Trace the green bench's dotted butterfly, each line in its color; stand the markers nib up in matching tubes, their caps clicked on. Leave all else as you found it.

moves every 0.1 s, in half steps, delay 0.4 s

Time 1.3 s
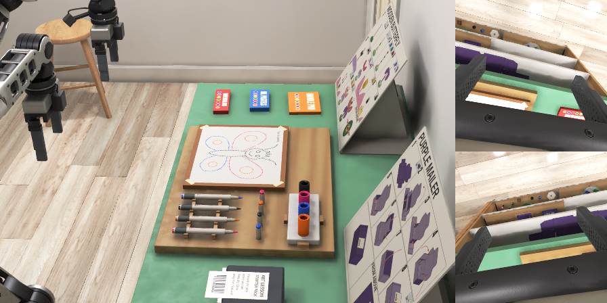C530 R397694601500600500506500600110e378650532 L416693694500600500506500600110e349647721

hold
B504500499
B515500495
B530500491
B543499487
B553499484
B559499483
B560499482
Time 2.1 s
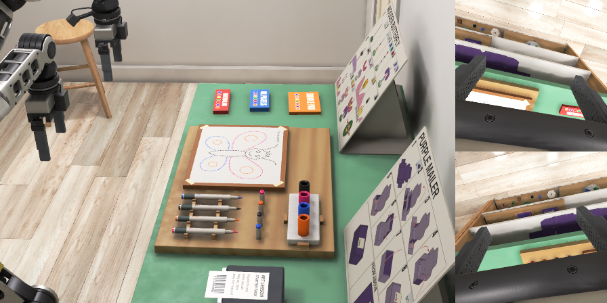C530 R401694600500600500507500600110e380650531 L421692693501600500507500600110e352647720

B557499483
B549500485
B539500488
B525500492
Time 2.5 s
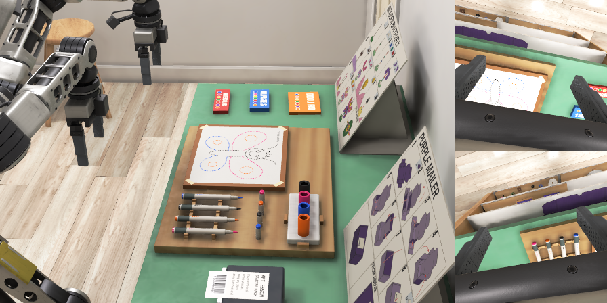C530 R424694593500600500512500599110e398650527 L448693686500600500512500599110e379647717

B511500497
hold
hold
hold
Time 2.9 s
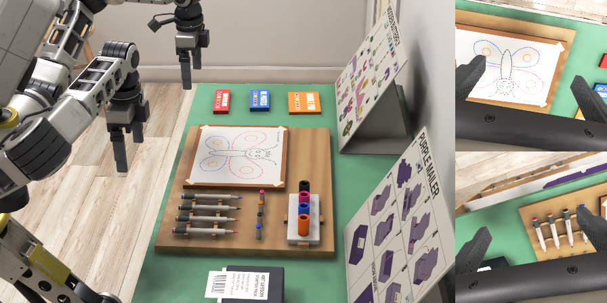C530 R443694587500600500516500599110e416651521 L471693678500600500516500599110e405647712

hold
hold
R500486483509492496500 L500500500500500500460
R499472461520484490500 L500500500500500500460
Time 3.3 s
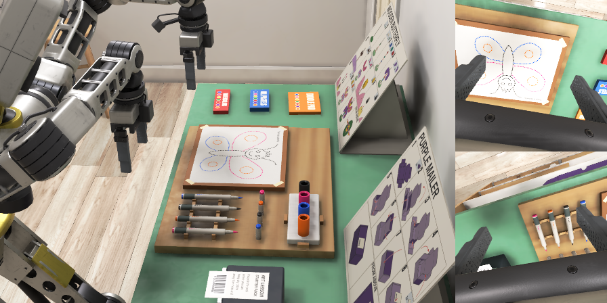C530 R444694587500600500516500599110e418651520 L472693678500600500516500599110e409647711

R499460444531476485500 L499498498500500500460
R500452435536472481500 L500500500500500500460
R499444429539470480500 L500500500500500500471
R498442425539468480500e437554413
R497442428537468481500e439550430
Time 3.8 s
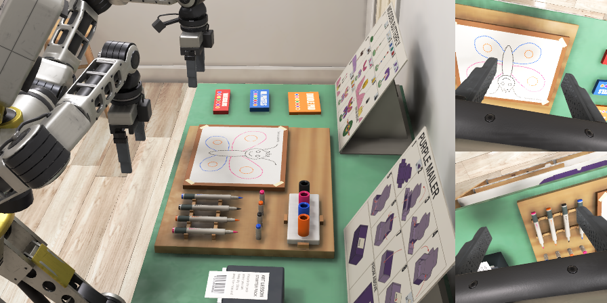C530 R444691583503600507510493599110e415652514 L472693678500600500516500599070e408647711

R496446432536470481500e448548446
R497454445531474485500e461540462
R498466458523480488500e473526476
R497480477512490493500
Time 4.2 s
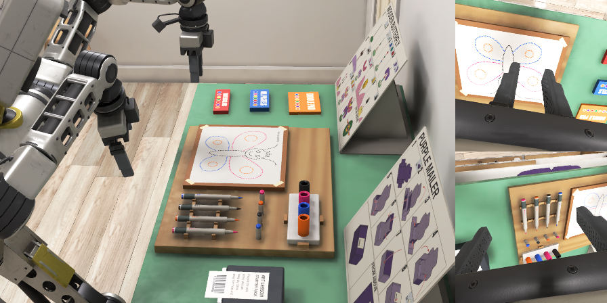C530 R444679568513592537485465593110e403663493 L472693678500600500516500599030e409647711

hold
hold
hold
hold
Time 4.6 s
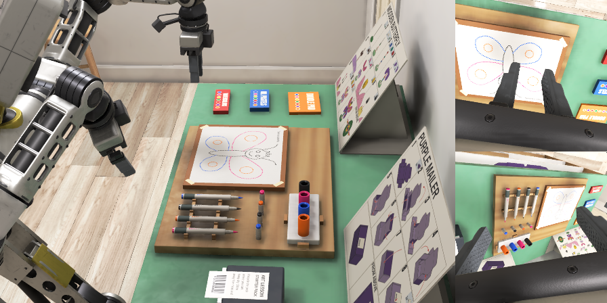C530 R443670557514580558465449579110e394671485 L472693678500600500516500599030e409647711

L501500502
L501502508499502498500
L502506516498506496500
L502510525497510493500e483514518
L502514532496514491500e477520524
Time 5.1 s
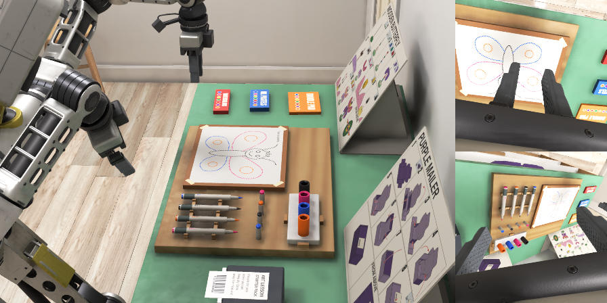C530 R443669555514578561462447576110e393671484 L472693678500600500516500599030e409647711

L504518537495518489500e475526529
L506524541495520487500e475534534
L506532541494526485500e472544537
L506538536495530483500e472552537
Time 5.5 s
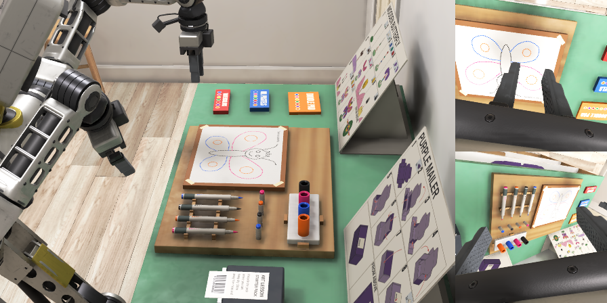C530 R443669555514578561462447576110e394672484 L473693680502600499519501598030e407649714

L508546531494536481500e474558536
L513552521495542478500e478568537
L518556508496548474500e484580535
L521560489497552471500e490586528
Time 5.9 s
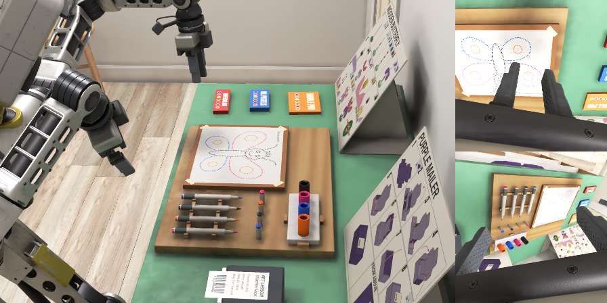C530 R443669555514578561462447576110e394672484 L474699690512599493535502594030e401656721

L526560468498558468500e502594521
L532558446501566465500e516598513
L536552423503570460500
L536544403506572457500e538590493
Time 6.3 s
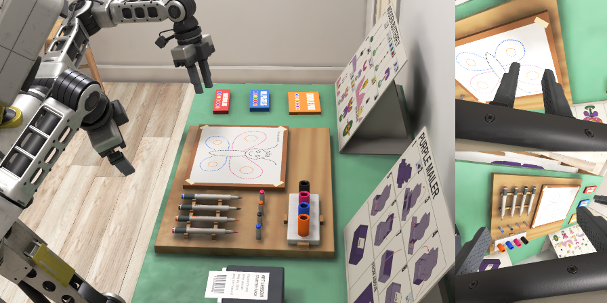C530 R443669555514578561462447576110e393671484 L476708694523596485558499581030e396671729

L532532388511572457500e553592481
L528522378515570457500e560574473
L520516378520566459500e563554468
L512510381524562462500e569540461
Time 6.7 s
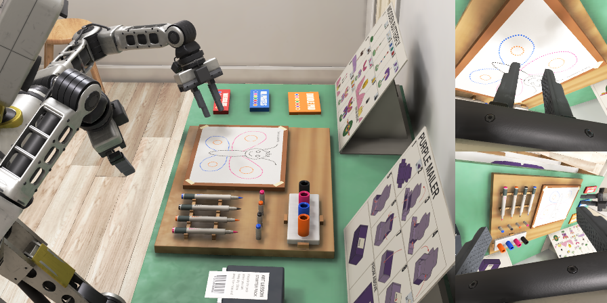C530 R443669555514578561462447576110e393671484 L483722683538587468588477541030e399691732

L507506385528558463500e571526456
L505504395533552465500e570514454
L500500405537548468500e569498453
L499498416539542469500e567486451
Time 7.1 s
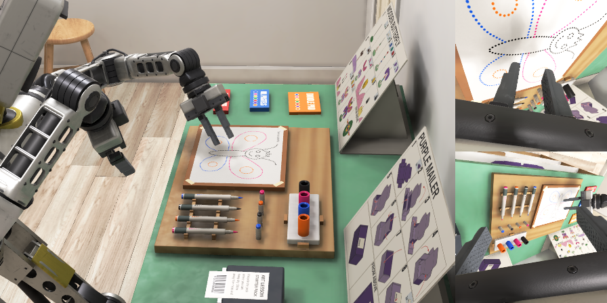C530 R443669555514578561462447576110e394672484 L489728658543578456584447490030e412708726

L499496429541536468500e562474451
L501494439541532468500e555468454
L502490452541528468500e548462455
L504486462541524468500e542460455
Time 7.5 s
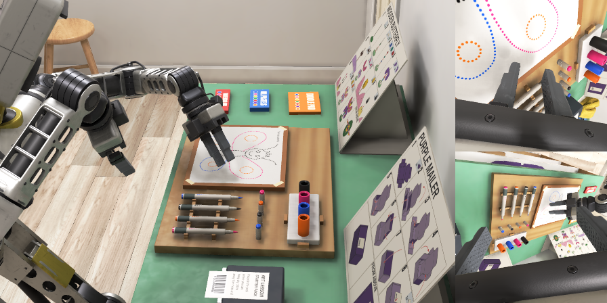C530 R443669555514578561462447576110e394671484 L490729635546578456556437446030e428711715

L507482469539520469500e537454457
L507480474537516470500e531452464
L507478480536514471500e526454464
L508474484534512471500e521454466
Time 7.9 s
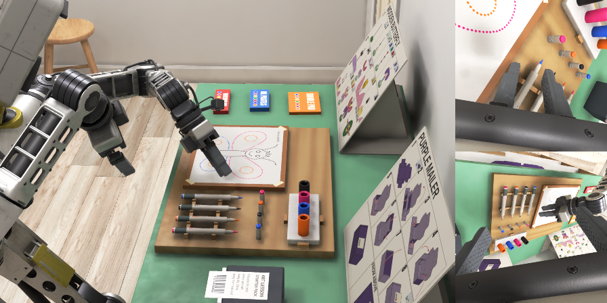C530 R443669555514578561462447576110e394672484 L490727621555577468524449417030e440704705

L508476488530510473500e516460470
L507476491525508477500e511462474
L506478493522506480500e508464482
L505482496517506482500e504474483
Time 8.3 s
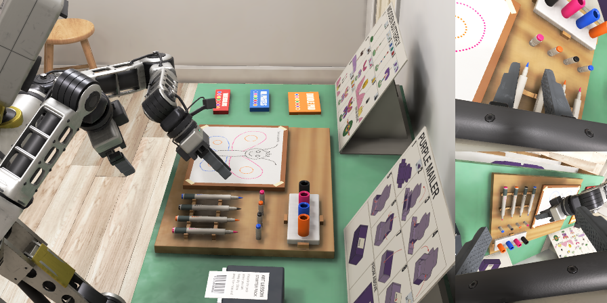C530 R443669555514578561462447576110e394671484 L491724615567571480505469405030e447694696

L503486497512504487500e503482486
L501492497510502492500e503488492
L502494499e501492493
L500498500502500499500
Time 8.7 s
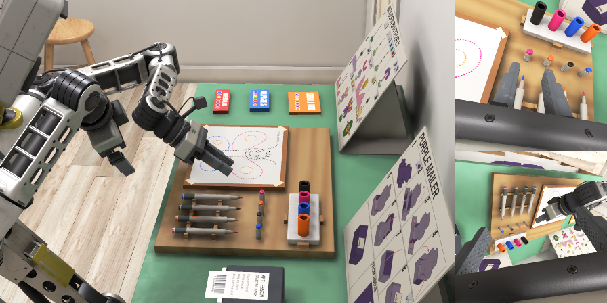C530 R443669555514578561462447576110e394672484 L493718613580559490493492401030e449686691

L500500500
hold
hold
L500522500
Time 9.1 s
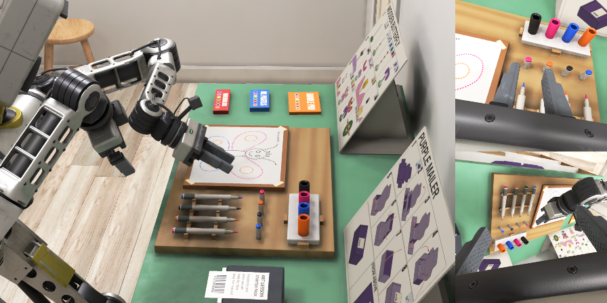C530 R443669555514578561462447576110e394671484 L493716612584554492491500400030e450683689

L500544500
L500556500
L500556500
L498554501
L498548501
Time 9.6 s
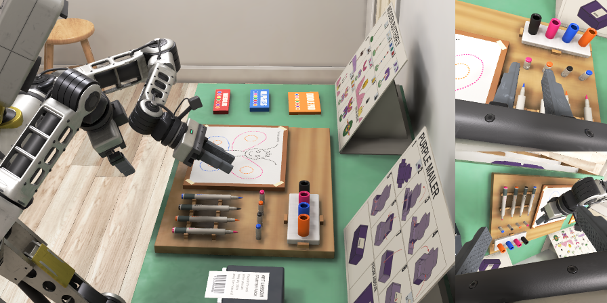C530 R443669555514578561462447576110e394671484 L493717612584554493491500400030e450684688

L500542500
L500534500
L500526500
L500516500
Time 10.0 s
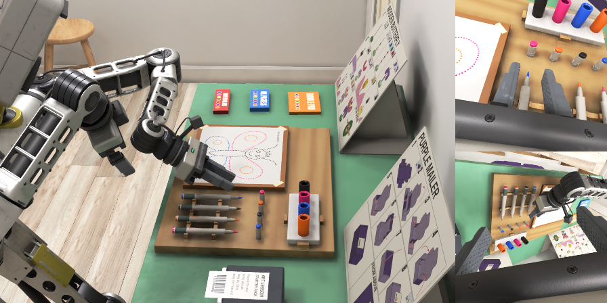C530 R443669555514578561462447576110e394671484 L493729612584554493491500400030e451690688

L500510500
hold
L500502500
L500500500499500498470
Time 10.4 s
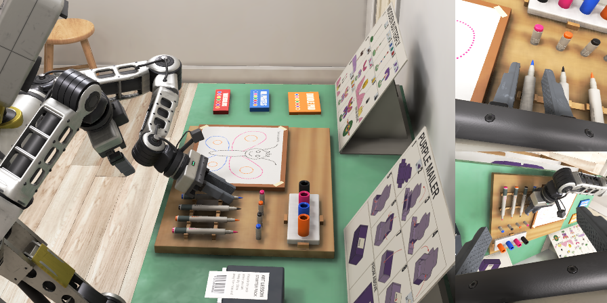C530 R443669555514578561462447576110e394671484 L493737612584554493491500400030e451694687

hold
hold
L500500500
hold
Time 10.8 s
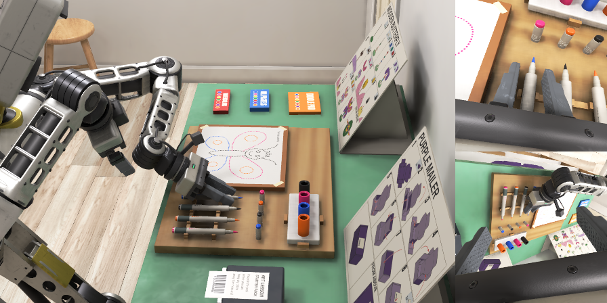C530 R443669555514578561462447576110e394671484 L493738612584554493491500400030e451695687

hold
L500494500
L500486500
L500476500
L500472500496500502500
L499466509484498504500
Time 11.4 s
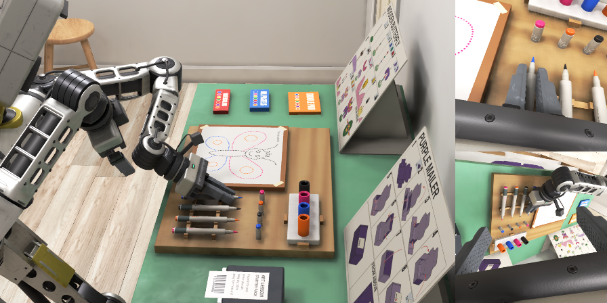C530 R443669555514578561462447576110e394671484 L493738612584553492491500400013e451695687

L497462520469496508500
L493458535445490514500
L489462548425486522500
L488472556413484531500e408512613
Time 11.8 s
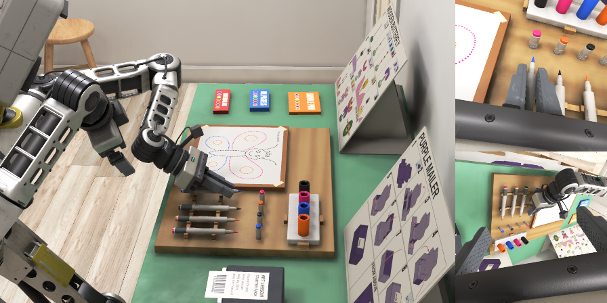C530 R443669555514578561462447576110e394671484 L493733613584554491491497400013e451693688

L488480561411484540500e394504606
L489488565411482551500
L490492567414480559500
L493498563427482560500
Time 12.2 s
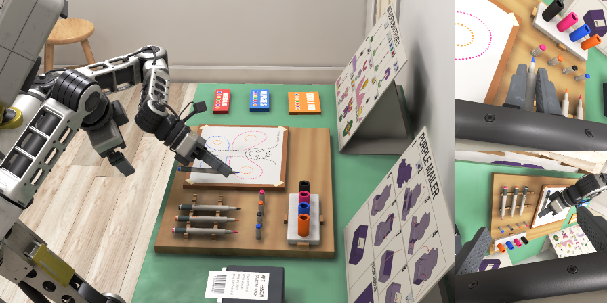C530 R443669555514578561462447576110e394672484 L491725621578556473502454411013e441694704

L495504556438484560500
L497510555445484566500
L498514559449484572500
L499518561452484580500
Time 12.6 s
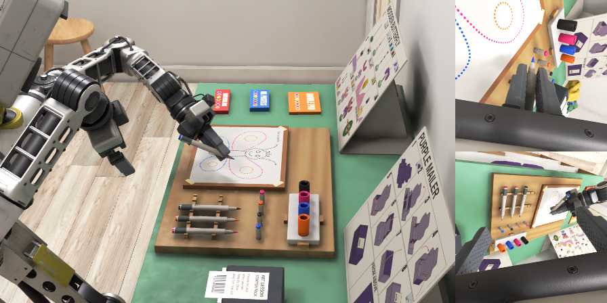C530 R443669555514578561462447576110e394672484 L489722635561557445539418458013e418695724

L499524561457484586500
L500526558464484586500
L502522547475488573500
L500516532486492551500
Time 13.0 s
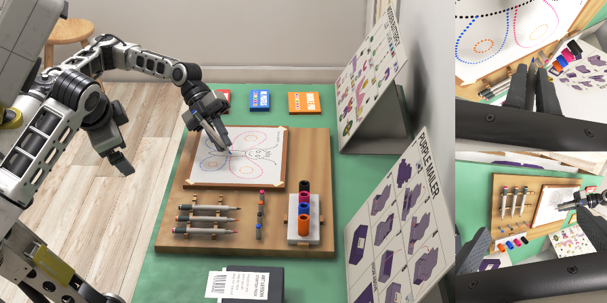C530 R443669555514578561462447576110e394672484 L489724647543557430575434492013e408695729

L500508515493496525500
hold
hold
hold
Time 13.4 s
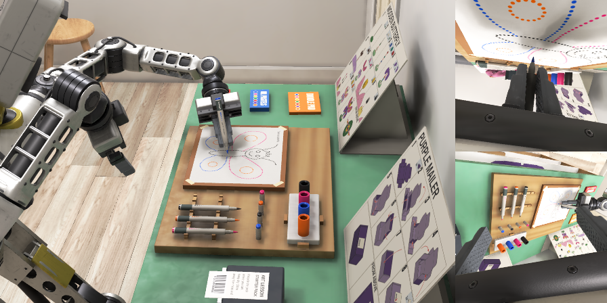C530 R443669555514578561462447576110e394672484 L489730660515555418599493514013e412696727

L502504499502500499500
L502508499
L502512499
L500512500
L498508494
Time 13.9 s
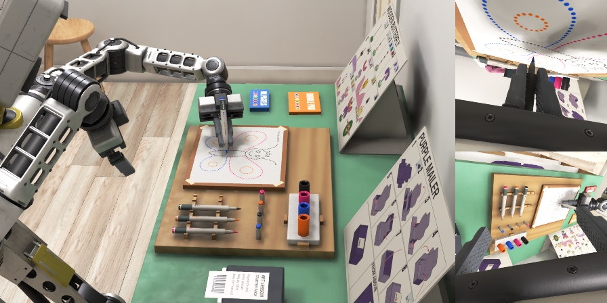C530 R443669555514578561462447576110e394672484 L489730661513555417599500515013e413697727

L497508486
L497508482
L497508482
L497508482
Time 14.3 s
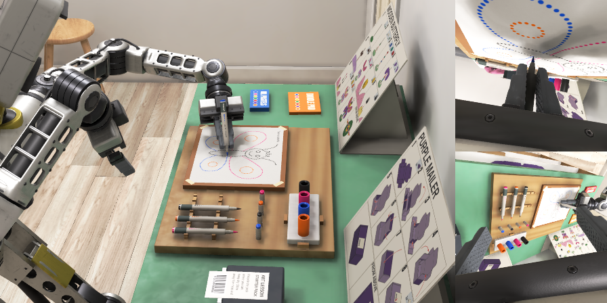C530 R443669555514578561462447576110e394672484 L490732661513555417599499515013e413697727

L497508482
L498508484
L497508482
L497508482
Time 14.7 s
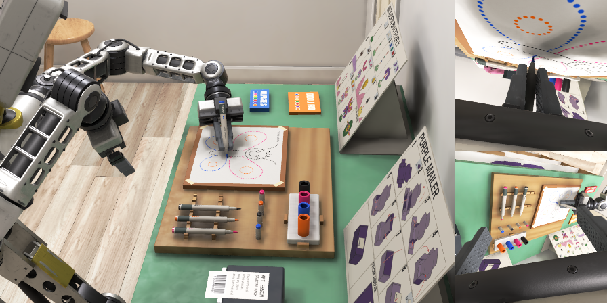C530 R443669555514578561462447576110e394672484 L489732658513555417599499516013e414697727

L497508482
L497508482501502502500
L495508483
L495508483
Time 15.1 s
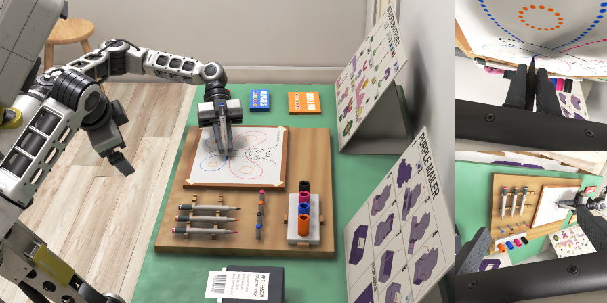C530 R443669555514578561462447576110e394672484 L489732656513555417599499516013e414698726

L493508483501502502500
L492508481501504502500
L492508481
L493508483503504501500
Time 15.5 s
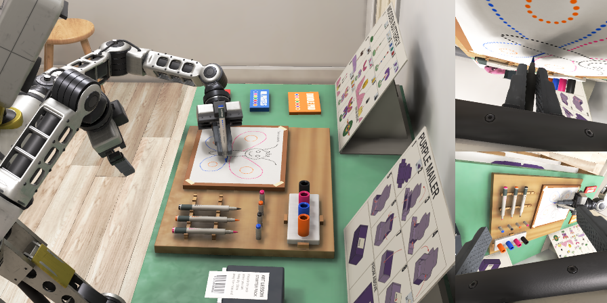C530 R443669555514578561462447576110e394672484 L489732653513555417599499515013e415698726

L491508484
L491508484501504502500
L491508484
L491508484501504502500
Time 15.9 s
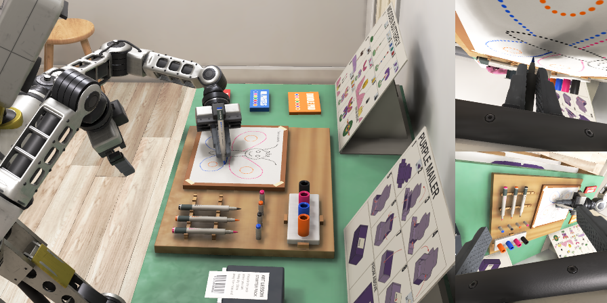C530 R443669555514578561462447576110e394672484 L488732650512555417599500514013e415698726

L489508483
L489508483501504502500
L488508486501506502500
L488508486
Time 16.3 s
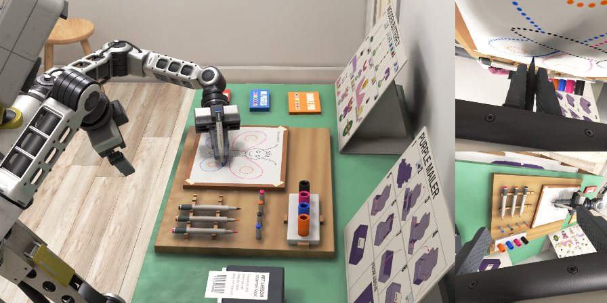C530 R443669555514578561462447576110e394672484 L487732648511555417599500513013e416698725

L486508486503506501500
L485508489502508499500
L484508492501508502500
L482508492501508502500
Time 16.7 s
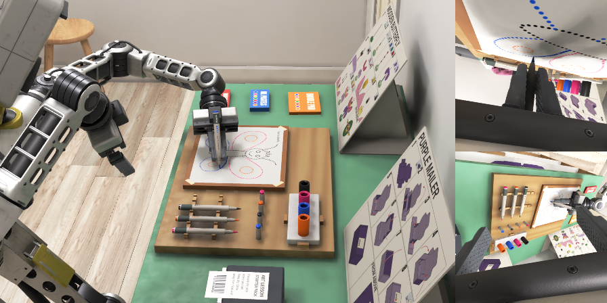C530 R443669555514578561462447576110e394672484 L485732646509555417599500510013e416698725

L481508495501508502500
L481508497501508502500
L480508497502508504500
L480508499503508503500
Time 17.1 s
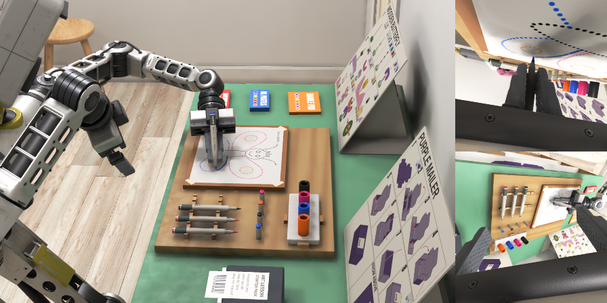C530 R443669555514578561462447576110e394672484 L483732644506554416600499506013e416698725

L481508501503510501500
L480508504503510501500
L481508506503508503500
L483508507503506503500
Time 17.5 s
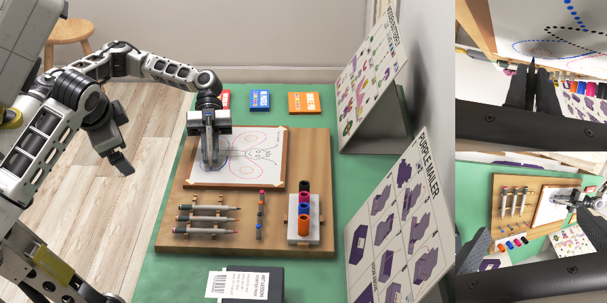C530 R443669555514578561462447576110e394672484 L479732644502554416600499502013e416698725

L485508510501506502500
L486508514503506501500
L489508515503506503500
L490508517503506503500
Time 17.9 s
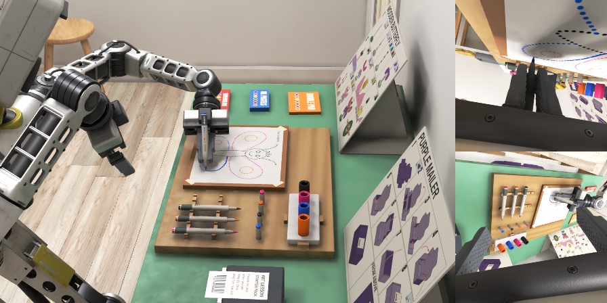C530 R443669555514578561462447576110e394672484 L477732644498554416600499497013e415698726

L492508516
L492508518504504500500
L495508519
L497508520503502501500
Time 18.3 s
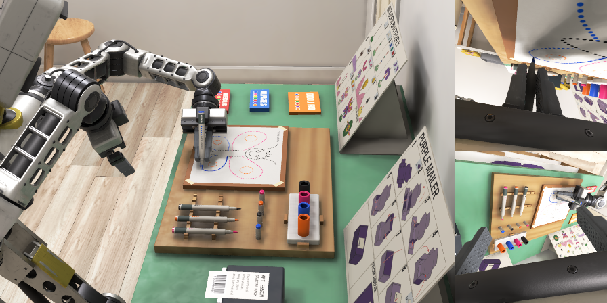C530 R443669555514578561462447576110e394672484 L474732647495554416600499493013e414698726

L499508520
L499508520
L501508519
L504508520
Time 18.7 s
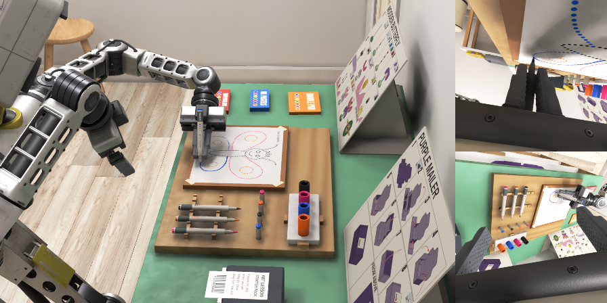C530 R443669555514578561462447576110e394672484 L473732650493554416600499491013e413698727

L506508519504498500500
L506508519504496500500
L508508519
L509508518504496498500
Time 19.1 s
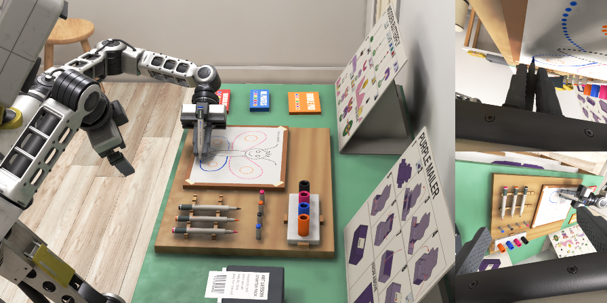C530 R443669555514578561462447576110e394672484 L473732653492554416600500491013e412698727

L511508517504496498500
L511508517504496500500
L510508515503496501500
L512508514502494499500
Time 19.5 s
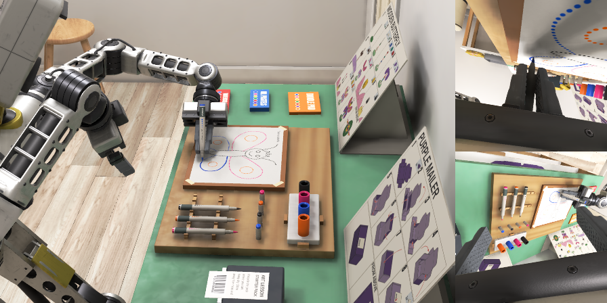C530 R443669555514578561462447576110e394672484 L475732656493554416600500492013e411698728

L512508514504494498500
L514508514504494500500
L514508514504494500500
L515508511504494498500
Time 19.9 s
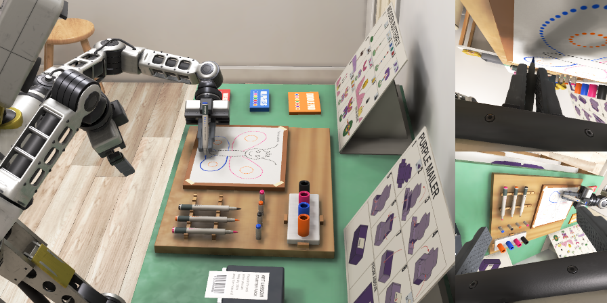C530 R443669555514578561462447576110e394672484 L476732658495554416600500495013e411698728

L515508511504494498500
L515508509502494499500
L515508509502492499500
L515508509504492498500
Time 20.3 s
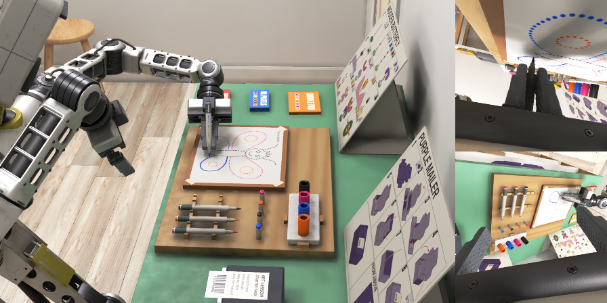C530 R443669555514578561462447576110e394672484 L479732660498554416600500498013e411698728

L515506509
L510500509504496500500
L505496507
L502492516
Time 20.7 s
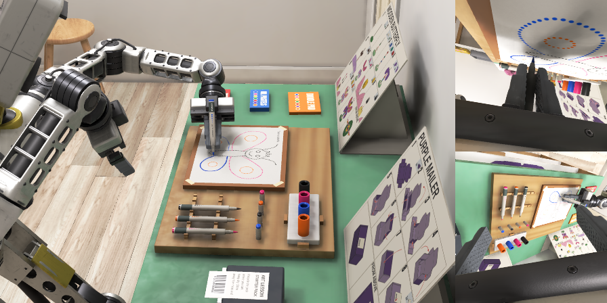C530 R443669555514578561462447576110e394672484 L481732662501554416600500502013e411698728

L500492528
L500498528
L500504515
hold
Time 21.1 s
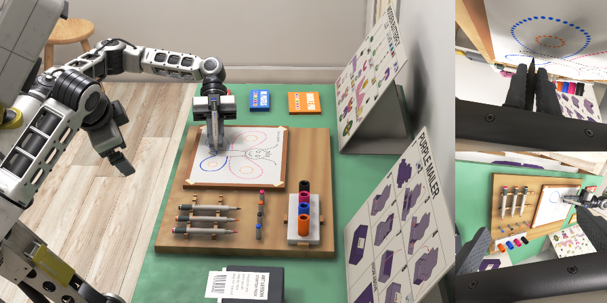C530 R443669555514578561462447576110e394672484 L483732663504556417600500504013e411698728

hold
hold
L501506502
L499510503500502500500
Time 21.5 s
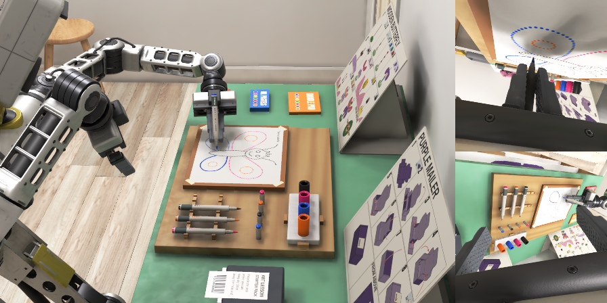C530 R443669555514578561462447576110e394672484 L483731668504555417600500505013e410697728

L494508507498504501500
L487508512500506500500
L486508512503506501500
L486508512503506501500
L486508512503508501500
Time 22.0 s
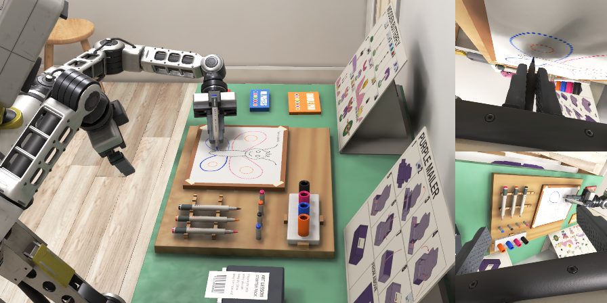C530 R443669555514578561462447576110e394672484 L483732668503555416600500504013e410698728

L486508514
L486508514503506503500
L487508516503506503500
L487508516503506503500
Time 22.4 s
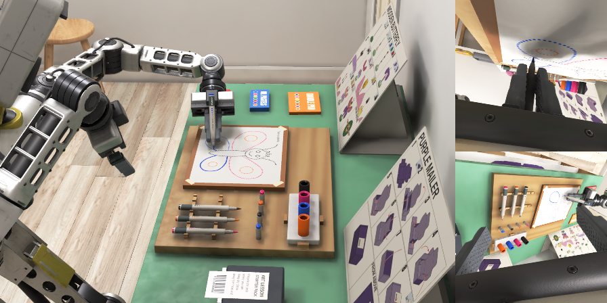C530 R443669555514578561462447576110e394672484 L481732670501554416600499500013e409697728

L490508517
L490508517504504500500
L490508519504506500500
L490508519
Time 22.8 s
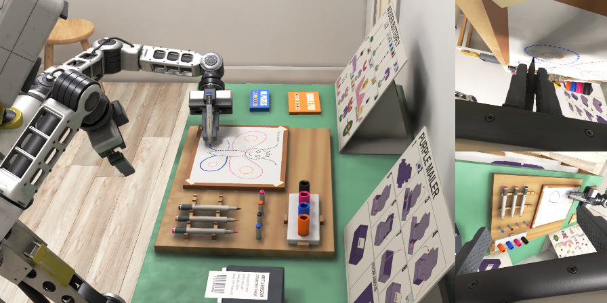C530 R443669555514578561462447576110e394672484 L479732672497554416600499496013e409697728

L492508518503504503500
L495508519
L497508519503502501500
L497508520
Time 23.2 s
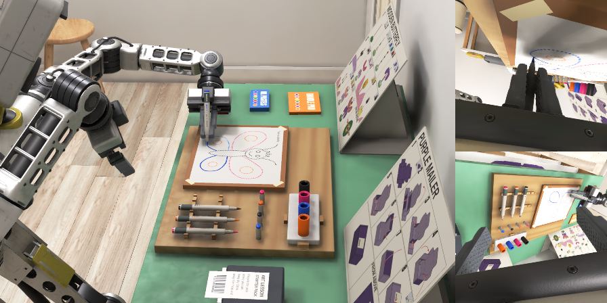C530 R443669555514578561462447576110e394672484 L477732675494554416600499493013e408697729

L498508522
L500508522
L502508521
L504508520
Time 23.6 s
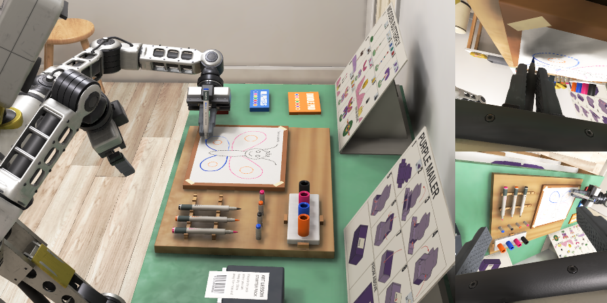C530 R443669555514578561462447576110e394672484 L476732678493553416600499491013e408697729

L506508519504498500500
L508508519504496500500e503494501
L509508518504496500500e502492499
L511508517504496500500
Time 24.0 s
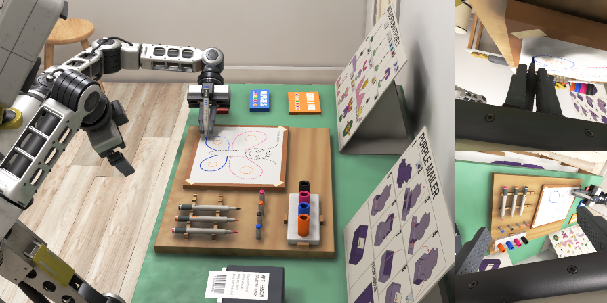C530 R443669555514578561462447576110e394672484 L476732682493553416600499491013e408697729

L510508515504494500500
L512508514
L514508514504494500500
L517508510504492500500
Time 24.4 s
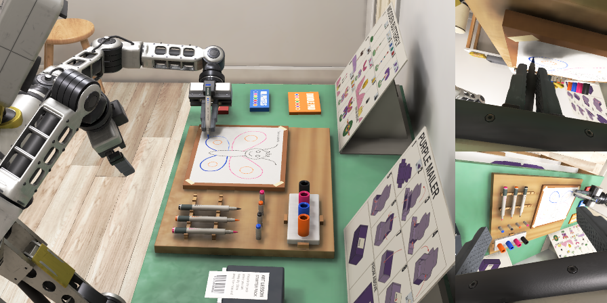C530 R443669555514578561462447576110e394671484 L477732684494553416600500492013e409696728

L517508506504492498500
L519508503504492498500
L518508501502492499500
L517508500502492499500
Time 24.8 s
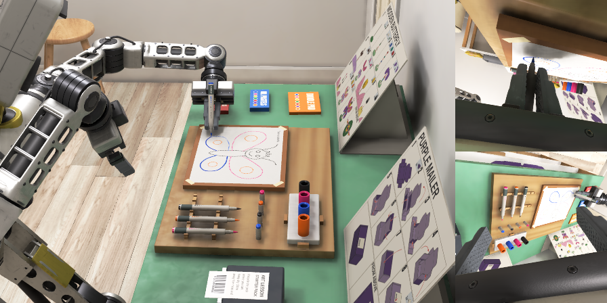C530 R443669555514578561462447576110e393671484 L479732687496554416600500495013e410697728

L516508498502492499500
L516508496502492499500
L515508494503494501500
L515508494503494501500
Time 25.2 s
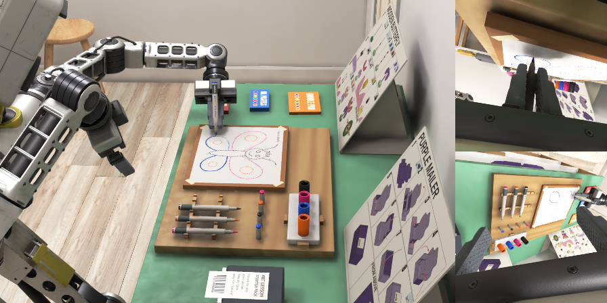C530 R443669555514578561462447576110e394671484 L482732688500554416600500500013e411697728

L516508491502494499500
L513508490502494499500
L513508488502494499500
L510508487502494499500
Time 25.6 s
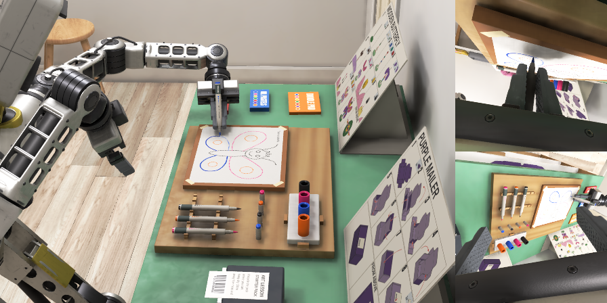C530 R442669555514578561462447576110e394671484 L485732687503554416600500504013e411697728

L509508485
L507508486501496502500
L507508484
L507508484
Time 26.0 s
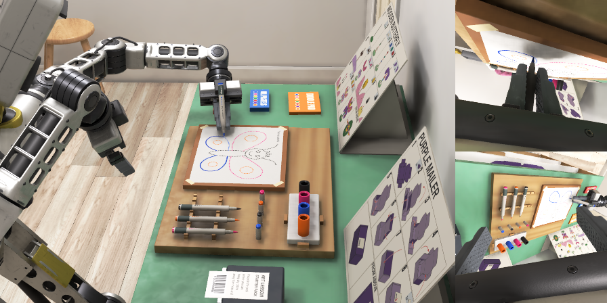C530 R443669555514578561462447576110e393671484 L487732685508555417600499509013e412697727

L507508484502498499500
L504508483
L504508483501498502500
L504508483501498502500
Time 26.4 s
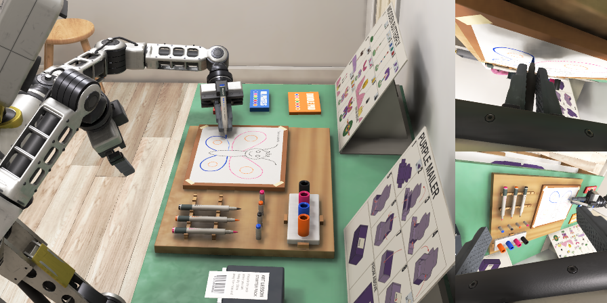C530 R443669555514578561462447576110e393671484 L489732683509554417599500511013e412697727

L504508483
L502508484501498502500
L503508481501498502500
L501508482
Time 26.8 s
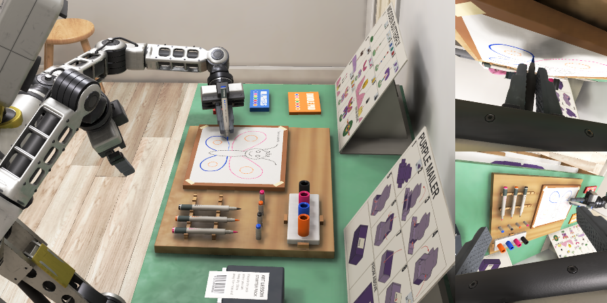C530 R443669555514578561462447576110e393671484 L490732681511555417599500513013e412697727

L501508482
L501508482
L501508482
L500508483
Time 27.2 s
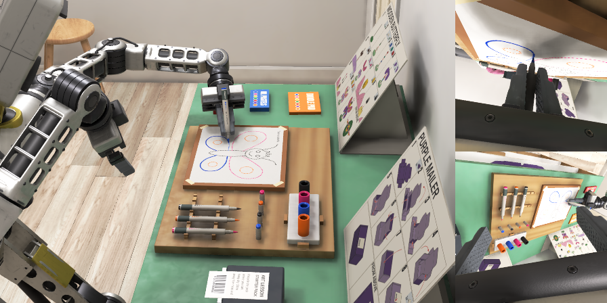C530 R443669555514578561462447576110e393671484 L490732678512555417599500514013e412697727

L499508481500498500500
L499508481
L499508481
L500508483
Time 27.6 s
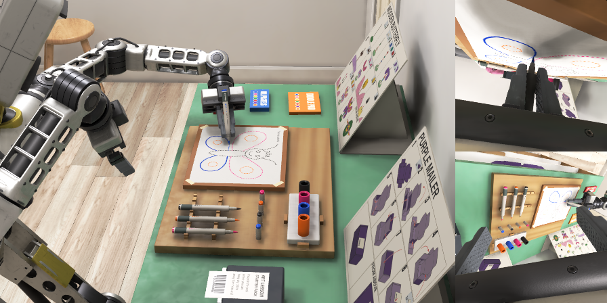C530 R443669555514578561462447576110e393671484 L491732675512555417599500514013e412697727

L497508482
L497508482503502501500
L498508484
L498508484
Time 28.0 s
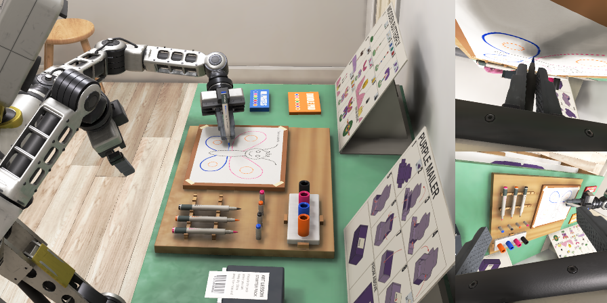C530 R443669555514578561462447576110e393671484 L490732673514554417599499516013e412697727

L498508484
L499502487
L499496492
hold
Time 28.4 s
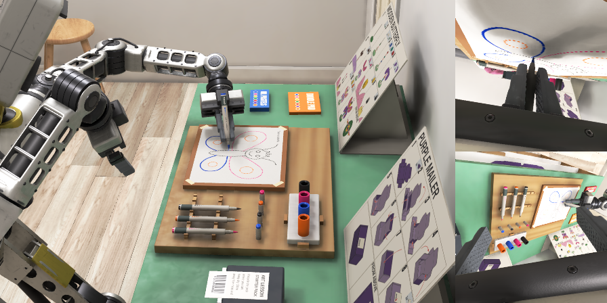C530 R443669555514578561462447576110e393671484 L490732670513555417599499515013e412697727

hold
L500498500
hold
hold
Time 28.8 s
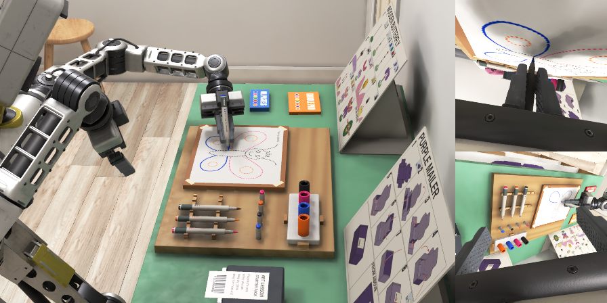C530 R443669555514578561462447576110e393671484 L490732668512555418599500515013e412697727

hold
L499490487504502483500
L499480470509506464500
L496474454518510443500
L498472441525512427500
L497474430533516417500
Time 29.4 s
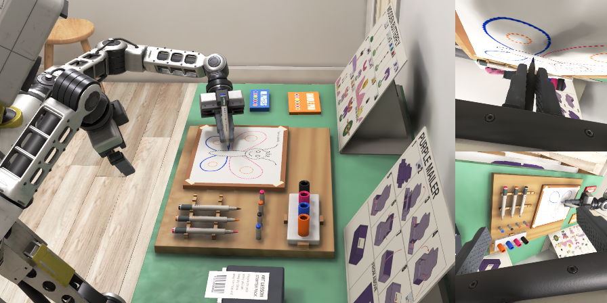C530 R443669555514578561462447576110e394671484 L490731668513555418599498515013e412697727

L499478427542518416500
L500484431547516425500
L500488435549514435500
L503492438553514440500e543500485
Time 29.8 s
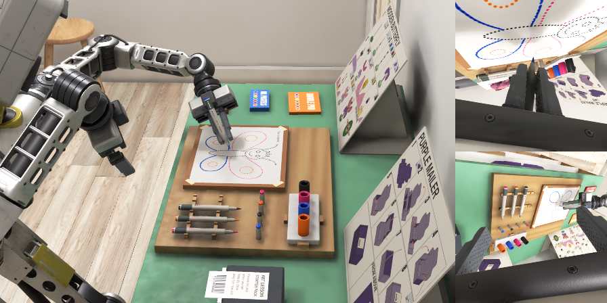C530 R443669555514578561462447576110e394671484 L489726657533557425588453503013e407695729

L506498439558516442500e560502473
L509500438566516443500e577504462
L512506435575516446500e599510441
L513508432583516449500e613510416
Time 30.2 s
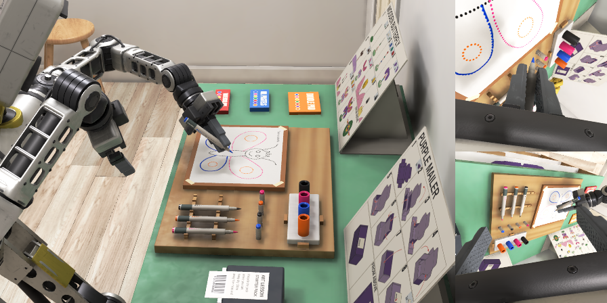C530 R443669555514578561462447576110e394671484 L489723642555557439551419470013e409695729

L512516435586514457500e613502396
L512522439583514464500e599490389
L511528448574512474500e577490398
L507530458560508484500
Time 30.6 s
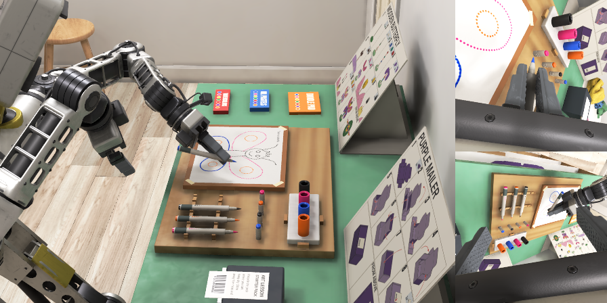C530 R443669555514578561462447576110e394672484 L491723628573557461512434426013e425696720

L502530473539504491500
L501528487522502495500
L501526497
L502524499
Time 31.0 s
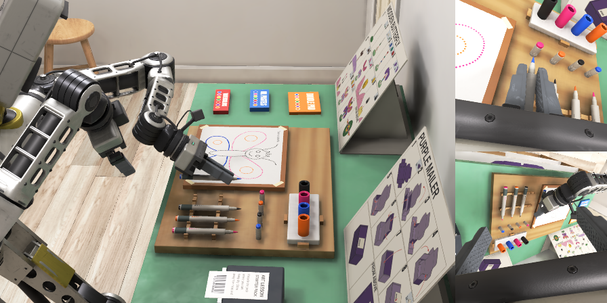C530 R443668555514578561462447576110e394672484 L493728615583553486493485401013e446696698

L500522500
L499518498
L500514500
L500508500
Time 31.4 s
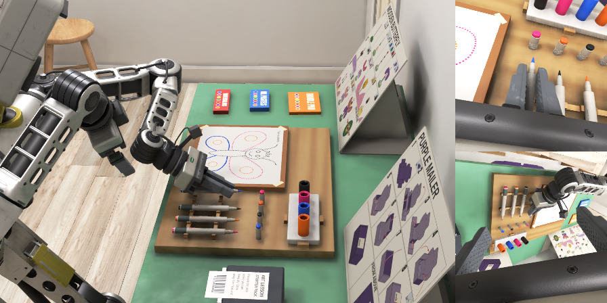C530 R443669555514578561462447576110e393671484 L493734612585552492491500400013e451696688

L500504500
hold
hold
L500500500500500500517
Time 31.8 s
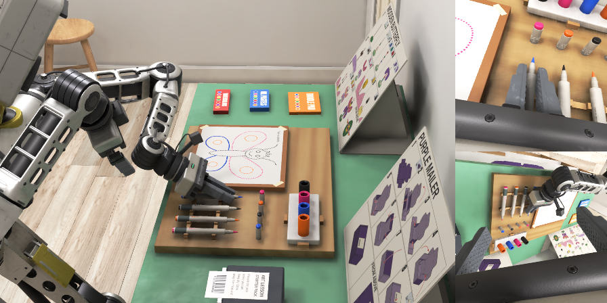C530 R443669555514578561462447576110e393671484 L493738612585552492491499400013e451699688

hold
hold
hold
hold
L500494500
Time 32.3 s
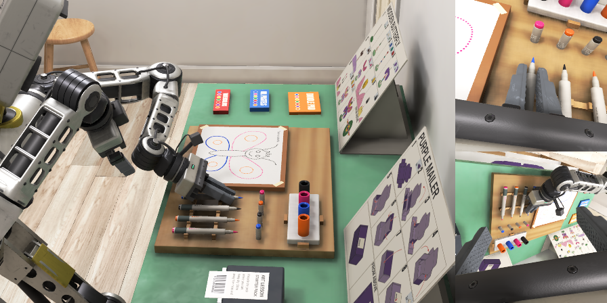C530 R443669555514578561462447576110e393671484 L493738612585552492491499400021e451699688

L500486500
L500474500
L500466500
L499470487
L497478467501500502500
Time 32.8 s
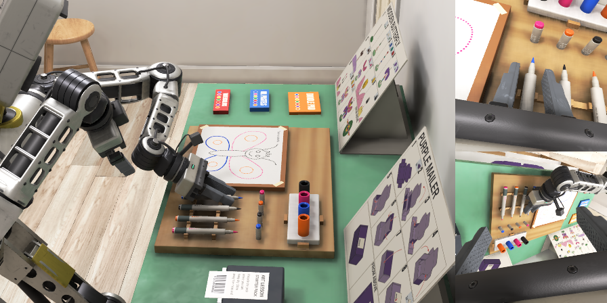C530 R443669555514578561462447576110e393671484 L493738612585552492491499400030e451699688

L496484452
L494486448501500502500
L497492465501500502500
L500496483
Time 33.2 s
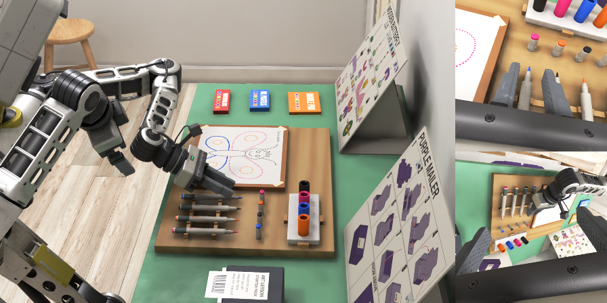C530 R443669555514578561462447576110e393671484 L493732612585552492491499400030e451696687

hold
hold
L500504500
L501518502
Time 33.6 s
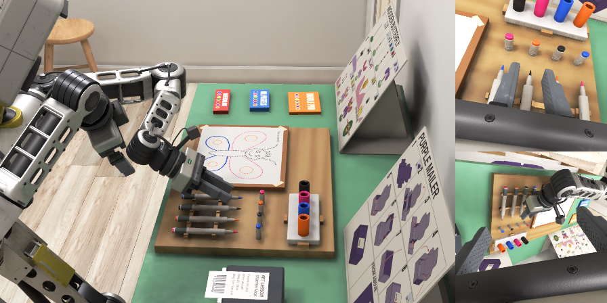C530 R443669555514578561462447576110e393671484 L492729602584553492491500400030e455695677

L499534503
L498536501
L500530500
L500522500
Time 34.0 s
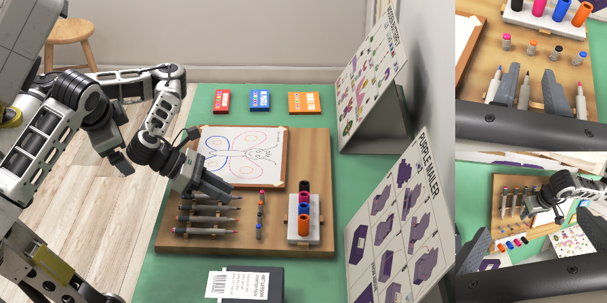C530 R443669555514578561462447576110e393671484 L492729601584554492491500400030e455695677

L500516500
L500510500
L500506500
hold
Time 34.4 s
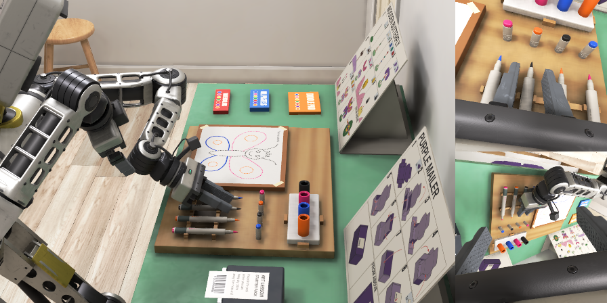C530 R443669555514578561462447576110e393671484 L492736601584554492491500400030e455698677

hold
L500500500500500500470
hold
hold
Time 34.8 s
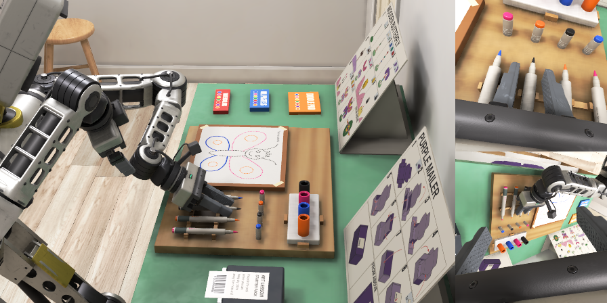C530 R443669555514578561462447576110e393671484 L492738602584554492491500400030e454700677

hold
hold
hold
L500492500
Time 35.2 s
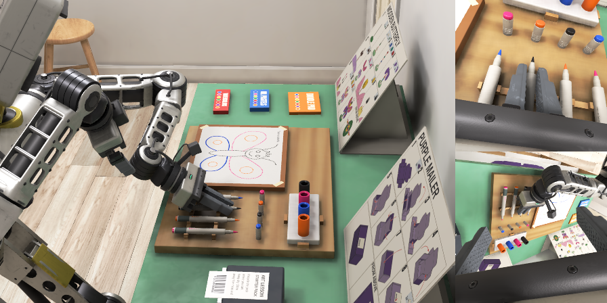C530 R443669555514578561462447576110e393671484 L492738602584554492491500400013e454700677

L500486500
L500478500
L501472502498500501500
L505464507486496503500
L509462516470490506500
L513464527452484509500
L519466536436478513500e472512570
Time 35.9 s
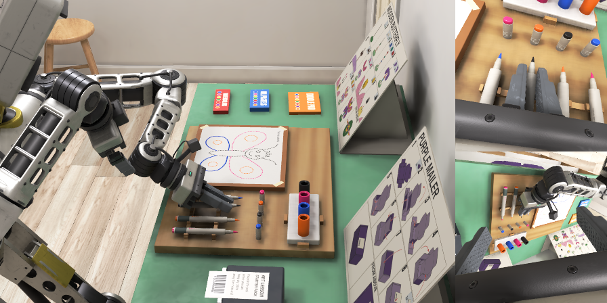C530 R443669555514578561462447576110e393671484 L492736602584554492491500400013e455698677

L524472544423472518500e462518582
L527478550417470523500
L527486552416470527500
L527488552418470531500
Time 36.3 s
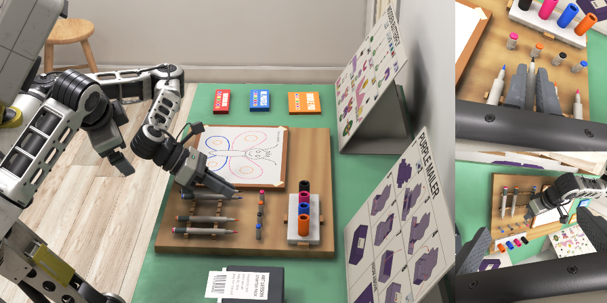C530 R443669555514578561462447576110e393671484 L494728605582555486498479402013e452698684

L529496555418468537500
L532500558418468544500
L533506560423468549500
L533510560426468552500
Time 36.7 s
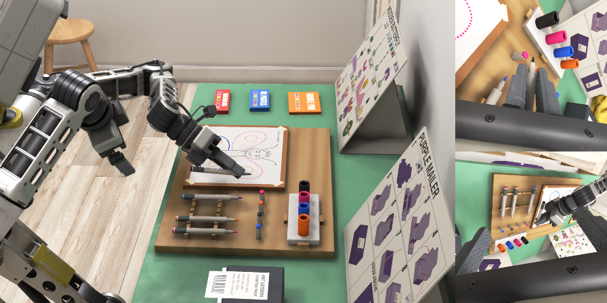C530 R443669555514578561462447576110e394672484 L499723615577556470525430434013e443703701

L534516562429468554500
L536520561431468558500
L536522561436468560500
L531524556444472559500
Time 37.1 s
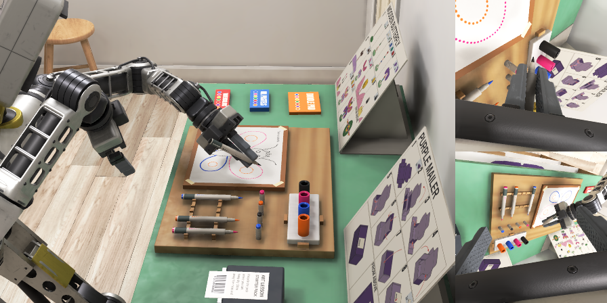C530 R443669555514578561462447576110e394672484 L505722626570556455556418484013e432706713

L526522548456478550500
L521518535466482539500e505502496
L512510519481490523500
L502502506493496509500
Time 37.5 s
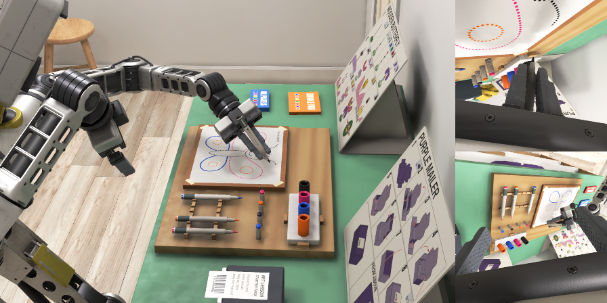C530 R443669555514578561462447576110e394672484 L514726641557556440582461542013e426707718

hold
hold
hold
hold
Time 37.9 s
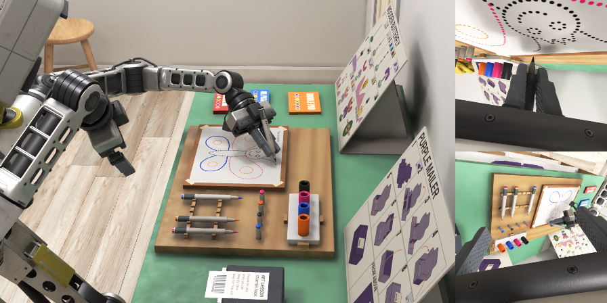C530 R443669555514578561462447576110e394672484 L518730649549555433581498558013e427708717

L502504499
L502508499
L502510499
L501510502
L499508509
L498506516500502500500
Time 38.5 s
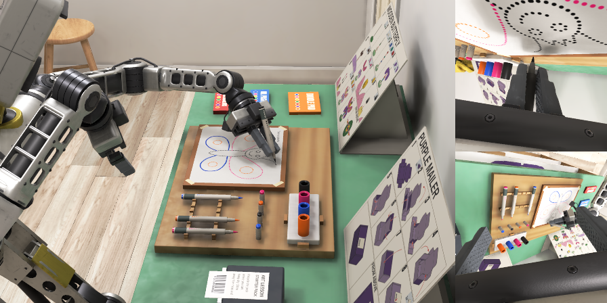C530 R443669555514578561462447576110e394672484 L518730649549555432581500559013e427709717

L495506519
L492506518503504501500
L492506516503504501500
L492506516503504501500
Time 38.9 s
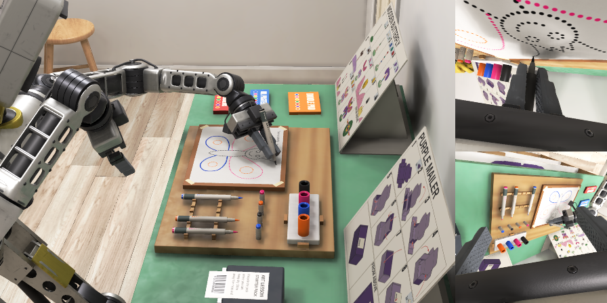C530 R443669555514578561462447576110e394672484 L519732649549555432581500558013e427709717

L489506515503506501500
L486506514503506501500
L485506510501506502500
L485506510501506502500
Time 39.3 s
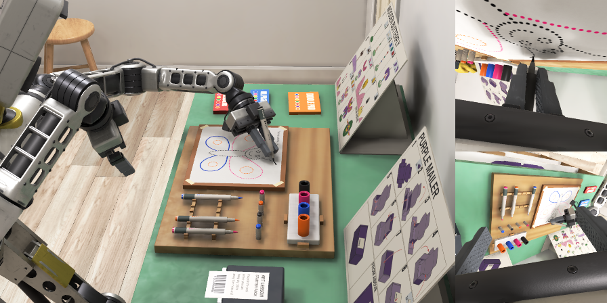C530 R443669555514578561462447576110e394672484 L517732652547554431583500556013e425709718

L487506510501506502500
L486506508503506503500
L484506509503506503500
L484506509503508501500
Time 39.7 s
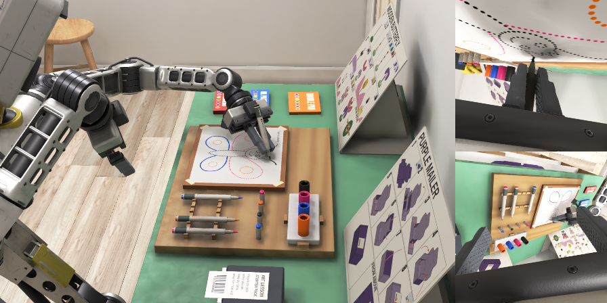C530 R443669555514578561462447576110e394672484 L515732655545554429585499553013e423709719

L484506509501508502500
L486506508501506502500
L491500506
L494494502
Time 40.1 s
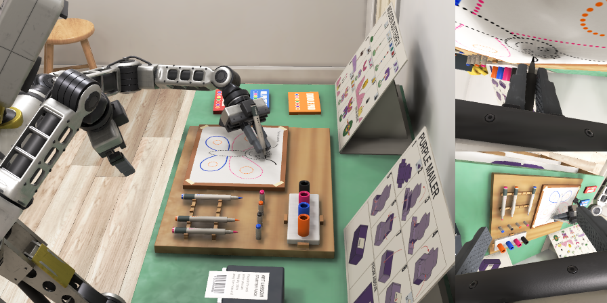C530 R443669555514578561462447576110e394672484 L513732656542554427587500550013e422709720

L500494500
hold
L501504497
L499508498
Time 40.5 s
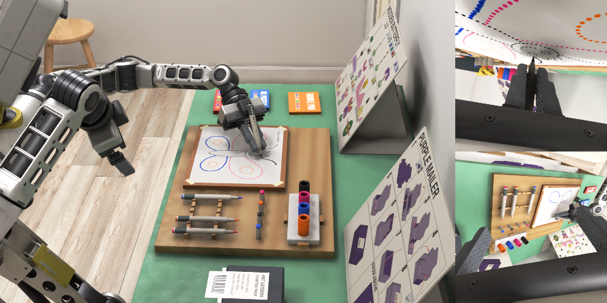C530 R443669555514578561462447576110e394672484 L510732657539554425589500546013e420709721

L494508496500502500500
L487506494501506502500
L484506493501508502500
L483506496501508502500
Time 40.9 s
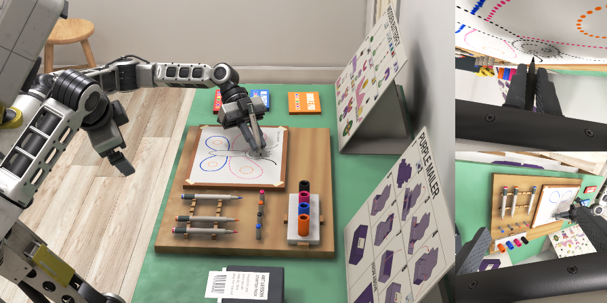C530 R443669555514578561462447576110e394672484 L510731657538555426589500546013e421708721

L482506499501508502500
L483506500501508502500
L484506502503506501500
L483506505503506501500
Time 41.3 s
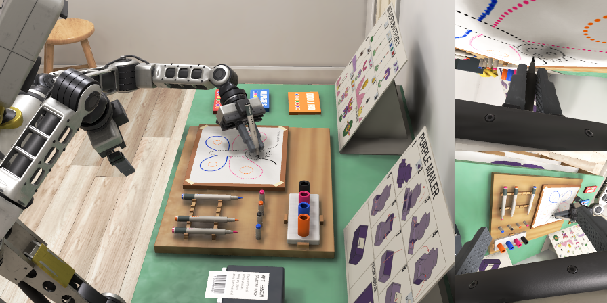C530 R443669555514578561462447576110e394672484 L509732657537554425590500544013e420709721

L483506507501508502500
L485506510501508502500
L487506512503506503500
L488506513503506503500
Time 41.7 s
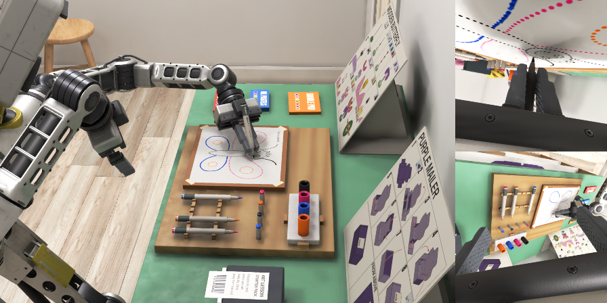C530 R443669555514578561462447576110e394672484 L506732657533554423592499539013e419708722

L489506515
L492506516501504502500
L494506517
L497506519503502501500
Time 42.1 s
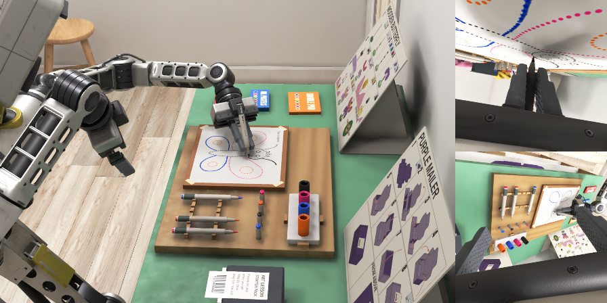C530 R443669555514578561462447576110e394672484 L502732658530554421594499535013e417708723

L497506519
L499506520
L501506519
L503506518
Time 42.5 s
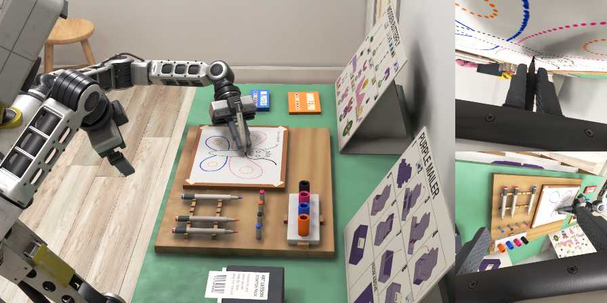C530 R443669555514578561462447576110e394672484 L501732661527554420595500532013e417708724

L505506517503498501500
L507506517
L510506515503496501500
L512506514503494501500
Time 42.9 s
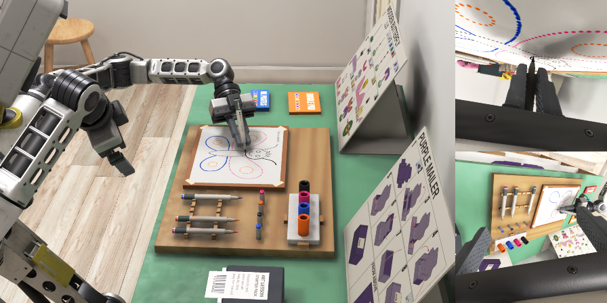C530 R443669555514578561462447576110e394672484 L501732664526554420595500531013e416707724

L514506514502494499500
L513506512502494499500
L515506509503494501500
L516506507503492501500
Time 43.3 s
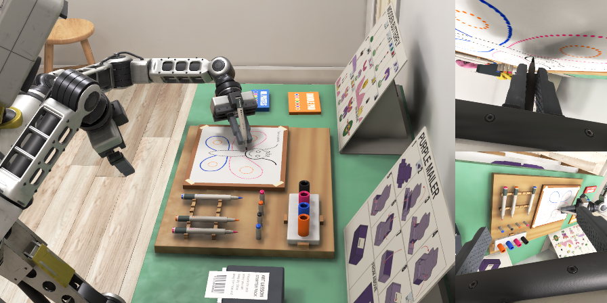C530 R443669555514578561462447576110e394672484 L501732667527554420595500532013e416707724

L517506504502492499500
L517506504502494499500
L516506502502494499500
L516506498503492501500
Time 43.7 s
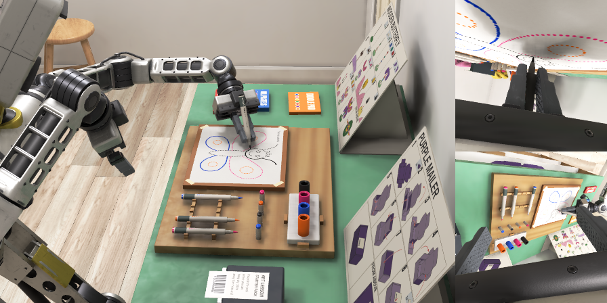C530 R443669555514578561462447576110e394672484 L504732669530554422593500536013e417707724

L516506496503492501500
L515506494500494500500
L514506492500494500500e506496498
L512506493500494500500
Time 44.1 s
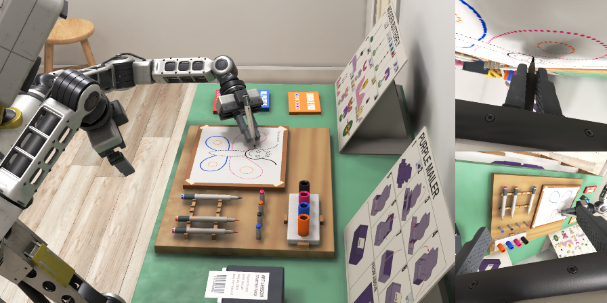C530 R443669555514578561462447576110e394672484 L507732670533554423592500540013e417708723

L511506491
L511506489501496502500
L510506487501496502500
L508506488502496499500
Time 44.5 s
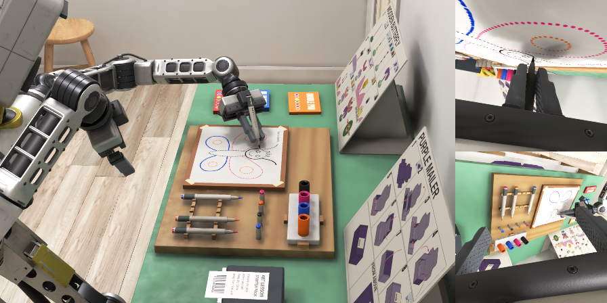C530 R443669555514578561462447576110e394672484 L510732669537555425590500544013e419708723

L510506487500496500500
L511506491501494502500
L515506494501494502500
L514506497500494500500
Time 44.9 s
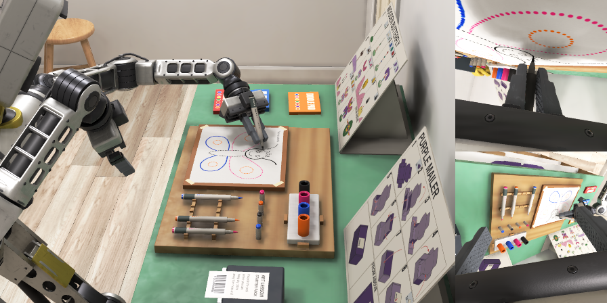C530 R443669555514578561462447576110e394672484 L512732667539555426588500547013e420708722

L513506495500494500500
L510506494
L501506493503500501500
L489506494503504501500
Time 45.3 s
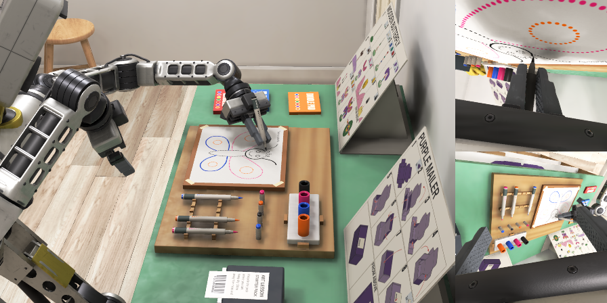C530 R443669555514578561462447576110e394672484 L514732665542555428587500550013e421708721

L484506492500506500500
L486506493501506502500
L497506493501502502500
L508506493501496502500
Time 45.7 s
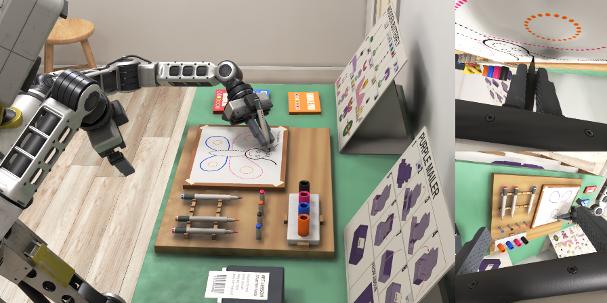C530 R443669555514578561462447576110e394672484 L516732665544555429585500552013e421708721

L514506492
L512506493501496502500
L507506495
L503506497500498500500
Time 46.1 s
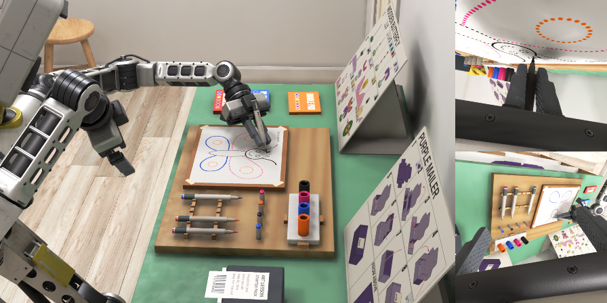C530 R443669555514578561462447576110e394672484 L513732664542555428587499550013e421708721

hold
hold
L506506498501498502500
L507506495
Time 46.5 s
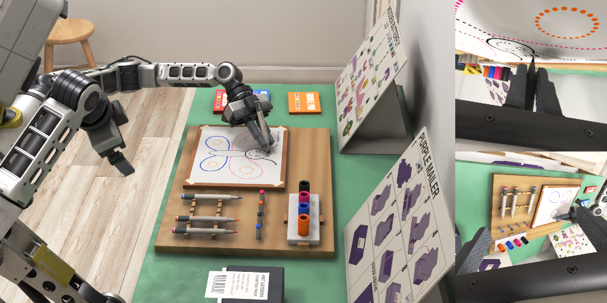C530 R443669555514578561462447576110e394672484 L515732662544555429585500552013e422708720

L500506496502500499500
L490506496502504499500
L485506495501506502500
L485506495501506502500
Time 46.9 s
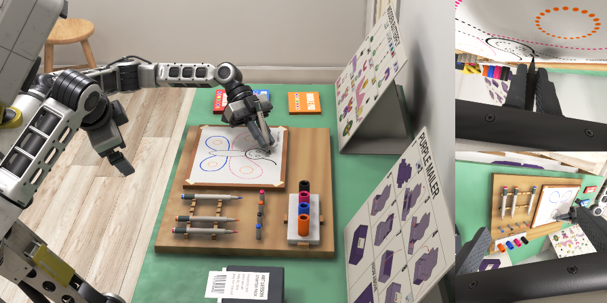C530 R443669555514578561462447576110e394672484 L516732662544555429585500553013e422709720

L488506496501506502500
L490506496501506502500
L498506494501500502500
L507506491501496502500
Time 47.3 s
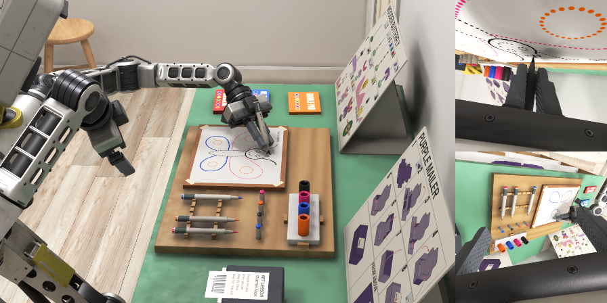C530 R443669555514578561462447576110e394672484 L515732662544554429585499552013e421709721

L513506488501494502500
L511506489
L500506494501502502500
L488506496501506502500
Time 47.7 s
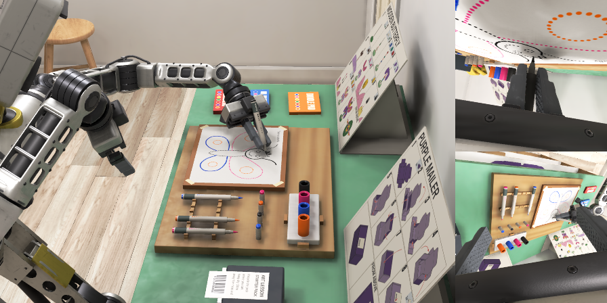C530 R443669555514578561462447576110e394672484 L513732661543554428586499550013e421709721

L481506495501508502500
L481506495501508502500
L484506493501506502500
L486506493501506502500
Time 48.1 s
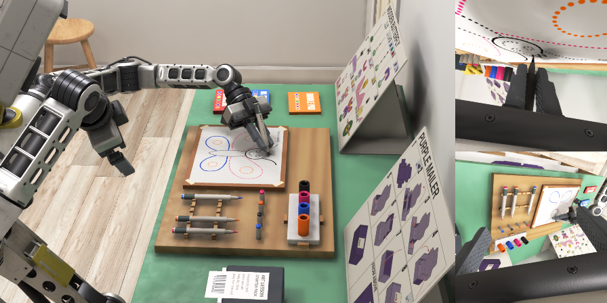C530 R443669555514578561462447576110e394672484 L515732659544555429585500552013e422709720

L487506490501506502500
L487506490501506502500
L491500493
L494494496
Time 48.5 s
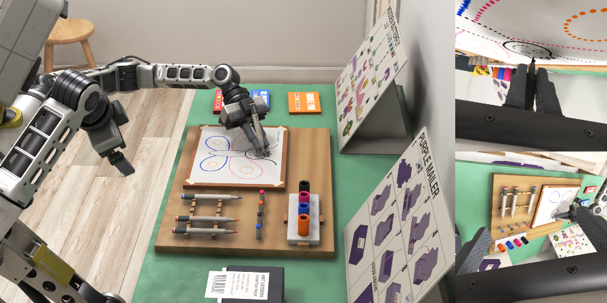C530 R443669555514578561462447576110e394672484 L512732659541554427587500549013e421709721

L493492505500504500500
L490492513500506500500
L492498512500504500500
L494504507500502500500
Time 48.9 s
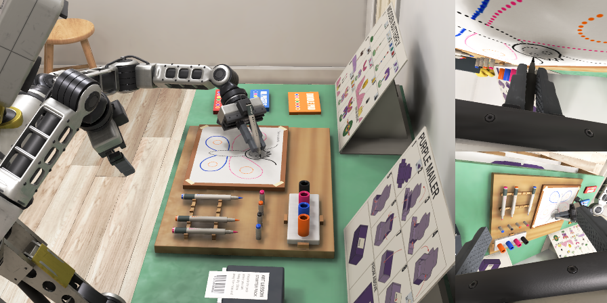C530 R443669555514578561462447576110e394672484 L509732657538555425589500545013e420709721

L497508503
L501510502
L506508500500498500500
L508506499
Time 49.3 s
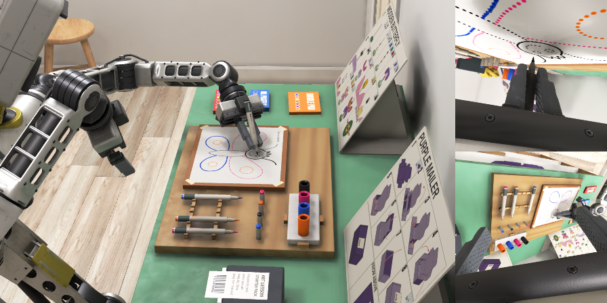C530 R443669555514578561462447576110e394672484 L508731659536555425590500543013e420708722

L509506501502496499500
L508506503
L505506507
L504506509501498502500
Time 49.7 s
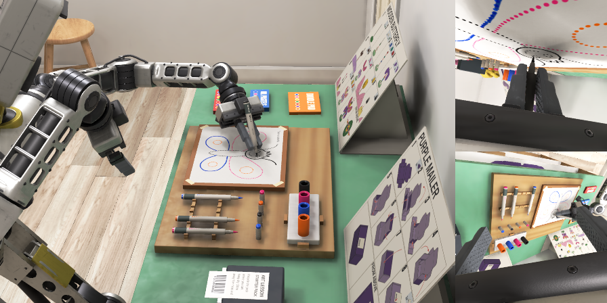C530 R443669555514578561462447576110e394671484 L508732659536555424590500543013e419708722

L502506510
L499506509503500501500
L495506509503504501500
L492506507503504501500
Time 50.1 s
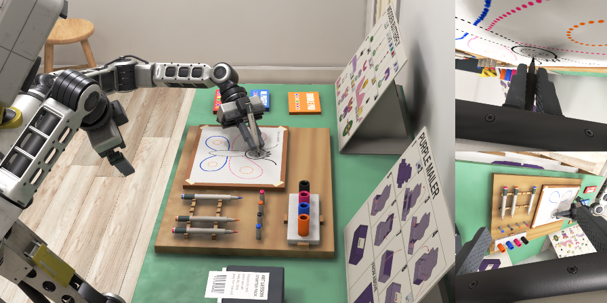C530 R443669555514578561462447576110e394672484 L509732660537554425590500544013e420709722

L491506504503504501500
L489506500503504501500
L490506497
L491506493
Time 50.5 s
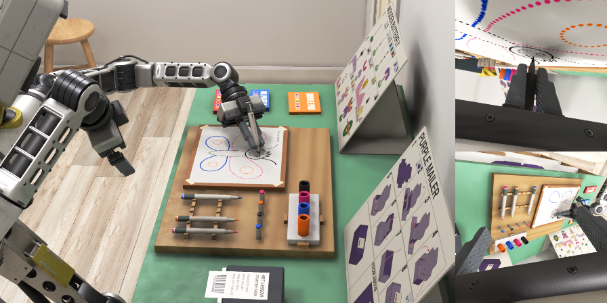C530 R443669555514578561462447576110e394672484 L509732661537554425590500544013e419709722

L494506491
L496506491
L500506489
L504506488501500502500
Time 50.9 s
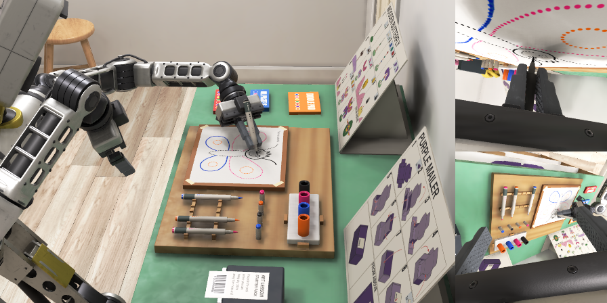C530 R443669555514578561462447576110e394672484 L507732661536554424591499542013e419708722

L507506491501498502500e507496497
L509506494
L506500498500498500500
L502494499
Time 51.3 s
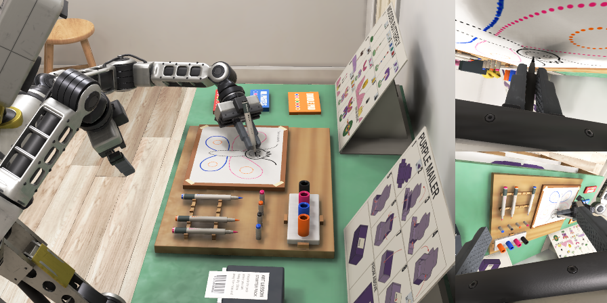C530 R443669555514578561462447576110e394672484 L507732660535555424591499542013e419708722

L489492505500504500500
L479492511500510500500
L480500510500510500500
L489504505
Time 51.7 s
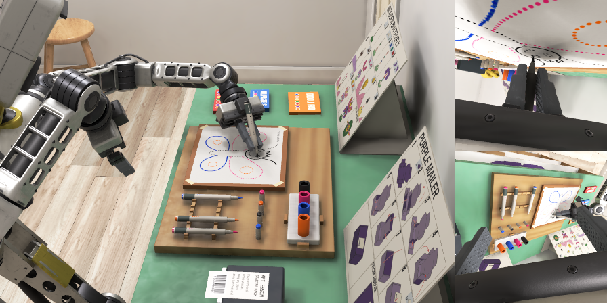C530 R443669555514578561462447576110e394672484 L508732659536555424590500543013e420708722

L496508502500502500500
L498508501
L495508504500502500500
L491506510500504500500
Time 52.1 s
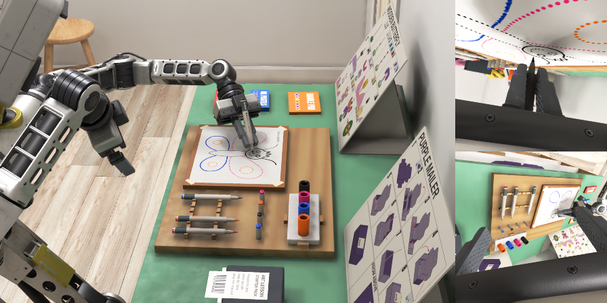C530 R443669555514578561462447576110e394672484 L505731660532555423592500538013e418707723

L491506515501504502500
L495506515
L498506516503502501500
L500506517
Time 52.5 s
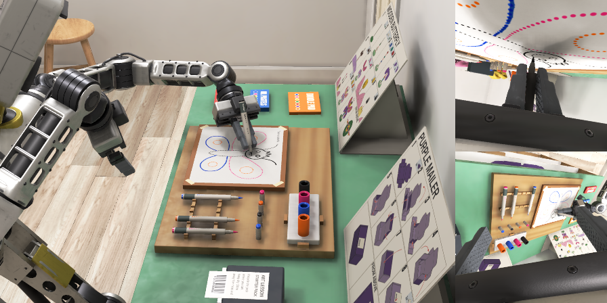C530 R443669555514578561462447576110e394672484 L504732661531554422593500537013e418707723

L504506516503498501500
L508506514503496501500
L512506513503496501500
L511506511503496501500
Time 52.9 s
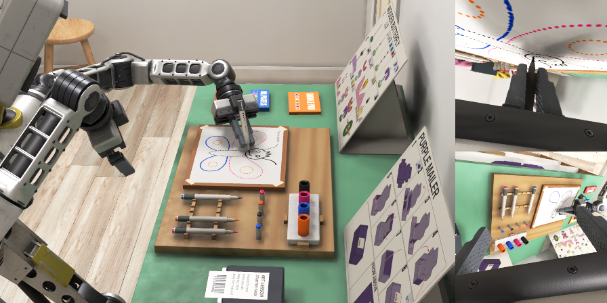C530 R443669555514578561462447576110e394672484 L503732663529554421594500535013e417707724

L509500505
L503494503
L492492501502504499500
L480492499500508500500
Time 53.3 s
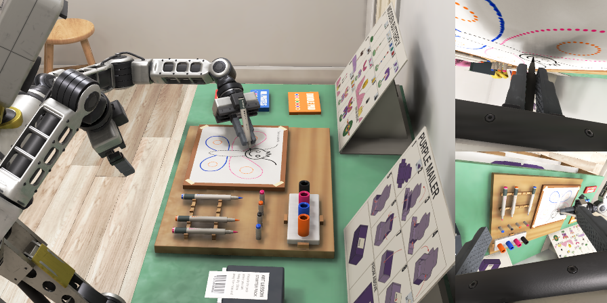C530 R443669555514578561462447576110e394672484 L504732665530554421593500536013e417707723

L480498499500508500500
L489504500
L496504500500502500500
hold
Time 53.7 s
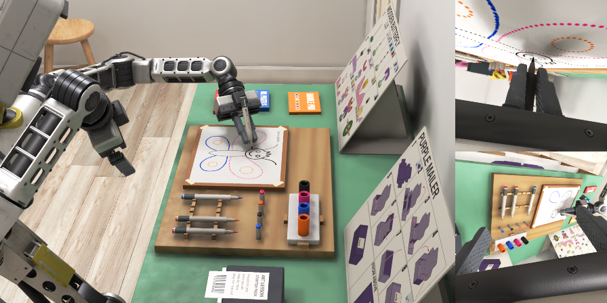C530 R443669555514578561462447576110e394672484 L504731666530555422593500536013e417707723

hold
L500504500
L498508501
L492508501500504500500
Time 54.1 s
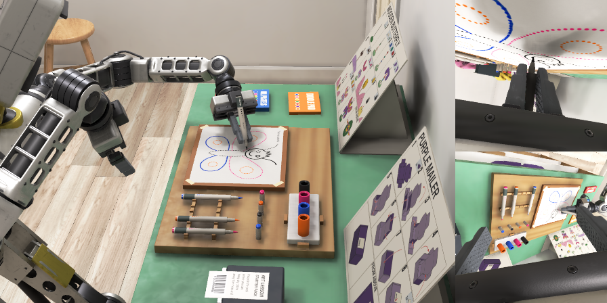C530 R443669555514578561462447576110e394672484 L501731666527555421595500533013e416706724

L486506502500508500500
L482506503501508502500
L483506505501508502500
L483506505501508502500
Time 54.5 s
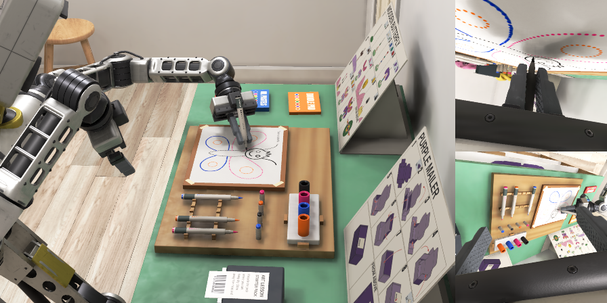C530 R443669555514578561462447576110e394672484 L501732666527555421595500532013e416707724

L483506505503506501500
L483506505503508501500
L483506505502508504500
L484506504502508504500
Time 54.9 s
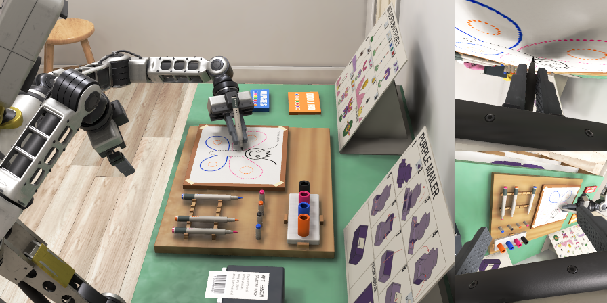C530 R443669555514578561462447576110e394672484 L498732667524554419596499528013e415706725

L484506502503508501500
L484506502503508501500
L482506503503508501500
L481506501501508502500
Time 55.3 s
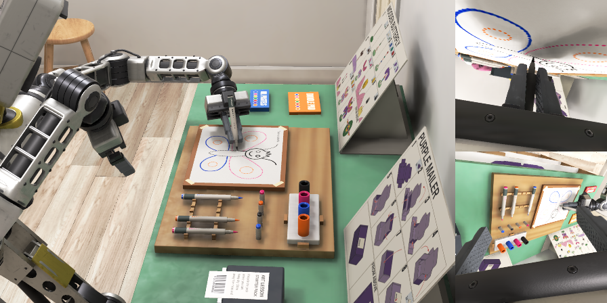C530 R443669555514578561462447576110e394672484 L495732668520554418597500523013e414706725

L481506501502508504500
L483506500503508503500
L483506500503508501500
L483506500501508502500
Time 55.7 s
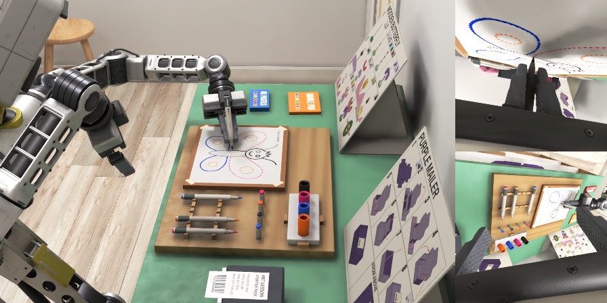C530 R443669555514578561462447576110e394672484 L492732668515554417598499518013e413705726

L483506500501506502500
L483506500503506501500
L482506499503508501500
L484506498501508502500
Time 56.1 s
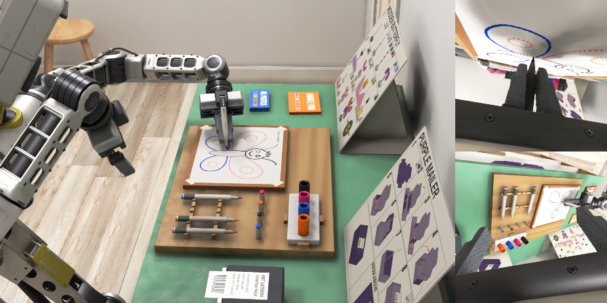C530 R443669555514578561462447576110e394672484 L489732668512555417599499513013e412705726

L484506498501508502500
L484506498503508501500
L482506499503508503500
L481506497502508504500
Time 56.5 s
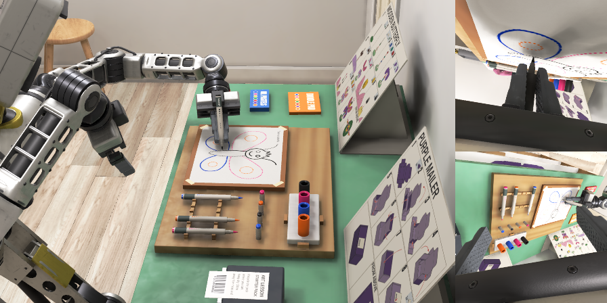C530 R443669555514578561462447576110e394672484 L486732668508555417600499509013e411704727

L483506496501508502500
L484506493
L484506493501506502500
L484506493501508502500
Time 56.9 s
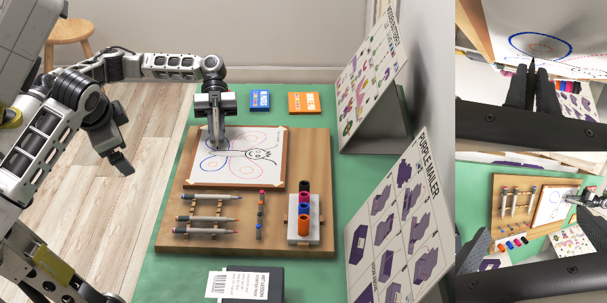C530 R443669555514578561462447576110e394672484 L483732668504555416600499504013e410704727

L486506493503508501500
L488506492
L492506490
L496506491
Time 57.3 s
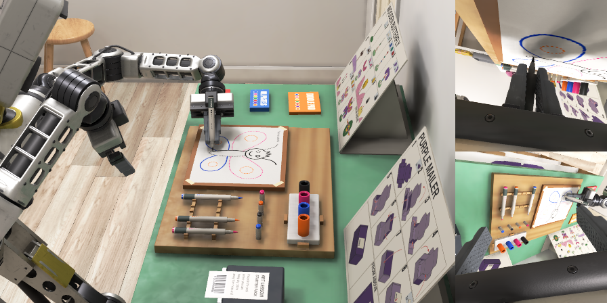C530 R443669555514578561462447576110e394672484 L480732667500554416600499500013e409703728

L500506489501500502500
L504506490501498502500
L509506490500496500500
L511506491500494500500
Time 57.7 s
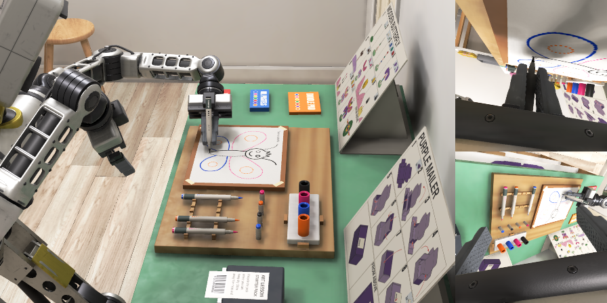C530 R443669555514578561462447576110e394672484 L478732666498555416600499497013e409703728

L514506492500494500500
L514506492502494499500
L514506492502494499500
L512506493502494499500
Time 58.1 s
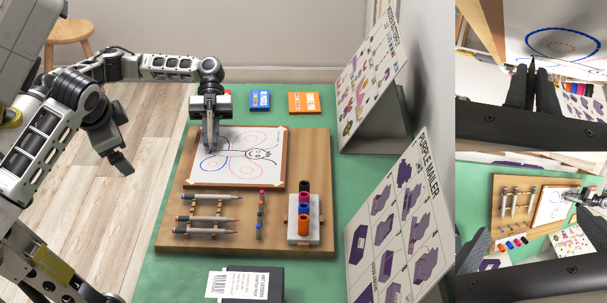C530 R443669555514578561462447576110e394672484 L479732664499555416600500499013e410704727

L513506495500494500500e502498499
L515506494500494500500e504498498
L515506494503494501500
L515506494503492501500
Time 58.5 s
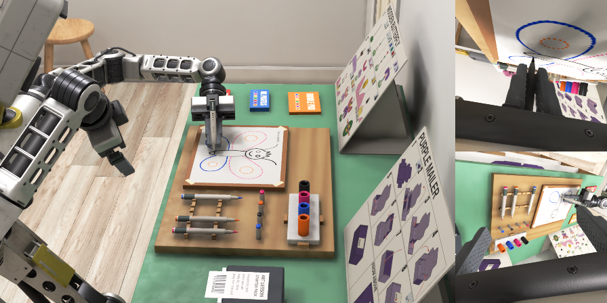C530 R443669555514578561462447576110e394672484 L482732663502555416600500502013e411704727

L516506496502492499500
L514506497502494499500
L514506498502494499500
L516506498500494500500
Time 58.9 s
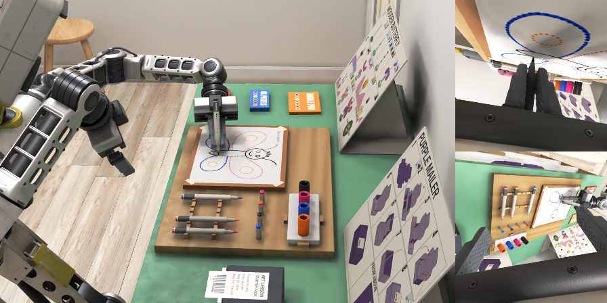C530 R443669555514578561462447576110e394672484 L484732662506555417600500507013e412704727

L516506498500492500500
L516506498
L514506498503494501500
L514506498503492501500
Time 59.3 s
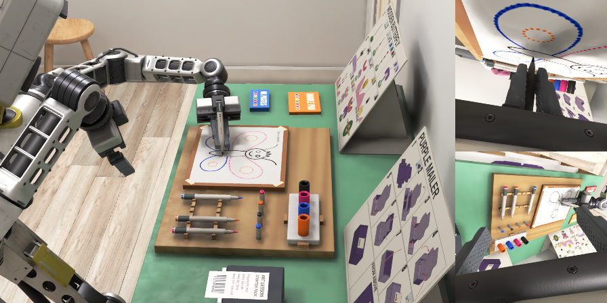C530 R443669555514578561462447576110e394672484 L487732661509555417599500511013e412705726

L514506498502492499500
L516506498500494500500
L516506498500494500500
L514506498502492499500
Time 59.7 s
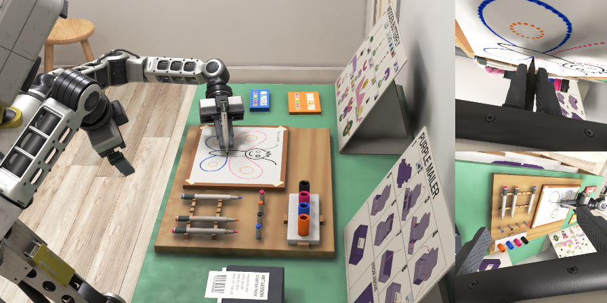C530 R443669555514578561462447576110e394672484 L490732661512555417599500515013e413706726

L514506498502492499500
L515506500502494499500
L517506500502494499500
L517506500503494501500
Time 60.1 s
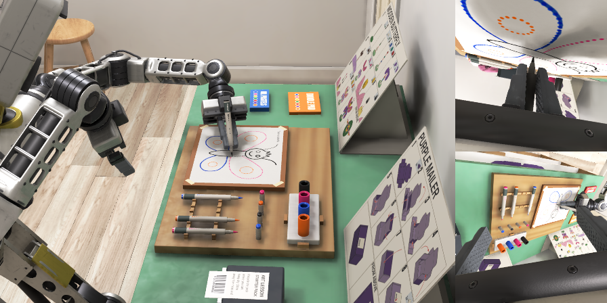C530 R443669555514578561462447576110e394672484 L492732661516554418598500519013e414706725

L515506500501492502500
L516506502500492500500
L516506502502494499500
L515506500502494499500
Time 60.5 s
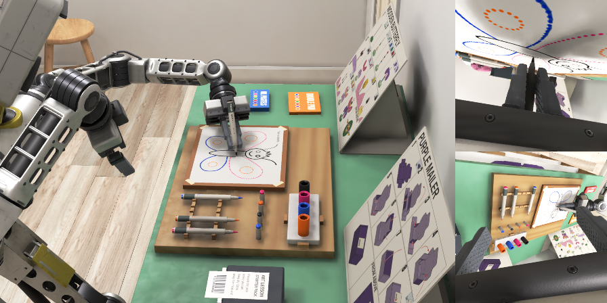C530 R443669555514578561462447576110e394672484 L495732661520555419597500524013e415706725

L515506500502492499500
L513506501
L513506501503494501500
L511500500
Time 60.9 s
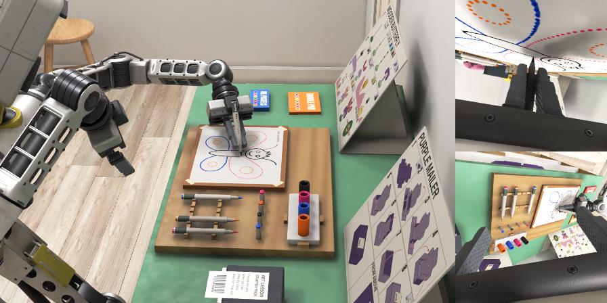C530 R443669555514578561462447576110e394672484 L498732661524555420596500528013e416707724

L509494501500496500500
L520492513500492500500
L534492525500486500500
L531500522500486500500
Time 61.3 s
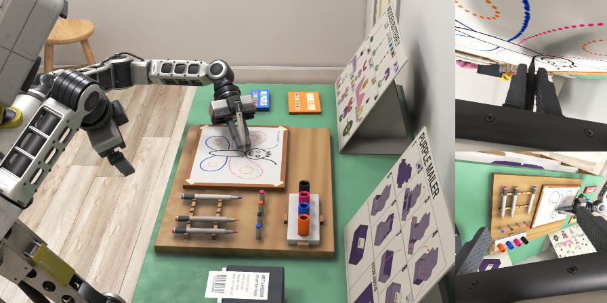C530 R443669555514578561462447576110e394672484 L501732661527555421595500532013e417707724

L518504512
L508504503500496500500
hold
L500500500
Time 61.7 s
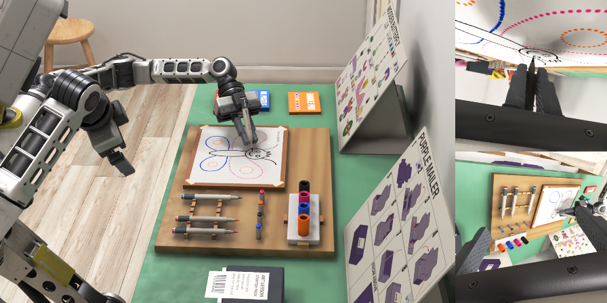C530 R443669555514578561462447576110e394672484 L506731664532555423592500539013e418707723

hold
hold
hold
L500504500
L498508501
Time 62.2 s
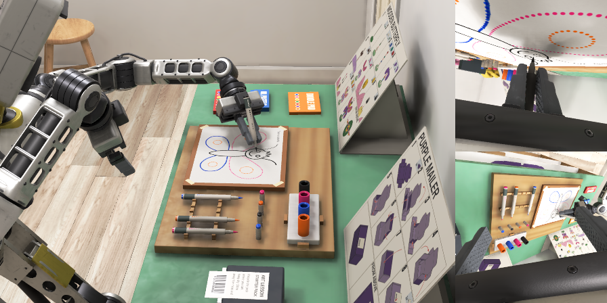C530 R443669555514578561462447576110e394671484 L507731665535555424591500542013e418708723

L500508504
L500506511
L503506512
L506506509503498501500
L509506505503496501500
L510506503
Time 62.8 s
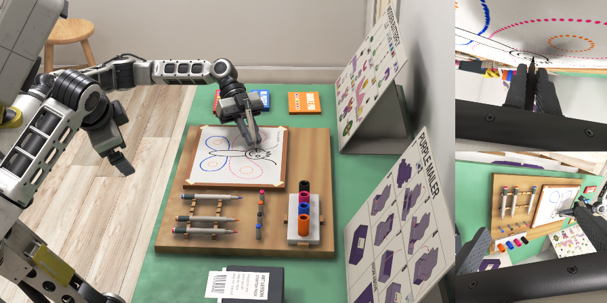C530 R443669555514578561462447576110e394671484 L507732665535555424591500541013e418708723

L508506499502496499500
L509506494502496499500
L505506491
L504506490501498502500
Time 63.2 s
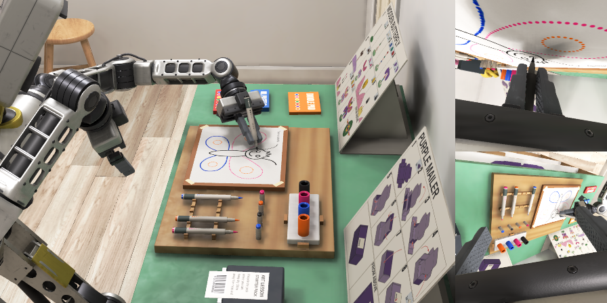C530 R443669555514578561462447576110e394672484 L508732667535555424591500542013e418708723

L500506489
L497506488
L494506491500502500500
L493506494501504502500
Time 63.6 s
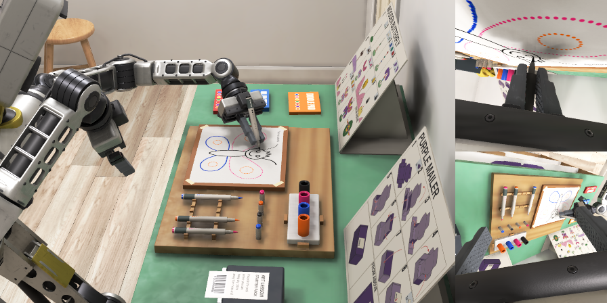C530 R443669555514578561462447576110e394672484 L509732666537555425590500544013e419708722

L490506496501506502500e501492502
L488506498501506502500
L490506502
L491506506501504502500
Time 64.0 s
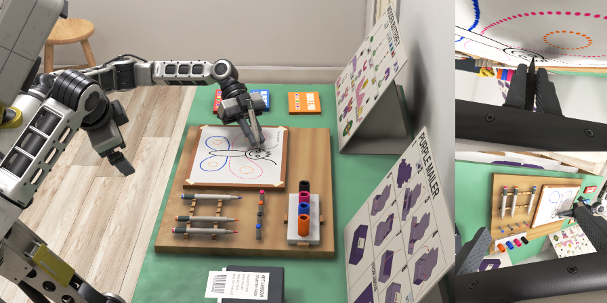C530 R443669555514578561462447576110e394672484 L509732665538554425589499545013e419708722

L494506507
L497506508
L499500507
L500494506
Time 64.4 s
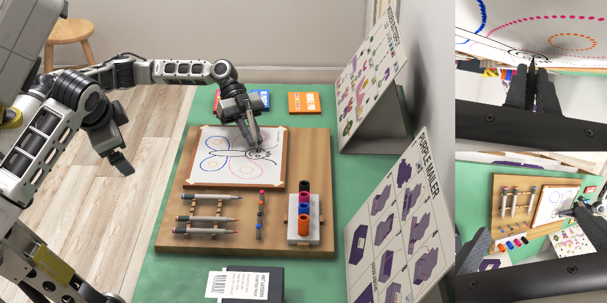C530 R443669555514578561462447576110e394672484 L508732665536554424591499542013e418707723

L512492508503494501500
L522492511500490500500
L521498509500492500500
L512504504500496500500
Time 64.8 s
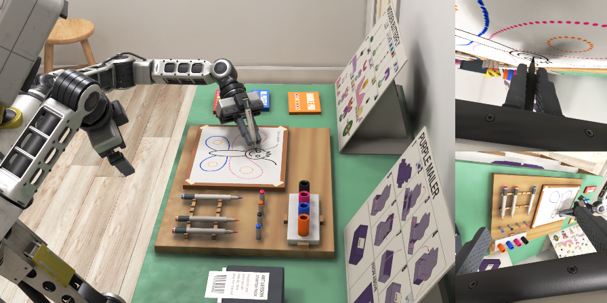C530 R443669555514578561462447576110e394672484 L507732666534554423591500541013e418707723

L504508500
L503510501500498500500
L505508502500496500500
L510506504500494500500
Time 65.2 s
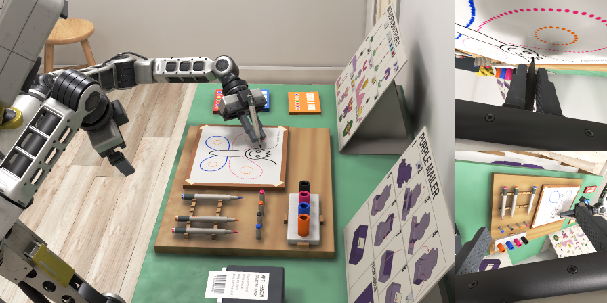C530 R443669555514578561462447576110e394672484 L510731668538555425589500545013e419707722

L515506505502494499500
L515506505502494499500
L515506505501494502500
L515506505501494502500
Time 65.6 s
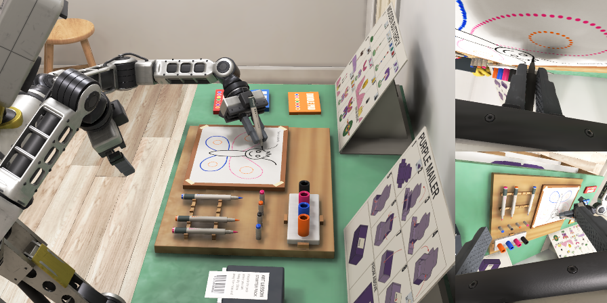C530 R443669555514578561462447576110e394672484 L511732668539555426589500546013e419707722

L515506505502494499500
L513506506502494499500
L513506506501494502500
L513506506501494502500
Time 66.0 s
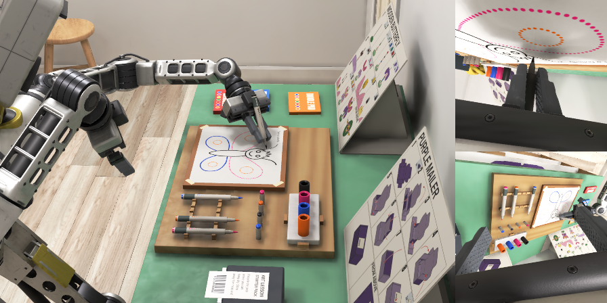C530 R443669555514578561462447576110e394672484 L514732669542555428586500550013e420708721

L513506506502494499500
L512506508502494499500
L511506511
L512506513501496502500
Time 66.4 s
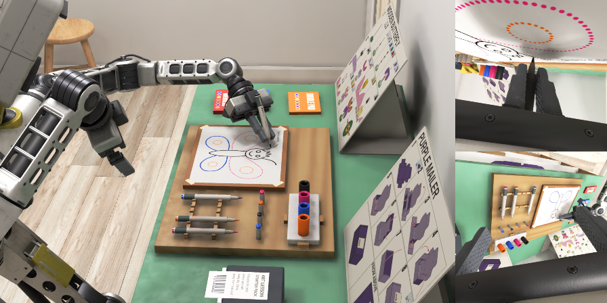C530 R443669555514578561462447576110e394672484 L516732670545555429585500553013e421708721

L510506513
L508506514503496501500
L506506515
L506506515
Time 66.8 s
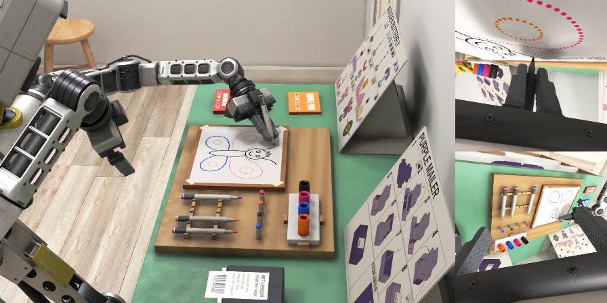C530 R443669555514578561462447576110e394672484 L519732671547554431583500556013e422708720

L504500509
L502494506
hold
hold
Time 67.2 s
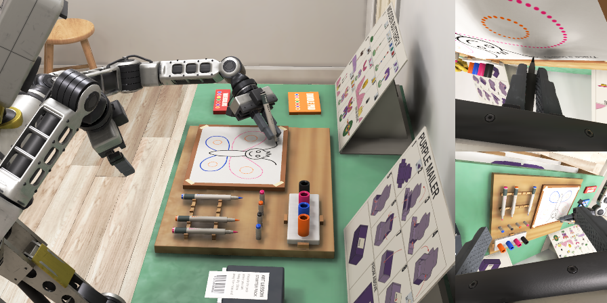C530 R443669555514578561462447576110e394672484 L520732673548555432582500558013e422708720

hold
L492488480511506485500
L481478458524512469500
L471472434540520454500
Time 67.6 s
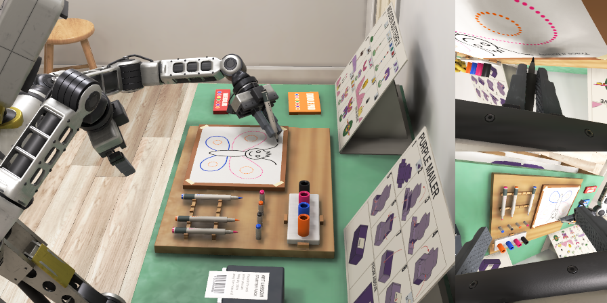C530 R443669555514578561462447576110e394672484 L521731675549555432581500558013e423708720

L465474415554528441500
L460474402565534437500
L457478399571536437500
L459482398577536439500
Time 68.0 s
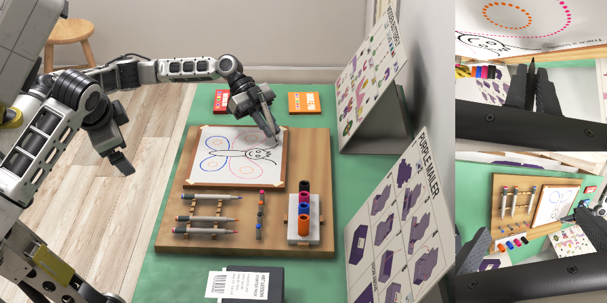C530 R443669555514578561462447576110e394672484 L519729670552556435583486554013e420707722

L461488399578534443500e546502470
L465494402582534447500e562508456
L465498404586534450500e574510438
L467504408589534458500
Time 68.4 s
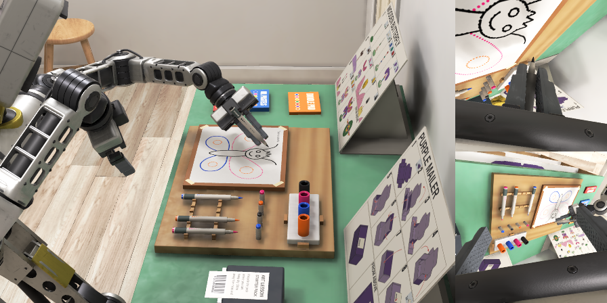C530 R443669555514578561462447576110e394672484 L511724651564557448572433515013e419705723

L468510410591534463500
L469518413591532470500
L471522419588530473500
L477528432577526482500
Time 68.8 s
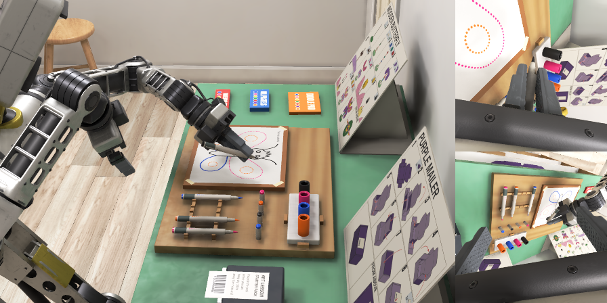C530 R443669555514578561462447576110e394671484 L503722632574556462541418460013e432706713

L481532447562520488500
L488530464542514492500
L492528480524508497500
L497528493511504500500
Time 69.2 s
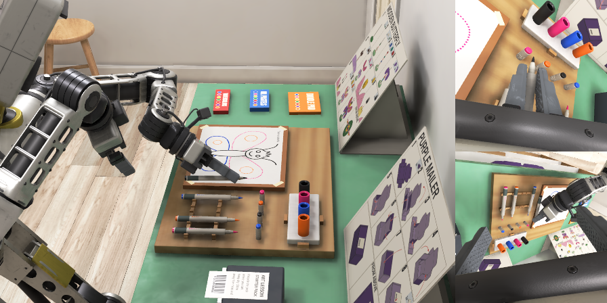C530 R443669555514578561462448576110e394671484 L495726610582554482503465406013e448705691

L499526498
L500522500
L500518500
L500514500
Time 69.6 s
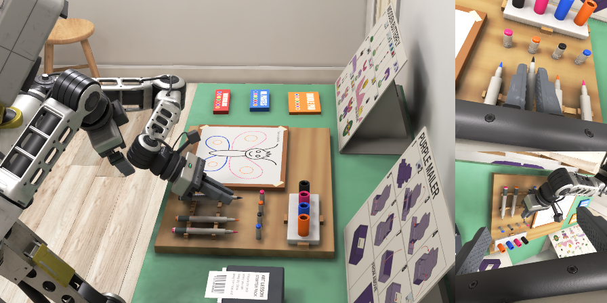C530 R443669555514578561462447576110e394671484 L492732602585552492491499400013e454703678

L500510500
hold
hold
hold
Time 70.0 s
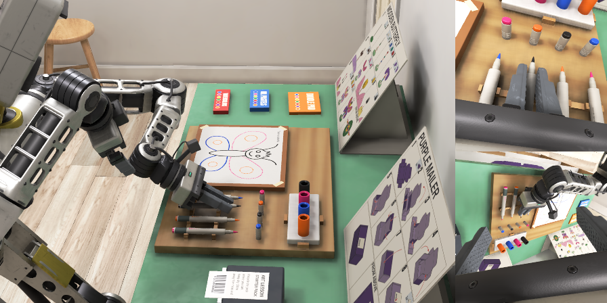C530 R443669555514578561462447576110e394671484 L492736601585553492490500400013e454705678

L500502500499500498517
hold
hold
hold
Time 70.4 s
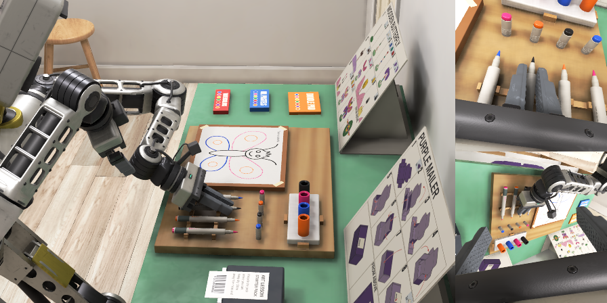C530 R443669555514578561462447576110e394671484 L492738601584553492490500400013e453706678

L501494502
L500486500
L500476500
L500468500
L500468489
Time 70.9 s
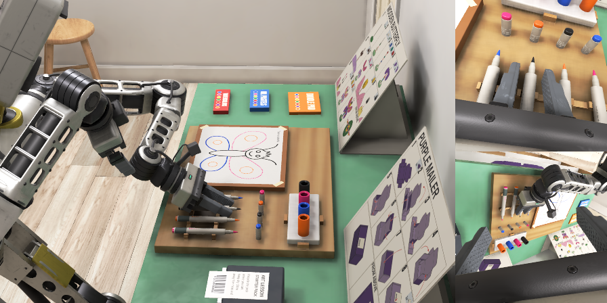C530 R443669555514578561462447576110e394672484 L492738601585553491490500400030e453706678

L497476467501500502500
L496484452
L494486448501498502500
L496490463
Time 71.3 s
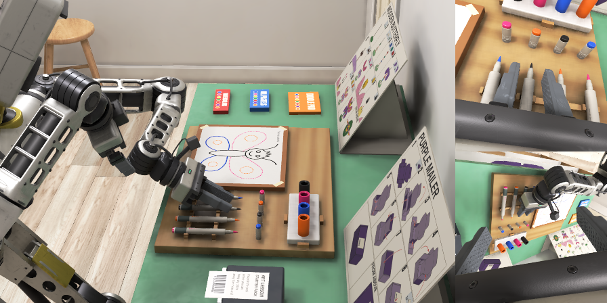C530 R443669555514578561462447576110e394672484 L492734601585553491490500400030e454704678

L499494481
hold
hold
hold
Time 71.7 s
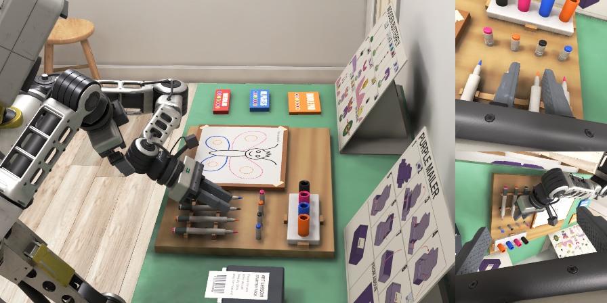C530 R443669555514578561462447576110e394671484 L492730594584553492490500400030e456702668

L500520500
L500538500
L501538502
L500528500
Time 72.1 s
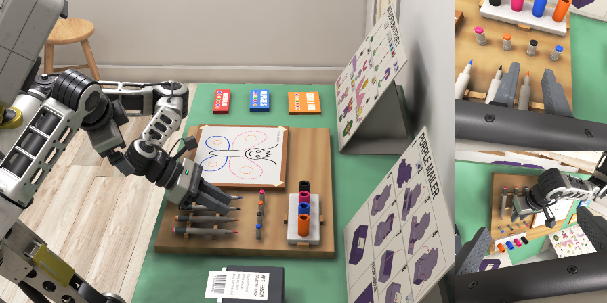C530 R443669555514578561462447576110e394671484 L491729590584554493491500400030e456702666

L498522501
L500516500
L500510500
L500506500
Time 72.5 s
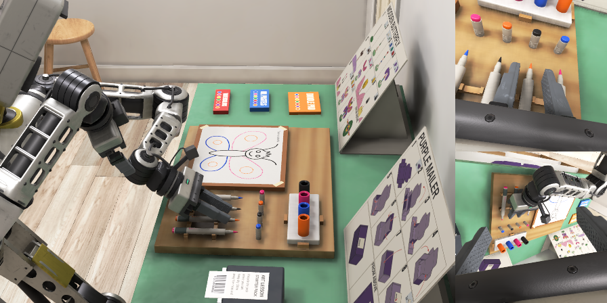C530 R443669555514578561462447576110e394672484 L491735590584554492491500400030e456704666

hold
hold
L500500500500500500470
hold
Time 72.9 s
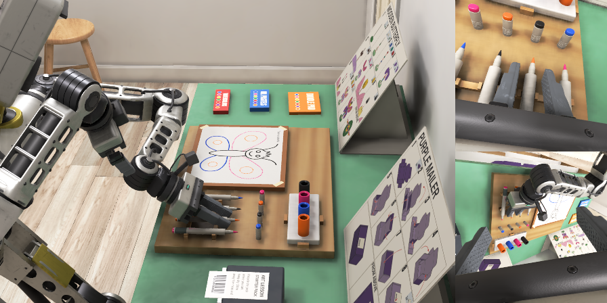C530 R443669555514578561462447576110e394672484 L491738590584554493491500400030e455706666

hold
hold
hold
hold
L500494500
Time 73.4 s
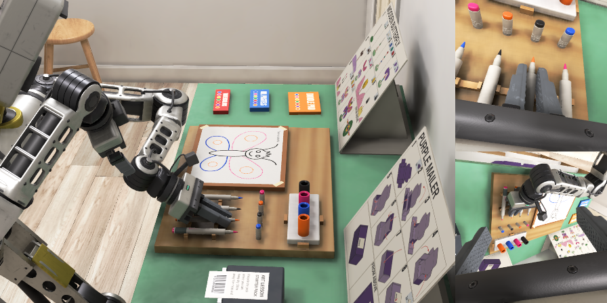C530 R443669555514578561462447576110e394672484 L491738590584554492491500400013e455707666

L500486500
L500476500
L501470502496500502500
L500464511484496502500
L500462522468492506500
L502462536444488512500e484508573
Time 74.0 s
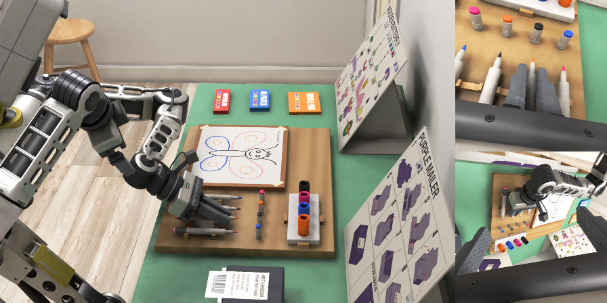C530 R443669555514578561462447576110e394672484 L491736590584554492491500400013e456706666

L502462547424484520500
L502470558412480529500
L502480564409476537500
L504488568408474546500
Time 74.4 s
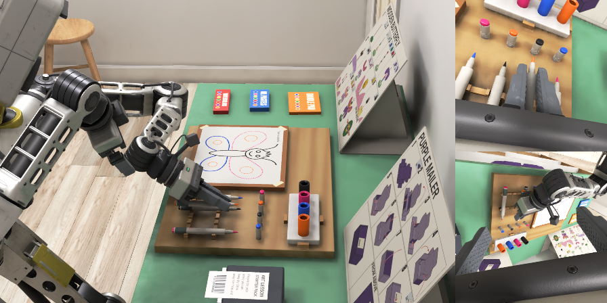C530 R443669555514578561462447576110e394672484 L491728593582555486495483402013e455704671

L504492569410474554500
L508500572417476562500
L508506572424476568500
L510514572430474573500
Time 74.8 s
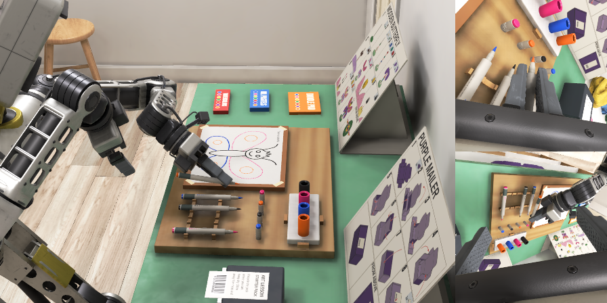C530 R443669555514578561462447576110e394672484 L492723606573557462521428434013e446711693

L512520573436476577500
L514524572443476583500
L515526569450478585500
L512524556462482571500
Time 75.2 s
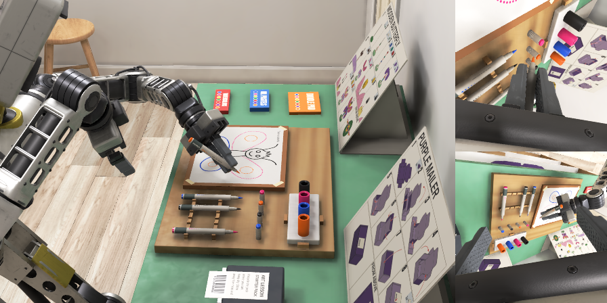C530 R443669555514578561462447576110e394672484 L493723620557557441560422483013e429713713

L508518540474488554500
L502510521487494531500
L500504506
hold
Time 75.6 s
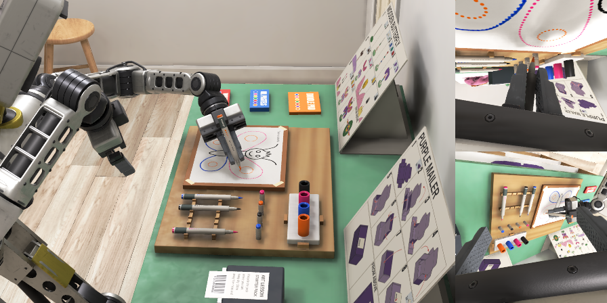C530 R443669555514578561462447576110e394672484 L497728638532556424595479525013e421712720

hold
hold
hold
L499500498
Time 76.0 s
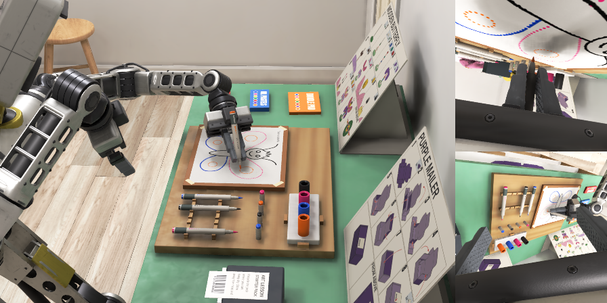C530 R443669555514578561462447576110e394672484 L497730642525555420595500530013e421713719

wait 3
L500504500
L500508500
L500510500
L498510501
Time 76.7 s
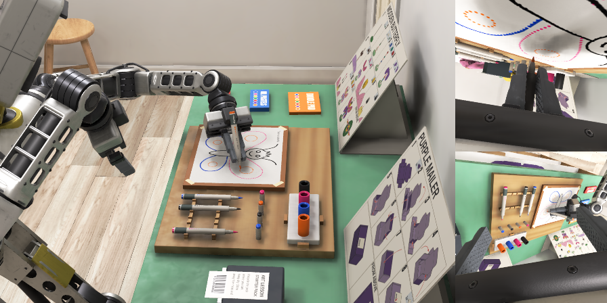C530 R443669555514578561462447576110e394672484 L497730642525555420595500530013e421713719

L496508506
L494506513501502502500
L496506517
L499506520
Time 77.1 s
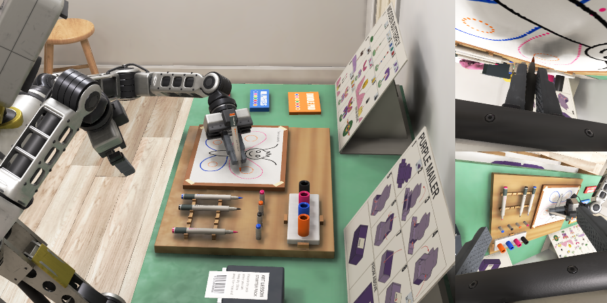C530 R443669555514578561462447576110e394672484 L497732642525555420595500530013e421714719

L503506518
L507506517504498500500
L510506515504496500500
L512506514503494501500
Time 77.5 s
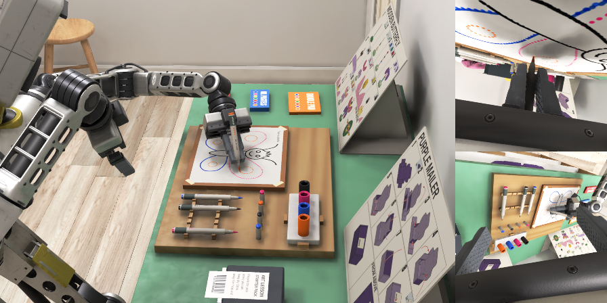C530 R443669555514578561462447576110e394672484 L497732644524554419596500529013e420714720

L513508512502494499500
L515508509502494499500
L516506507503492501500
L516506502503492501500e503492501
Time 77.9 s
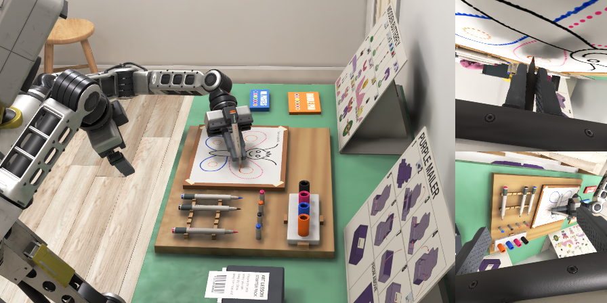C530 R443669555514578561462447576110e394672484 L498732646525555420595500530013e420713720

L516506498502494499500
L514506497502494499500
L513506495502494499500
L511506491503494501500
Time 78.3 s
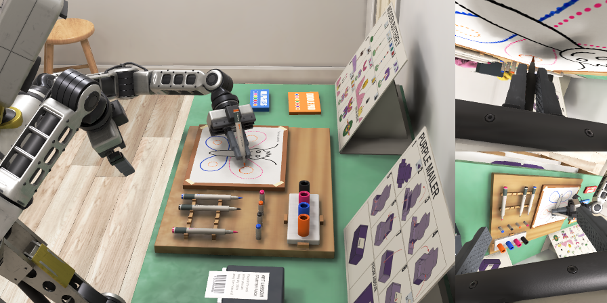C530 R443669555514578561462447576110e394672484 L500732648528554421594501534013e420713720

L511506489
L508506488500496500500
L506508487500496500500
L503506486
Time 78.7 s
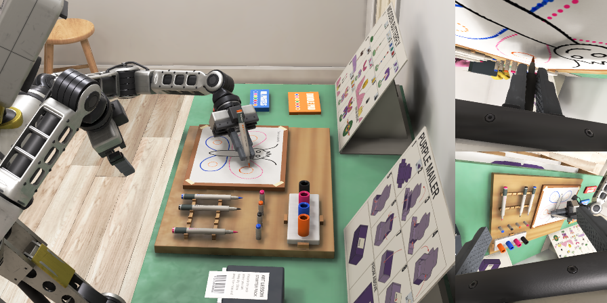C530 R443669555514578561462447576110e394672484 L503732647532555423593500538013e421713720

L500506485
L500508485
L497508486
L494508485501502502500
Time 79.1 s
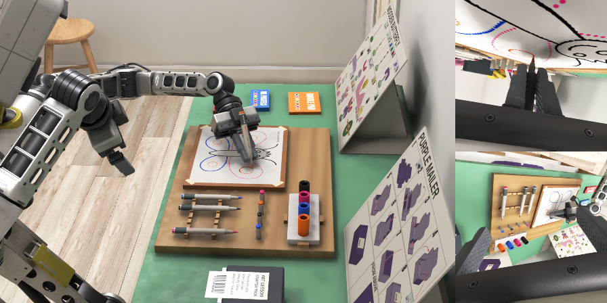C530 R443669555514578561462447576110e394672484 L504732645534555423591500540013e422713719

L492508486501504502500
L490508487
L488508487501506502500
L485508489501508502500
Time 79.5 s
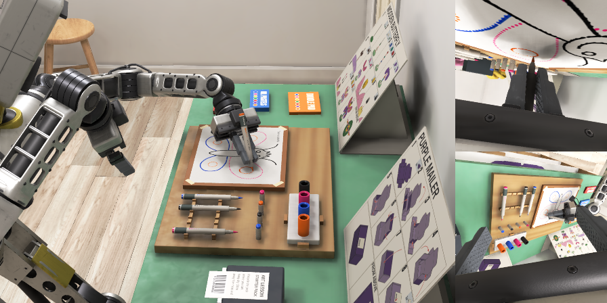C530 R443669555514578561462447576110e394672484 L504732642534555424591499541013e423714718

L484506492501508502500
L483506496502506504500
L483506500502506504500
L484506502501508502500
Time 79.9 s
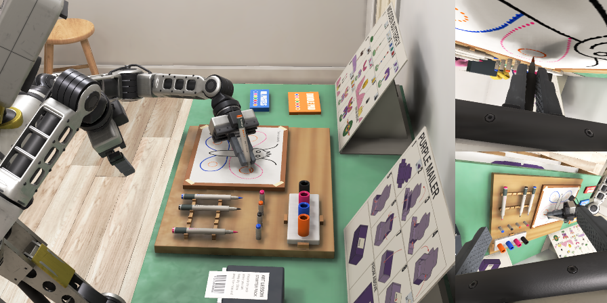C530 R443669555514578561462447576110e394672484 L503732640533554423592499539013e423714718

L485506506503508501500
L487506510503506501500
L487506512503506501500
L490506513
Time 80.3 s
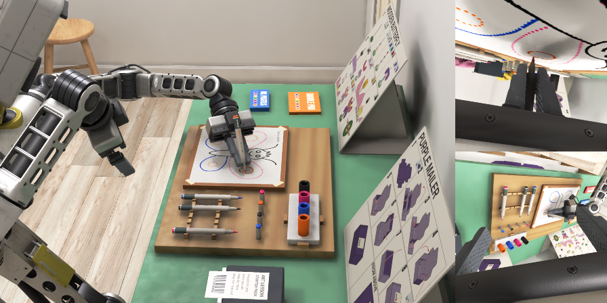C530 R443669555514578561462447576110e394672484 L500732640529554421594500534013e422714718

L493500509
L495494509501502502500
L487492512501508502500
L475492519500512500500
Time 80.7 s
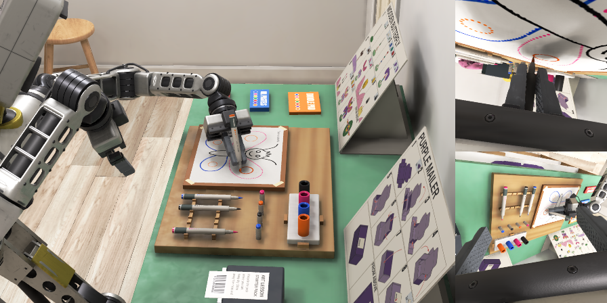C530 R443669555514578561462447576110e394672484 L498732641526554420595499530013e421714719

L464496528500518500500
L456498531500522500500
L458500530500520500500
L463502526500518500500
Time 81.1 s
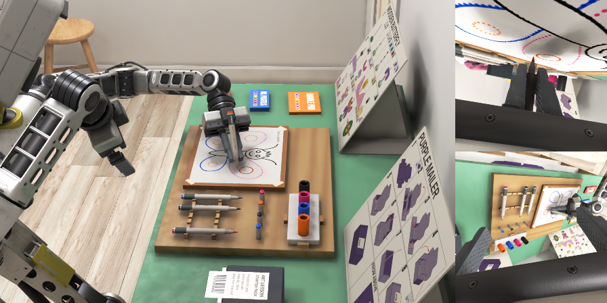C530 R443669555514578561462447576110e394672484 L496731643523555420596500527013e420713720

L473502519500514500500
L484504513500508500500
L491504506
hold
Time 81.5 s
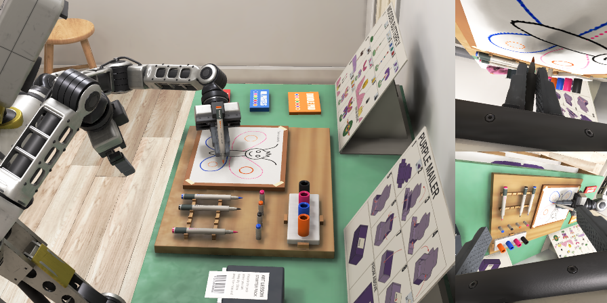C530 R443669555514578561462447576110e394672484 L487731649512555417599500514013e415710724

hold
hold
L500504500
L501508502
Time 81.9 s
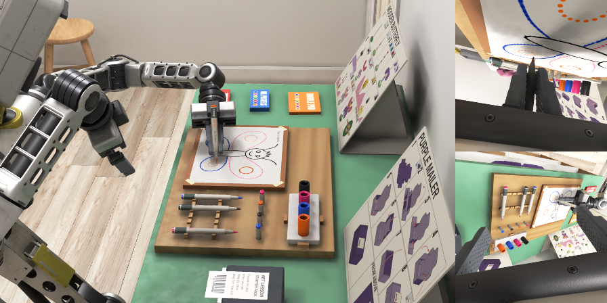C530 R443669555514578561462447576110e394672484 L483731652506555417600500507013e413709725

L498508505501502502500
L494506511501504502500
L490506513503506501500
L487506510503506501500
L487506505503506501500
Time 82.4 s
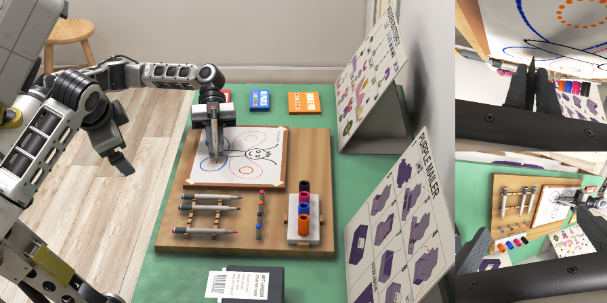C530 R443669555514578561462447576110e394672484 L483732652506555417600500507013e413710725

L486506502503506501500
L486506497503506501500
L487506494501506502500
L487506490
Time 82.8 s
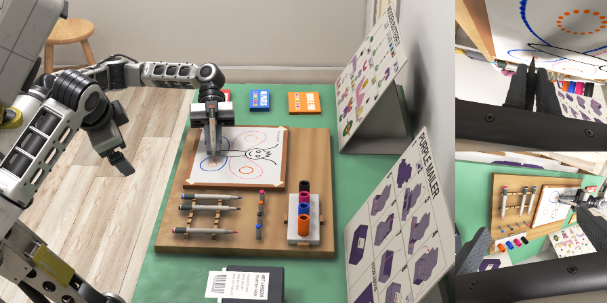C530 R443669555514578561462447576110e394672484 L481732654503555416600500503013e412709725

L488506487501504502500
L491506489
L495506487
L498506486
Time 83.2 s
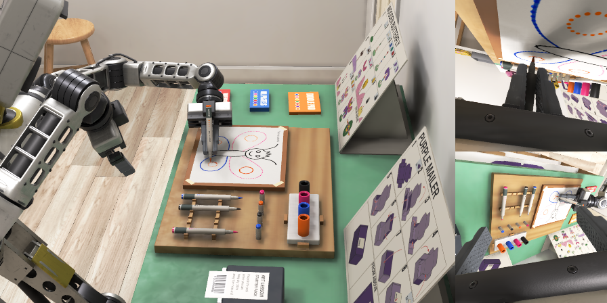C530 R443669555514578561462447576110e394672484 L479732654501555416600499500013e412709726

L500506485
L505506485503498501500
L507506486503496501500
L511506489500494500500
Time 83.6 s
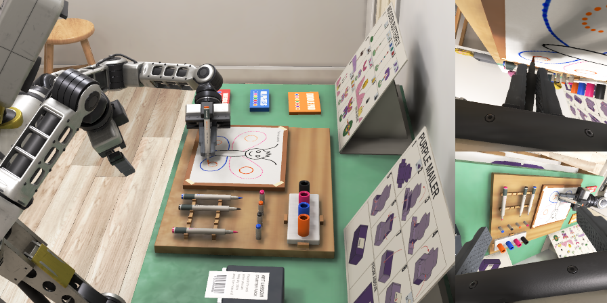C530 R443669555514578561462447576110e394672484 L478732652499555416600500499013e412709726

L512506493500494500500
L512506497500494500500
L513506499502494499500
L514506503502494499500
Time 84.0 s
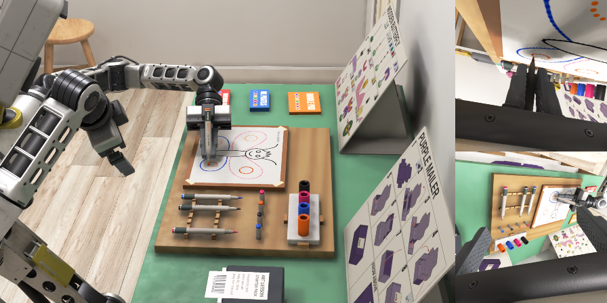C530 R443669555514578561462447576110e394672484 L479732650500555417600500500013e413710725

L513506506
L512506508502496499500e501492502
L511506511502496499500
L508506514
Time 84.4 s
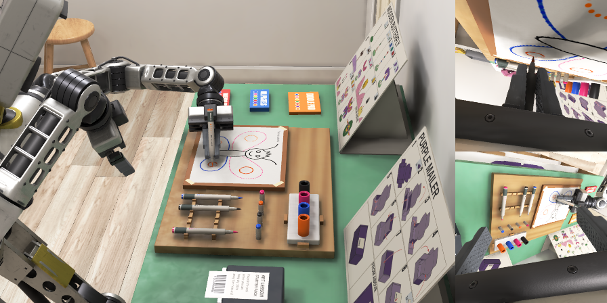C530 R443669555514578561462447576110e394672484 L481732649504555416600500504013e414711724

L504506516503498501500
L500506515
L497506514
L497500510
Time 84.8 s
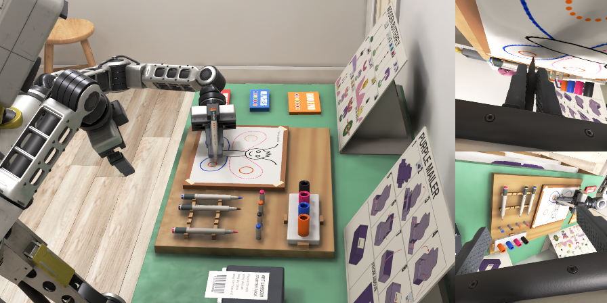C530 R443669555514578561462447576110e394672484 L483732650505554416600500506013e414710724

L499494509503502501500
L502492525
L504492546
L505496565
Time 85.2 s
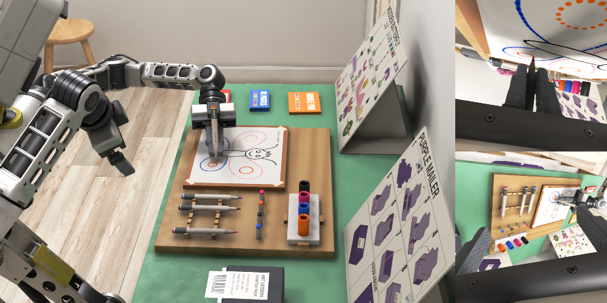C530 R443669555514578561462447576110e394672484 L483732653506554416600500507013e413709725

L506500573
L506500573
L504502563
L504502546
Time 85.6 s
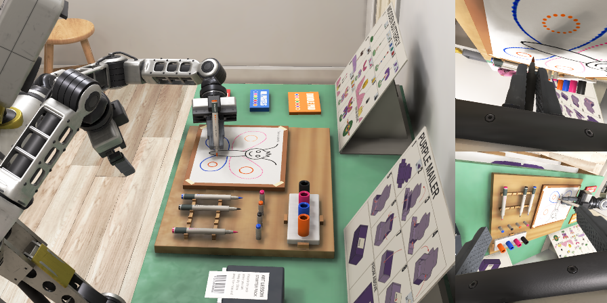C530 R443669555514578561462447576110e394672484 L483731660505555417600500506013e412708726

L503504529
L503508512
L499510503
L494510496500504500500
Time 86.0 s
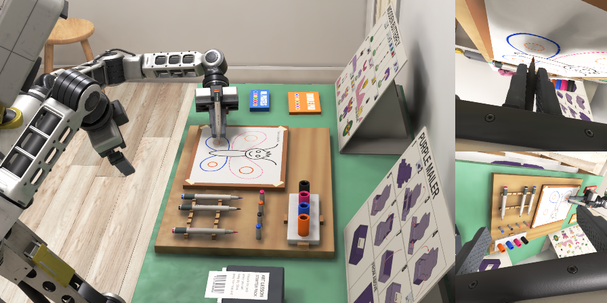C530 R443669555514578561462447576110e394672484 L485731674505555417600500506013e410706727

L489506494500506500500
L484506493501506502500
L484506498503506501500
L486506502503506501500
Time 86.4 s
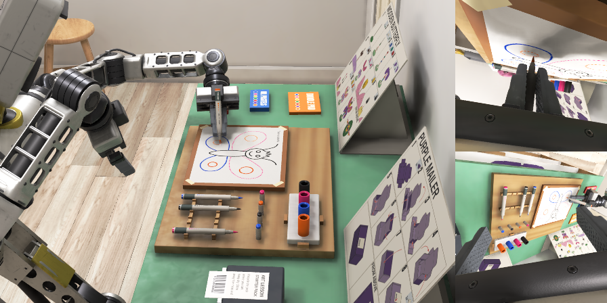C530 R443669555514578561462447576110e394672484 L485732677505555417600500506013e410706727

L487506505501506502500
L489506509501506502500
L491506510
L494506511
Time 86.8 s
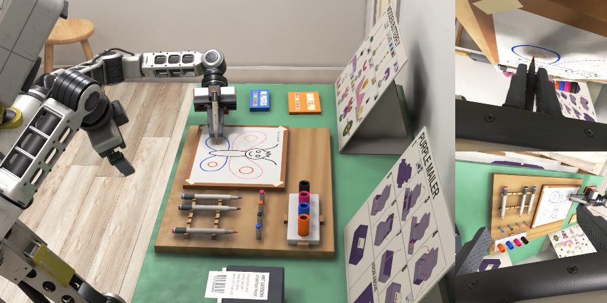C530 R443669555514578561462447576110e394672484 L482732676502555416600499502013e409706727

L497506514503502501500
L500506515
L503506514503500501500
L507506512503498501500
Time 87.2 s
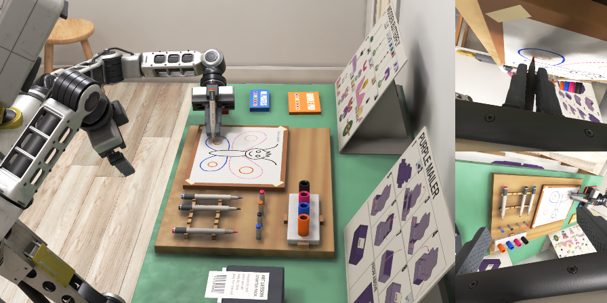C530 R443669555514578561462447576110e394672484 L481732678500554416600499499013e409705728

L509506511503496501500
L512506508503494501500
L514506507503492501500
L514506503
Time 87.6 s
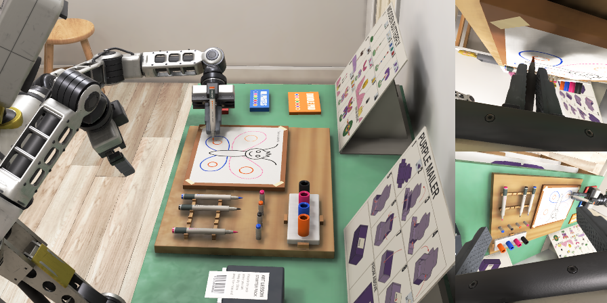C530 R443669555514578561462447576110e394672484 L480732680499554416600500498013e409706727

L514506498502494499500
L513506495502494499500
L511506491502494499500
L510506487502494499500
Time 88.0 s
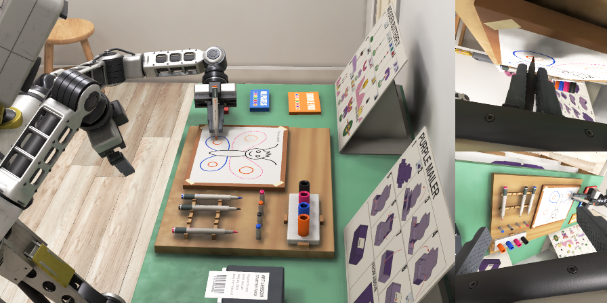C530 R443669555514578561462447576110e394672484 L483732682501554416600501502013e410706727

L507506486
L505506485
L503506486
L498506486
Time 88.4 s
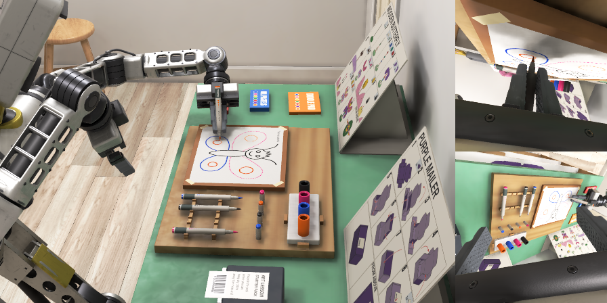C530 R443669555514578561462447576110e394672484 L485732681505555417600500506013e410706727

L496506484
L493506488501502502500
L491506489501504502500
L493500492
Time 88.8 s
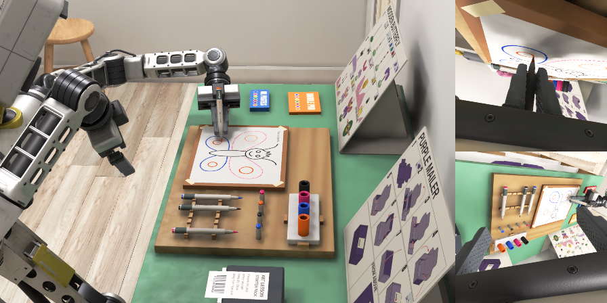C530 R443669555514578561462447576110e394672484 L486732679506555417600499507013e411707727

L498494496
L516492502500494500500
L533492506500486500500
L546496512500480500500e515500494
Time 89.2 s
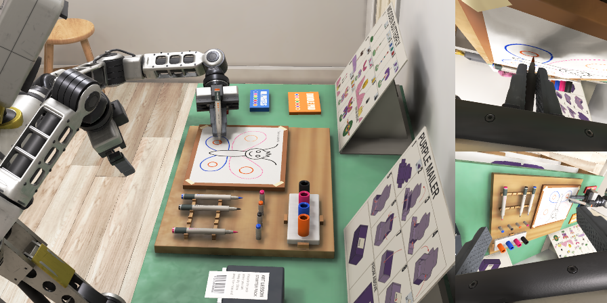C530 R443669555514578561462447576110e394672484 L485732677505555417600500506013e410706727

L552498516500476500500
L552500516500476500500
L546502512500480500500
L533504508499486498500
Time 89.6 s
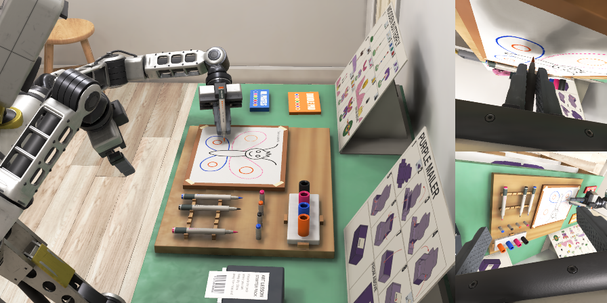C530 R443669555514578561462447576110e394672484 L489731677510555417599500512013e411707726

L519504505499490498500
L508502503
hold
L500500500
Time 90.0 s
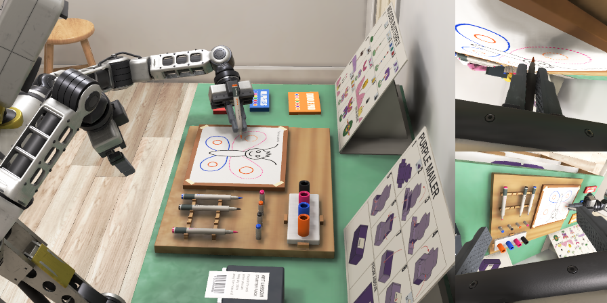C530 R443669555514578561462447576110e394672484 L499731680522555420596500527013e415708724

hold
L500502500
L500506500
L502508499
L504508494500498500500
L507506491501496502500
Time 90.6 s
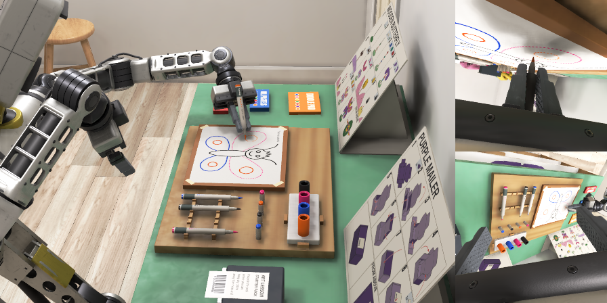C530 R443669555514578561462447576110e394672484 L501731681525555420595500530013e415709724

L509506490503494501500
L513508490502494499500
L513508495500494500500
L514508497501494502500
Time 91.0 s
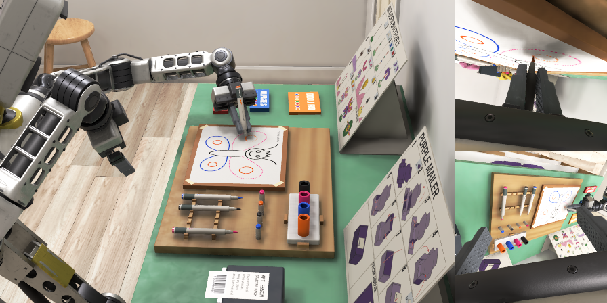C530 R443669555514578561462447576110e394672484 L501732681526555420595500531013e415709724

L514508498503494501500
L516508502502494499500
L515508505500494500500
L515508509501494502500
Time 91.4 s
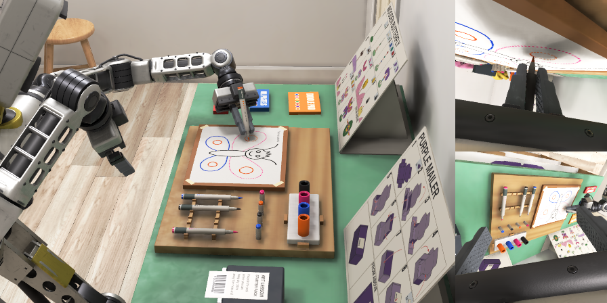C530 R442669555514578561462447576110e394672484 L503732679528555421594500534013e416709724

L513508512503494501500
L512508513
L508508514
L504508516
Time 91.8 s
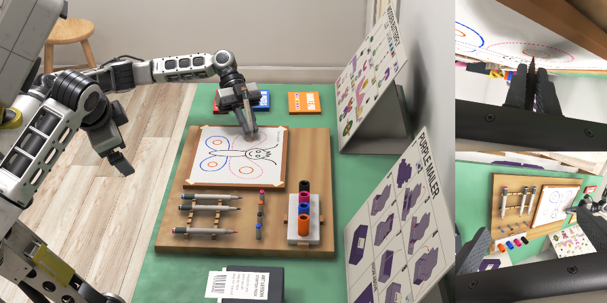C530 R443669555514578561462447576110e394672484 L506732679532554422593500538013e417710723

L502508516503498501500
L500508517
L497506519503500501500
L494506517503502501500
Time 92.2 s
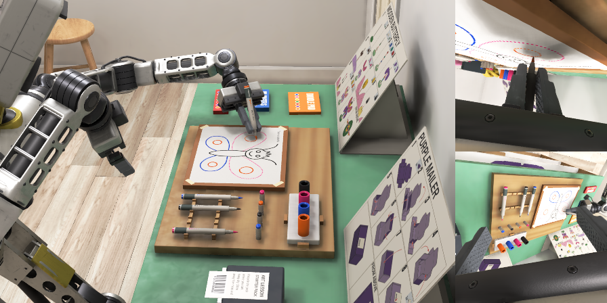C530 R442669555514578561462447576110e394672484 L508732681533554423592500540013e418710722

L492506516503504501500
L488506513503506501500
L487506510503506501500
L484506509503506503500
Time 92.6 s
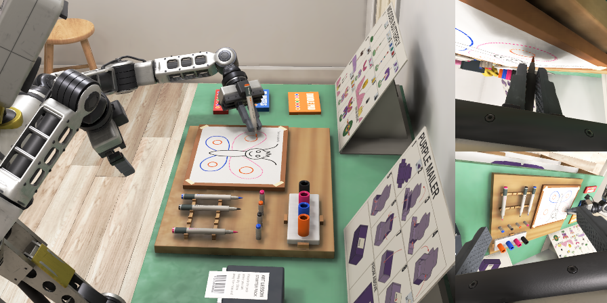C530 R443669555514578561462447576110e394672484 L508732684534554423592500540013e418710722

L484506504503506503500
L484506502503508501500
L484506498501508502500
L485506495501506502500
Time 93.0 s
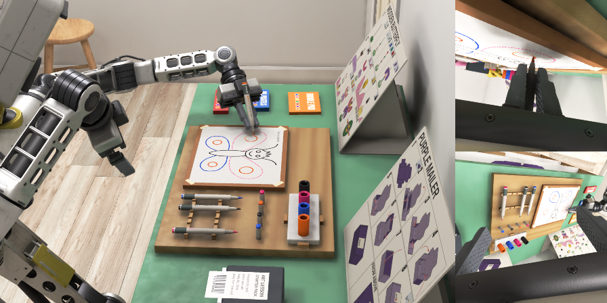C530 R443669555514578561462447576110e394672484 L506732686531554422593500537013e417710723

L485506491501506502500
L487506490
L491506489501504502500
L492506486501504502500
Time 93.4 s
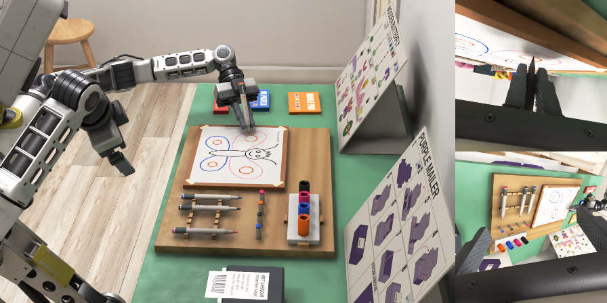C530 R443669555514578561462447576110e394672484 L503732687527555421595500532013e417709723

L494506485
L496506484
L498506486
L500506485
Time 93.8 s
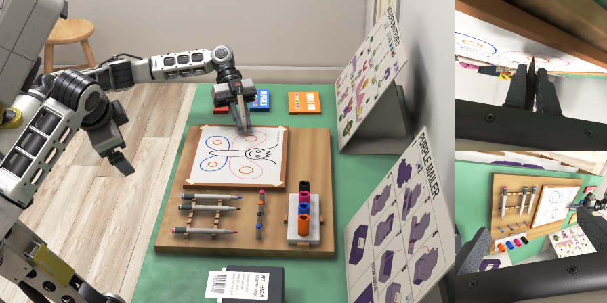C530 R443669555514578561462447576110e394672484 L501732685525555420595500530013e415709724

L505506485503498501500
L506506487503496501500
L505500491
L503496497
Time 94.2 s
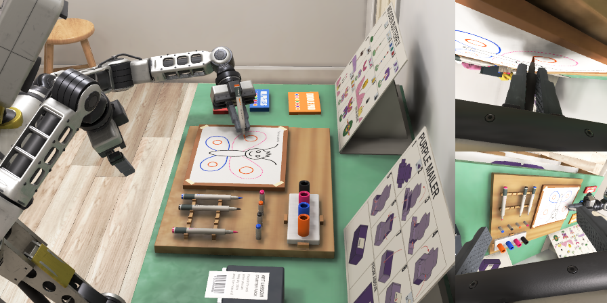C530 R443669555514578561462447576110e394672484 L500732683524555420596500529013e415709724

L501494497
hold
hold
hold
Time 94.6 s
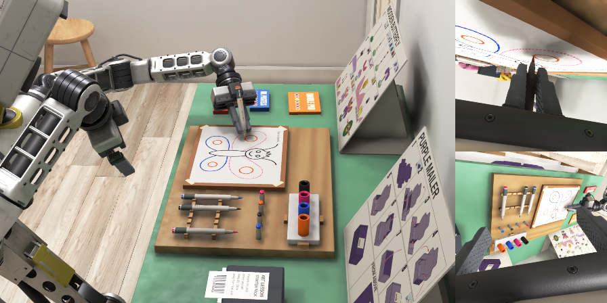C530 R443669555514578561462447576110e394672484 L501732681526555421595500531013e415709724

hold
hold
L501500502
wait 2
L500500500
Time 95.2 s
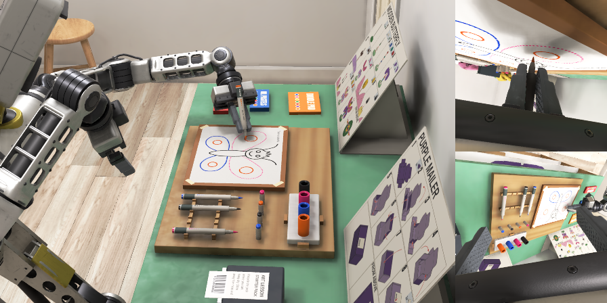C530 R443669555514578561462447576110e394672484 L501731680526556421595500531013e416709724

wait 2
L495490478506504483500
L491478450515510464500e471478518
L485474420529514443500
L483474399538518429500
L481476389545522424500
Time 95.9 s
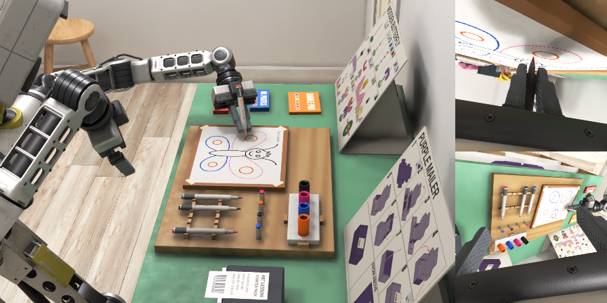C530 R443669555514578561462447576110e394672484 L501731680526556421595500531013e416709724

L482478386550524426500
L484484390553524433500e533514485
L485488394555522439500
L489492392562522440500
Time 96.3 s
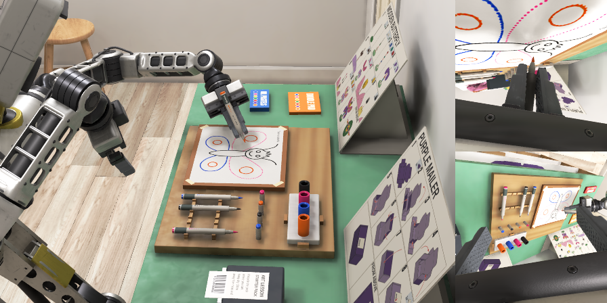C530 R443669555514578561462447576110e394672484 L499727668538558427592466520013e409704728

L491498387573522440500
L495500386580522442500
L494504388583522449500
L494512390585522459500
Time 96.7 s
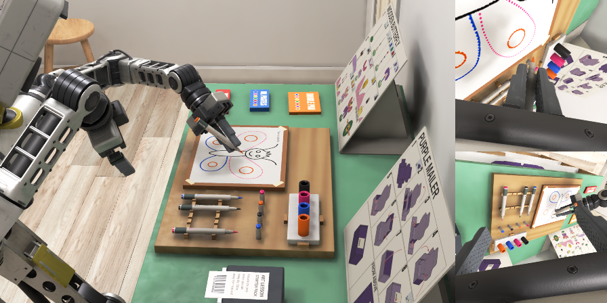C530 R443669555514578561462447576110e394672484 L495723644556558441562423484013e415707724

L496518394587522465500
L496524405582520473500e569460366
L495532418570516480500e546460380
L496534441551512488500
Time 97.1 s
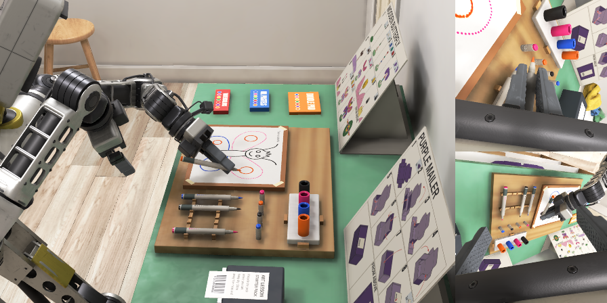C530 R443669555514578561462448576110e394672484 L492723616574557464517433428013e438715703

L497532465532508494500
L498526484514504498500
L498526494
L500524500
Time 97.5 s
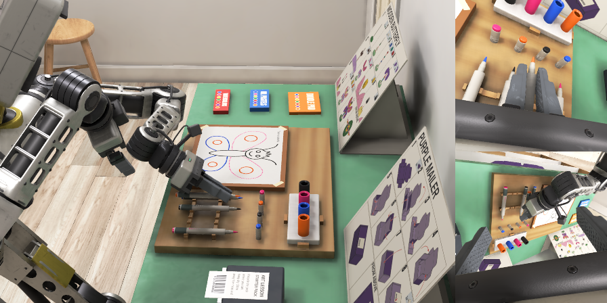C530 R443669555514578561462448576110e394671484 L492728595583554487494485401013e454709674

L501520502
L500516500
L500512500
L500506500
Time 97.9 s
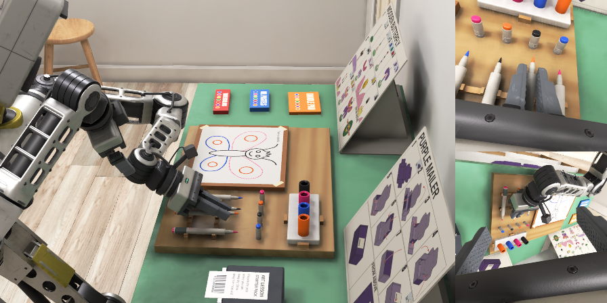C530 R443669555514578561462447576110e394672484 L491734590584553492490500400013e455709666

L500502500
hold
hold
L500502500500500500517
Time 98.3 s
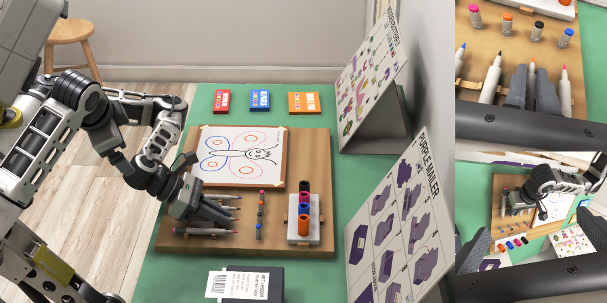C530 R443669555514578561462447576110e394672484 L491738590584554492490500400013e454711667

hold
hold
hold
L500496500
L500488500
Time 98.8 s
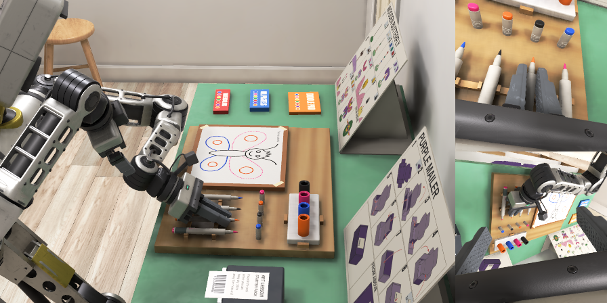C530 R443669555514578561462447576110e394672484 L491738590584553492490500400014e454711667

L500478500
L500470500
L500468494
L498474475
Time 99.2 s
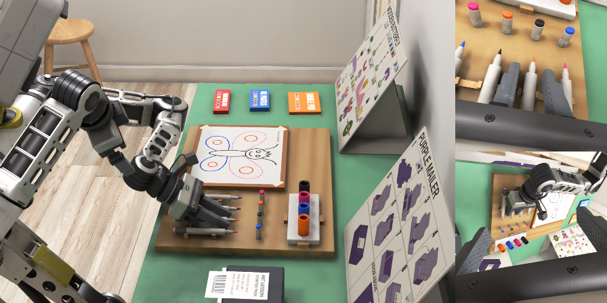C530 R443669555514578561462447576110e394672484 L491738590584554492490500400030e454711667

L496482458
L495486450
L497488456501498502500
L498492475
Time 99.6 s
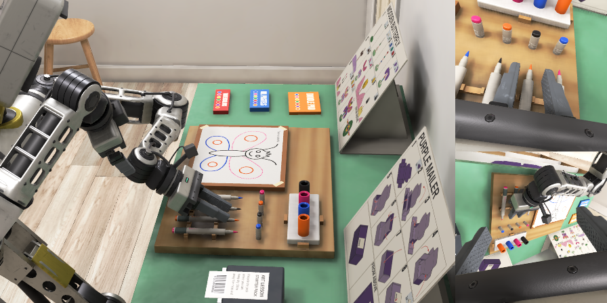C530 R443669555514578561462447576110e394672484 L491733590584554492490500400030e455708666

L499498492500500500500
hold
hold
L500518500
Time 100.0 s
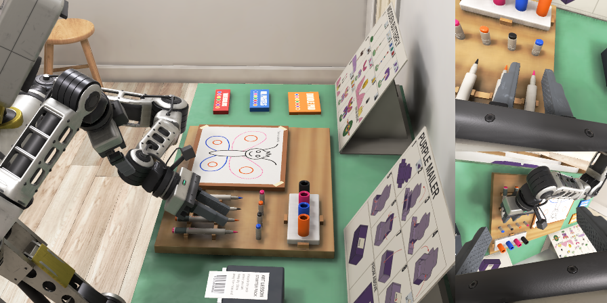C530 R443669555514578561462447576110e394672484 L490729582584554492491500400030e456707656

L500536500
L500538500
L500528500
L500520500
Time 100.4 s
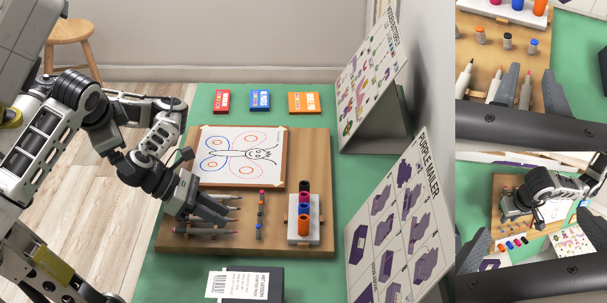C530 R443669555514578561462447576110e394672484 L490729580584554492491500400030e456706655

L501516502
L500512500
L500506500
hold
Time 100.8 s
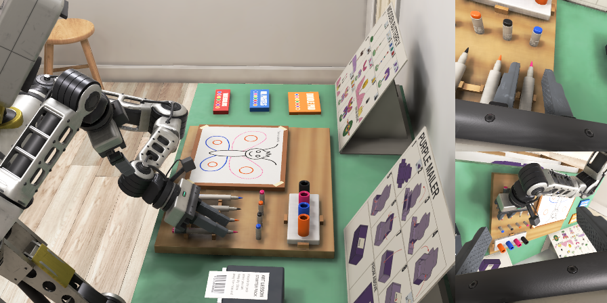C530 R443669555514578561462447576110e394672484 L490736579584554492491500400030e455710655

L500500500500500500470
hold
hold
hold
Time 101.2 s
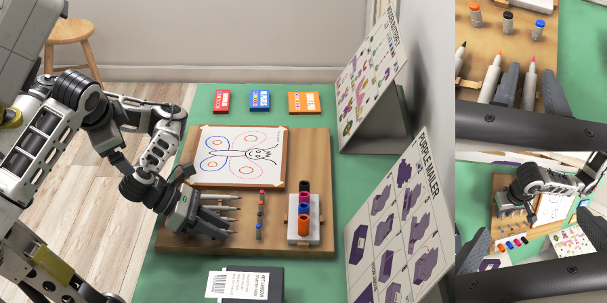C530 R443669555514578561462447576110e394672484 L490738580584554492491500400030e455711655

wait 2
L500494500
L500486500
L500476500
L501470502498500501500
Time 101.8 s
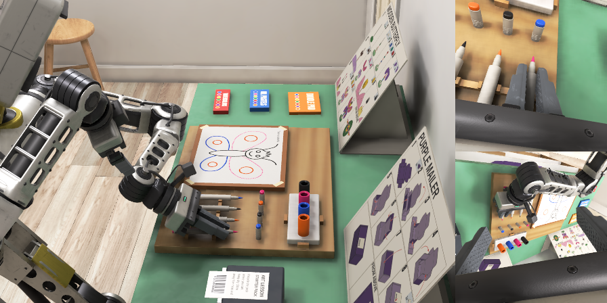C530 R443669555514578561462447576110e394672484 L490738580584554492491500400013e455711655

L500466515486498502500
L497462536468494506500
L496460560443490514500
L496462581423486523500
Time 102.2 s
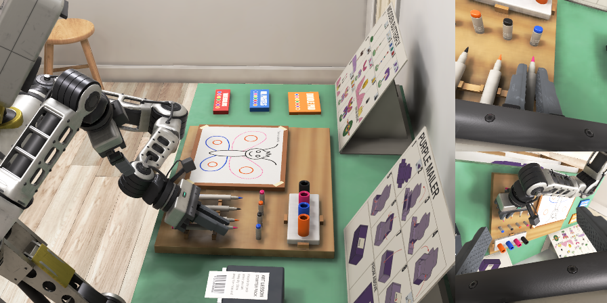C530 R443669555514578561462447576110e394672484 L490735580584554492491500400013e455710655

L496472597413482531500
L496480603412480538500
L497488609412480549500
L498494613414480559500
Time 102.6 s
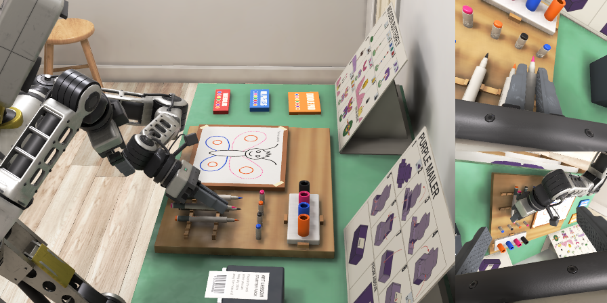C530 R443669555514578561462447576110e394672484 L490726589580556479498468405013e454711667

L501500614422478564500
L504504611431478569500
L505510608438480575500e414472569
L505514608443480579500e434480544
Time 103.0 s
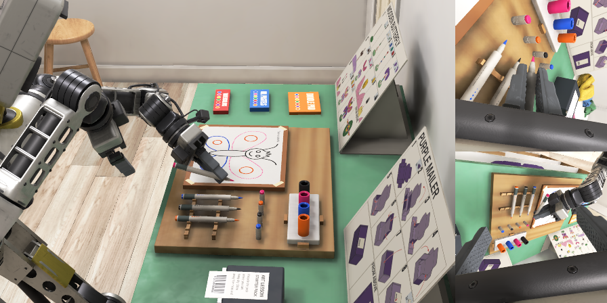C530 R443669555514578561462447576110e394672484 L489723612566557452529421446013e440719699

L507520607452480584500
L509524607457482586500
L507524592467486578500
L504520569478490563500
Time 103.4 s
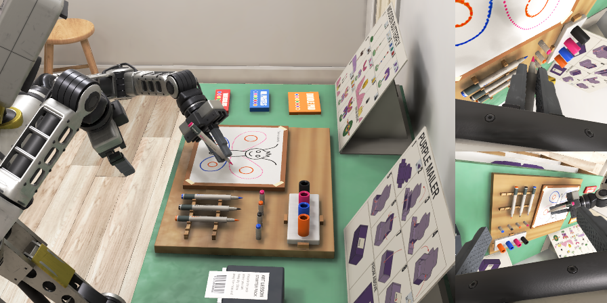C530 R443669555514578561462447576110e394672484 L490724636545558432575434493013e418714721

L502512536489494537500
L500506511497498514500
L498502501
hold
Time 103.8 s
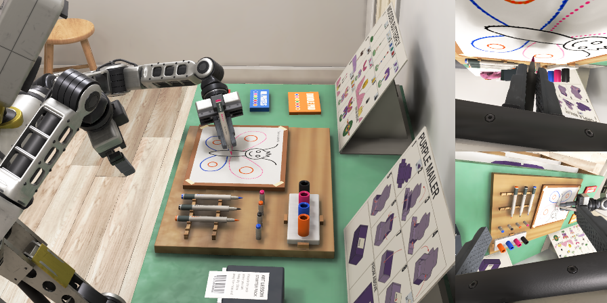C530 R443669555514578561462447576110e394672484 L492729658520556419598489517013e413713724

hold
L501504497
L502508499
L502512499
L500512500
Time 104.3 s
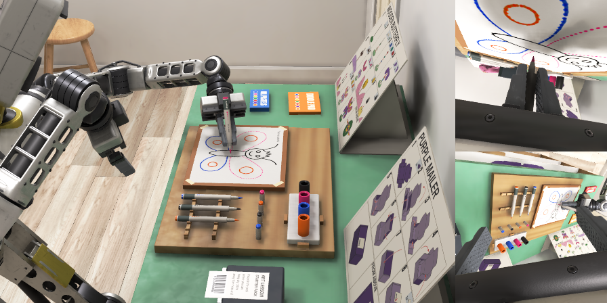C530 R443669555514578561462447576110e394672484 L492730661516555418598500519013e414714723

L498508494
L497508488
L495508483
L495508483501502502500
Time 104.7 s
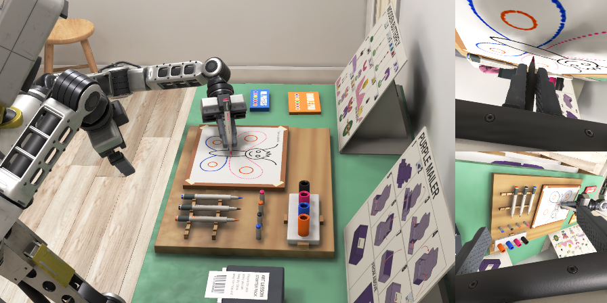C530 R443669555514578561462447576110e394672484 L492731661516555418598500519013e414714723

L495508483
L497508482
L497508482
L498508484
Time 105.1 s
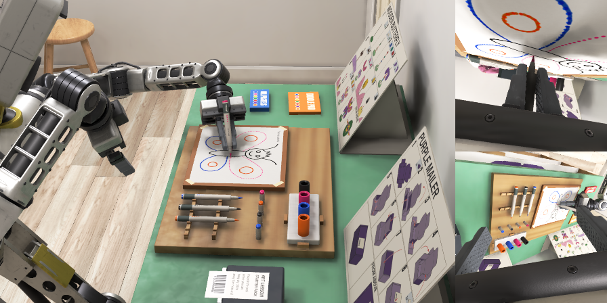C530 R443669555514578561462447576110e394671484 L492732660516555418598499519013e414715723

L498508484
L498508484
L497508482
L497508482
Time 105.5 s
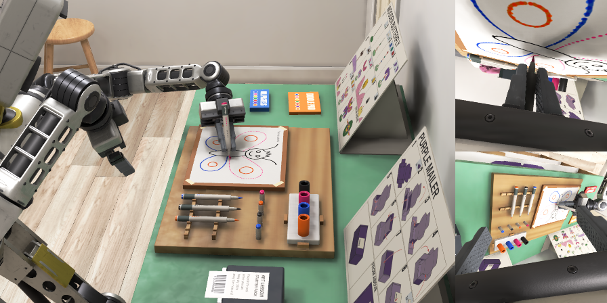C530 R443669555514578561462447576110e394672484 L491732657516555418598499518013e415715722

L500508483
L500508483
L500508483
L500508483
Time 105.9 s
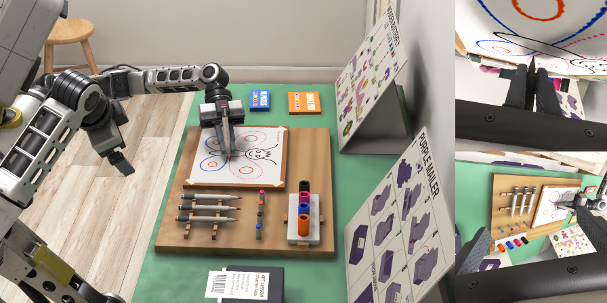C530 R443669555514578561462447576110e394672484 L491732654516555418598500519013e415716722

L500508483
L500508483
L500508483
L500508483500498500500
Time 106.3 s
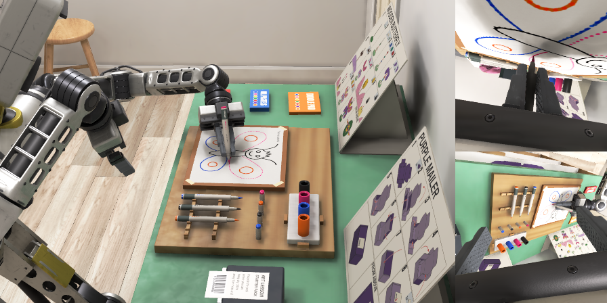C530 R443669555514578561462447576110e394672484 L491732651516555418598500518013e416716721

L500508483
L500508485
L501508482501500502500
L501508482
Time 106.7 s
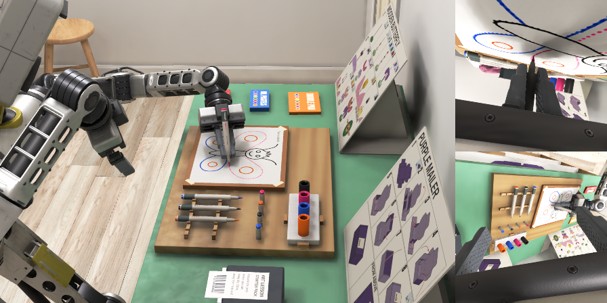C530 R443669555514578561462447576110e394672484 L491732649516555418598500518013e417717720

L502508484501498502500
L502508484
L504508483503498501500
L504508483
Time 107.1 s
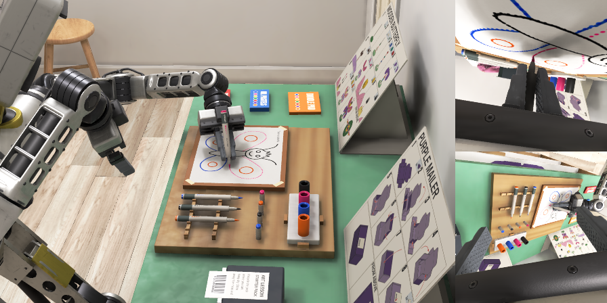C530 R443669555514578561462447576110e394672484 L491732646517554418598499520013e418718720

L505508485501498502500
L505508485
L507508484500496500500
L507508484
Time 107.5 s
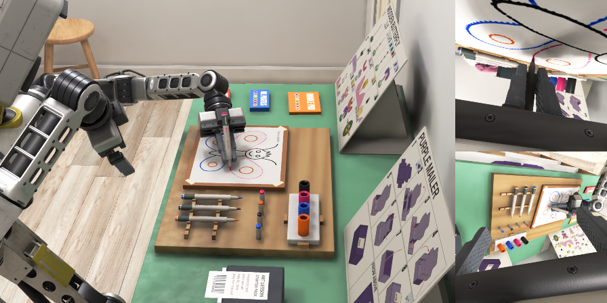C530 R443669555514578561462447576110e394672484 L492732643518555418598500521013e419719719

L506508487503496501500e507498497
L507508486e507496497
L507508486500498500500
L507508486500496500500
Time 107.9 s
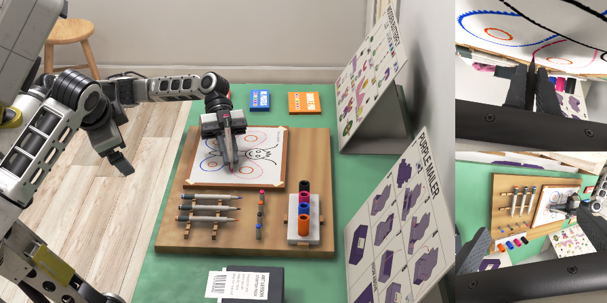C530 R443669555514578561462447576110e394672484 L493732641520555419597500523013e420719718

L508508488
L510508487503496501500
L511508489501494502500
L511508489
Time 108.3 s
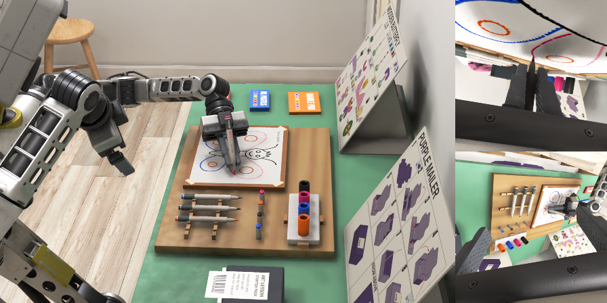C530 R443668555514578561462447576110e394671484 L494732638521555419597500525013e421719717

L511508489500496500500
L511508491501494502500
L511508491503494501500
L514508492503494501500
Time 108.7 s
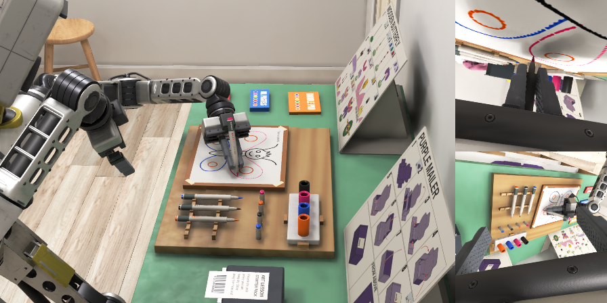C530 R443669555514578561462447576110e394672484 L496732637524555420596500528013e422719716

L515508494502494499500
L516508496500494500500
L514508497500494500500
L514508498503492501500
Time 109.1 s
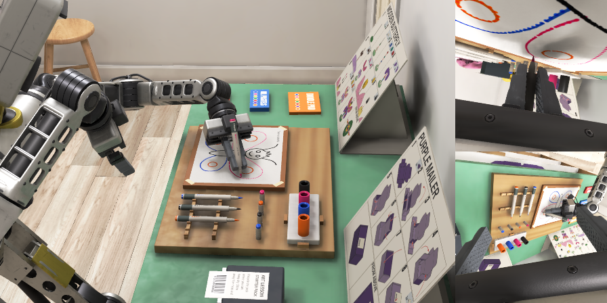C530 R442669555514578561462447576110e394672484 L498732635527555421595500532013e424720715

L514508498503492501500
L515508500503494501500
L515508500502494499500
L516508502502494499500
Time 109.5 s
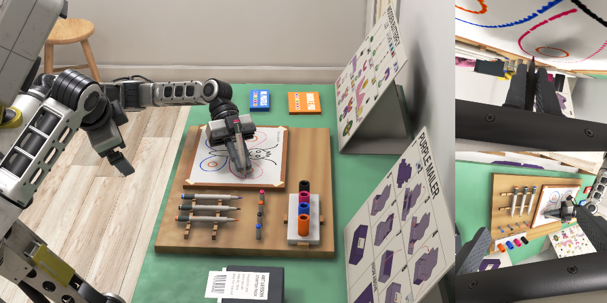C530 R443669555514578561462447576110e394672484 L501732634530554421593500536013e425720714

L517508504503494501500
L517508504503492501500
L516508507
L514508507500494500500
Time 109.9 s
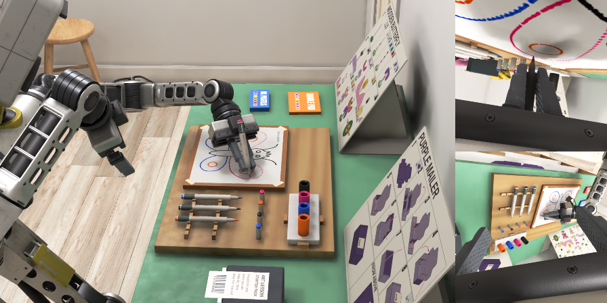C530 R443669555514578561462447576110e394672484 L503732634533555423592500540013e426720713

L515508509500494500500
L513508512503494501500
L512508513
L510508515503496501500
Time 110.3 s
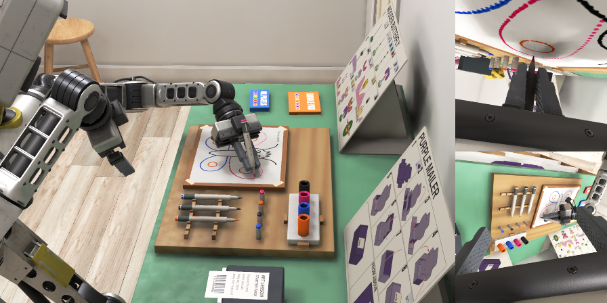C530 R442669555514578561462447576110e394672484 L506732635536555425590500543013e427720712

L509508516503496501500
L509508518503496501500
L508508519
L506508519
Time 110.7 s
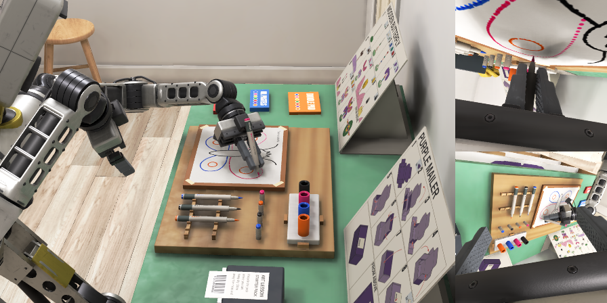C530 R443669555514578561462447576110e394672484 L508732636538554425589500546013e427720712

L503508518
L501508519
L499508520
L499508520
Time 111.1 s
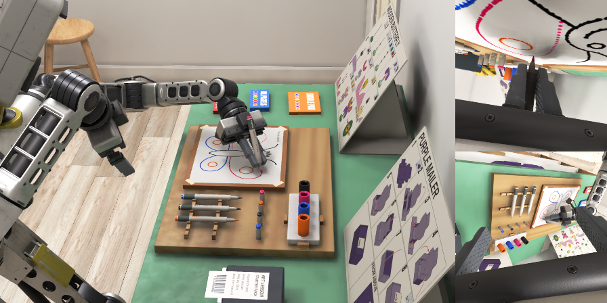C530 R443669555514578561462447576110e394672484 L510732639540554426588500548013e426720713

L497508520503502501500
L495508519
L494508517503502501500
L492508518505504502500
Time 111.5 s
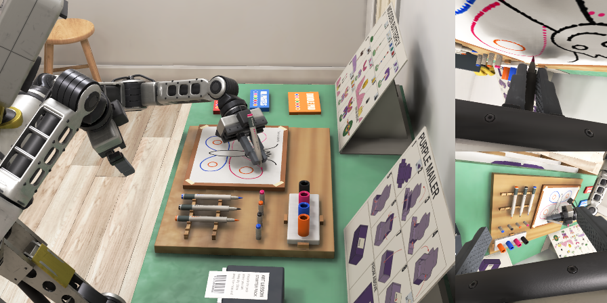C530 R443669555514578561462447576110e394672484 L510732642540554426588500548013e425720714

L492508518505504502500
L492508518503504503500
L492508516503504501500
L492508516503504501500
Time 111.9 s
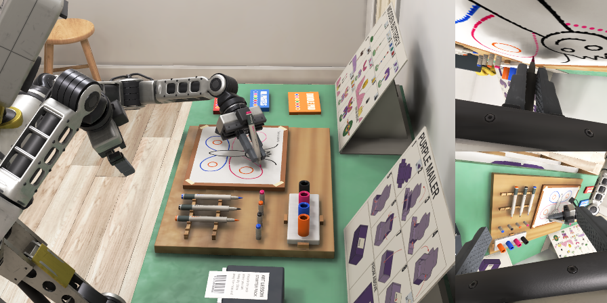C530 R443669555514578561462447576110e394672484 L509732645539553425588500547013e424719715

L492506512
L497506508
hold
hold
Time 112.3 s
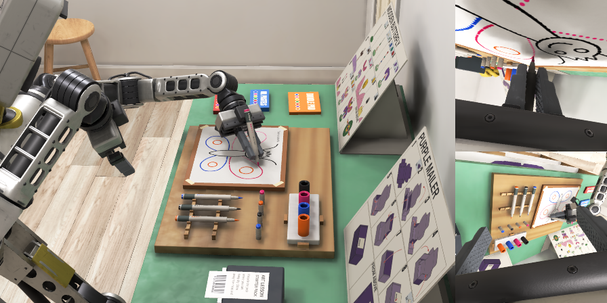C530 R443669555514578561462447576110e394672484 L508732648537554424590500544013e422719716

L495506509503502501500
L493506514503504501500
L490506517
L490506517503504501500
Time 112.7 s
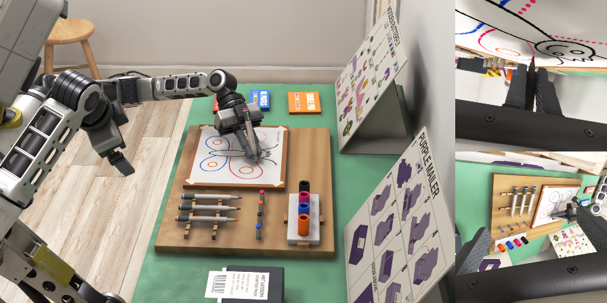C530 R443669555514578561462447576110e394672484 L507732650536554424590500543013e422719717

L489506515503506501500
L491506515502506504500
L491506515502504504500
L489506515503504501500
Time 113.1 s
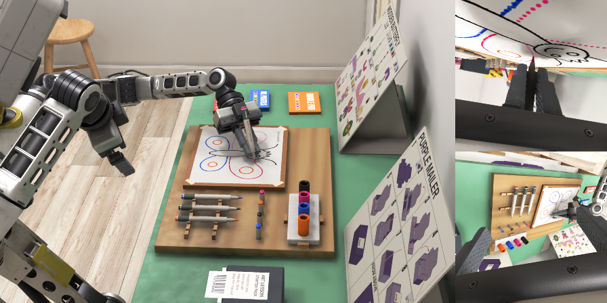C530 R443669555514578561462447576110e394672484 L506732652535554424591499541013e421718718

L488506513503506501500
L488506513503506501500
L488506513503506501500
L488506513503506501500
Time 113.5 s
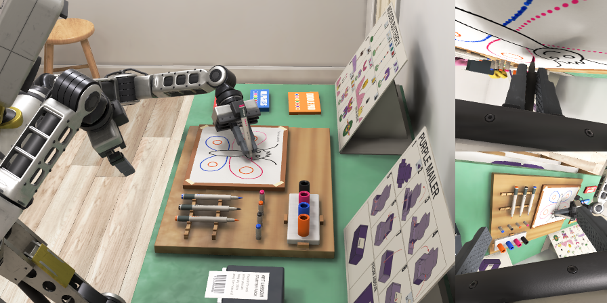C530 R443669555514578561462447576110e394672484 L504732655532554422593500538013e420718719

L488506513
L488506513503504503500
L486506514503506503500
L488506513503506501500
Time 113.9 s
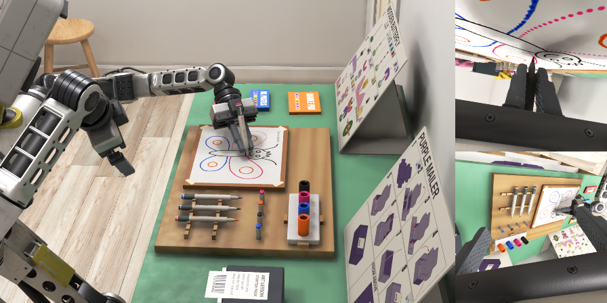C530 R443669555514578561462447576110e394672484 L502732657529554421594499534013e418717720

L488506513503506501500
L488504513501506502500
L493500509
L497494508
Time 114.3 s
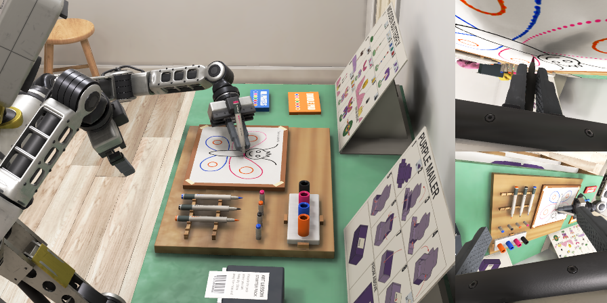C530 R443669555514578561462447576110e394672484 L500732659526554420595500531013e417716721

L501490519503500501500
L504492531
L505500528
L502504516e497494503
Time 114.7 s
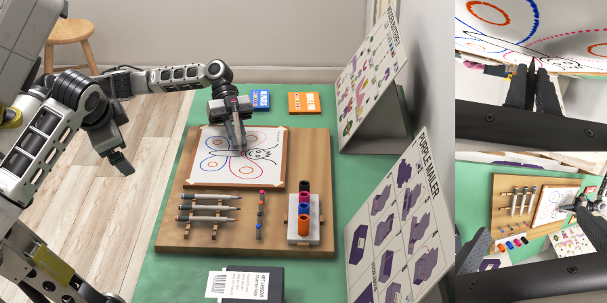C530 R443669555514578561462447576110e394672484 L498732661523554419596500528013e416716721

L502508506500498500500e497494503
L501508502
L504508505500498500500
L510506509500496500500
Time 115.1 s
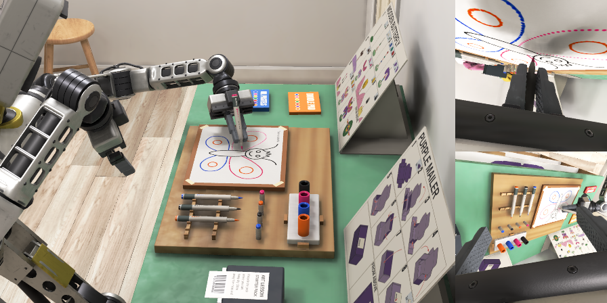C530 R443669555514578561462447576110e394672484 L499731667523555420596500528013e416715722

L513506512500494500500
L515506511502494499500
L513506510503494501500
L513506510503494501500
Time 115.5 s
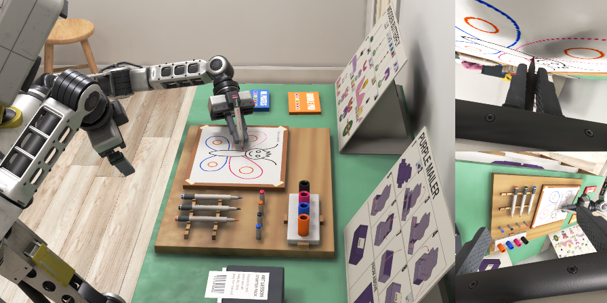C530 R443669555514578561462447576110e394671484 L499732667524555420596500529013e415714722

L515506509503494501500
L515506509502494499500
L513506510
L513506510500494500500
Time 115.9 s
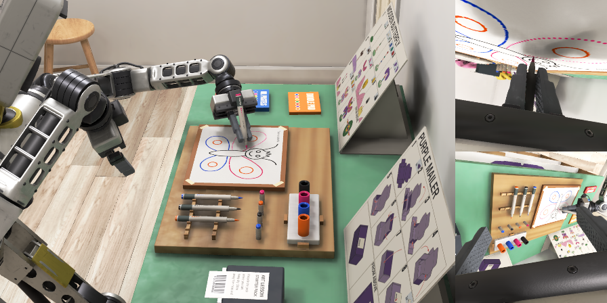C530 R443669555514578561462447576110e393671484 L502732669527555421594500533013e416715722

L513506510503494501500
L513506510503494501500
L513506512
L513506512502494499500
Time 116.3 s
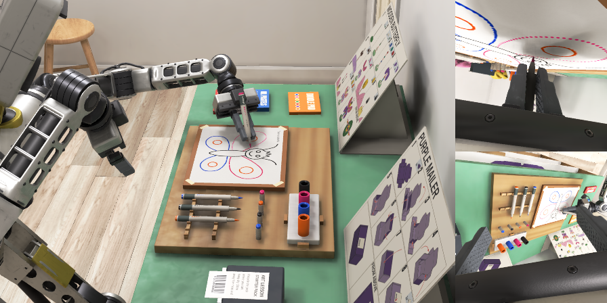C530 R443669555514578561462447576110e393671484 L504732671530554422593500536013e417715721

L513506512502494499500
L512506513503494501500
L513506512
L513506512503496501500
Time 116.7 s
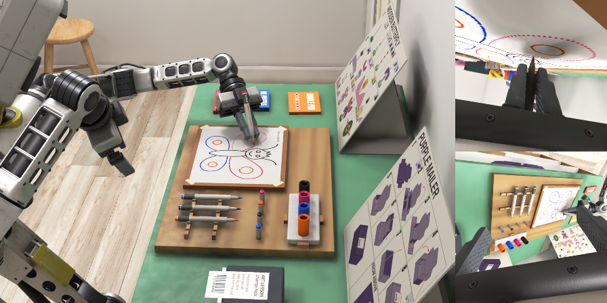C530 R443669555514578561462447576110e393671484 L506732673532554423592500539013e418715721

L512506513500494500500
L509506511
L512506513503494501500
L512506513
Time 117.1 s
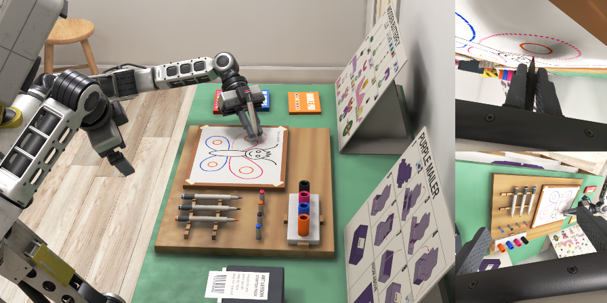C530 R443669555514578561462447576110e393671484 L508732675535555424591500541013e419715720

L512506513503496501500
L510506513502496499500
L510506513502496499500
L510506515503496501500
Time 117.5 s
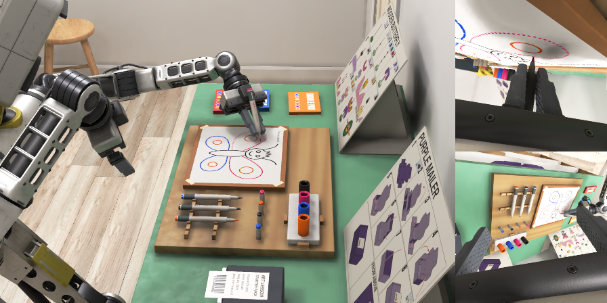C530 R443669555514578561462447576110e394671484 L511732678537555425590500545013e419715720

L509506516503496501500
L507506517
L507506517
L504506516501498502500
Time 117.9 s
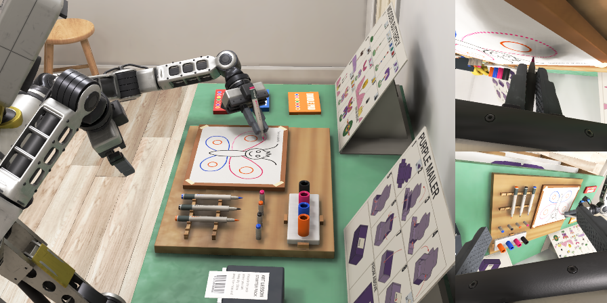C530 R443669555514578561462447576110e394671484 L512732680539554426589500546013e420715719

L502506516
L500506517
L501506519
L499506518503502501500
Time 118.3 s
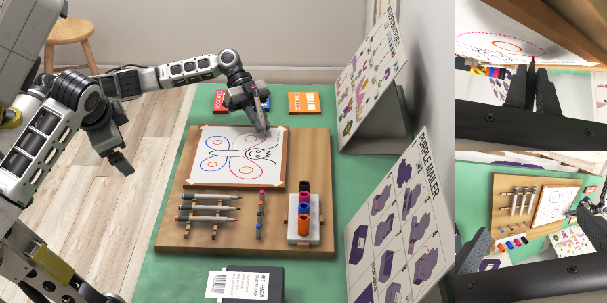C530 R443669555514578561462447576110e393671484 L514732683540555426588500548013e421715719

L496506517
L494506517503502501500
L492506518503504501500
L492506516503504501500
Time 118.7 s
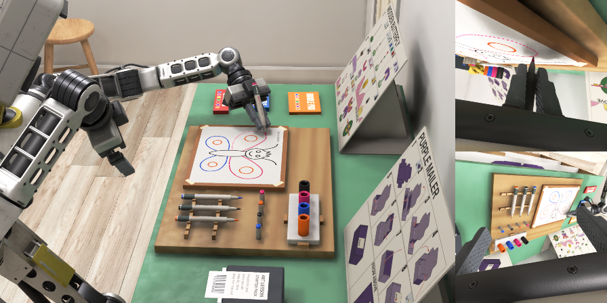C530 R443669555514578561462447576110e393671484 L514732686540554426588500548013e421715719

L490506513503504501500
L488506513501506502500
L486506512501506502500
L487506510503506501500
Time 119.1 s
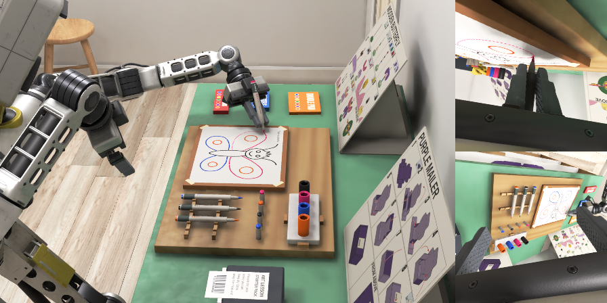C530 R443669555514578561462447576110e393671484 L513732689538554425589500546013e421714719

L485506506503506503500
L483506507503508503500
L483506505501508502500
L483506505501508502500
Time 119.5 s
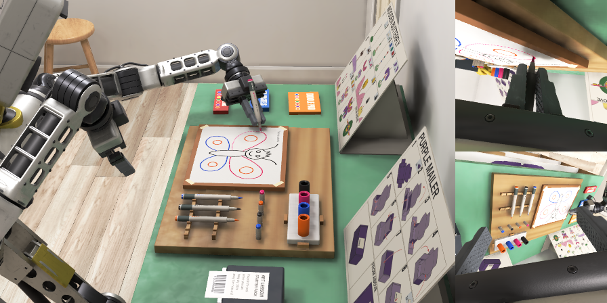C530 R443669555514578561462447576110e394671484 L511732692536554424590500543013e421714719

L484506502501508502500
L483506500503506503500
L482506499503506503500
L484506498501508502500
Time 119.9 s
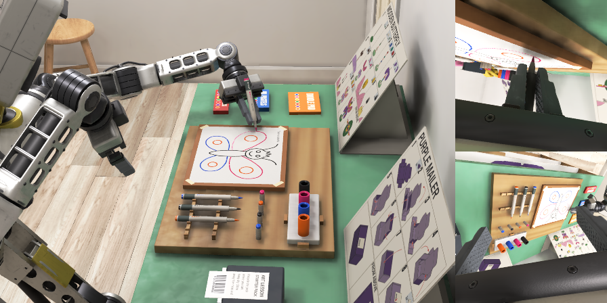C530 R443669555514578561462447576110e394671484 L508732693532554422593499538013e420713720

L486506497501508502500
L485506495501508502500
L483506494
L484506493502506504500
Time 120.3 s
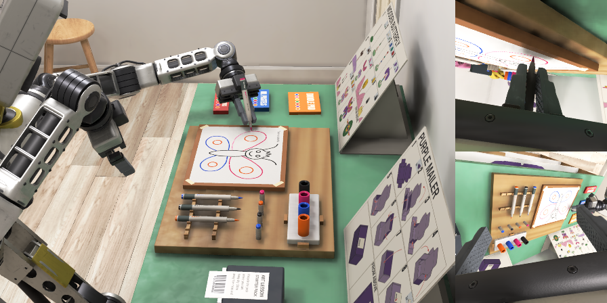C530 R443669555514578561462447576110e394671484 L504732693529555421594499534013e419713721

hold
L496506495
hold
hold
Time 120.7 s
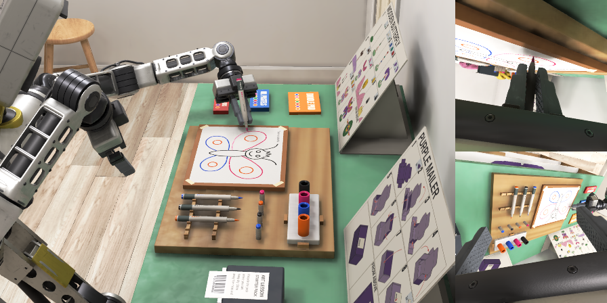C530 R443669555514578561462447576110e394671484 L502732692526554420595499530013e418713721

L493506494501504502500
L489506489501506502500
L488506487e492492507
L488508487501504502500e490496506
L488506487500506500500e495498504
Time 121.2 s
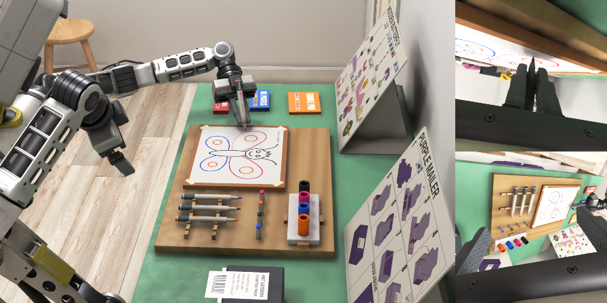C530 R443669555514578561462447576110e394671484 L501732692524555420596500529013e418713721

L488506487501506502500e496502502
L490506487501506502500
L490506487
L490506487501504502500
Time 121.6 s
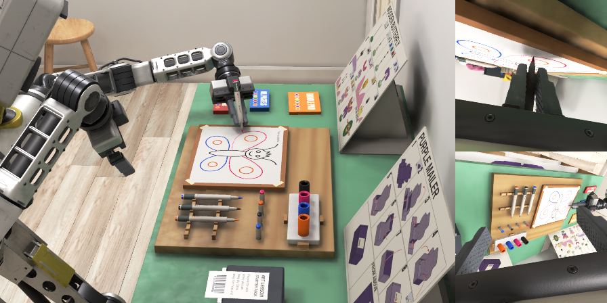C530 R443669555514578561462447576110e394672484 L499732690522555419597499526013e416712723

L490506487501504502500
L491506484501504502500
L491508484501504502500
L492506486
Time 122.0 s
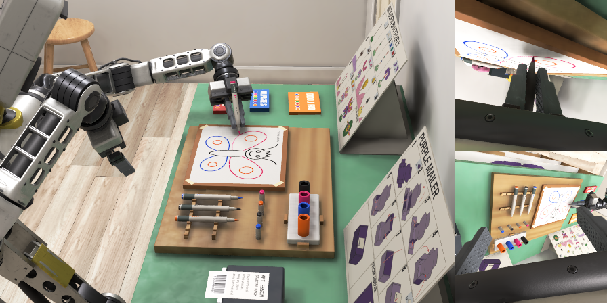C530 R443669555514578561462447576110e394672484 L497732688520555419597499523013e415712723

L492506486501504502500
L493506483
L493506483
L494506485501502502500
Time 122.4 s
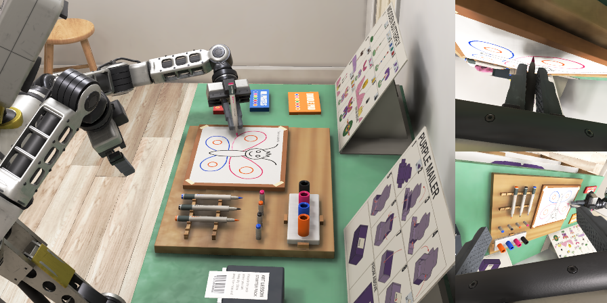C530 R443669555514578561462447576110e394672484 L495732685518555418598499521013e414712724

L496506484
L496506484
L496506484500502500500
L496506484
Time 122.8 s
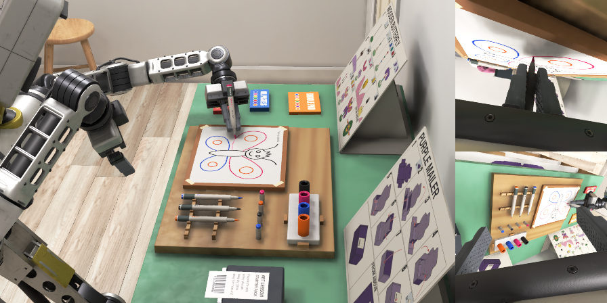C530 R443669555514578561462447576110e394672484 L494732683517555418598500520013e414712724

L498506484
L498506484501502502500
L497506482
L497506482
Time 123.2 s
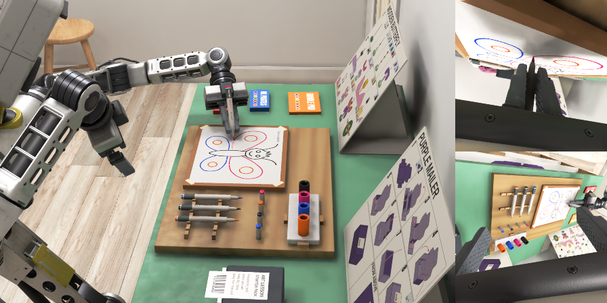C530 R443669555514578561462447576110e394672484 L493732680516555418598499519013e413712724

L498506484
L498506486
L498506484
L498506484
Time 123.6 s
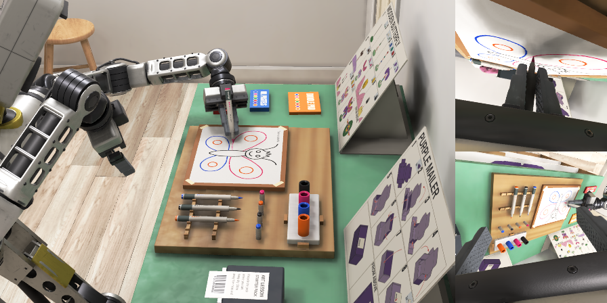C530 R443669555514578561462447576110e394672484 L493732677515555418598500518013e413712724

L498508484
L498508484
L500506483
L500506483
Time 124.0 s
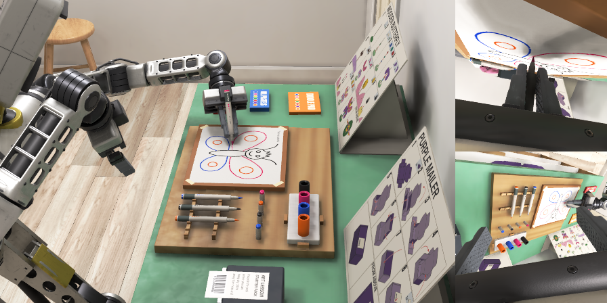C530 R443669555514578561462447576110e394672484 L493732675516555418598500518013e413713724

L500506483
L500506483
L500506483
L500506485
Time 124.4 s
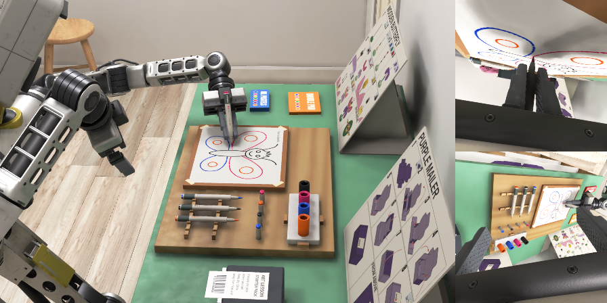C530 R443669555514578561462447576110e394672484 L492732672516555418598500518013e413713724

L500506485
L500500489
L500496494
L500494496500498500500
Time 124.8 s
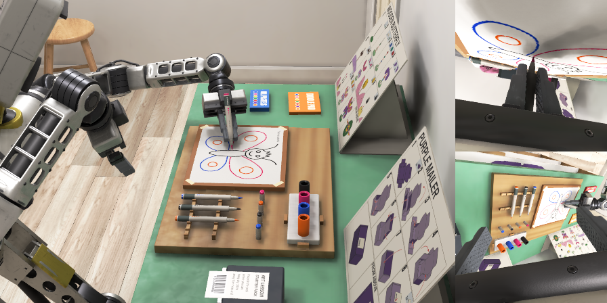C530 R443669555514578561462447576110e394672484 L492732670516555418598500518013e413713724

hold
hold
hold
L497488477505504481500
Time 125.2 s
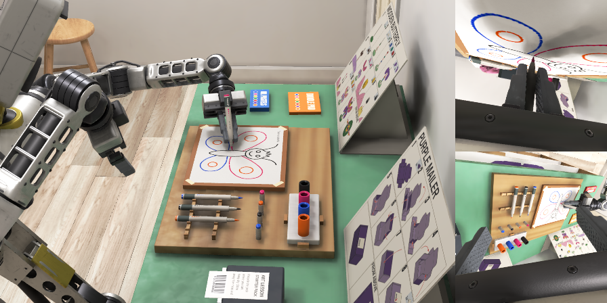C530 R443669555514578561462447576110e394672484 L492732668515555418598500518013e414714723

L495478450512508461500e484480513
L492474421523512439500e482478514
L491474402530514425500
L490476390539518420500
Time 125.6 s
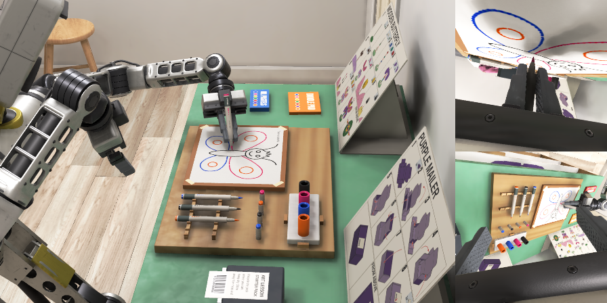C530 R443669555514578561462447576110e394672484 L492731667517555418598498519013e413714724

L490480385545520419500
L493482386551520423500e559522463
L494486390555518428500e577528445
L500492392562518434500e597534420
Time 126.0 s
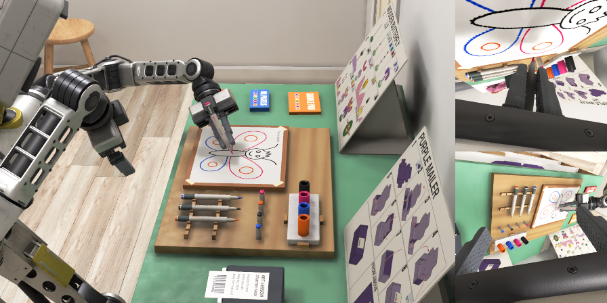C530 R443669555514578561462447576110e394672484 L490726649536558427587451504013e410710726

L501498392568516438500
L505502390576516441500
L504506388582518447500
L505514390586518457500
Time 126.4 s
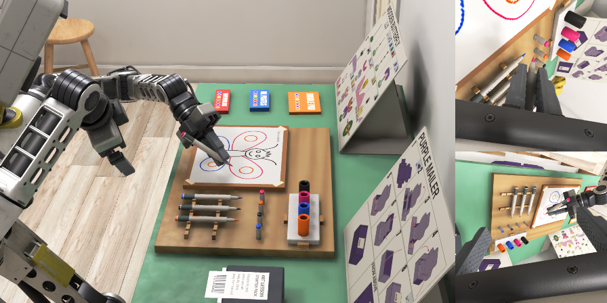C530 R443669555514578561462448576110e394671484 L488722625558557442547418467013e422715718

L505520395589516464500
L504528408579514472500
L502532424566512482500
L501534450546510490500
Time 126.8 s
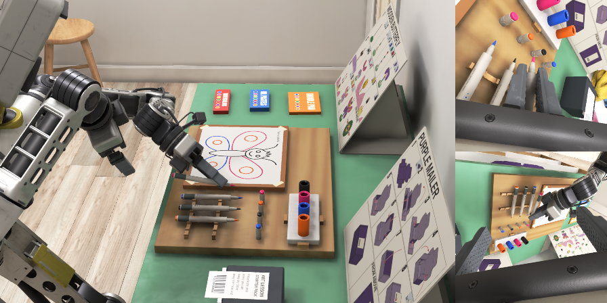C530 R443669555514578561462448576110e394672484 L489724601576556466508441420013e445718691

L501530471526506494500
L501528487510502498500
L498526494
L498522501
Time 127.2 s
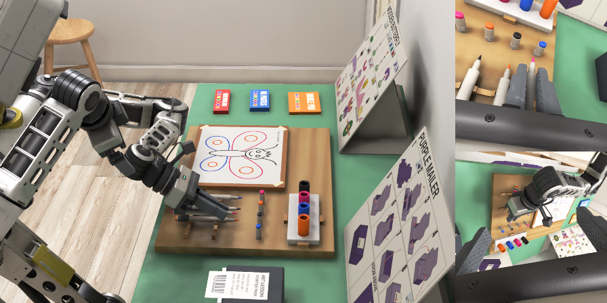C530 R443669555514578561462448576110e394672484 L490729584584553488493488401013e455710661

L501520502
L500516500
L500510500
L500504500
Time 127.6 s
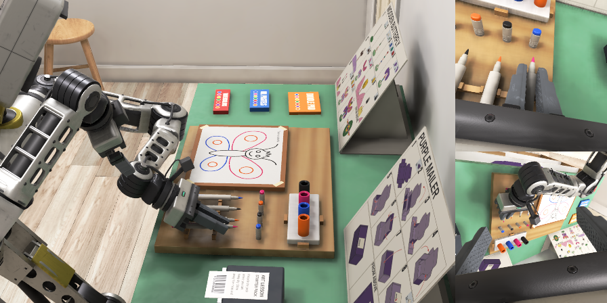C530 R443669555514578561462447576110e394672484 L490735579585552492491500400013e455711655

L500502500
hold
hold
L500500500502500499517
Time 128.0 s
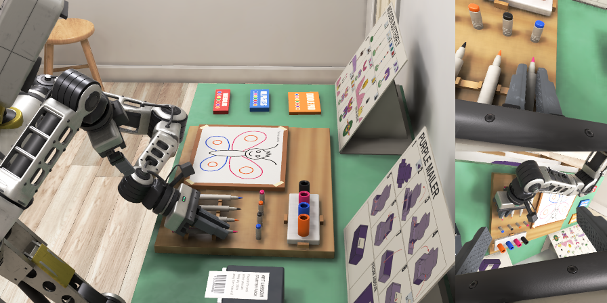C530 R443669555514578561462447576110e394672484 L490738580585553492491500400013e454712655

hold
hold
hold
L500496500
L500488500
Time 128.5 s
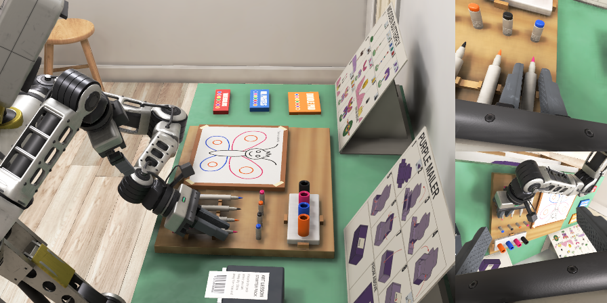C530 R443669555514578561462447576110e394672484 L490738580585552492491500400030e454712655

L500478500
L500470500
L496470500500500511500
L489482500503500533500
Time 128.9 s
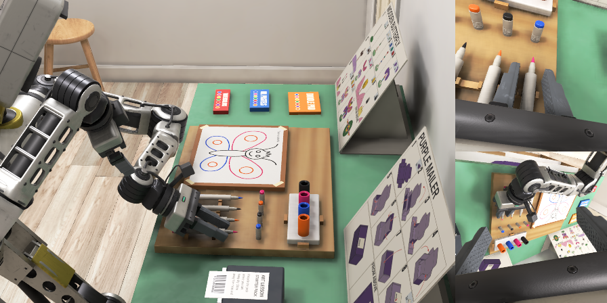C530 R443669555514578561462447576110e394672484 L490738580585552492491500400030e454712655

L482494503506500558500
L473500502506500579500
L465498503506500590500e502474467
L462496502508500594500e503450471
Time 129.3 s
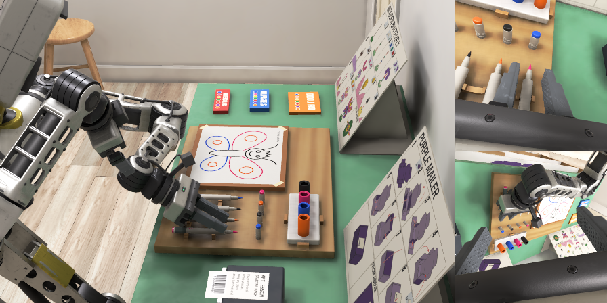C530 R443669555514578561462447576110e394672484 L489732580582557492491500400030e455709655

L464494502507500588500e502438469
L468494502506500573500e500444472
L477496503504500552500e498462475
L490496502502500525500
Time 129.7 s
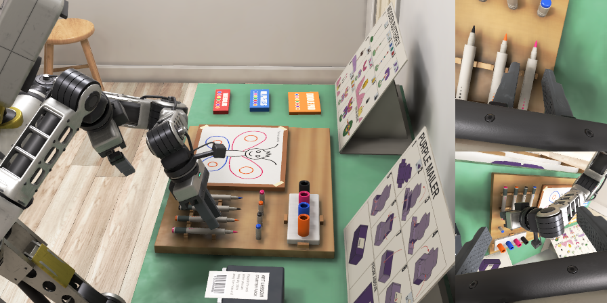C530 R443669555514578561462447576110e394672484 L485731580543590496491500400030e455705651

hold
hold
L500502500500500500500
L500510500
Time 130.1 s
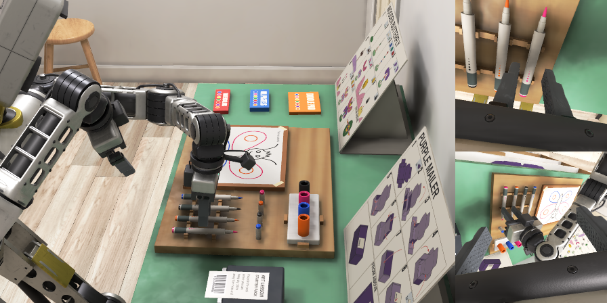C530 R443669555514578561462447576110e394672484 L478730581489599501491500400030e456694644

L500528500e502502506
L500540500e502504510
L500536500
L500528500
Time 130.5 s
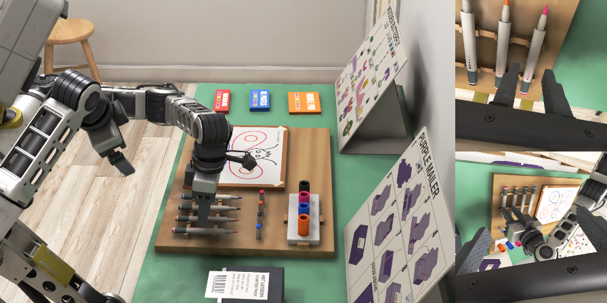C530 R443669555514578561462447576110e394672484 L478730581488599501491500400030e455694644

L500520500
L500514500
L500508500
L503504501
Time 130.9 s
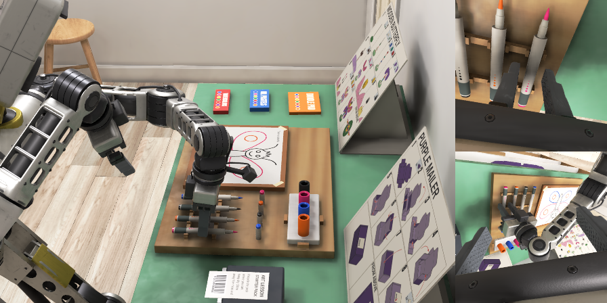C530 R443669555514578561462447576110e394672484 L478738581488599501491500400030e456695645

hold
L500500500500500500470
hold
hold
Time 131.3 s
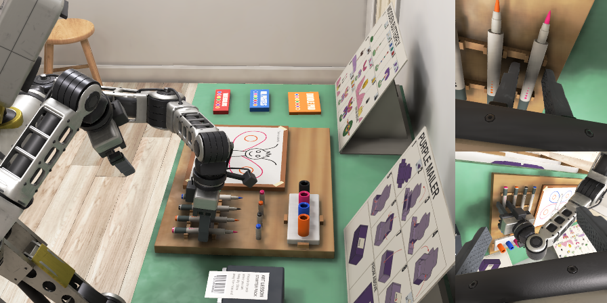C530 R443669555514578561462447576110e394672484 L478740581488599501491500400030e456697645

hold
hold
hold
L500494500
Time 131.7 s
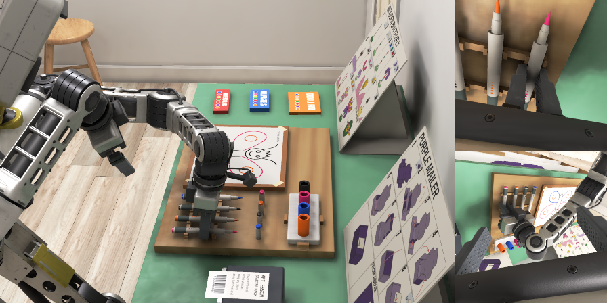C530 R443669555514578561462447576110e394672484 L478740581488599501491500400013e456697645

L500486500
L500476500
L503470501
L512464504501500491500
L528456506498500479500
L550446512497500465500
L571438521496500448500
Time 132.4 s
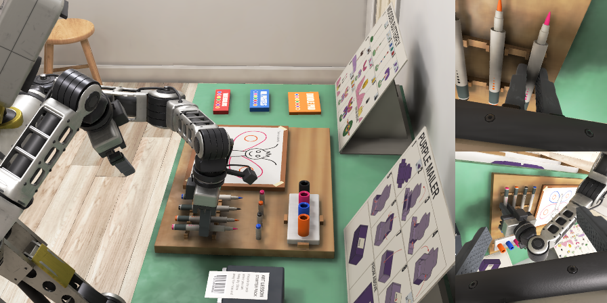C530 R443669555514578561462447576110e394672484 L478737581488599501491500400013e456696645

L588438527494500431500e503456550
L598438529494500421500
L595440533493500419500
L586444532493500419500
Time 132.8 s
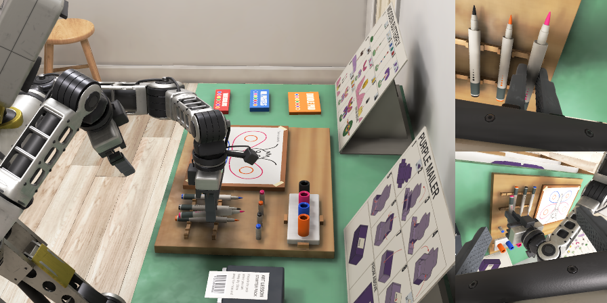C530 R443669555514578561462447576110e394672484 L484728582503600500491500400013e456690647

L582452532493500419500
L577456531493500419500
L573466531493500425500
L569478526495500433500
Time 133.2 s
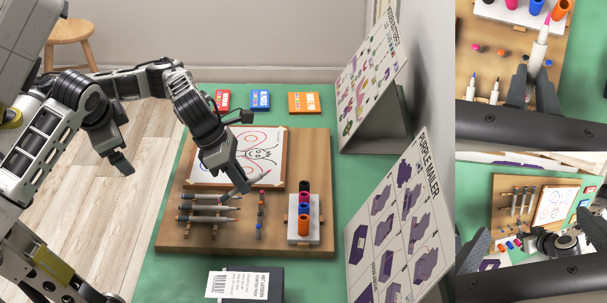C530 R443669555514578561462447576110e394672484 L504714588555583495491500400013e456683660

L563494518495500450500
L556508512497500467500
L545514505499500481500
L534516499
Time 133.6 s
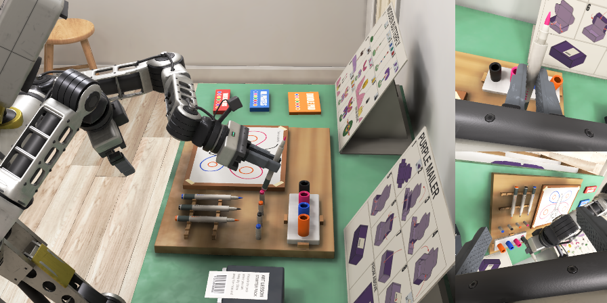C530 R443669555514578561462447576110e394672484 L520705595592539492491500400013e456685670

L519510499
hold
hold
hold
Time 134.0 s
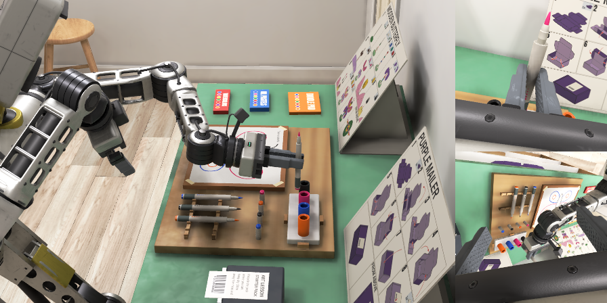C530 R443669555514578561462447576110e394672484 L533706598599512491491500400013e456692671

hold
L500504500
L500510500
L500518500
L500522500
L500526500
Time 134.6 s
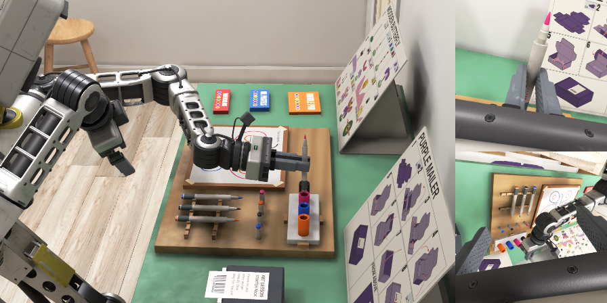C530 R443669555514578561462447576110e394672484 L535708598599512491491500400013e456693670

L500528500
L500528500
L500528500
L500524500
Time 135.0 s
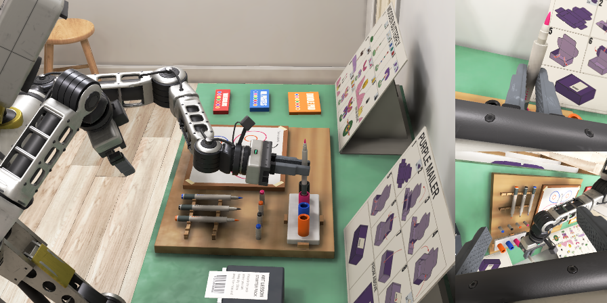C530 R443669555514578561462447576110e394672484 L535710598599512491491500400013e456694670

L500520500
L500512500
L500506500
hold
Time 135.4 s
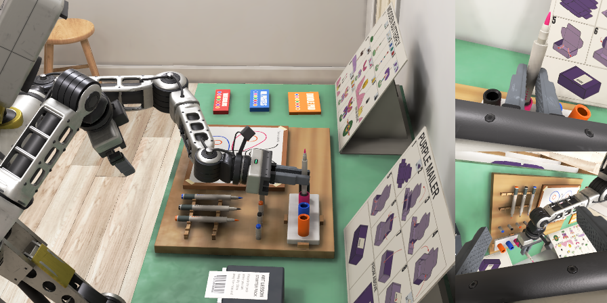C530 R443669555514578561462447576110e394672484 L535716598599512491491500400013e456698669

hold
L500500500500500500517
hold
hold
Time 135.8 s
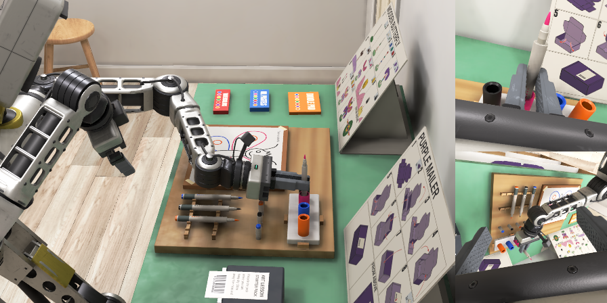C530 R443669555514578561462447576110e394672484 L535720598599512491491500400013e456699669

hold
L498500501
L490500502
L479500502e499490509
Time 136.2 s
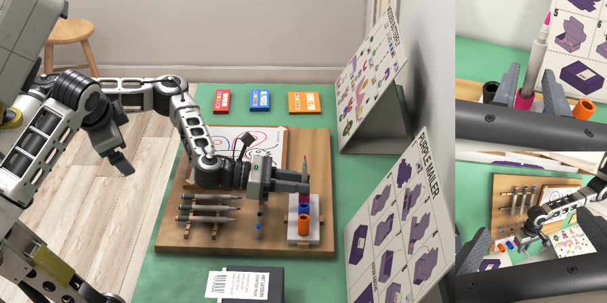C530 R443669555514578561462447576110e394672484 L535720598599512491491500400030e456699669

L468500502e499492509
L459500506500500504500
L457510517502500521500
L458520530504500542500
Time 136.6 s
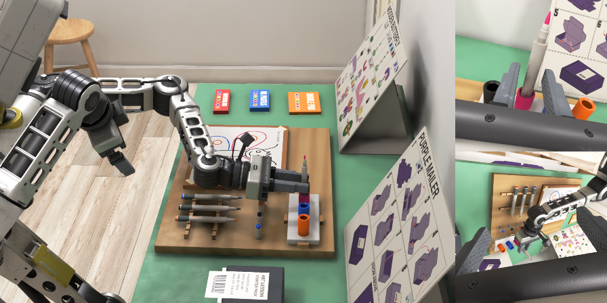C530 R443669555514578561462447576110e394672484 L534720598599512491491500400030e456699669

L449526540505500561500
L441528546507500571500
L445526540505500567500
L454520531504500552500
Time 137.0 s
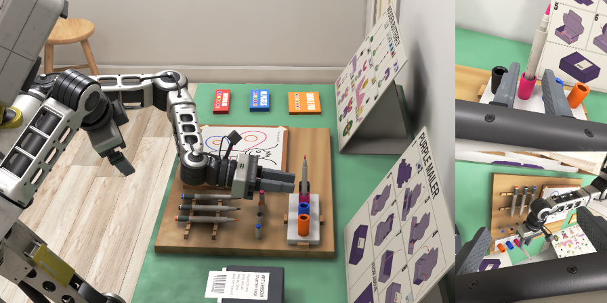C530 R443669555514578561462447576110e394672484 L526721600598519491491500400030e455697673

L474512517503500529500
L491504506
hold
hold
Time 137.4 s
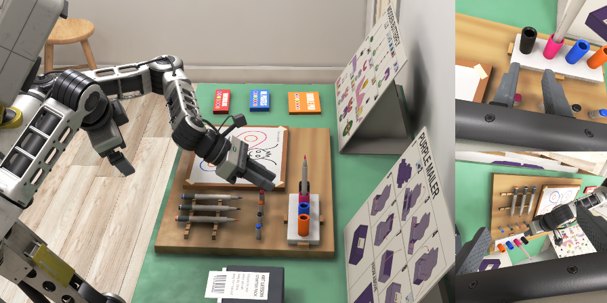C530 R443669555514578561462447576110e394672484 L516726608582556493491500400030e453691682

L500520500
L500540500499500503500
L500542500
L501530502
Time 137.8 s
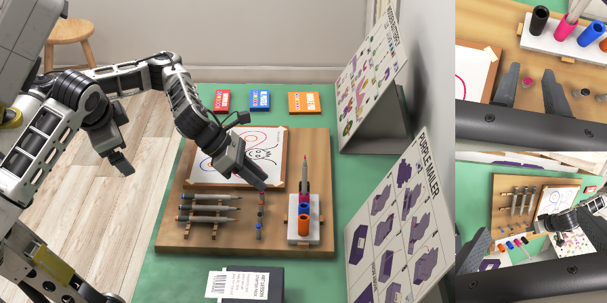C530 R443669555514578561462447576110e394672484 L511728611571570494491500400030e453690684

L501522502
L500516500
L500510500
hold
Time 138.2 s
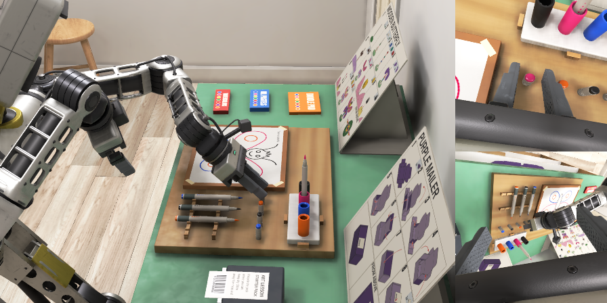C530 R443669555514578561462447576110e394672484 L511734611570571493491500400030e453693684

L500502500
L500500500500500500470
hold
hold
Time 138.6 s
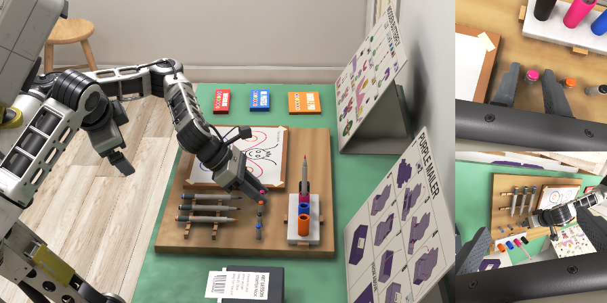C530 R443669555514578561462447576110e394672484 L511737611570571493491500400030e453694684

hold
hold
hold
L500492500
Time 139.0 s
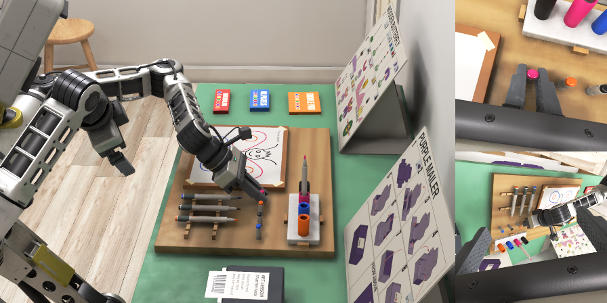C530 R443669555514578561462447576110e394672484 L511738611570571493491500400013e453694684

L500484500
L500474500
L502464499
L503456497
L504448494
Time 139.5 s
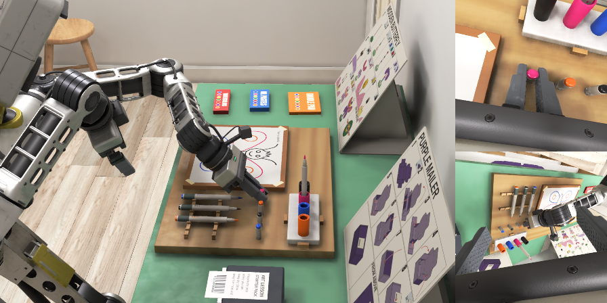C530 R443669555514578561462447576110e394672484 L511737611570571493491500400013e453694684

L512432487
L521420478e506454467
L532412468
L540410460
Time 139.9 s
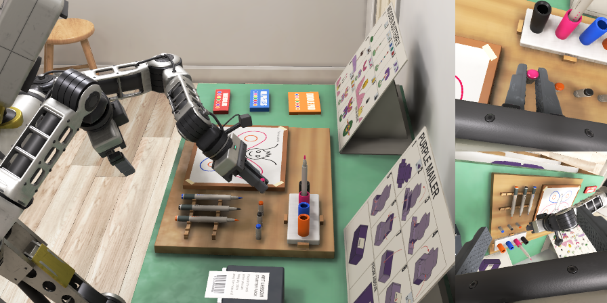C530 R443669555514578561462447576110e394672484 L512728610570571493491500400013e453691684

L543418461
L541432468
L535450479
L527466487
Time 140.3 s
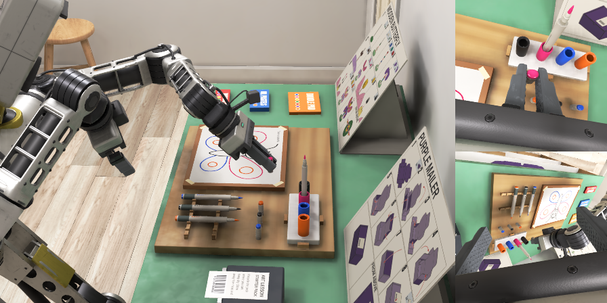C530 R443669555514578561462447576110e394672484 L516713606570571493491500400013e454682677

L515484494
hold
L502500499
hold
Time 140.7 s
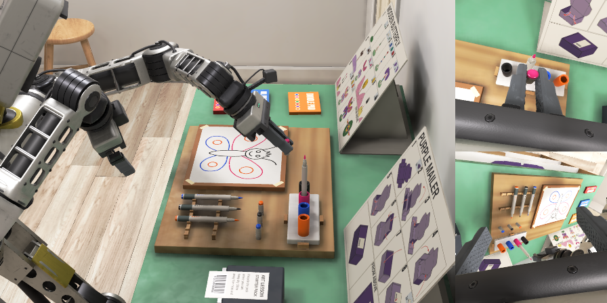C530 R443669555514578561462447576110e394672484 L525698599570571493491500400013e455676666

hold
L517500500
L533502497501500502500
L535504497
L527506498
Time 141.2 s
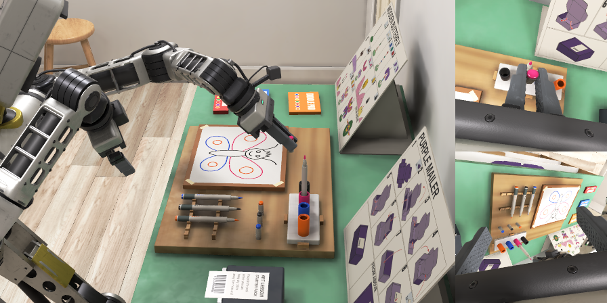C530 R443669555514578561462447576110e394672484 L527696598570571493491500400013e455675663

L515510500
L506514498
L500516500
L500518500
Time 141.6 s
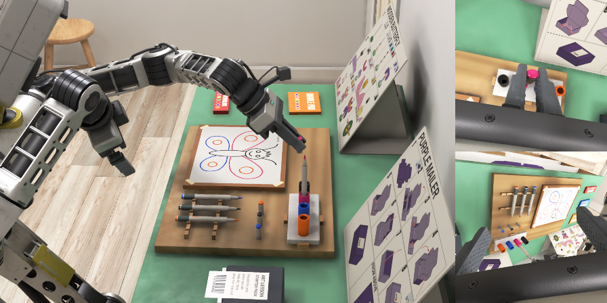C530 R443669555514578561462447576110e394672484 L532697598569572494491500400013e455675659

L500522500
L500522500
L500514500
hold
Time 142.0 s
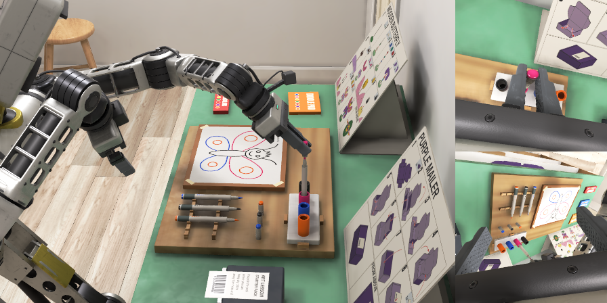C530 R443669555514578561462447576110e394672484 L534699598570572494491500400013e455677658

hold
L500510500
L500520500
L501522502
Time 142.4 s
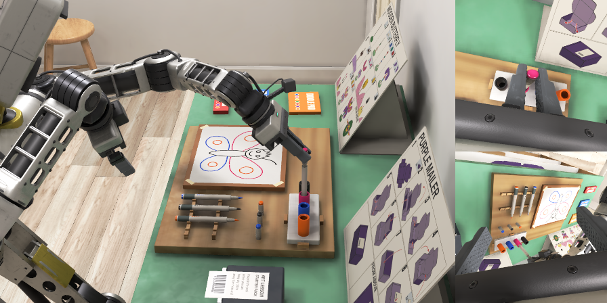C530 R443669555514578561462447576110e394672484 L534703598569572494491500400013e456679659

L501522502
L500526500
L500528500
hold
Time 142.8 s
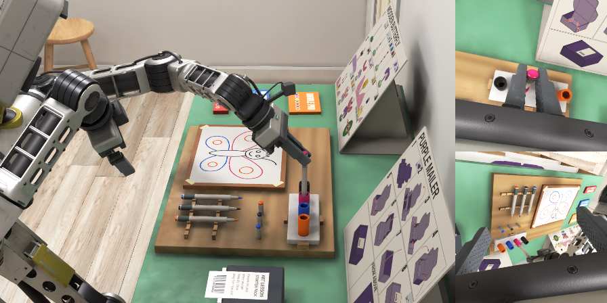C530 R443669555514578561462447576110e394672484 L534705598570571493491500400013e456680660

L503530501
hold
hold
L501516502
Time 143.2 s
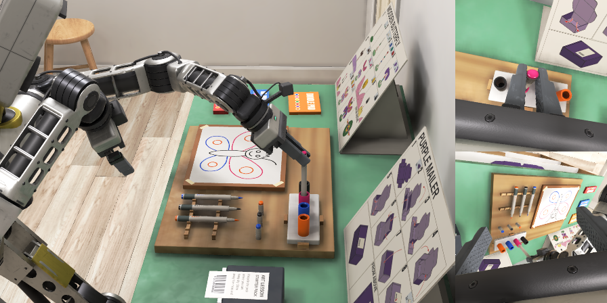C530 R442669555514578561462448576110e394672484 L534705598571570493491500400013e456680660

L500506500502498506517
L500502500
L500500500501500502500
hold
L498498501
L490500502
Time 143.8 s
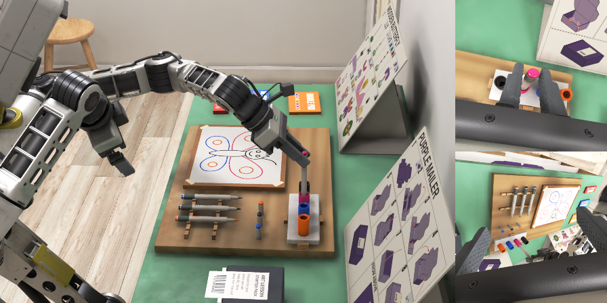C530 R443669555514578561462447576110e394672484 L534706598570571494491500400030e456680660

L479500502
L468500502e496488523
L458502502501500502500e498492522
L445514498502500514500e499498513
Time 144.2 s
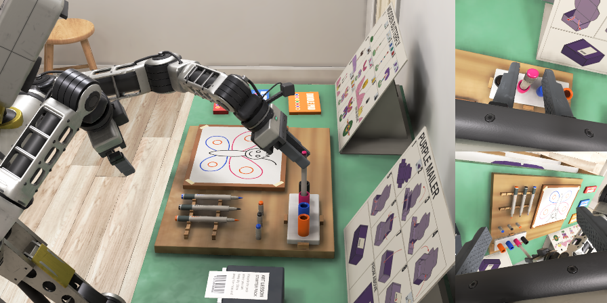C530 R443669555514578561462447576110e394672484 L533705598570572494491500400030e456680660

L437532493502500532500e500498496
L422542488503500544500e501502487
L406550486504500552500
L396556484506500558500
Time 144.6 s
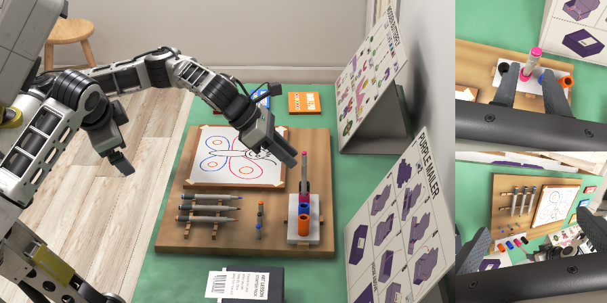C530 R443669555514578561462447576110e394671484 L527705598570572494491500400030e455679664

L392558483505500561500
L392556483504500559500
L400550487505500554500
L416542489504500548500
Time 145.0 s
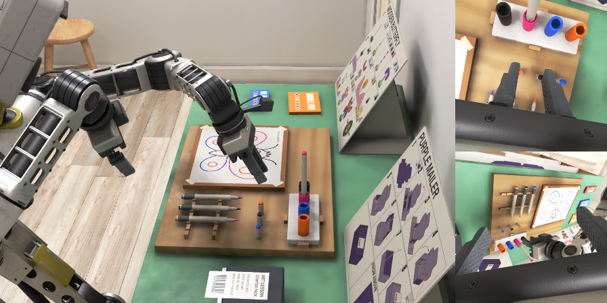C530 R443669555514578561462447576110e394672484 L510714596546589496491500400030e456680663

L435534489504500537500
L465520493502500521500
L488506496
Le500494500
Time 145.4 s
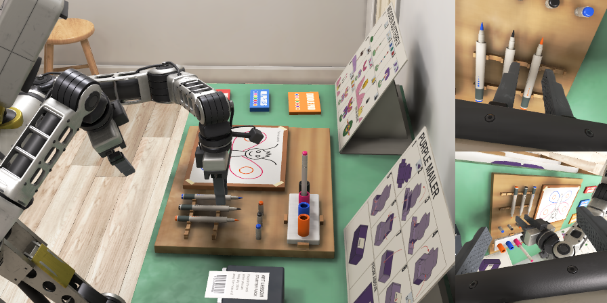C530 R443669555514578561462447576110e394672484 L488725593505600500491500400030e457686658

hold
hold
L500520500
L500540500
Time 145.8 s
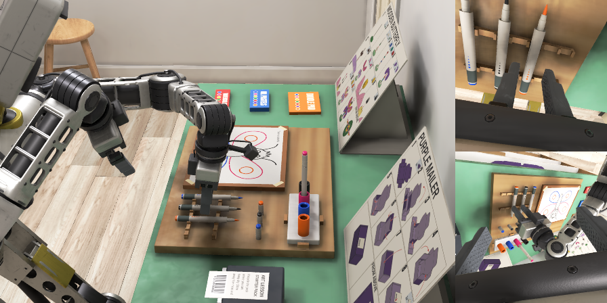C530 R443669555514578561462447576110e394672484 L479730592488599501491500400030e457690655

L501542502
L500530500
L500522500
L500516500
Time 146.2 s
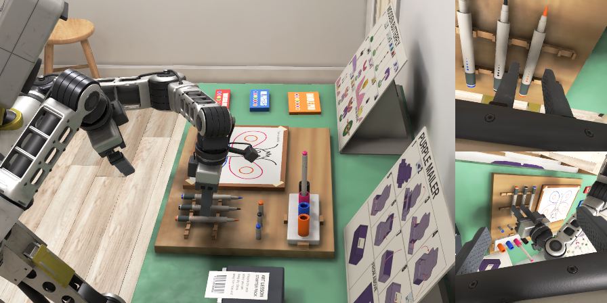C530 R443669555514578561462447576110e394672484 L479731592488599501491500400030e457690656

L500510500
L500506500
hold
hold
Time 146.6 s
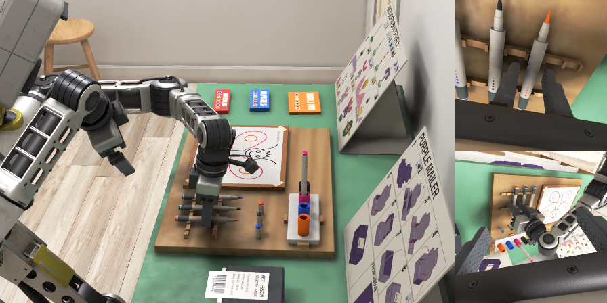C530 R443669555514578561462447576110e394672484 L479739592488599501491500400030e457694656

L500500500500502500470
hold
L500500500500500500500
hold
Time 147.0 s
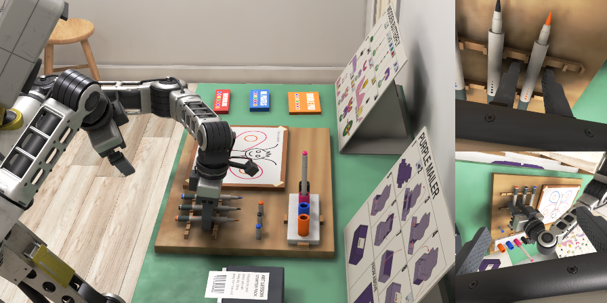C530 R443669555514578561462447576110e394672484 L479740592488599501491500400030e457695657

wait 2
L500492500
L500486500
L500478500
L502470499499500498500
L516458496500500489500
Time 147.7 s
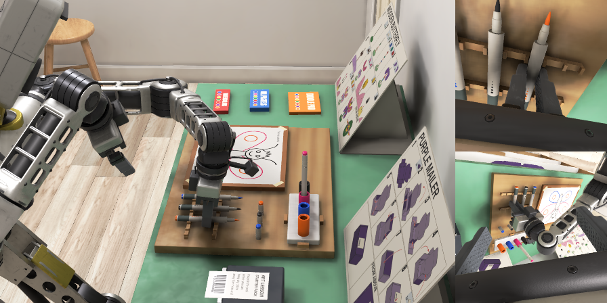C530 R443669555514578561462447576110e394672484 L479740592488599501491500400013e457695657

L535450490498500475500
L562438482496500452500e496448502
L585428476494500431500
L598426471492500417500
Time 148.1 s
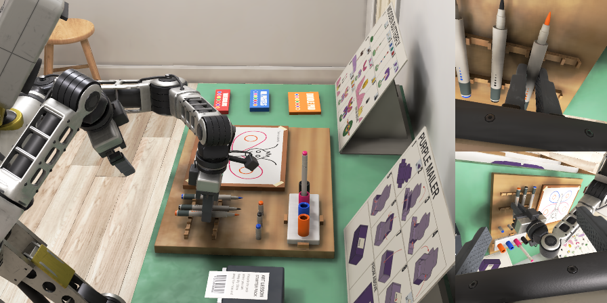C530 R443669555514578561462447576110e394672484 L479737592488599501491500400013e457693656

L602434470492500411500
L599438468491500404500
L593442469491500402500
L583452471491500409500
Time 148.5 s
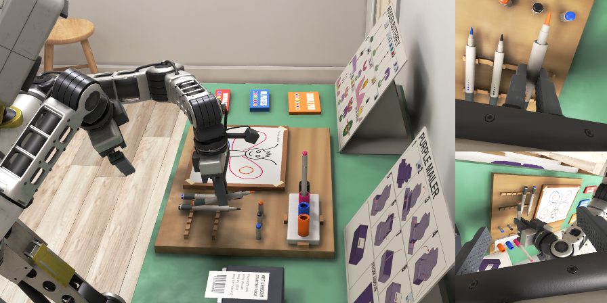C530 R443668555514578561462447576110e394671484 L491722588521598498491500400013e456683656

L575466472492500417500
L570488476495502433500
L564504483496502452500
L555516491498500475500
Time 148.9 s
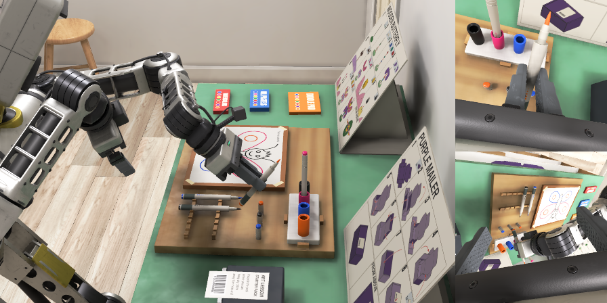C530 R443669555514578561462447576110e393671484 L512709582578562494492500400013e455679656

L539522495498500490500
L521516498499500498500
hold
hold
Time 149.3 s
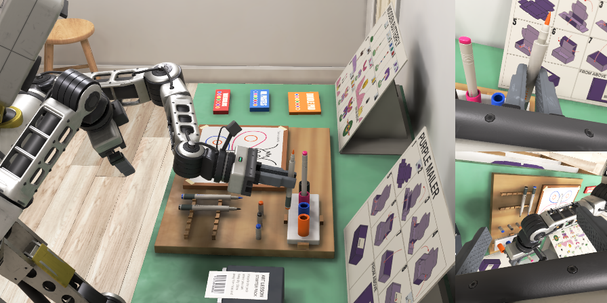C530 R443669555514578561462447576110e393671484 L528704576598517491491500400013e456684650

L501500502
hold
hold
L500506500
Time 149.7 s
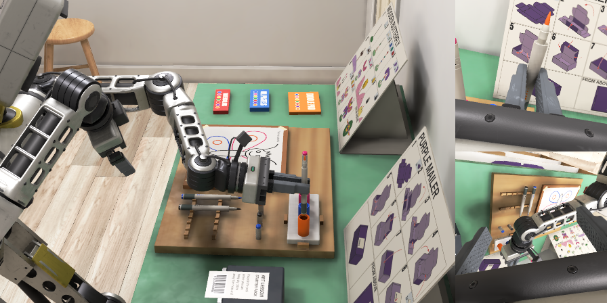C530 R443669555514578561462447576110e393671484 L533707576599512491491500400013e456688648

L501512502498500501500
L500518500
L500522500e500502494
L500526500e500504494
L500528500e500514496
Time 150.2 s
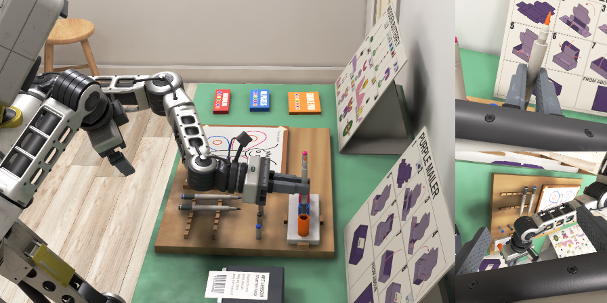C530 R443669555514578561462447576110e393671484 L533708576599513491491500400013e456688648

L500528500
L500528500
L500524500
L500520500
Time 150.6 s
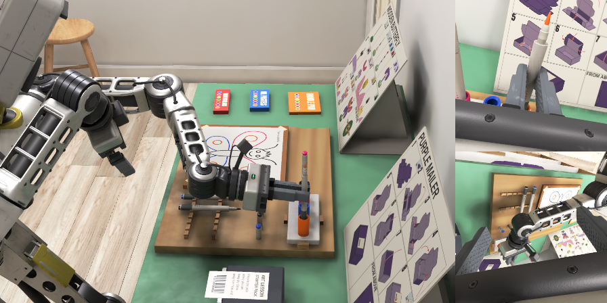C530 R443669555514578561463447576110e394672484 L533712576599513491491499400013e456689647

L500514500
hold
L500502500
hold
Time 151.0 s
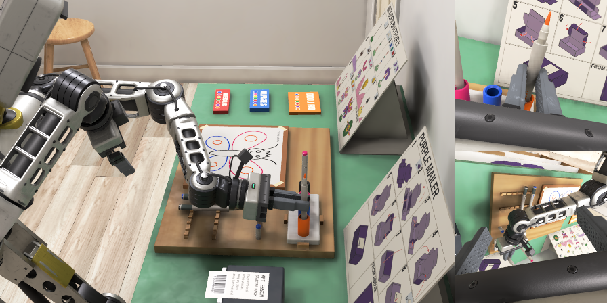C530 R443669555514578561462447576110e394672484 L533719576599513491491499400013e456693647

hold
L500502500500500500517
hold
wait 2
L496498500
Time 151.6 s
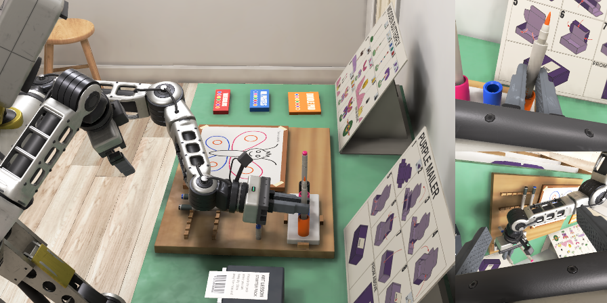C530 R443669555514578561462447576110e394672484 L533720576599513491491499400013e456694646

L486498502
L473500502
L463500504
L462502513501500508500
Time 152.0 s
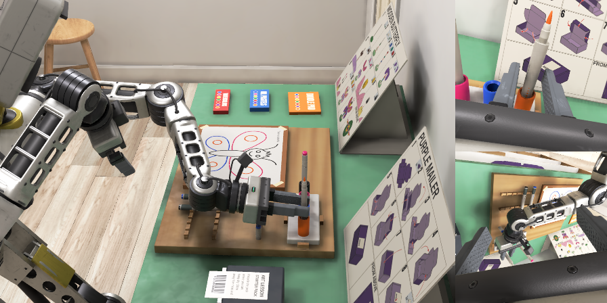C530 R443669555514578561462447576110e394672484 L533720576599513491491499400030e456694646

L468508528502500521500
L470516544503500535500
L465522557505500545500
L459522564506500552500
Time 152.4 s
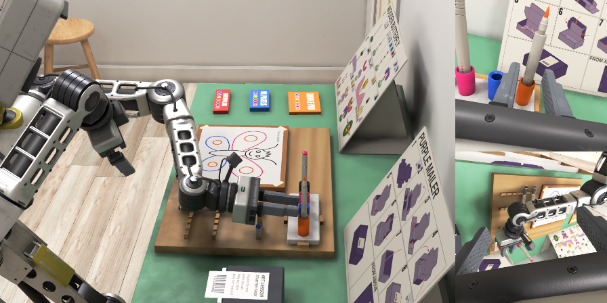C530 R443669555514578561462447576110e394672484 L527720577599513491491499400030e456693649

L455522566505500556500
L458520562504500552500
L466518550504500542500
L479512532502500527500
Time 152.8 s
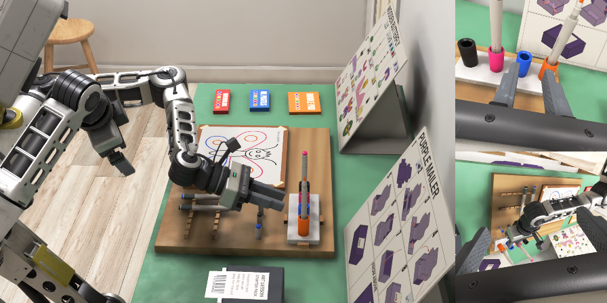C530 R443669555514578561462447576110e394672484 L519724587591540492491500400030e457689660

L491504515501500513500
hold
hold
hold
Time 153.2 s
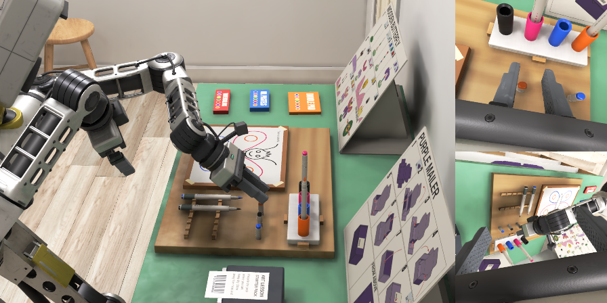C530 R443669555514578561462447576110e394672484 L511728599573568493491500400030e455686672

hold
L500522500e501502497
L500540500
L500540500
L500530500
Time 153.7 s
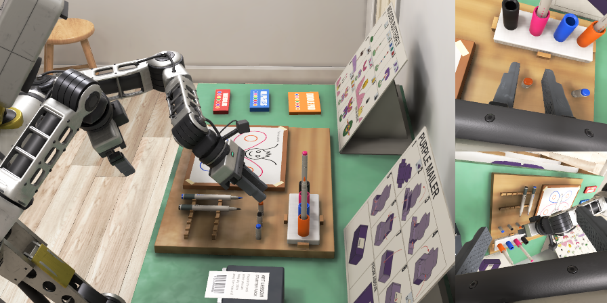C530 R443669555514578561462447576110e394672484 L511728600570571493491500400030e455685674

L500522500500498500500
L500516500
L500510500
L500506500
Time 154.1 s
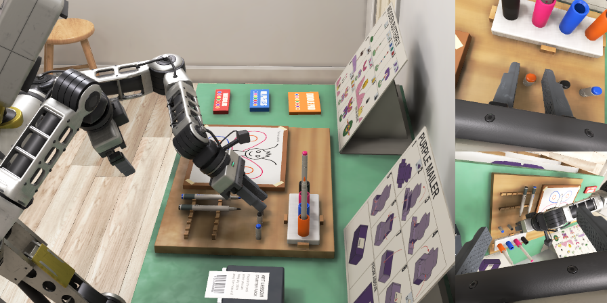C530 R443669555514578561462447576110e394672484 L511735600570571493491500400030e455687673

hold
hold
L500500500500500500470
hold
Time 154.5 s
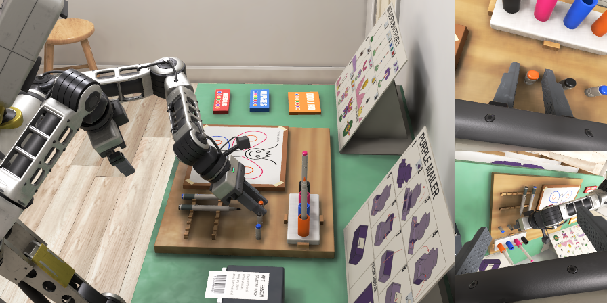C530 R443669555514578561462447576110e394672484 L511738600571571494492500400030e455689673

hold
hold
hold
hold
L500492500
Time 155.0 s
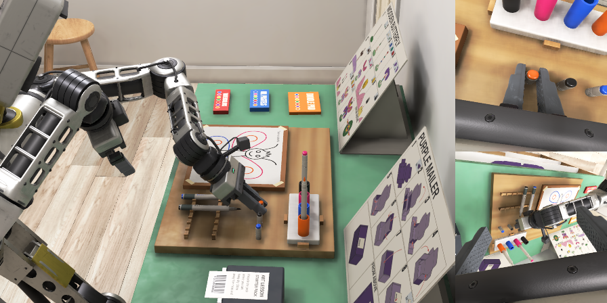C530 R443669555514578561462447576110e394672484 L511738600571571494492500400016e455689673

L500484500
L500472500
L499464498
L502452495
L506444487
L515430472
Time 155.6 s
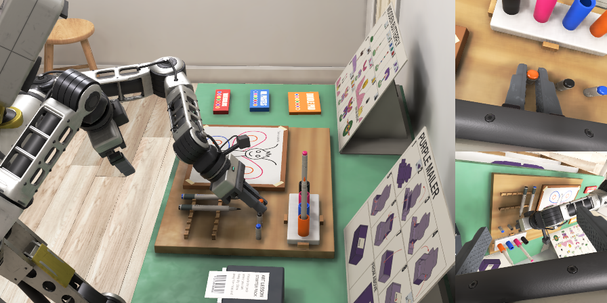C530 R443669555514578561462447576110e394672484 L511736600571571494492500400013e455689673

L522418454
L529414439
L532418431
L536426434
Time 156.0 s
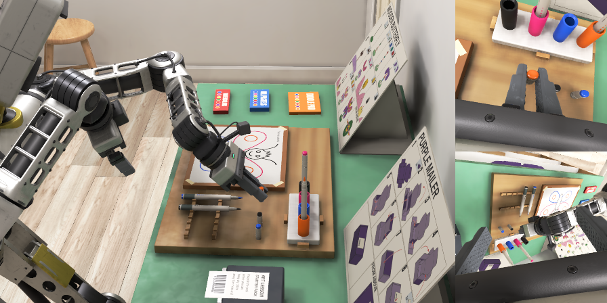C530 R443669555514578561462447576110e394672484 L511726599571571494492500400013e455684672

L537432442
L535448458
L530464473
L520482490
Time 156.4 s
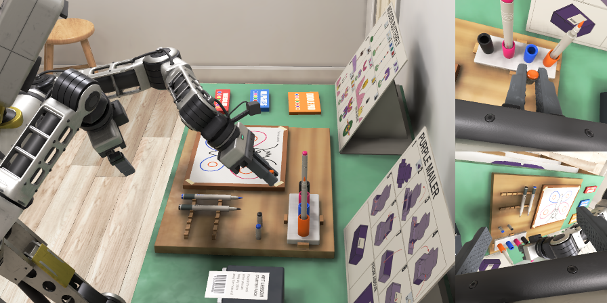C530 R443669555514578561462447576110e394672484 L517709587570571494492500400013e455677658

hold
hold
hold
L518500497
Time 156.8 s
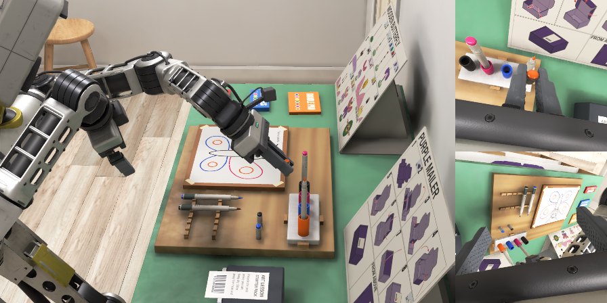C530 R443669555514578561462447576110e394672484 L524697577570571494492500400013e452673643

L535500497
L537504496
L527506498
L514510498
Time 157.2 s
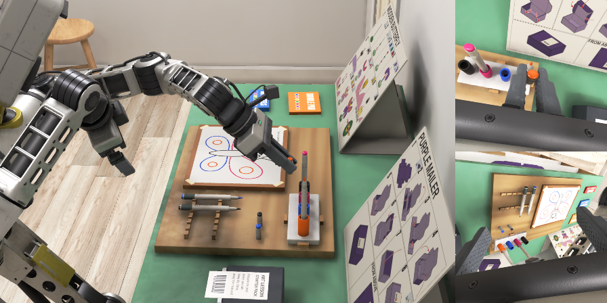C530 R443669555514578561462447576110e394672484 L525697577571571494492500400013e452673642

L506514498
L500518500
L498518501
L500520500
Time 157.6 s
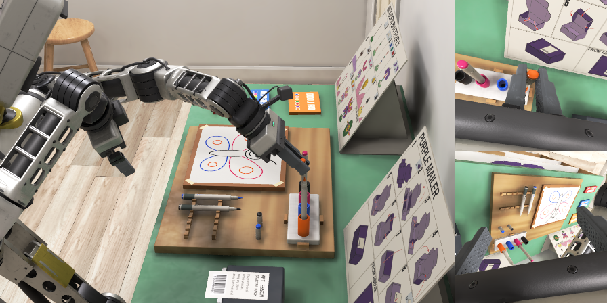C530 R443669555514578561462447576110e394672484 L532697576570571494492500400013e451674635

L500522500
L500514500
hold
L500500500
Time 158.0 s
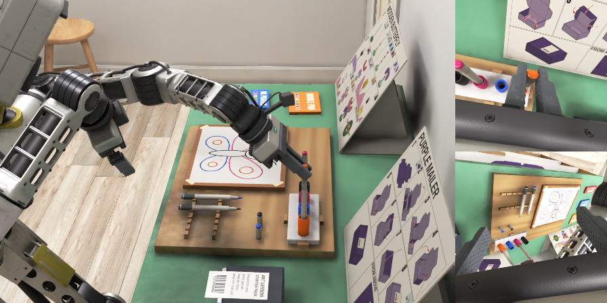C530 R443669555514578561462447576110e394672484 L532701576571571494492500400013e451676636

hold
L500502500
L500510500
L500520500
L500522500e502504506
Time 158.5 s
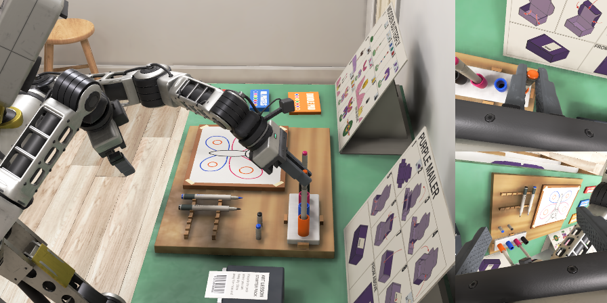C530 R443669555514578561462447576110e394672484 L532704576571571494492500400013e452677637

L500524500
L500528500
L502528499
L502528499
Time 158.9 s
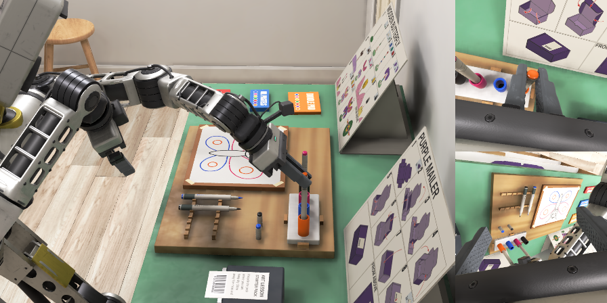C530 R443669555514578561462447576110e394672484 L532705576571570494492500400013e452678637

hold
hold
hold
L502516499
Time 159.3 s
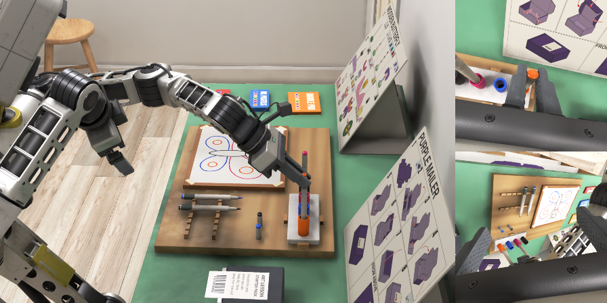C530 R442668555514578561462448576110e394672484 L532705576572569493491499400013e452678638

L500506500502500506517
L500504500
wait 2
L498498501
L491498499
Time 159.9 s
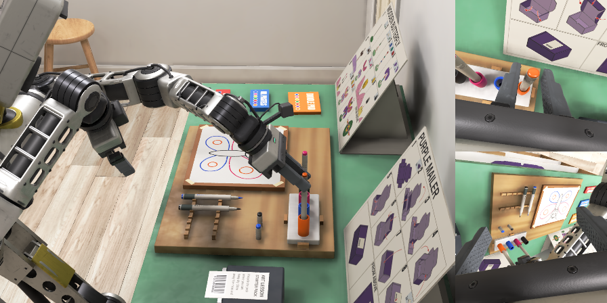C530 R443669555514578561463447576110e394672484 L532706576571571494491500400030e452678638

L481498501
L468500502
L458502508499500503500
L452512515500500511500
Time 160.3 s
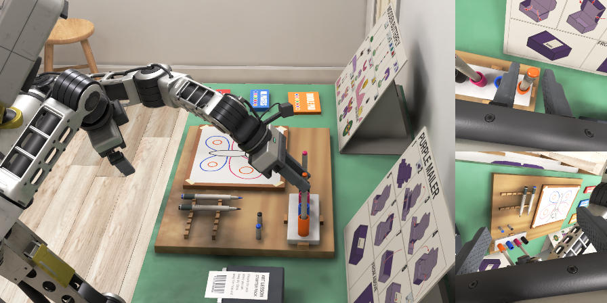C530 R443669555514578561462447576110e394672484 L532706576570571494492500400030e452678637

L451524524501500523500
L442536532503500535500e505500533
L430540541505500543500
L422544547504500548500
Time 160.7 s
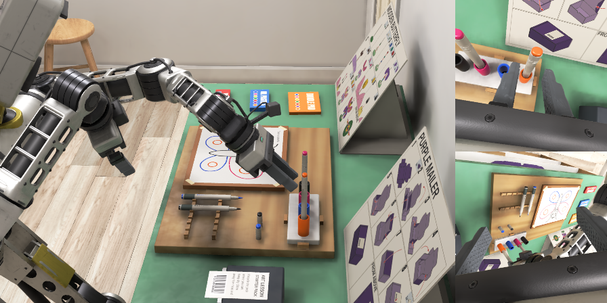C530 R443669555514578561462447576110e394672484 L524706577570571494491500400030e453677643

L416548549505500550500
L414548550505500550500
L414546548503500550500
L419544546505500550500e503524533
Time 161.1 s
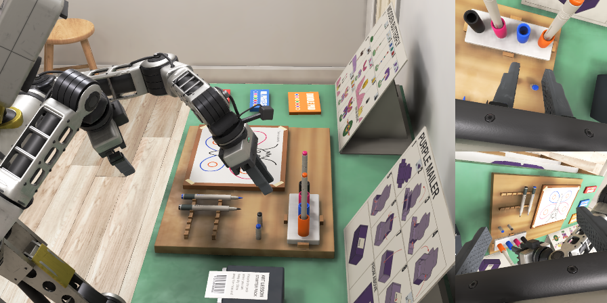C530 R443669555514578561462447576110e394672484 L511713585548587496491500400030e455677651

L425540543504500546500
L437534536503500540500
L451526528504500531500
L474514515502500516500
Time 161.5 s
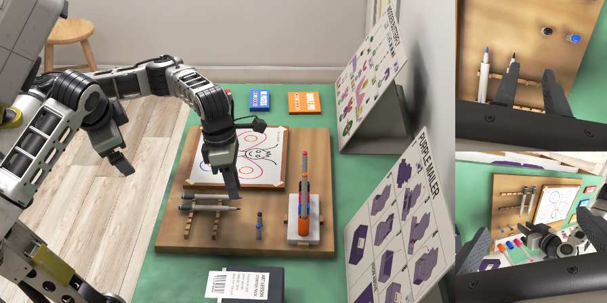C530 R443669555514578561462447576110e394672484 L493723595514599498491500400030e456682660

L491504504
hold
hold
hold
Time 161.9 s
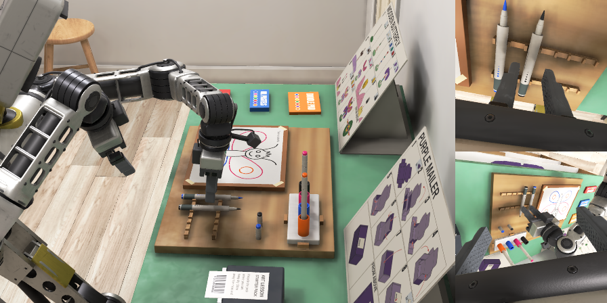C530 R443669555514578561462447576110e394672484 L481730602489599501491500400030e456688666

hold
L500522500500502500500
L500540500
L500542500
L500530500
L500522500
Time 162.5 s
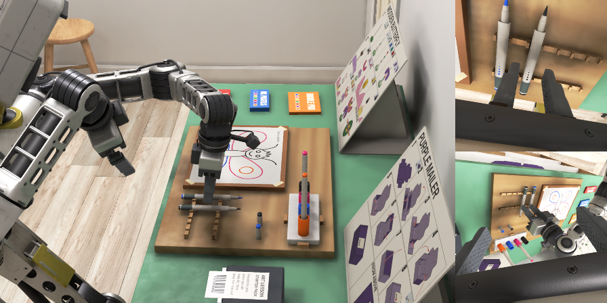C530 R443669555514578561462447576110e394672484 L480730602488599501491500400030e456688666

L500516500
L501510502
L501506502
L500502500
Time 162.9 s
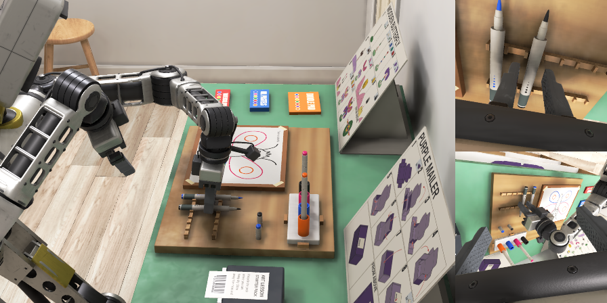C530 R443669555514578561462447576110e394672484 L480738602488599501490500400030e457692667

hold
L500500500500500500470
L500500500
hold
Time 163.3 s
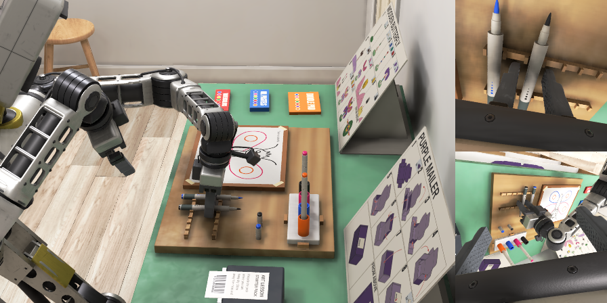C530 R443669555514578561462447576110e394672484 L480740603488599501491500400030e456694667

hold
hold
hold
L500492500
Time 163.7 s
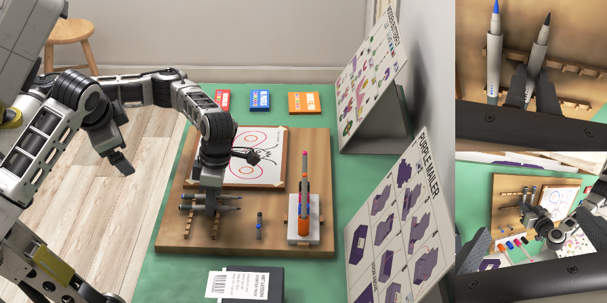C530 R443669555514578561462447576110e394672484 L480740602488599501491500400013e457694667

L500486500
L500478500
L502470499
L515460500498500490500e499470503
L536450503498500475500
L566436508496500452500
L590428509494500431500
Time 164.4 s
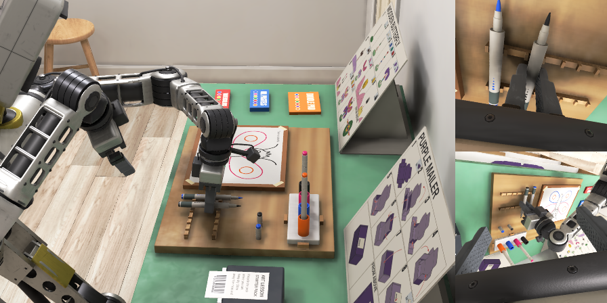C530 R443669555514578561462447576110e394672484 L480738603488599501490500400013e457692667

L604428512492500417500
L605432514492500411500
L601436515491500404500
L595440516491500402500
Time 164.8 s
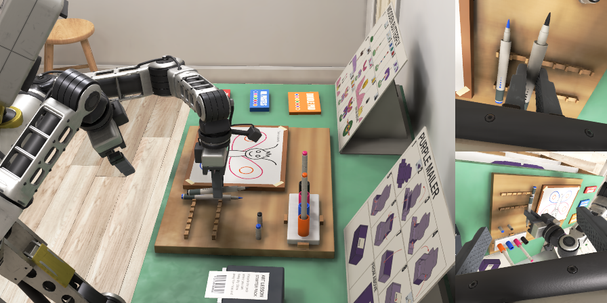C530 R443669555514578561462447576110e393671484 L488727603507600500490500400013e456685669

L586452515491500409500e493516531
L579466513492500417500
L572484508495500433500
L567502505496500452500
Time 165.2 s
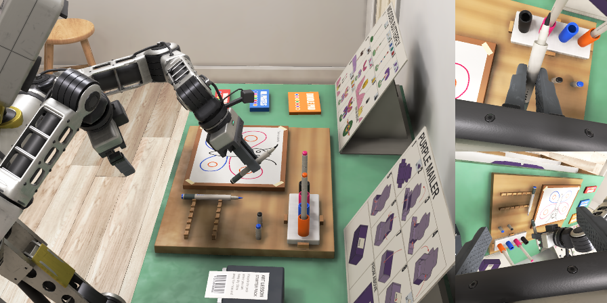C530 R443669555514578561462447576110e394671484 L510712606566575494491500400013e453681678

L555514502498500475500
L540518499500500489500
L521510498
L506504500
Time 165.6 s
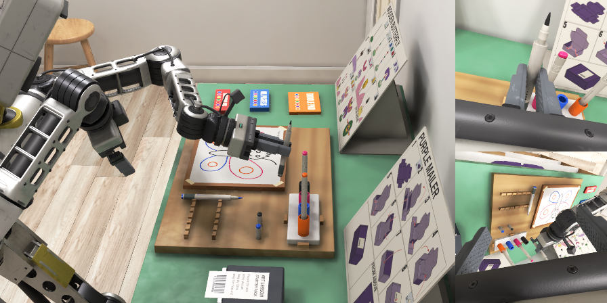C530 R443669555514578561462447576110e394672484 L527704609597524491491500400013e453687682

hold
hold
L500506500
L500512500
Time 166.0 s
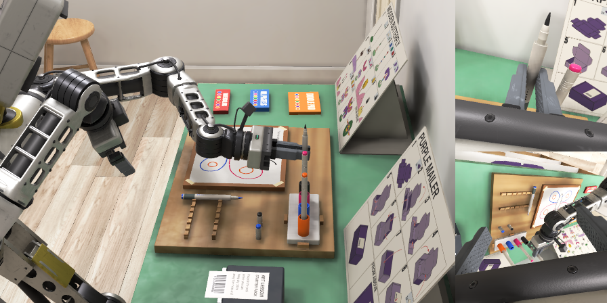C530 R443669555514578561462447576110e394672484 L536707608599512491491500400013e454692679

L500518500
L500520500
L500524500
L500528500
L498530501
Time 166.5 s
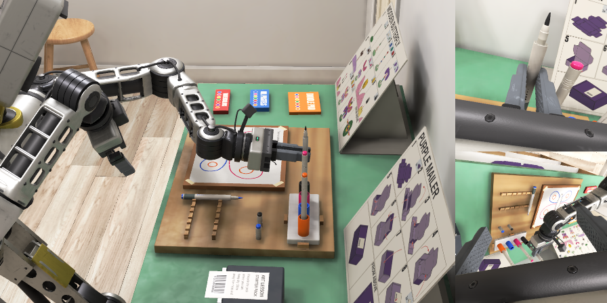C530 R443669555514578561462447576110e394672484 L536709608599512491491500400013e454692679

L498528501
L500524500
L502518499
L500512500
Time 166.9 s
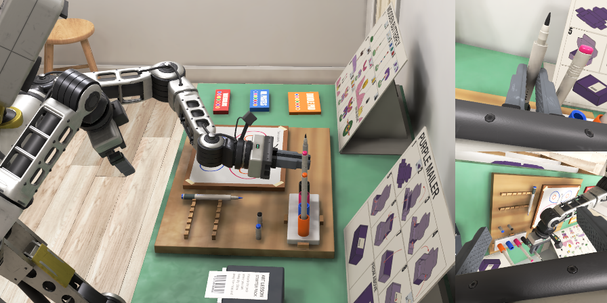C530 R443669555514578561462447576110e394672484 L536713609599512491491500400013e454695679

L500508500
hold
hold
L501502502501500502517
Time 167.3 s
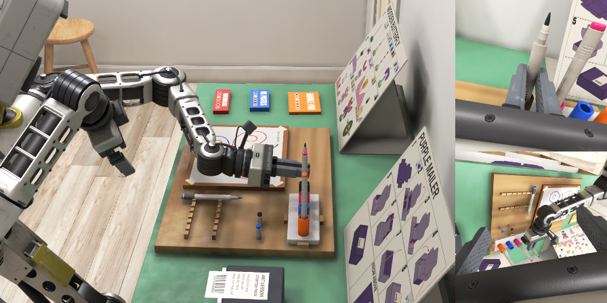C530 R443669555514578561462447576110e394672484 L536718608599512491491500400013e454698678

hold
hold
hold
L494498500
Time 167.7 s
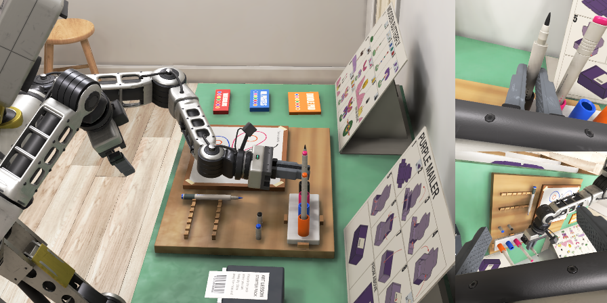C530 R443669555514578561462447576110e394672484 L536720608599512491491500400013e454698678

L486498502
L475498502
L462500502
L458504493500500506500
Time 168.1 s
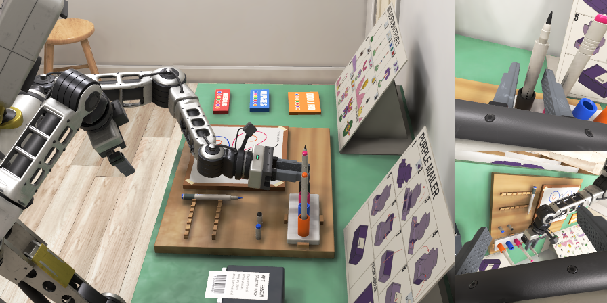C530 R443669555514578561462447576110e394672484 L536720609599513491491500400030e454698678

L463510478502500521500
L463514461502500536500e509470475
L456520449504500546500e512468461
L449522443504500552500
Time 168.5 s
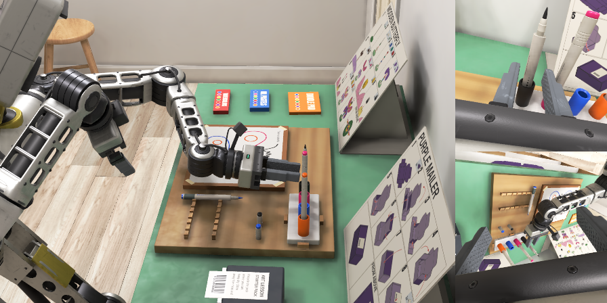C530 R443669555514578561462447576110e394672484 L531720609599513491491500400030e454698681

L444524441505500556500
L447522444506500552500
L458516454504500542500
L471512471501500530500
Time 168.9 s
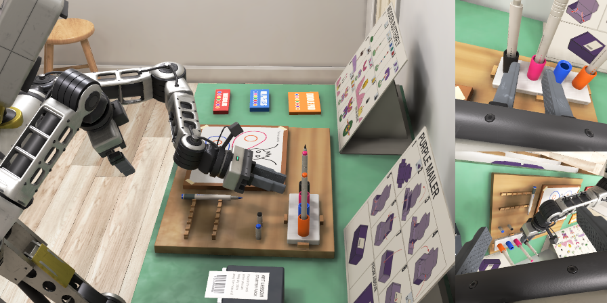C530 R443669555514578561462447576110e394672484 L521723600591540492491500400030e455694676

hold
hold
hold
hold
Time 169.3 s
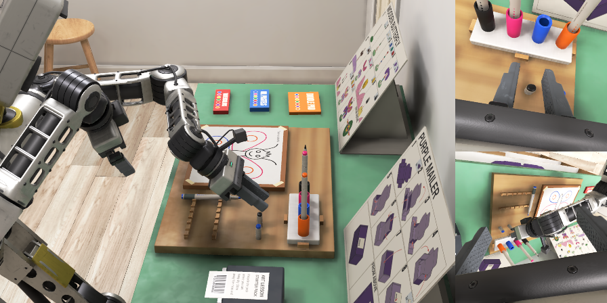C530 R443669555514578561462447576110e393671484 L511727590574566494491501400030e457690665

L500522500
L500540500
L500540500
L500528500
L500522500
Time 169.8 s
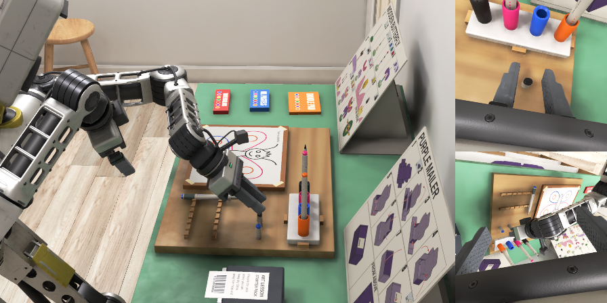C530 R443669555514578561462447576110e393671484 L510728589570571494491500400030e457690663

L500516500
L500510500
L500506500
hold
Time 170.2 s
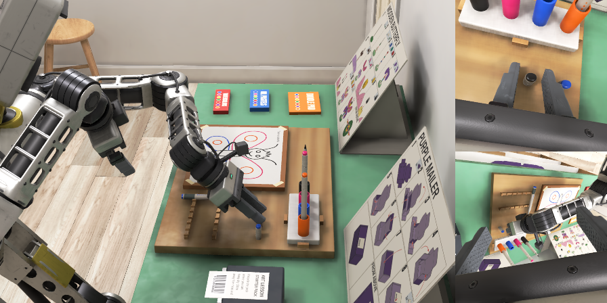C530 R443669555514578561462447576110e393671484 L510735589570571494491500400030e457694663

hold
L500500500500500500470
hold
hold
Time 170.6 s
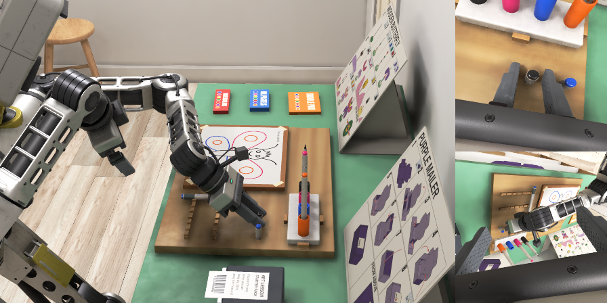C530 R443669555514578561462447576110e393671484 L510738589570571494491500400030e457695663

hold
hold
hold
L500492500
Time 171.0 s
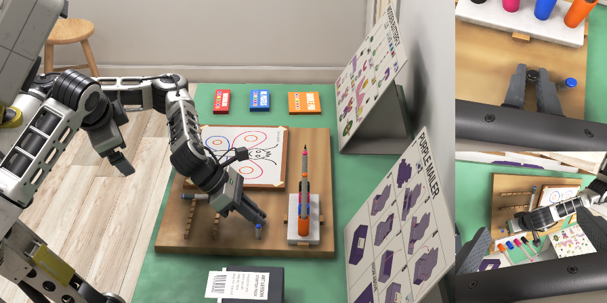C530 R443669555514578561462447576110e393671484 L510738589570571494491500400014e457695663

L500482500
L500472500
L500464500
L504454505
L509444511
L519430527
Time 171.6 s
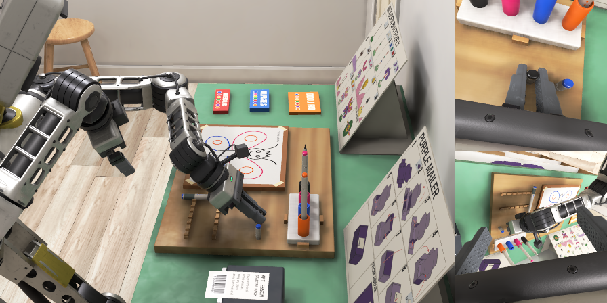C530 R443669555514578561462447576110e393671484 L510735589570571494491500400013e457694663

L530418542
L538416556
L544418562
L547424558
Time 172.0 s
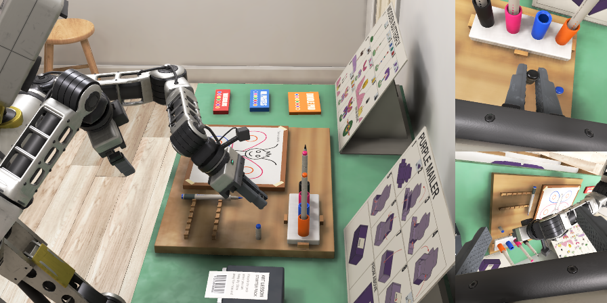C530 R443669555514578561462447576110e393671484 L510727590570571494491500400013e457690664

L546432550
L542448535
L534466521
L518484508
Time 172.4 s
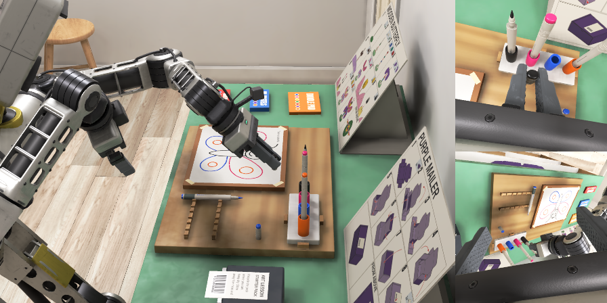C530 R443669555514578561462447576110e393671484 L520707603570571494491500400013e455682671

L505494502
hold
hold
L518500497
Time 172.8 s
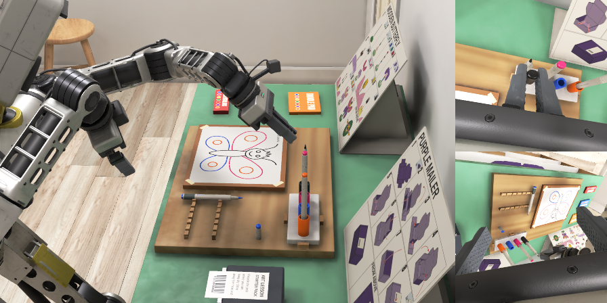C530 R443669555514578561462447576110e393671484 L528697609570571494491500400013e454678673

L535500497
L537504496
L527506498
L514510498
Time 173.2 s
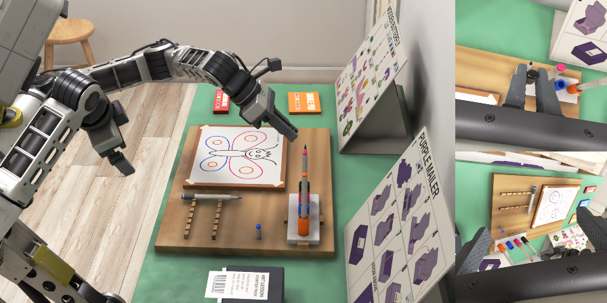C530 R443669555514578561462447576110e393671484 L528697609570571494491500400013e454678673

L506514498
L502518499e498500505
L501518502e500502504
L498518501e500508506
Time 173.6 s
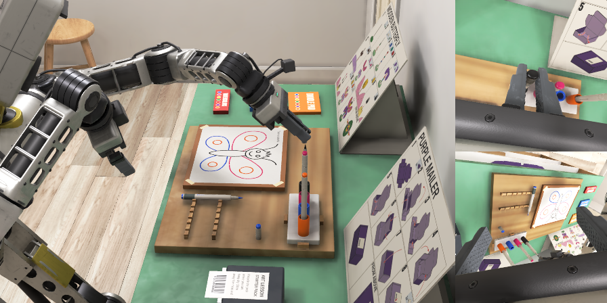C530 R443669555514578561462447576110e393671484 L535697609570571494491500400013e455678668

L498520501
L500514500
hold
L500500500501500502500
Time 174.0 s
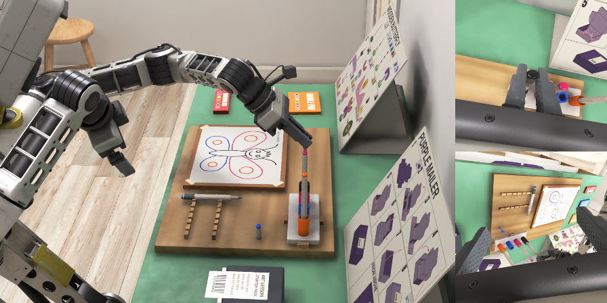C530 R443669555514578561462447576110e394672484 L536701609570571494491500400013e455679668

hold
hold
L500510500
L500520500
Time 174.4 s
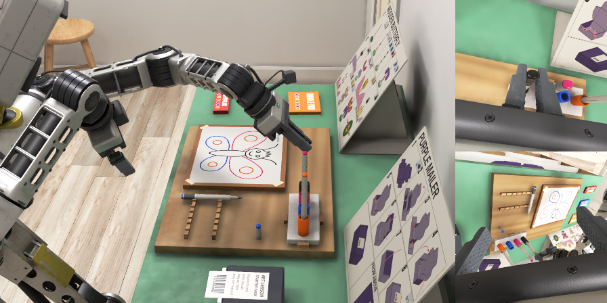C530 R443669555514578561462447576110e394672484 L535703608570571494491500400013e455681669

L500524500
L500520500
L500524500
L501526502
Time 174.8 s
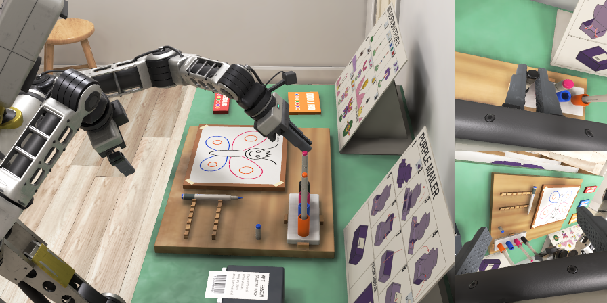C530 R443669555514578561462447576110e394672484 L535705608570571494491500400013e455681669

L503528501
hold
hold
L500516500
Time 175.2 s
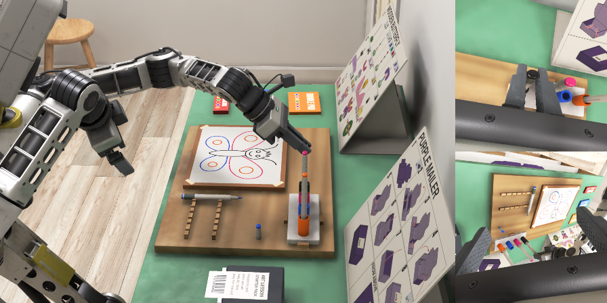C530 R442668555514578561462448576110e394672484 L535705608571570494491500400013e455682669

L500506500502500504517
L502504499
L500502500
hold
hold
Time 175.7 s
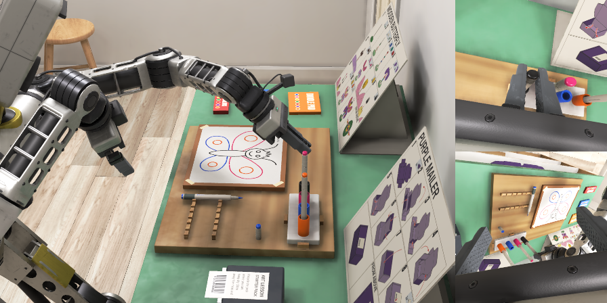C530 R442669555514578561462447576110e394672484 L535705609571570494491500400013e455682670

L492498501
L479500502
L467500505
L458502504499500503500
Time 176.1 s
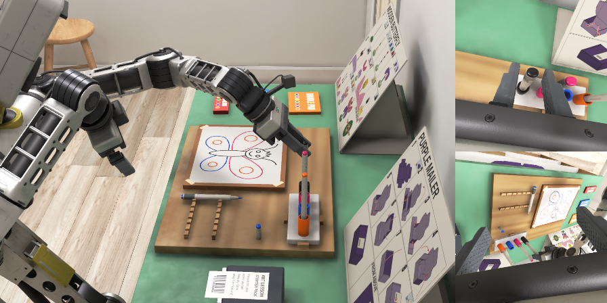C530 R443669555514578561462447576110e394672484 L535706608570571494491500400030e455682669

L450514503500500515500
L439528505503500529500
L423542507505500543500
L406552508505500554500e499500503
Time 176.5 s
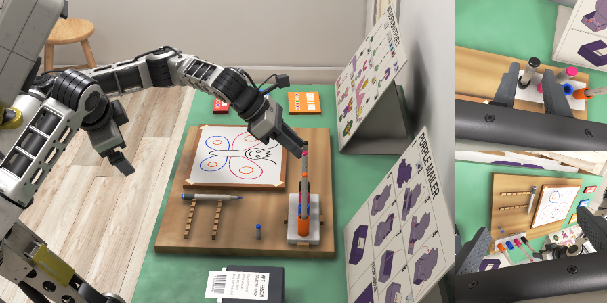C530 R443669555514578561462447576110e394672484 L531706609570571494491500400030e455682672

L395556508504500559500
L392556509506500562500
L392556509505500561500
L400554508505500556500
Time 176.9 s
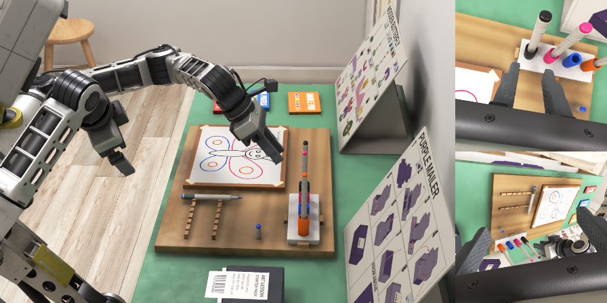C530 R443669555514578561462447576110e394672484 L518711610555583495491500400030e454682675

L417542508504500548500e502518499
L438532506504500537500e499500503
L465518503502500521500e499494503
Le500496500
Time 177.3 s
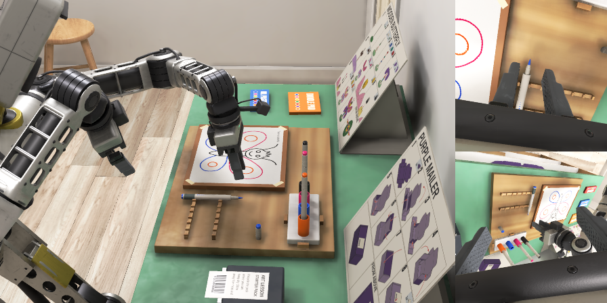C530 R443669555514578561462447576110e394672484 L495723612515599499491500400030e455686675

hold
hold
hold
hold
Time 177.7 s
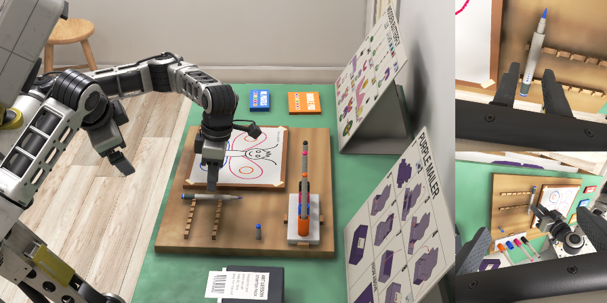C530 R443668555514578561462447576110e394672484 L481730614489599501491500400030e455687676

L500520500
L500540500
L498542501
L498530501
L500520500
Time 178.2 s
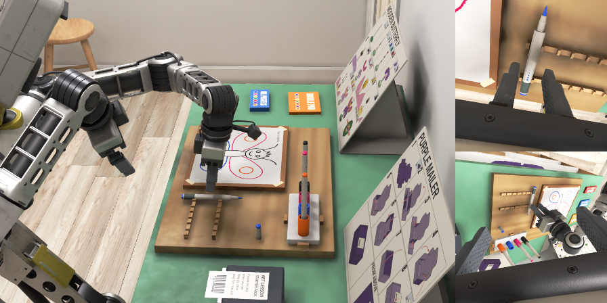C530 R443669555514578561462447576110e394672484 L481730613488599501491500400030e455687676

L500516500
L500510500
L500506500
hold
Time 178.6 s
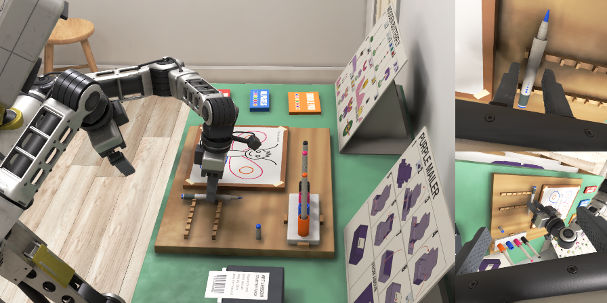C530 R443669555514578561462447576110e394672484 L481738613488599501491500400030e455691677

hold
L500500500500498500470
hold
hold
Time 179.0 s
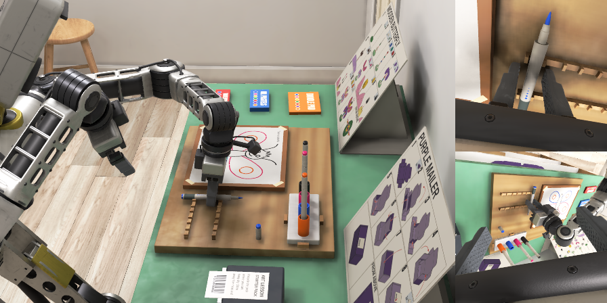C530 R443669555514578561462447576110e394672484 L481740614488599501491500400030e455692677

hold
hold
hold
L500492500
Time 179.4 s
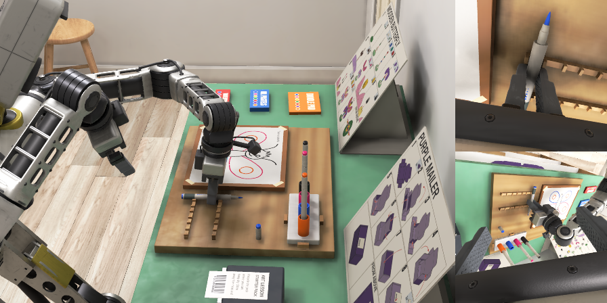C530 R443669555514578561462447576110e394672484 L481740614488599501492500400013e455692677

L500486500
L501478497
L503472497
L513462495499502492500
L526454489499502481500
L547446479497500465500
L567440469496500448500
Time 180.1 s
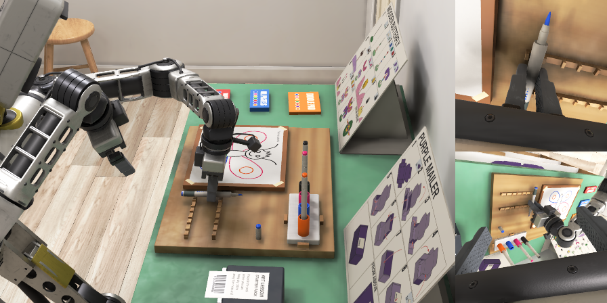C530 R443669555514578561462447576110e394672484 L481738613488599501492500400013e455691677

L580436459494500431500e496456491
L589436453494500421500
L589440453492500417500
L583446454492500417500
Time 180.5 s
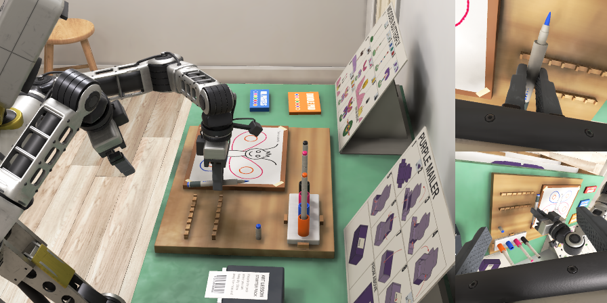C530 R443669555514578561462447576110e394672484 L485729612498600500491500400013e455686675

L576452454492500417500
L570456454492500417500
L564468457493502423500
L562480462494502431500
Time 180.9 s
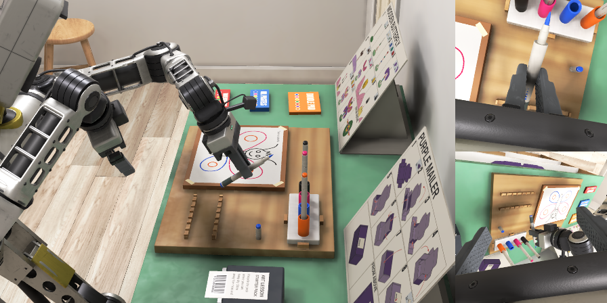C530 R443669555514578561462447576110e394672484 L505714601554584496491500400013e454679672

L559498470497500450500
L554512478497500467500
L545518488498500484500
L533520497
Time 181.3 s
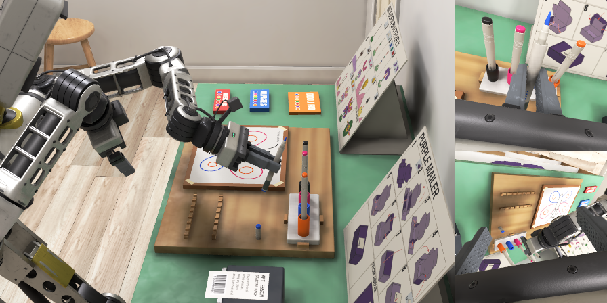C530 R443669555514578561462447576110e394672484 L519705593589545492492500400013e455680667

L518514501
L506506500500500500500
hold
L500500500
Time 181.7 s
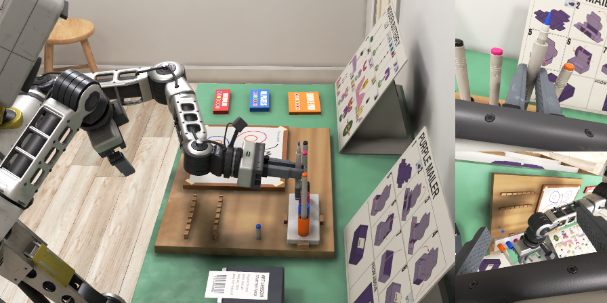C530 R443669555514578561462447576110e394672484 L532706587599512491491500400013e457687660

L501502502
L500506500
L498512501
L498516501
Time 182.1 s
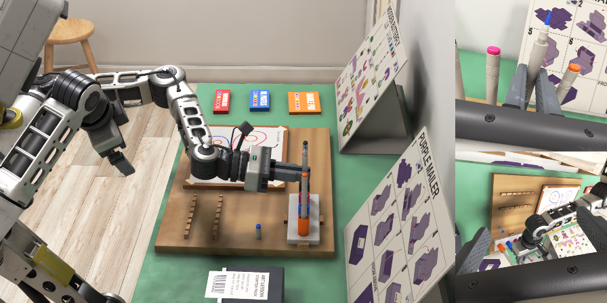C530 R443669555514578561462447576110e394672484 L534707586599512491491500400013e457688659

L500520500
L500526500
L500530500
L500528500
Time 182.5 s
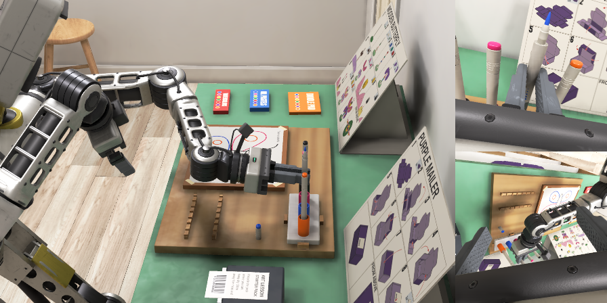C530 R443669555514578561462447576110e394672484 L534708586599512491491500400013e457689659

L500528500
L500524500e500504496
L500518500e499500498
L500512500e499502498
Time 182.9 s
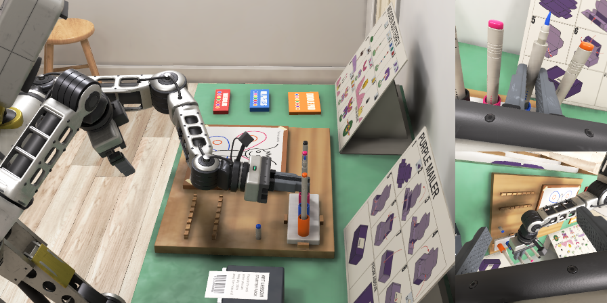C530 R443669555514578561462447576110e394672484 L534714587599512491491500400013e457692658

L500508500e499506503
hold
hold
hold
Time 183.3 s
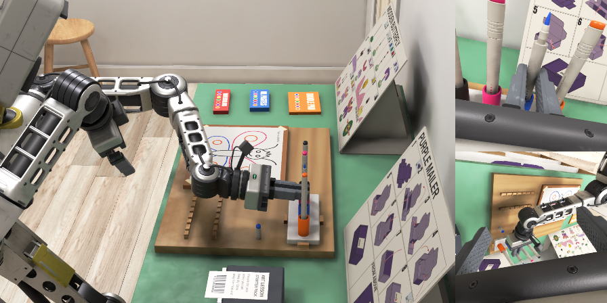C530 R443669555514578561462447576110e394672484 L534719587599512491491500400013e457694657

L500500500500500500517
hold
hold
hold
L496500502
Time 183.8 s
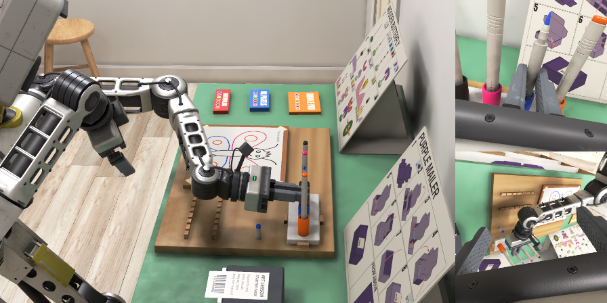C530 R443669555514578561462447576110e393671484 L534720586599512491491500400013e457695657

L486500502
L473500502
L462498502
L458504498500500511500
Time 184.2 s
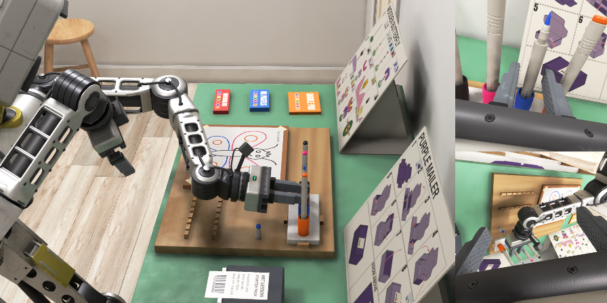C530 R443669555514578561462447576110e393671484 L534720587599512491491500400030e457695657

L456514488502500532500
L449524475506500552500
L436530465506500569500
L434530464507500571500
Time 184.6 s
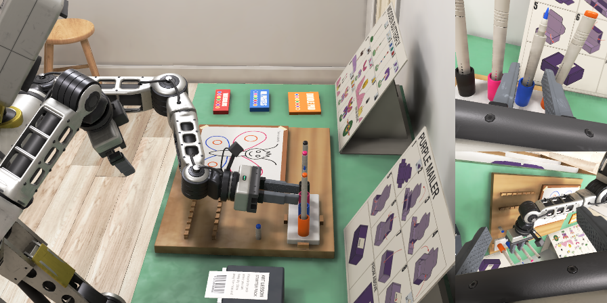C530 R443669555514578561462447576110e393671484 L527720587599513491491500400030e457694659

L442526469505500561500
L461518479503500540500
L482508492501500519500
L495502498
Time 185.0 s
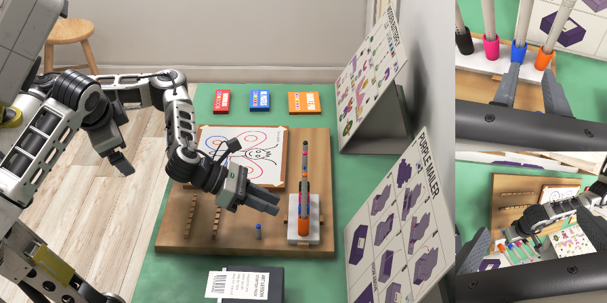C530 R443669555514578561462447576110e393671484 L515725581585551492491500400030e457691658

hold
hold
L501520502
L501538502
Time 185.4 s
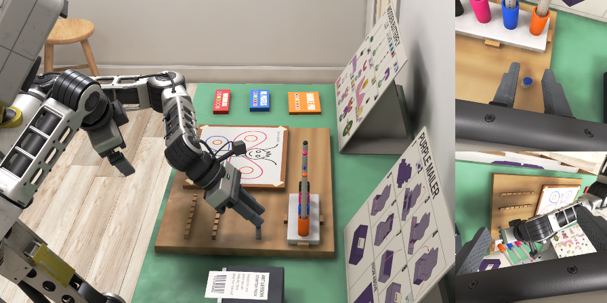C530 R443669555514578561462447576110e393671484 L508728578570571494491500400030e457689652

L502540499
L502530499e500510500
L500522500e498504501
L498516501
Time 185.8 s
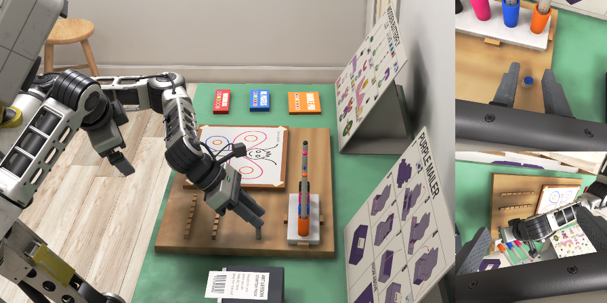C530 R443669555514578561462447576110e393671484 L508731578570571494491500400030e457690652

L500510500
L500504500
hold
L500502500500500500470
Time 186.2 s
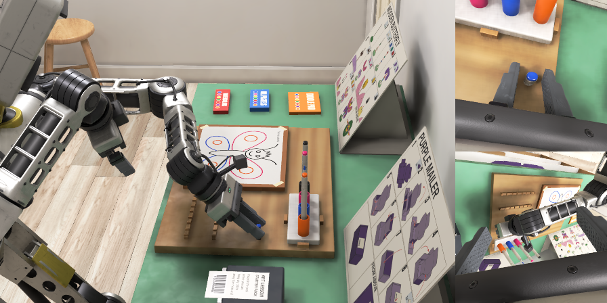C530 R443669555514578561462447576110e393671484 L509736578570571494491500400030e457693652

hold
hold
hold
hold
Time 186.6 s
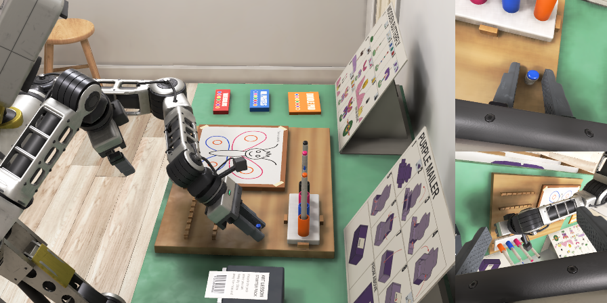C530 R443669555514578561462447576110e394672484 L509738578570571494491500400030e457693652

hold
L500492500
L500482500
L500472500
L500466500
L503456501
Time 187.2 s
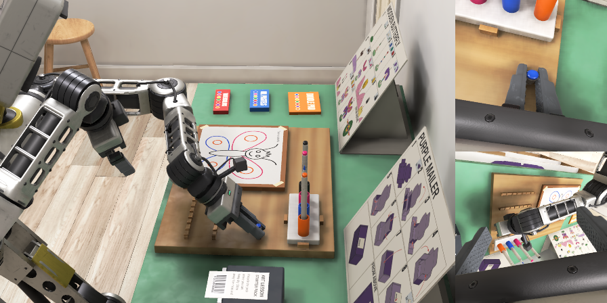C530 R443669555514578561462447576110e394672484 L509738578570571494491500400013e457693652

L507446506
L516434513
L526422517
L538412525
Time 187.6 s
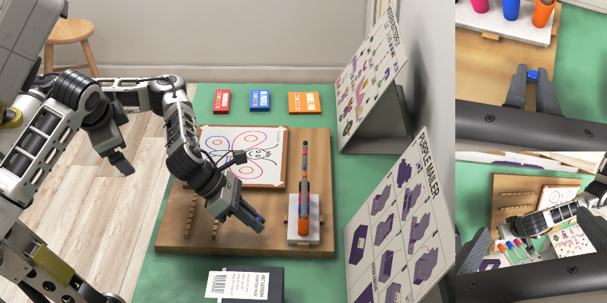C530 R443669555514578561462447576110e394672484 L509732578570571494491500400013e457691652

L545410531
L546418529
L544432523
L538450515
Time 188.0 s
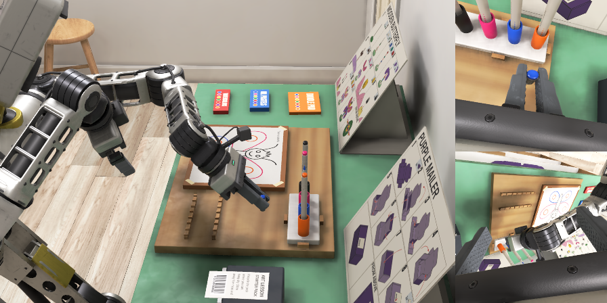C530 R443669555514578561462447576110e394672484 L512718580570571494491500400013e456684654

L531468507
L518484501
hold
hold
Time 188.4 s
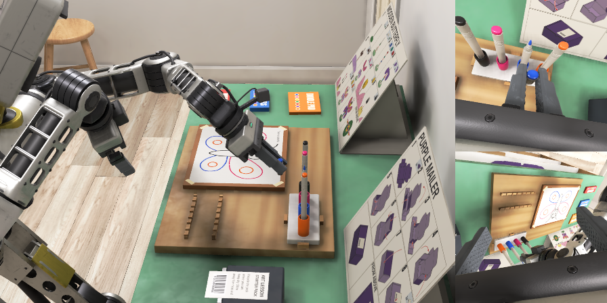C530 R443669555514578561462447576110e394672484 L522701586570571494491500400013e455677655

hold
L517500500502500499500
L533500497
L535504495
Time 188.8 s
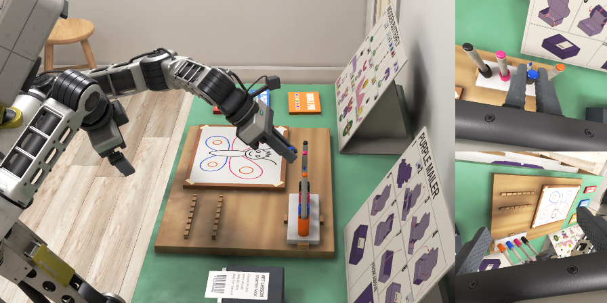C530 R443669555514578561462447576110e394672484 L526696587570571494491500400013e454675653

L526506496
L514510498
L506514500
L502518499
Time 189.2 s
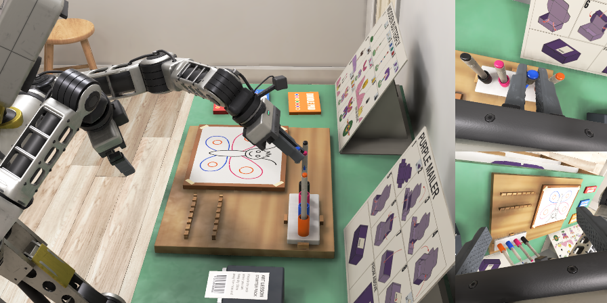C530 R443669555514578561462447576110e394672484 L530697587570571494491501400013e454676650

L500518500
L500520500
L500520500
L500514500
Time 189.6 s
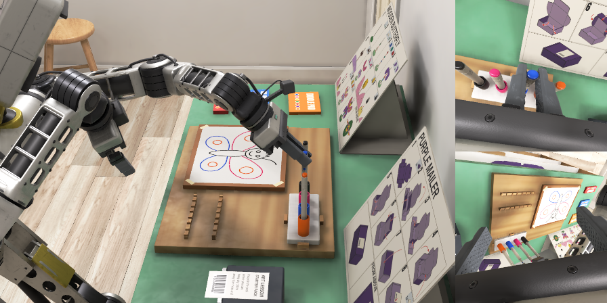C530 R443669555514578561462447576110e394672484 L533699586571571494491501400013e454677647

hold
hold
L500510500e500498504
L500520500
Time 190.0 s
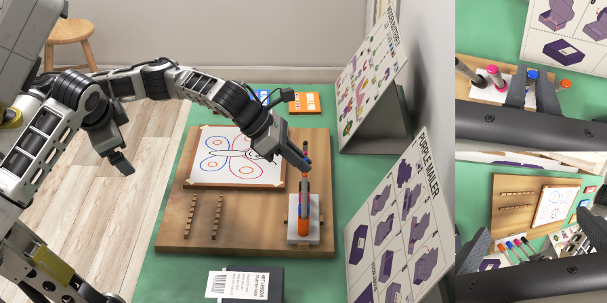C530 R443669555514578561462447576110e394672484 L533703586571570494491501400013e455679648

L501522502
L500522500
L500524500
L500528500
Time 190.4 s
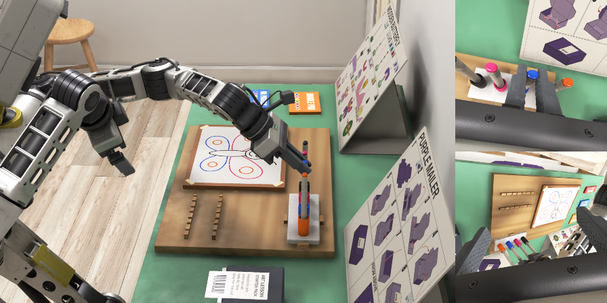C530 R443669555514578561462447576110e394671484 L533704586571570494491501400013e455679648

hold
hold
hold
L503516501
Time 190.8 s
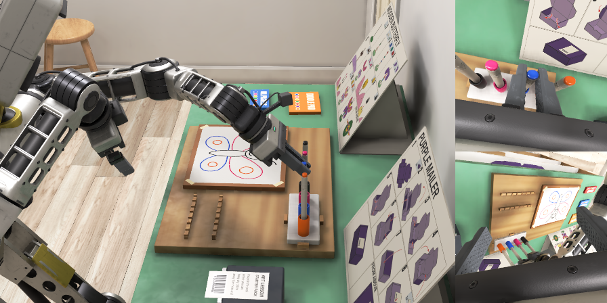C530 R442669555514578561462448576110e393671484 L533705587572569494491500400013e455680650

L500506500502500506517
L500502500502500504500
hold
hold
L497498499
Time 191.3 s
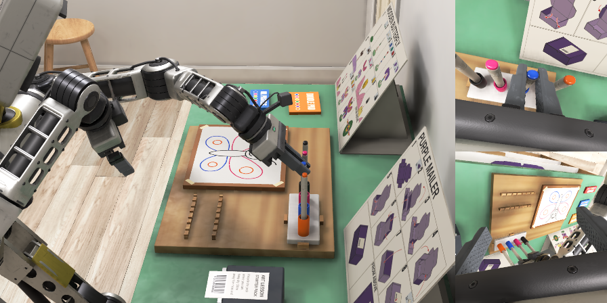C530 R442669555514578561462447576110e393672484 L533705587572570494491500400013e455680650

L489500500
L479500502
L467500505
L458498504500500500511
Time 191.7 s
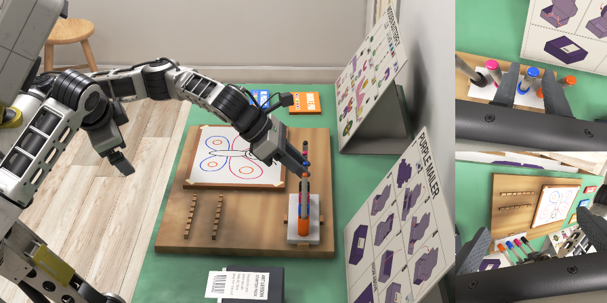C530 R443669555514578561462447576110e394671484 L533705587571570494491501400030e455680649

L450490503
L441480504500500500537
L428470508
L417464508500500500539e492470529
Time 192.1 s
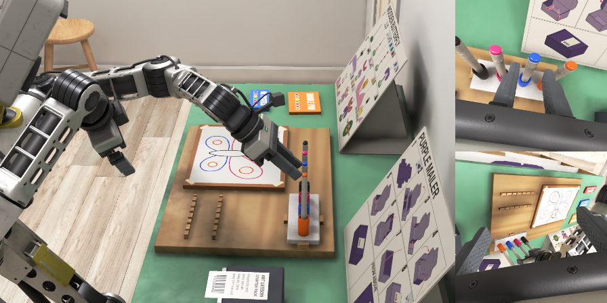C530 R443669555514578561462447576110e394671484 L527705587571570494491501400031e455679653

L425464507
L442472506
L467486503
hold
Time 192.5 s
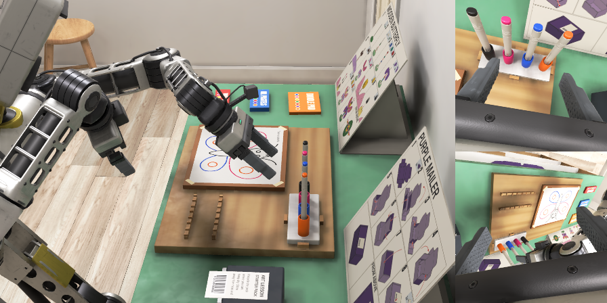C530 R443669555514578561462447576110e394671484 L513700588571570494491501400092e455677659

hold
hold
hold
hold
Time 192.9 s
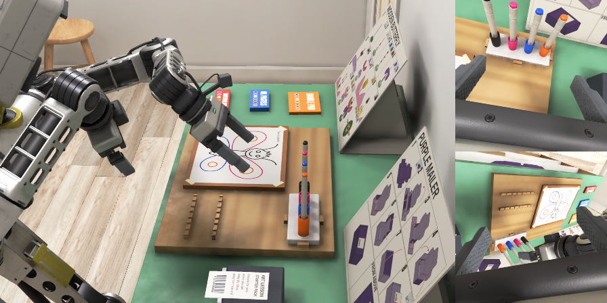C530 R443669555514578561462447576110e394672484 L503695589571570494491501400110e454672663

hold
hold
hold
hold
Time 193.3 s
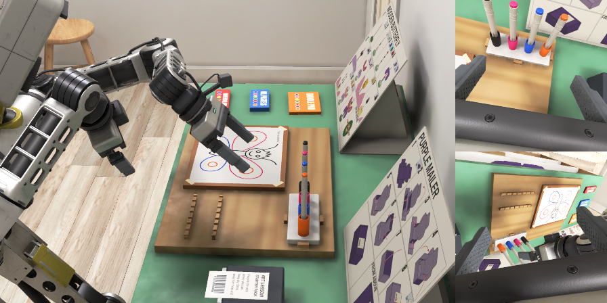C530 R443669555514578561462447576110e394672484 L503695589571570494491501400110e454672662

hold
hold
hold
hold
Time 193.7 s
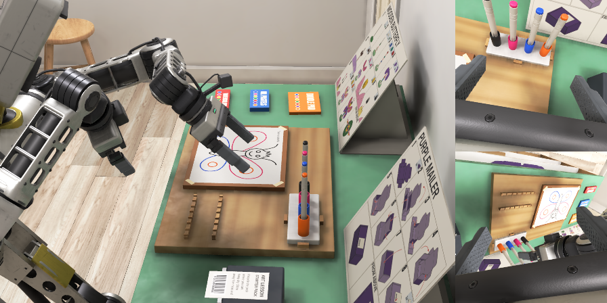C530 R443669555514578561462447576110e394672484 L503696589571570494491501400110e454672662

done
